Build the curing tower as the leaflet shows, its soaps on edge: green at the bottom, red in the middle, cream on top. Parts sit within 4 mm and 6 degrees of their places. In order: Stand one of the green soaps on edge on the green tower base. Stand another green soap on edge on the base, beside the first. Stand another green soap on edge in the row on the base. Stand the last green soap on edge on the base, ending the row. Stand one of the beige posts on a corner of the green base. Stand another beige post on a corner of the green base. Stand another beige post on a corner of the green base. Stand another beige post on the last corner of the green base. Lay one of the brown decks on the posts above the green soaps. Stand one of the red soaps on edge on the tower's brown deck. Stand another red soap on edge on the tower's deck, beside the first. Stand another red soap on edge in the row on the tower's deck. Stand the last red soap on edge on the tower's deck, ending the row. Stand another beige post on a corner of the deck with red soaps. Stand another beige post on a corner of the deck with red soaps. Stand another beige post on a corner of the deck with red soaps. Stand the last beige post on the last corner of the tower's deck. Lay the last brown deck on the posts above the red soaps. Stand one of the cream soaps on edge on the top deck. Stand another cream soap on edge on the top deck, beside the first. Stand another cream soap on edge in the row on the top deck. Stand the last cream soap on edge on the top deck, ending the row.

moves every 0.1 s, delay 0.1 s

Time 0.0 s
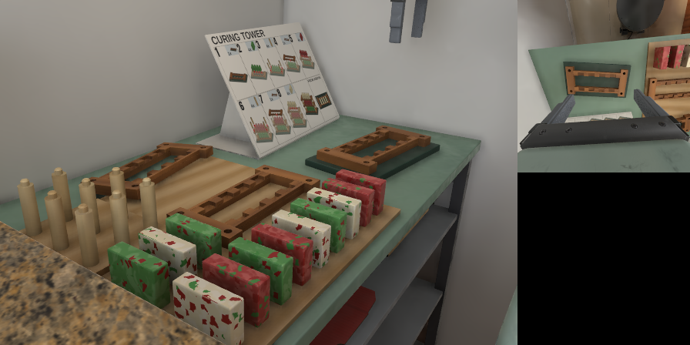C522 R570532493500600500443500418110e595458408

hold
R498502496
R494506490
R487510480
R482516471
R479519464
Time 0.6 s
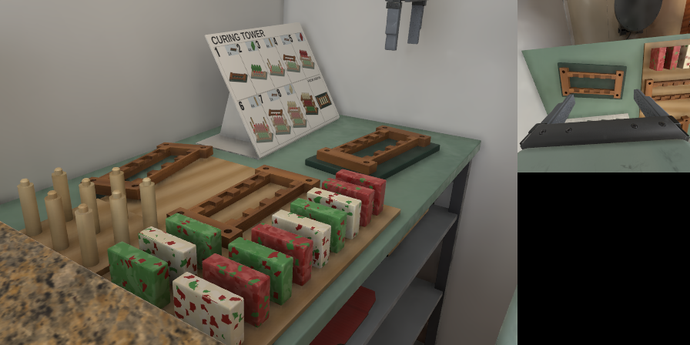C522 R565537485500600500443500418110e594455403

R477521461500500500495
R476521460
R475521460500500500478
R476521461
R476521461499500500479
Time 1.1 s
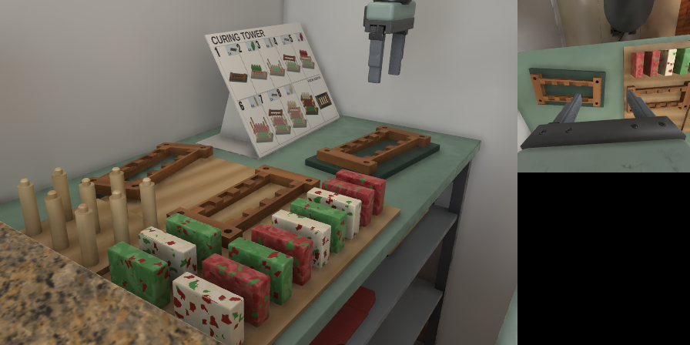C522 R552549463500600501442501418083e591451392

R476522461
R476522461500500500477
R476521460
R476521460
R476522460
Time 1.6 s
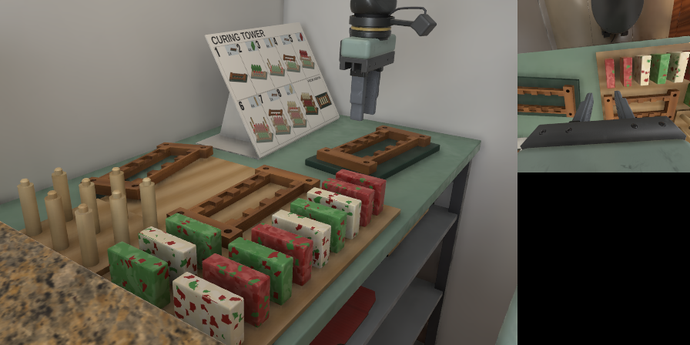C522 R539561441501600500442501418039e588449386

R476522461
R476521461
R476521460
R477521461
R478520463
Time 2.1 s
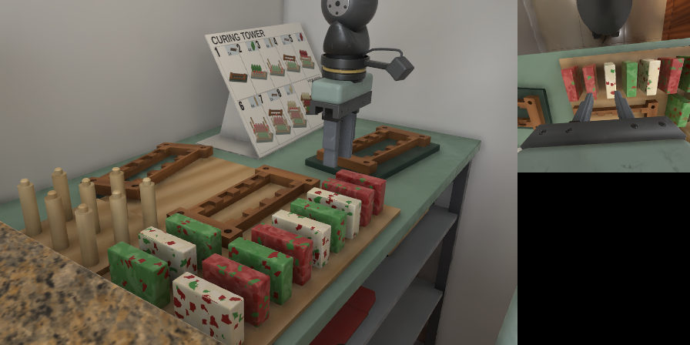C522 R526573419501600500442501418039e580450385

R481516470
R487512478
R493506488
R497502496
hold
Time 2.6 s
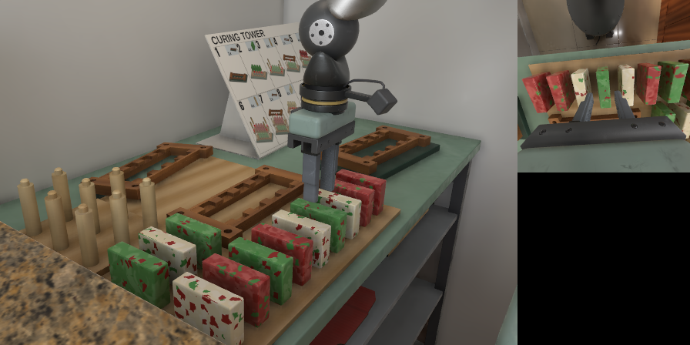C522 R520578409500600500442500418039e575452385

hold
R500501500
R500506500
R501512500e496504510
R501518500
R501521500
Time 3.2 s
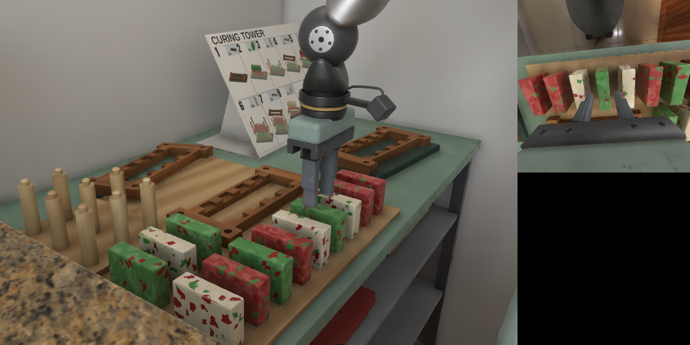C522 R521583409500600500442500418039e573454389

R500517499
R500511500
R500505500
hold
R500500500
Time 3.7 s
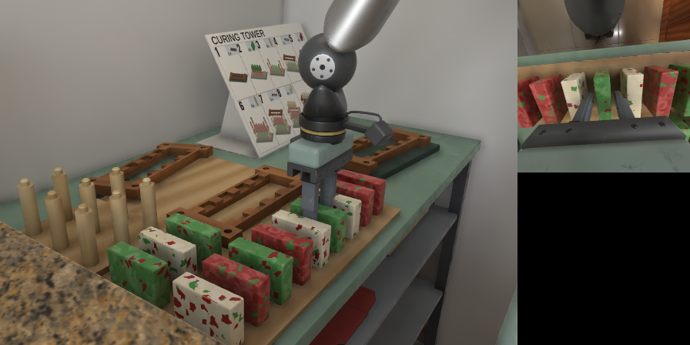C522 R521589409500600500442500418039e569456392

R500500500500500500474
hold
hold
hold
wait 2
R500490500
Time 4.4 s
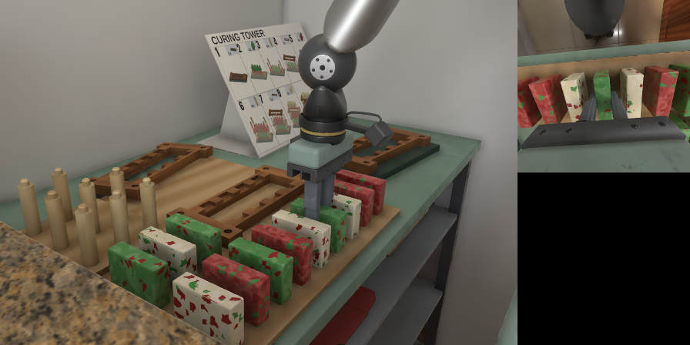C522 R521589409500600500442500418024e569456392

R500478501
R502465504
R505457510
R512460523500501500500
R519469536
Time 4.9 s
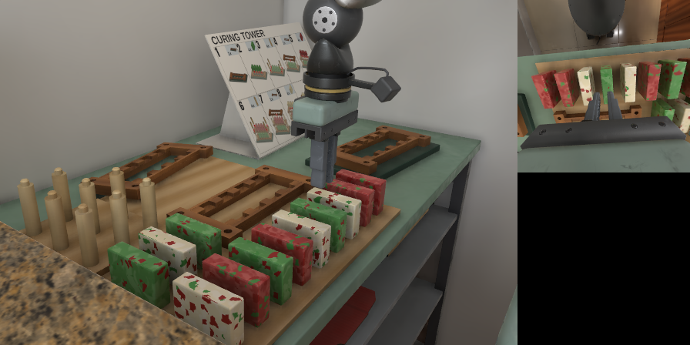C522 R524569416500600501442500419013e581450383

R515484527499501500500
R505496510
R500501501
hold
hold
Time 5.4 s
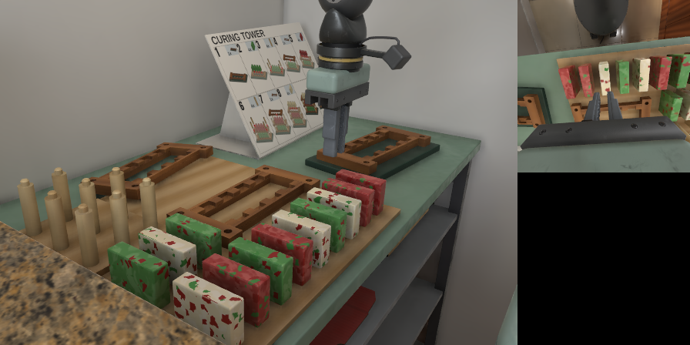C522 R527566421500600500441500419013e584449383

R499501499
R497506494
R494512488500499500526
R489519481
R486524476500498500500
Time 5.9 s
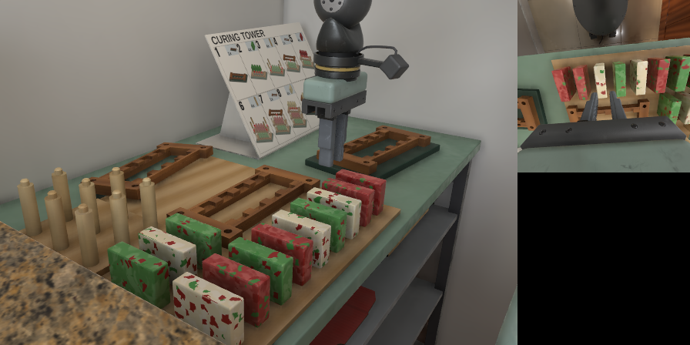C522 R523573414500600500442500418039e581450384

R488521479
R492515485
R496507492
hold
R500500500
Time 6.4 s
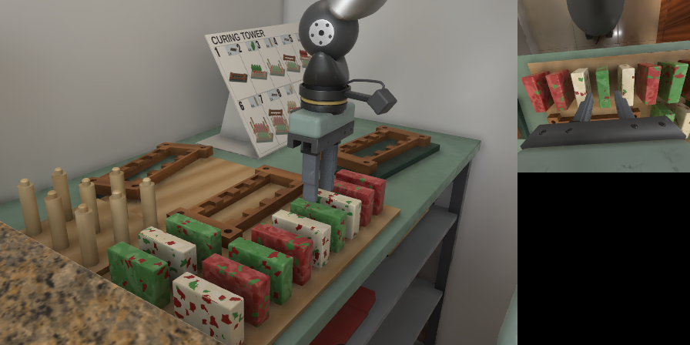C522 R520578409500600500443500418039e576452386

hold
R500501500
R500506500
R501512499
R500518499
R500521500
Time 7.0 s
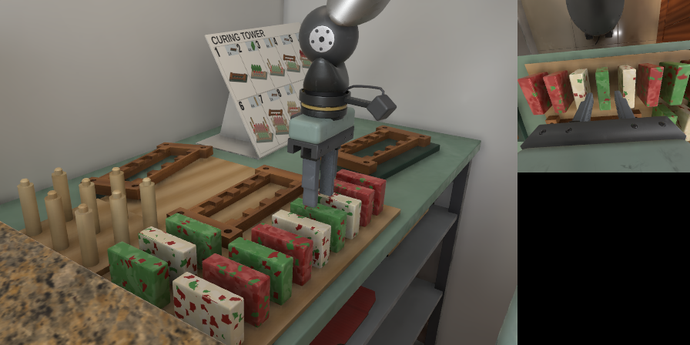C522 R520582409500600500443500418039e573454389

R500518500
R501511500
R501505500
hold
hold
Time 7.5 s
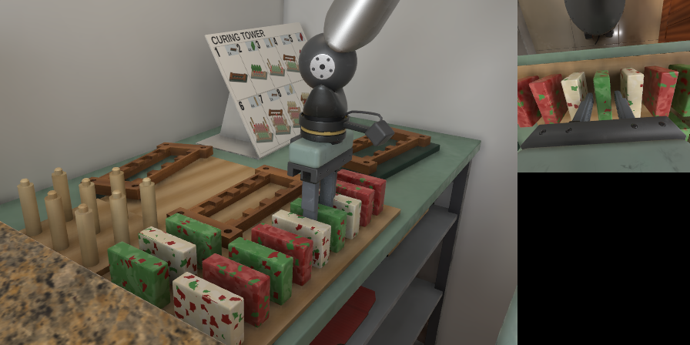C522 R521589409500600500443500418039e569456392

R500499500500500500474
hold
hold
hold
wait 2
R499491500
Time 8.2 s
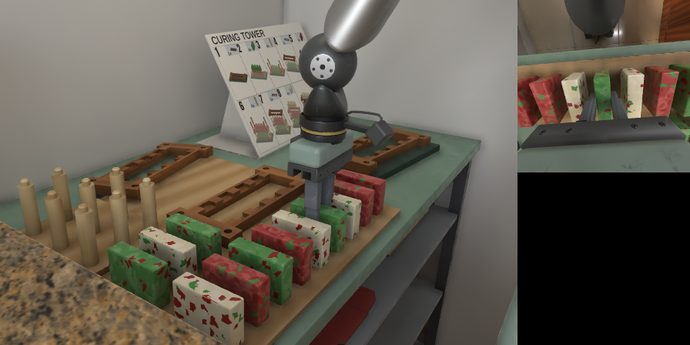C522 R521589409500600500443500418024e569456391

R500479501
R502465504500501500500
R505456510
R512459523500501500500
R519468536
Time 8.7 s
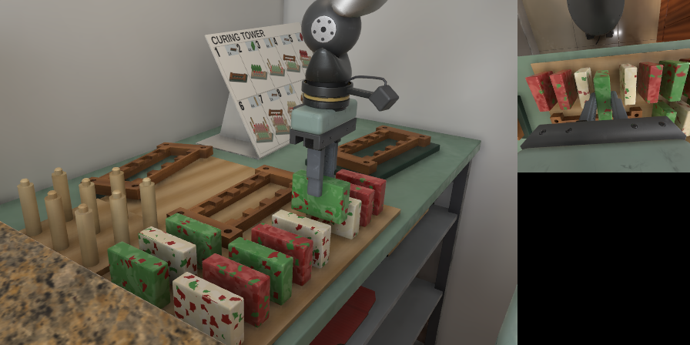C522 R522572412500600500443500418024e581450383

R523481544500502500500
R525491548
R526499550500502500500
R526503550
R526505549501502499500
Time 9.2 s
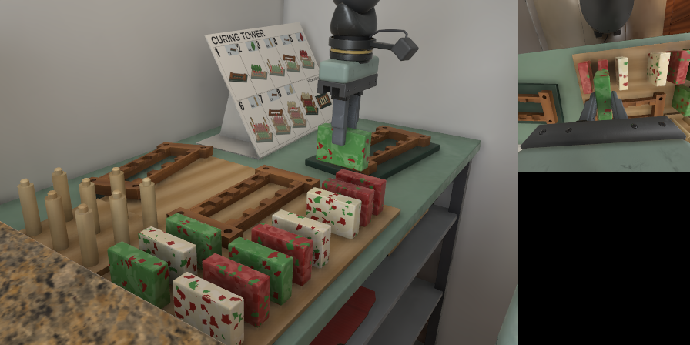C522 R535566438499600499440499420024e585451390

R526505550501502499500
R526505549501502500500e507511529
R526505549500502500500
R526505549500502500500
R525505550501502500500
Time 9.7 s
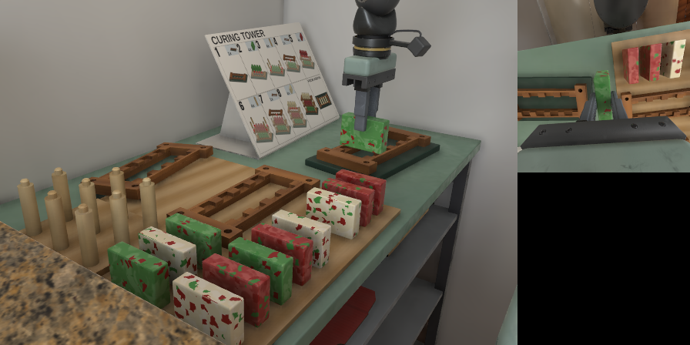C522 R550569468500600499437499422024e588457405

R526505549501502500500
R526505549501502500500
R526505549501502500500
R526505550500502500500
R526506550500502500500
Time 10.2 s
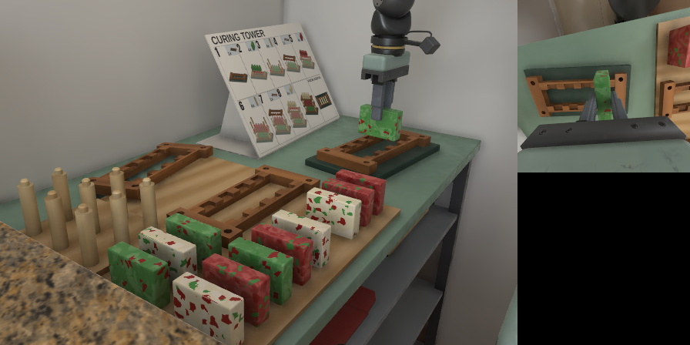C522 R563571493500600500434500425024e591468422

R525506549501502500500
R524506547
R523507544501501500500
R517511532
R509513518500501500500
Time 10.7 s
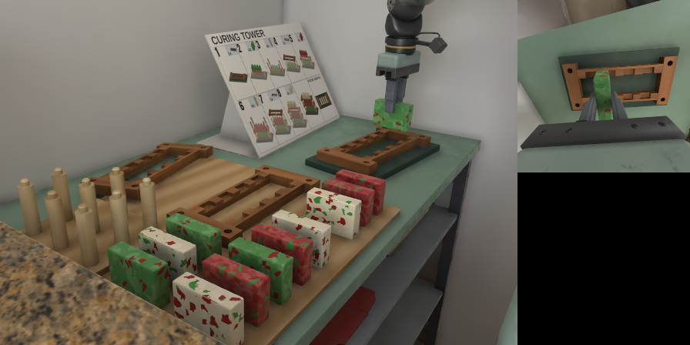C522 R576575519500600500432500426024e595485437

R503508507
hold
R500499499501500500500
hold
hold
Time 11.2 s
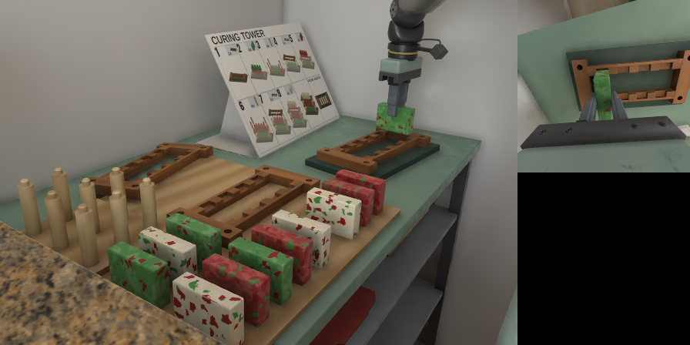C522 R577579521500600500432500427024e595487439

R500502500
R500506500
R500509500
R500509501
R500509500
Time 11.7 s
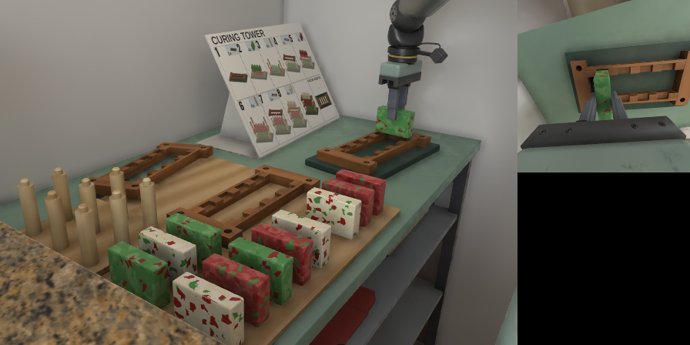C522 R577581521500600500432500427024e595488440

R500507500
R500503500
hold
hold
R500500500500500500512
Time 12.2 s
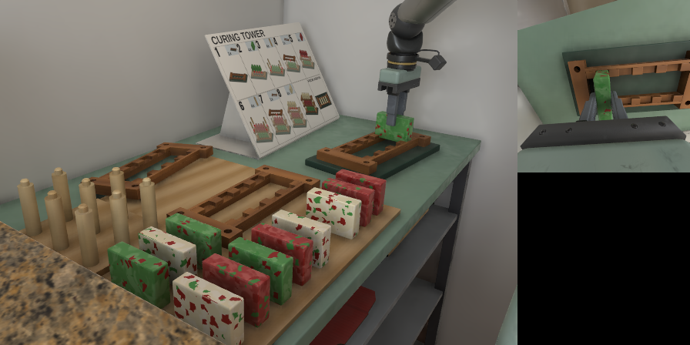C522 R577584522500600500432500427024e595489440

hold
hold
hold
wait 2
R500491500
R499481498
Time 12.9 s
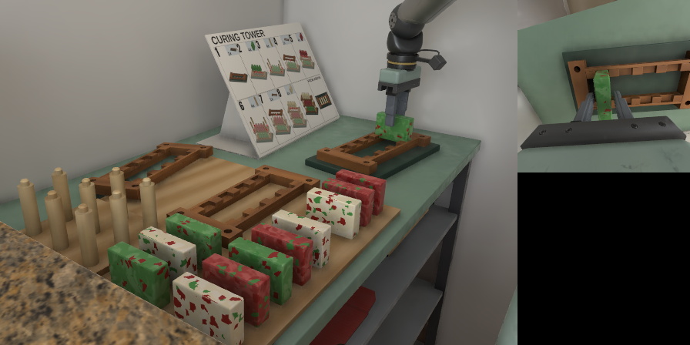C522 R577583522500600500432500427036e595488440

R493475491
R485476482
R475483471
R468492462500499500500
R465498459e490477477
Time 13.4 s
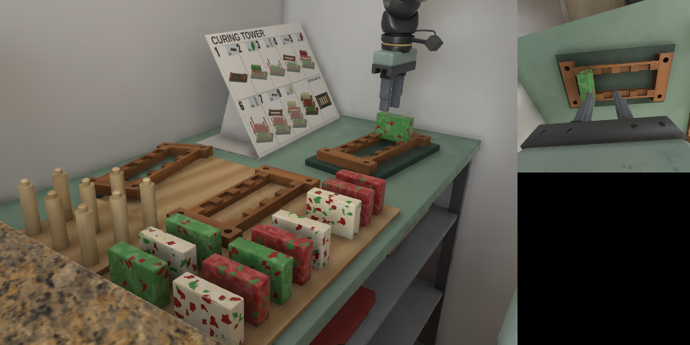C522 R565572507500600501432501426036e591476430

R465500458499499500500
R466501459499499500500
R465501459500498500503
R466501458
R466500458499499500500
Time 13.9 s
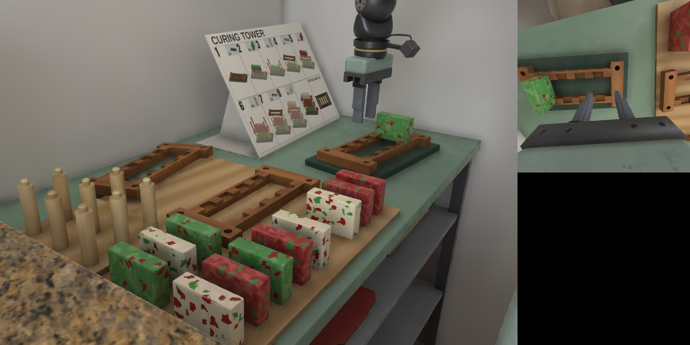C522 R548573486500600501434501425039e585466418

R465500459499498500500
R465501459
R466501458500499500500
R466501459500499500500
R466501459499498500500
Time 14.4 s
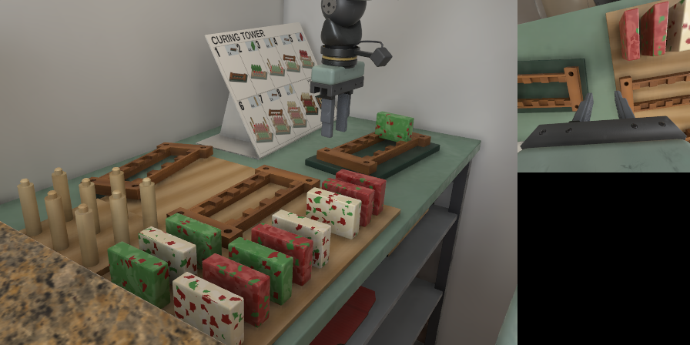C522 R530573463500600501436501423039e577461407

R465501459
R465501458500498500500
R465501458
R466500458500499500500
R466501459499499500500e487500491
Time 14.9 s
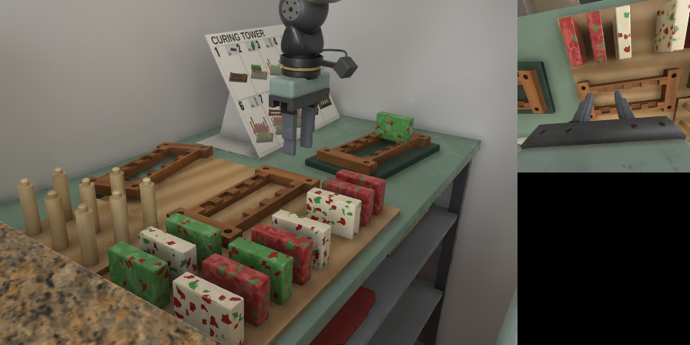C522 R509574437501600501438501421039e569459398

R465501459499498501500
R465501459
R465500458500499500500
R466501459500498500500
R466501459
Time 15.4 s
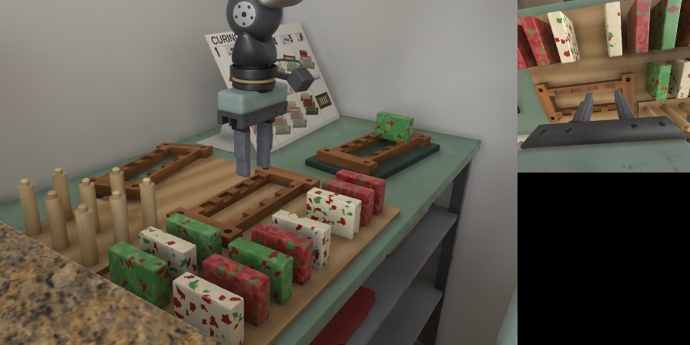C522 R492574416500600500440500420039e560460392

R466501459500499500500
R467502460500499500500
R469504464
R478509474500499500500
R488511485
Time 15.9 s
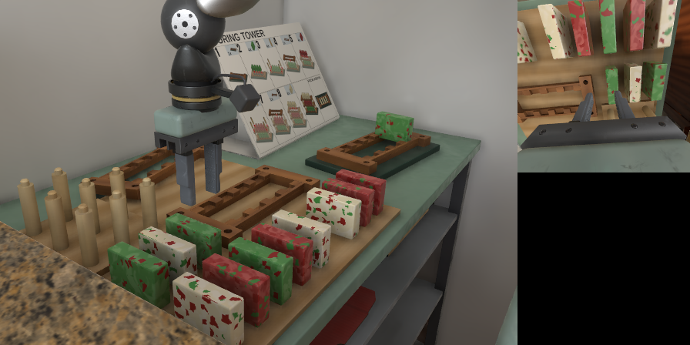C522 R476577396501600500442501419039e549465386

R495508494
hold
hold
hold
R501506500
R501512500
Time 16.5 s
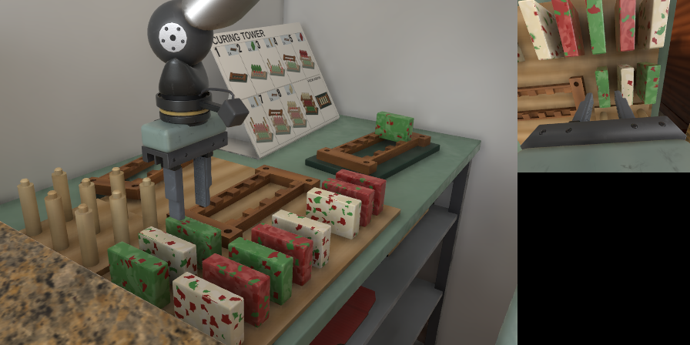C522 R475579394500600500442500419039e547466386

R500518500
R500521499
R500518499
R500511500
R500505501
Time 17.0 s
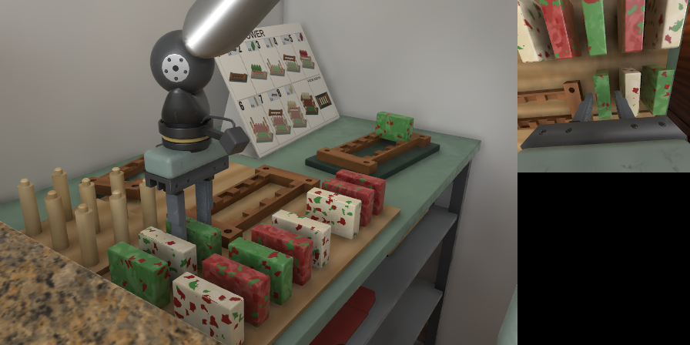C522 R475588394500600500442500418039e542470387

hold
hold
R500500500500500500474
hold
hold
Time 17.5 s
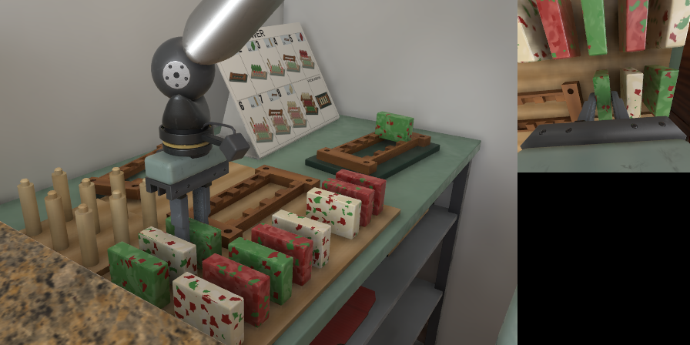C522 R475589394500600500442500418024e542470387

hold
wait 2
R501490500
R502479502
R507468508
R513461516
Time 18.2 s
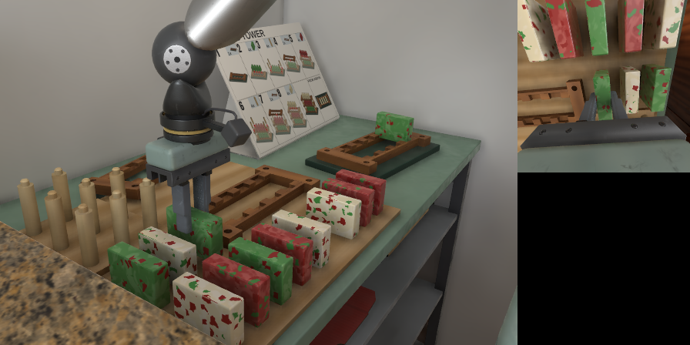C522 R476581396500600500442500418024e547466387

R522465527500501500500
R528474535
R532485540499501500500e527489511
R534491542500502500500e524492513
R535497543
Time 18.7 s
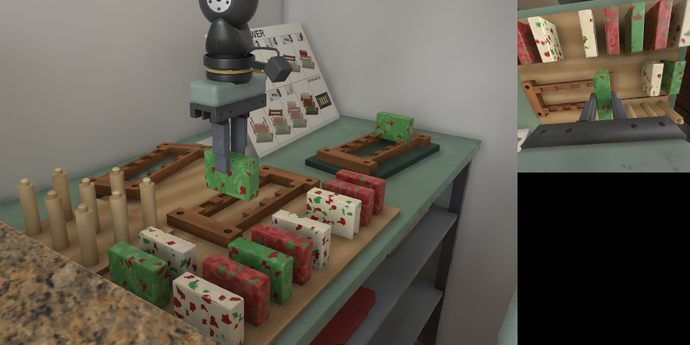C522 R493568418500600500440500420024e562458391

R535499543500501500500
R535500543500502500500
R535500543
R535501543500502499500
R535501543500502499500
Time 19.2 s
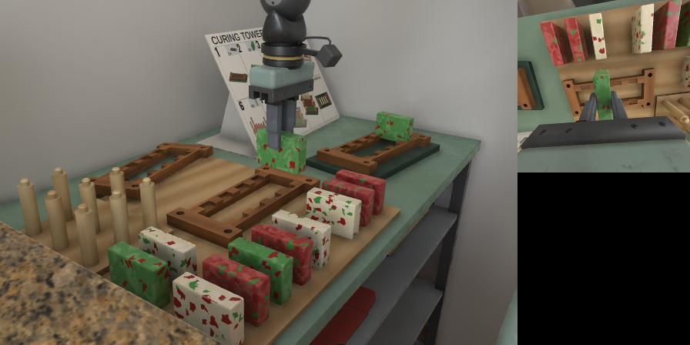C522 R511568439500600500438500422024e571457397

R535501543
R535500543501502500500
R535500543
R535500543500502500500
R535501543
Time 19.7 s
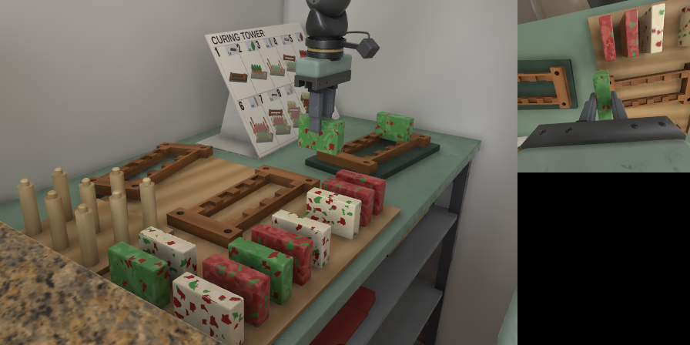C522 R530569463500600500435500424024e578460406

R535501542500501500500
R535501542501502500500
R534500543
R534500543500502499500
R535501543
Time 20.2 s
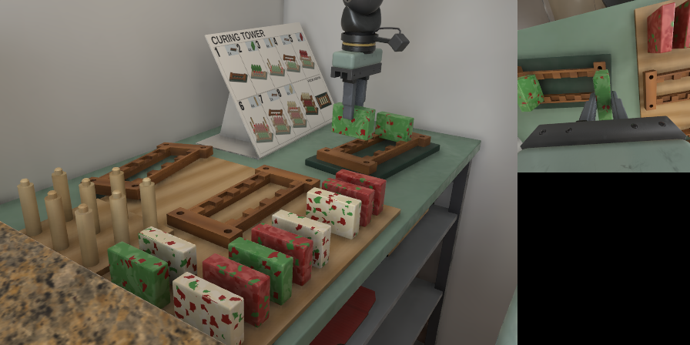C522 R548569487501600500433500426024e583466417

R535502543500501500500e516518524
R535503542501501500500
R533509540501502500500
R528515535
R519519524
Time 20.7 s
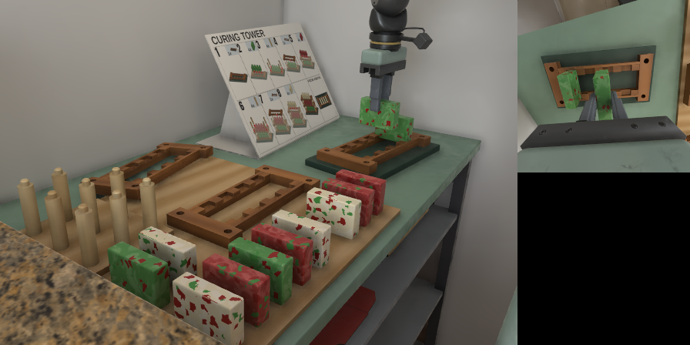C522 R566573510501600500431500427024e590477431

R509518512
R503510504
R501503500500501500500
hold
hold
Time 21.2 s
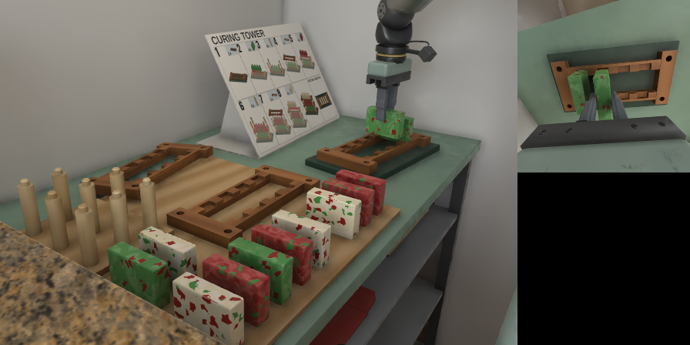C522 R569578513501600500431501428024e591481434

R500503500
R500506500
R500509500
R499509500
R500509500
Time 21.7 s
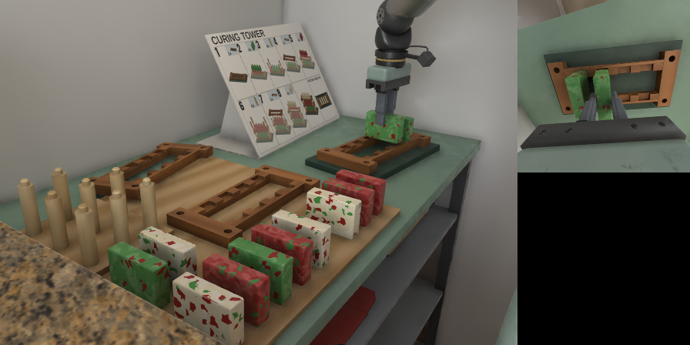C522 R568582513501600500431500428024e590483435

R500507500
R500504500
hold
hold
R500500500500500500512
hold
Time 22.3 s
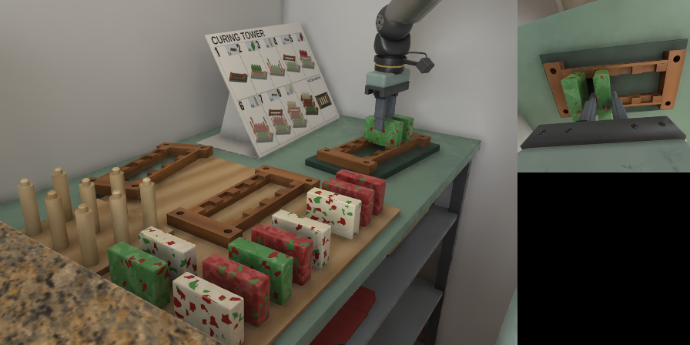C522 R568584513501600500431500428024e590483436

hold
hold
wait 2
R500491500
R499481498
R495474490
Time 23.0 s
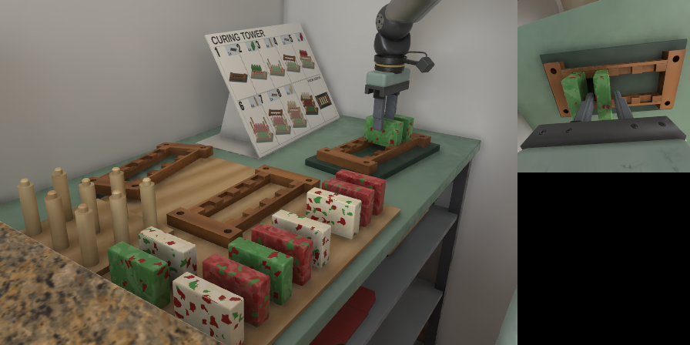C522 R568581513501600500431501428036e590482435

R489474480
R482482467500499500500
R477493457500498500500
R474498453
R474500452500499500500
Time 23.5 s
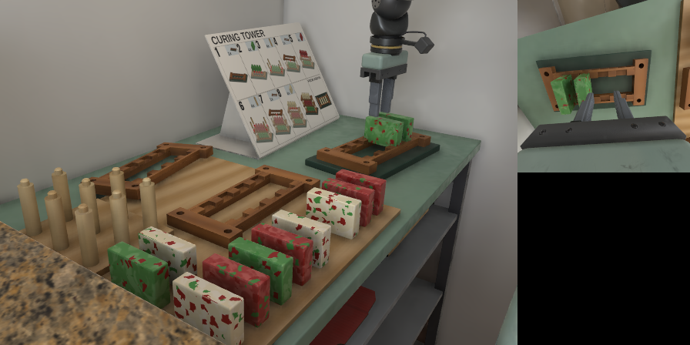C522 R560573496501600501432501427036e587468421

R474501452499498500500
R474501452499498500503
R474501452
R474501452500499500500
R474501453500498500500
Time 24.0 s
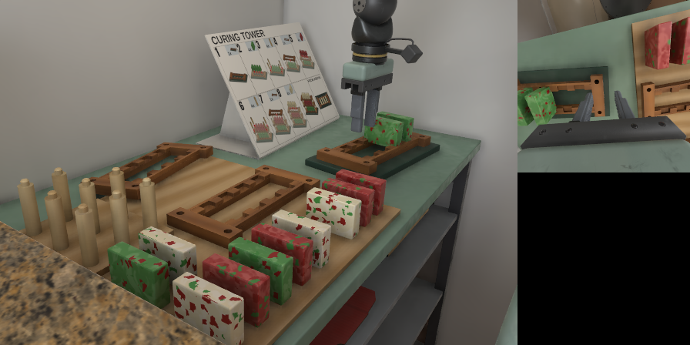C522 R546573470501600501434501425039e583459406

R475501453499498500500
R475500452499498501500e497491480
R474500452500498501500e497492481
R474501452500498500500
R474501452499498500500
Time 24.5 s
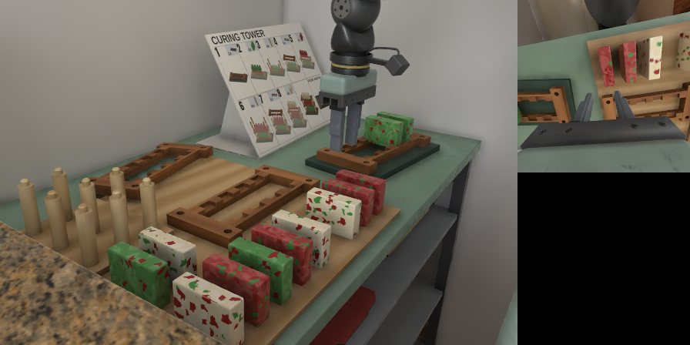C522 R532573443500600501437501423039e580454395

R475501453499498500500
R475501452
R473501452500498500500
R474501452
R474501452499499500500
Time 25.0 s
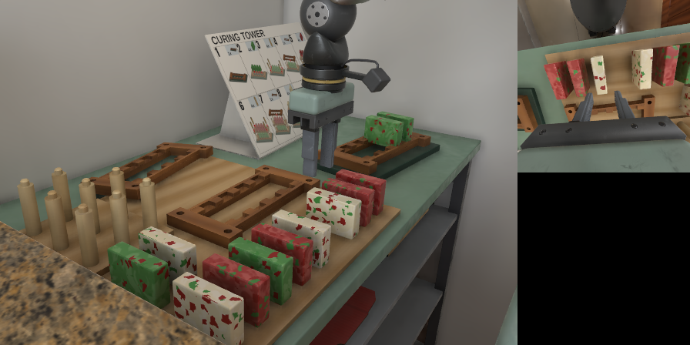C522 R518574416500600501439501420039e575452385

R474501452499498500500
R474501453
R475501453500499500500
R476502454500498500500
R477504458
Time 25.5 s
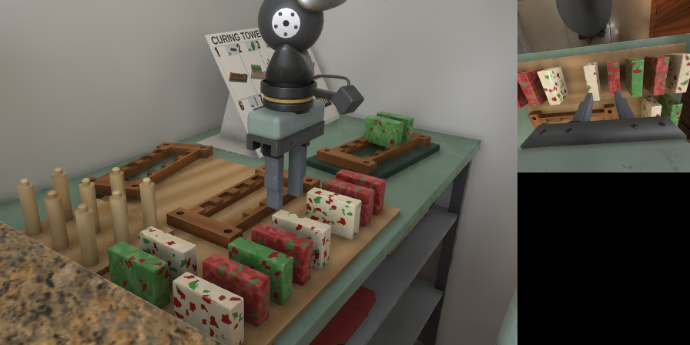C522 R505575390501600501441501419039e567453379

R483508470499499501500
R491512483
R496508493
hold
hold
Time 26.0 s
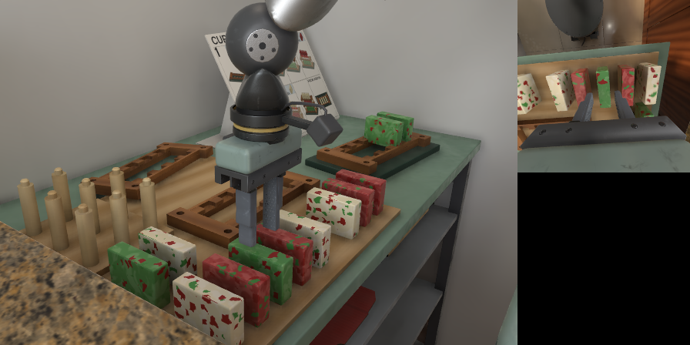C522 R499579378500600500443500418039e562455377

hold
R501506500
R501513500
R501519500
R501521500
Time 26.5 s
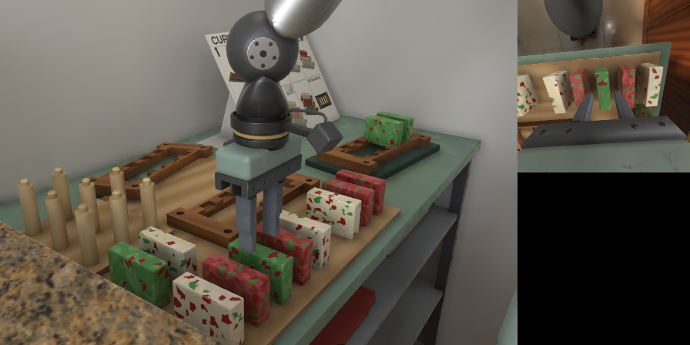C522 R499582378500600500443500418039e559457379

R500517499
R500511499
R500505500
hold
hold
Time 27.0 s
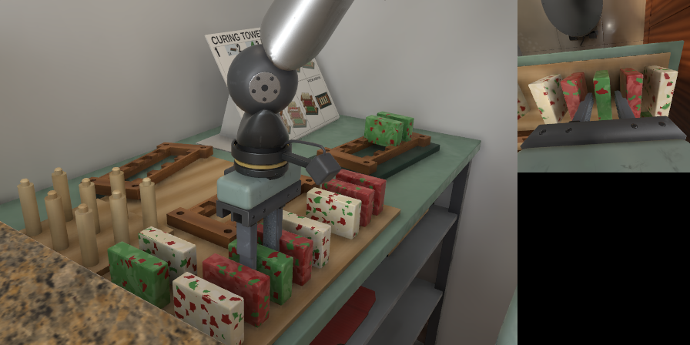C522 R499589378500600500443500418039e555459379

R500500500500500500474
hold
hold
hold
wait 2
R500490501
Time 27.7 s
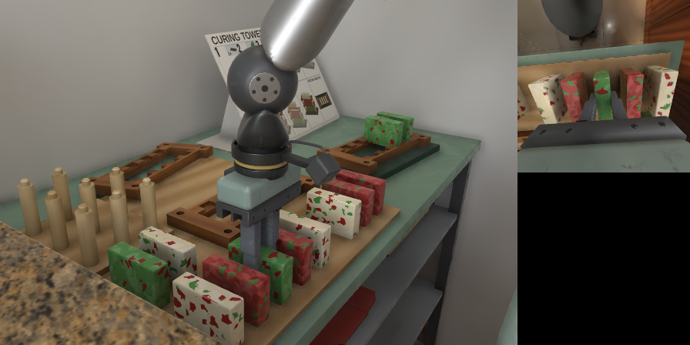C522 R499589378500600500443500418024e555459379

R500479501
R502467505
R505459510
R510457519500501500500
R515461528
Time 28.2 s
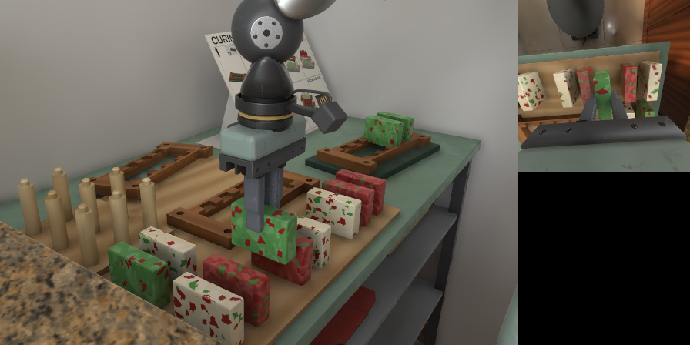C522 R501571383499600500442500418024e569452376

R519470537500502499500
R521478542
R522486546500501500500
R524492547500502500500
R525498548
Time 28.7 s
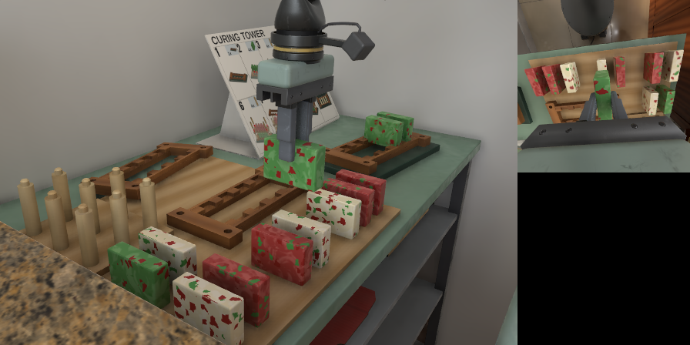C522 R513560406500600499440499420024e580448376

R524501548501502500500
R524504547
R524506547500501500500
R524507547500502500500e502505522
R524507548e503506524
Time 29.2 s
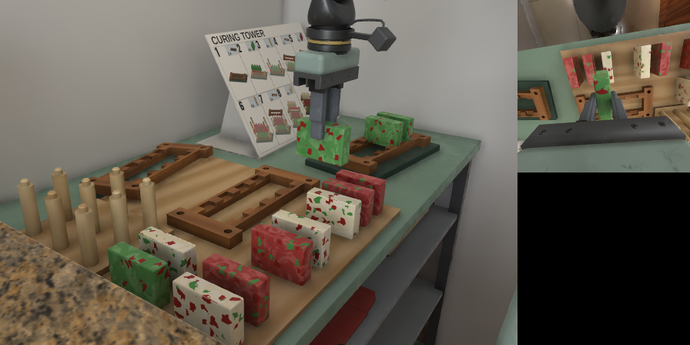C522 R526562433500600499437499422024e581450385

R524508547501502500500
R524508547
R524508547500502500500
R524508547500502500500
R524508547
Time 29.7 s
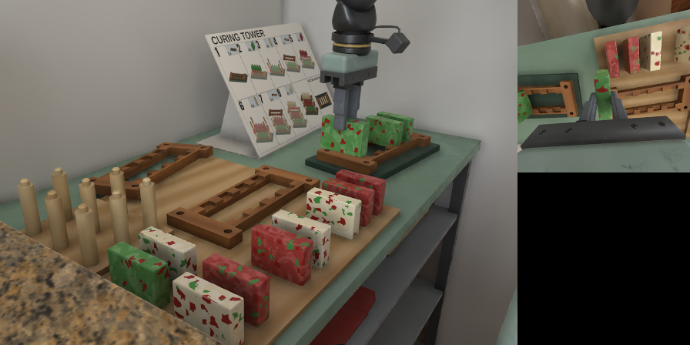C522 R538567459499600499435499424024e582455400

R524508547501501500500
R524508547501502500500
R524508547500502500500
R524508547500502500500
R524508547
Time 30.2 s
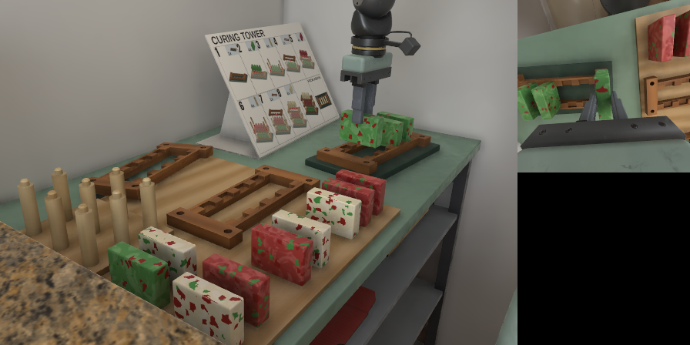C522 R551572485499600499433499426024e584465416

R523509545501501500500
R521510541
R515512529501501500500
R508513516
R503509506500501500500
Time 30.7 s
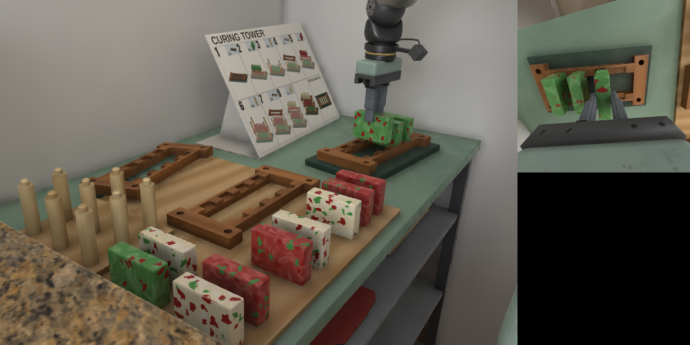C522 R560578504499600500432500427024e586475428

hold
hold
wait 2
R499503500
R499507500501500500500
R499509500
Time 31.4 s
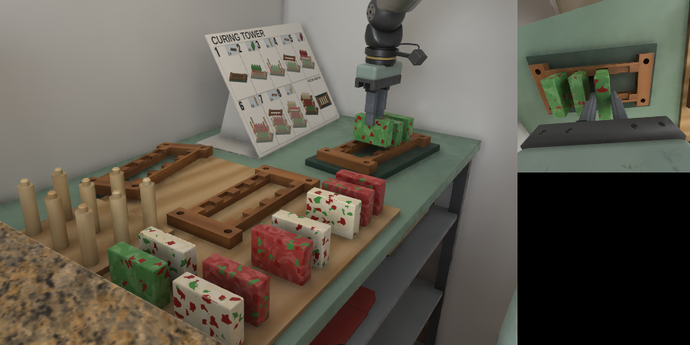C522 R560580504499600500431500428024e585476429

R500507499
R500504500
hold
hold
hold
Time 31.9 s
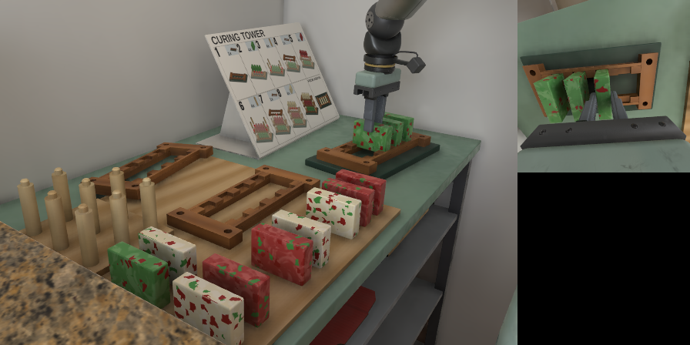C522 R560582504499600501431500428024e585477430

R500500500500500500512
hold
hold
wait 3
R500491500
R498482497
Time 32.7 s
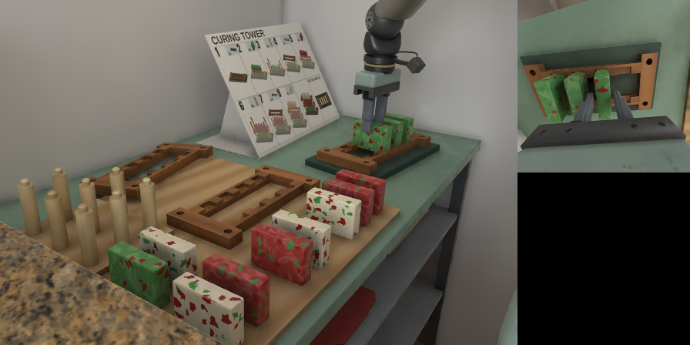C522 R560582504500600500431500428036e585477430

R491477488500499500500
R482479477
R474487467
R469495460500499500500
R467500458
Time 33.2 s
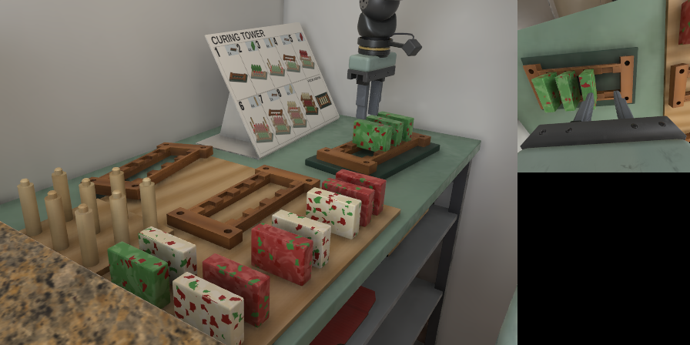C522 R552573492499600501432500427036e582467419

R466501458500498500500e491488480
R467501458
R467500458499499500503
R466500458499499500500
R467501458499498500500
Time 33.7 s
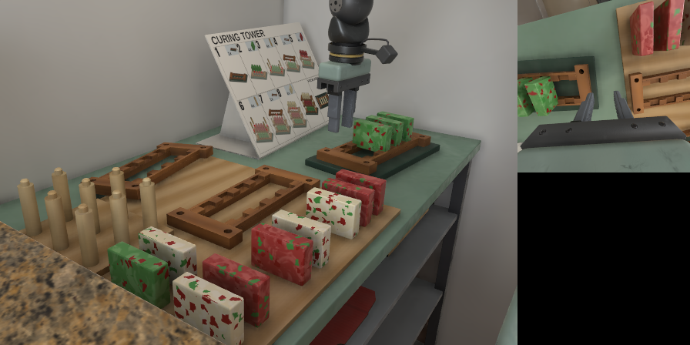C522 R533573469499600501434500425039e576461407

R467501458
R467501458500498500500
R467501458
R467501458500499500500
R467501458499498500500
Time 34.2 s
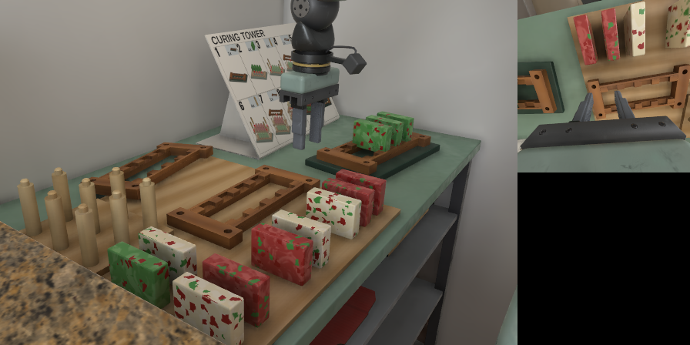C522 R514573443500600501436500423039e569459398

R467501458
R467501458500499500500
R466501458500498500500
R466501458
R467501458500498500500
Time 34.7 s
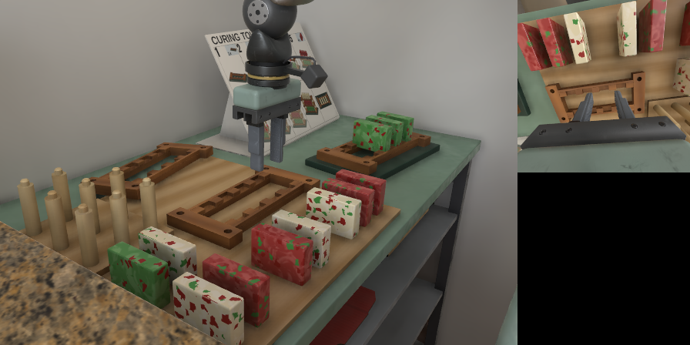C522 R497574421500600500439500421039e561459390

R467501458
R467501458500499500500
R467501459499499500500
R467501458499498500500
R467501458
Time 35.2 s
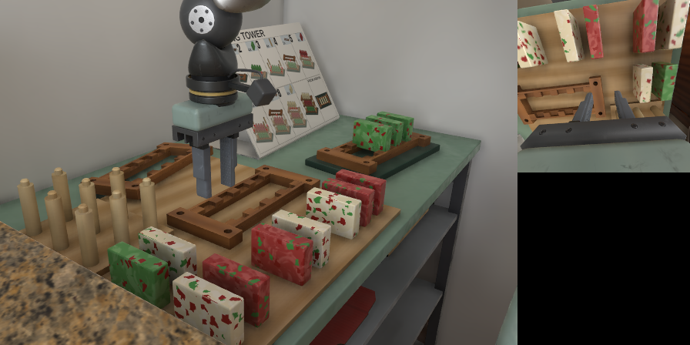C522 R480574398500600500441500420039e550463383

R467501458500499500500e479511489
R468502460500499501500
R471504464500499501500
R479508473500499500500
R488512485500499500500
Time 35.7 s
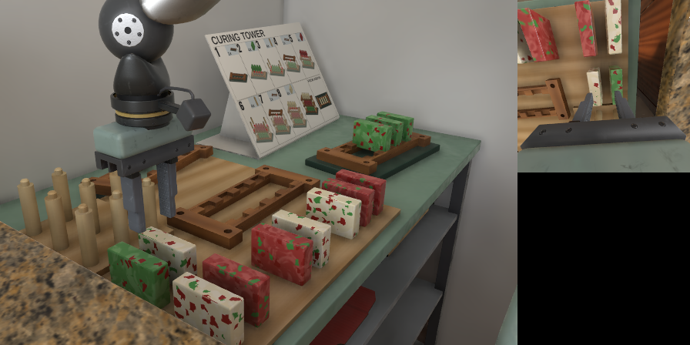C522 R463576376500600500442500418039e539470376

R495508494
hold
hold
hold
R500506500
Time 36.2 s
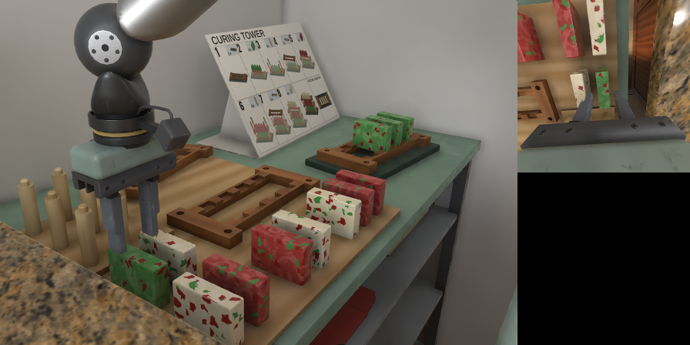C522 R461579374500600500443500418039e537471376

R501513500
R501519500
R500520500
R499517500
R500512500
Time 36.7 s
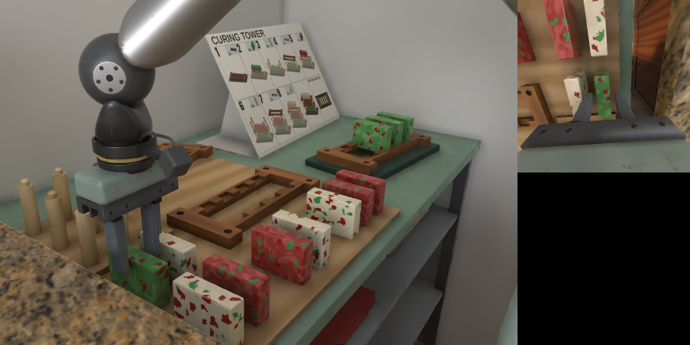C522 R461588374500600500443500418039e534475376

hold
R500501500
R500500500500500500474
hold
hold
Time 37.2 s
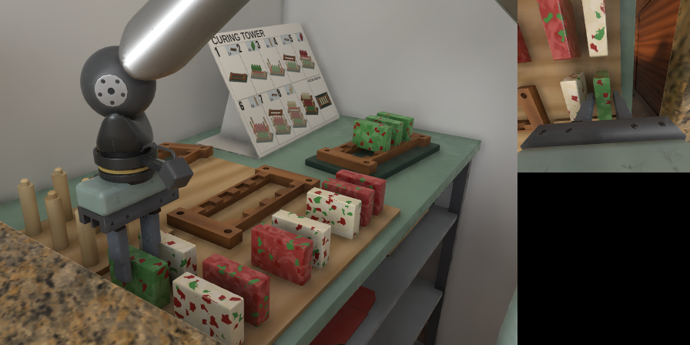C522 R461589374500600500443500418024e533475376

hold
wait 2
R500490501
R501479501
R503466504
R507459509500501500500
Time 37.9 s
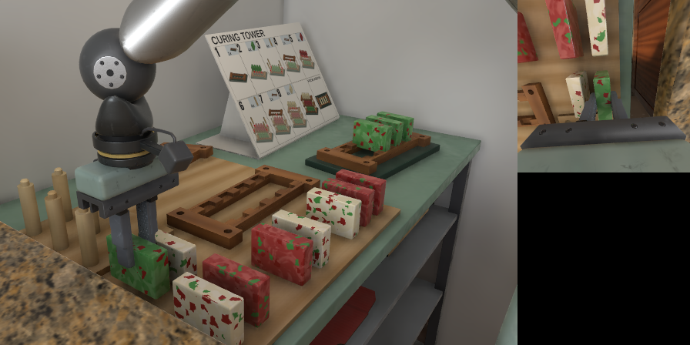C522 R462581374500600500443500418024e537471376

R513457517
R520461525500501500500
R525469532
R529477537500501499500
R531486540500502499500
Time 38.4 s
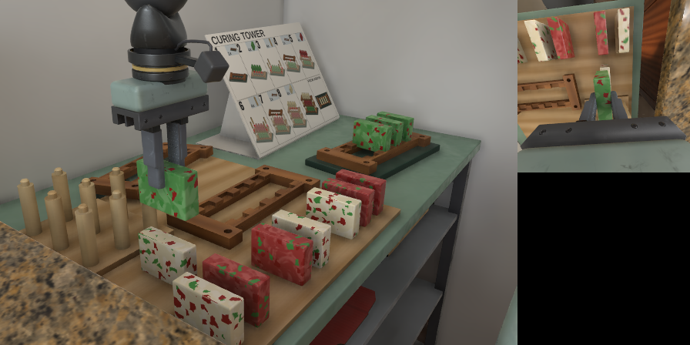C522 R473562389500600500441500419024e552460379

R532492541500502500500
R532496542
R532499542500501500500
R533503543500502500500
R533505542
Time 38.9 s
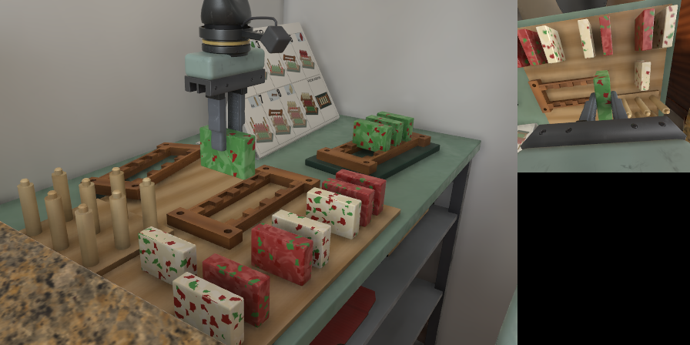C522 R490560413499600500439500421024e564456384

R533506542500502499500
R532507542
R532507541500501500500
R533508541501502500500
R533508542e511503518
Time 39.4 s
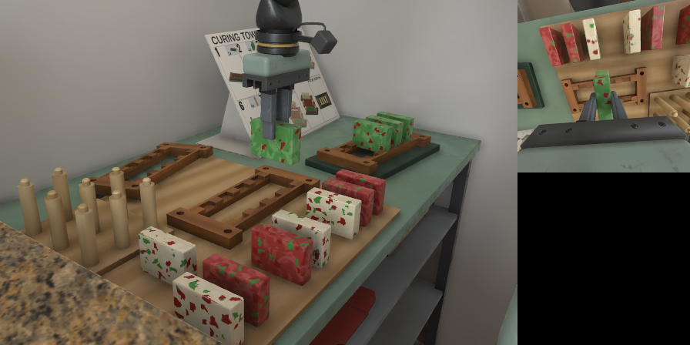C522 R508564436500600500436500423024e569456391

R532507542500501500500
R532507542500502500500
R532507541
R533507542500501500500
R533507543500502500500
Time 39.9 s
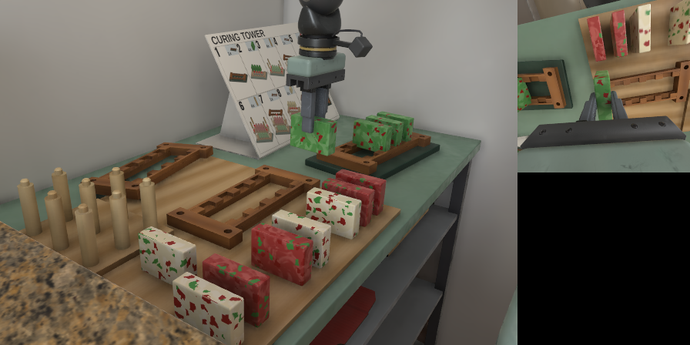C522 R528569462500600500434500425024e574459402

R532508541
R532508541501501500500
R533507542
R532507542500501500500
R531508540500502500500
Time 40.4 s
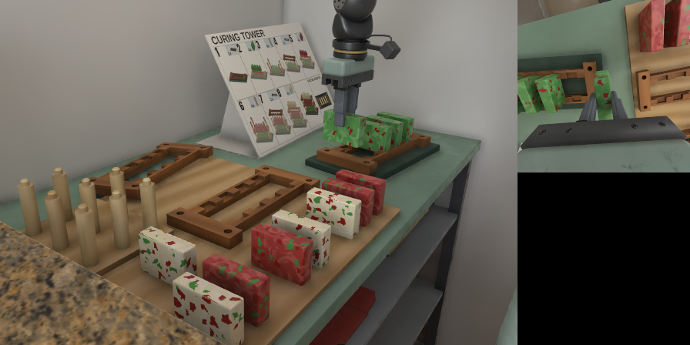C522 R543573483500600500433500426024e579466415

R528510536
R520512525
R511513514
R504508506
R501502502
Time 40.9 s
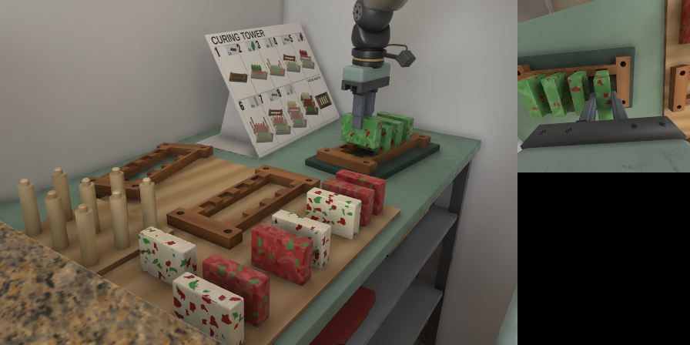C522 R552579495500600500432500427024e581472424

hold
hold
R500503499
R500506499500501500500
R500509500
R499509500
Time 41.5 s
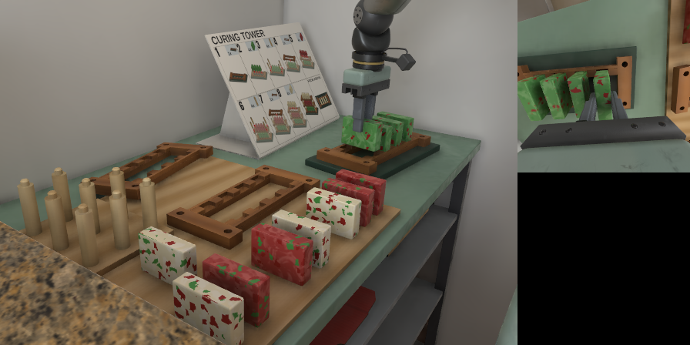C522 R552581495500600500431500427024e581473425

R499509500
R500507500
hold
R500501500
hold
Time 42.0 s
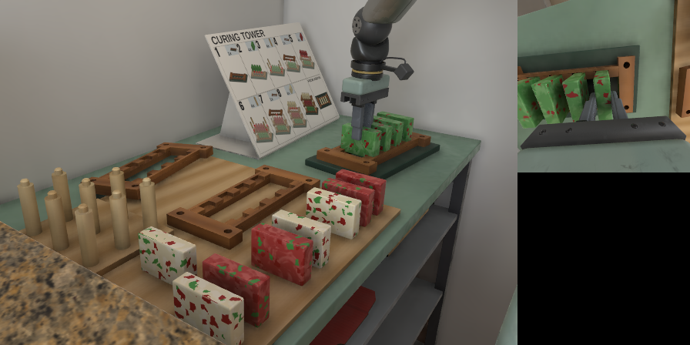C522 R552584495500600500431500427024e580474426

hold
R500500500500500501512
hold
hold
hold
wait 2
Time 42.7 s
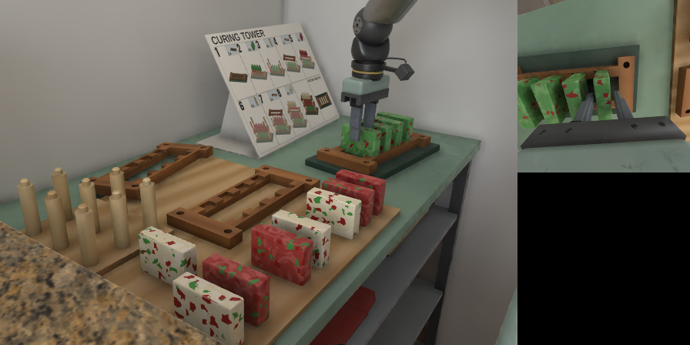C522 R552584495499600500431499427036e581474426

R500491500
R499481499
R492473492
R482472485501501500500
R470480476501503500500
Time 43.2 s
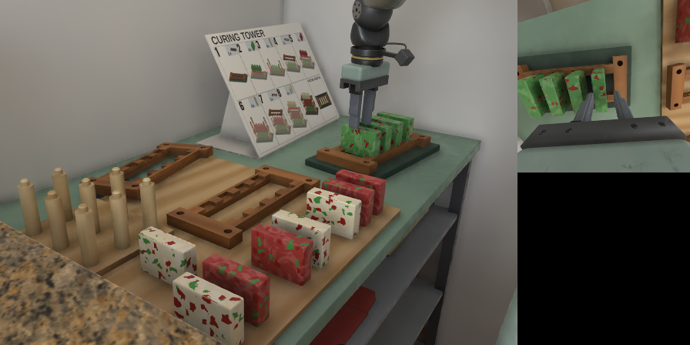C522 R548574492499600501431500428036e580469420

R463489469501504500500
R459495466501504500500
R458496465501504501500
R458497465501505501500
R459497465501505501500
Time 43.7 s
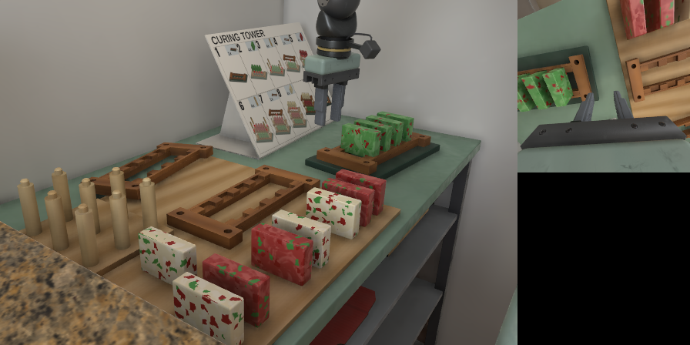C522 R527570473498600503425501434036e572463408

R459497465501505501500
R458496466502505501506
R458497465502505501500
R459497465501505501500
R459497466501505501500
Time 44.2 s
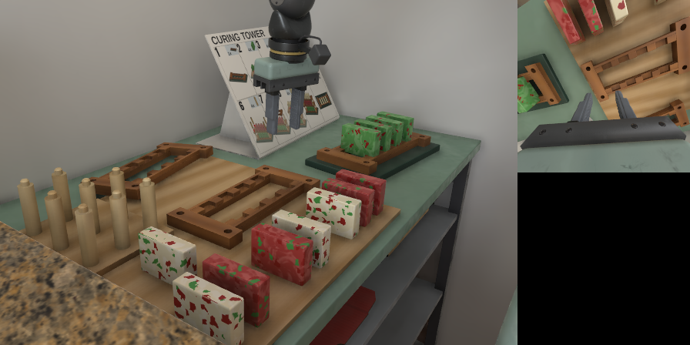C522 R504568453497600507419501442042e563461398

R458497466501505501500
R458497465501505501500
R458496465501504502500
R458497465501504502500e483505488
R459497466502505501500e481507488
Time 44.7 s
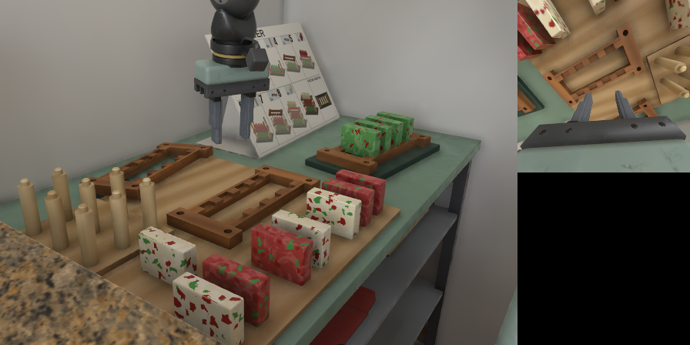C522 R481567434495599509414501449042e553463390

R459497465502505501500
R459497465501504501500
R460498467501504501500
R463501470501503501500
R473506478501502501500
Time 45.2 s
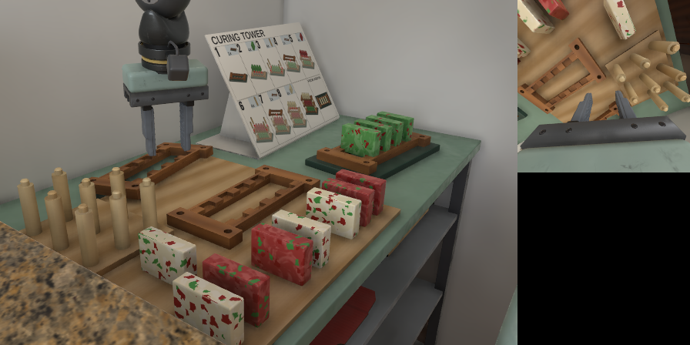C522 R460566415495599512410501456042e541469382

R485510487500502501500
R493507494
hold
hold
hold
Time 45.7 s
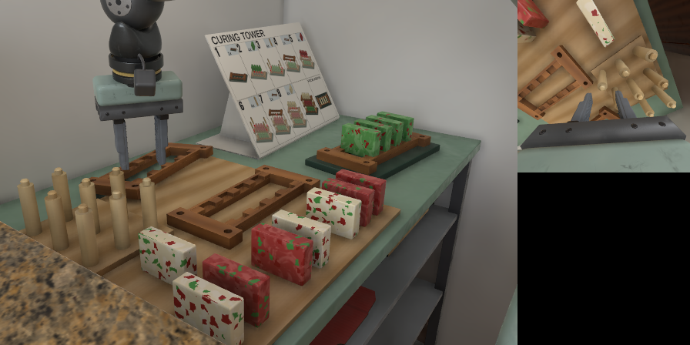C522 R455568411494599513409500458042e538472381

R501506500
R501513500
R501521500
R501527500
R501528500
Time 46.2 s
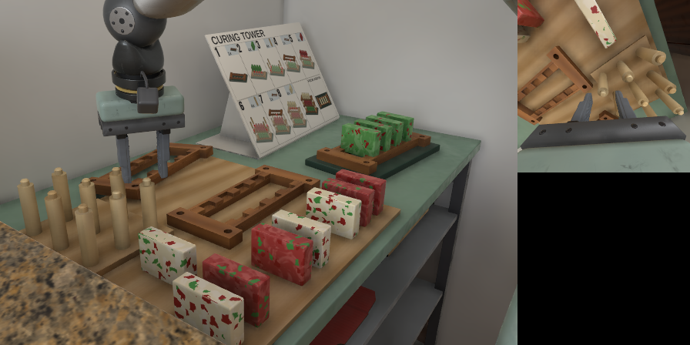C522 R456577411494599513409500458042e535475381

R500525500
R500518500
R500511500
R500505500
hold
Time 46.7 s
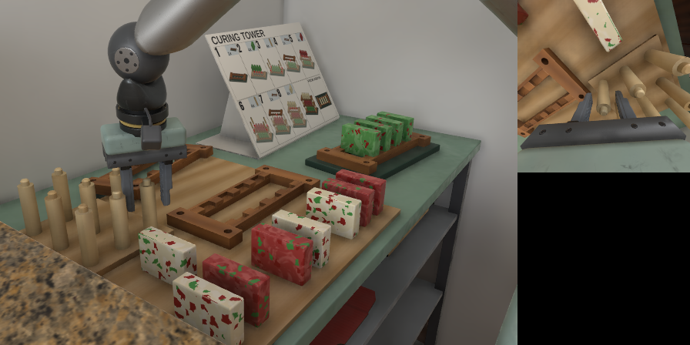C522 R456586411494599513409500458042e532478382

hold
R500499499500500500468
hold
R500500500
hold
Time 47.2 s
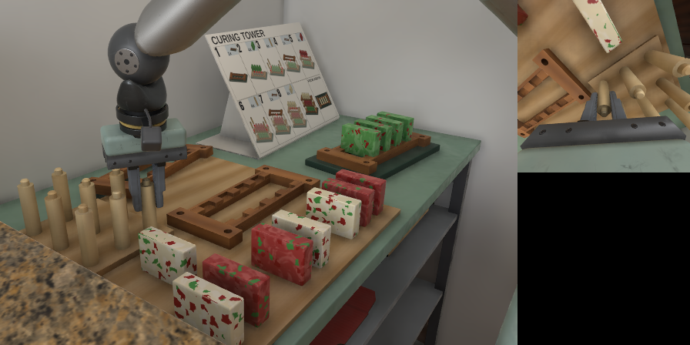C522 R456586411494599513409500458021e532478382

hold
hold
R500491500
R502481502
R509473509
R518471518
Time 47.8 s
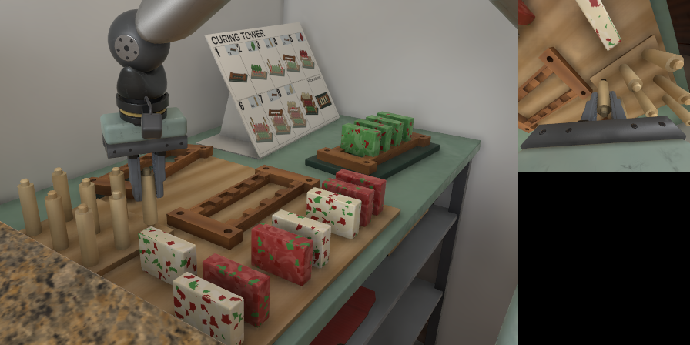C522 R458578413494599513409500458021e535474382

R527475528500499500500
R533484534
R536489538
R537490539500499500500
R538491539
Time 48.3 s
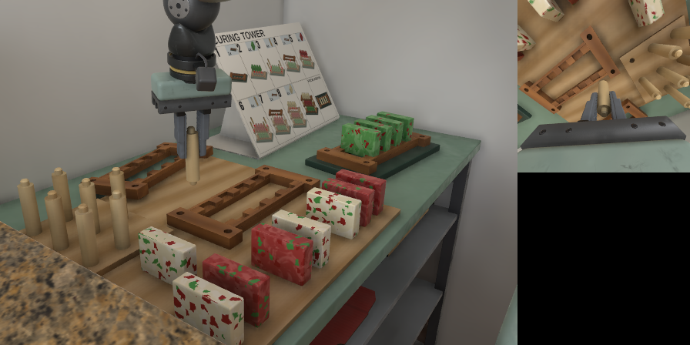C522 R475569432493599513410500456021e549466388

R537491538
R537490538500499499500
R537490538
R537491538500499500500
R537491538
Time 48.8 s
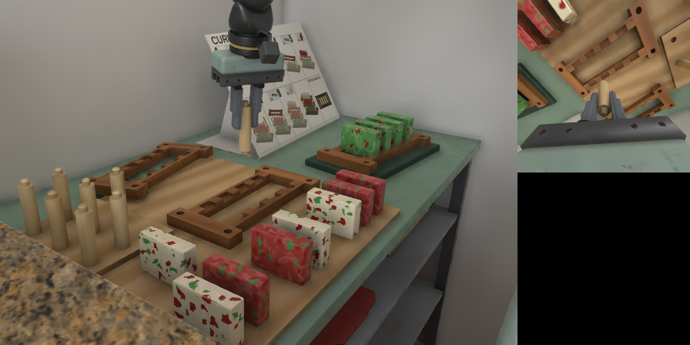C522 R495564453494599512411500455021e560462395

R537491538500499500500
R536491538
R537491538500499500500
R537491538
R537490539501499500500
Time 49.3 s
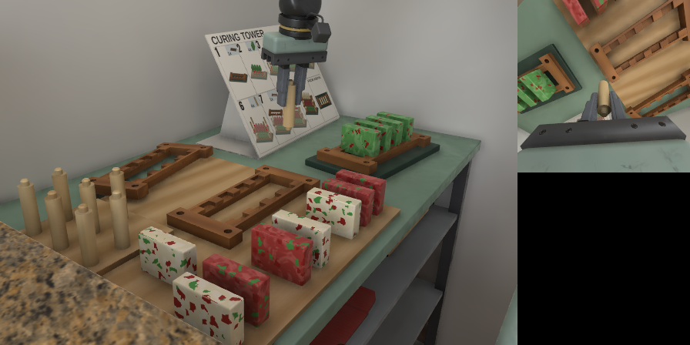C522 R515559475493599512412499453021e569461403

R537491538
R537492538500499500500
R537492538e516508520
R537493539500499500500e516509521
R537494539501499500500e514510521
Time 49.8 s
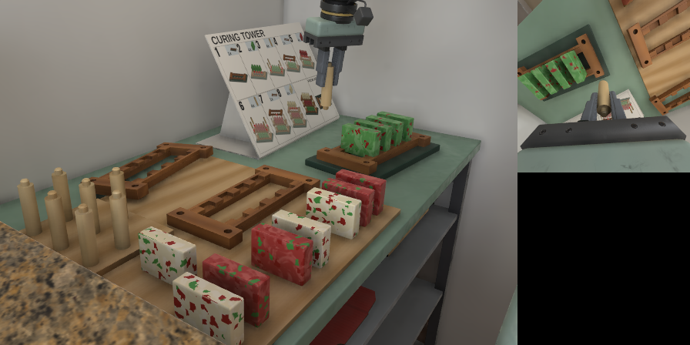C522 R536554496493599512413500452021e577465413

R537497538501499500500
R537498538500499500500
R537500539500499500500
R537503539
R537506538501499500500
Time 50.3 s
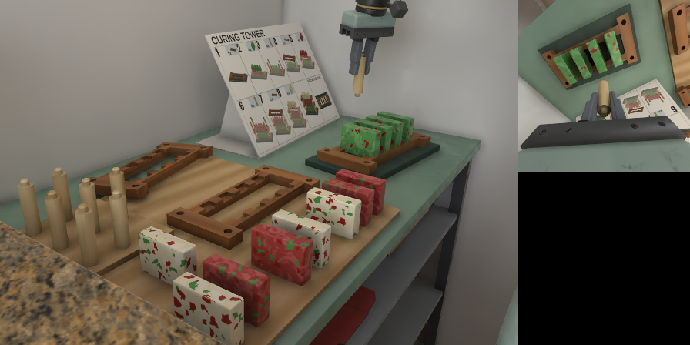C522 R556554518493599512413500450021e584474426

R537510538
R535517536500499500500
R532525533
R525533527501499500500
R518538520
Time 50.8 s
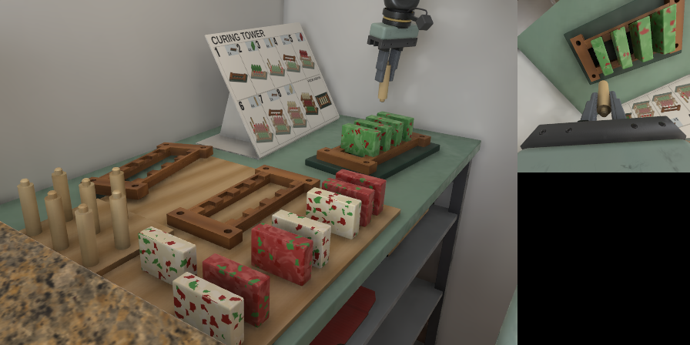C522 R573565537492599512415499448021e591492441

R510533511
R504523504
R500511500
R500504500
hold
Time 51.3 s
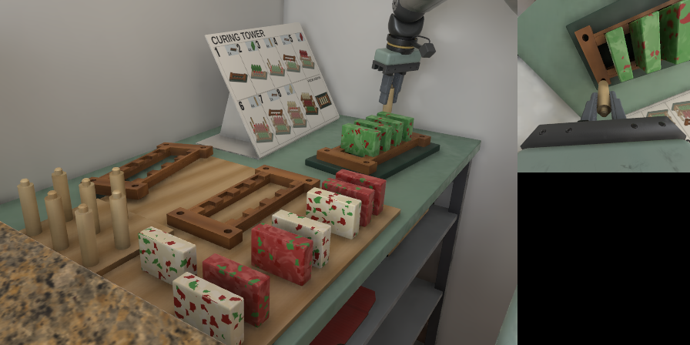C522 R576576540492599513415500448021e592497445

hold
R500503500499499500500
R500506500
R500509500
R499510499
R499510500
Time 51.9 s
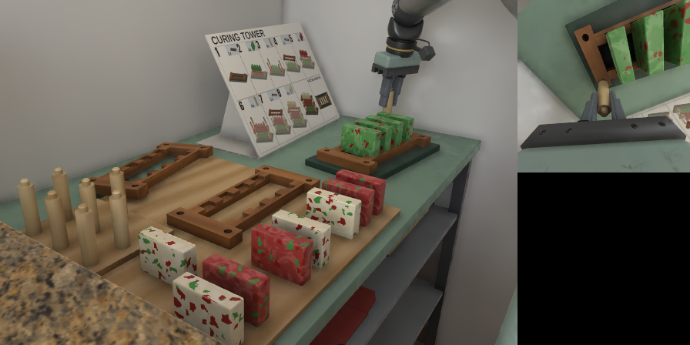C522 R576579540492599512415499447021e592499446

R500507500
R500504500
hold
hold
R500500500500500500519
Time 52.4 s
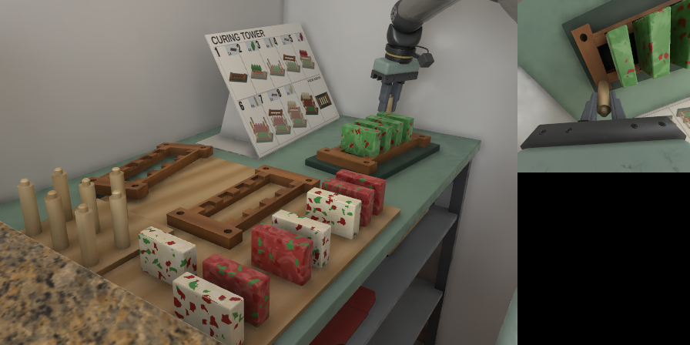C522 R576581540492599512415500447021e592500446

hold
hold
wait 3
R500491500
R500480500
R499468499
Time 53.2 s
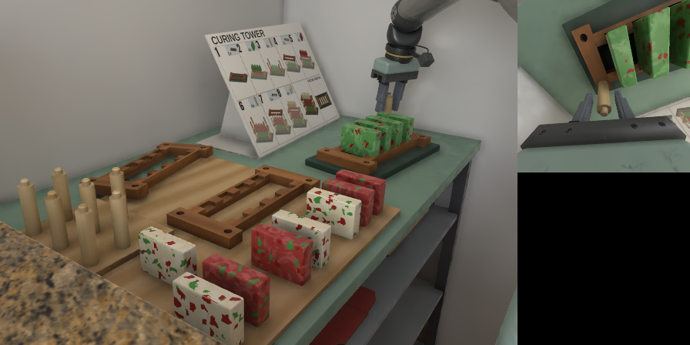C522 R576578540492599512415500447040e592498445

R496463496
R485468487
R473478477
R464489470499501499500
R461497467
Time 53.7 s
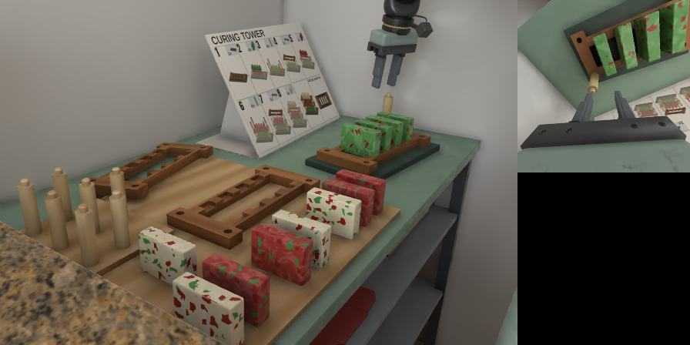C522 R568563532492599512415500447040e587485437

R459501465498501499500
R459500465
R459500465499501500500
R459501465499501500503
R459501465498501499500
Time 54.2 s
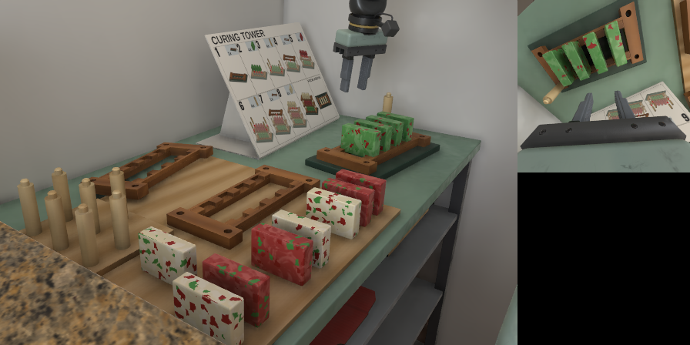C522 R545563513494599510414500449040e577475425

R459501465
R459501464498501500500
R459500464
R459501465499501499500
R459500465499501499500
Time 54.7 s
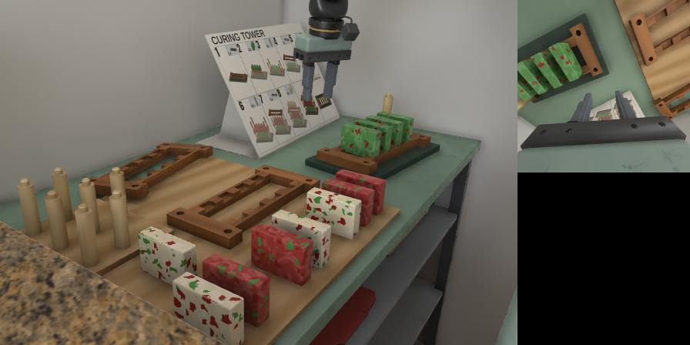C522 R523564493495600508413499451043e567470415

R458501465498501499500
R459501466
R459501465499501500500
R459500465498502500500
R459501465
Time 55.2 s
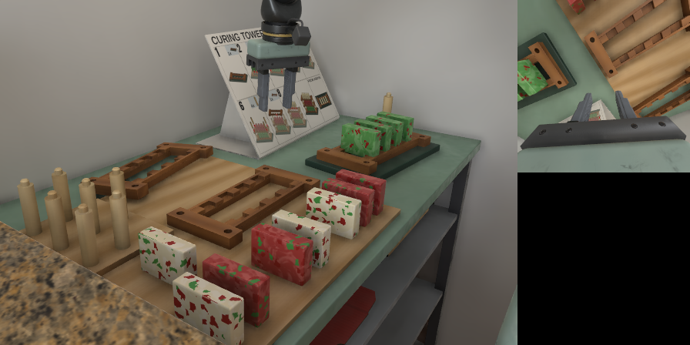C522 R501564473496600506412499453043e557470407

R459501465499501499500
R459500464499501499500e482506491
R459501465499501499500e482508492
R459501466498501500500e479510490
R458501464498501500500e477511488
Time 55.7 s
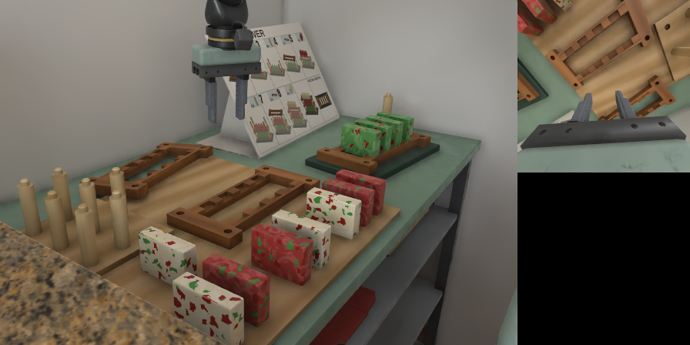C522 R478564453498600503411500455043e546474401

R459501465e477512488
R459501465499501499500
R459501465
R459501465499501500500
R460502466
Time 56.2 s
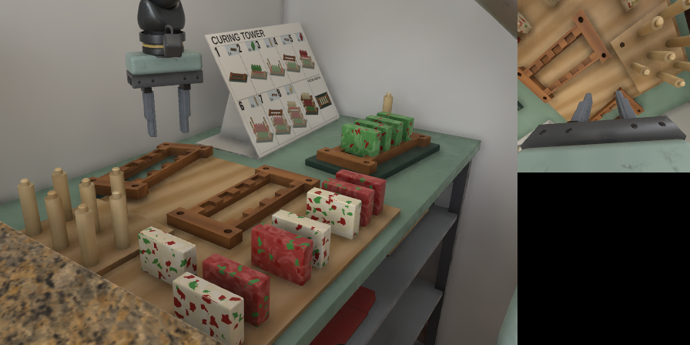C522 R456565433500600501410500457043e533482394

R464504470499501500500
R474508478
R485511488
R494508495
hold
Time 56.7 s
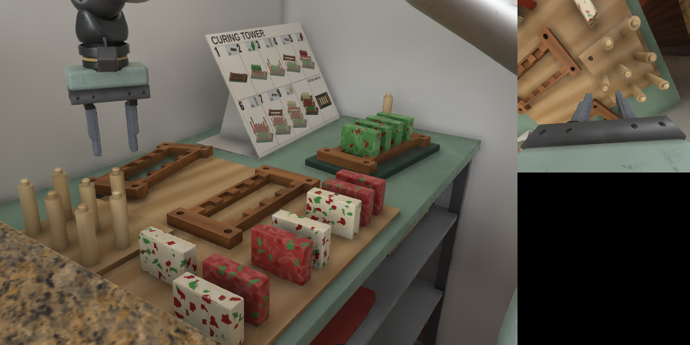C522 R442568421500600500409500458043e525491390

hold
hold
R501506500
R501512499
R501520499
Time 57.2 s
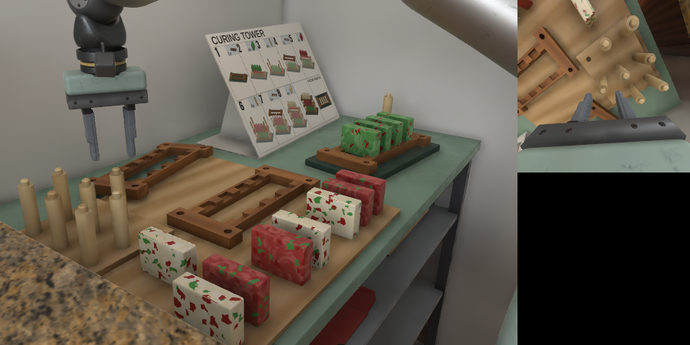C522 R442571421500600500409500458043e525491390

R501526500
R501528500
R500524500
R500518500
R500511500500500500500
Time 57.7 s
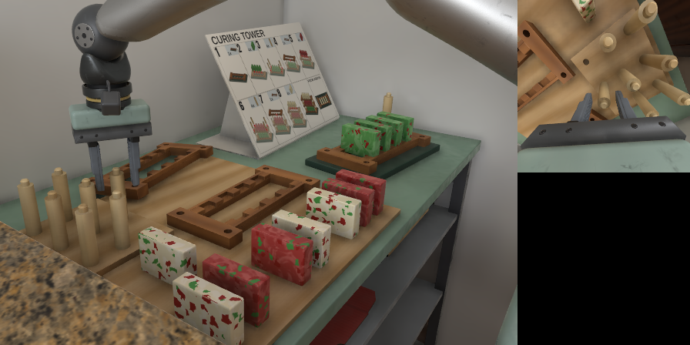C522 R442584421500600500409500458043e523496391

R500505500
hold
hold
R500500500500500500467
hold
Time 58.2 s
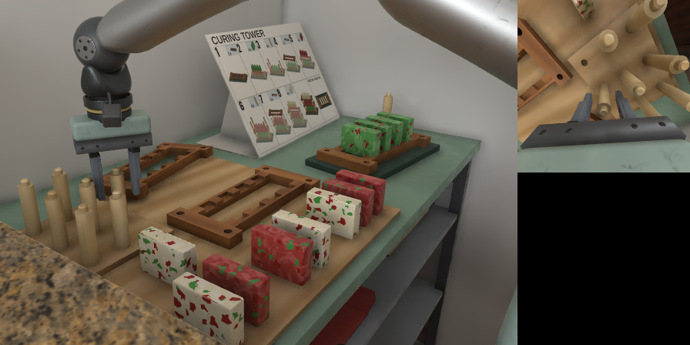C522 R442586421500600500409500458042e522496391

hold
hold
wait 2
R500490500
R502480501
R512472507
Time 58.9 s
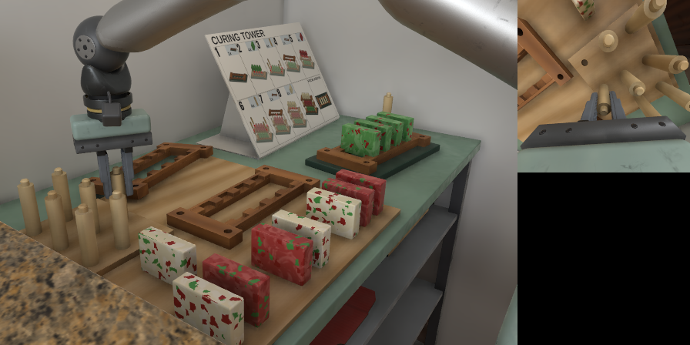C522 R442583421500600500409500458021e523494391

R524470516
R535476523
R543485527500499500500
R546490529
R547490529500499499500
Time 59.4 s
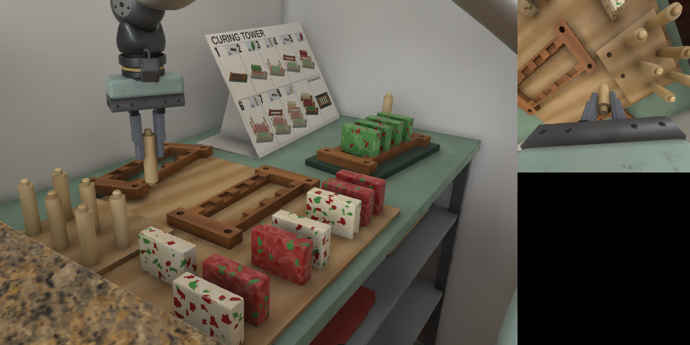C522 R459571432499600500410499457021e537478395

R546490530500499499500
R546490530
R547491530500499500500
R546491530
R546490530500499499500
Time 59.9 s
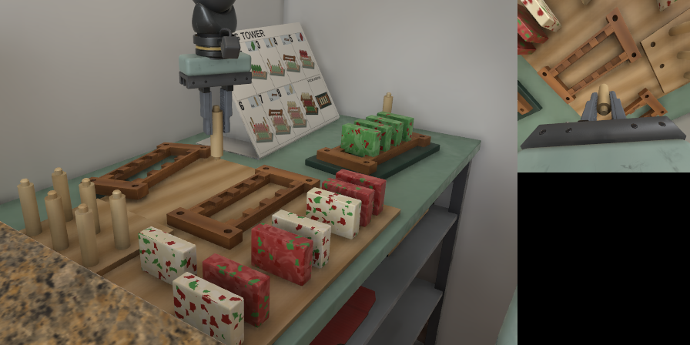C522 R487565450499600500411499455021e552468400

R547490529500499499500
R547491529500499500500
R546491530500499500500
R545491530
R546491529500499500500
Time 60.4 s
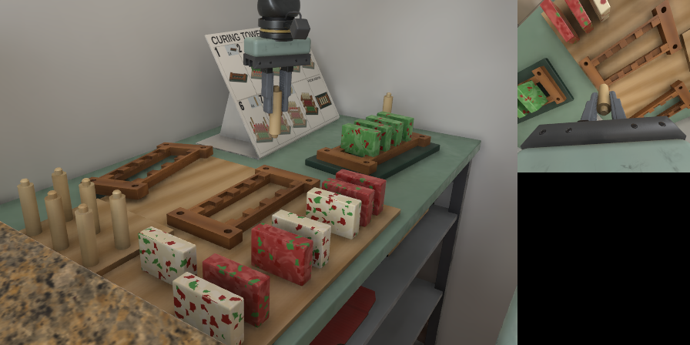C522 R512560467500600500411500454021e565463404

R547490529500498500500
R547490530
R546492530500499499500
R546493530e520501513
R546493530500499500500e520503514
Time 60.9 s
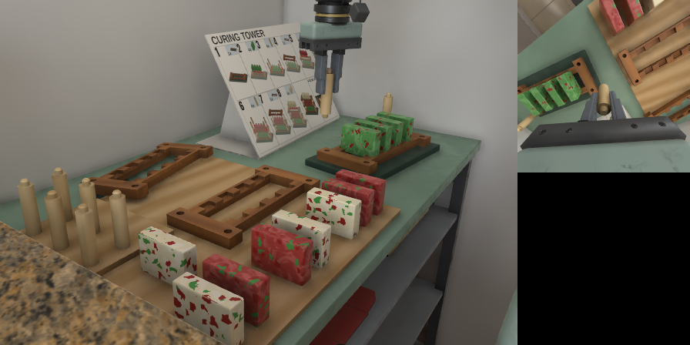C522 R535555482500600500413500451021e576462409

R547494530500499500500
R546495529500499500500
R547497530
R548500530500499500500
R547502530
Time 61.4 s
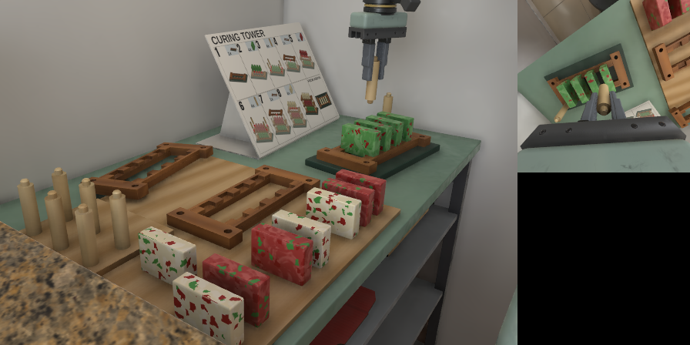C522 R561553499500600500413499450021e585466418

R546505530501499500500
R545510530
R544517528500499500500
R541525526
R533533521
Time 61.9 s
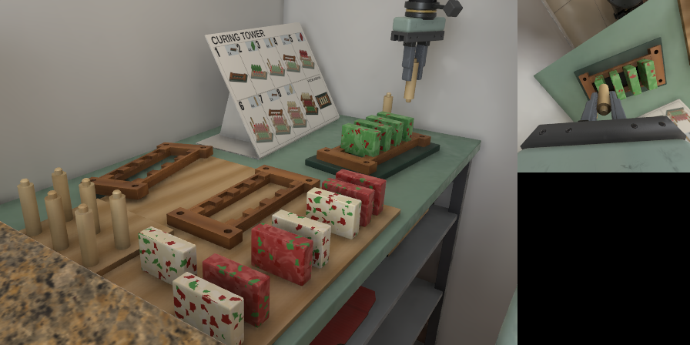C522 R586559516499600500414499448021e594477431

R524538515501499499500
R514534509
R505525504
R501513501
hold
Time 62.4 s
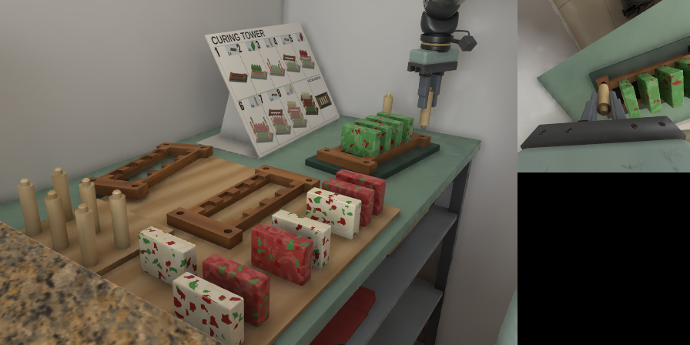C522 R595576522500600500415500447021e596484437

hold
hold
R500503500
R500506500500500501500
R499509500
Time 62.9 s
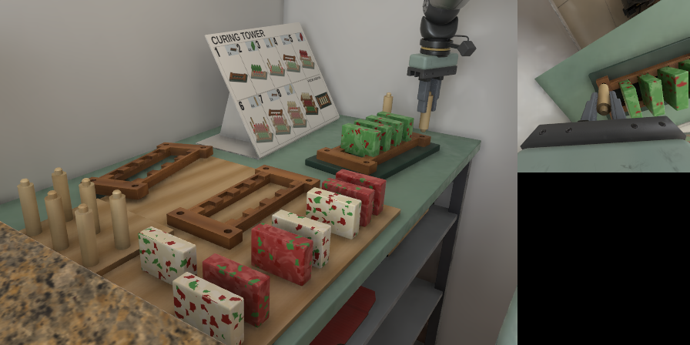C522 R595577522500600500415500447021e597485438

R500510500
R500510500
R500508500
hold
hold
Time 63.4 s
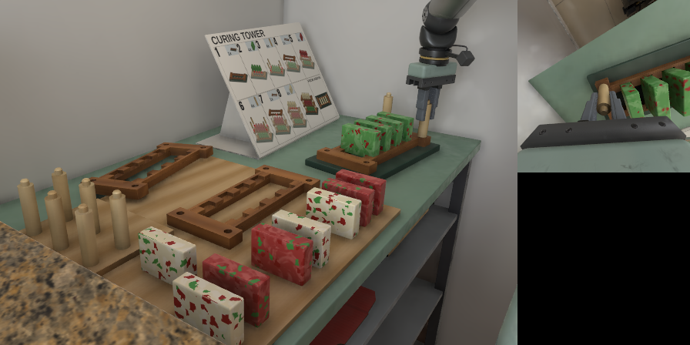C522 R595581522499600500415500447021e597486439

hold
R500500500500500500519
hold
hold
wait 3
R500491500
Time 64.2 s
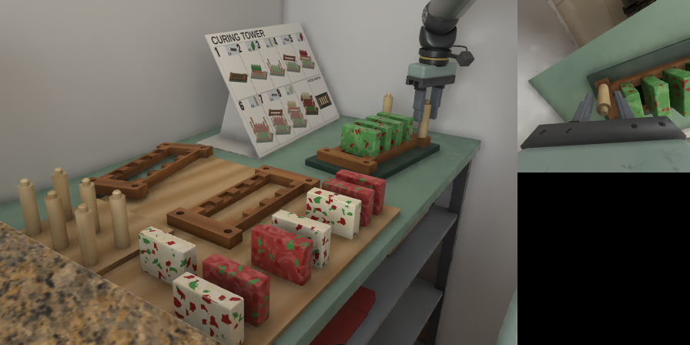C522 R595581522499600500415500447040e597486439

R500480499
R499469498
R496464497
R485468488
R472478478
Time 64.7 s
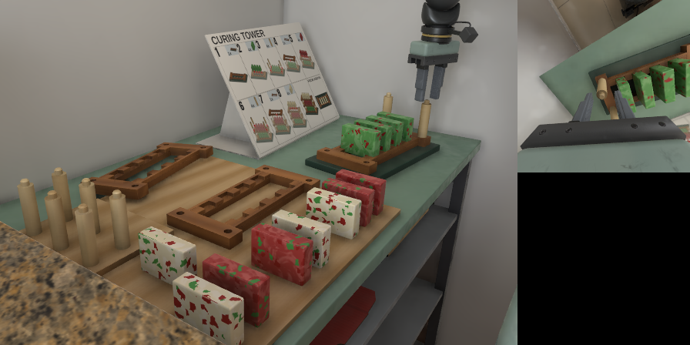C522 R592566519499600501415500448040e596479433

R463489470
R460497467499501500500
R458500466
R458501466500501500500
R458500466500501500500
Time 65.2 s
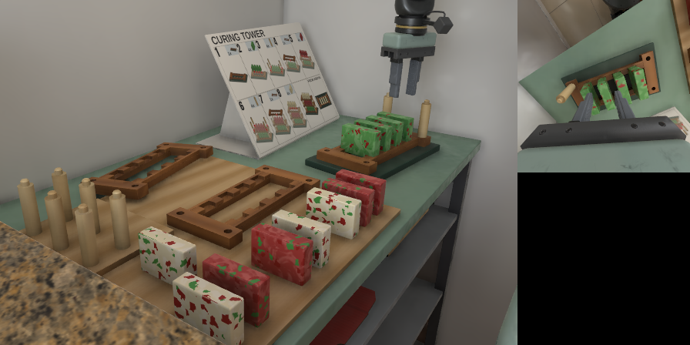C522 R570563501500600501414500449040e587467420

R458500466
R458501467499501500500
R459500466500501500503
R459500466500501500500
R458500466
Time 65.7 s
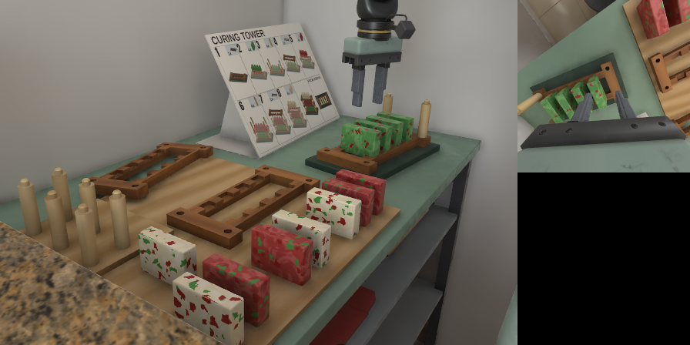C522 R545563480500600501413500450043e579461409

R458501467499501500500
R458501466
R458500466500501500500
R458500466
R458501466500501500500
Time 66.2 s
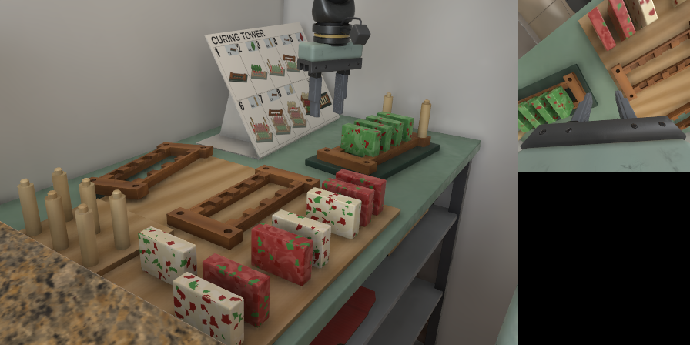C522 R524564463500600500412500452043e571459400

R459501467500502500500
R459500466
R458500466499501501500
R458501466
R458501466500501500500e484505494
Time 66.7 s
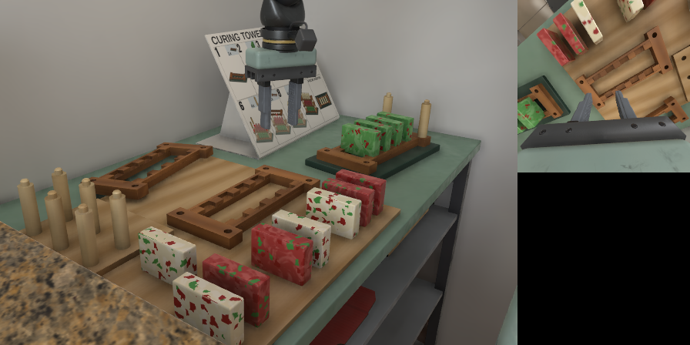C522 R502564444500600500411500454043e562460394

R458500466e483506493
R458500467500501500500
R458501466
R458501466500501500500
R458501466
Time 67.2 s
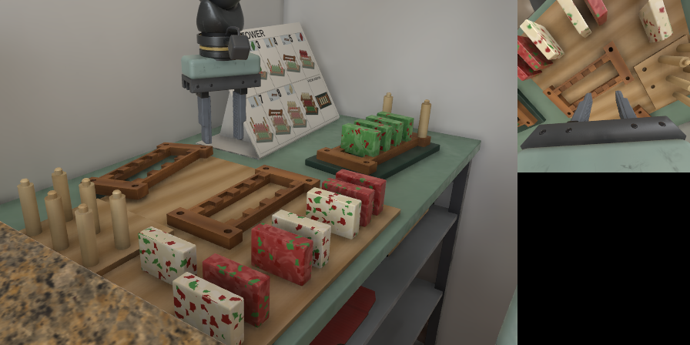C522 R479564425500600500410500456043e551464389

R458501466500501501500
R459500466
R459501466499501500500
R460502468
R463504471
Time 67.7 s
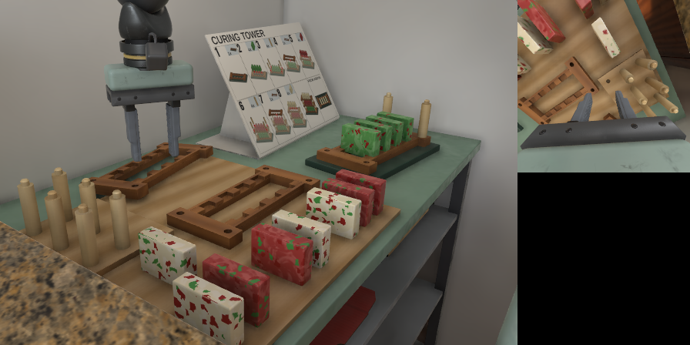C522 R456565406500600500410500457043e537473383

R474508479
R485512488
R494508495500501501500
hold
hold
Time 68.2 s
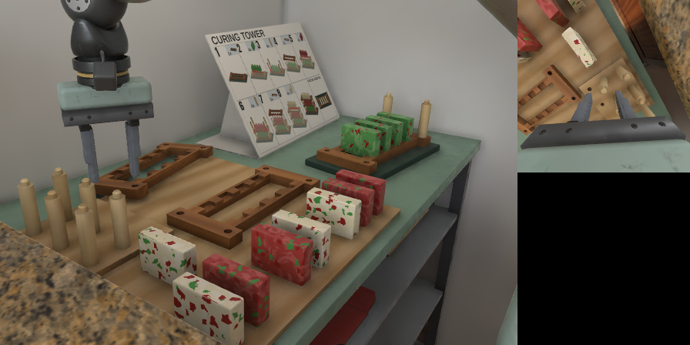C522 R449568399500600500409500458043e531478381

hold
R500506500
R500512500
R500521501
R500527501
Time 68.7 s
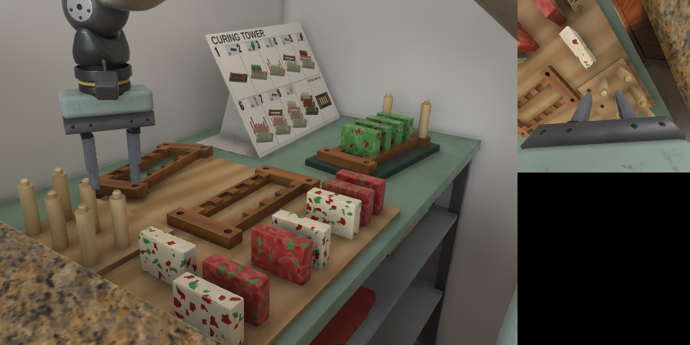C522 R449574399500600500409500458043e530480381

R500527500
R500524500
R500517500
R500511500
hold
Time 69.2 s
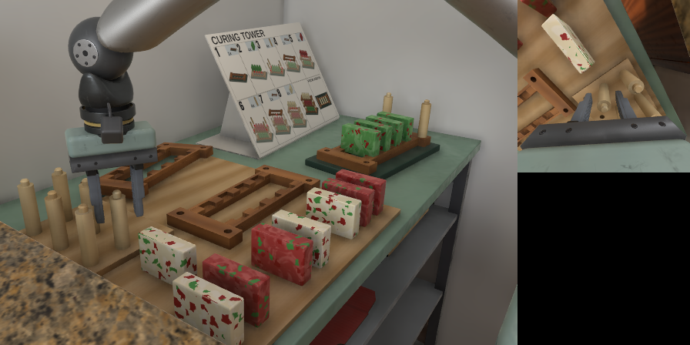C522 R449585399500600500409500458043e527484382

R500501500
R500500500500500500467
hold
hold
hold
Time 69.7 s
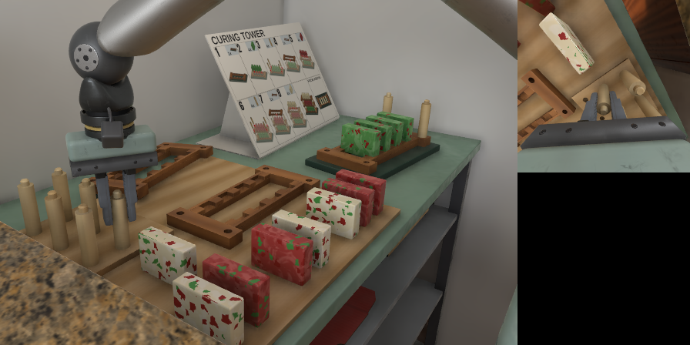C522 R449585399500600500409500458021e527484382

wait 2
R500491500
R502481502
R509474509
R517475518
R527482529500499500500
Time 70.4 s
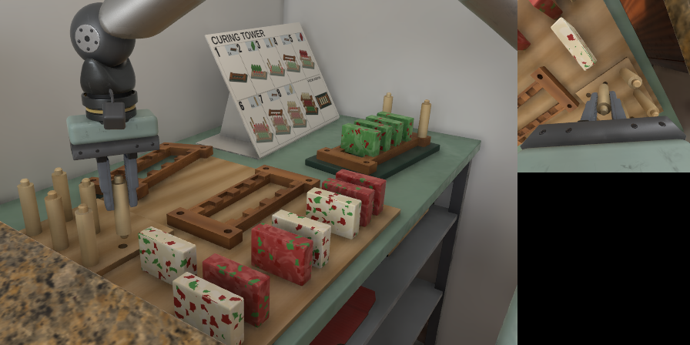C522 R451577402499600500409499458021e532478383

R534492537
R537497540500498499500
R537499539
R537499539500499500500
R537499540500499500500
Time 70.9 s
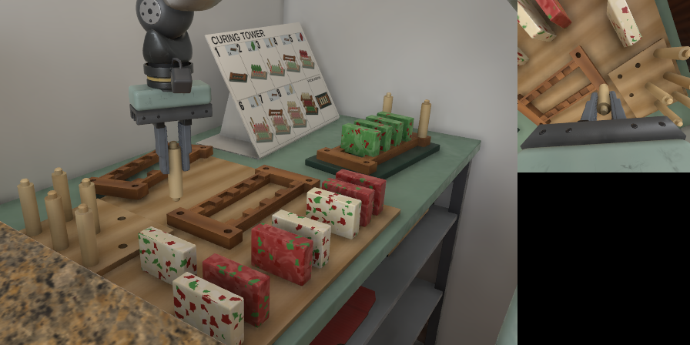C522 R470573422500600500410500455021e544471391

R537499540500498500500
R537499540
R537498540501499499500
R537499539501499499500e519497518
R537500539500498500500e519498519
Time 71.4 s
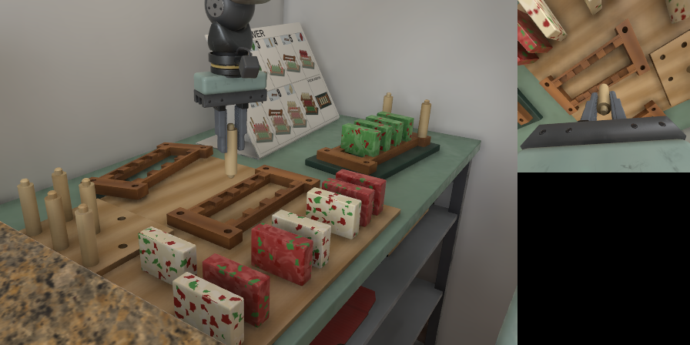C522 R490573445500600500412500453021e554468400

R537499540
R536499539500499500500
R537499539500498499500
R538499540
R537499540501499500500
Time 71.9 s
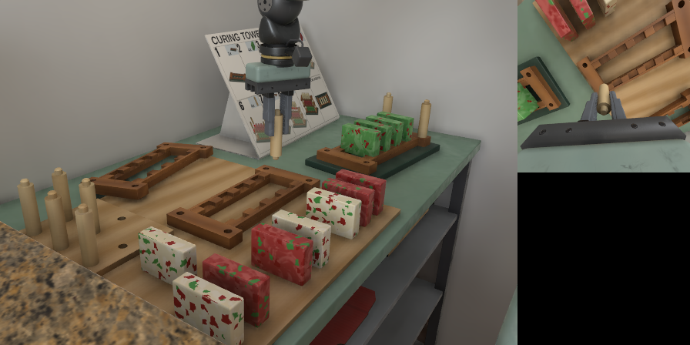C522 R510572467500600500413500450021e563468410

R537499540501499500500
R536499539500498500500
R535501538
R533503535
R524506525501499500500
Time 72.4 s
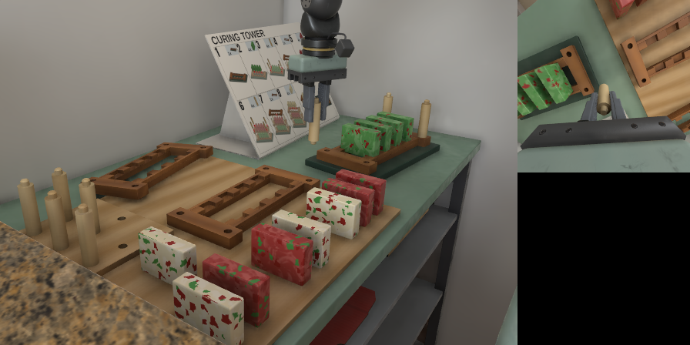C522 R530572489500600500415500448021e570473420

R513510514
R505508506
hold
hold
hold
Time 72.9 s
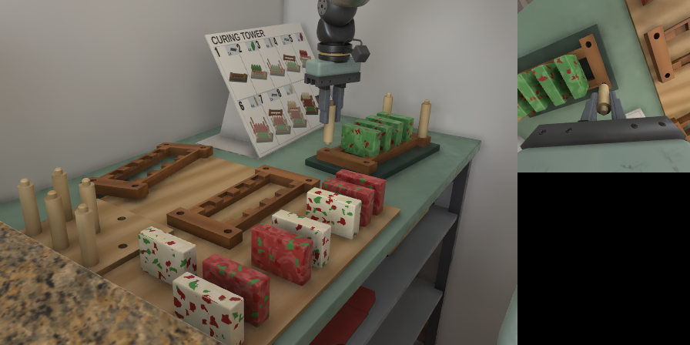C522 R535575495500600501415500447021e571475423

R499503500
R499506500
R500509500
R500510499
R500510499
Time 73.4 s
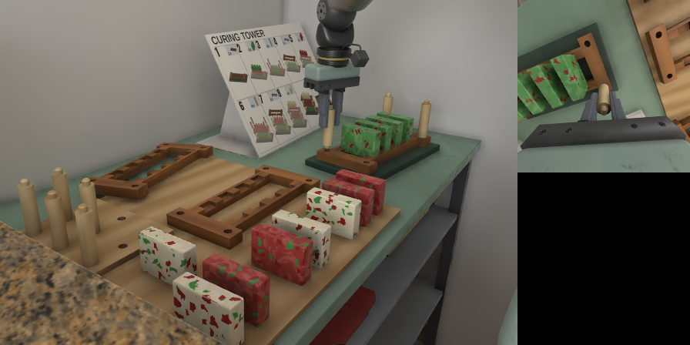C522 R535579495500600501415500447021e571476424

R500508500
hold
R500501500
hold
hold
R500500500499500500519
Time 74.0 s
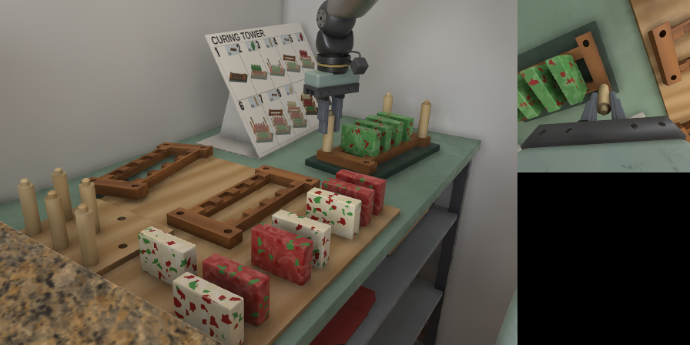C522 R535581495500600501415501447021e570477425

hold
hold
hold
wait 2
R500491500
R500480500
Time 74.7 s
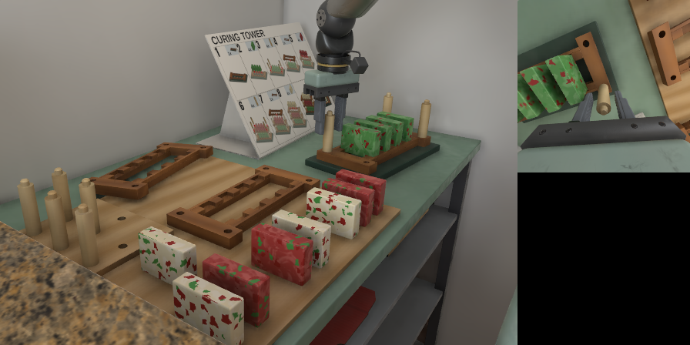C522 R535580495500600500415500447040e571477425

R499469499
R495464496
R484468487500501500500
R472479477
R463491470500501500500
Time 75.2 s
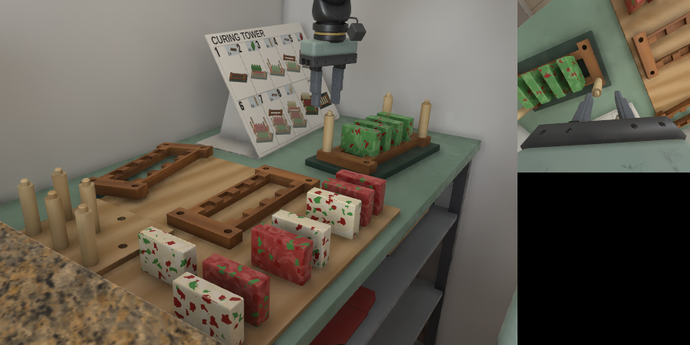C522 R526563487500600500414500448040e570470417

R460497467
R458500465500501500500
R458501465500501500503
R458501466500502500500
R458501466
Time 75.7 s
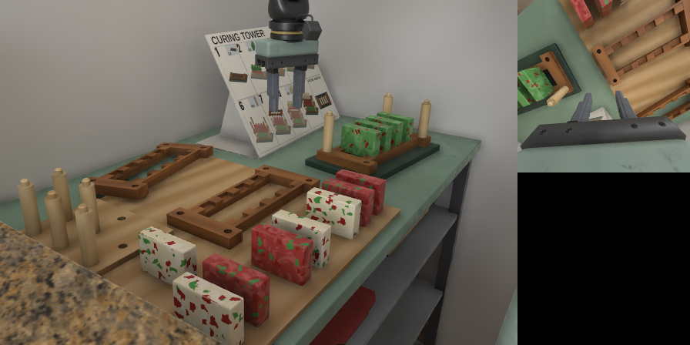C522 R505563470500600501413500450043e561468408

R458501466499501500500
R458501466499501500500e484504491
R459501466500502500500
R459501466
R458501466500501501500
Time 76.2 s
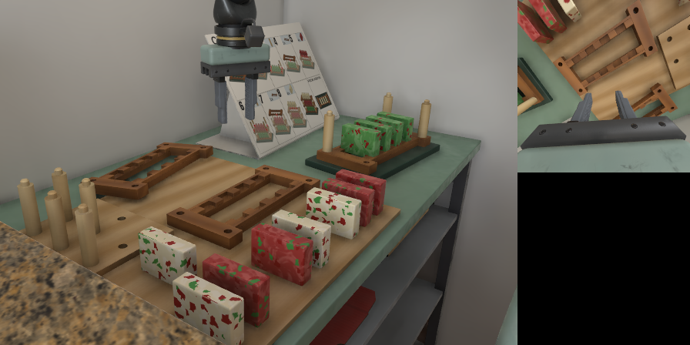C522 R480564448501600500412500453043e551471402

R458501466500502501500
R459500466
R458501466500501500500
R458501466500502500500
R458501466
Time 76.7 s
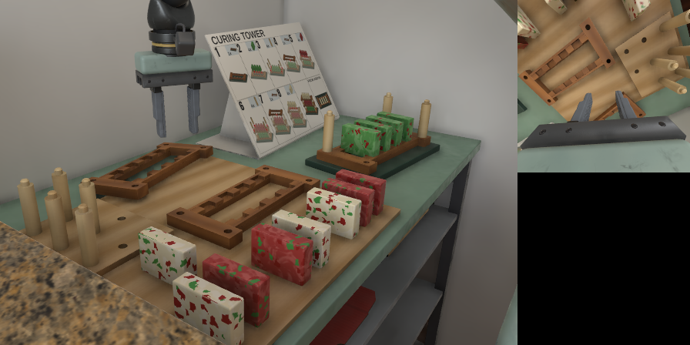C522 R460564431500600500410500456043e538478395

R458501465
R459501466500501501500
R460502467500502501500
R464504470
R474509479
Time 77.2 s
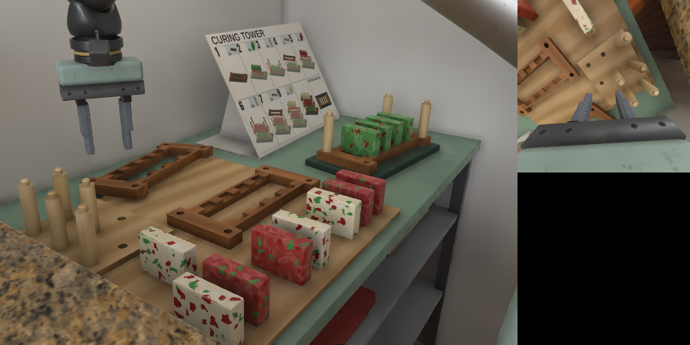C522 R437566411500600500410500457043e524491387

R485512488
R493508495
hold
hold
hold
R500506500
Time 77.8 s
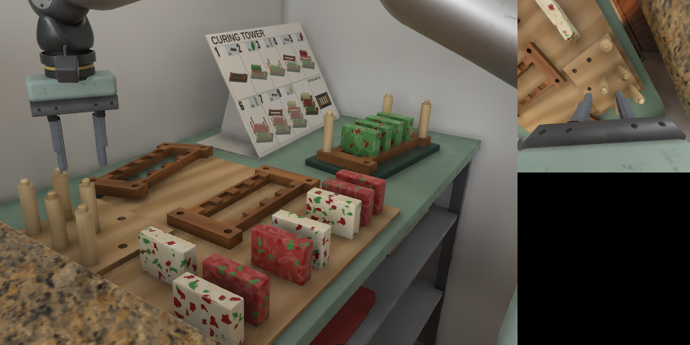C522 R434568409500600500410500457043e521495386

R501512500
R501521501
R500527501
R500528500
R500523499
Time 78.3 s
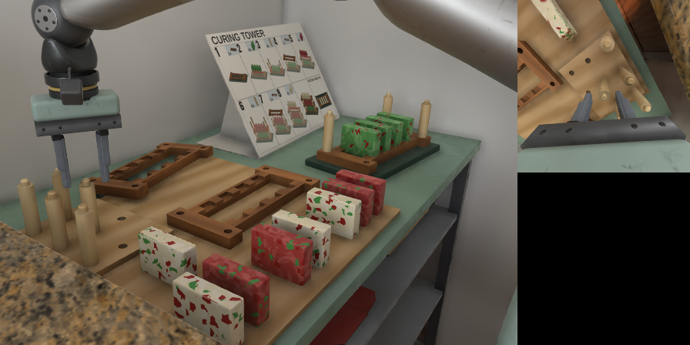C522 R434579409500600500410500457043e519499386

R500517500
R500511500
R500505500
hold
hold
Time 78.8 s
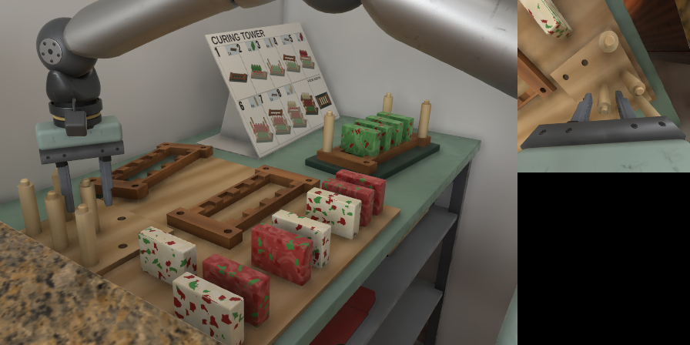C522 R434585409500600500410500457043e518501386

R500500500500501500467
hold
hold
hold
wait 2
R500491500
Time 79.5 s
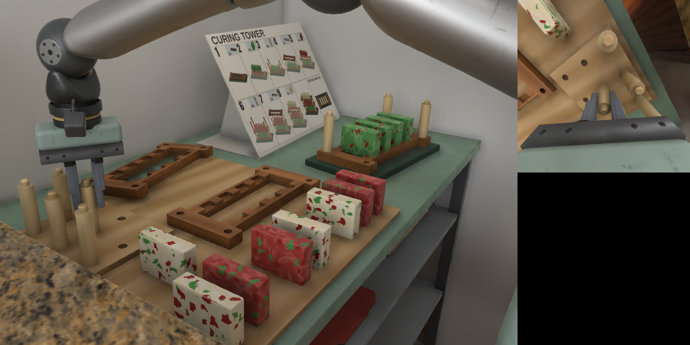C522 R434585409500600500409500458021e518501386

R502482501
R510475506
R521474512
R533481518
R542491522500501499500
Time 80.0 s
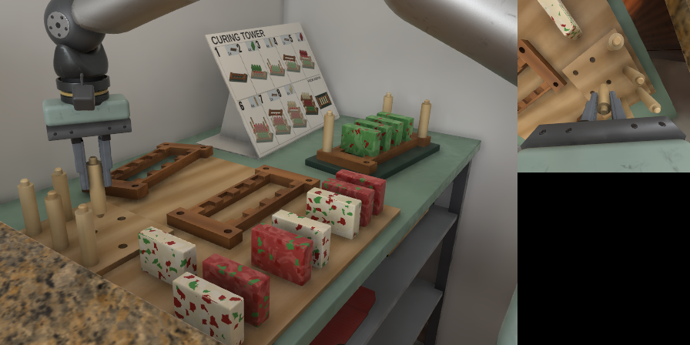C522 R441575413499600500409499458021e526488388

R546497526500502499500
R547498526500502500500
R547499526
R546499526500502500500e528480512
R546499526
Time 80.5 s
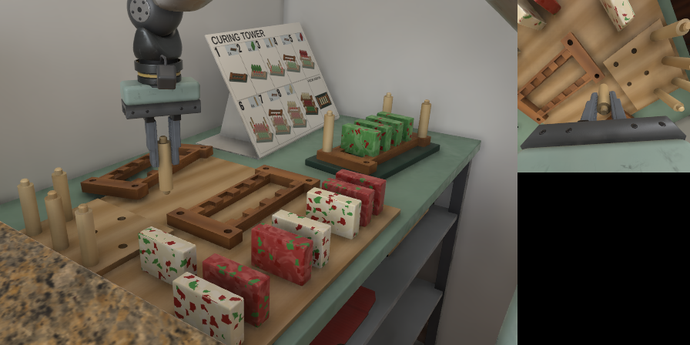C522 R466573427499600500408499461021e541474394

R546499525500502499500
R546499524
R546499525500502500500
R547498526
R547498526500502500500
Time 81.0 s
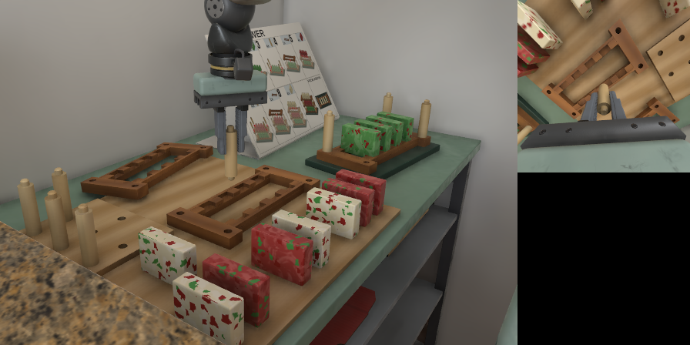C522 R491573442499600500407499464021e556465398

R546499526
R546500525499502499500
R546499525500502499500
R546499526500502500500
R546499526500502500500
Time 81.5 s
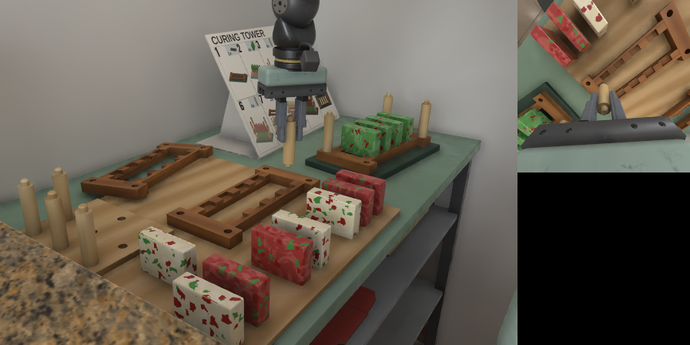C522 R516572456499600500406500467021e567461401

R546499526
R546499525500501500500
R546499525500502500500
R545501525
R541503523500501499500
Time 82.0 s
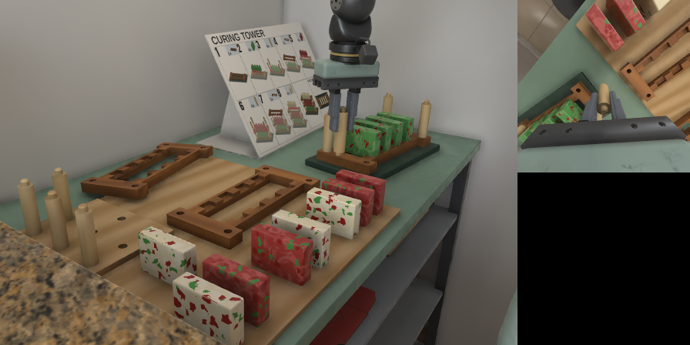C522 R542572471499600500405499470021e577460406

R529507516
R516510509501501500500
R507507504
R502502501
hold
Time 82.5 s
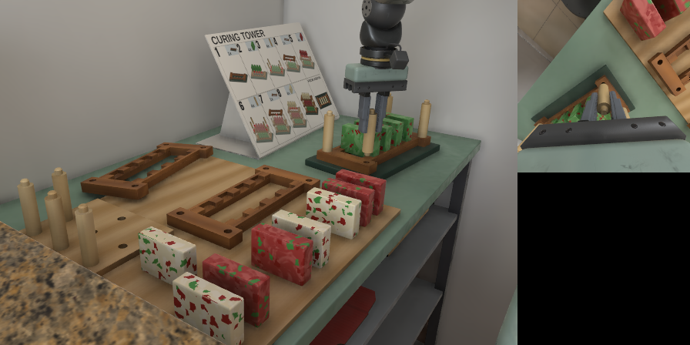C522 R553575477499600501404500471021e580462410

hold
R499503500
R499507500
R500510500
R500510500
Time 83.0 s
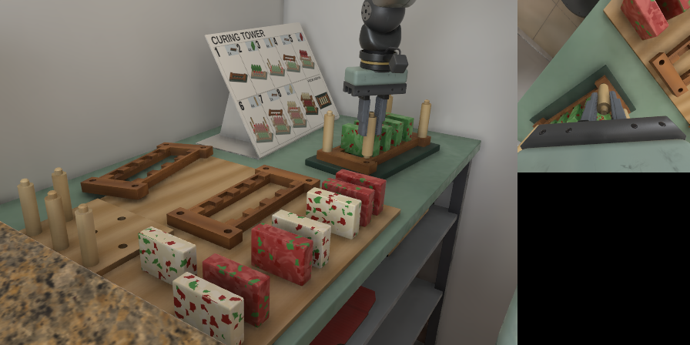C522 R553578477499600501404500471021e579463411

R500509500
R500508500
hold
hold
hold
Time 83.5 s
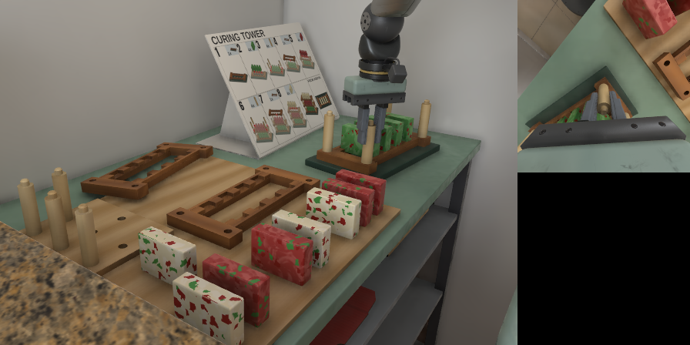C522 R553581477499600501404500471021e578464412

R500500500500500500519
hold
hold
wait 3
R500492500
R500482500
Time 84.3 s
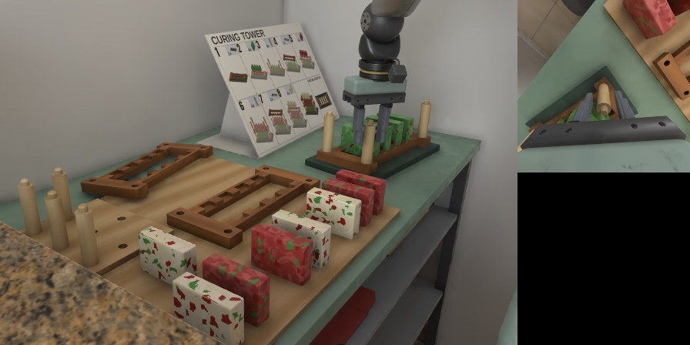C522 R553580477499600501404500471040e578463412

R499469499
R496462497499502500500
R487465492499506500500
R476476486500511500500
R466490479500514500500
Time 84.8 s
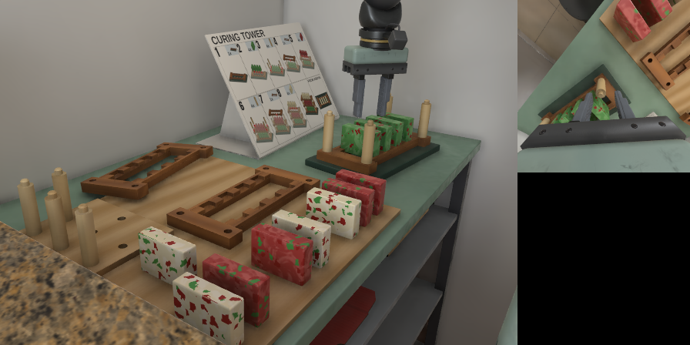C522 R549564475499600500403499478040e579458403

R460501475500516500523
R459508475499517500500
R461511476499517500528
R463512477500516500500
R463512477500516500521e483504497
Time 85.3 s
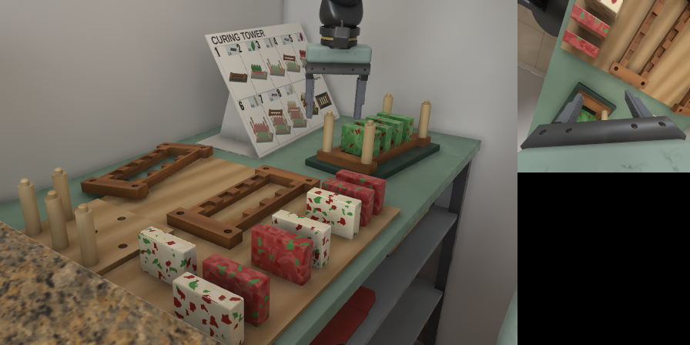C522 R528566461500600500400500509088e569459398

R463512477500517500500
R462512477500517500500
R461512476500517500500
R461513476500517500500
R462514477500516501500
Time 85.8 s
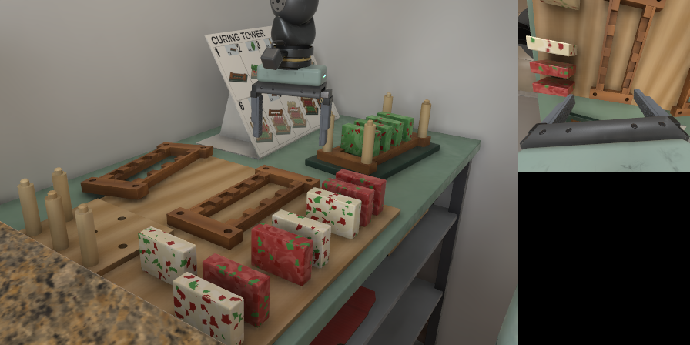C522 R507573448500600500408500540110e557463395

R465515478500514501500
R476515485500510500500
R486515492500506500500
R495509497
R499502499
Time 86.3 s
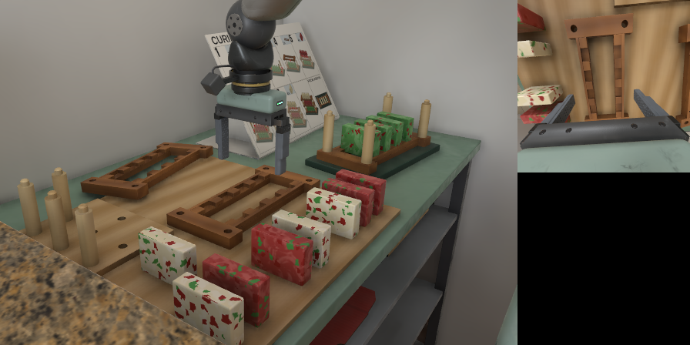C522 R493581439500600500418500557110e548467393

hold
hold
R500506500
R501512500
R501521500
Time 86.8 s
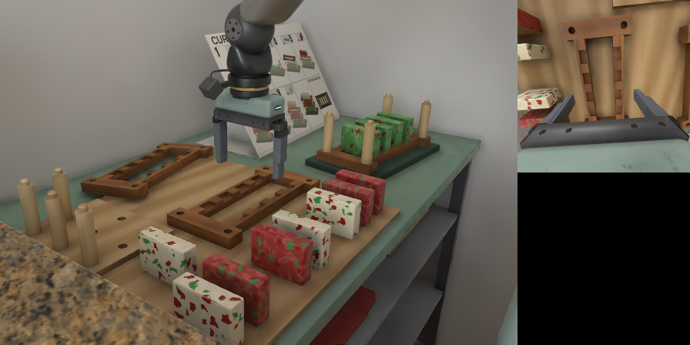C522 R494583439500600500418500557110e548468393

R501526500
R500527500
R500524500
R500517500
R500510500
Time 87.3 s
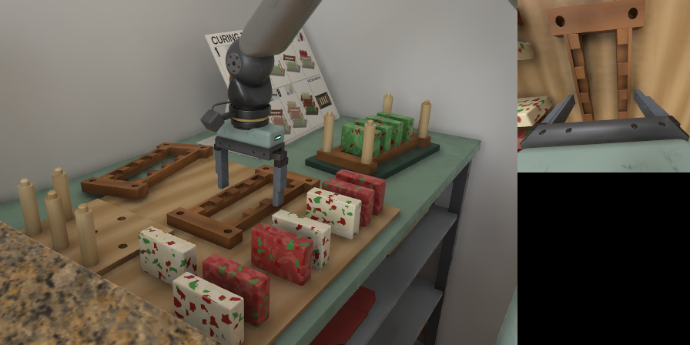C522 R494596439500600500418500557110e543474397

R500505499
hold
hold
R500500500500500500478
hold
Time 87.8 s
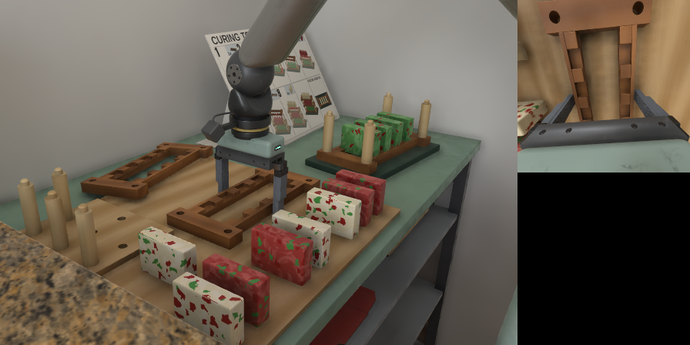C522 R494598439500600500418500557105e542475397

hold
hold
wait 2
R500490501
R501479501
R503467503500501500500
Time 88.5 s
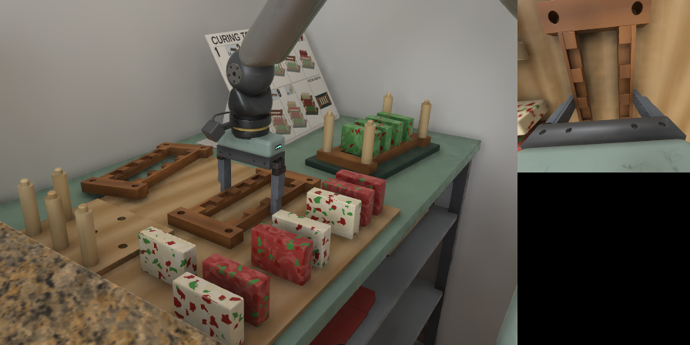C522 R494595439500600500418500557099e544473396

R506458506
R512454512500501500500
R519455518500502500500
R525461523
R529467528500502500500
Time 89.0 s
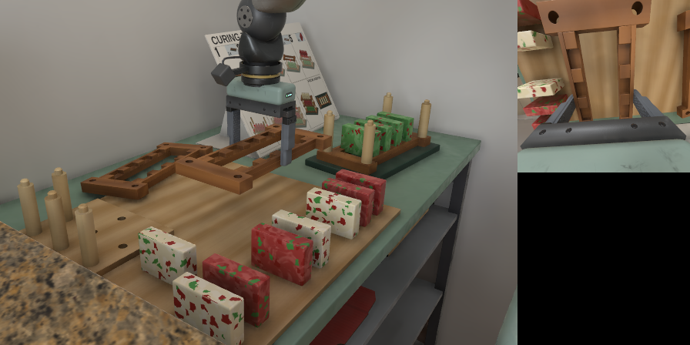C522 R500572446500600500419500559100e556463393

R533474531
R535480533500502500500
R536485535500502500500
R538489536500502500500
R538492536500503500500
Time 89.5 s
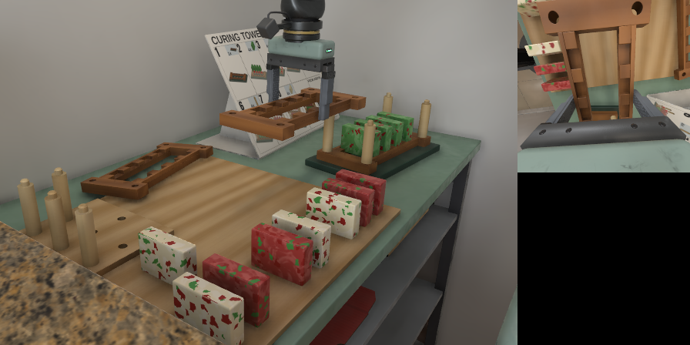C522 R521560466499600500422499562100e565460398

R538494536
R538496536500502499500e513506520
R539496537500502499500
R539496537500502500500
R538497536501502500500
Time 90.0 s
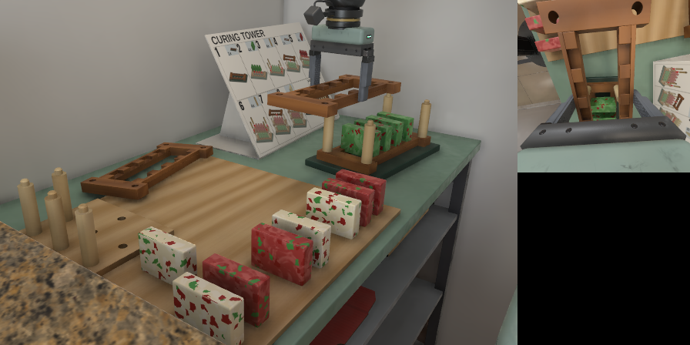C522 R540558485500600500424500565100e571464409

R538498536501502500500
R538500536500502500500
R537507534500502500500
R532513530500502500500
R520516520
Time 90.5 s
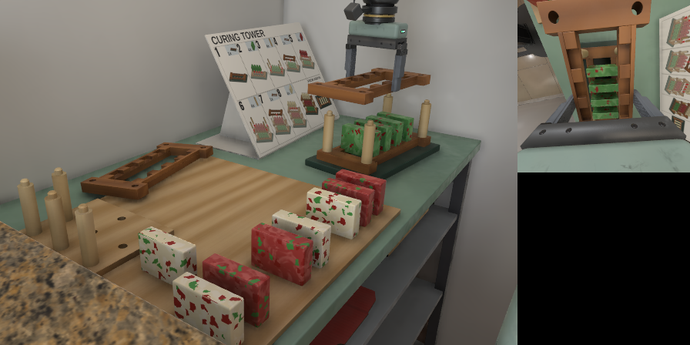C522 R560559504500600500426500568100e576472422

R510516510501501500500
R503509503
hold
hold
hold
hold
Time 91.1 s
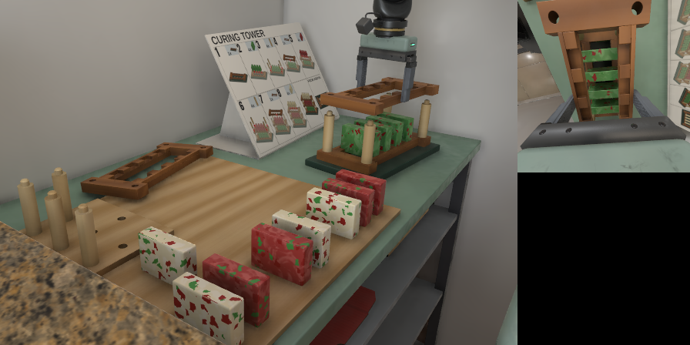C522 R564565508500600500427500569100e577474424

R500503500
R500507500
R500510499
R500510499
R500509500
R500507500
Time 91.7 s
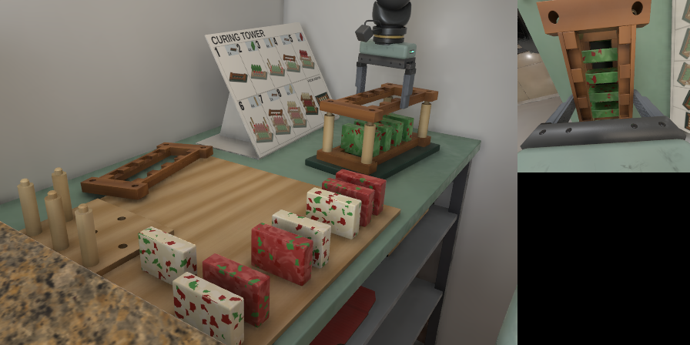C522 R564569508500600500427500568100e576476426

R500503500
hold
hold
R500500500
R500501500500500500510
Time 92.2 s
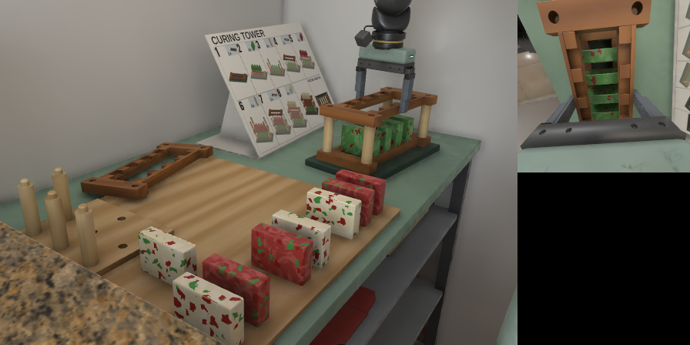C522 R564571508500600500427500568100e576476426

hold
hold
hold
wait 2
R500490500
R499480498500499500500
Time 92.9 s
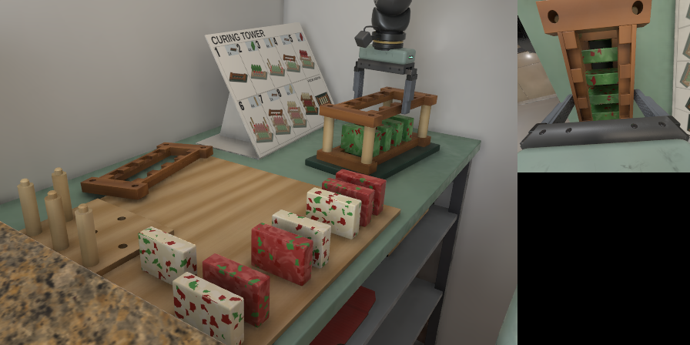C522 R564570508500600500427500569110e576475426

R497473491500493500500
R494473484500487500500
R492479476500483500500
R491488472500482500500
R490495471500482500500
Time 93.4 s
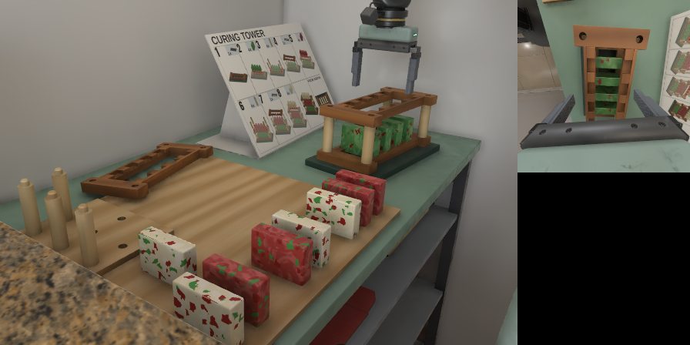C522 R562558500499600501415499552110e579466416

R490499471500482500493
R490501471499482500500
R490502472499482500480
R491503473500482500500
R491503473500482500485
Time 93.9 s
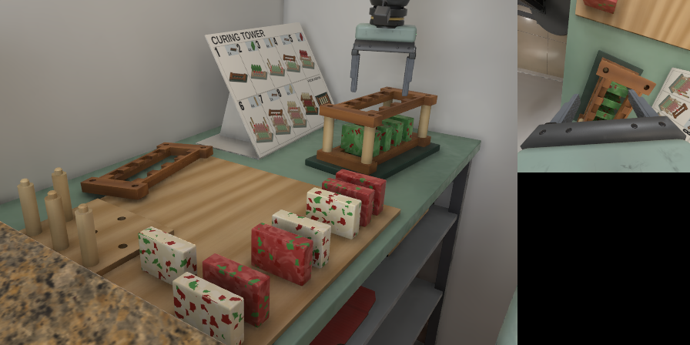C522 R556558484499600500402499520088e581459405

R491503474500482499500
R491503474500482500485
R491503474500482500500
R492504474499482500485
R491505474499482500500
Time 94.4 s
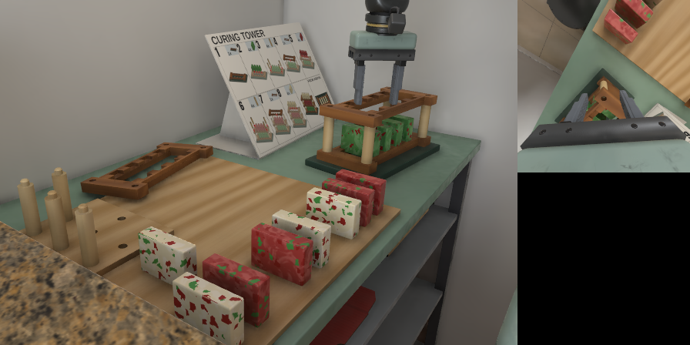C522 R552560469500600501401500485044e583454397

R491505474500482500496
R491505474500482500500
R491507474500482500500
R491509474500482500500
R491510473500482500500
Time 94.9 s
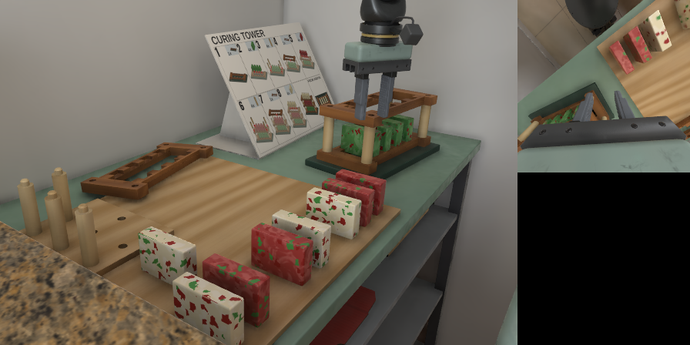C522 R547564455499600500412500452039e584451391

R491513474500482500500
R491517475499482500500
R492521478499482499500
R494524482500484500500
R496521489500488500500
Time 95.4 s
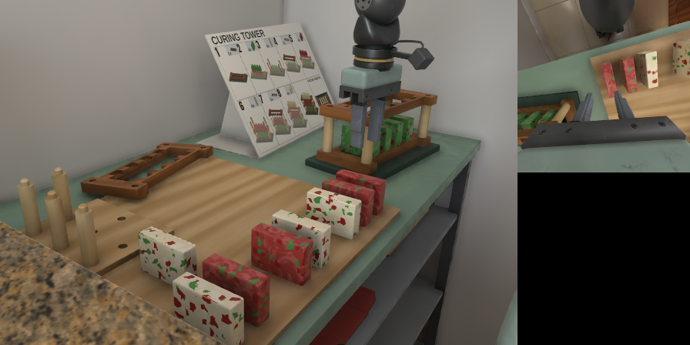C522 R542574441500600500436500423039e582452390

R499516495500492500500
R500509498500496500500
R500503500
hold
hold
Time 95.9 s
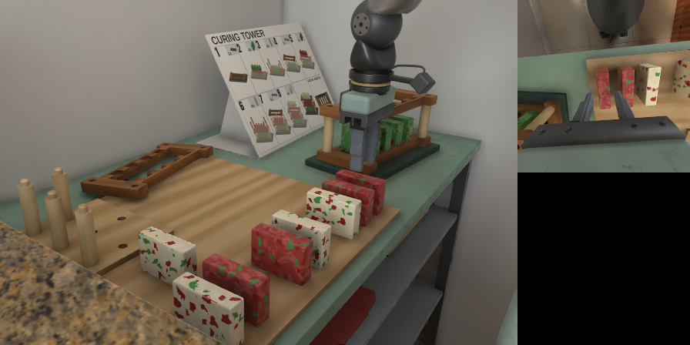C522 R542579439500600500442500418039e581453393

R500505500
R499512499
R499518499
R500521500
R501517500
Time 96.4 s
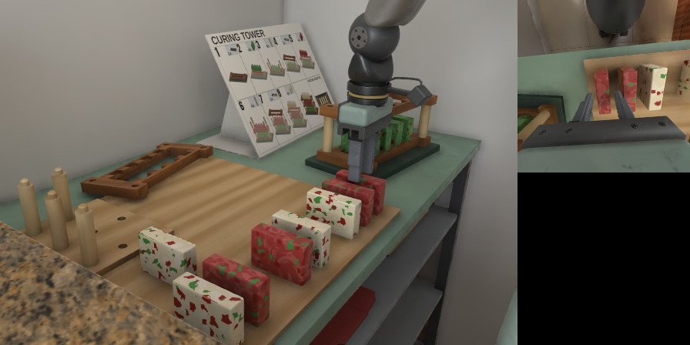C522 R542587439500600500442500418039e577456397

R500511500
R500505500
hold
hold
R499500500500499500474
hold
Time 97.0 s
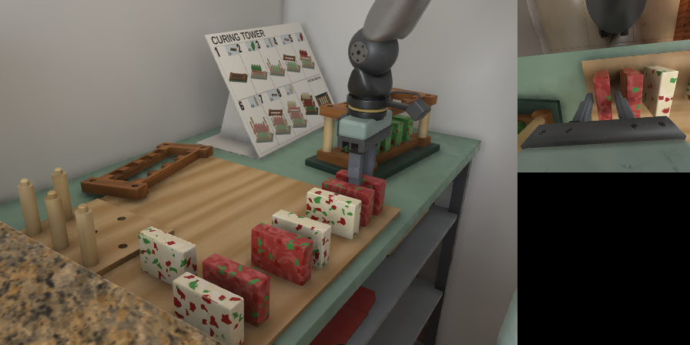C522 R542589439500600500442500418039e576457399

R500500500
hold
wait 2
R500490500
R501478501
R502465504500501500500
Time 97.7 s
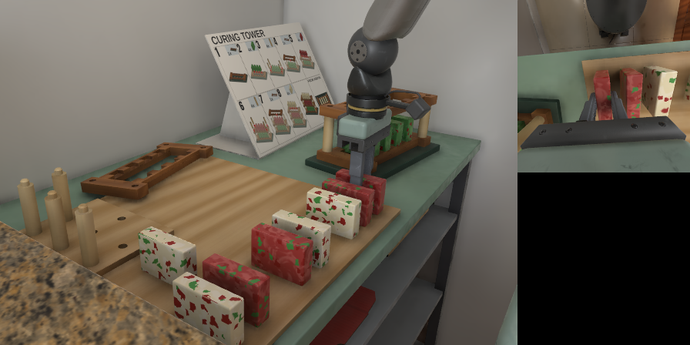C522 R542586439500600500443500418024e578455396

R503457508500502500500
R507453515
R511454523500502500500
R514460532
R516466538500502500500
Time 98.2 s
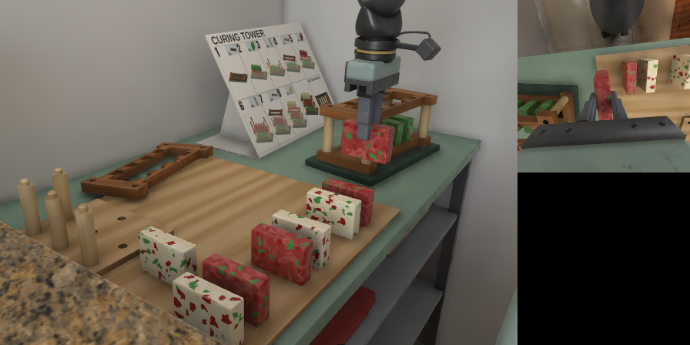C522 R546562448500600500440500420024e587450387

R519473542500502500500
R521479545500502500500
R521485548500503500500
R521489549
R522492549500502500500e504514532
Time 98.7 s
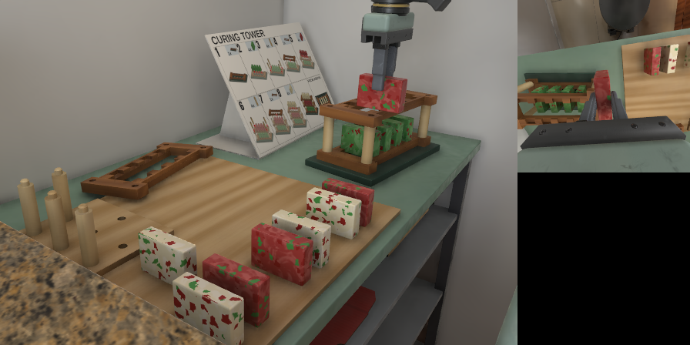C522 R556550472500600499437499422024e587454398

R522494549500503500500
R522495550
R522496550501502500500
R523497550501502500500
R522498549501502500500
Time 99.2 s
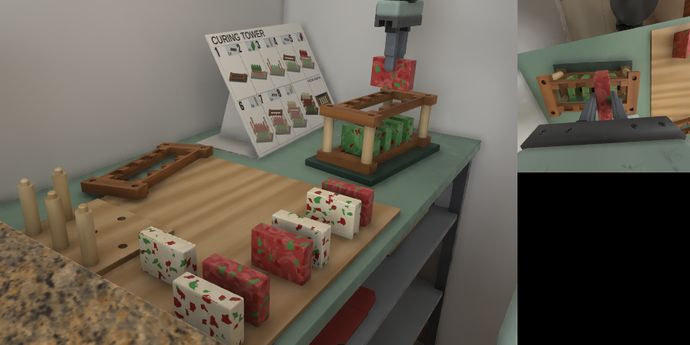C522 R569547503500600499434499425024e589465418

R521504547500502500500
R519511542500502500500
R512516529
R505516514501501500500
R501510504
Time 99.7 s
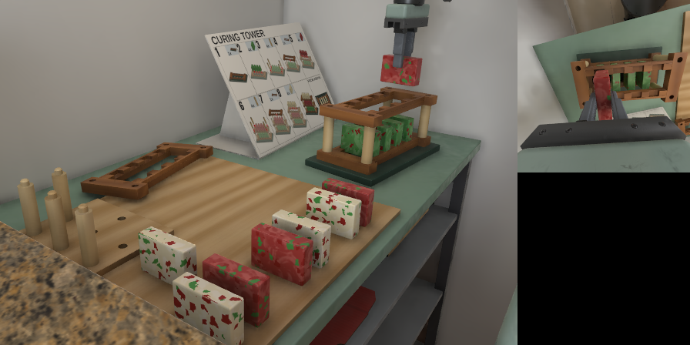C522 R577553521500600499432499427024e590480433

hold
hold
hold
R500503500
R500506500
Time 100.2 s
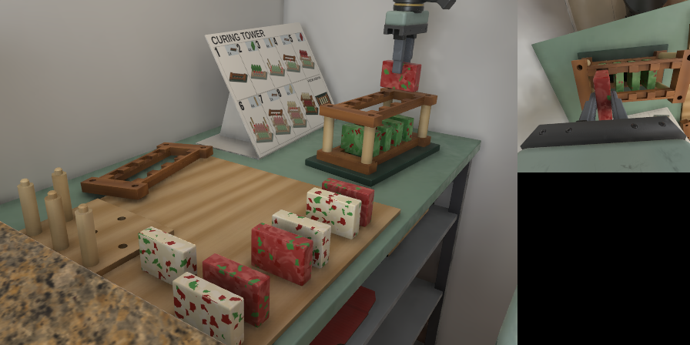C522 R577554521500600499432499427024e590480434

R500509500
R500510500
R500509500
R500507500
hold
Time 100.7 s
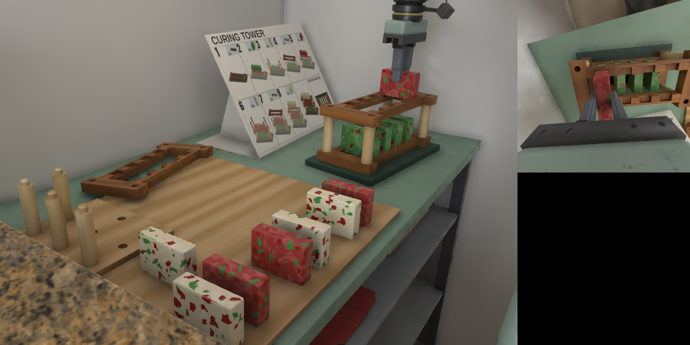C522 R577559521500600499432499427024e590481434

hold
hold
R500500500500500500512
hold
hold
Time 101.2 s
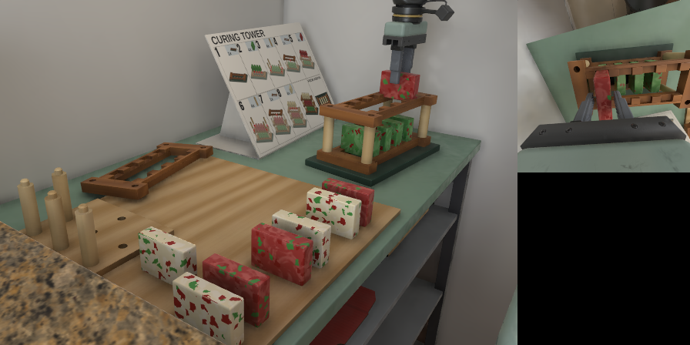C522 R577559522500600499432499427036e590481434

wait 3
R500491500
R499482499
R496474493
R493471485
R487478471500499500500
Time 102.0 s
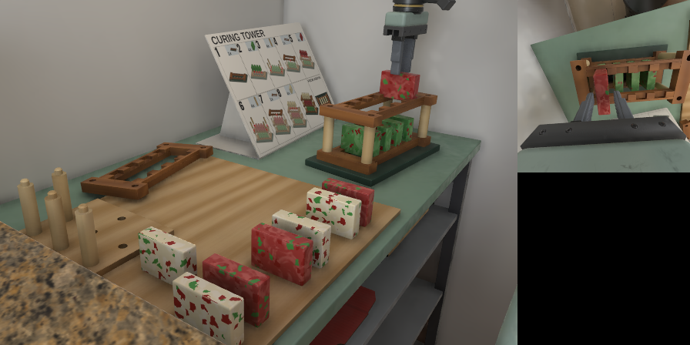C522 R576551519500600499431499427036e590477430

R481492460500498500500
R478503455500498500500
R478510455500498500503
R479513455500498500500
R479513455500498500500
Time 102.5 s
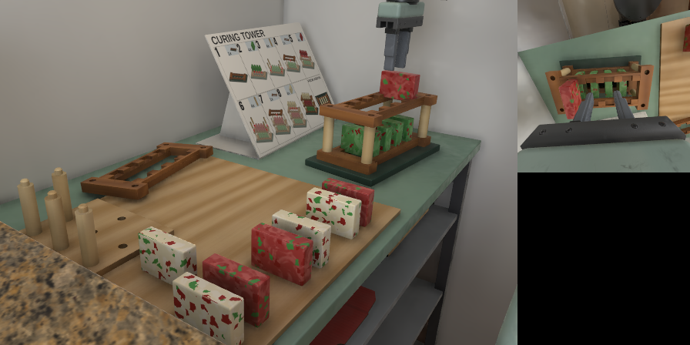C522 R566550497500600500434500425039e588461412

R479513455499498500500
R478513455499498500500
R478513455500498500500
R478513454500498500500
R478514455500498500500
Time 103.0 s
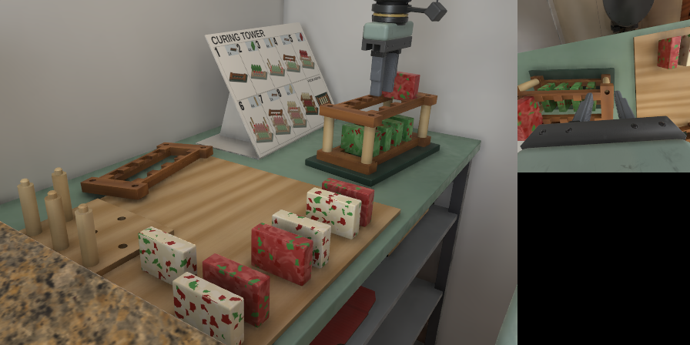C522 R554557472500600500437500422039e586454398

R478514455500498500500
R479513455499498500500
R479513455499498500500
R478515455500498500500
R479518456500498500500
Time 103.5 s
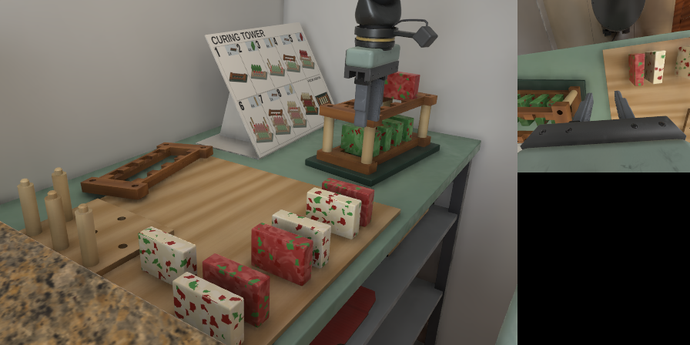C522 R541566444500600500440500420039e584450387

R481522461500498500500
R485525468499498500500
R490524479
R495519490
R498511497500500500500
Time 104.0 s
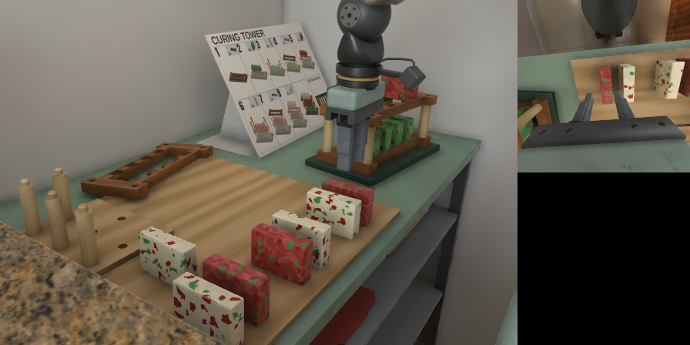C522 R535577429500600500442500418039e579452388

R500503499
hold
hold
R500506500
R500512500
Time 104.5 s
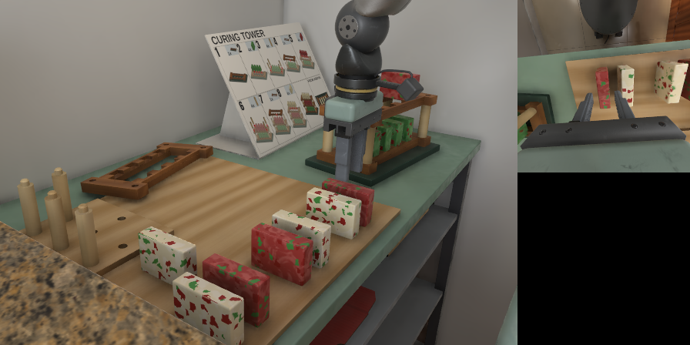C522 R535579429500600500442500418039e578452389

R500518500
R500520500
R500517500
R500511500
R500505500
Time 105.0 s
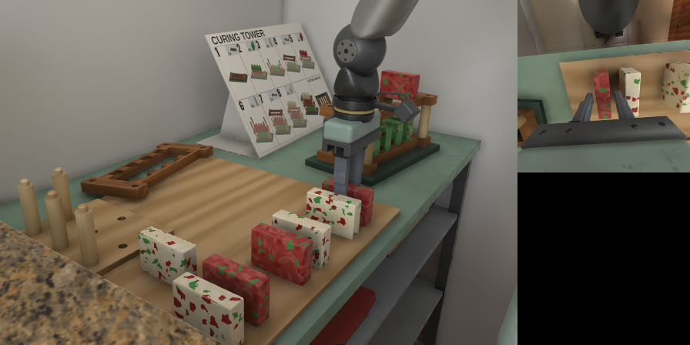C522 R535588429500600500442500418039e573456394

hold
hold
R501500500500499500474
hold
R500500500500500500500
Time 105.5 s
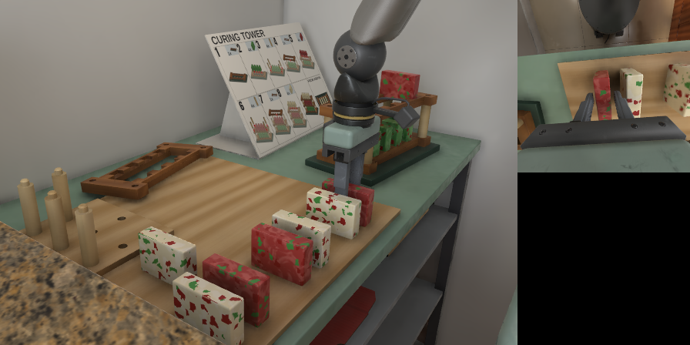C522 R535589429500600500443500418024e573456395

hold
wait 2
R500491500
R501479502
R503466506500501500500
R505458512500501500500
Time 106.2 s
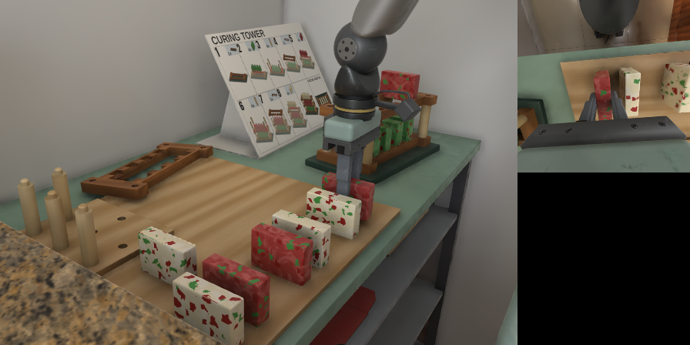C522 R535580430500600500442500418024e578453390

R508456521500501500500
R512458530500502500500
R515464537500502500500
R518469541500502500500
R519475544500502500500
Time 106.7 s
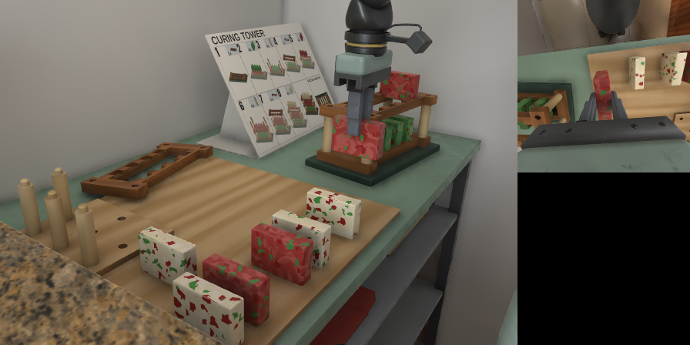C522 R541561445500600500440500420024e586450386

R519479546500502500500
R520483547500502500500e504507522
R521484548500503500500
R521486548
R520487549501502500500
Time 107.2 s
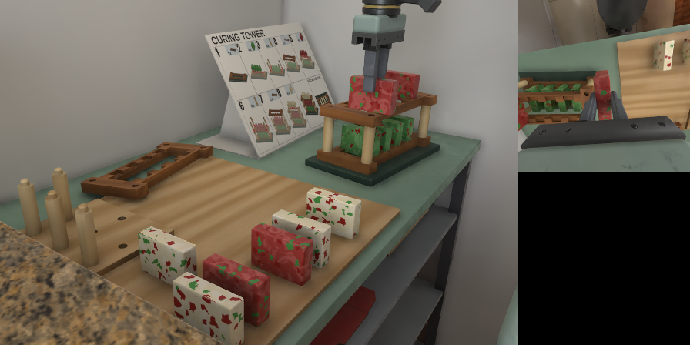C522 R552550471500600499436499423024e587454398

R520488549501503500500
R521489549
R522493549500502500500
R521498549500502500500
R519507546501502500500
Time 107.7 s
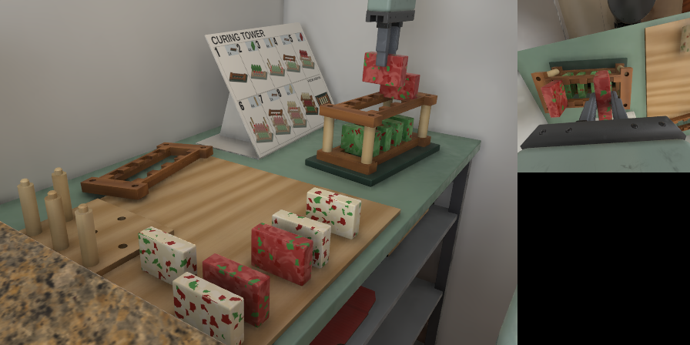C522 R563545498500600499433499425024e587464416

R517516539501502500500
R510521524
R504520511
R500511503
hold
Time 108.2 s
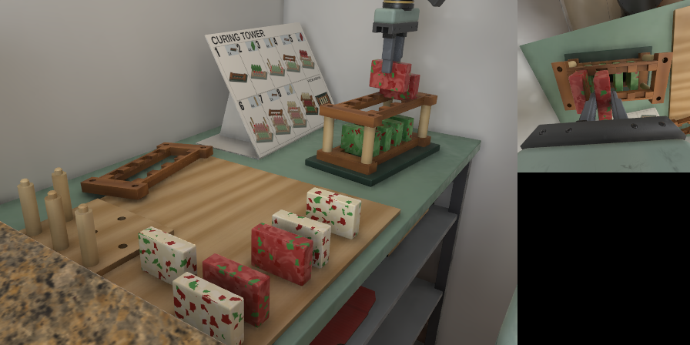C522 R569553513500600500432499427024e587473427

hold
hold
hold
R500503499500501500500
R500506499
R500509500
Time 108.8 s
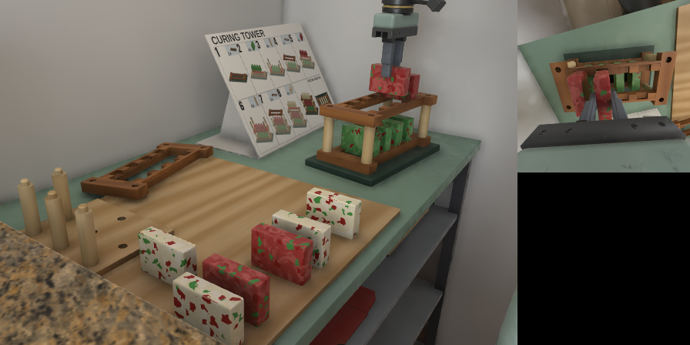C522 R569555512500600500431500427024e587474427

R500510500
R500509500
R500507500
hold
hold
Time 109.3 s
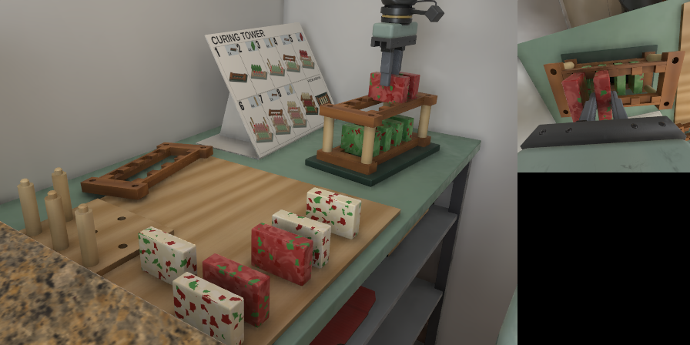C522 R569559513500600500431499427024e587475428

hold
R500500500500500499512
hold
R500500500500500500500
hold
hold
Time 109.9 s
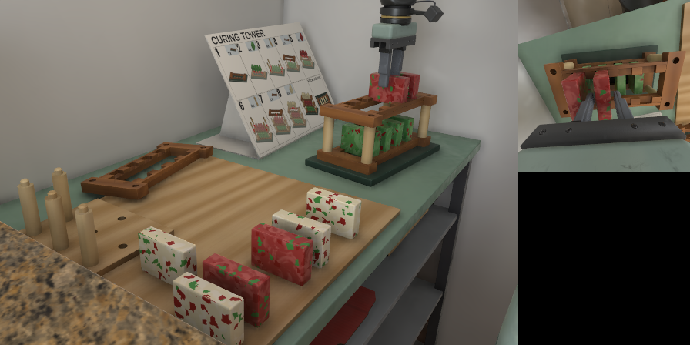C522 R569559513500600500431500427036e587475428

hold
R500490500
R499480498
R495472490
R490471481
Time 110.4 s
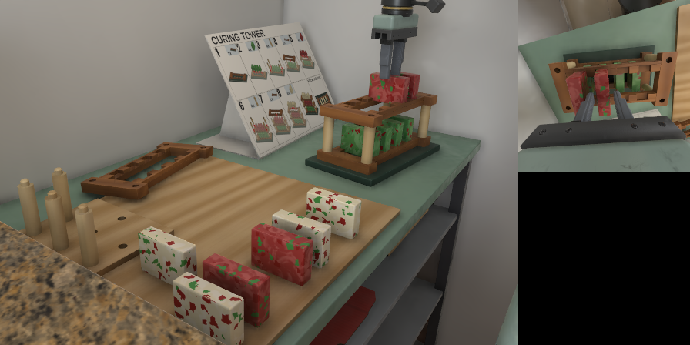C522 R568552511500600500431500427036e587472425

R483480468500499500500
R477493457500498500500
R474504452
R475510451500499500503
R475513452499498500500
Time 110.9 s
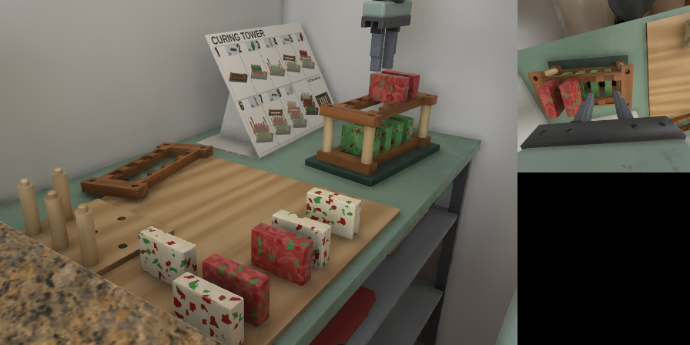C522 R555549485500600500433500426039e585459408

R475512452499498500500
R475512453500498500500
R475512452500498500500
R474513452499498500500
R475513452499498500500
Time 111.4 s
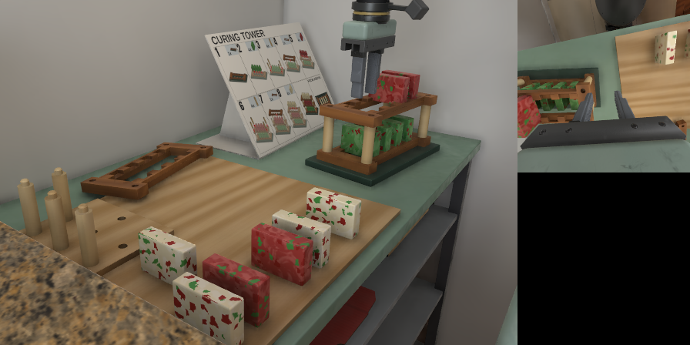C522 R543556461500600500436500423039e583453394

R475512452500498500500
R475512452
R475513452499498500500
R475513452499498500500
R474512452500498500500
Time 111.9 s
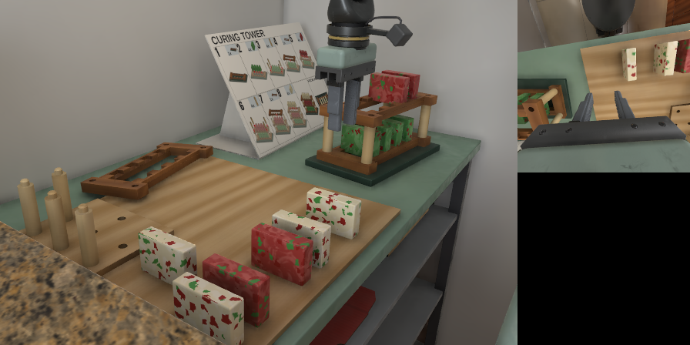C522 R528564432500600500439500421039e581450384

R474512452
R475513452500498500500
R475513452
R475513452499498501500
R475513453
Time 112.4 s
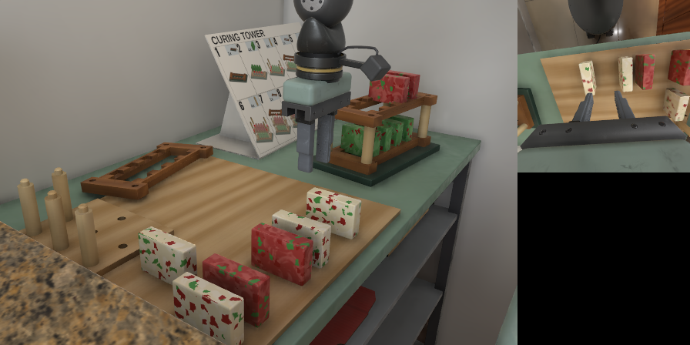C522 R516570407500600500441500419039e576450378

R476513454500499500500
R478514458500499500500e482505499
R484516470e483506503
R491515484499499500500
R496509493
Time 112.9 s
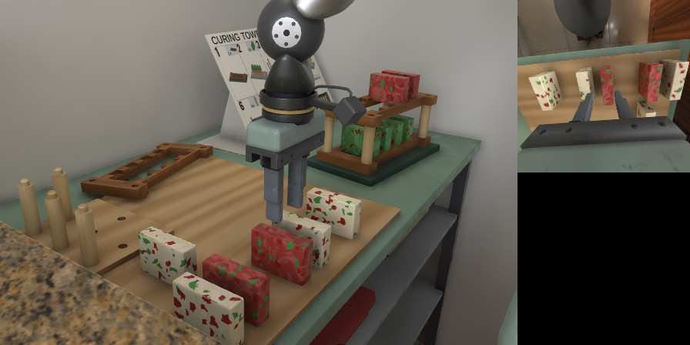C522 R506578389501600500442500418039e567453378

hold
R500500500
hold
R500501500
R500506500
R500512500
R500518500
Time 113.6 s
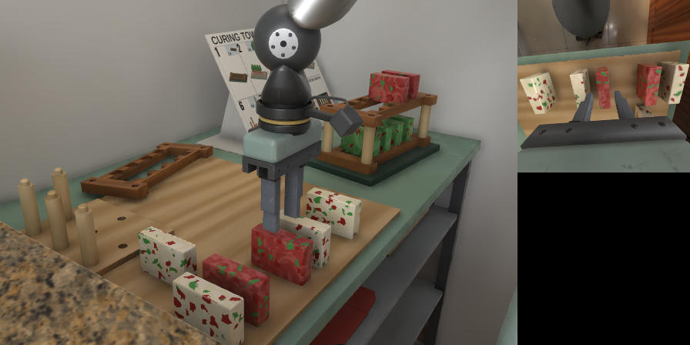C522 R506581388500600500443500418039e564454379

R500521500
R500517500
R500511500
R500505500
hold
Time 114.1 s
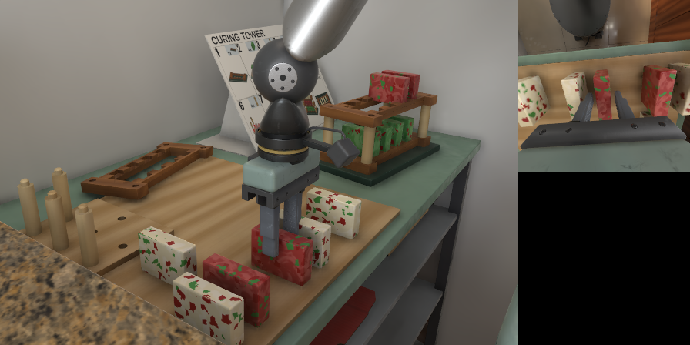C522 R506589388500600500443500418039e559457381

hold
R500500500500500500474
hold
hold
hold
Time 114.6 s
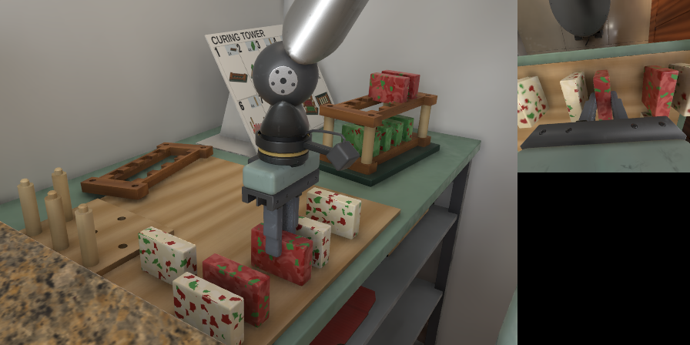C522 R506589388500600500443500418024e559457381

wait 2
R500491500
R501480501
R503467506
R506459512500501500500
R511457522
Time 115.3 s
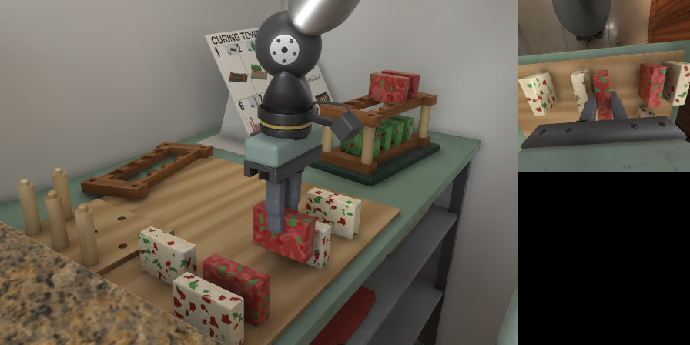C522 R507576391500600500442500418024e569452378

R515461530500501500500
R518468538500502500500
R520475542
R521481544500502500500
R522485546
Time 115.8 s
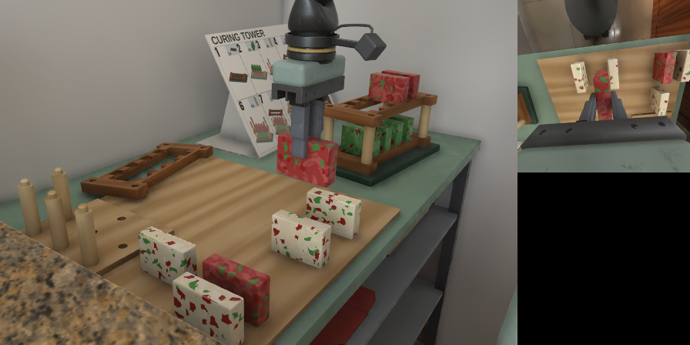C522 R517559412500600499440499420024e581448376

R523488547500502499500
R523491548
R523493547501502500500
R524493547
R524492548500502500500
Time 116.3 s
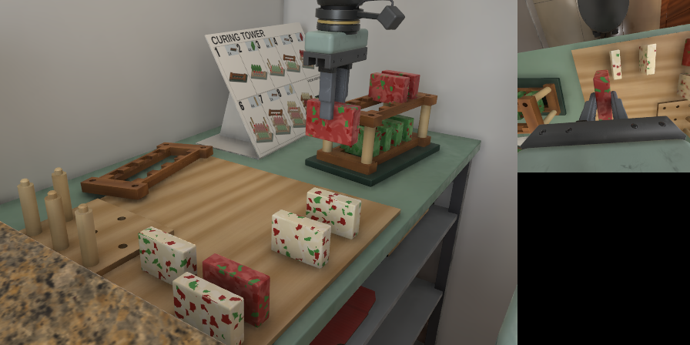C522 R529554438500600500437500422024e583449382

R523493548500502500500
R523493548500502500500
R523493547501502500500
R523493548501502500500
R524493547500502500500
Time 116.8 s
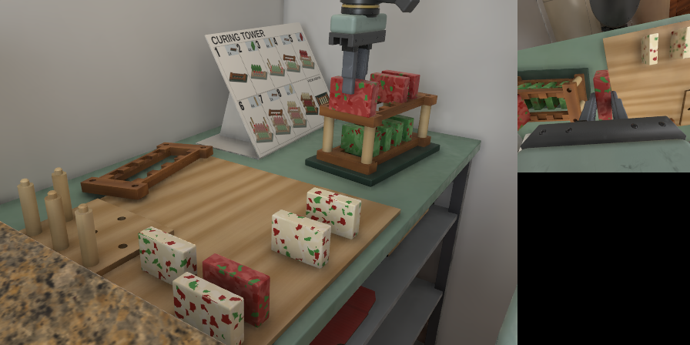C522 R542550465500600499435499424024e583453394

R523493548500502500500
R523493548
R523494547501501500500
R523496547501502500500
R522502545500502500500
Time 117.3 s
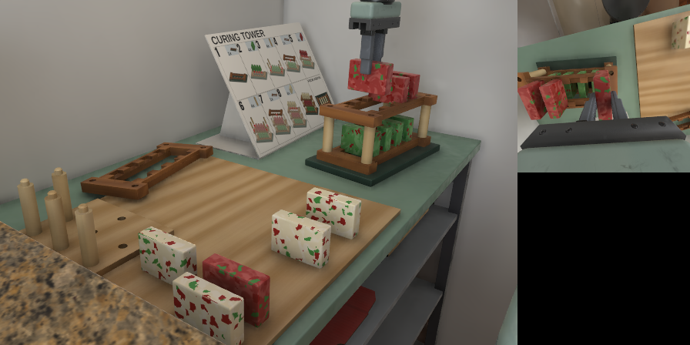C522 R554547491500600499432499426024e583461410

R520509541
R514515527
R507516513501501500500
R501509504
R500503501
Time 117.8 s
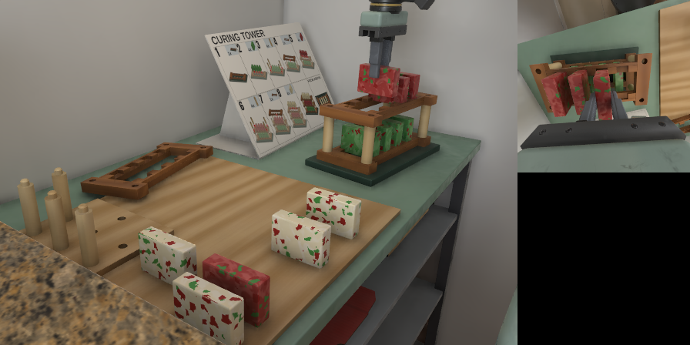C522 R560554504500600500431499428024e583469421

hold
hold
R500503500
R500506500e503502503
R500508500
R500509500
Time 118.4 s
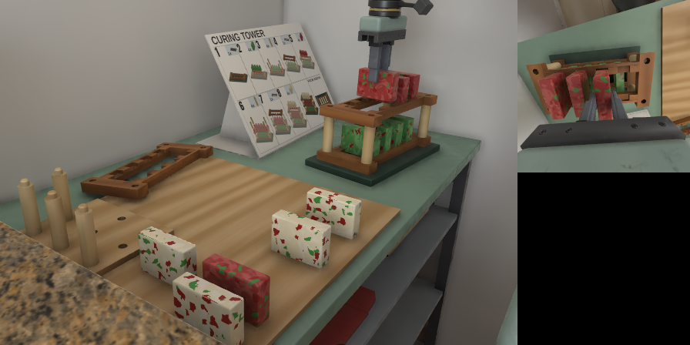C522 R561556504500600500431500428024e584469422

R499509499
R500508499
R500504500
hold
hold
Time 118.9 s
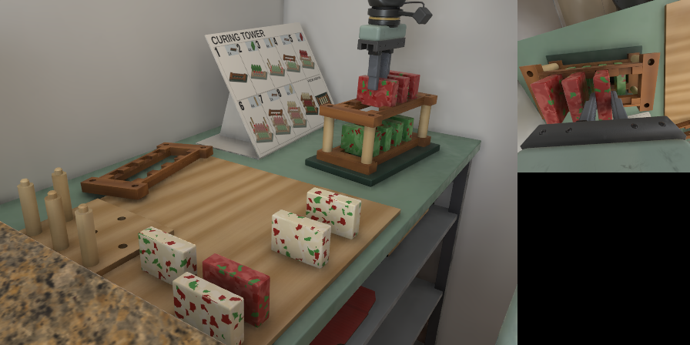C522 R560559504500600500431499428024e584470422

hold
R500500500500500499512
hold
hold
hold
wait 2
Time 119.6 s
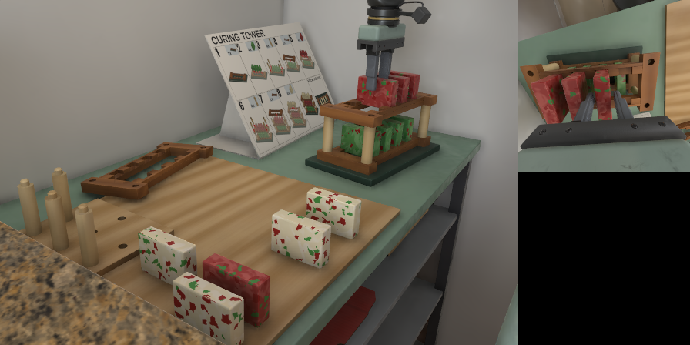C522 R560559504501600500431500428036e583470422

R500490500
R499479498
R495471491
R490470481500499500500
R483479467
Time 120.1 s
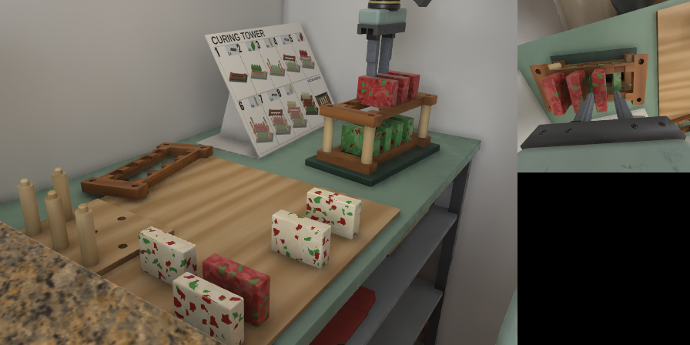C522 R558548500500600500431500427036e584465417

R477493456500499500500
R474503451499498500500
R475509451
R475512452500499500500
R474512452500498500503
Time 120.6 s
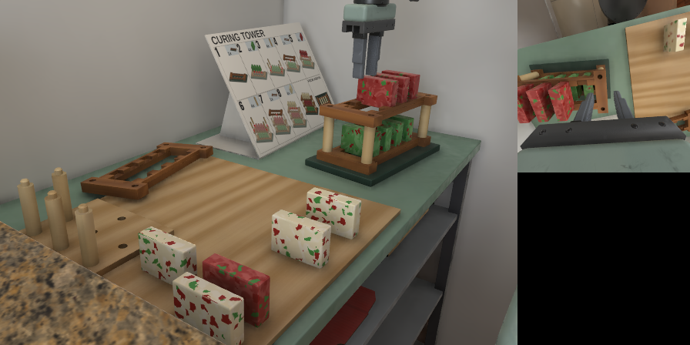C522 R545550474500600500433500426036e582455400

R474511451
R475511451500499500500
R475511452500498500500
R474512452
R474512452499498500500
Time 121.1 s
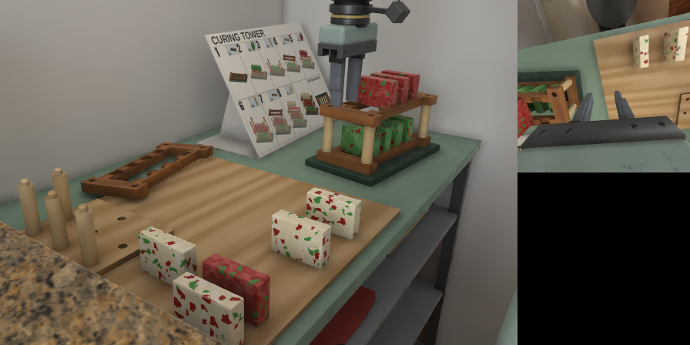C522 R531556447501600500435501424039e581451387

R475511451
R475511452500498501500
R474512451
R474512451499498500500
R475511452
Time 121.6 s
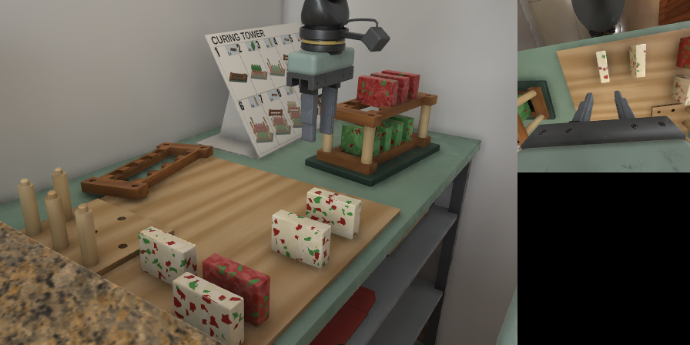C522 R518562420500600500438500421039e578450380

R475511452500498500500
R475512451
R474512451500499500500
R474512452500498500500
R474512452
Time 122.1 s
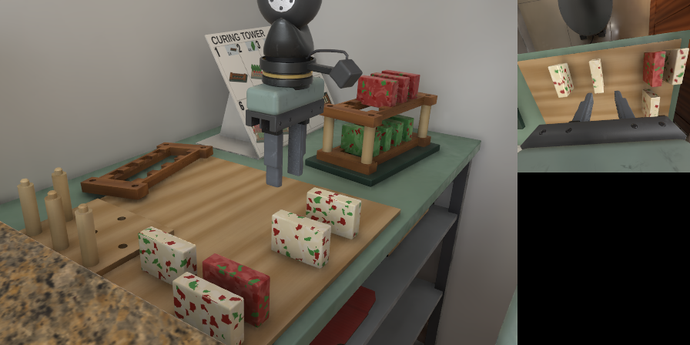C522 R504569392501600500441501420039e570451376

R475512452499499501500
R476512453499499501500
R478513457500499500500
R484515470500499500500
R491515483
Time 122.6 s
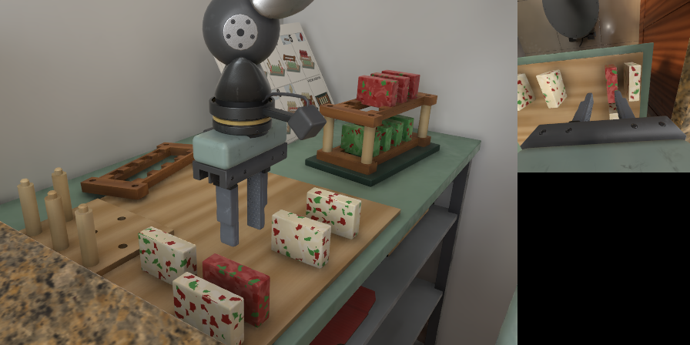C522 R493576369501600500442501418039e558456371

R496509493
hold
hold
hold
R500506500e497502505
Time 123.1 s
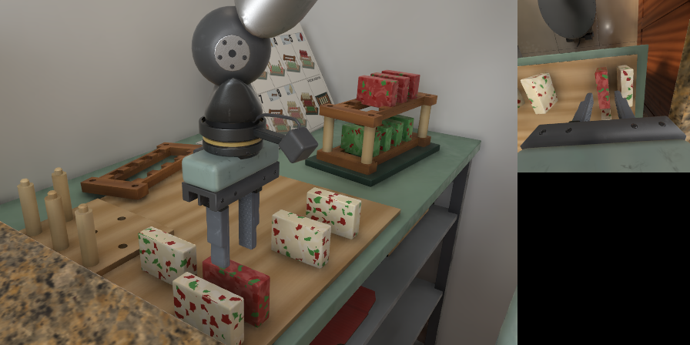C522 R492579367500600500442500418039e556457371

R501513501
R501519501
R500521500
R500517500
R500511500
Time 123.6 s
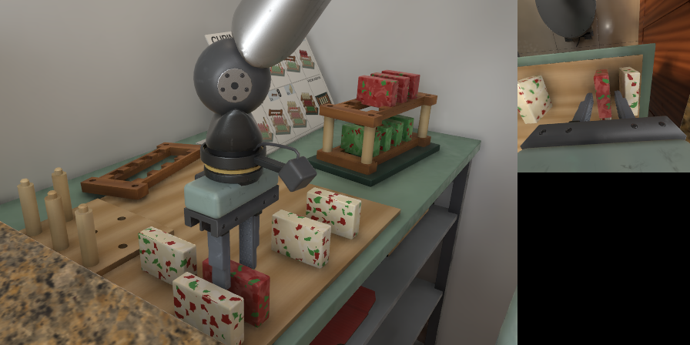C522 R492588368500600500442500418039e550460373

R500505500
R500502500
hold
R500500500500499500474
hold
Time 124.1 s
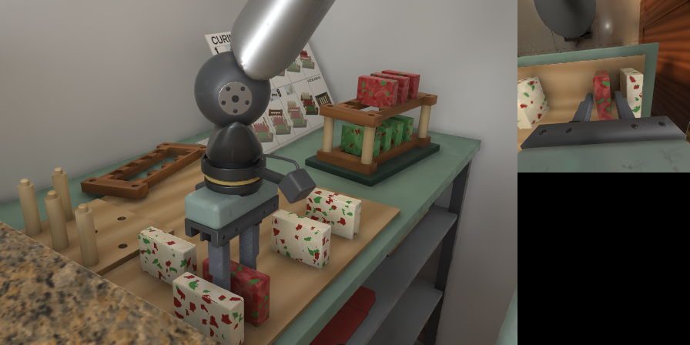C522 R492589367500600500443500418024e549461373

hold
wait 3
R501490500
R502479503
R506468512500501500500
R511463523
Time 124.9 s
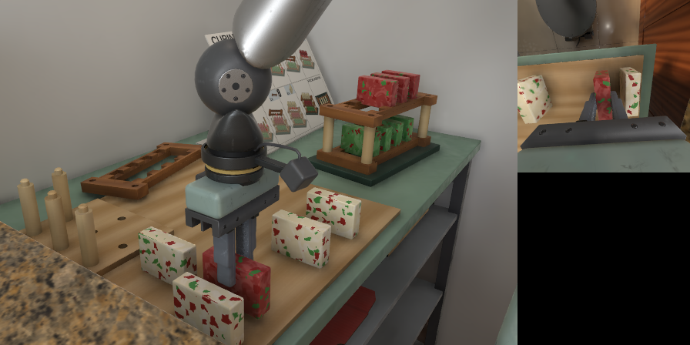C522 R493581370500600500442500418024e556457373

R517468535500501500500
R521476543500501500500
R523483547500502500500
R525486549
R525488549500501499500
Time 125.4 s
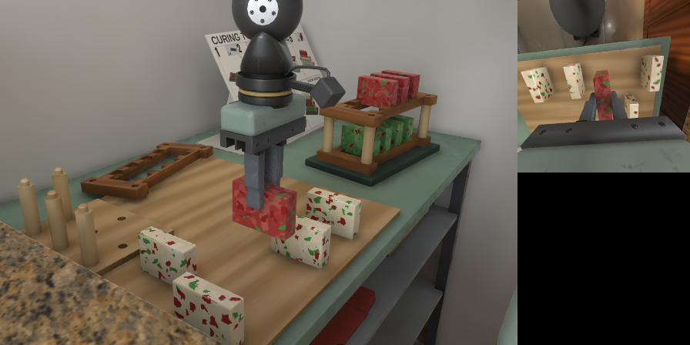C522 R503569390500600500440500420024e571451376

R524489549500502500500
R524489549500502500500
R524488550
R524488550501502500500
R524489549
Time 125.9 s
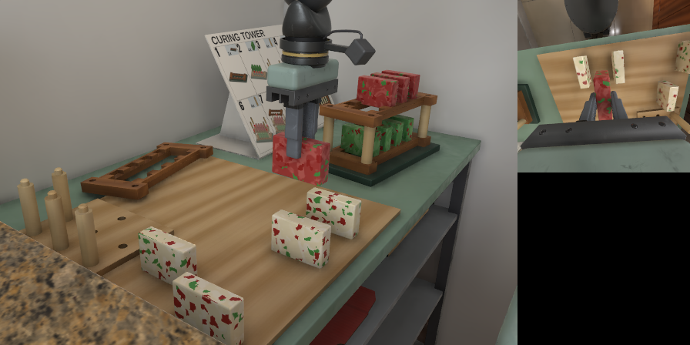C522 R517562421500600500438499422024e578450381

R525489548500502500500
R525489549
R524488550500502500500
R524488549
R524489549501502499500
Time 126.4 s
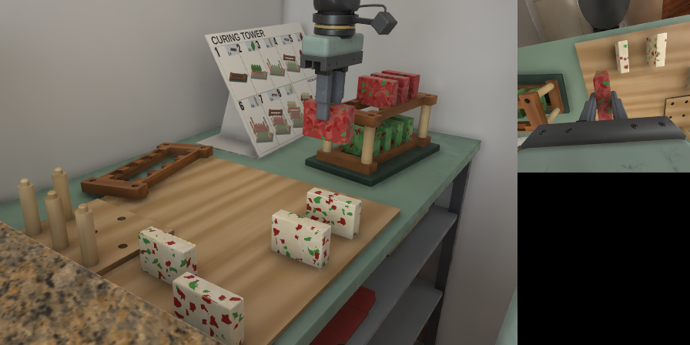C522 R529556445499600499436499423024e581451389

R524489549
R524489549500502500500
R525488549
R525489550501502500500
R524491549
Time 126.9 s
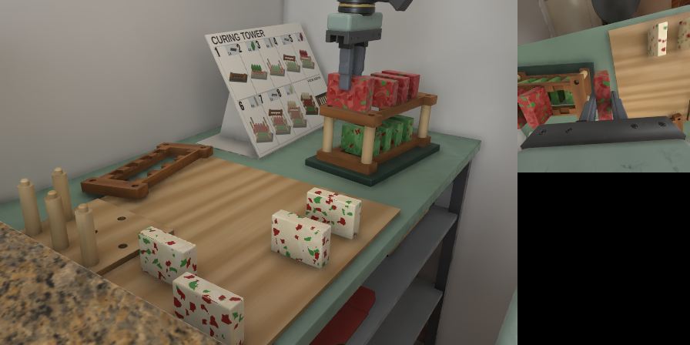C522 R542550473500600499433499425024e581456401

R523497548500501500500
R522504544500501500500
R515512529
R507515514501501500500e503509514
R502510505
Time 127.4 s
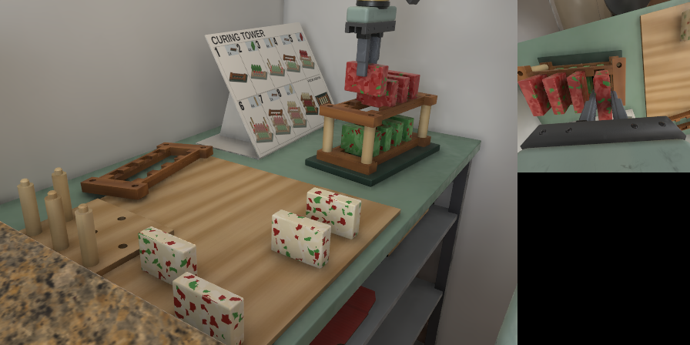C522 R552552494500600499432499427024e582464415

hold
hold
hold
R499503500
R499507500
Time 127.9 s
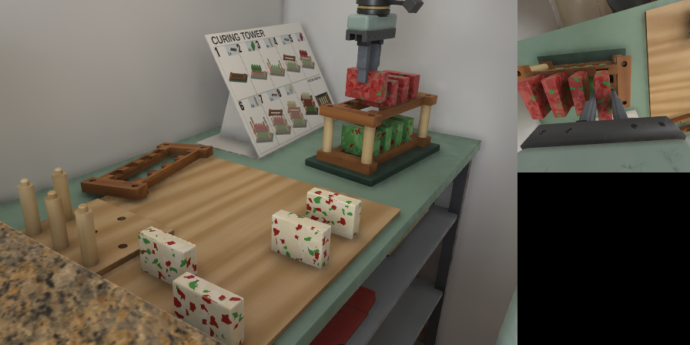C522 R552554495500600500431500427024e582465415

R499509500
R500509500
R500509500
R500507500
R500504500
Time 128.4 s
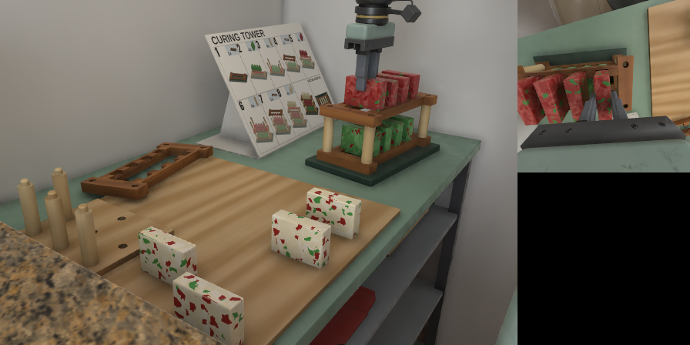C522 R552559495500600500432500427024e582466417

hold
hold
hold
R500500500500500500512
hold
hold
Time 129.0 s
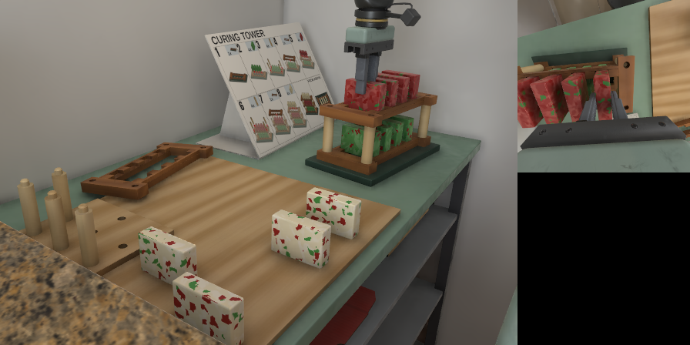C522 R552559495500600500432500427036e582466417

hold
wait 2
R500490500
R499480499
R492471495
R481468491500500501500
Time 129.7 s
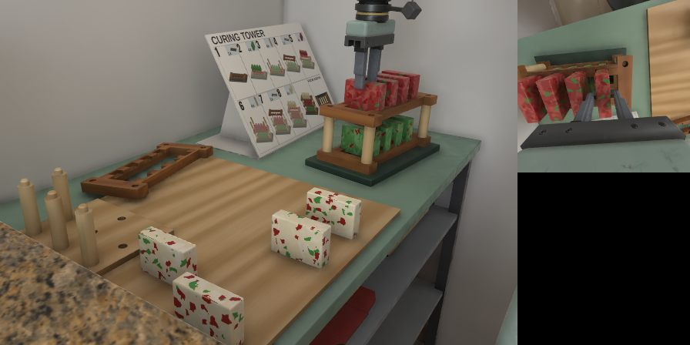C522 R552554495500600500431500427036e582464414

R468476483501499501500
R457489477501499502500
R451499474501499502500
R452505474501498502500
R452507474502498502500
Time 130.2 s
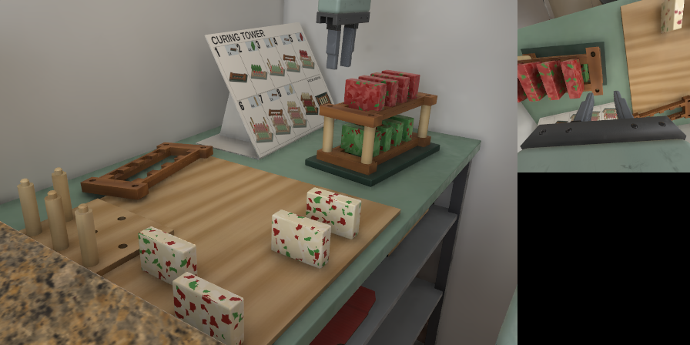C522 R531546483497600502433499426036e576461407

R451508474502499502500
R451509474502499503500
R452509474502498503500
R452508474502498503500
R451507474502498503506
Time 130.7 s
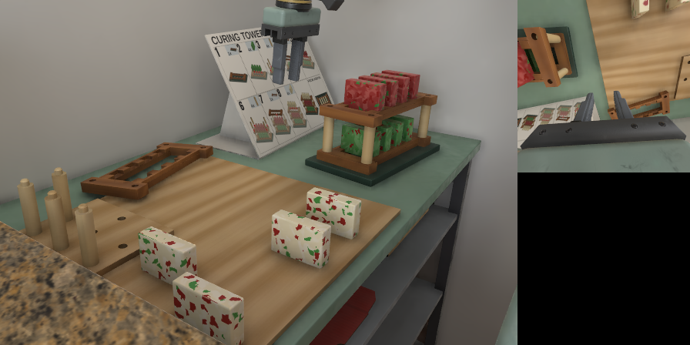C522 R502551467492599506435499424036e566462403

R452508474502499502500
R452508474502499502500
R451508474502498503500
R451508474502498503500
R452508474502498503500
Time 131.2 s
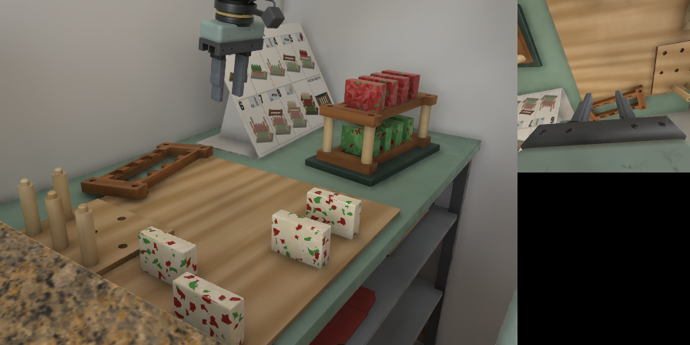C522 R478555454488599509437499422042e553467399

R452508474502498503500
R452508474502499503500
R451508474502499502500
R451508474502498502500
R452508474502498503500
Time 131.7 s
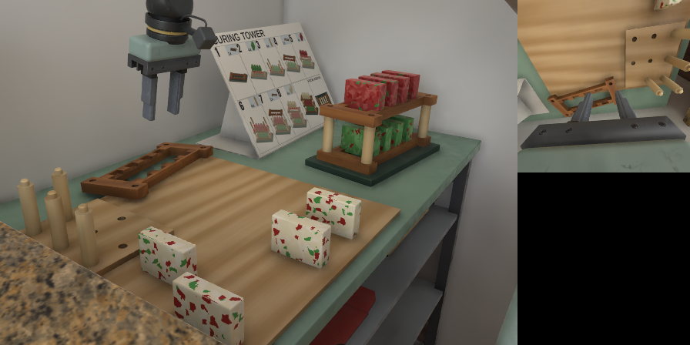C522 R451559439483598512440499420042e538477394

R452508474502499503500
R452508474502499502500
R453510475502499502500
R457511477502499502500
R470513484502499502500
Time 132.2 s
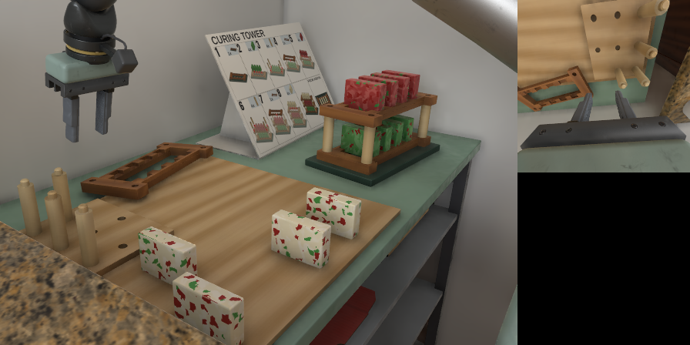C522 R425564424479597515442500419042e521496388

R483514491
R493508497
hold
hold
hold
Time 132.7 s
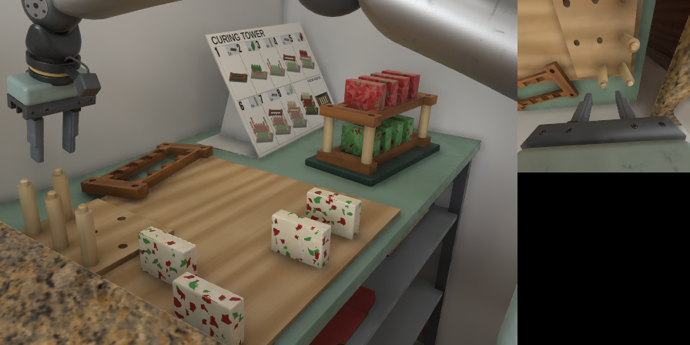C522 R419568420478596516442500418042e518501386

R500506500
R500512500
R500521500
R500528500
R500528500
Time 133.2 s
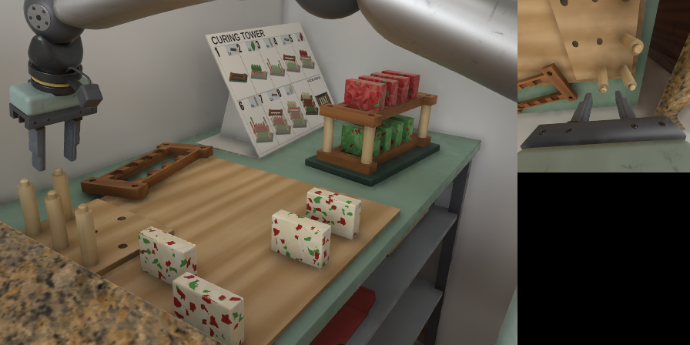C522 R419577420478596516442500418042e517503387

R500524500
R500518500
R500511500
R500505500
hold
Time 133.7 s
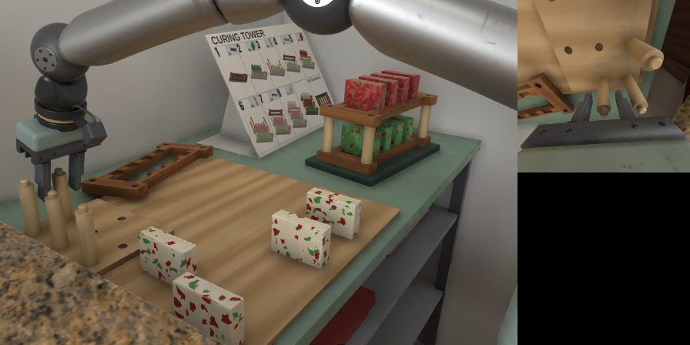C522 R419585420478596516442500418042e516506387

R500500500
R501499500500500500468
hold
R500500500
hold
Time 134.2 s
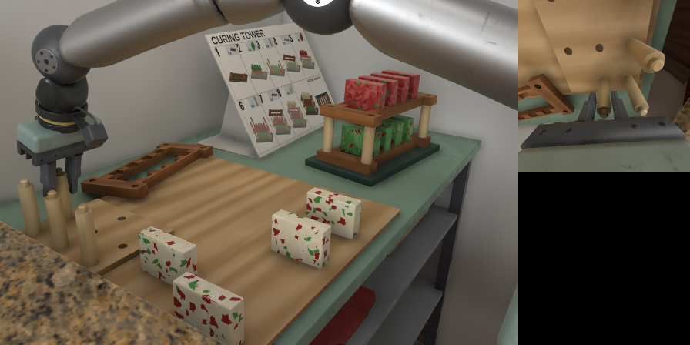C522 R419585420478596516442500418021e516506387

hold
hold
R500491500
R502481501
R510471507
R520468515
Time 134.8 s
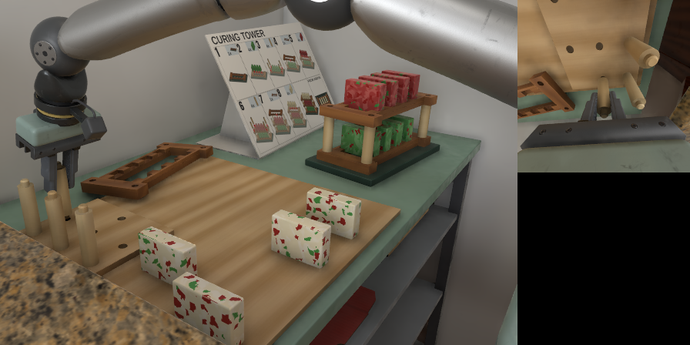C522 R420578421478596516442500418021e518501387

R530472523500501500500
R538479527499502500500
R541483530499503500500
R542485531500503499500
R542486531500503499500e529475513
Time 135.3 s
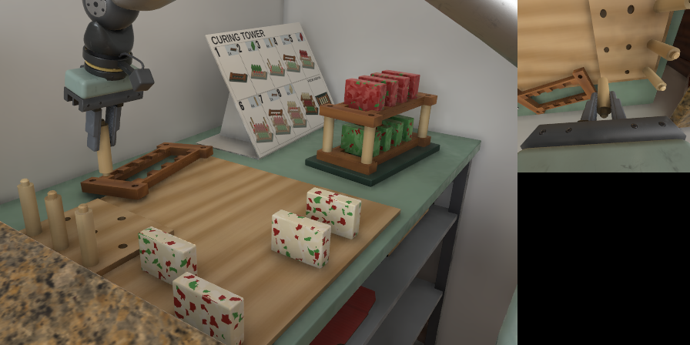C522 R438567435478596516439499420021e533483393

R542485531500503500500
R542485531500503500500
R542485530500503499500
R542485532500503499500
R542485531500503500500
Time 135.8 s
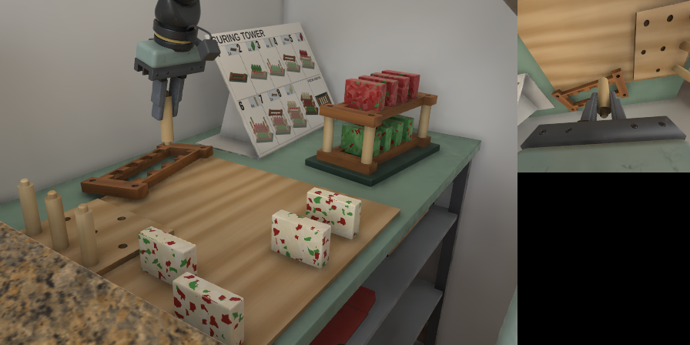C522 R461559453479596518435500424021e548471399

R542486531500503500500
R542485531500503499500
R542485531499504499500
R542485531499504500500
R542486531500503500500
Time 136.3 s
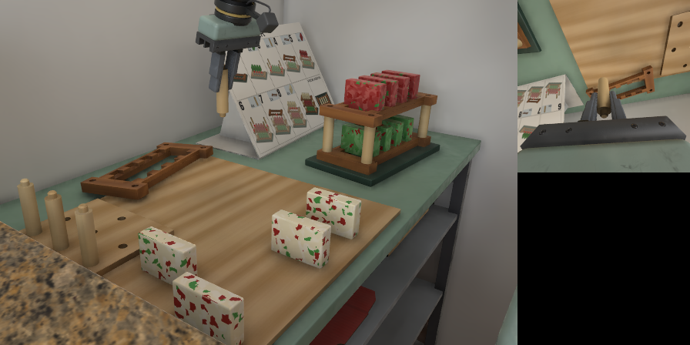C522 R484551470481596518430500428021e561465403

R542486531500503500500
R542485531500504499500
R542485531500504499500
R541485531500503500500
R542486531500503500500
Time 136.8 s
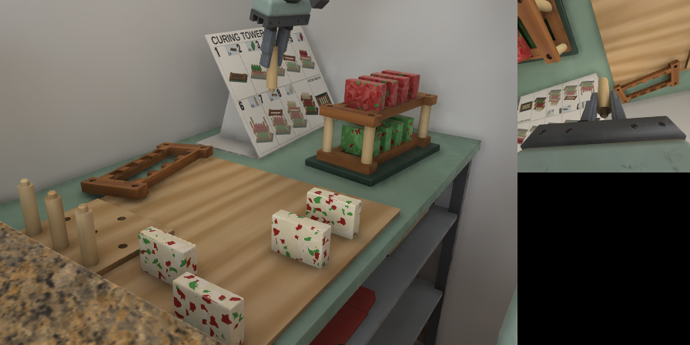C522 R507542488482596520426500433021e571463407

R542486531501503500500
R542487531501503500500
R542487532500504500500
R543489532500504500500
R543490531500503500500
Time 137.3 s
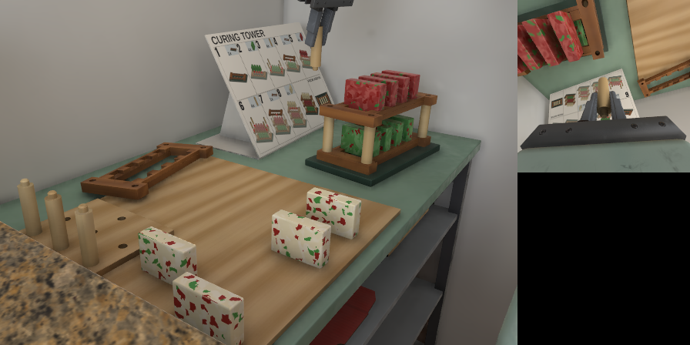C522 R530535505483596521422500438021e579464413

R543492531500503500500
R542494532500503500500
R543496532500503500500
R544499532501503500500
R543504532501503500500
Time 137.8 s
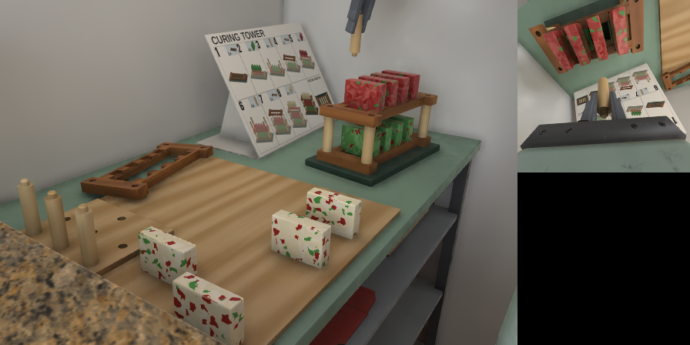C522 R554531523484596522419500442021e587471424

R541511531500503500500
R539520529500503500500
R531530523501503500500
R523536516
R512532509501501500500
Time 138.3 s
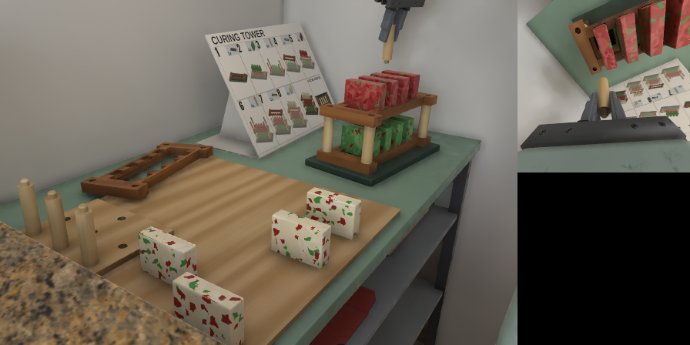C522 R573542538485596523416500446021e593483436

R505523504500501500500
R501512501
hold
hold
hold
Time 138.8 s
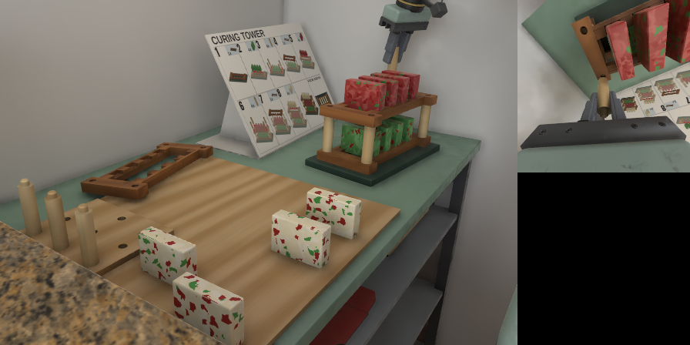C522 R576551540486596523415500447021e594485437

R499503500
R499506500
R499508500
R500510500
R500509499
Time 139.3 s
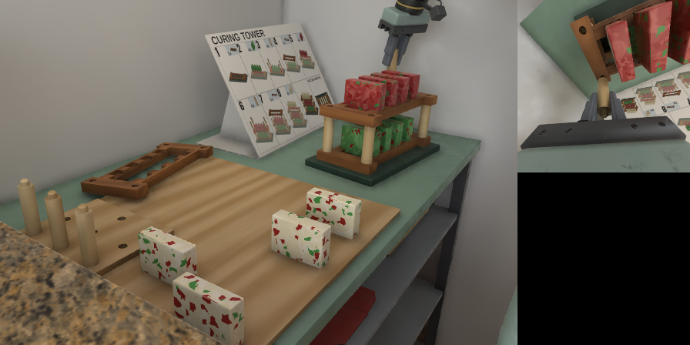C522 R575554540486596523415500447021e593485438

R500507500
R500504500
hold
hold
R500500500501500500519
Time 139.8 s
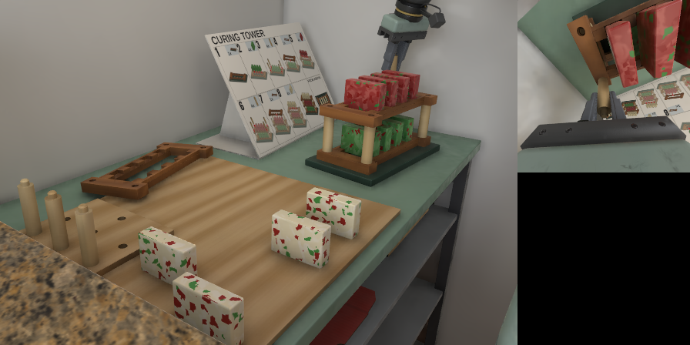C522 R576556540486596523415500447021e594485438

hold
hold
hold
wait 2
R500490500
R500479500
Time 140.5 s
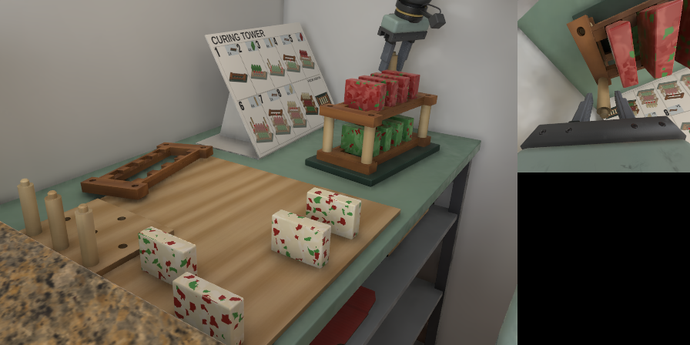C522 R576556540486596524415500447040e594485437

R499466498
R496459496
R486462486499501500500
R476473475498501500500
R468487466498500499500
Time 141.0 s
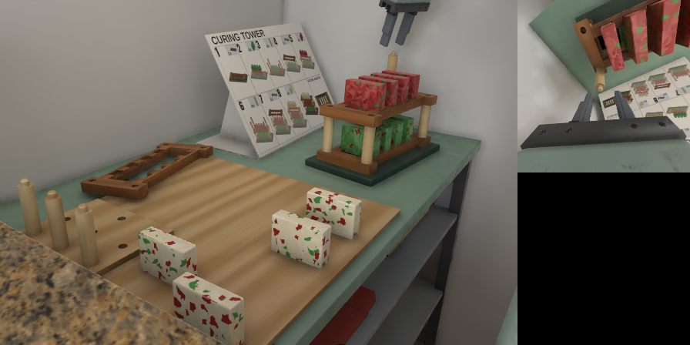C522 R571537536486596524415500448040e591477431

R465499461498500499500
R463505460498501499500
R464508460498501499500
R464509460498501499500e491482476
R464508460498501499500
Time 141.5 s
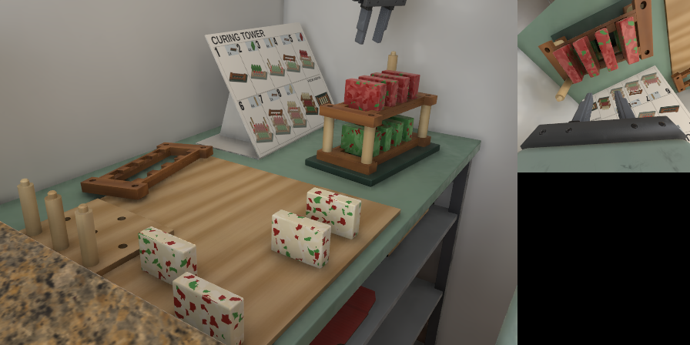C522 R552538514488597521414500449040e584464415

R463508461498501499500
R463509460497501499503
R464509460
R464509460498501499500
R463508460497501499500
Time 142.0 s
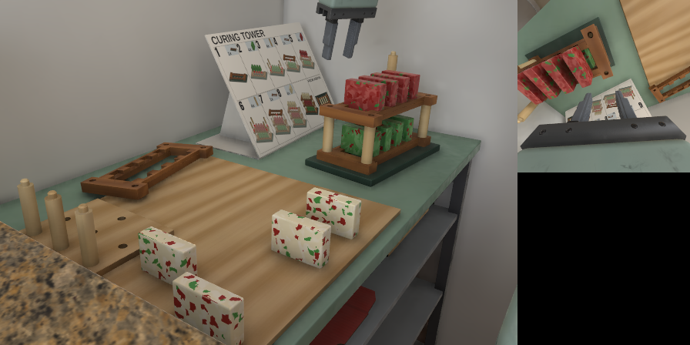C522 R533543492490598518413500451043e578458404

R463509461
R464508461498501499500
R463508460497501499500
R463509460497501499500
R464509460498501499500
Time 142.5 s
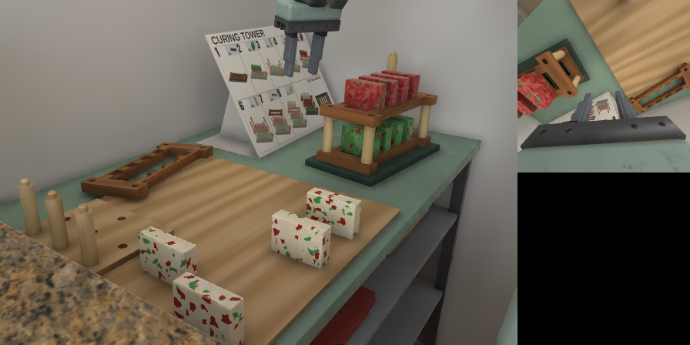C522 R513548469492599513412499452043e571457396

R463509460498501499500
R463509460497501499500
R463509460497500499500
R464508460498500499500
R464509461498501499500
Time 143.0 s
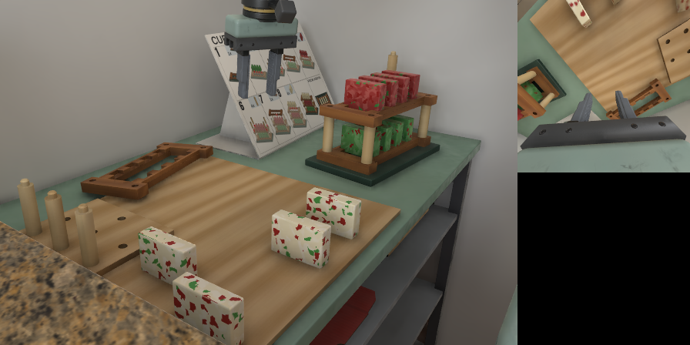C522 R491553445495599509411500454043e562459391

R463509461498501499500
R463509460498501499500
R464508460498501499500
R464508460498501499500
R463509460498501500500
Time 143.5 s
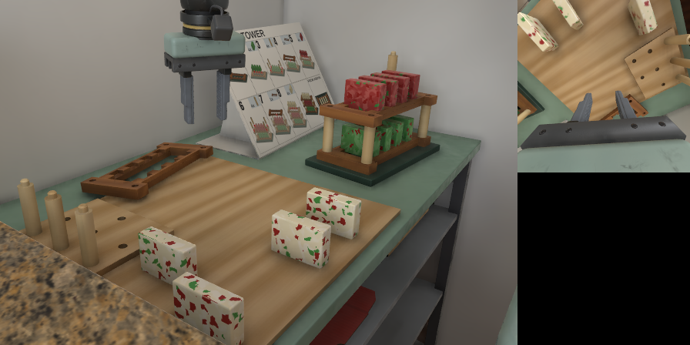C522 R473557425497600506410500456043e549464386

R463509460498501500500
R463509461498501499500
R463509460498500499500
R464509460498500499500
R465509462498501500500
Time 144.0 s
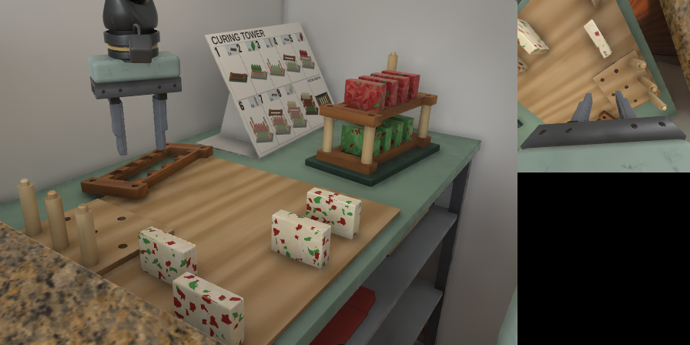C522 R451562400500600502410501457043e535474380

R468511466498501500500
R477514476
R487514486
R495509494
R499503499500500500500
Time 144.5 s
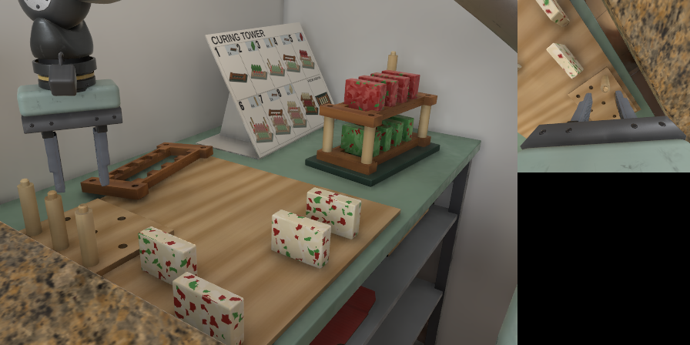C522 R441569388500600500409500458043e526483376

hold
hold
R500505500
R500512500
R500521500
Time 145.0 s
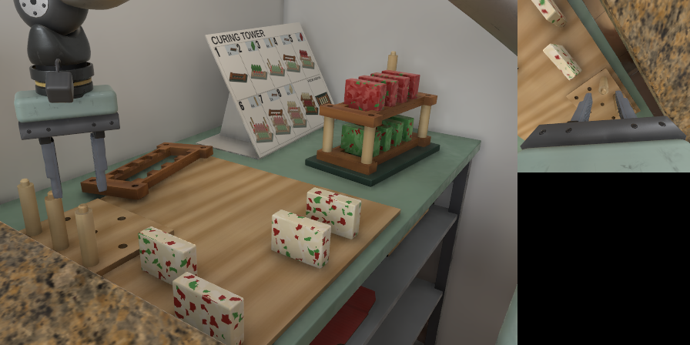C522 R441571388500600500409500458043e525484376

R500526500e495509505
R500527500
R500524500
R500517500
R500511500
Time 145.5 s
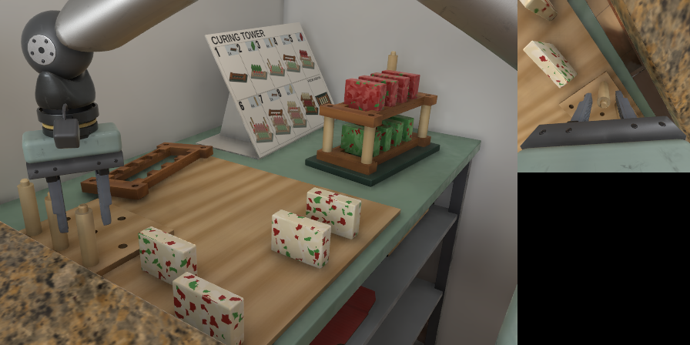C522 R441584388500600500409500458043e522489378

R500505500
hold
hold
R500500500500500500467
hold
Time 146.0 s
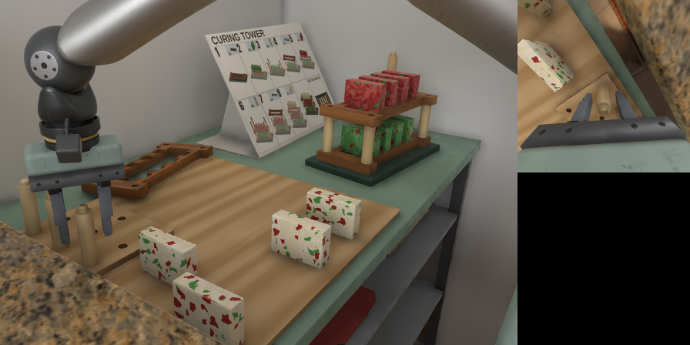C522 R441586388500600500409500458040e522489378

hold
hold
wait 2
R500490500
R502479502
R510471509
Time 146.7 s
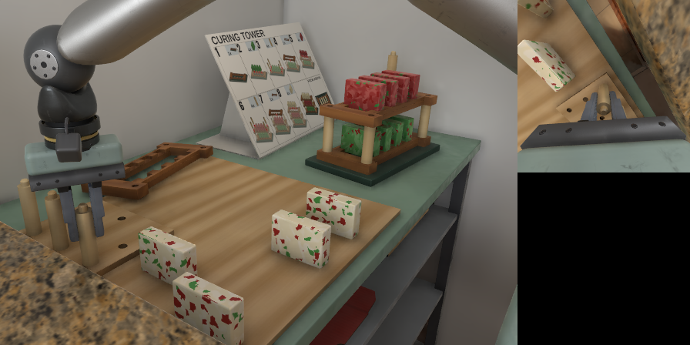C522 R441583388500600500409500458021e524487378

R521469517
R531472526
R538479532500499500500
R540484534
R541485534
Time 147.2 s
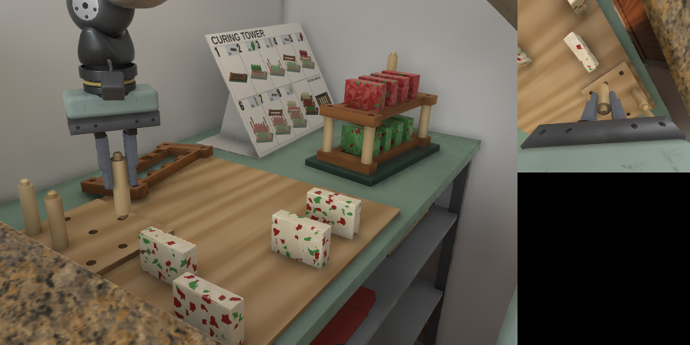C522 R455569401500600500410500457021e538472383

R541485534
R541485535500499499500
R541485535
R541486534
R541486534500499500500
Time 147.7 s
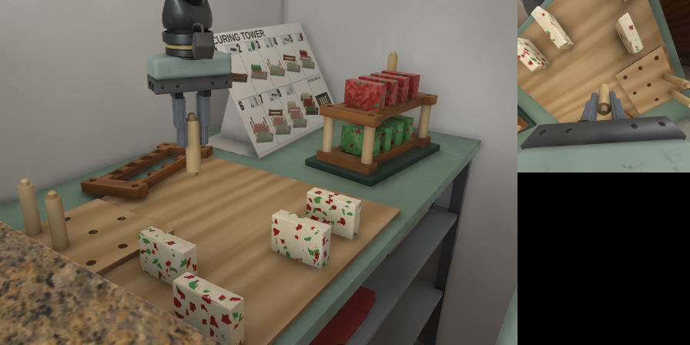C522 R478561421500600500410500456021e554462388

R541485534
R541485535500499499500
R541485535500499499500
R541486535500499500500
R541485534500499500500
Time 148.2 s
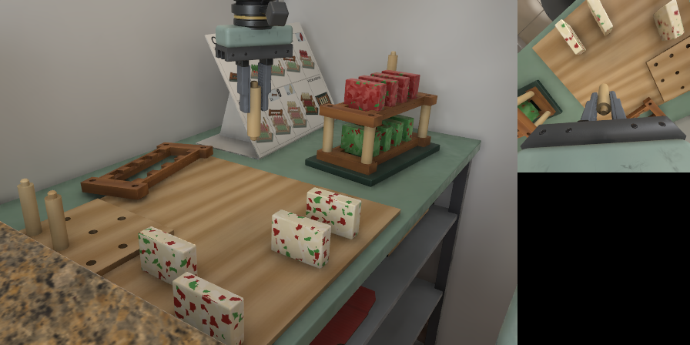C522 R500552440500600500411500454021e567456390

R541485534
R541486534500499500500
R541486534
R541485535500499499500
R541485535500499499500
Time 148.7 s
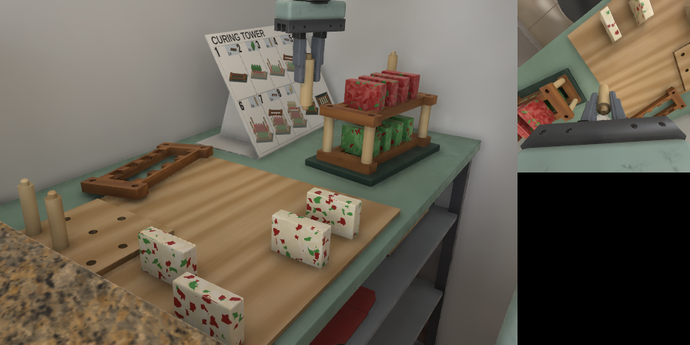C522 R525543461500600500412500452021e576454393

R541486534
R541486535500499500500
R541487535
R541488535500499500500
R541488535
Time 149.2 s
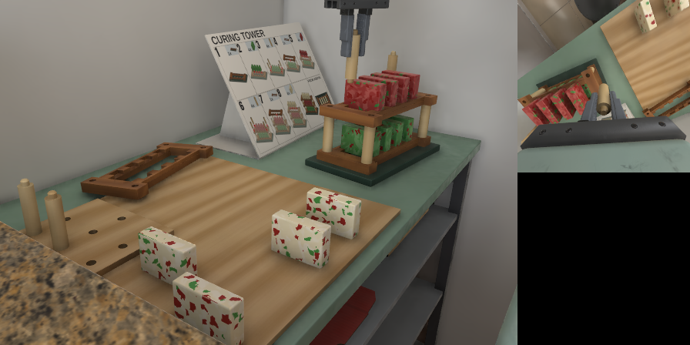C522 R545537479500600500413500451021e582456400

R542490535501499500500
R542492535e513509521
R542493535
R542495536500499500500
R542500535
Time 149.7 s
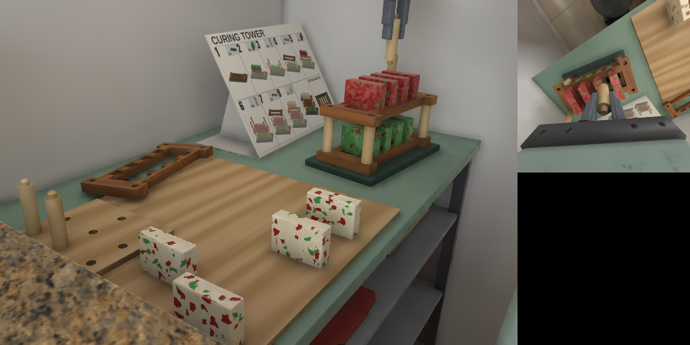C522 R568532499500600500414500450021e588462413

R542504535
R541511534501499500500
R538519532
R531530527
R523537520500499499500
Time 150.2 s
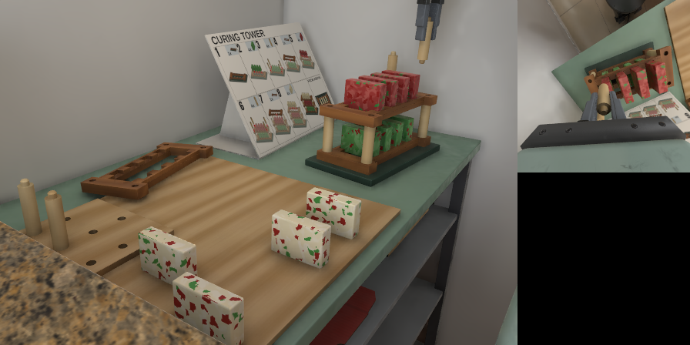C522 R591540519499600500414499448021e595474429

R513533511
R505524504
R501512500
hold
hold
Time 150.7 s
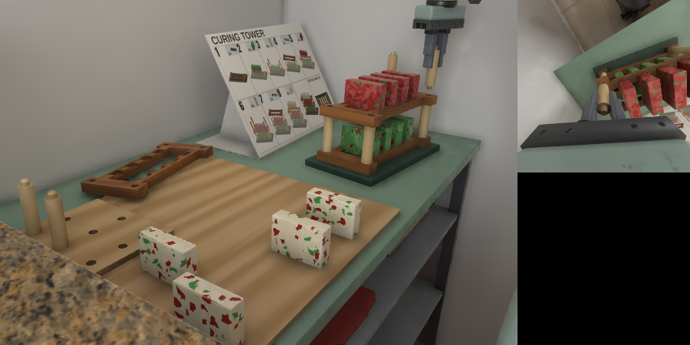C522 R595551522500600500415500447021e596478432

hold
R499503500
R499507500500500501500
R500510500
R500510500
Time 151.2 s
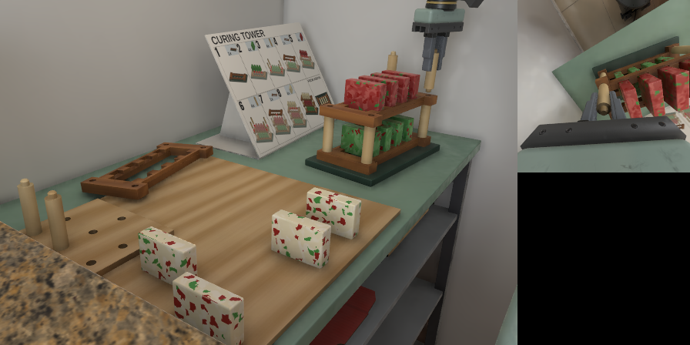C522 R594553522499600500415500447021e596479433

R500509500
R500507500
R499504500
R499501500
hold
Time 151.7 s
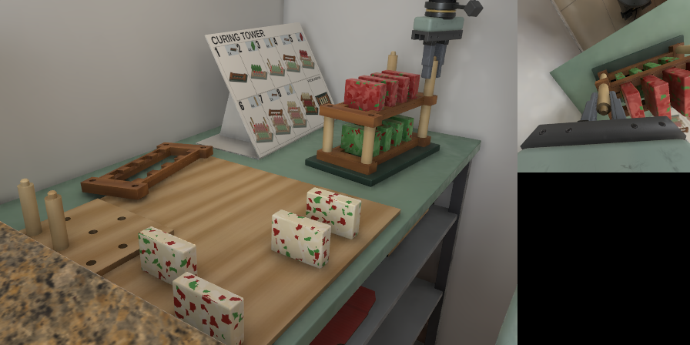C522 R594556522500600500415500447021e596479433

hold
R500500500500500500519
hold
hold
hold
hold
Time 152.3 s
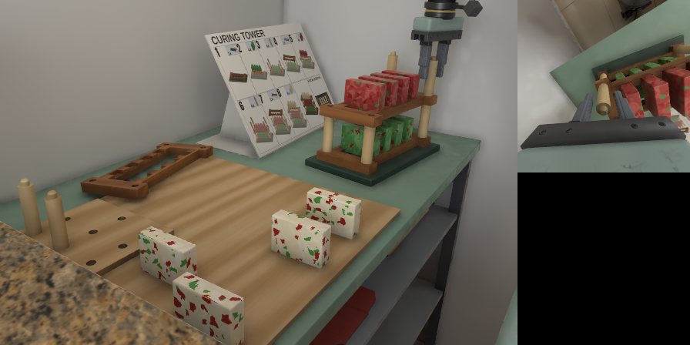C522 R594556522500600500415500447040e596479433

hold
R500491500
R500479500
R498465499
R494458496
R482463487
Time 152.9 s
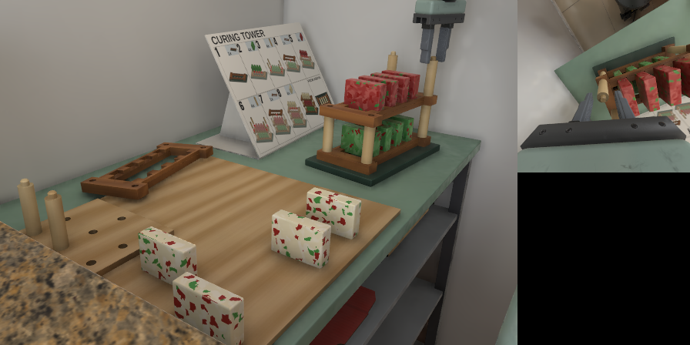C522 R592541521500600501415500448040e596476431

R469474478501499501500
R460488472501497501500
R457499469500497500500
R455506468500497500500
R454508468500497501500
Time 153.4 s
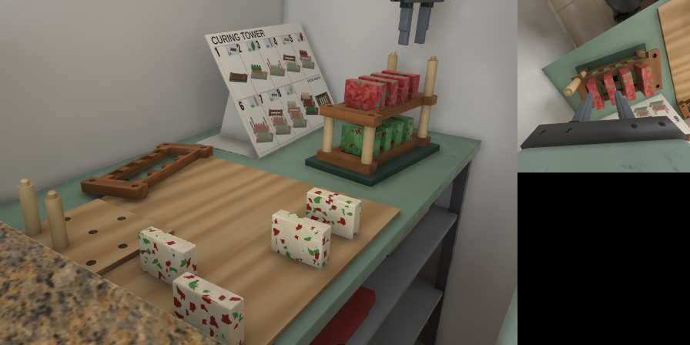C522 R570538504499600502418500443040e588464417

R455508468500497501500
R455508469500497501500
R454508468501497501500
R455508468501497501503
R455508468500497501500
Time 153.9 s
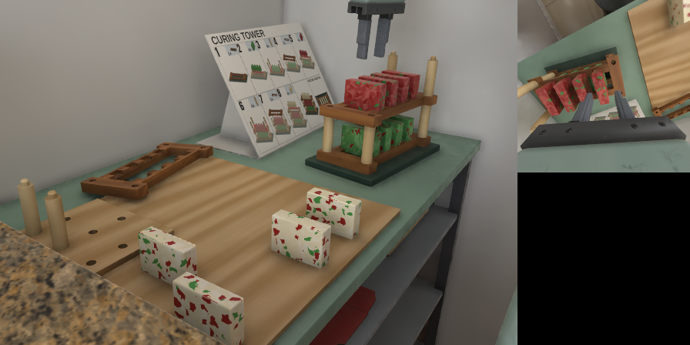C522 R548542488497600503421499439043e582458405

R455509468500497501500
R455508469501496501500
R455508468501496501500
R454508468500497501500
R454508468500497501500
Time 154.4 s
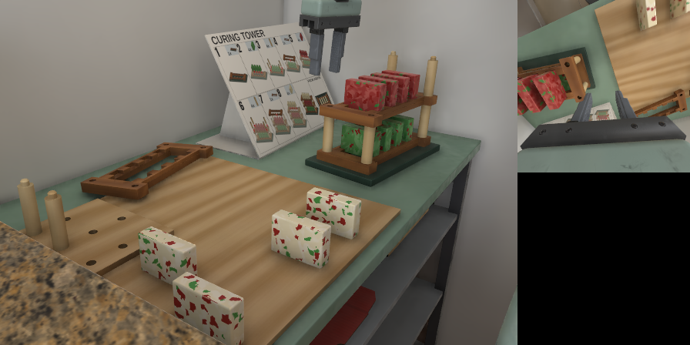C522 R520547468495600504425499434043e575457398

R455508468501496501500
R455508468501496501500
R455508469501497501500
R455509469501497501500
R455509468501496501500
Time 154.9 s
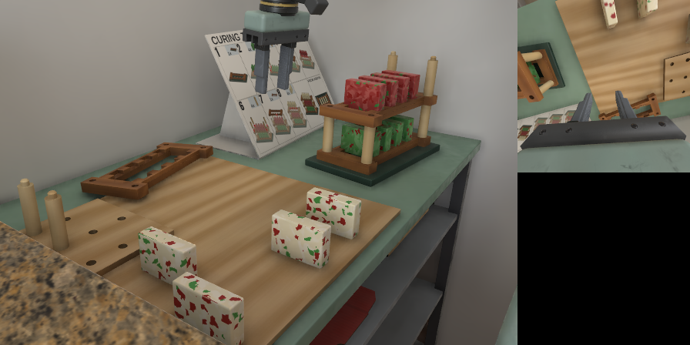C522 R498551452494600505429499430043e566458394

R455508468501496501500
R455508468500497501500e480510499
R454508468500497501500
R455509469501497501500
R455509468501497501500
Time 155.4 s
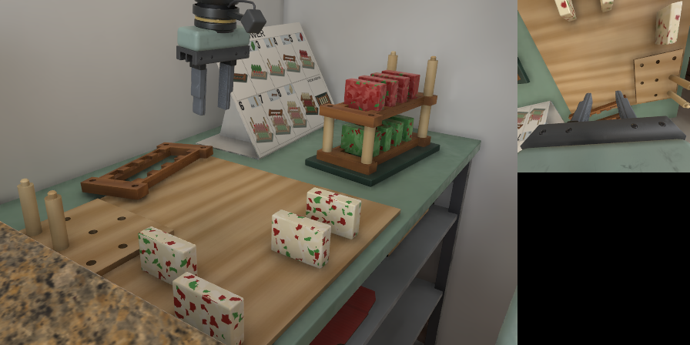C522 R473556434492600506434499425043e553464392

R455508468501497501500
R455508468501497501500
R455508468501497501500
R455508469501497501500
R454509468501497501500
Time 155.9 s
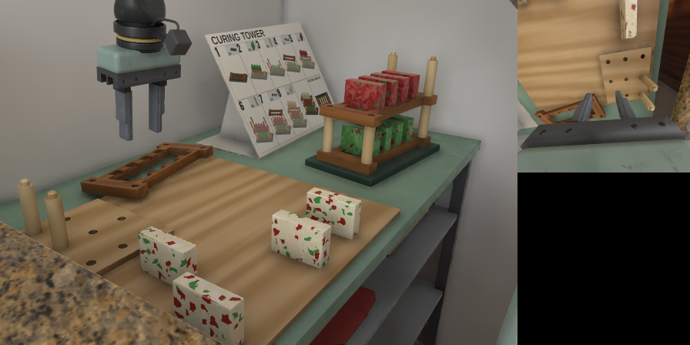C522 R449560416491599507438500421043e537475387

R455509468501497501500
R457510469501497501500
R460511472501497501500
R471513480
R483514489500499501500
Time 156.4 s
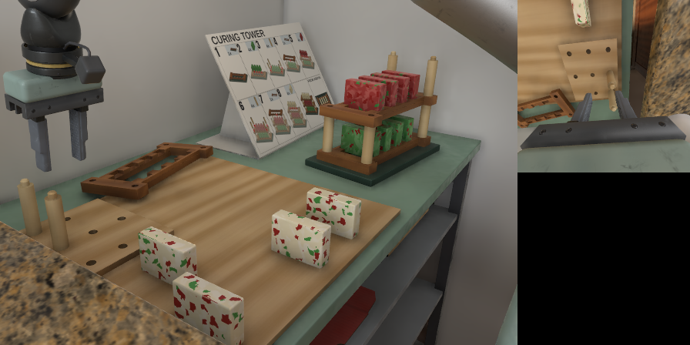C522 R427566400490599508442501419043e521492380

R493509496
hold
hold
hold
R500505500
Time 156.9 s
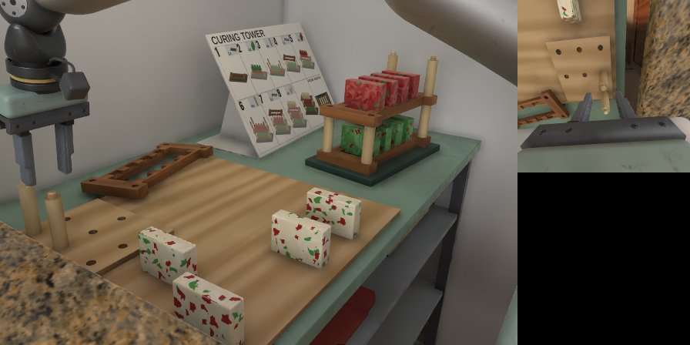C522 R425568399489599508442500418043e520494380

R500512500
R500522500
R500527500
R500528500
R500525500
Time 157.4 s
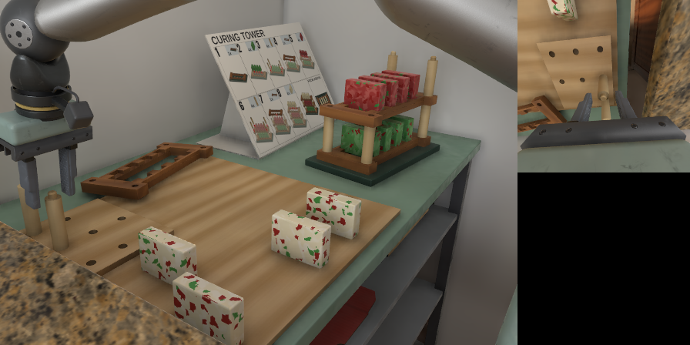C522 R425580399489599508442500418043e518497380

R500518500
R501511500
R500505500
hold
hold
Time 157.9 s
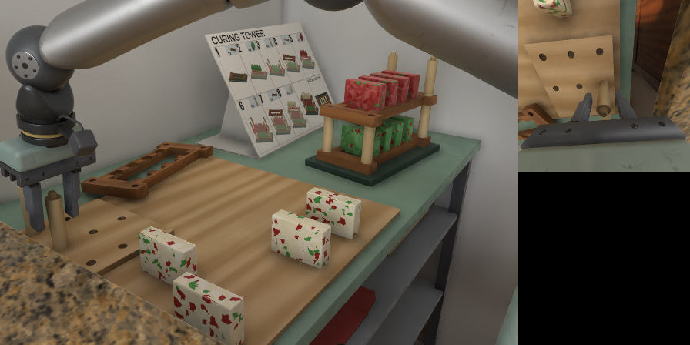C522 R425586399489599508442500418043e517500381

R500499500500500500467
hold
hold
hold
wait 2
R500490501
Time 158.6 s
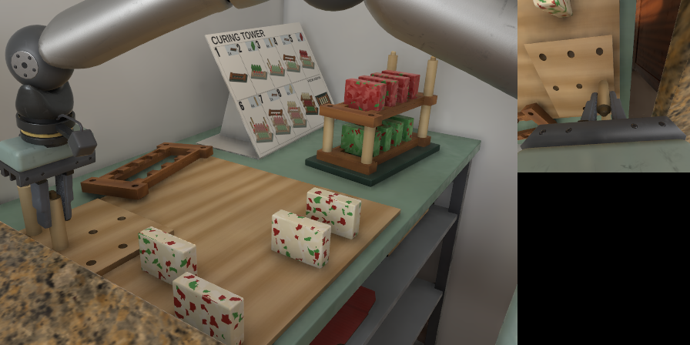C522 R425585399489599508442500418021e517499381

R502480502
R511472509
R522470518500499500500
R532475528
R539484533
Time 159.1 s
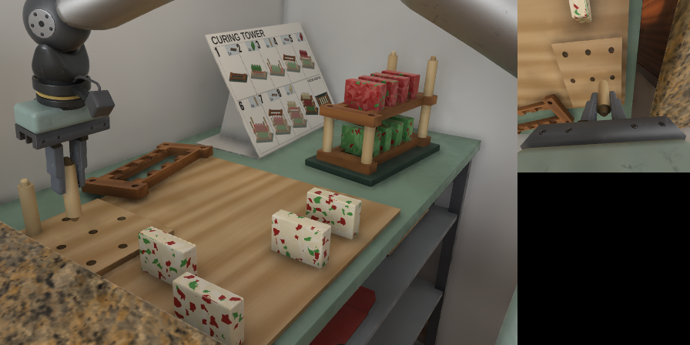C522 R434572406488599508443500418021e526487384

R542489536500499499500
R542489536
R542490536500499500500
R542490536500498500500
R542489537
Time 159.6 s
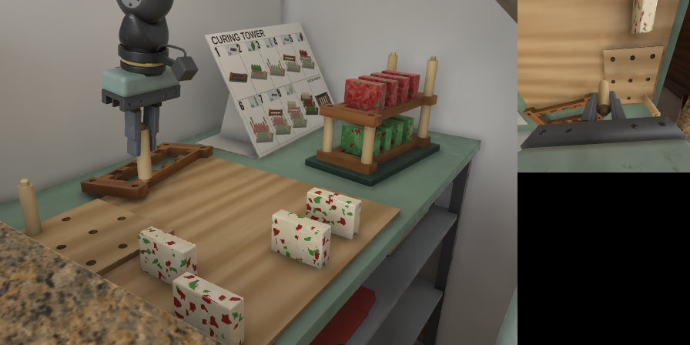C522 R457566427488599508445500416021e542473392

R542489536500499499500
R542490536500499499500
R542490536500498500500
R542490536e528489514
R542489536500499500500
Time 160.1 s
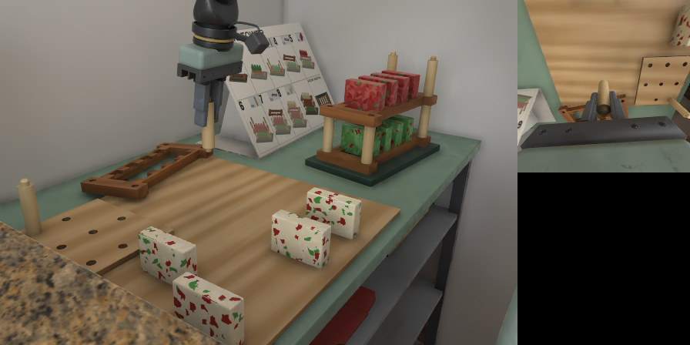C522 R480560447487599508447500415021e557465399

R541490537500499500500
R541490536500498500500
R542489536
R542489536500499499500
R542490536500499499500
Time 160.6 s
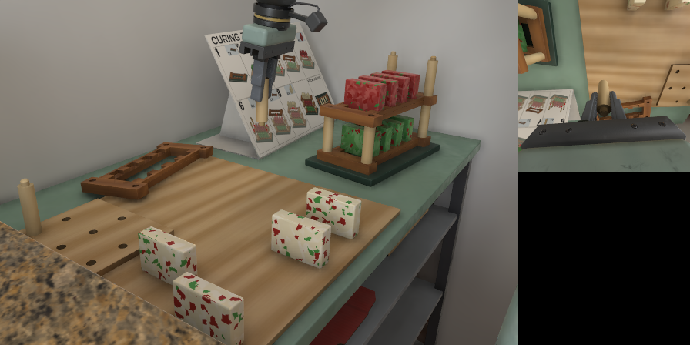C522 R503554467487599507450500414021e570462405

R542490536500499500500
R542489536500499500500
R541490536500499500500
R540492536500499500500
R538494532500499500500
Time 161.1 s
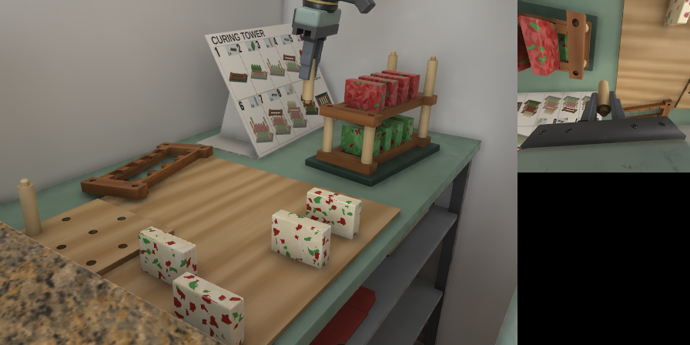C522 R525549488487599507452500413021e579463411

R528501524
R517507515
R507506507
R502502502
hold
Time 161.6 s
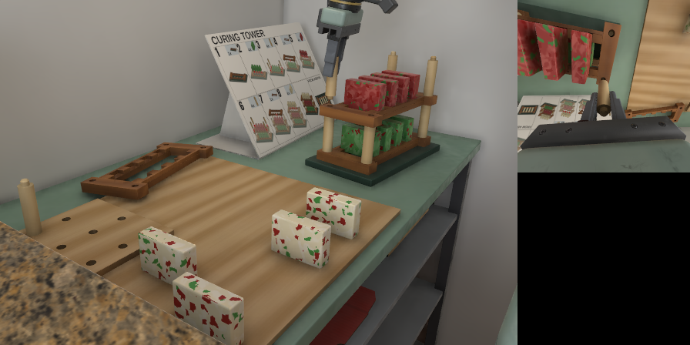C522 R534551495487599507452500412021e582465415

hold
R500503499
R501506499501499500500
R501509500
R500510500
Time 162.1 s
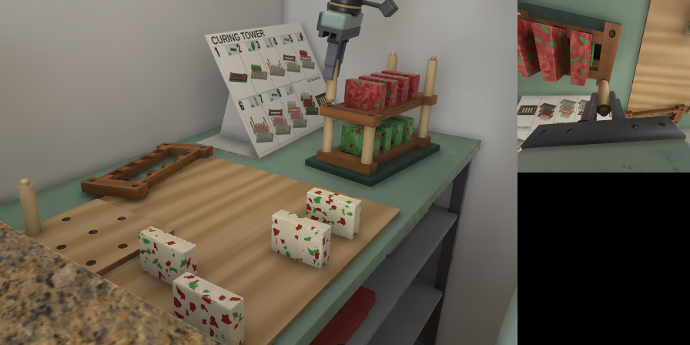C522 R534553495487599508453501412021e582465416

R500510500
R500508500
hold
hold
hold
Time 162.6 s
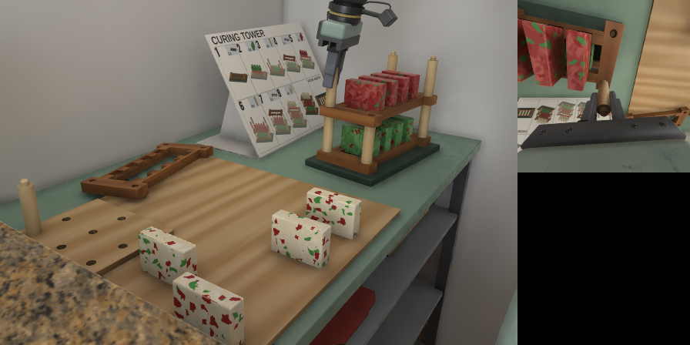C522 R534556495487599508453501412021e581466416

R500501500500500500519
hold
hold
hold
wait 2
R500490500
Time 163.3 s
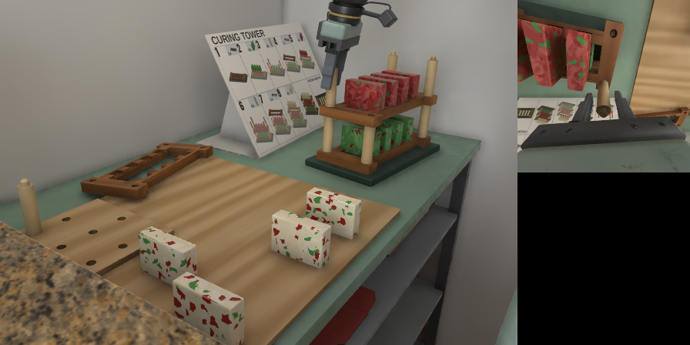C522 R534557495487599508453501412040e581466417

R500480500
R499467499
R496459497
R485463490
R472474482500501501500
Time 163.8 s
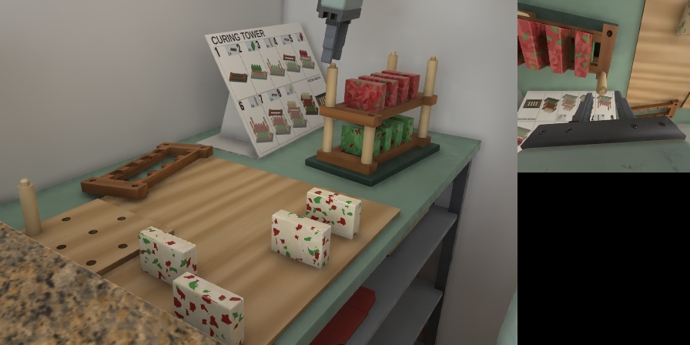C522 R531539493487599508453501412040e582462411

R462489475501501502500
R458500472501501502500
R456507471501501502500
R456510471502501502500
R457511470502501502500
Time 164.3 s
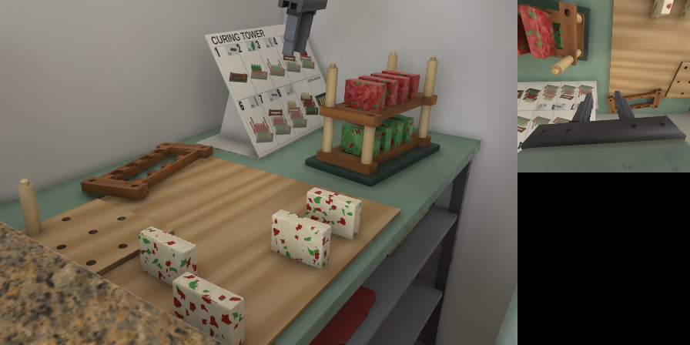C522 R509539478484598510451501413040e575460404

R456511470501501503503
R456511471501501503500
R457511471502501503500
R456511471502501502500
R456511471501501502500
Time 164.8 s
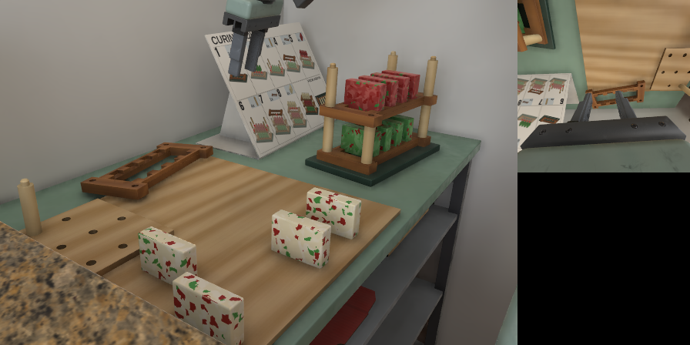C522 R485545461480597514449501414043e565461400

R456511471501502503500
R457510471502502503500
R456510471502501503500
R456511471502501503500
R456511471502501503500e476513494
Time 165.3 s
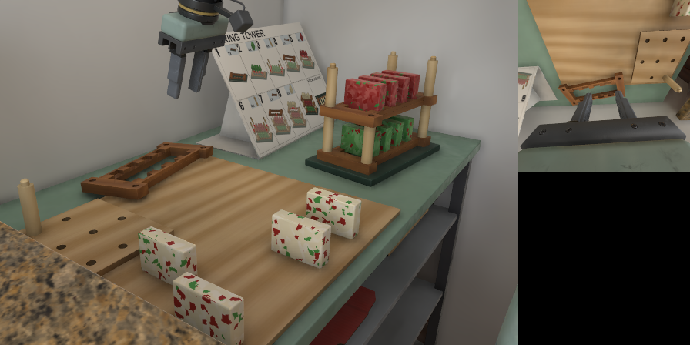C522 R461551445475595517446501416043e551466395

R457511470501501503500
R457511471501501503500
R456510471502501503500
R456510471502501503500
R457511471502501503500
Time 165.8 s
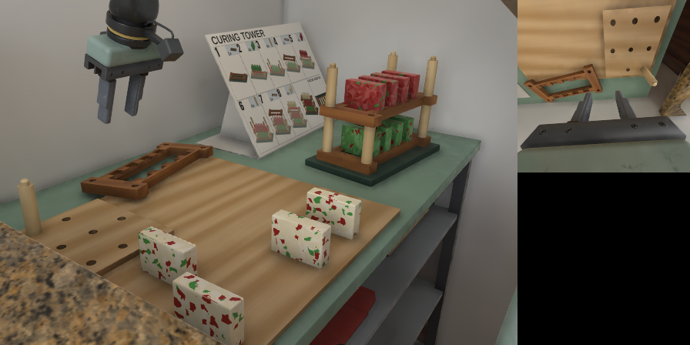C522 R437557428471594520444501417043e536476389

R457511471
R457511470501501502500
R458512472501501503500
R462513475501501503500
R473514483501501502500
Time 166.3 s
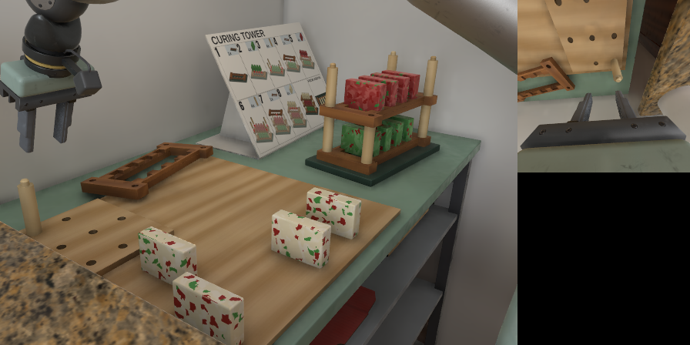C522 R414564412468592522443500418043e520493381

R485514490
R495509496
R498503499
hold
hold
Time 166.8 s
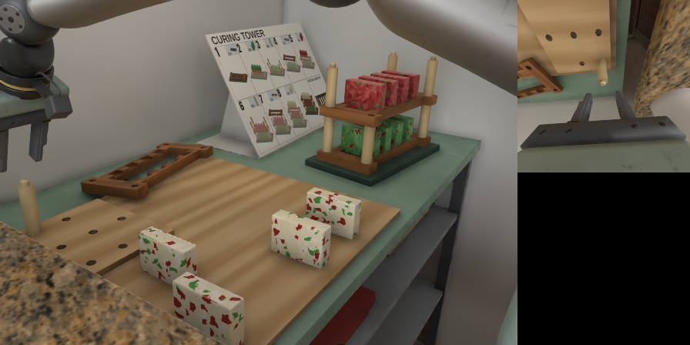C522 R410568409467592523442500418043e517499379

R500506500
R500512500
R500522500
R500527500
R500528500
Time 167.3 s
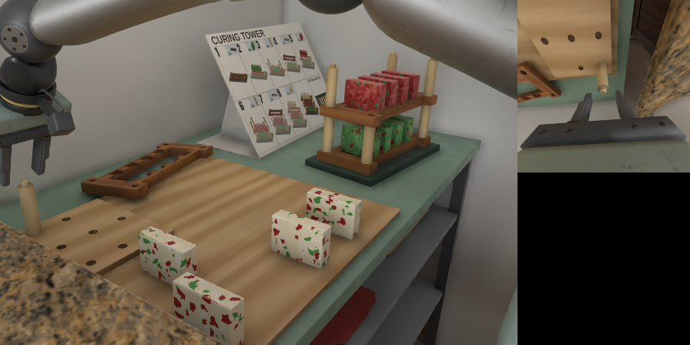C522 R410576409467592523442500418043e516501380

R500525500
R500518500
R500511500
R500506500
R500502500
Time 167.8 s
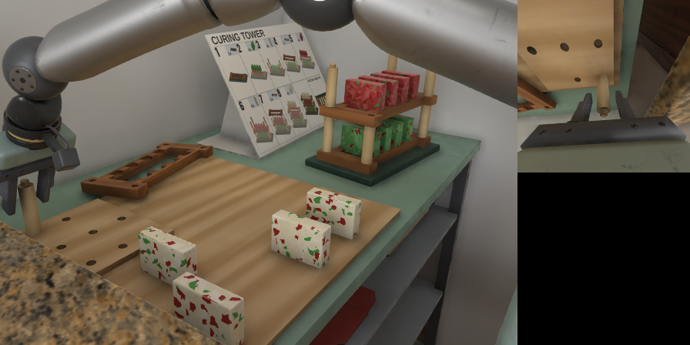C522 R410585409467592523442500418043e515505380

hold
R500499500500500500467
hold
hold
hold
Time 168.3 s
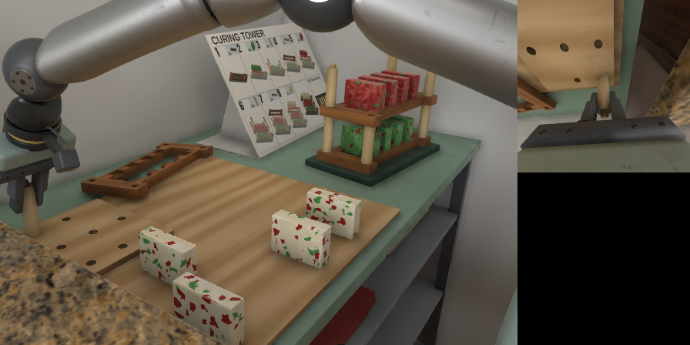C522 R410585409467592523442500418021e515505380

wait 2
R500490500
R503480501
R513472506
R526470512
R538476518500499500500
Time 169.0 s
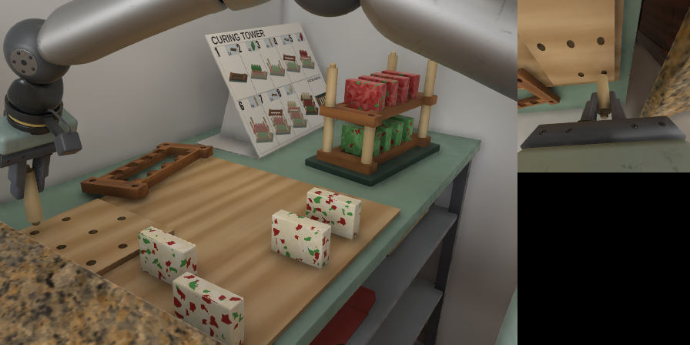C522 R414576411467591523443500418021e520494381

R546485522
R550489523500499500500
R550490523
R550491523500499499500
R550491524
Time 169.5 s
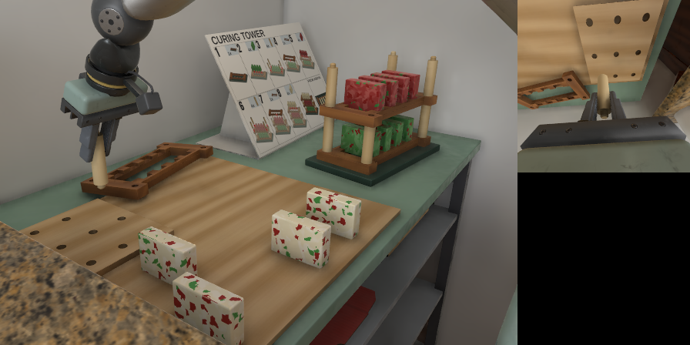C522 R440568424466591523444500417021e539473386

R550490524499499499500
R550490524499498500500
R550491524500498500500
R550491523
R549491523500499499500
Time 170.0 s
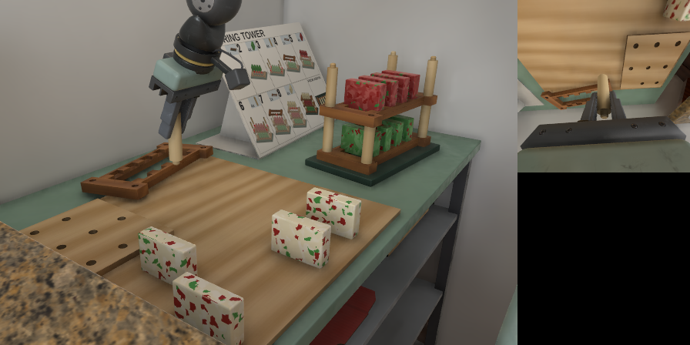C522 R467563437465591522446500416021e559460391

R549490524
R550490524500499500500
R550491523500498500500
R550491524
R550491524499499499500
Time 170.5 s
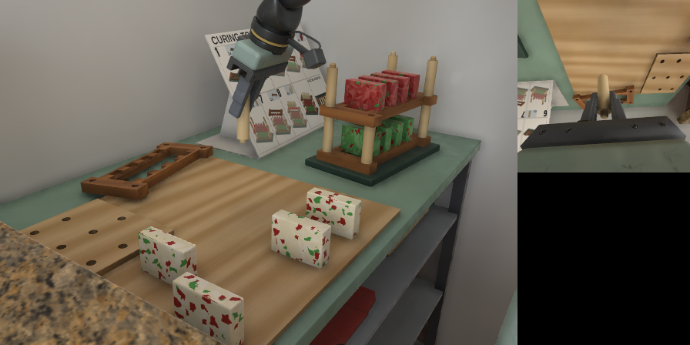C522 R497557452465591521449500414021e577454393

R550491523
R549490524500499500500
R549490524500498500500
R550491524e525497499
R550491523500499500500
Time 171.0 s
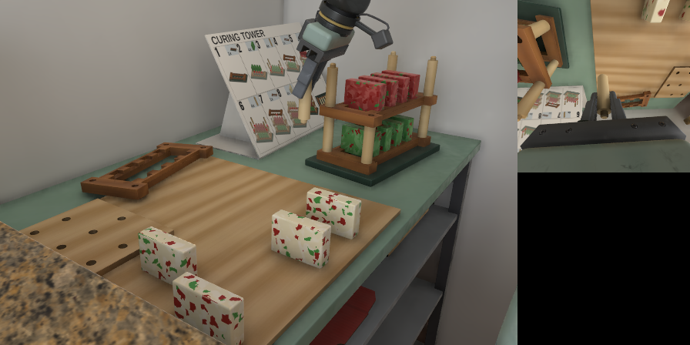C522 R522552464465591520451500413021e592451393

R550491523500499500500
R548492523
R545495522500499500500
R533501516
R520508509
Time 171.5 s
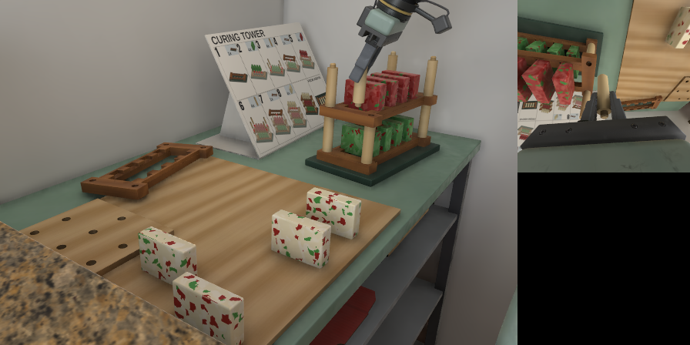C522 R547548477464591519452500412021e601451394

R509507504
hold
R500500500
hold
hold
R500503500
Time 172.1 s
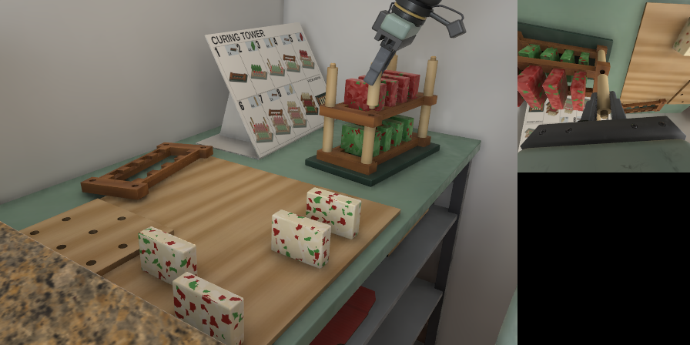C522 R551550479464591519452500412021e601451395

R500507500
R500509500
R499510500
R499509500
R500507500
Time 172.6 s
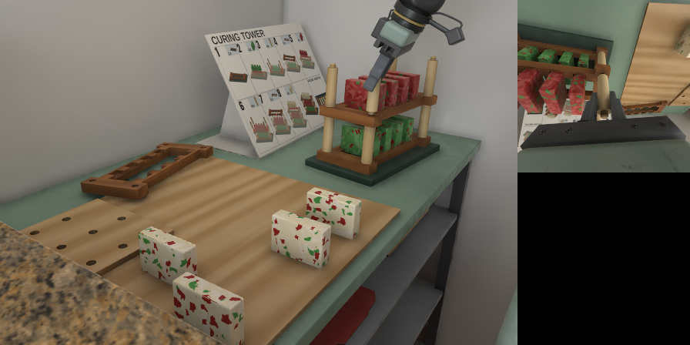C522 R551555479464591519452500412021e601452397

R500504500
hold
hold
R500500500
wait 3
R500500500500500500519
hold
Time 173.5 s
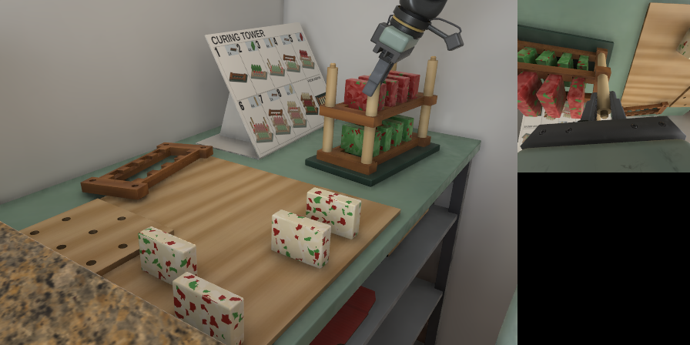C522 R551556479464591519452500412026e601452398

hold
hold
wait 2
R500492500
R499481500
R499468500
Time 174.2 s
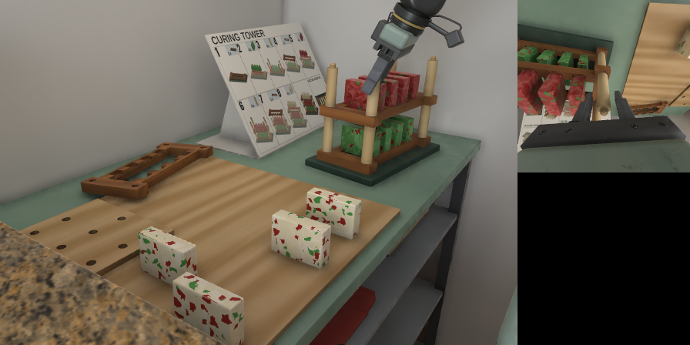C522 R551552479464591519452500412040e601452395

R496460500499501500500
R484466500497505500500
R470480500495510500500
R460497500494513500500
R455508499493515500500
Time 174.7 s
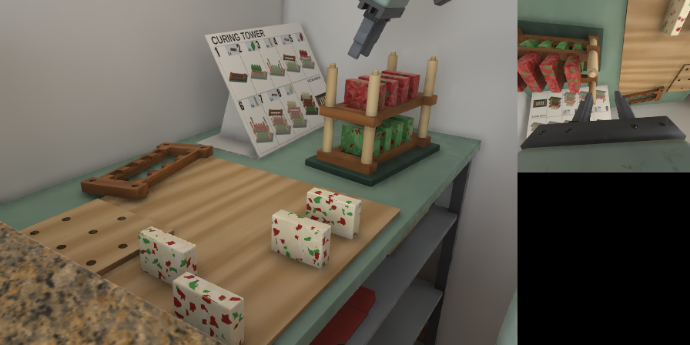C522 R539538478467593518441494419040e596451393

R455515499492516500500
R457517499492517500500
R459517499493517500500
R460517499494517500500
R462517500494517500500
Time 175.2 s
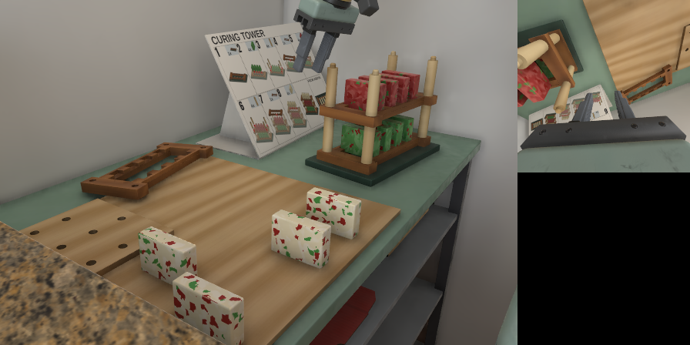C522 R515547477473595514419485443040e583457403

R462516500494516500506
R462516499494516500500
R463516499494517499500
R463516499494517499500
R462516499494517499500
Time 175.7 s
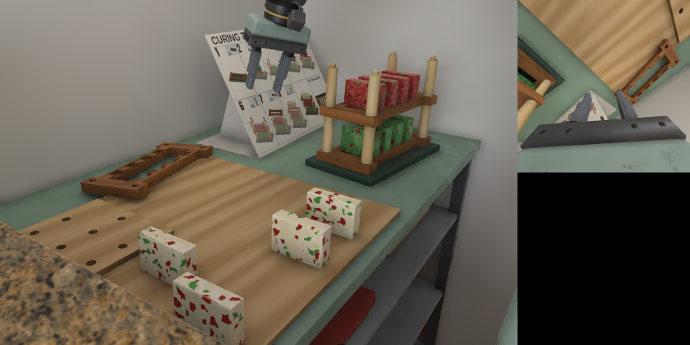C522 R495556477478597510405482474046e566467410

R462516499494517499500
R461517499495517499500
R461517500495517499500
R460517499495517499500
R459518499496517499500
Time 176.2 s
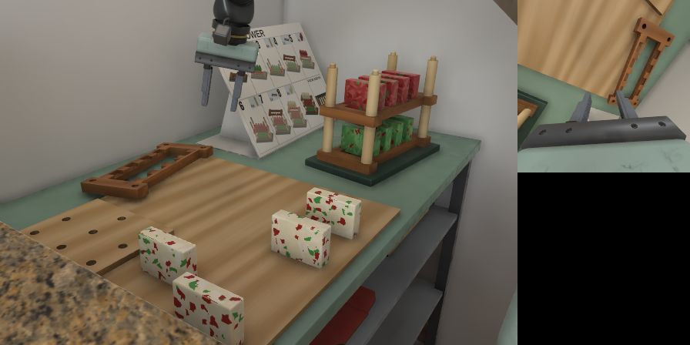C522 R473565476484598506402483508046e547483414

R458518499496517499500
R459519500496516498500
R461520500497514498500
R471520499498511499500
R483518500499508500500
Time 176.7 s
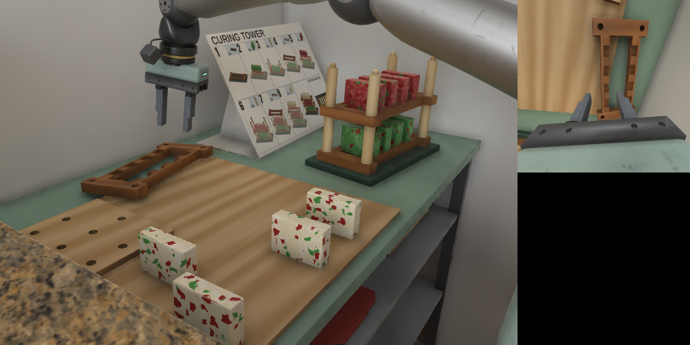C522 R452576475489599503407489536046e530511417

R493510501
R497504500500501500500
hold
hold
hold
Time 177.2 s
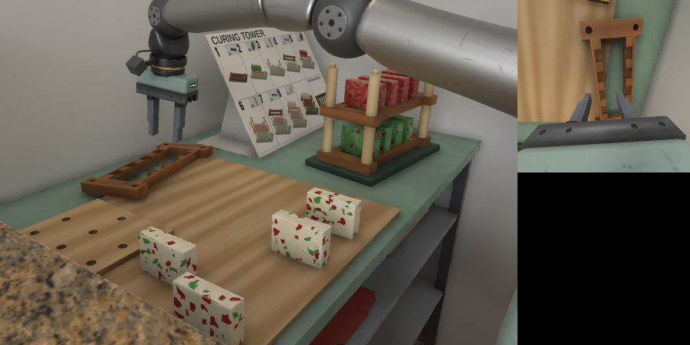C522 R451579475489599503409489539046e528517417

hold
R500500501
R500499501
hold
hold
R501507500
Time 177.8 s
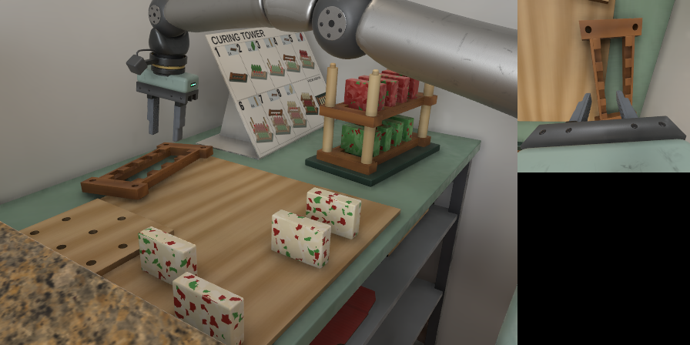C522 R450578475489599503409489539046e528517417

R501514500
R501522500499500499500
R500529500
R500531500
R500526500
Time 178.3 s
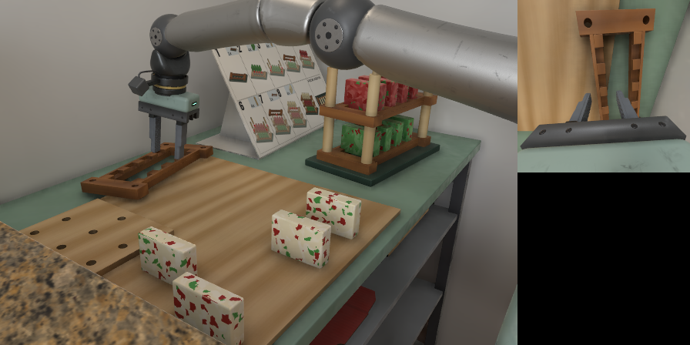C522 R451591475490599502409490539046e527522418

R500519500
R500512500
hold
R500501500
hold
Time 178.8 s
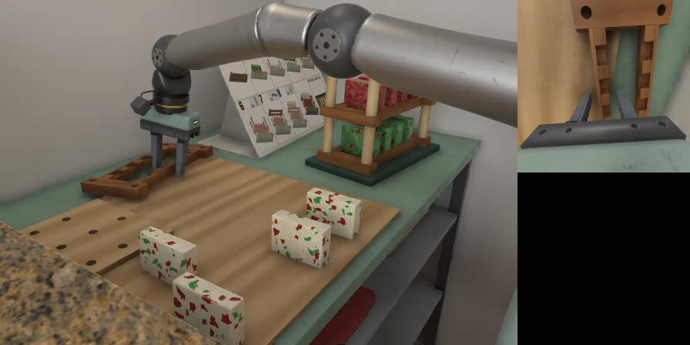C522 R451597475490599503409490539046e527524418

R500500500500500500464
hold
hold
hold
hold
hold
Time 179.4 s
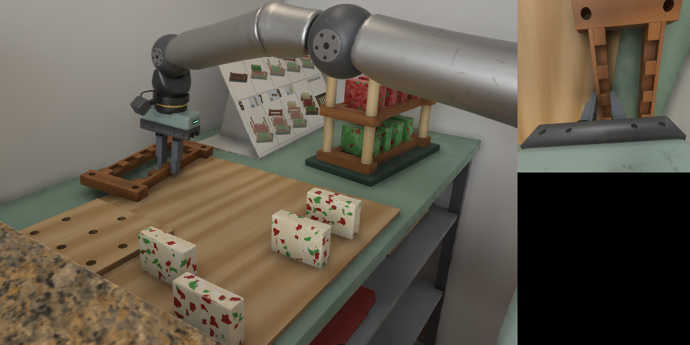C522 R451597475490600502409490539022e527525418

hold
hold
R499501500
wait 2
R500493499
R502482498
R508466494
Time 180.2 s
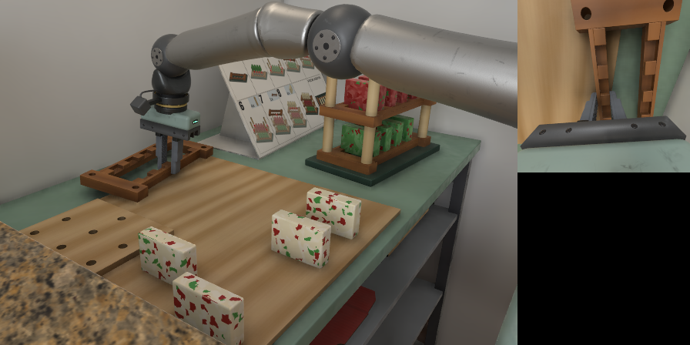C522 R451595475490600502409490539022e527521418

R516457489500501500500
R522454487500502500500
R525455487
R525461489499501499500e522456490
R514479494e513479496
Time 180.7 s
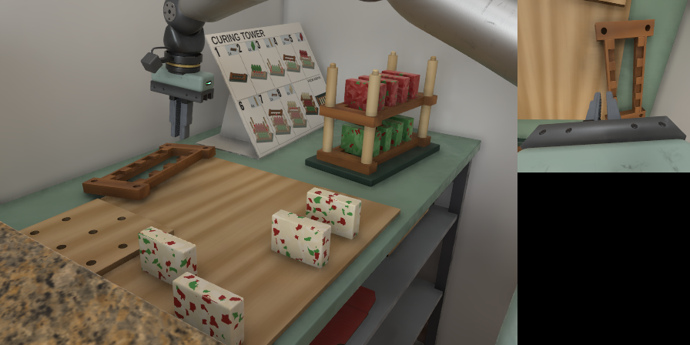C522 R462572469490599503409490541009e537491411

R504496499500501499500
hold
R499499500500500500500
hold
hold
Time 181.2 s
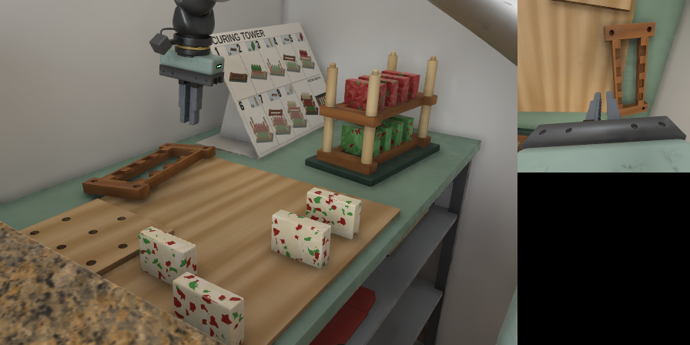C522 R464569468491600503410490542009e538490411

hold
R493503504
R485508508500500500536
R478516511500499499500
R475522513
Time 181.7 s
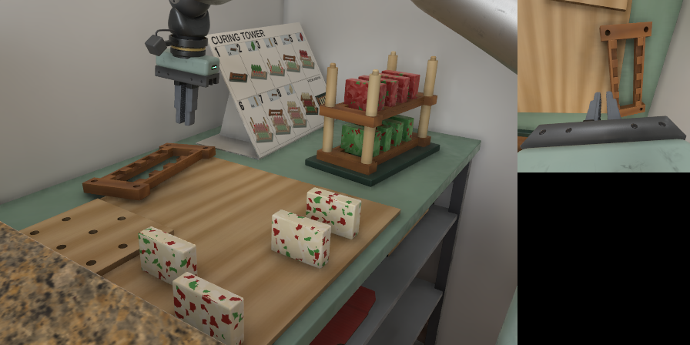C522 R459571470491600502410491542027e533500414

R481535510499499499500
R490545506
R496543503
R498535501
R500524500
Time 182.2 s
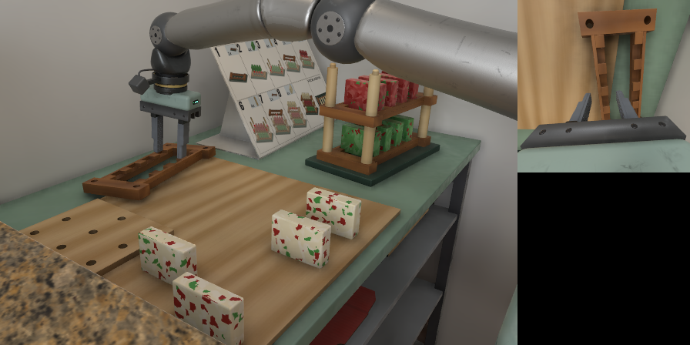C522 R452591474493600501409493541045e527522418

R500515500
R500507501
hold
hold
R500499500500500500465
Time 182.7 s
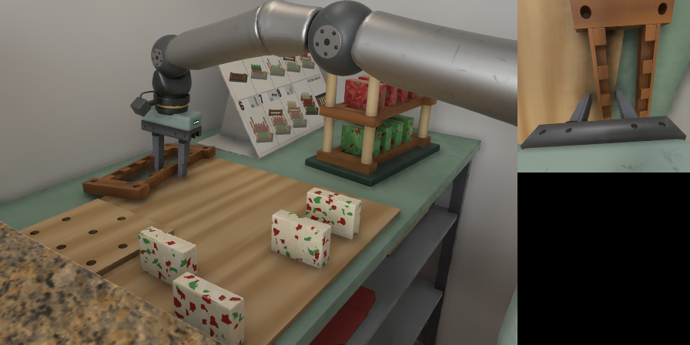C522 R452597474492600502409492541045e527523418

hold
hold
hold
R500500500
hold
hold
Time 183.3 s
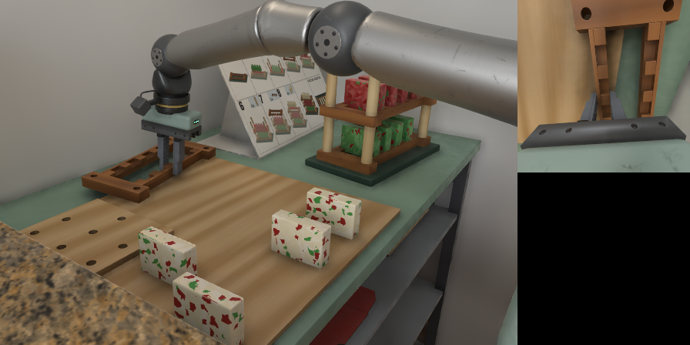C522 R452597474493600501409493541021e527523418

R501494499
R504488497
R511481492
R519479486
R526479482
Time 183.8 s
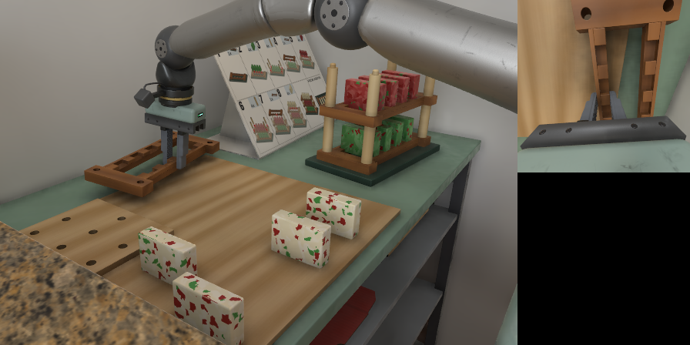C522 R457590470492600502409492541022e530508415

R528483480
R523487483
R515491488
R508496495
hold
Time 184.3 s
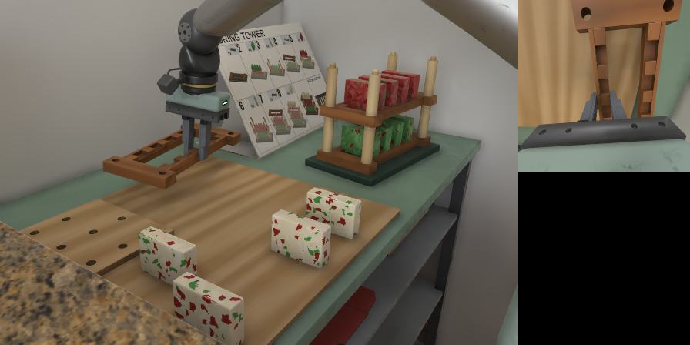C522 R468584463492600502409492541022e537490410

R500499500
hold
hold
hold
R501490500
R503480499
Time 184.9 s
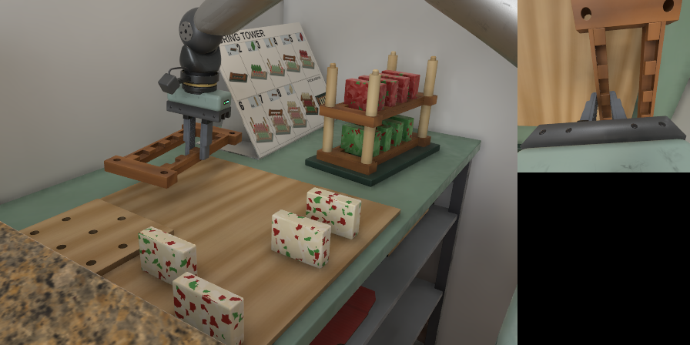C522 R468583463493600501409493541022e538489410

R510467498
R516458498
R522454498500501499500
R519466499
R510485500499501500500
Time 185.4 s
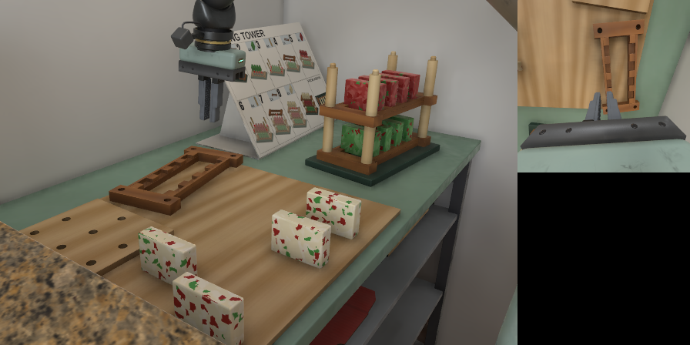C522 R476563462493600502409492541010e546476405

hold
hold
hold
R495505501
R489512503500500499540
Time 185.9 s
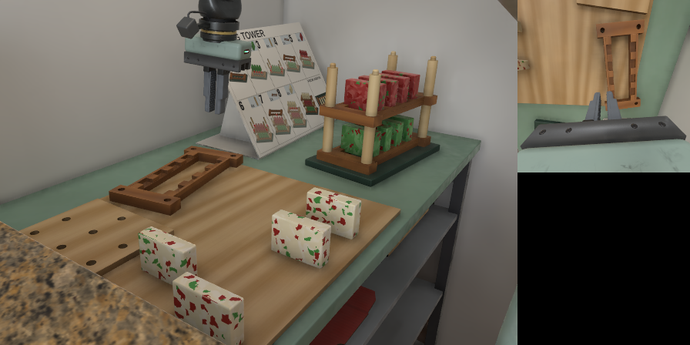C522 R476563462492600501410493542010e546477406

R481521505500500498540
R475527506499499497540
R473530506499499496540
R474529507500499496540
R479522505500500498519
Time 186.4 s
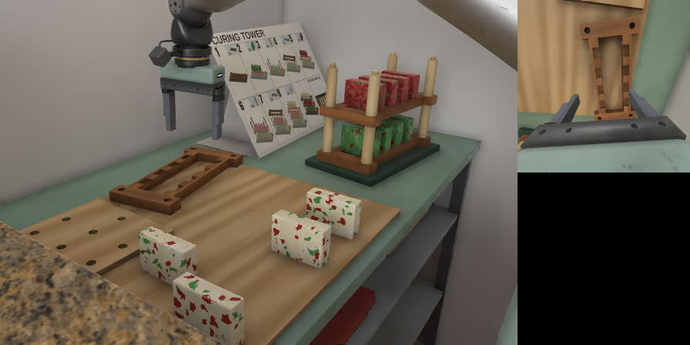C522 R463577465499600500409499541105e533496411

R486515503500500499500
R493507502
hold
hold
hold
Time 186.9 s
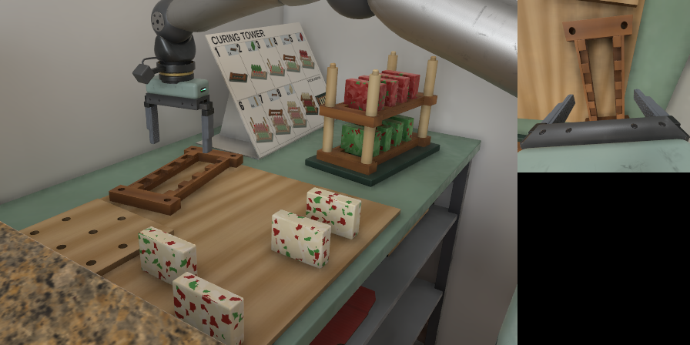C522 R460581466500600500409500541110e530504412

R500506501
R501512501
R501521501
R500527500
R500528500
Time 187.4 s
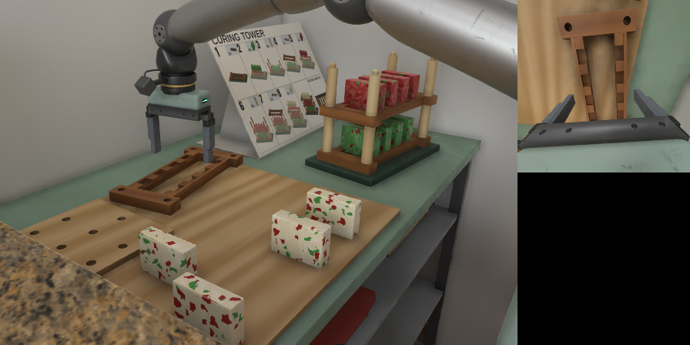C522 R460589467500600500409500541110e529507413

R500524500
R500517500
R500511500
R500505500
hold
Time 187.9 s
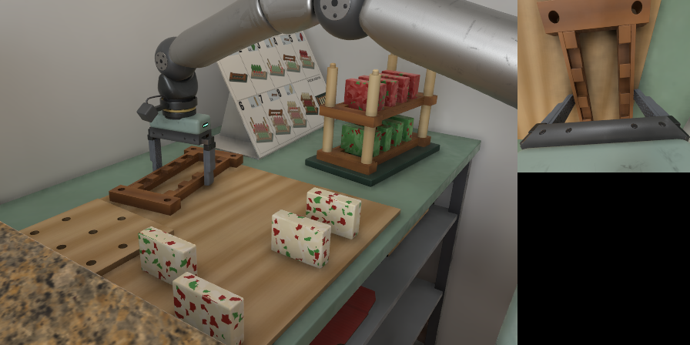C522 R460598466500600500409500541110e528511414

hold
R500500500500500500478
hold
hold
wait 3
R500490500
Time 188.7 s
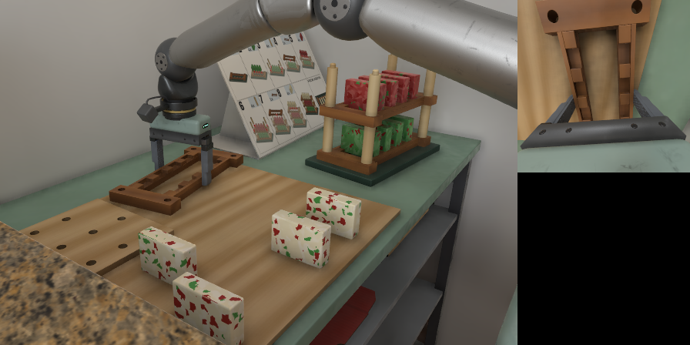C522 R460598467500600500409500541099e528511414

R500478500
R501465501
R502457501500501500500
R505450502500502500500
R507447502500503500500
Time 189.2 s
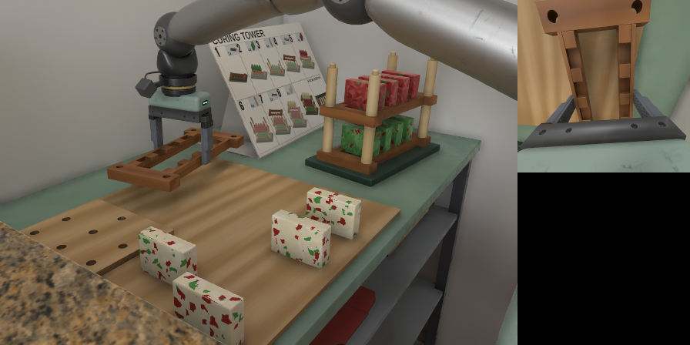C522 R461579467500600500409500542100e531502412

R510446504500503500500
R513446505500503499500
R517448506500503499500
R521451508500504500500
R528454510500504500500
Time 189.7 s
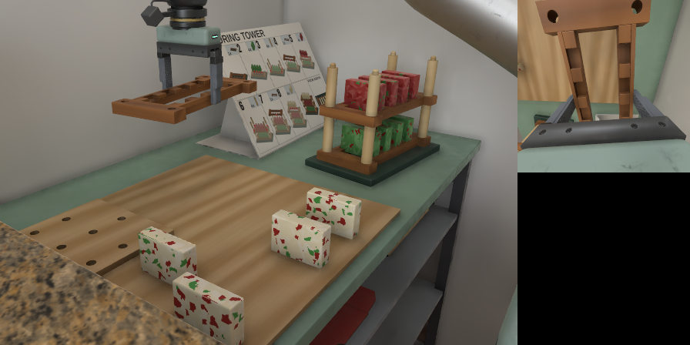C522 R467552470500600500412500547100e538490411

R533458512500504500500
R537464514500503500500
R542469516500503500500
R546476517499504500500
R548482518499504500500
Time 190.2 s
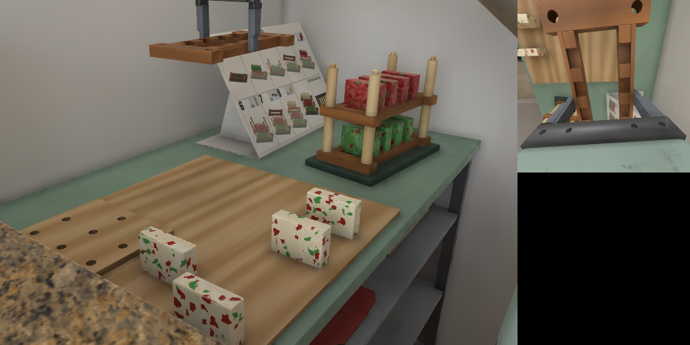C522 R488532478500600500415499553100e551477411

R549489519500504500500
R551494519500504500500
R551498519500504499500
R551501520500504499500
R551502519500504500500
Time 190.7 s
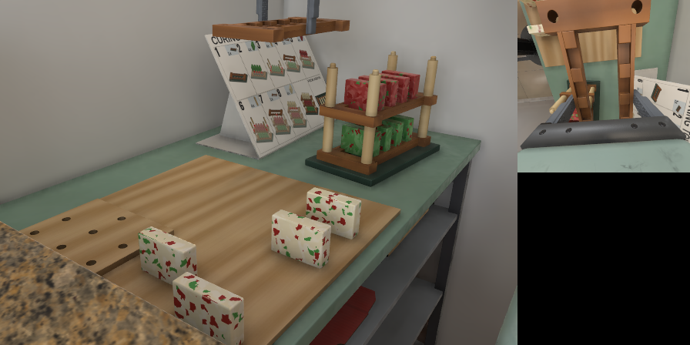C522 R515529489500600500420500560100e564469412

R552502520500504500500
R551502520500503500500
R550503519500503500500
R551503519501504500500e522498508
R551505519501504499500
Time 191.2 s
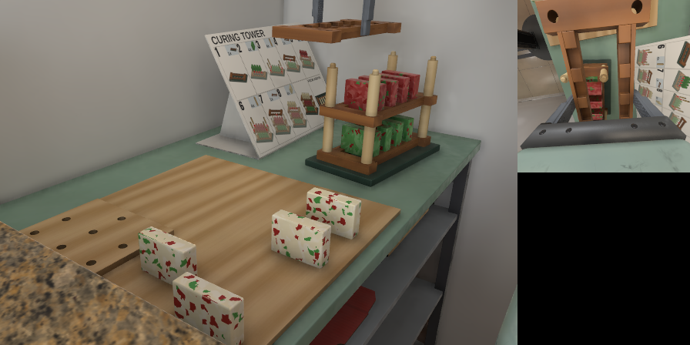C522 R546531501499600500424499566100e575467415

R548511517500503499500
R541516515500502500500
R527519511500502500500
R513518505
R504511502
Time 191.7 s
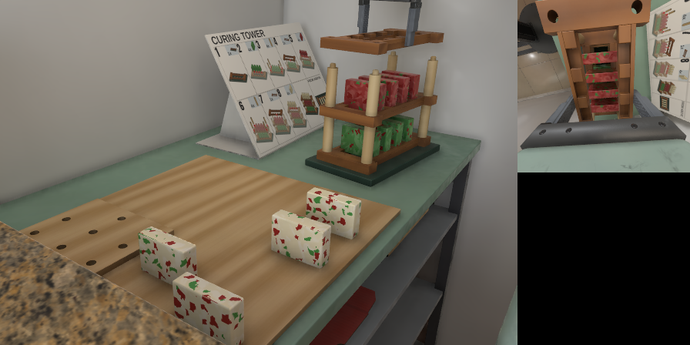C522 R564538508500600500427500569100e581469420

hold
hold
hold
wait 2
R500498499
hold
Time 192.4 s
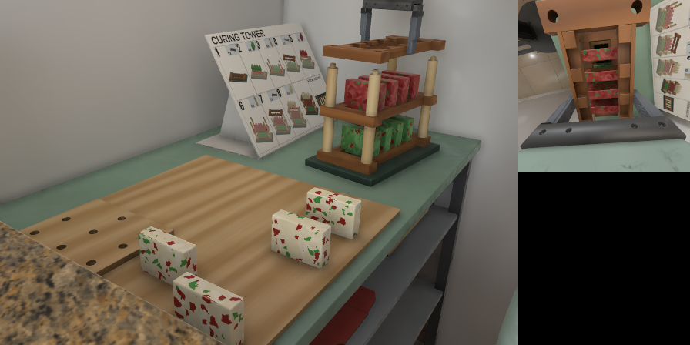C522 R565540508500600500427500569100e582469420

hold
hold
R500503500
R500507500
R500510500500500501500
R500511500
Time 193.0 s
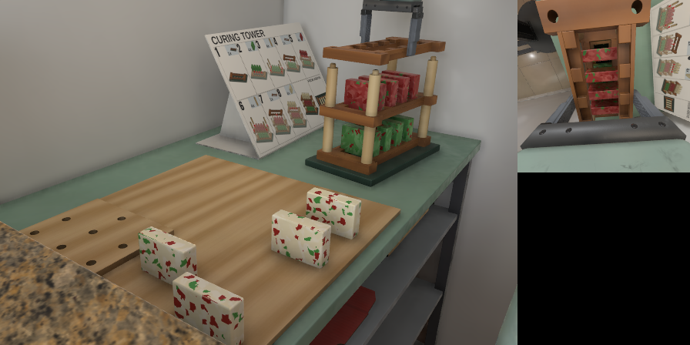C522 R564542508500600500427500569100e582469420

R501509500
R500507500
R500504500
hold
hold
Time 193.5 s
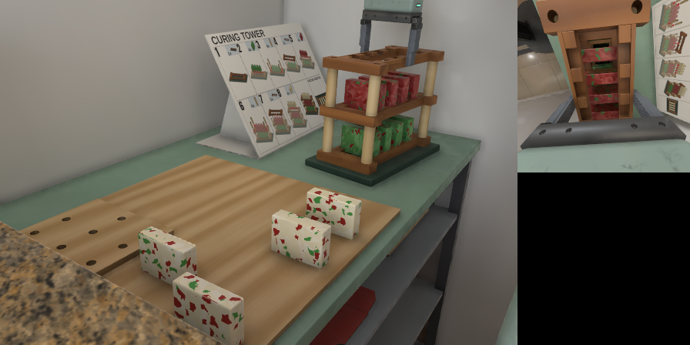C522 R565546508500600500427499569100e581470421

R500501500500500500510
hold
hold
hold
hold
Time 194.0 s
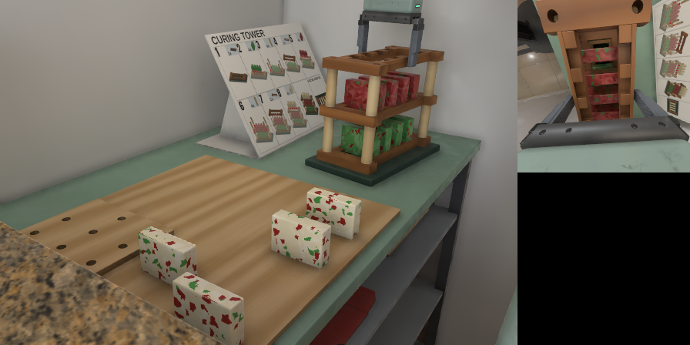C522 R565546508500600500427500569110e581470421

hold
R500490500
R500478498500499500500
R498467492500494500500
R494462485500489500500
R489471472500485500500
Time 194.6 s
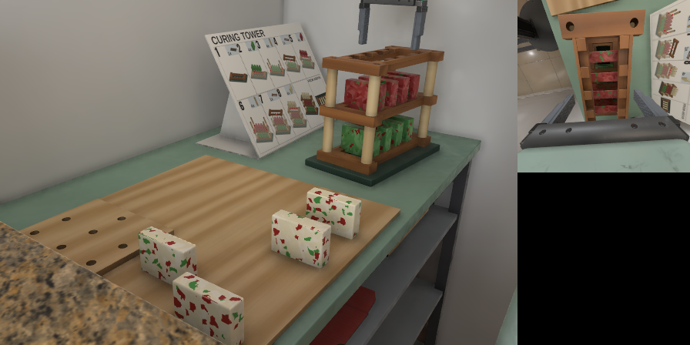C522 R564533505500600500422499562110e582466416

R485485462500483500500
R483498458500482500500
R484508459500481500495
R485514461500481500500
R486515463500482500484
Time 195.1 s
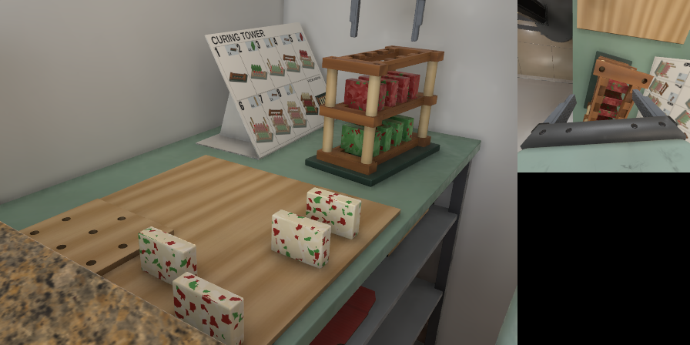C522 R556533483499600501405499531105e585455399

R487517464499482500500
R487518466499482499485
R487518467500482499500
R487518467500482500485
R488518467500481500500
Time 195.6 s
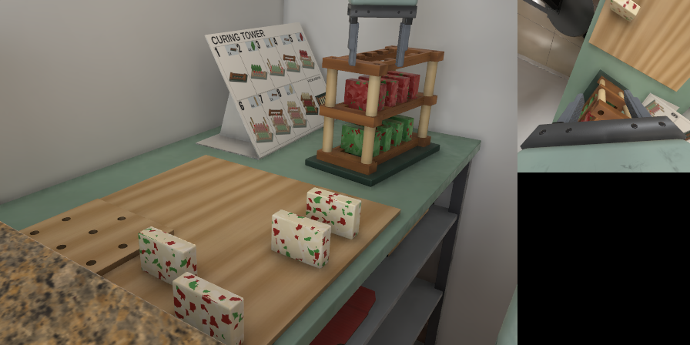C522 R549543464500600501400500497059e586450389

R488519468500481500485
R487519467499482500500
R487518467499482500495
R487519467500482500500
R487519466500482500500
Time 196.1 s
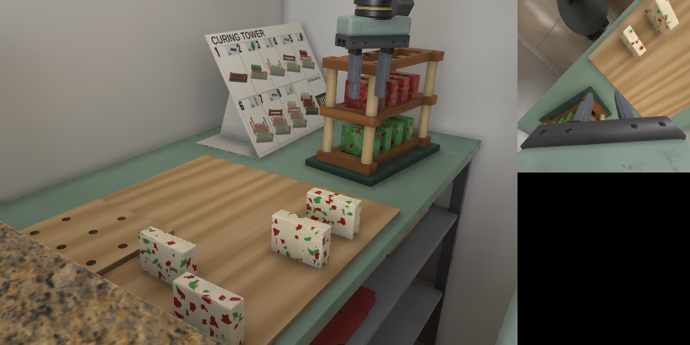C522 R542553446500600500407500462039e587448382

R487519465500481500500
R487520465500481500500
R486522464500482500500
R486524464500482500500
R487529466499482500500
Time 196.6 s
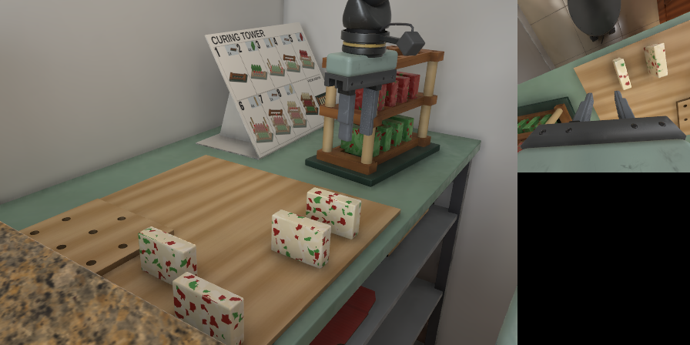C522 R535565426500600501427500432039e585448379

R489532470499484500500
R493528480500488500500
R496521490500491500500
R499512496
R500504499
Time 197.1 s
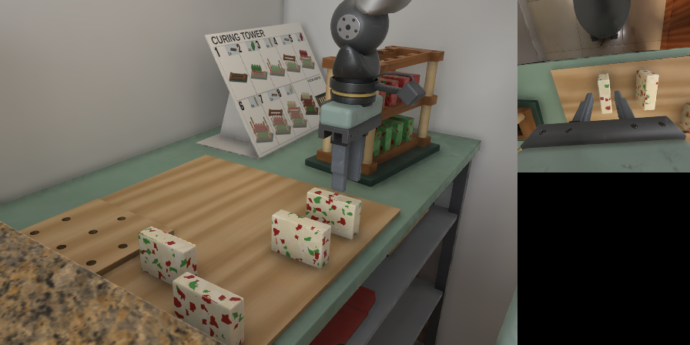C522 R531578416500600500443500418039e579450383

R500500500
hold
hold
hold
R500506500
R500512500
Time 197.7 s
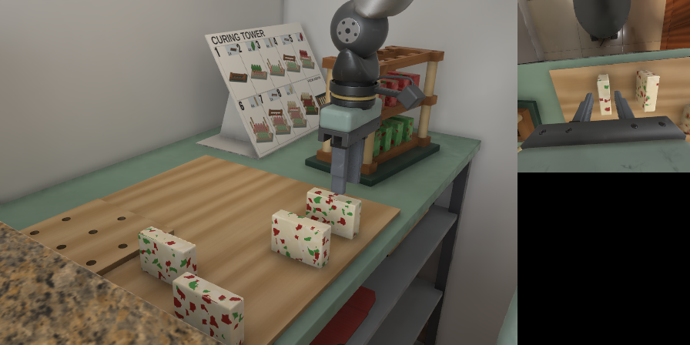C522 R531579416500600500442500418039e579451384

R500518500
R500520500e490507516
R500517500
R500511500
R500506499
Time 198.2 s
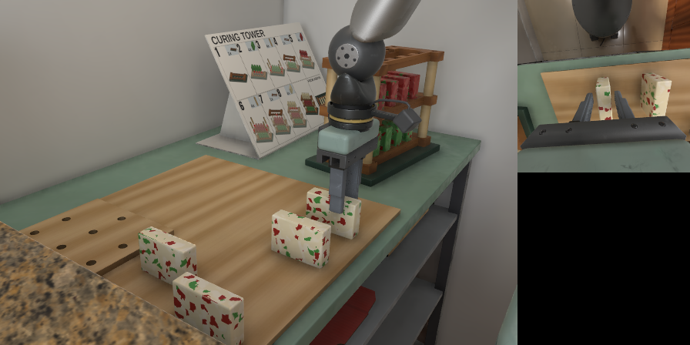C522 R531588416500600500442500418039e574454390

hold
hold
R500499500500499500474
hold
R500500500
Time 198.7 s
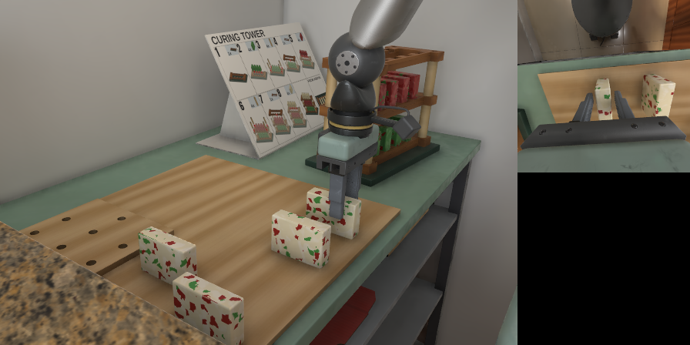C522 R531589416500600500443500418024e573454391

hold
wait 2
R500489500
R500477501
R501464502500501500500
R502456504
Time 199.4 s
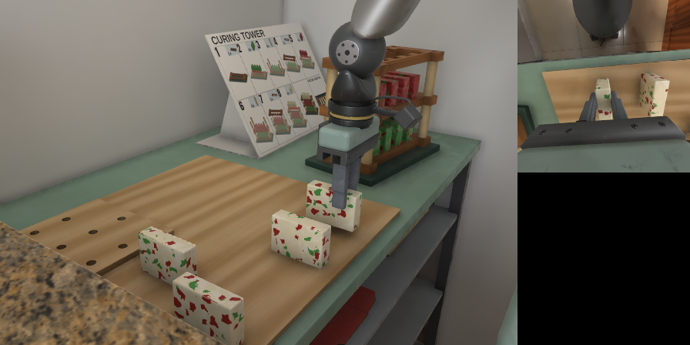C522 R532582416500600500443500418024e579451385

R504449507500501500500
R505447511500502500500
R508448516
R510451521500501500500
R513454527500502500500
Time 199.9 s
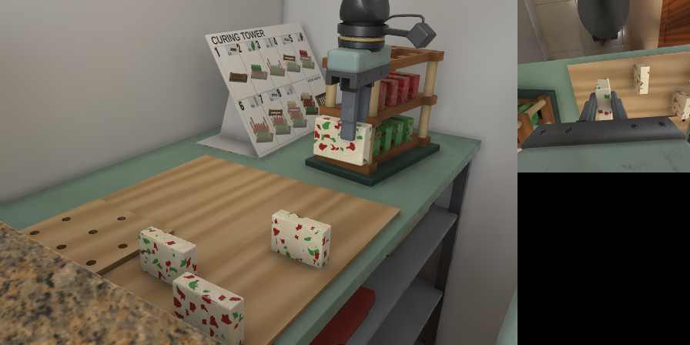C522 R535554423500600500441500419024e592446371

R516458532
R518463536500501500500
R520468540500502500500
R522474544
R523478546500502500500
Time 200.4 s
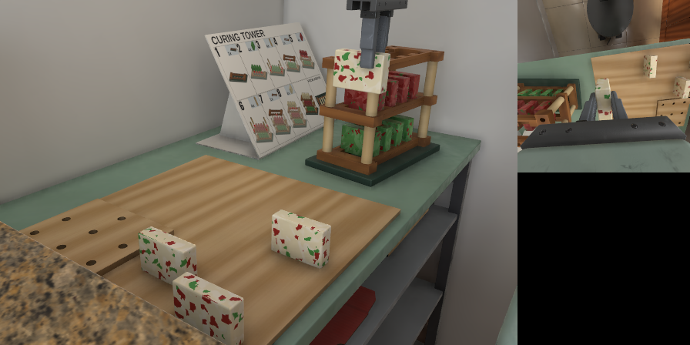C522 R544533442500600500438500421024e593446373

R523483547501502500500
R524487548501502500500
R524491549
R525493550500502500500
R525494549
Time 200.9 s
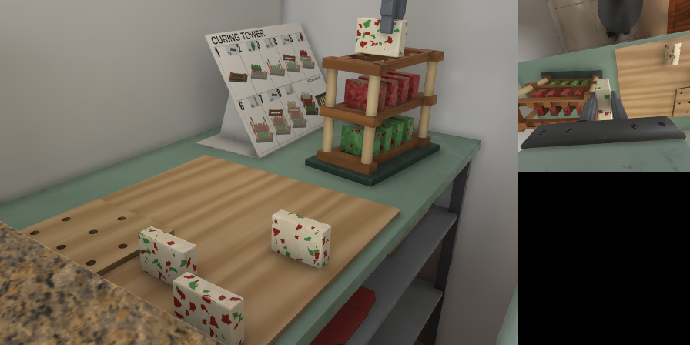C522 R557525469500600500436499423024e590450389

R525495549501502500500
R524495549
R525494550501502500500
R525495550
R524498549500501500500
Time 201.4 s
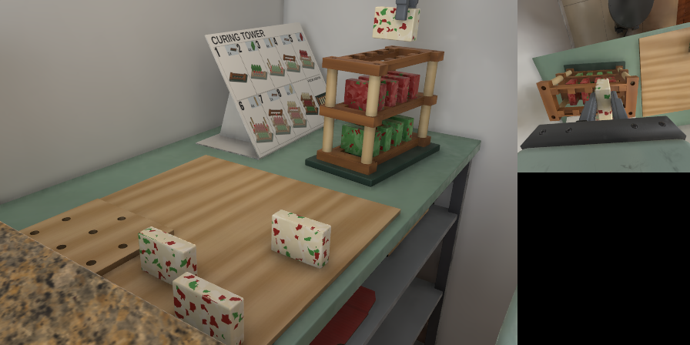C522 R570522496500600500433500426024e590460411

R523504547500501499500
R522510542501502499500
R515514529
R507516515
R501510505
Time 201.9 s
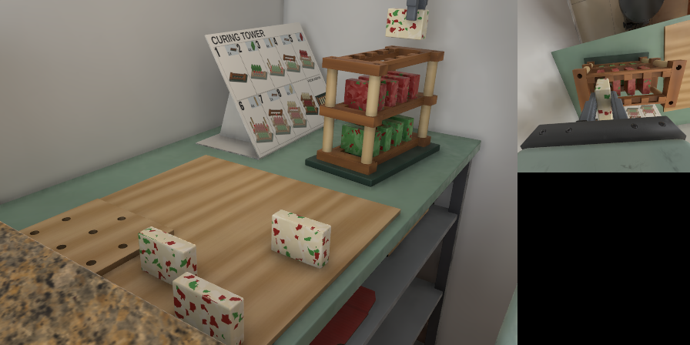C522 R580527518500600500432500427024e591474428

hold
hold
R500503499500500501500
R500507500
R500509500
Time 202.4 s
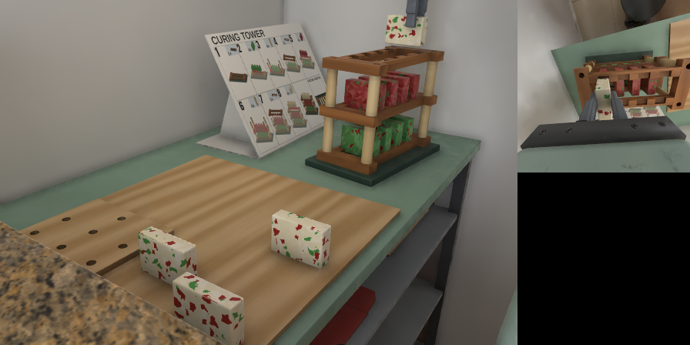C522 R580529518500600500432500427024e591474428

R499509500
R500508500
R500507500e504500500
R500504500
hold
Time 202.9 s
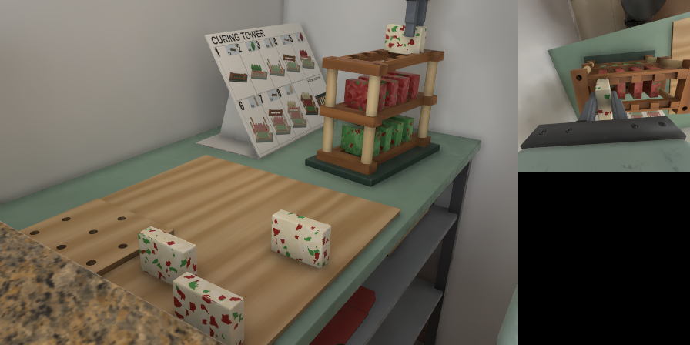C522 R580534518500600500432500427024e592474428

hold
R500500500500500500512
hold
hold
hold
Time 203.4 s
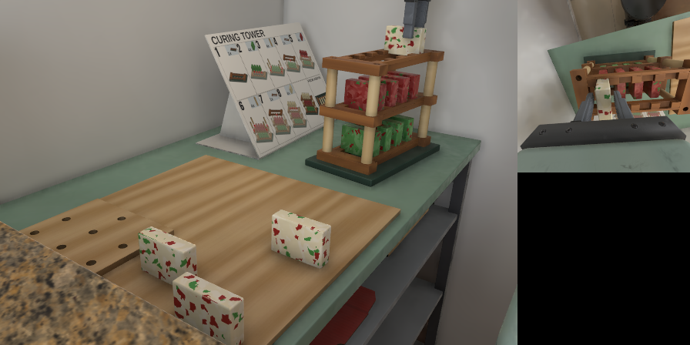C522 R580534518500600500432500427036e592474428

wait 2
R500491500
R499480498
R495472491
R489471482
R482481469
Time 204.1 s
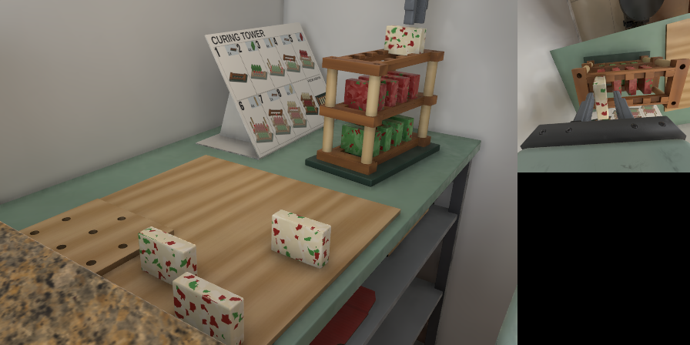C522 R578523514500600500432500427036e591471425

R476496458500499500500
R473506453500498500500
R473512453
R473514454499499500500
R473514454499498500503
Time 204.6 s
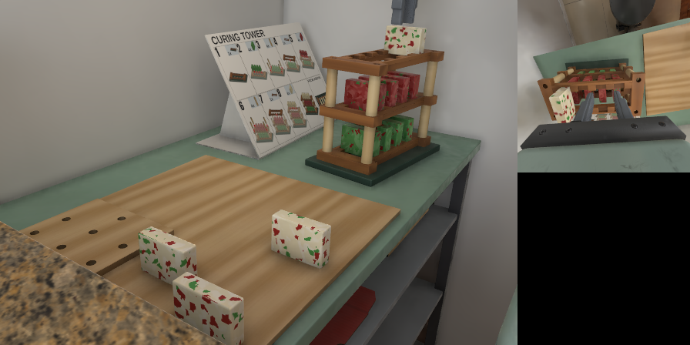C522 R563527487500600500433500425036e589456403

R473514454500498500500
R473515454500498500500
R473515454
R473515455499499500500
R474514455499498500500
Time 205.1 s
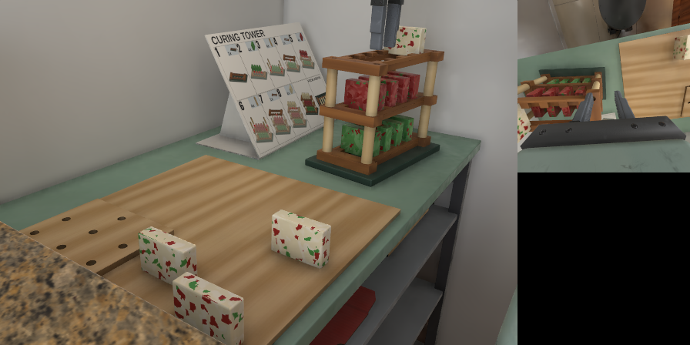C522 R548536461500600500436500423039e589449386

R473514454
R473515454500498500500
R473515454500498500500
R473516454
R474517455499498500500
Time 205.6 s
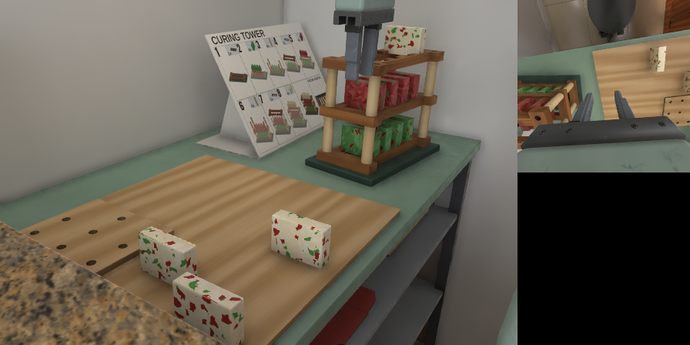C522 R534544435500600501438501421039e589447376

R474518456
R474520456500498501500
R475523456
R475525458499499500500
R476529461499498500500
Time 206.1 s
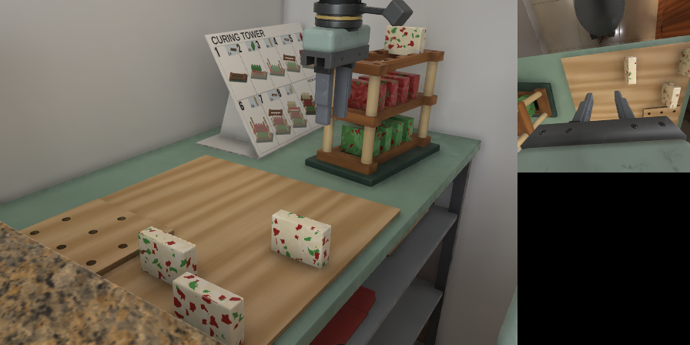C522 R522555414500600500440500420039e586447373

R479534463
R483538470500499500500
R486540477500499500500
R491534486
R497524493500499501500
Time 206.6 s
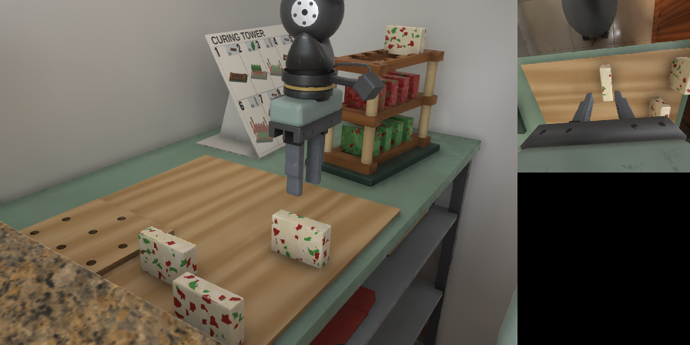C522 R513575399501600500442501418039e573451379

R499512498
R500504500
hold
hold
R500505500
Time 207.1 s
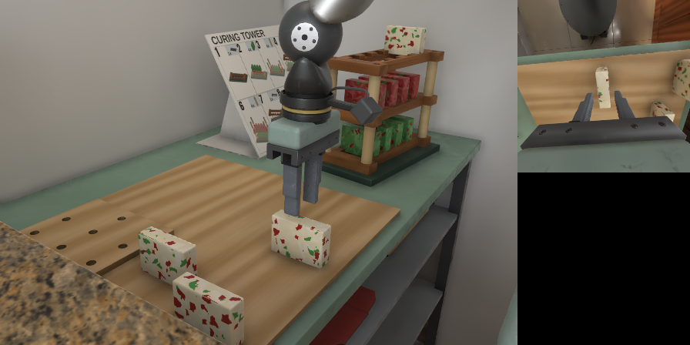C522 R513578398500600500443500418039e571452381

R500512500
R500518500
R501520500e488508512
R500516500
R500510500
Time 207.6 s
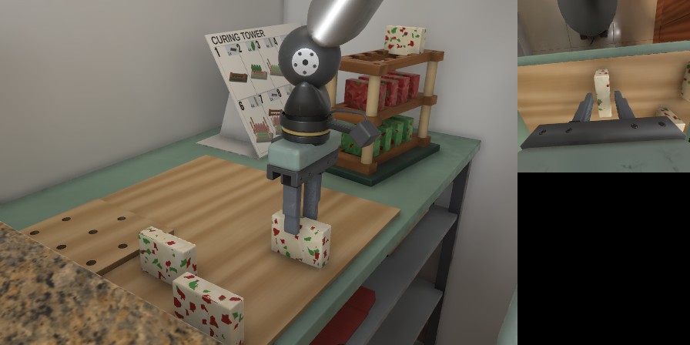C522 R513587398500600500443500418039e565455385

R500505500
hold
hold
R500500500500500500474
hold
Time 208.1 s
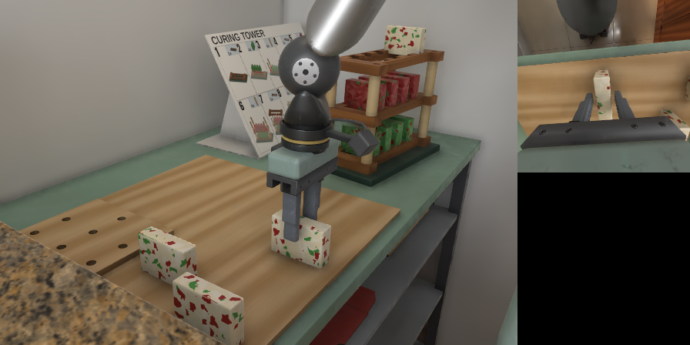C522 R513588398500600500443500418027e564456386

hold
hold
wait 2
R500490500
R501479501
R503466505
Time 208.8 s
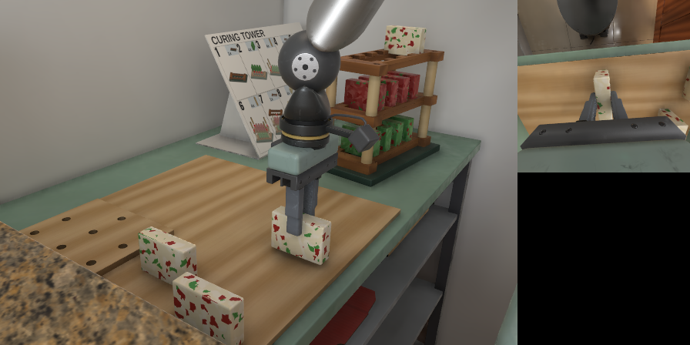C522 R514584398500600500443500418024e568454384

R505457510500501500500
R509454517
R512456525500501500500
R515459532500502500500
R518463535
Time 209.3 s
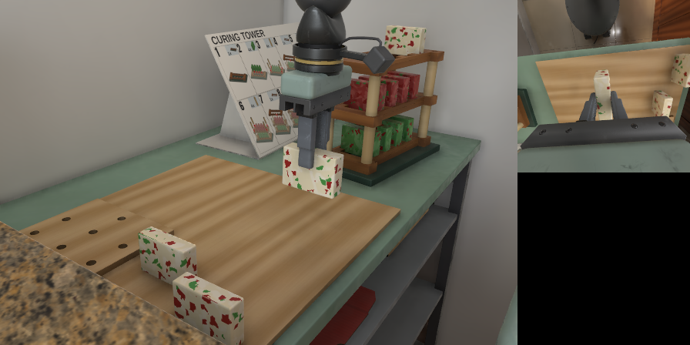C522 R519560410499600500441500419024e583448375

R519467538500501499500
R520471541500502499500
R521474542
R522476543500501500500
R522477544500502500500
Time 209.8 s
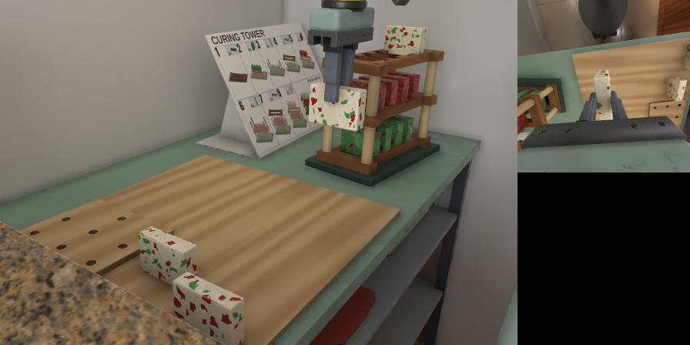C522 R530544432500600500439500421024e589447375

R522478544501502500500
R523479544501502500500
R523479545
R522479545500502500500
R522478544
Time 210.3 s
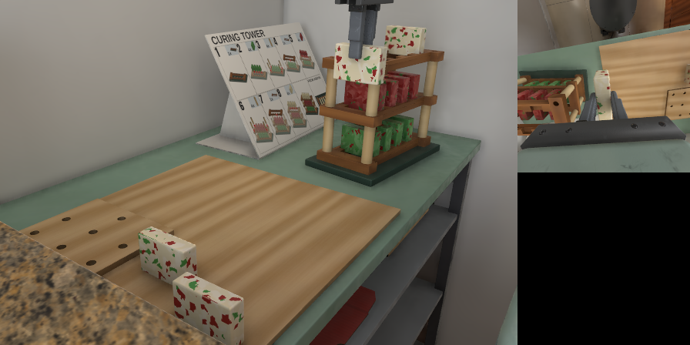C522 R542532457499600500436500423024e588448384

R523479544501501500500
R523479545501502500500
R522480545
R522482545500501500500
R523484546500502500500
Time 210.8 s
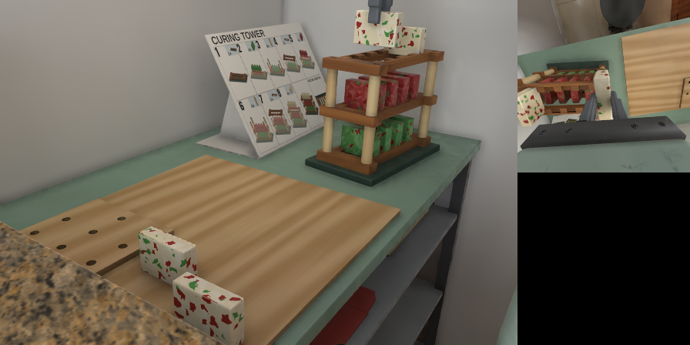C522 R554521482499600500434500425024e587454398

R524487547
R524492548501501500500
R524499547501502500500
R520511541
R516522532
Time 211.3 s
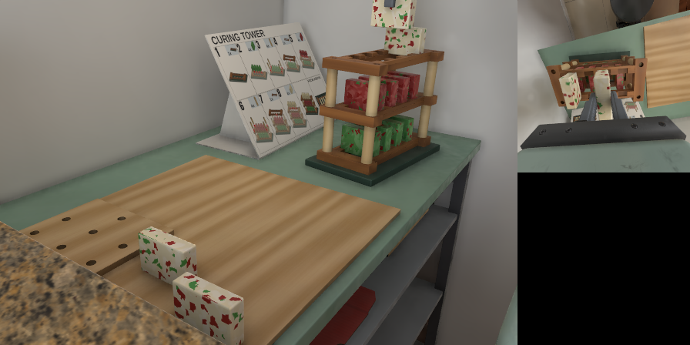C522 R566519507499600500432500427024e587467419

R510524519
R504521508500501500500
R501512501
hold
hold
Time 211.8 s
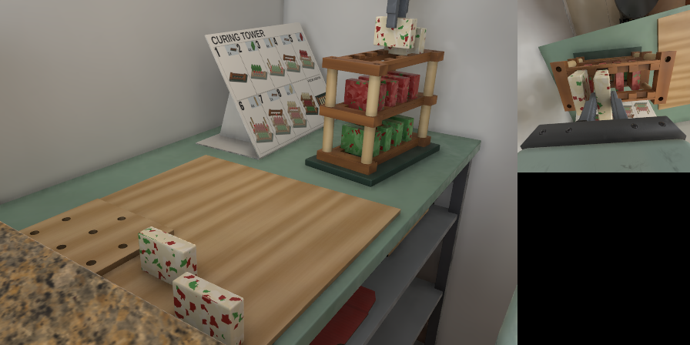C522 R569528513499600500431500427024e587471424

hold
R499503500
R499506500
R500509501e503500500
R500510501501500499500e503500500
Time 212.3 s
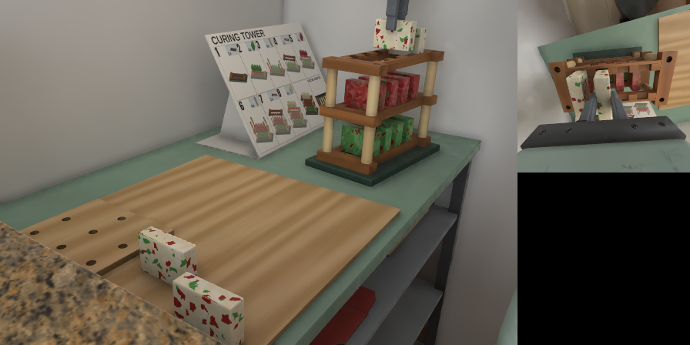C522 R569531513499600500431500427024e588471424

R500509500
R499506499500500500500
R500503500
hold
hold
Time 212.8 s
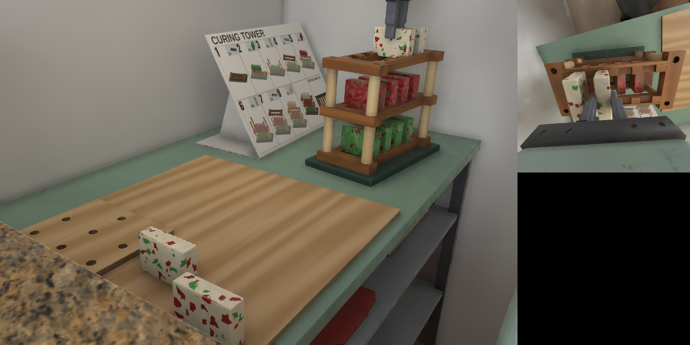C522 R569534513500600501431500427024e588471424

R500500500500500500512
hold
hold
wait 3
R500491500
R499481499
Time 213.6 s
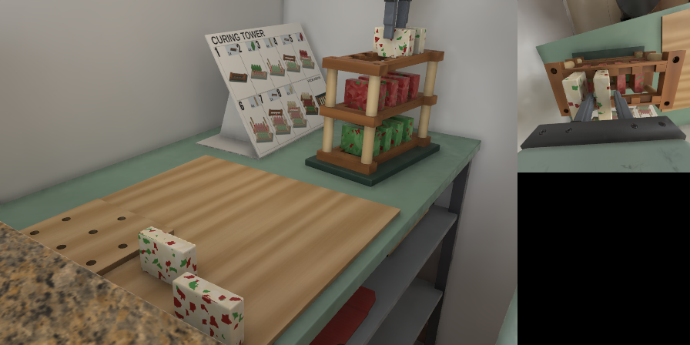C522 R569533513500600501431500427036e588471424

R494474493
R488474485
R479484473500499500500
R471498464
R467509460500499500500
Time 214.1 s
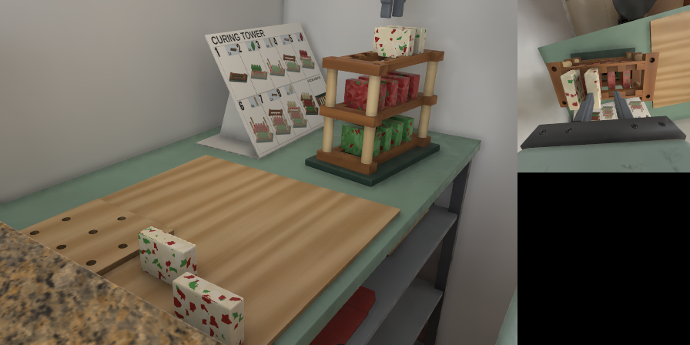C522 R562523504500600501432501427036e586463414

R468515461
R469517461499499500500
R468517460499498500503
R468517460500498500500
R468517461
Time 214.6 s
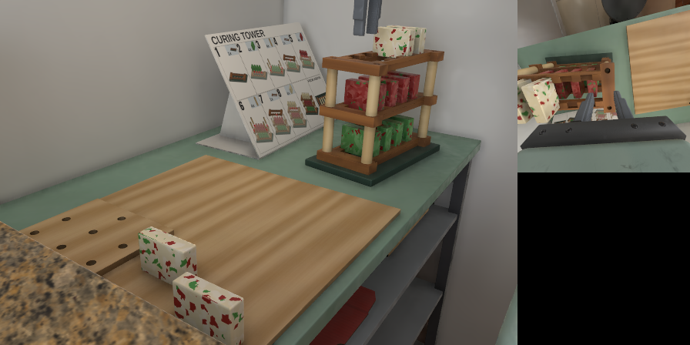C522 R544531481500600501434501425039e583455400

R468517461500499500500
R468518461499498500500
R468517461
R468518461500499500500
R468518460500498500500
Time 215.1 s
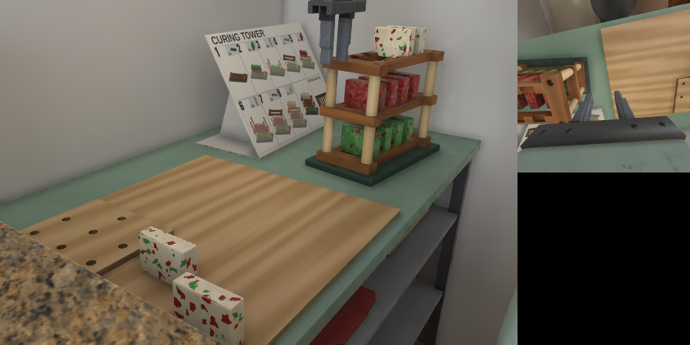C522 R527541459500600501435501424039e580453391

R468517460
R468517461499499501500
R468518461500498501500
R469518461500498500500
R468517460
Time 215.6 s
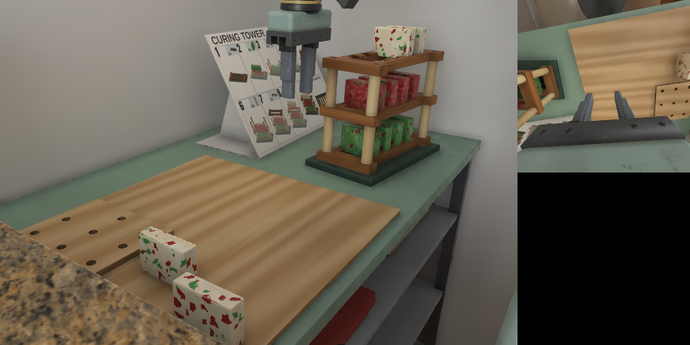C522 R510551437500600501438501422039e574453387

R468517461500499500500
R468518461500498500500
R468518460
R468518461499499501500
R469517461
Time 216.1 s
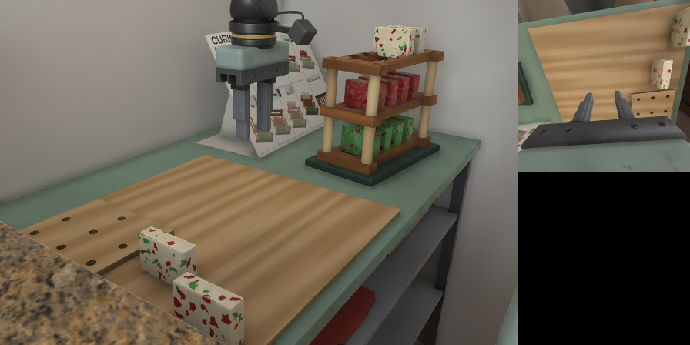C522 R491562413500600500440500420039e563456385

R469517461500498500500
R468517460
R468518461500499500500e474514497
R470519463500499500500
R473519467
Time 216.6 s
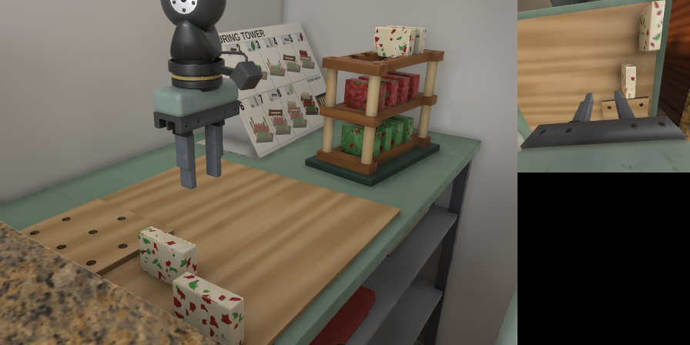C522 R475571393501600500441501419039e549463382

R481518476500499501500
R489516487
R496510495
R499503499
hold
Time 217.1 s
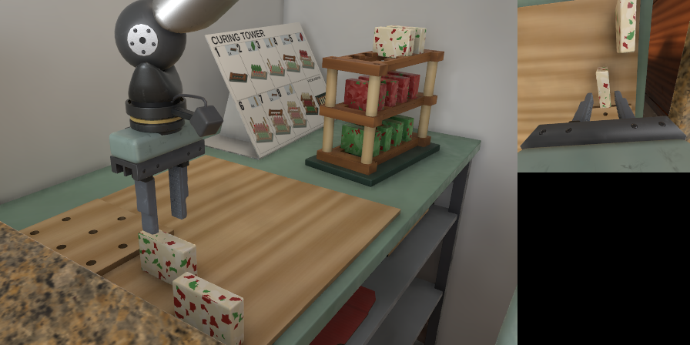C522 R468578384500600500442500418039e542468380

hold
R500506500
R500513500
R500519500
R500520500
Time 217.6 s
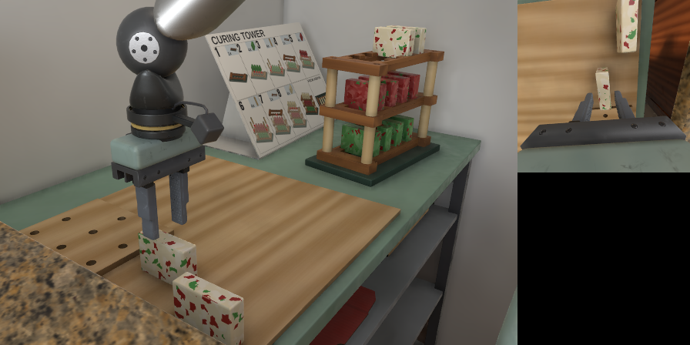C522 R468582384500600500442500418039e540470381

R500517500
R500512500
hold
hold
R500500500500500500474
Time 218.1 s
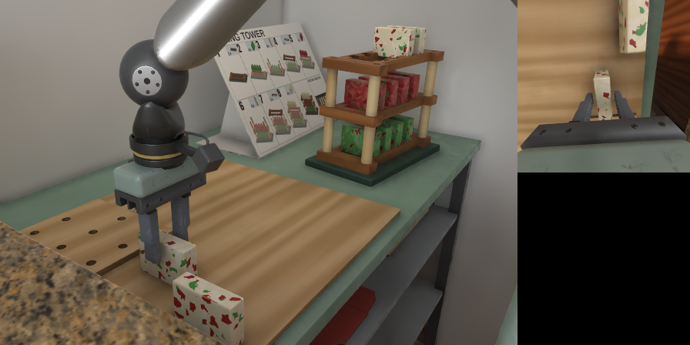C522 R468589384500600500442500418039e538472381

hold
hold
hold
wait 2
R500491501
R502480503
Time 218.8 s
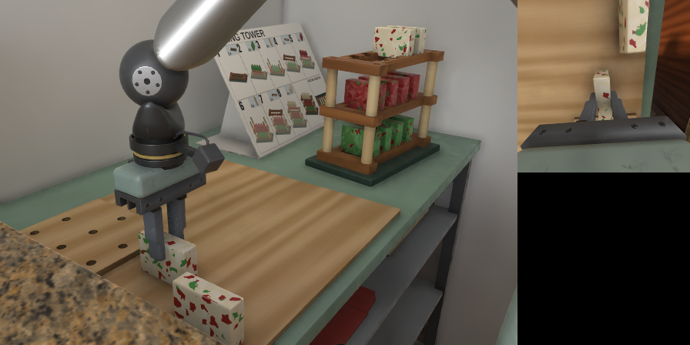C522 R468588384500600500442500418024e538471381

R509469511
R517464522
R525467531500501500500
R529473536
R531475539500501500500
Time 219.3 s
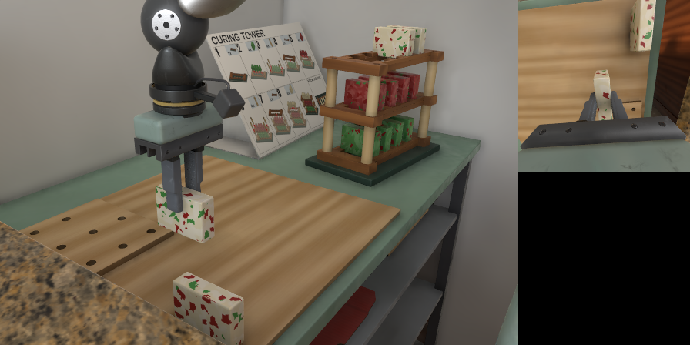C522 R477572395500600500442500419024e553461383

R531476539500502499500
R531476538
R531476539500501500500
R532476539500502500500
R531476539
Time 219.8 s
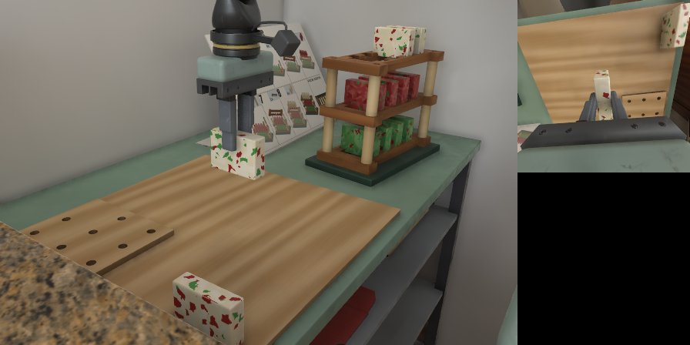C522 R494559417499600500440500420024e567455386

R530476539500501500500
R531476539500502500500
R532476539
R531475540500501500500
R531476539500502500500
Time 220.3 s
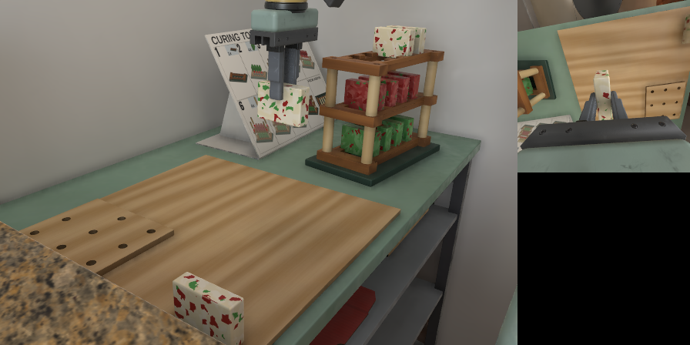C522 R511545439500600500438500422024e577452387

R531476539
R531476539501501499500
R531476540501502499500
R530476539500502500500
R531476539
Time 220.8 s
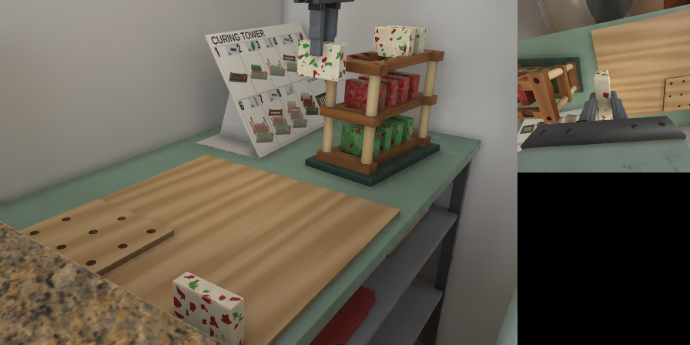C522 R527532461500600500435500424024e581452392

R531478539500501500500
R532479540501502500500
R532481541
R533483541500501500500
R534489542500502500500
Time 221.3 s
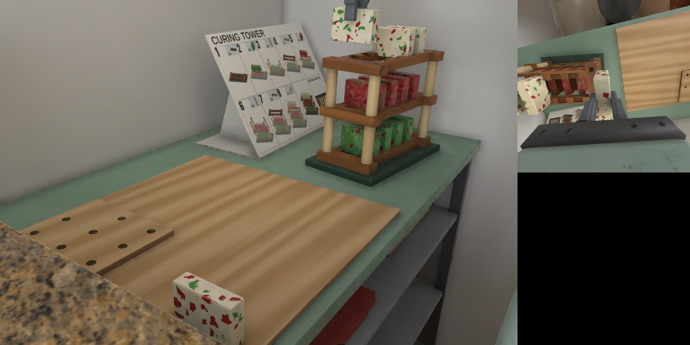C522 R545520483500600500433500425024e583457403

R533496541
R529508537e508516529
R524520530500501500500
R515524518
R505521507
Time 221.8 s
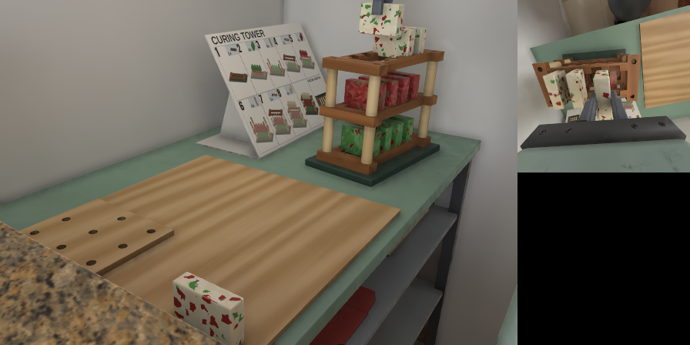C522 R560524503499600500431499427024e586465417

R501511501
R501503501
hold
hold
R499503499500501499500
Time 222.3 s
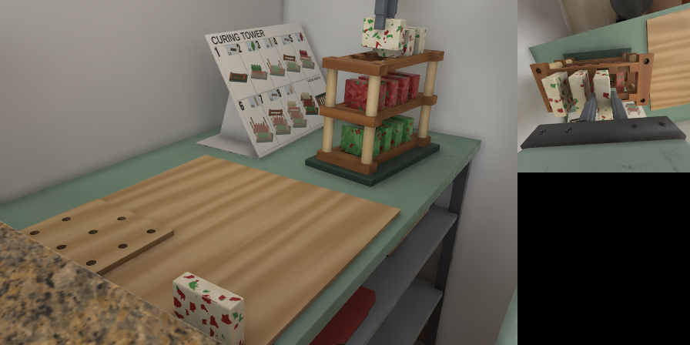C522 R561528504500600500432500427024e586465417

R499506499
R500509500
R500510500
R500509500
R500507500
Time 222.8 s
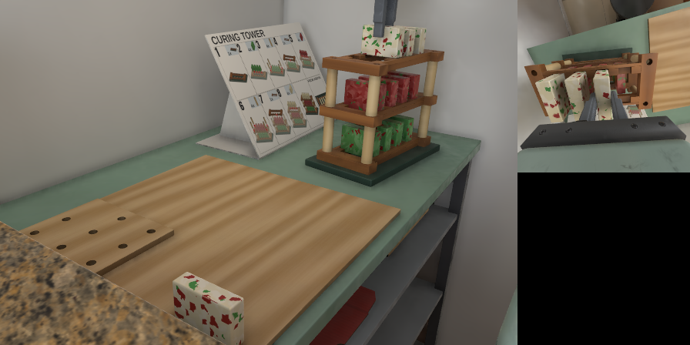C522 R560533504500600500431501428024e586465417

R500504500
hold
R500500500501500500500
hold
hold
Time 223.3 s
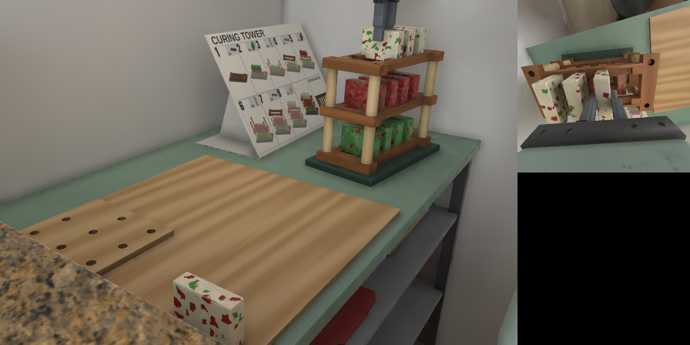C522 R561534504500600501431501428024e586465417

R500501500500500500512
hold
hold
hold
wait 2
R500490500
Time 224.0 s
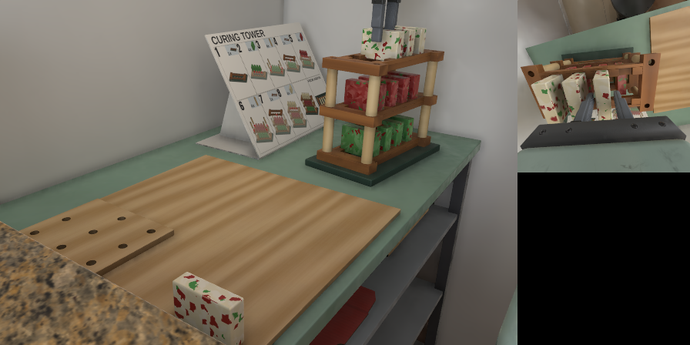C522 R561534504500600501431501428036e586465417

R499480499
R495473492
R491473483
R484484470
R478498459500499500500
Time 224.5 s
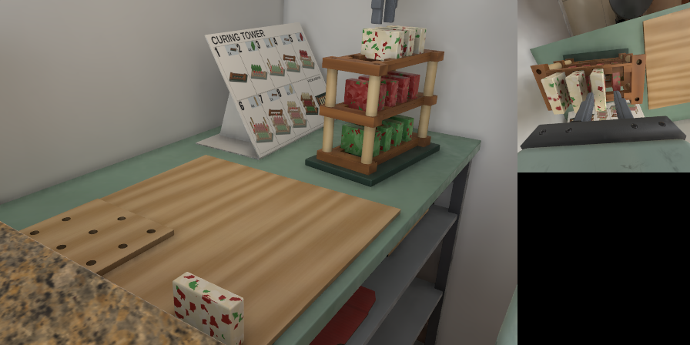C522 R558523499500600501431501428036e585460410

R475508454
R475514454499499500500
R476518455499498500500
R475518455499498500503
R475517455
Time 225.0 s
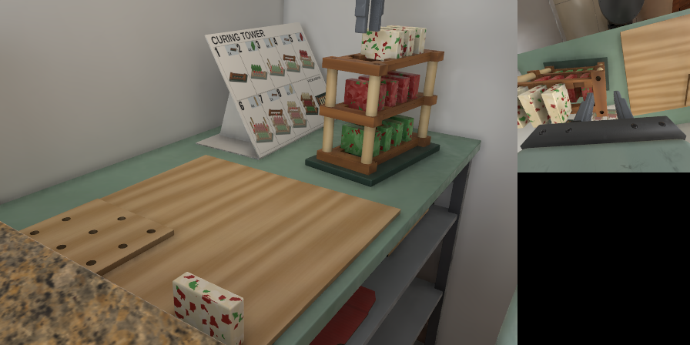C522 R543530471500600501433501426039e585452393

R476517455500499500500
R476517455500498500500
R476517455
R476518456499499500500
R476518455499498500500
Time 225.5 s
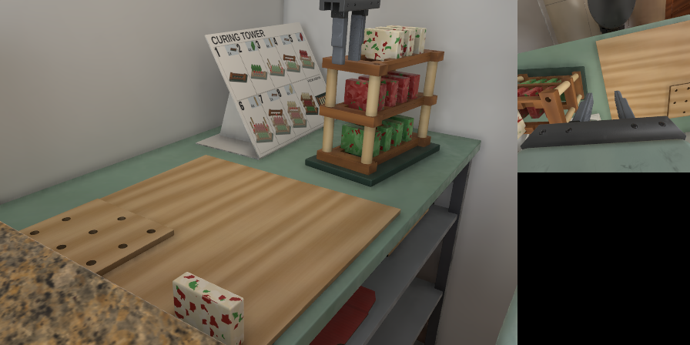C522 R532539448501600501435501424039e585448382

R475517455
R475517455500499501500
R476518455500498501500
R476518455
R475517455500498500500
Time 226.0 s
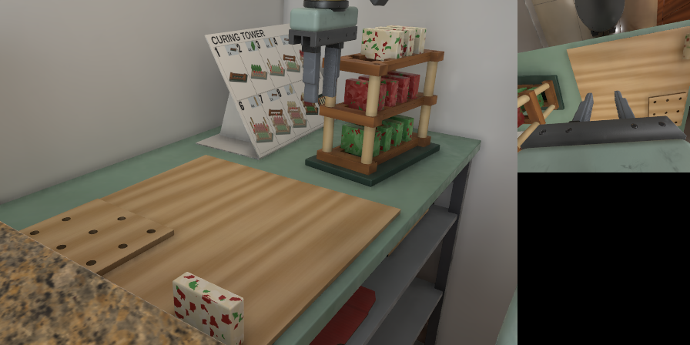C522 R519549423500600501437501422039e583448376

R476517455
R476517455499499500500
R475518455499498500500
R475518456
R476518455
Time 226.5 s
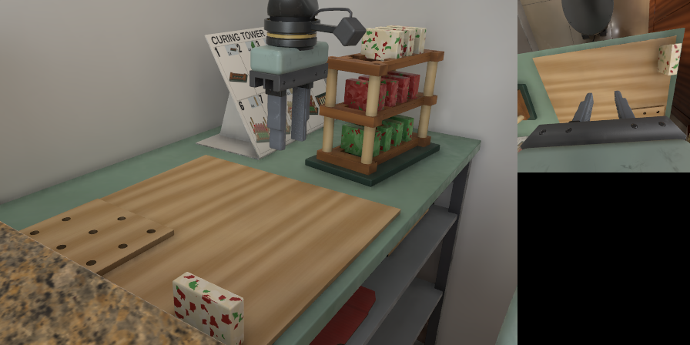C522 R505559398500600501439501420039e575449375

R476518455500499501500
R476517455500498500500
R475517455499498500500e474510501
R475518455
R477519458500499501500
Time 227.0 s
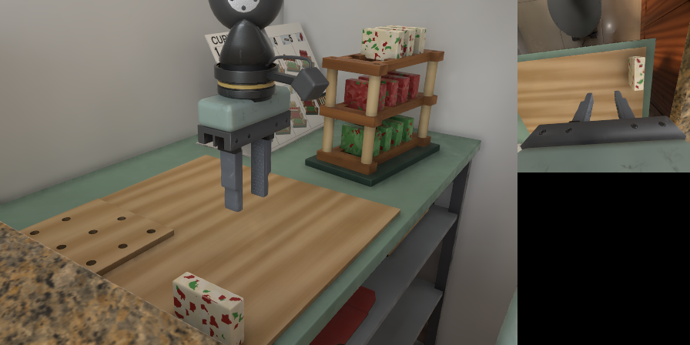C522 R491570370501600500441500419039e561454374

R479519461
R485518473500499500500
R492516486
R497509494
hold
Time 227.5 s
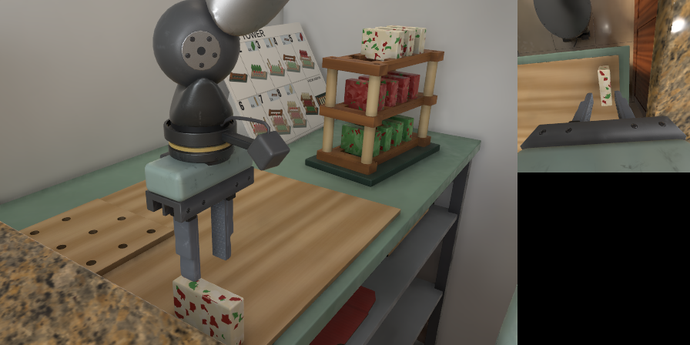C522 R484578358501600501442501418039e551460371

hold
hold
R500506500
R500513500
R500519501
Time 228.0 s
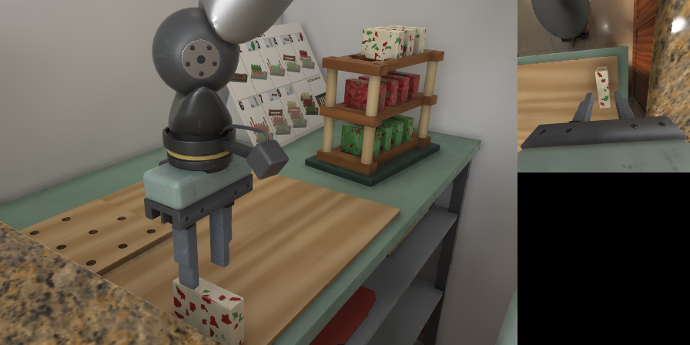C522 R484580357500600500442501418039e549461371

R500521501
R500517500
R501512499
hold
R500502500
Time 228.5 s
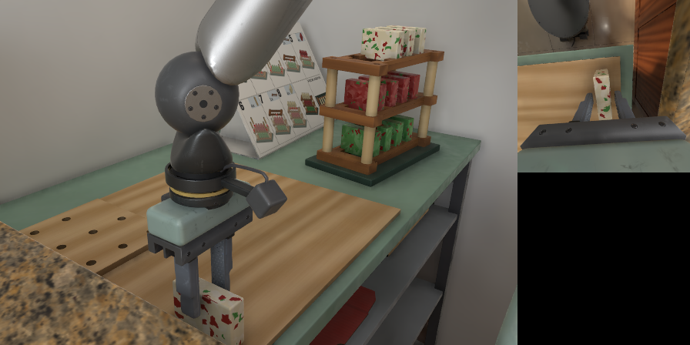C522 R485589357500600500442501418039e545464371

hold
R500500500500500500474
hold
hold
hold
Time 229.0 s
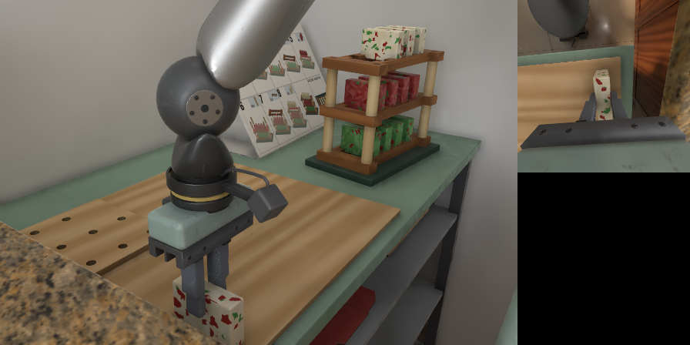C522 R485589357500600500442500418024e545464371

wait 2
R500490501
R501480503
R507471513
R513467525
R518469536499501500500
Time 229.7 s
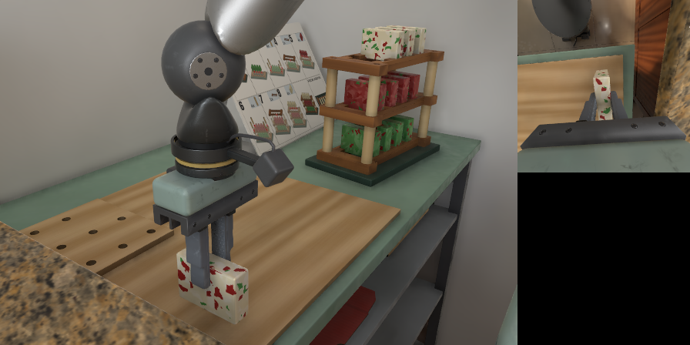C522 R487577363500600501442500418024e554458373

R521474542
R523478544500501500500
R523478545501502500500
R523478545
R523478545500501500500
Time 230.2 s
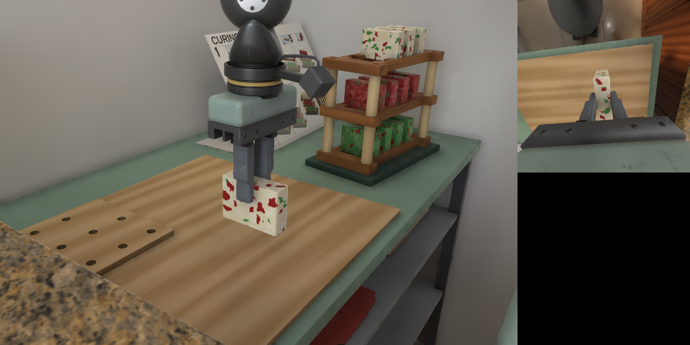C522 R499564388500600500440500420024e571451376

R523479545500501500500
R523479545500502499500
R523478545
R523478545501501500500
R523479545501502500500
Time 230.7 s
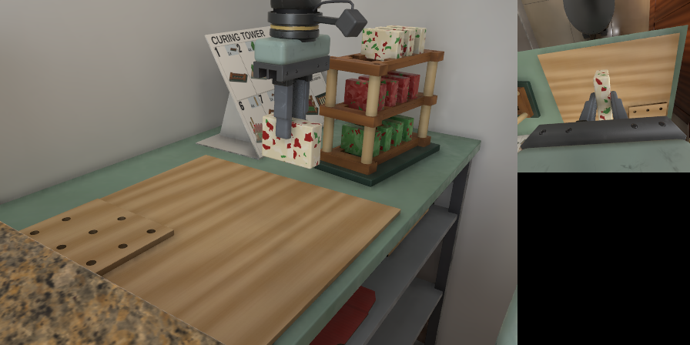C522 R512553413500600500438500421024e581448376

R523478545
R523479545500502500500
R523479545
R522478545500501500500
R522478545500502500500
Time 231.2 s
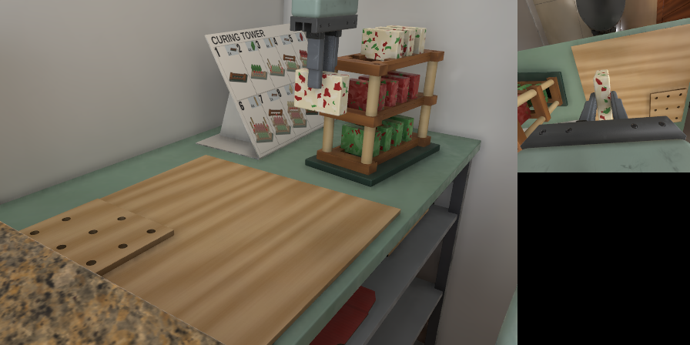C522 R525539440499600500436500423024e585448380

R523479545
R523479545501502500500
R523478546
R523479545501501499500e502507522
R523480545500501499500
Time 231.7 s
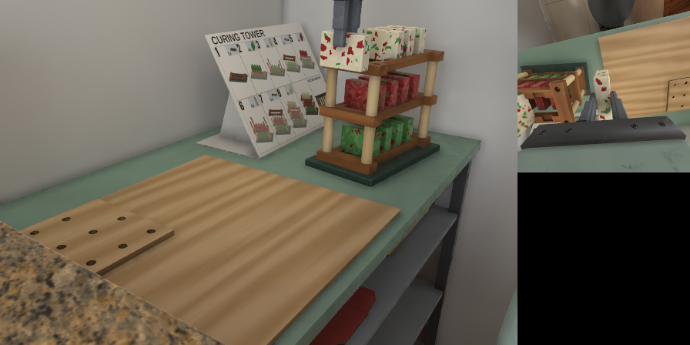C522 R536529463500600500434500425024e585451389

R524481546500502500500
R524484547
R524489546501501500500
R522499543501501500500
R519509538500501500500
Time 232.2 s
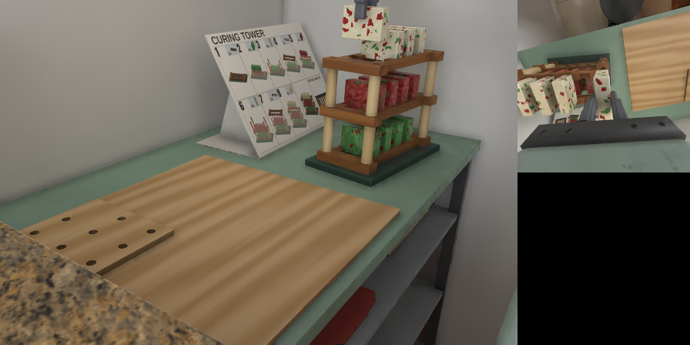C522 R549522488500600501432500427024e585458405

R512516525500501500500
R505518511
R501511502
hold
hold
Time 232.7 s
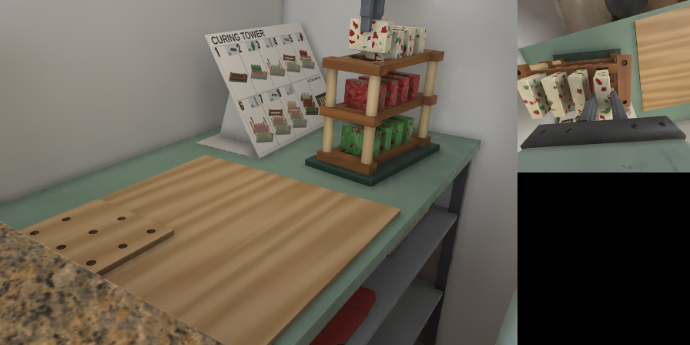C522 R552529495500600500431500427024e584461411

hold
R500502500
R500506500
R500509500
R500510499
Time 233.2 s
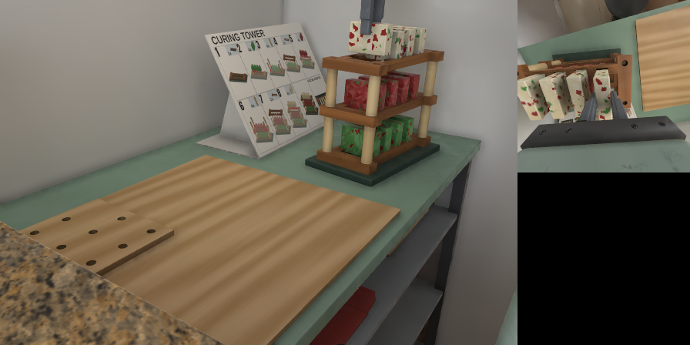C522 R552531495500600501431500427024e584461411

R500508499
R500506500
R500504500
hold
hold
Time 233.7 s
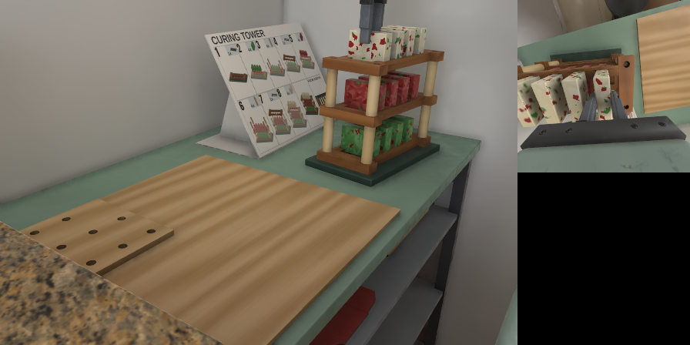C522 R552534495500600501431500427024e584462411

R500500500500500500512
hold
hold
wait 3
R500492500
R500483499
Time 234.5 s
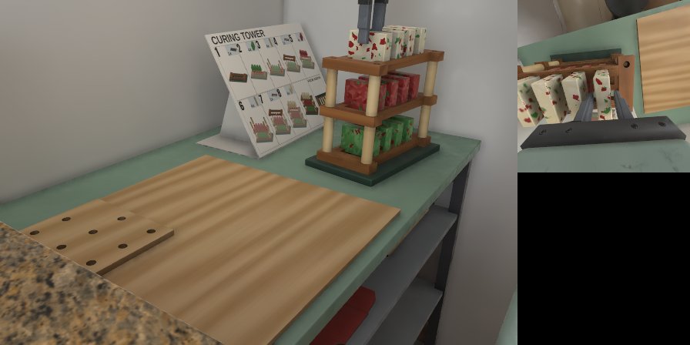C522 R552534495500600500431500427036e584462411

R502473493
R505467486500500500530
R510467475
R513472467500501500540
R515475461500501500540
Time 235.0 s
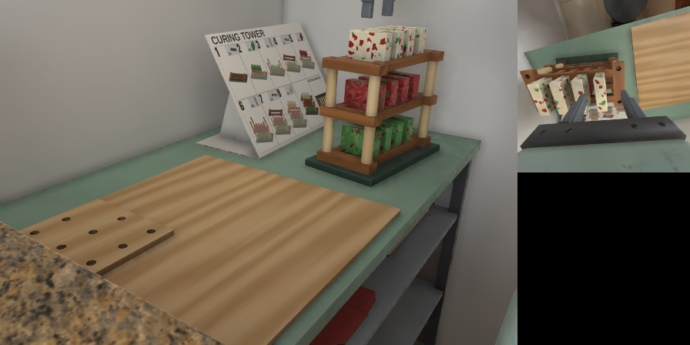C522 R555518487500600501431501427081e588454400

R515478460499500500522
R515481462
R513486467
R509495476
R505503487
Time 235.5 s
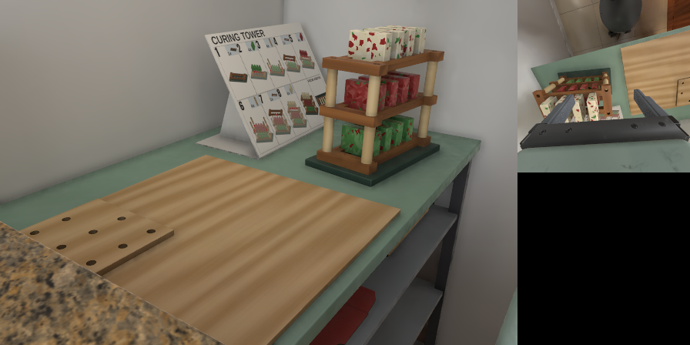C522 R563508467500600501431500428110e594447381

R503505495
hold
hold
hold
hold
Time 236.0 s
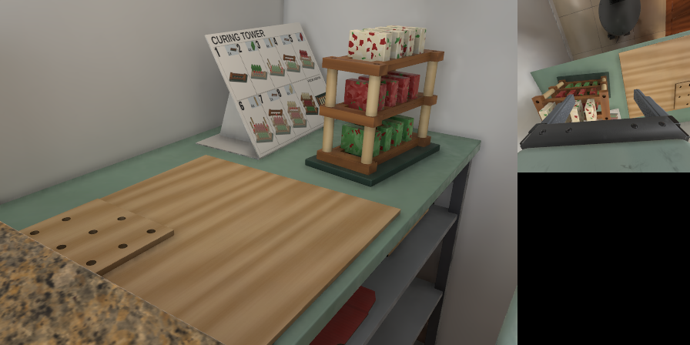C522 R564510465500600500431500428110e595447380

hold
hold
hold
hold
hold
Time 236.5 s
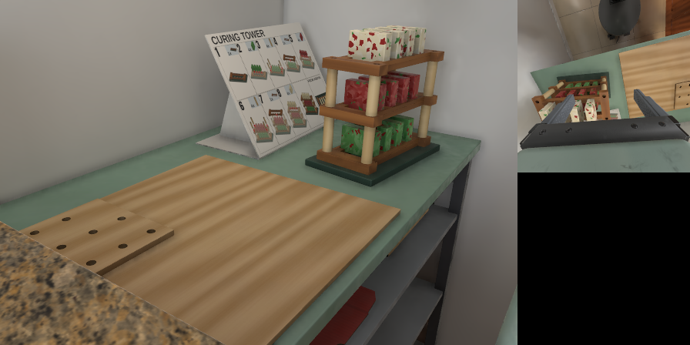C522 R564510465500600500431500428110e595447380

hold
hold
hold
hold
hold
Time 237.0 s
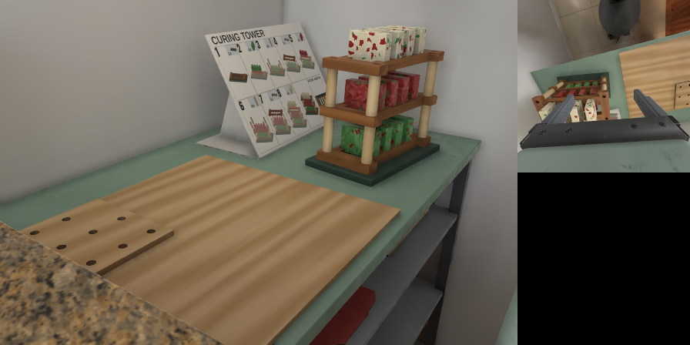C522 R564510465500600500431500428110e595447380

done
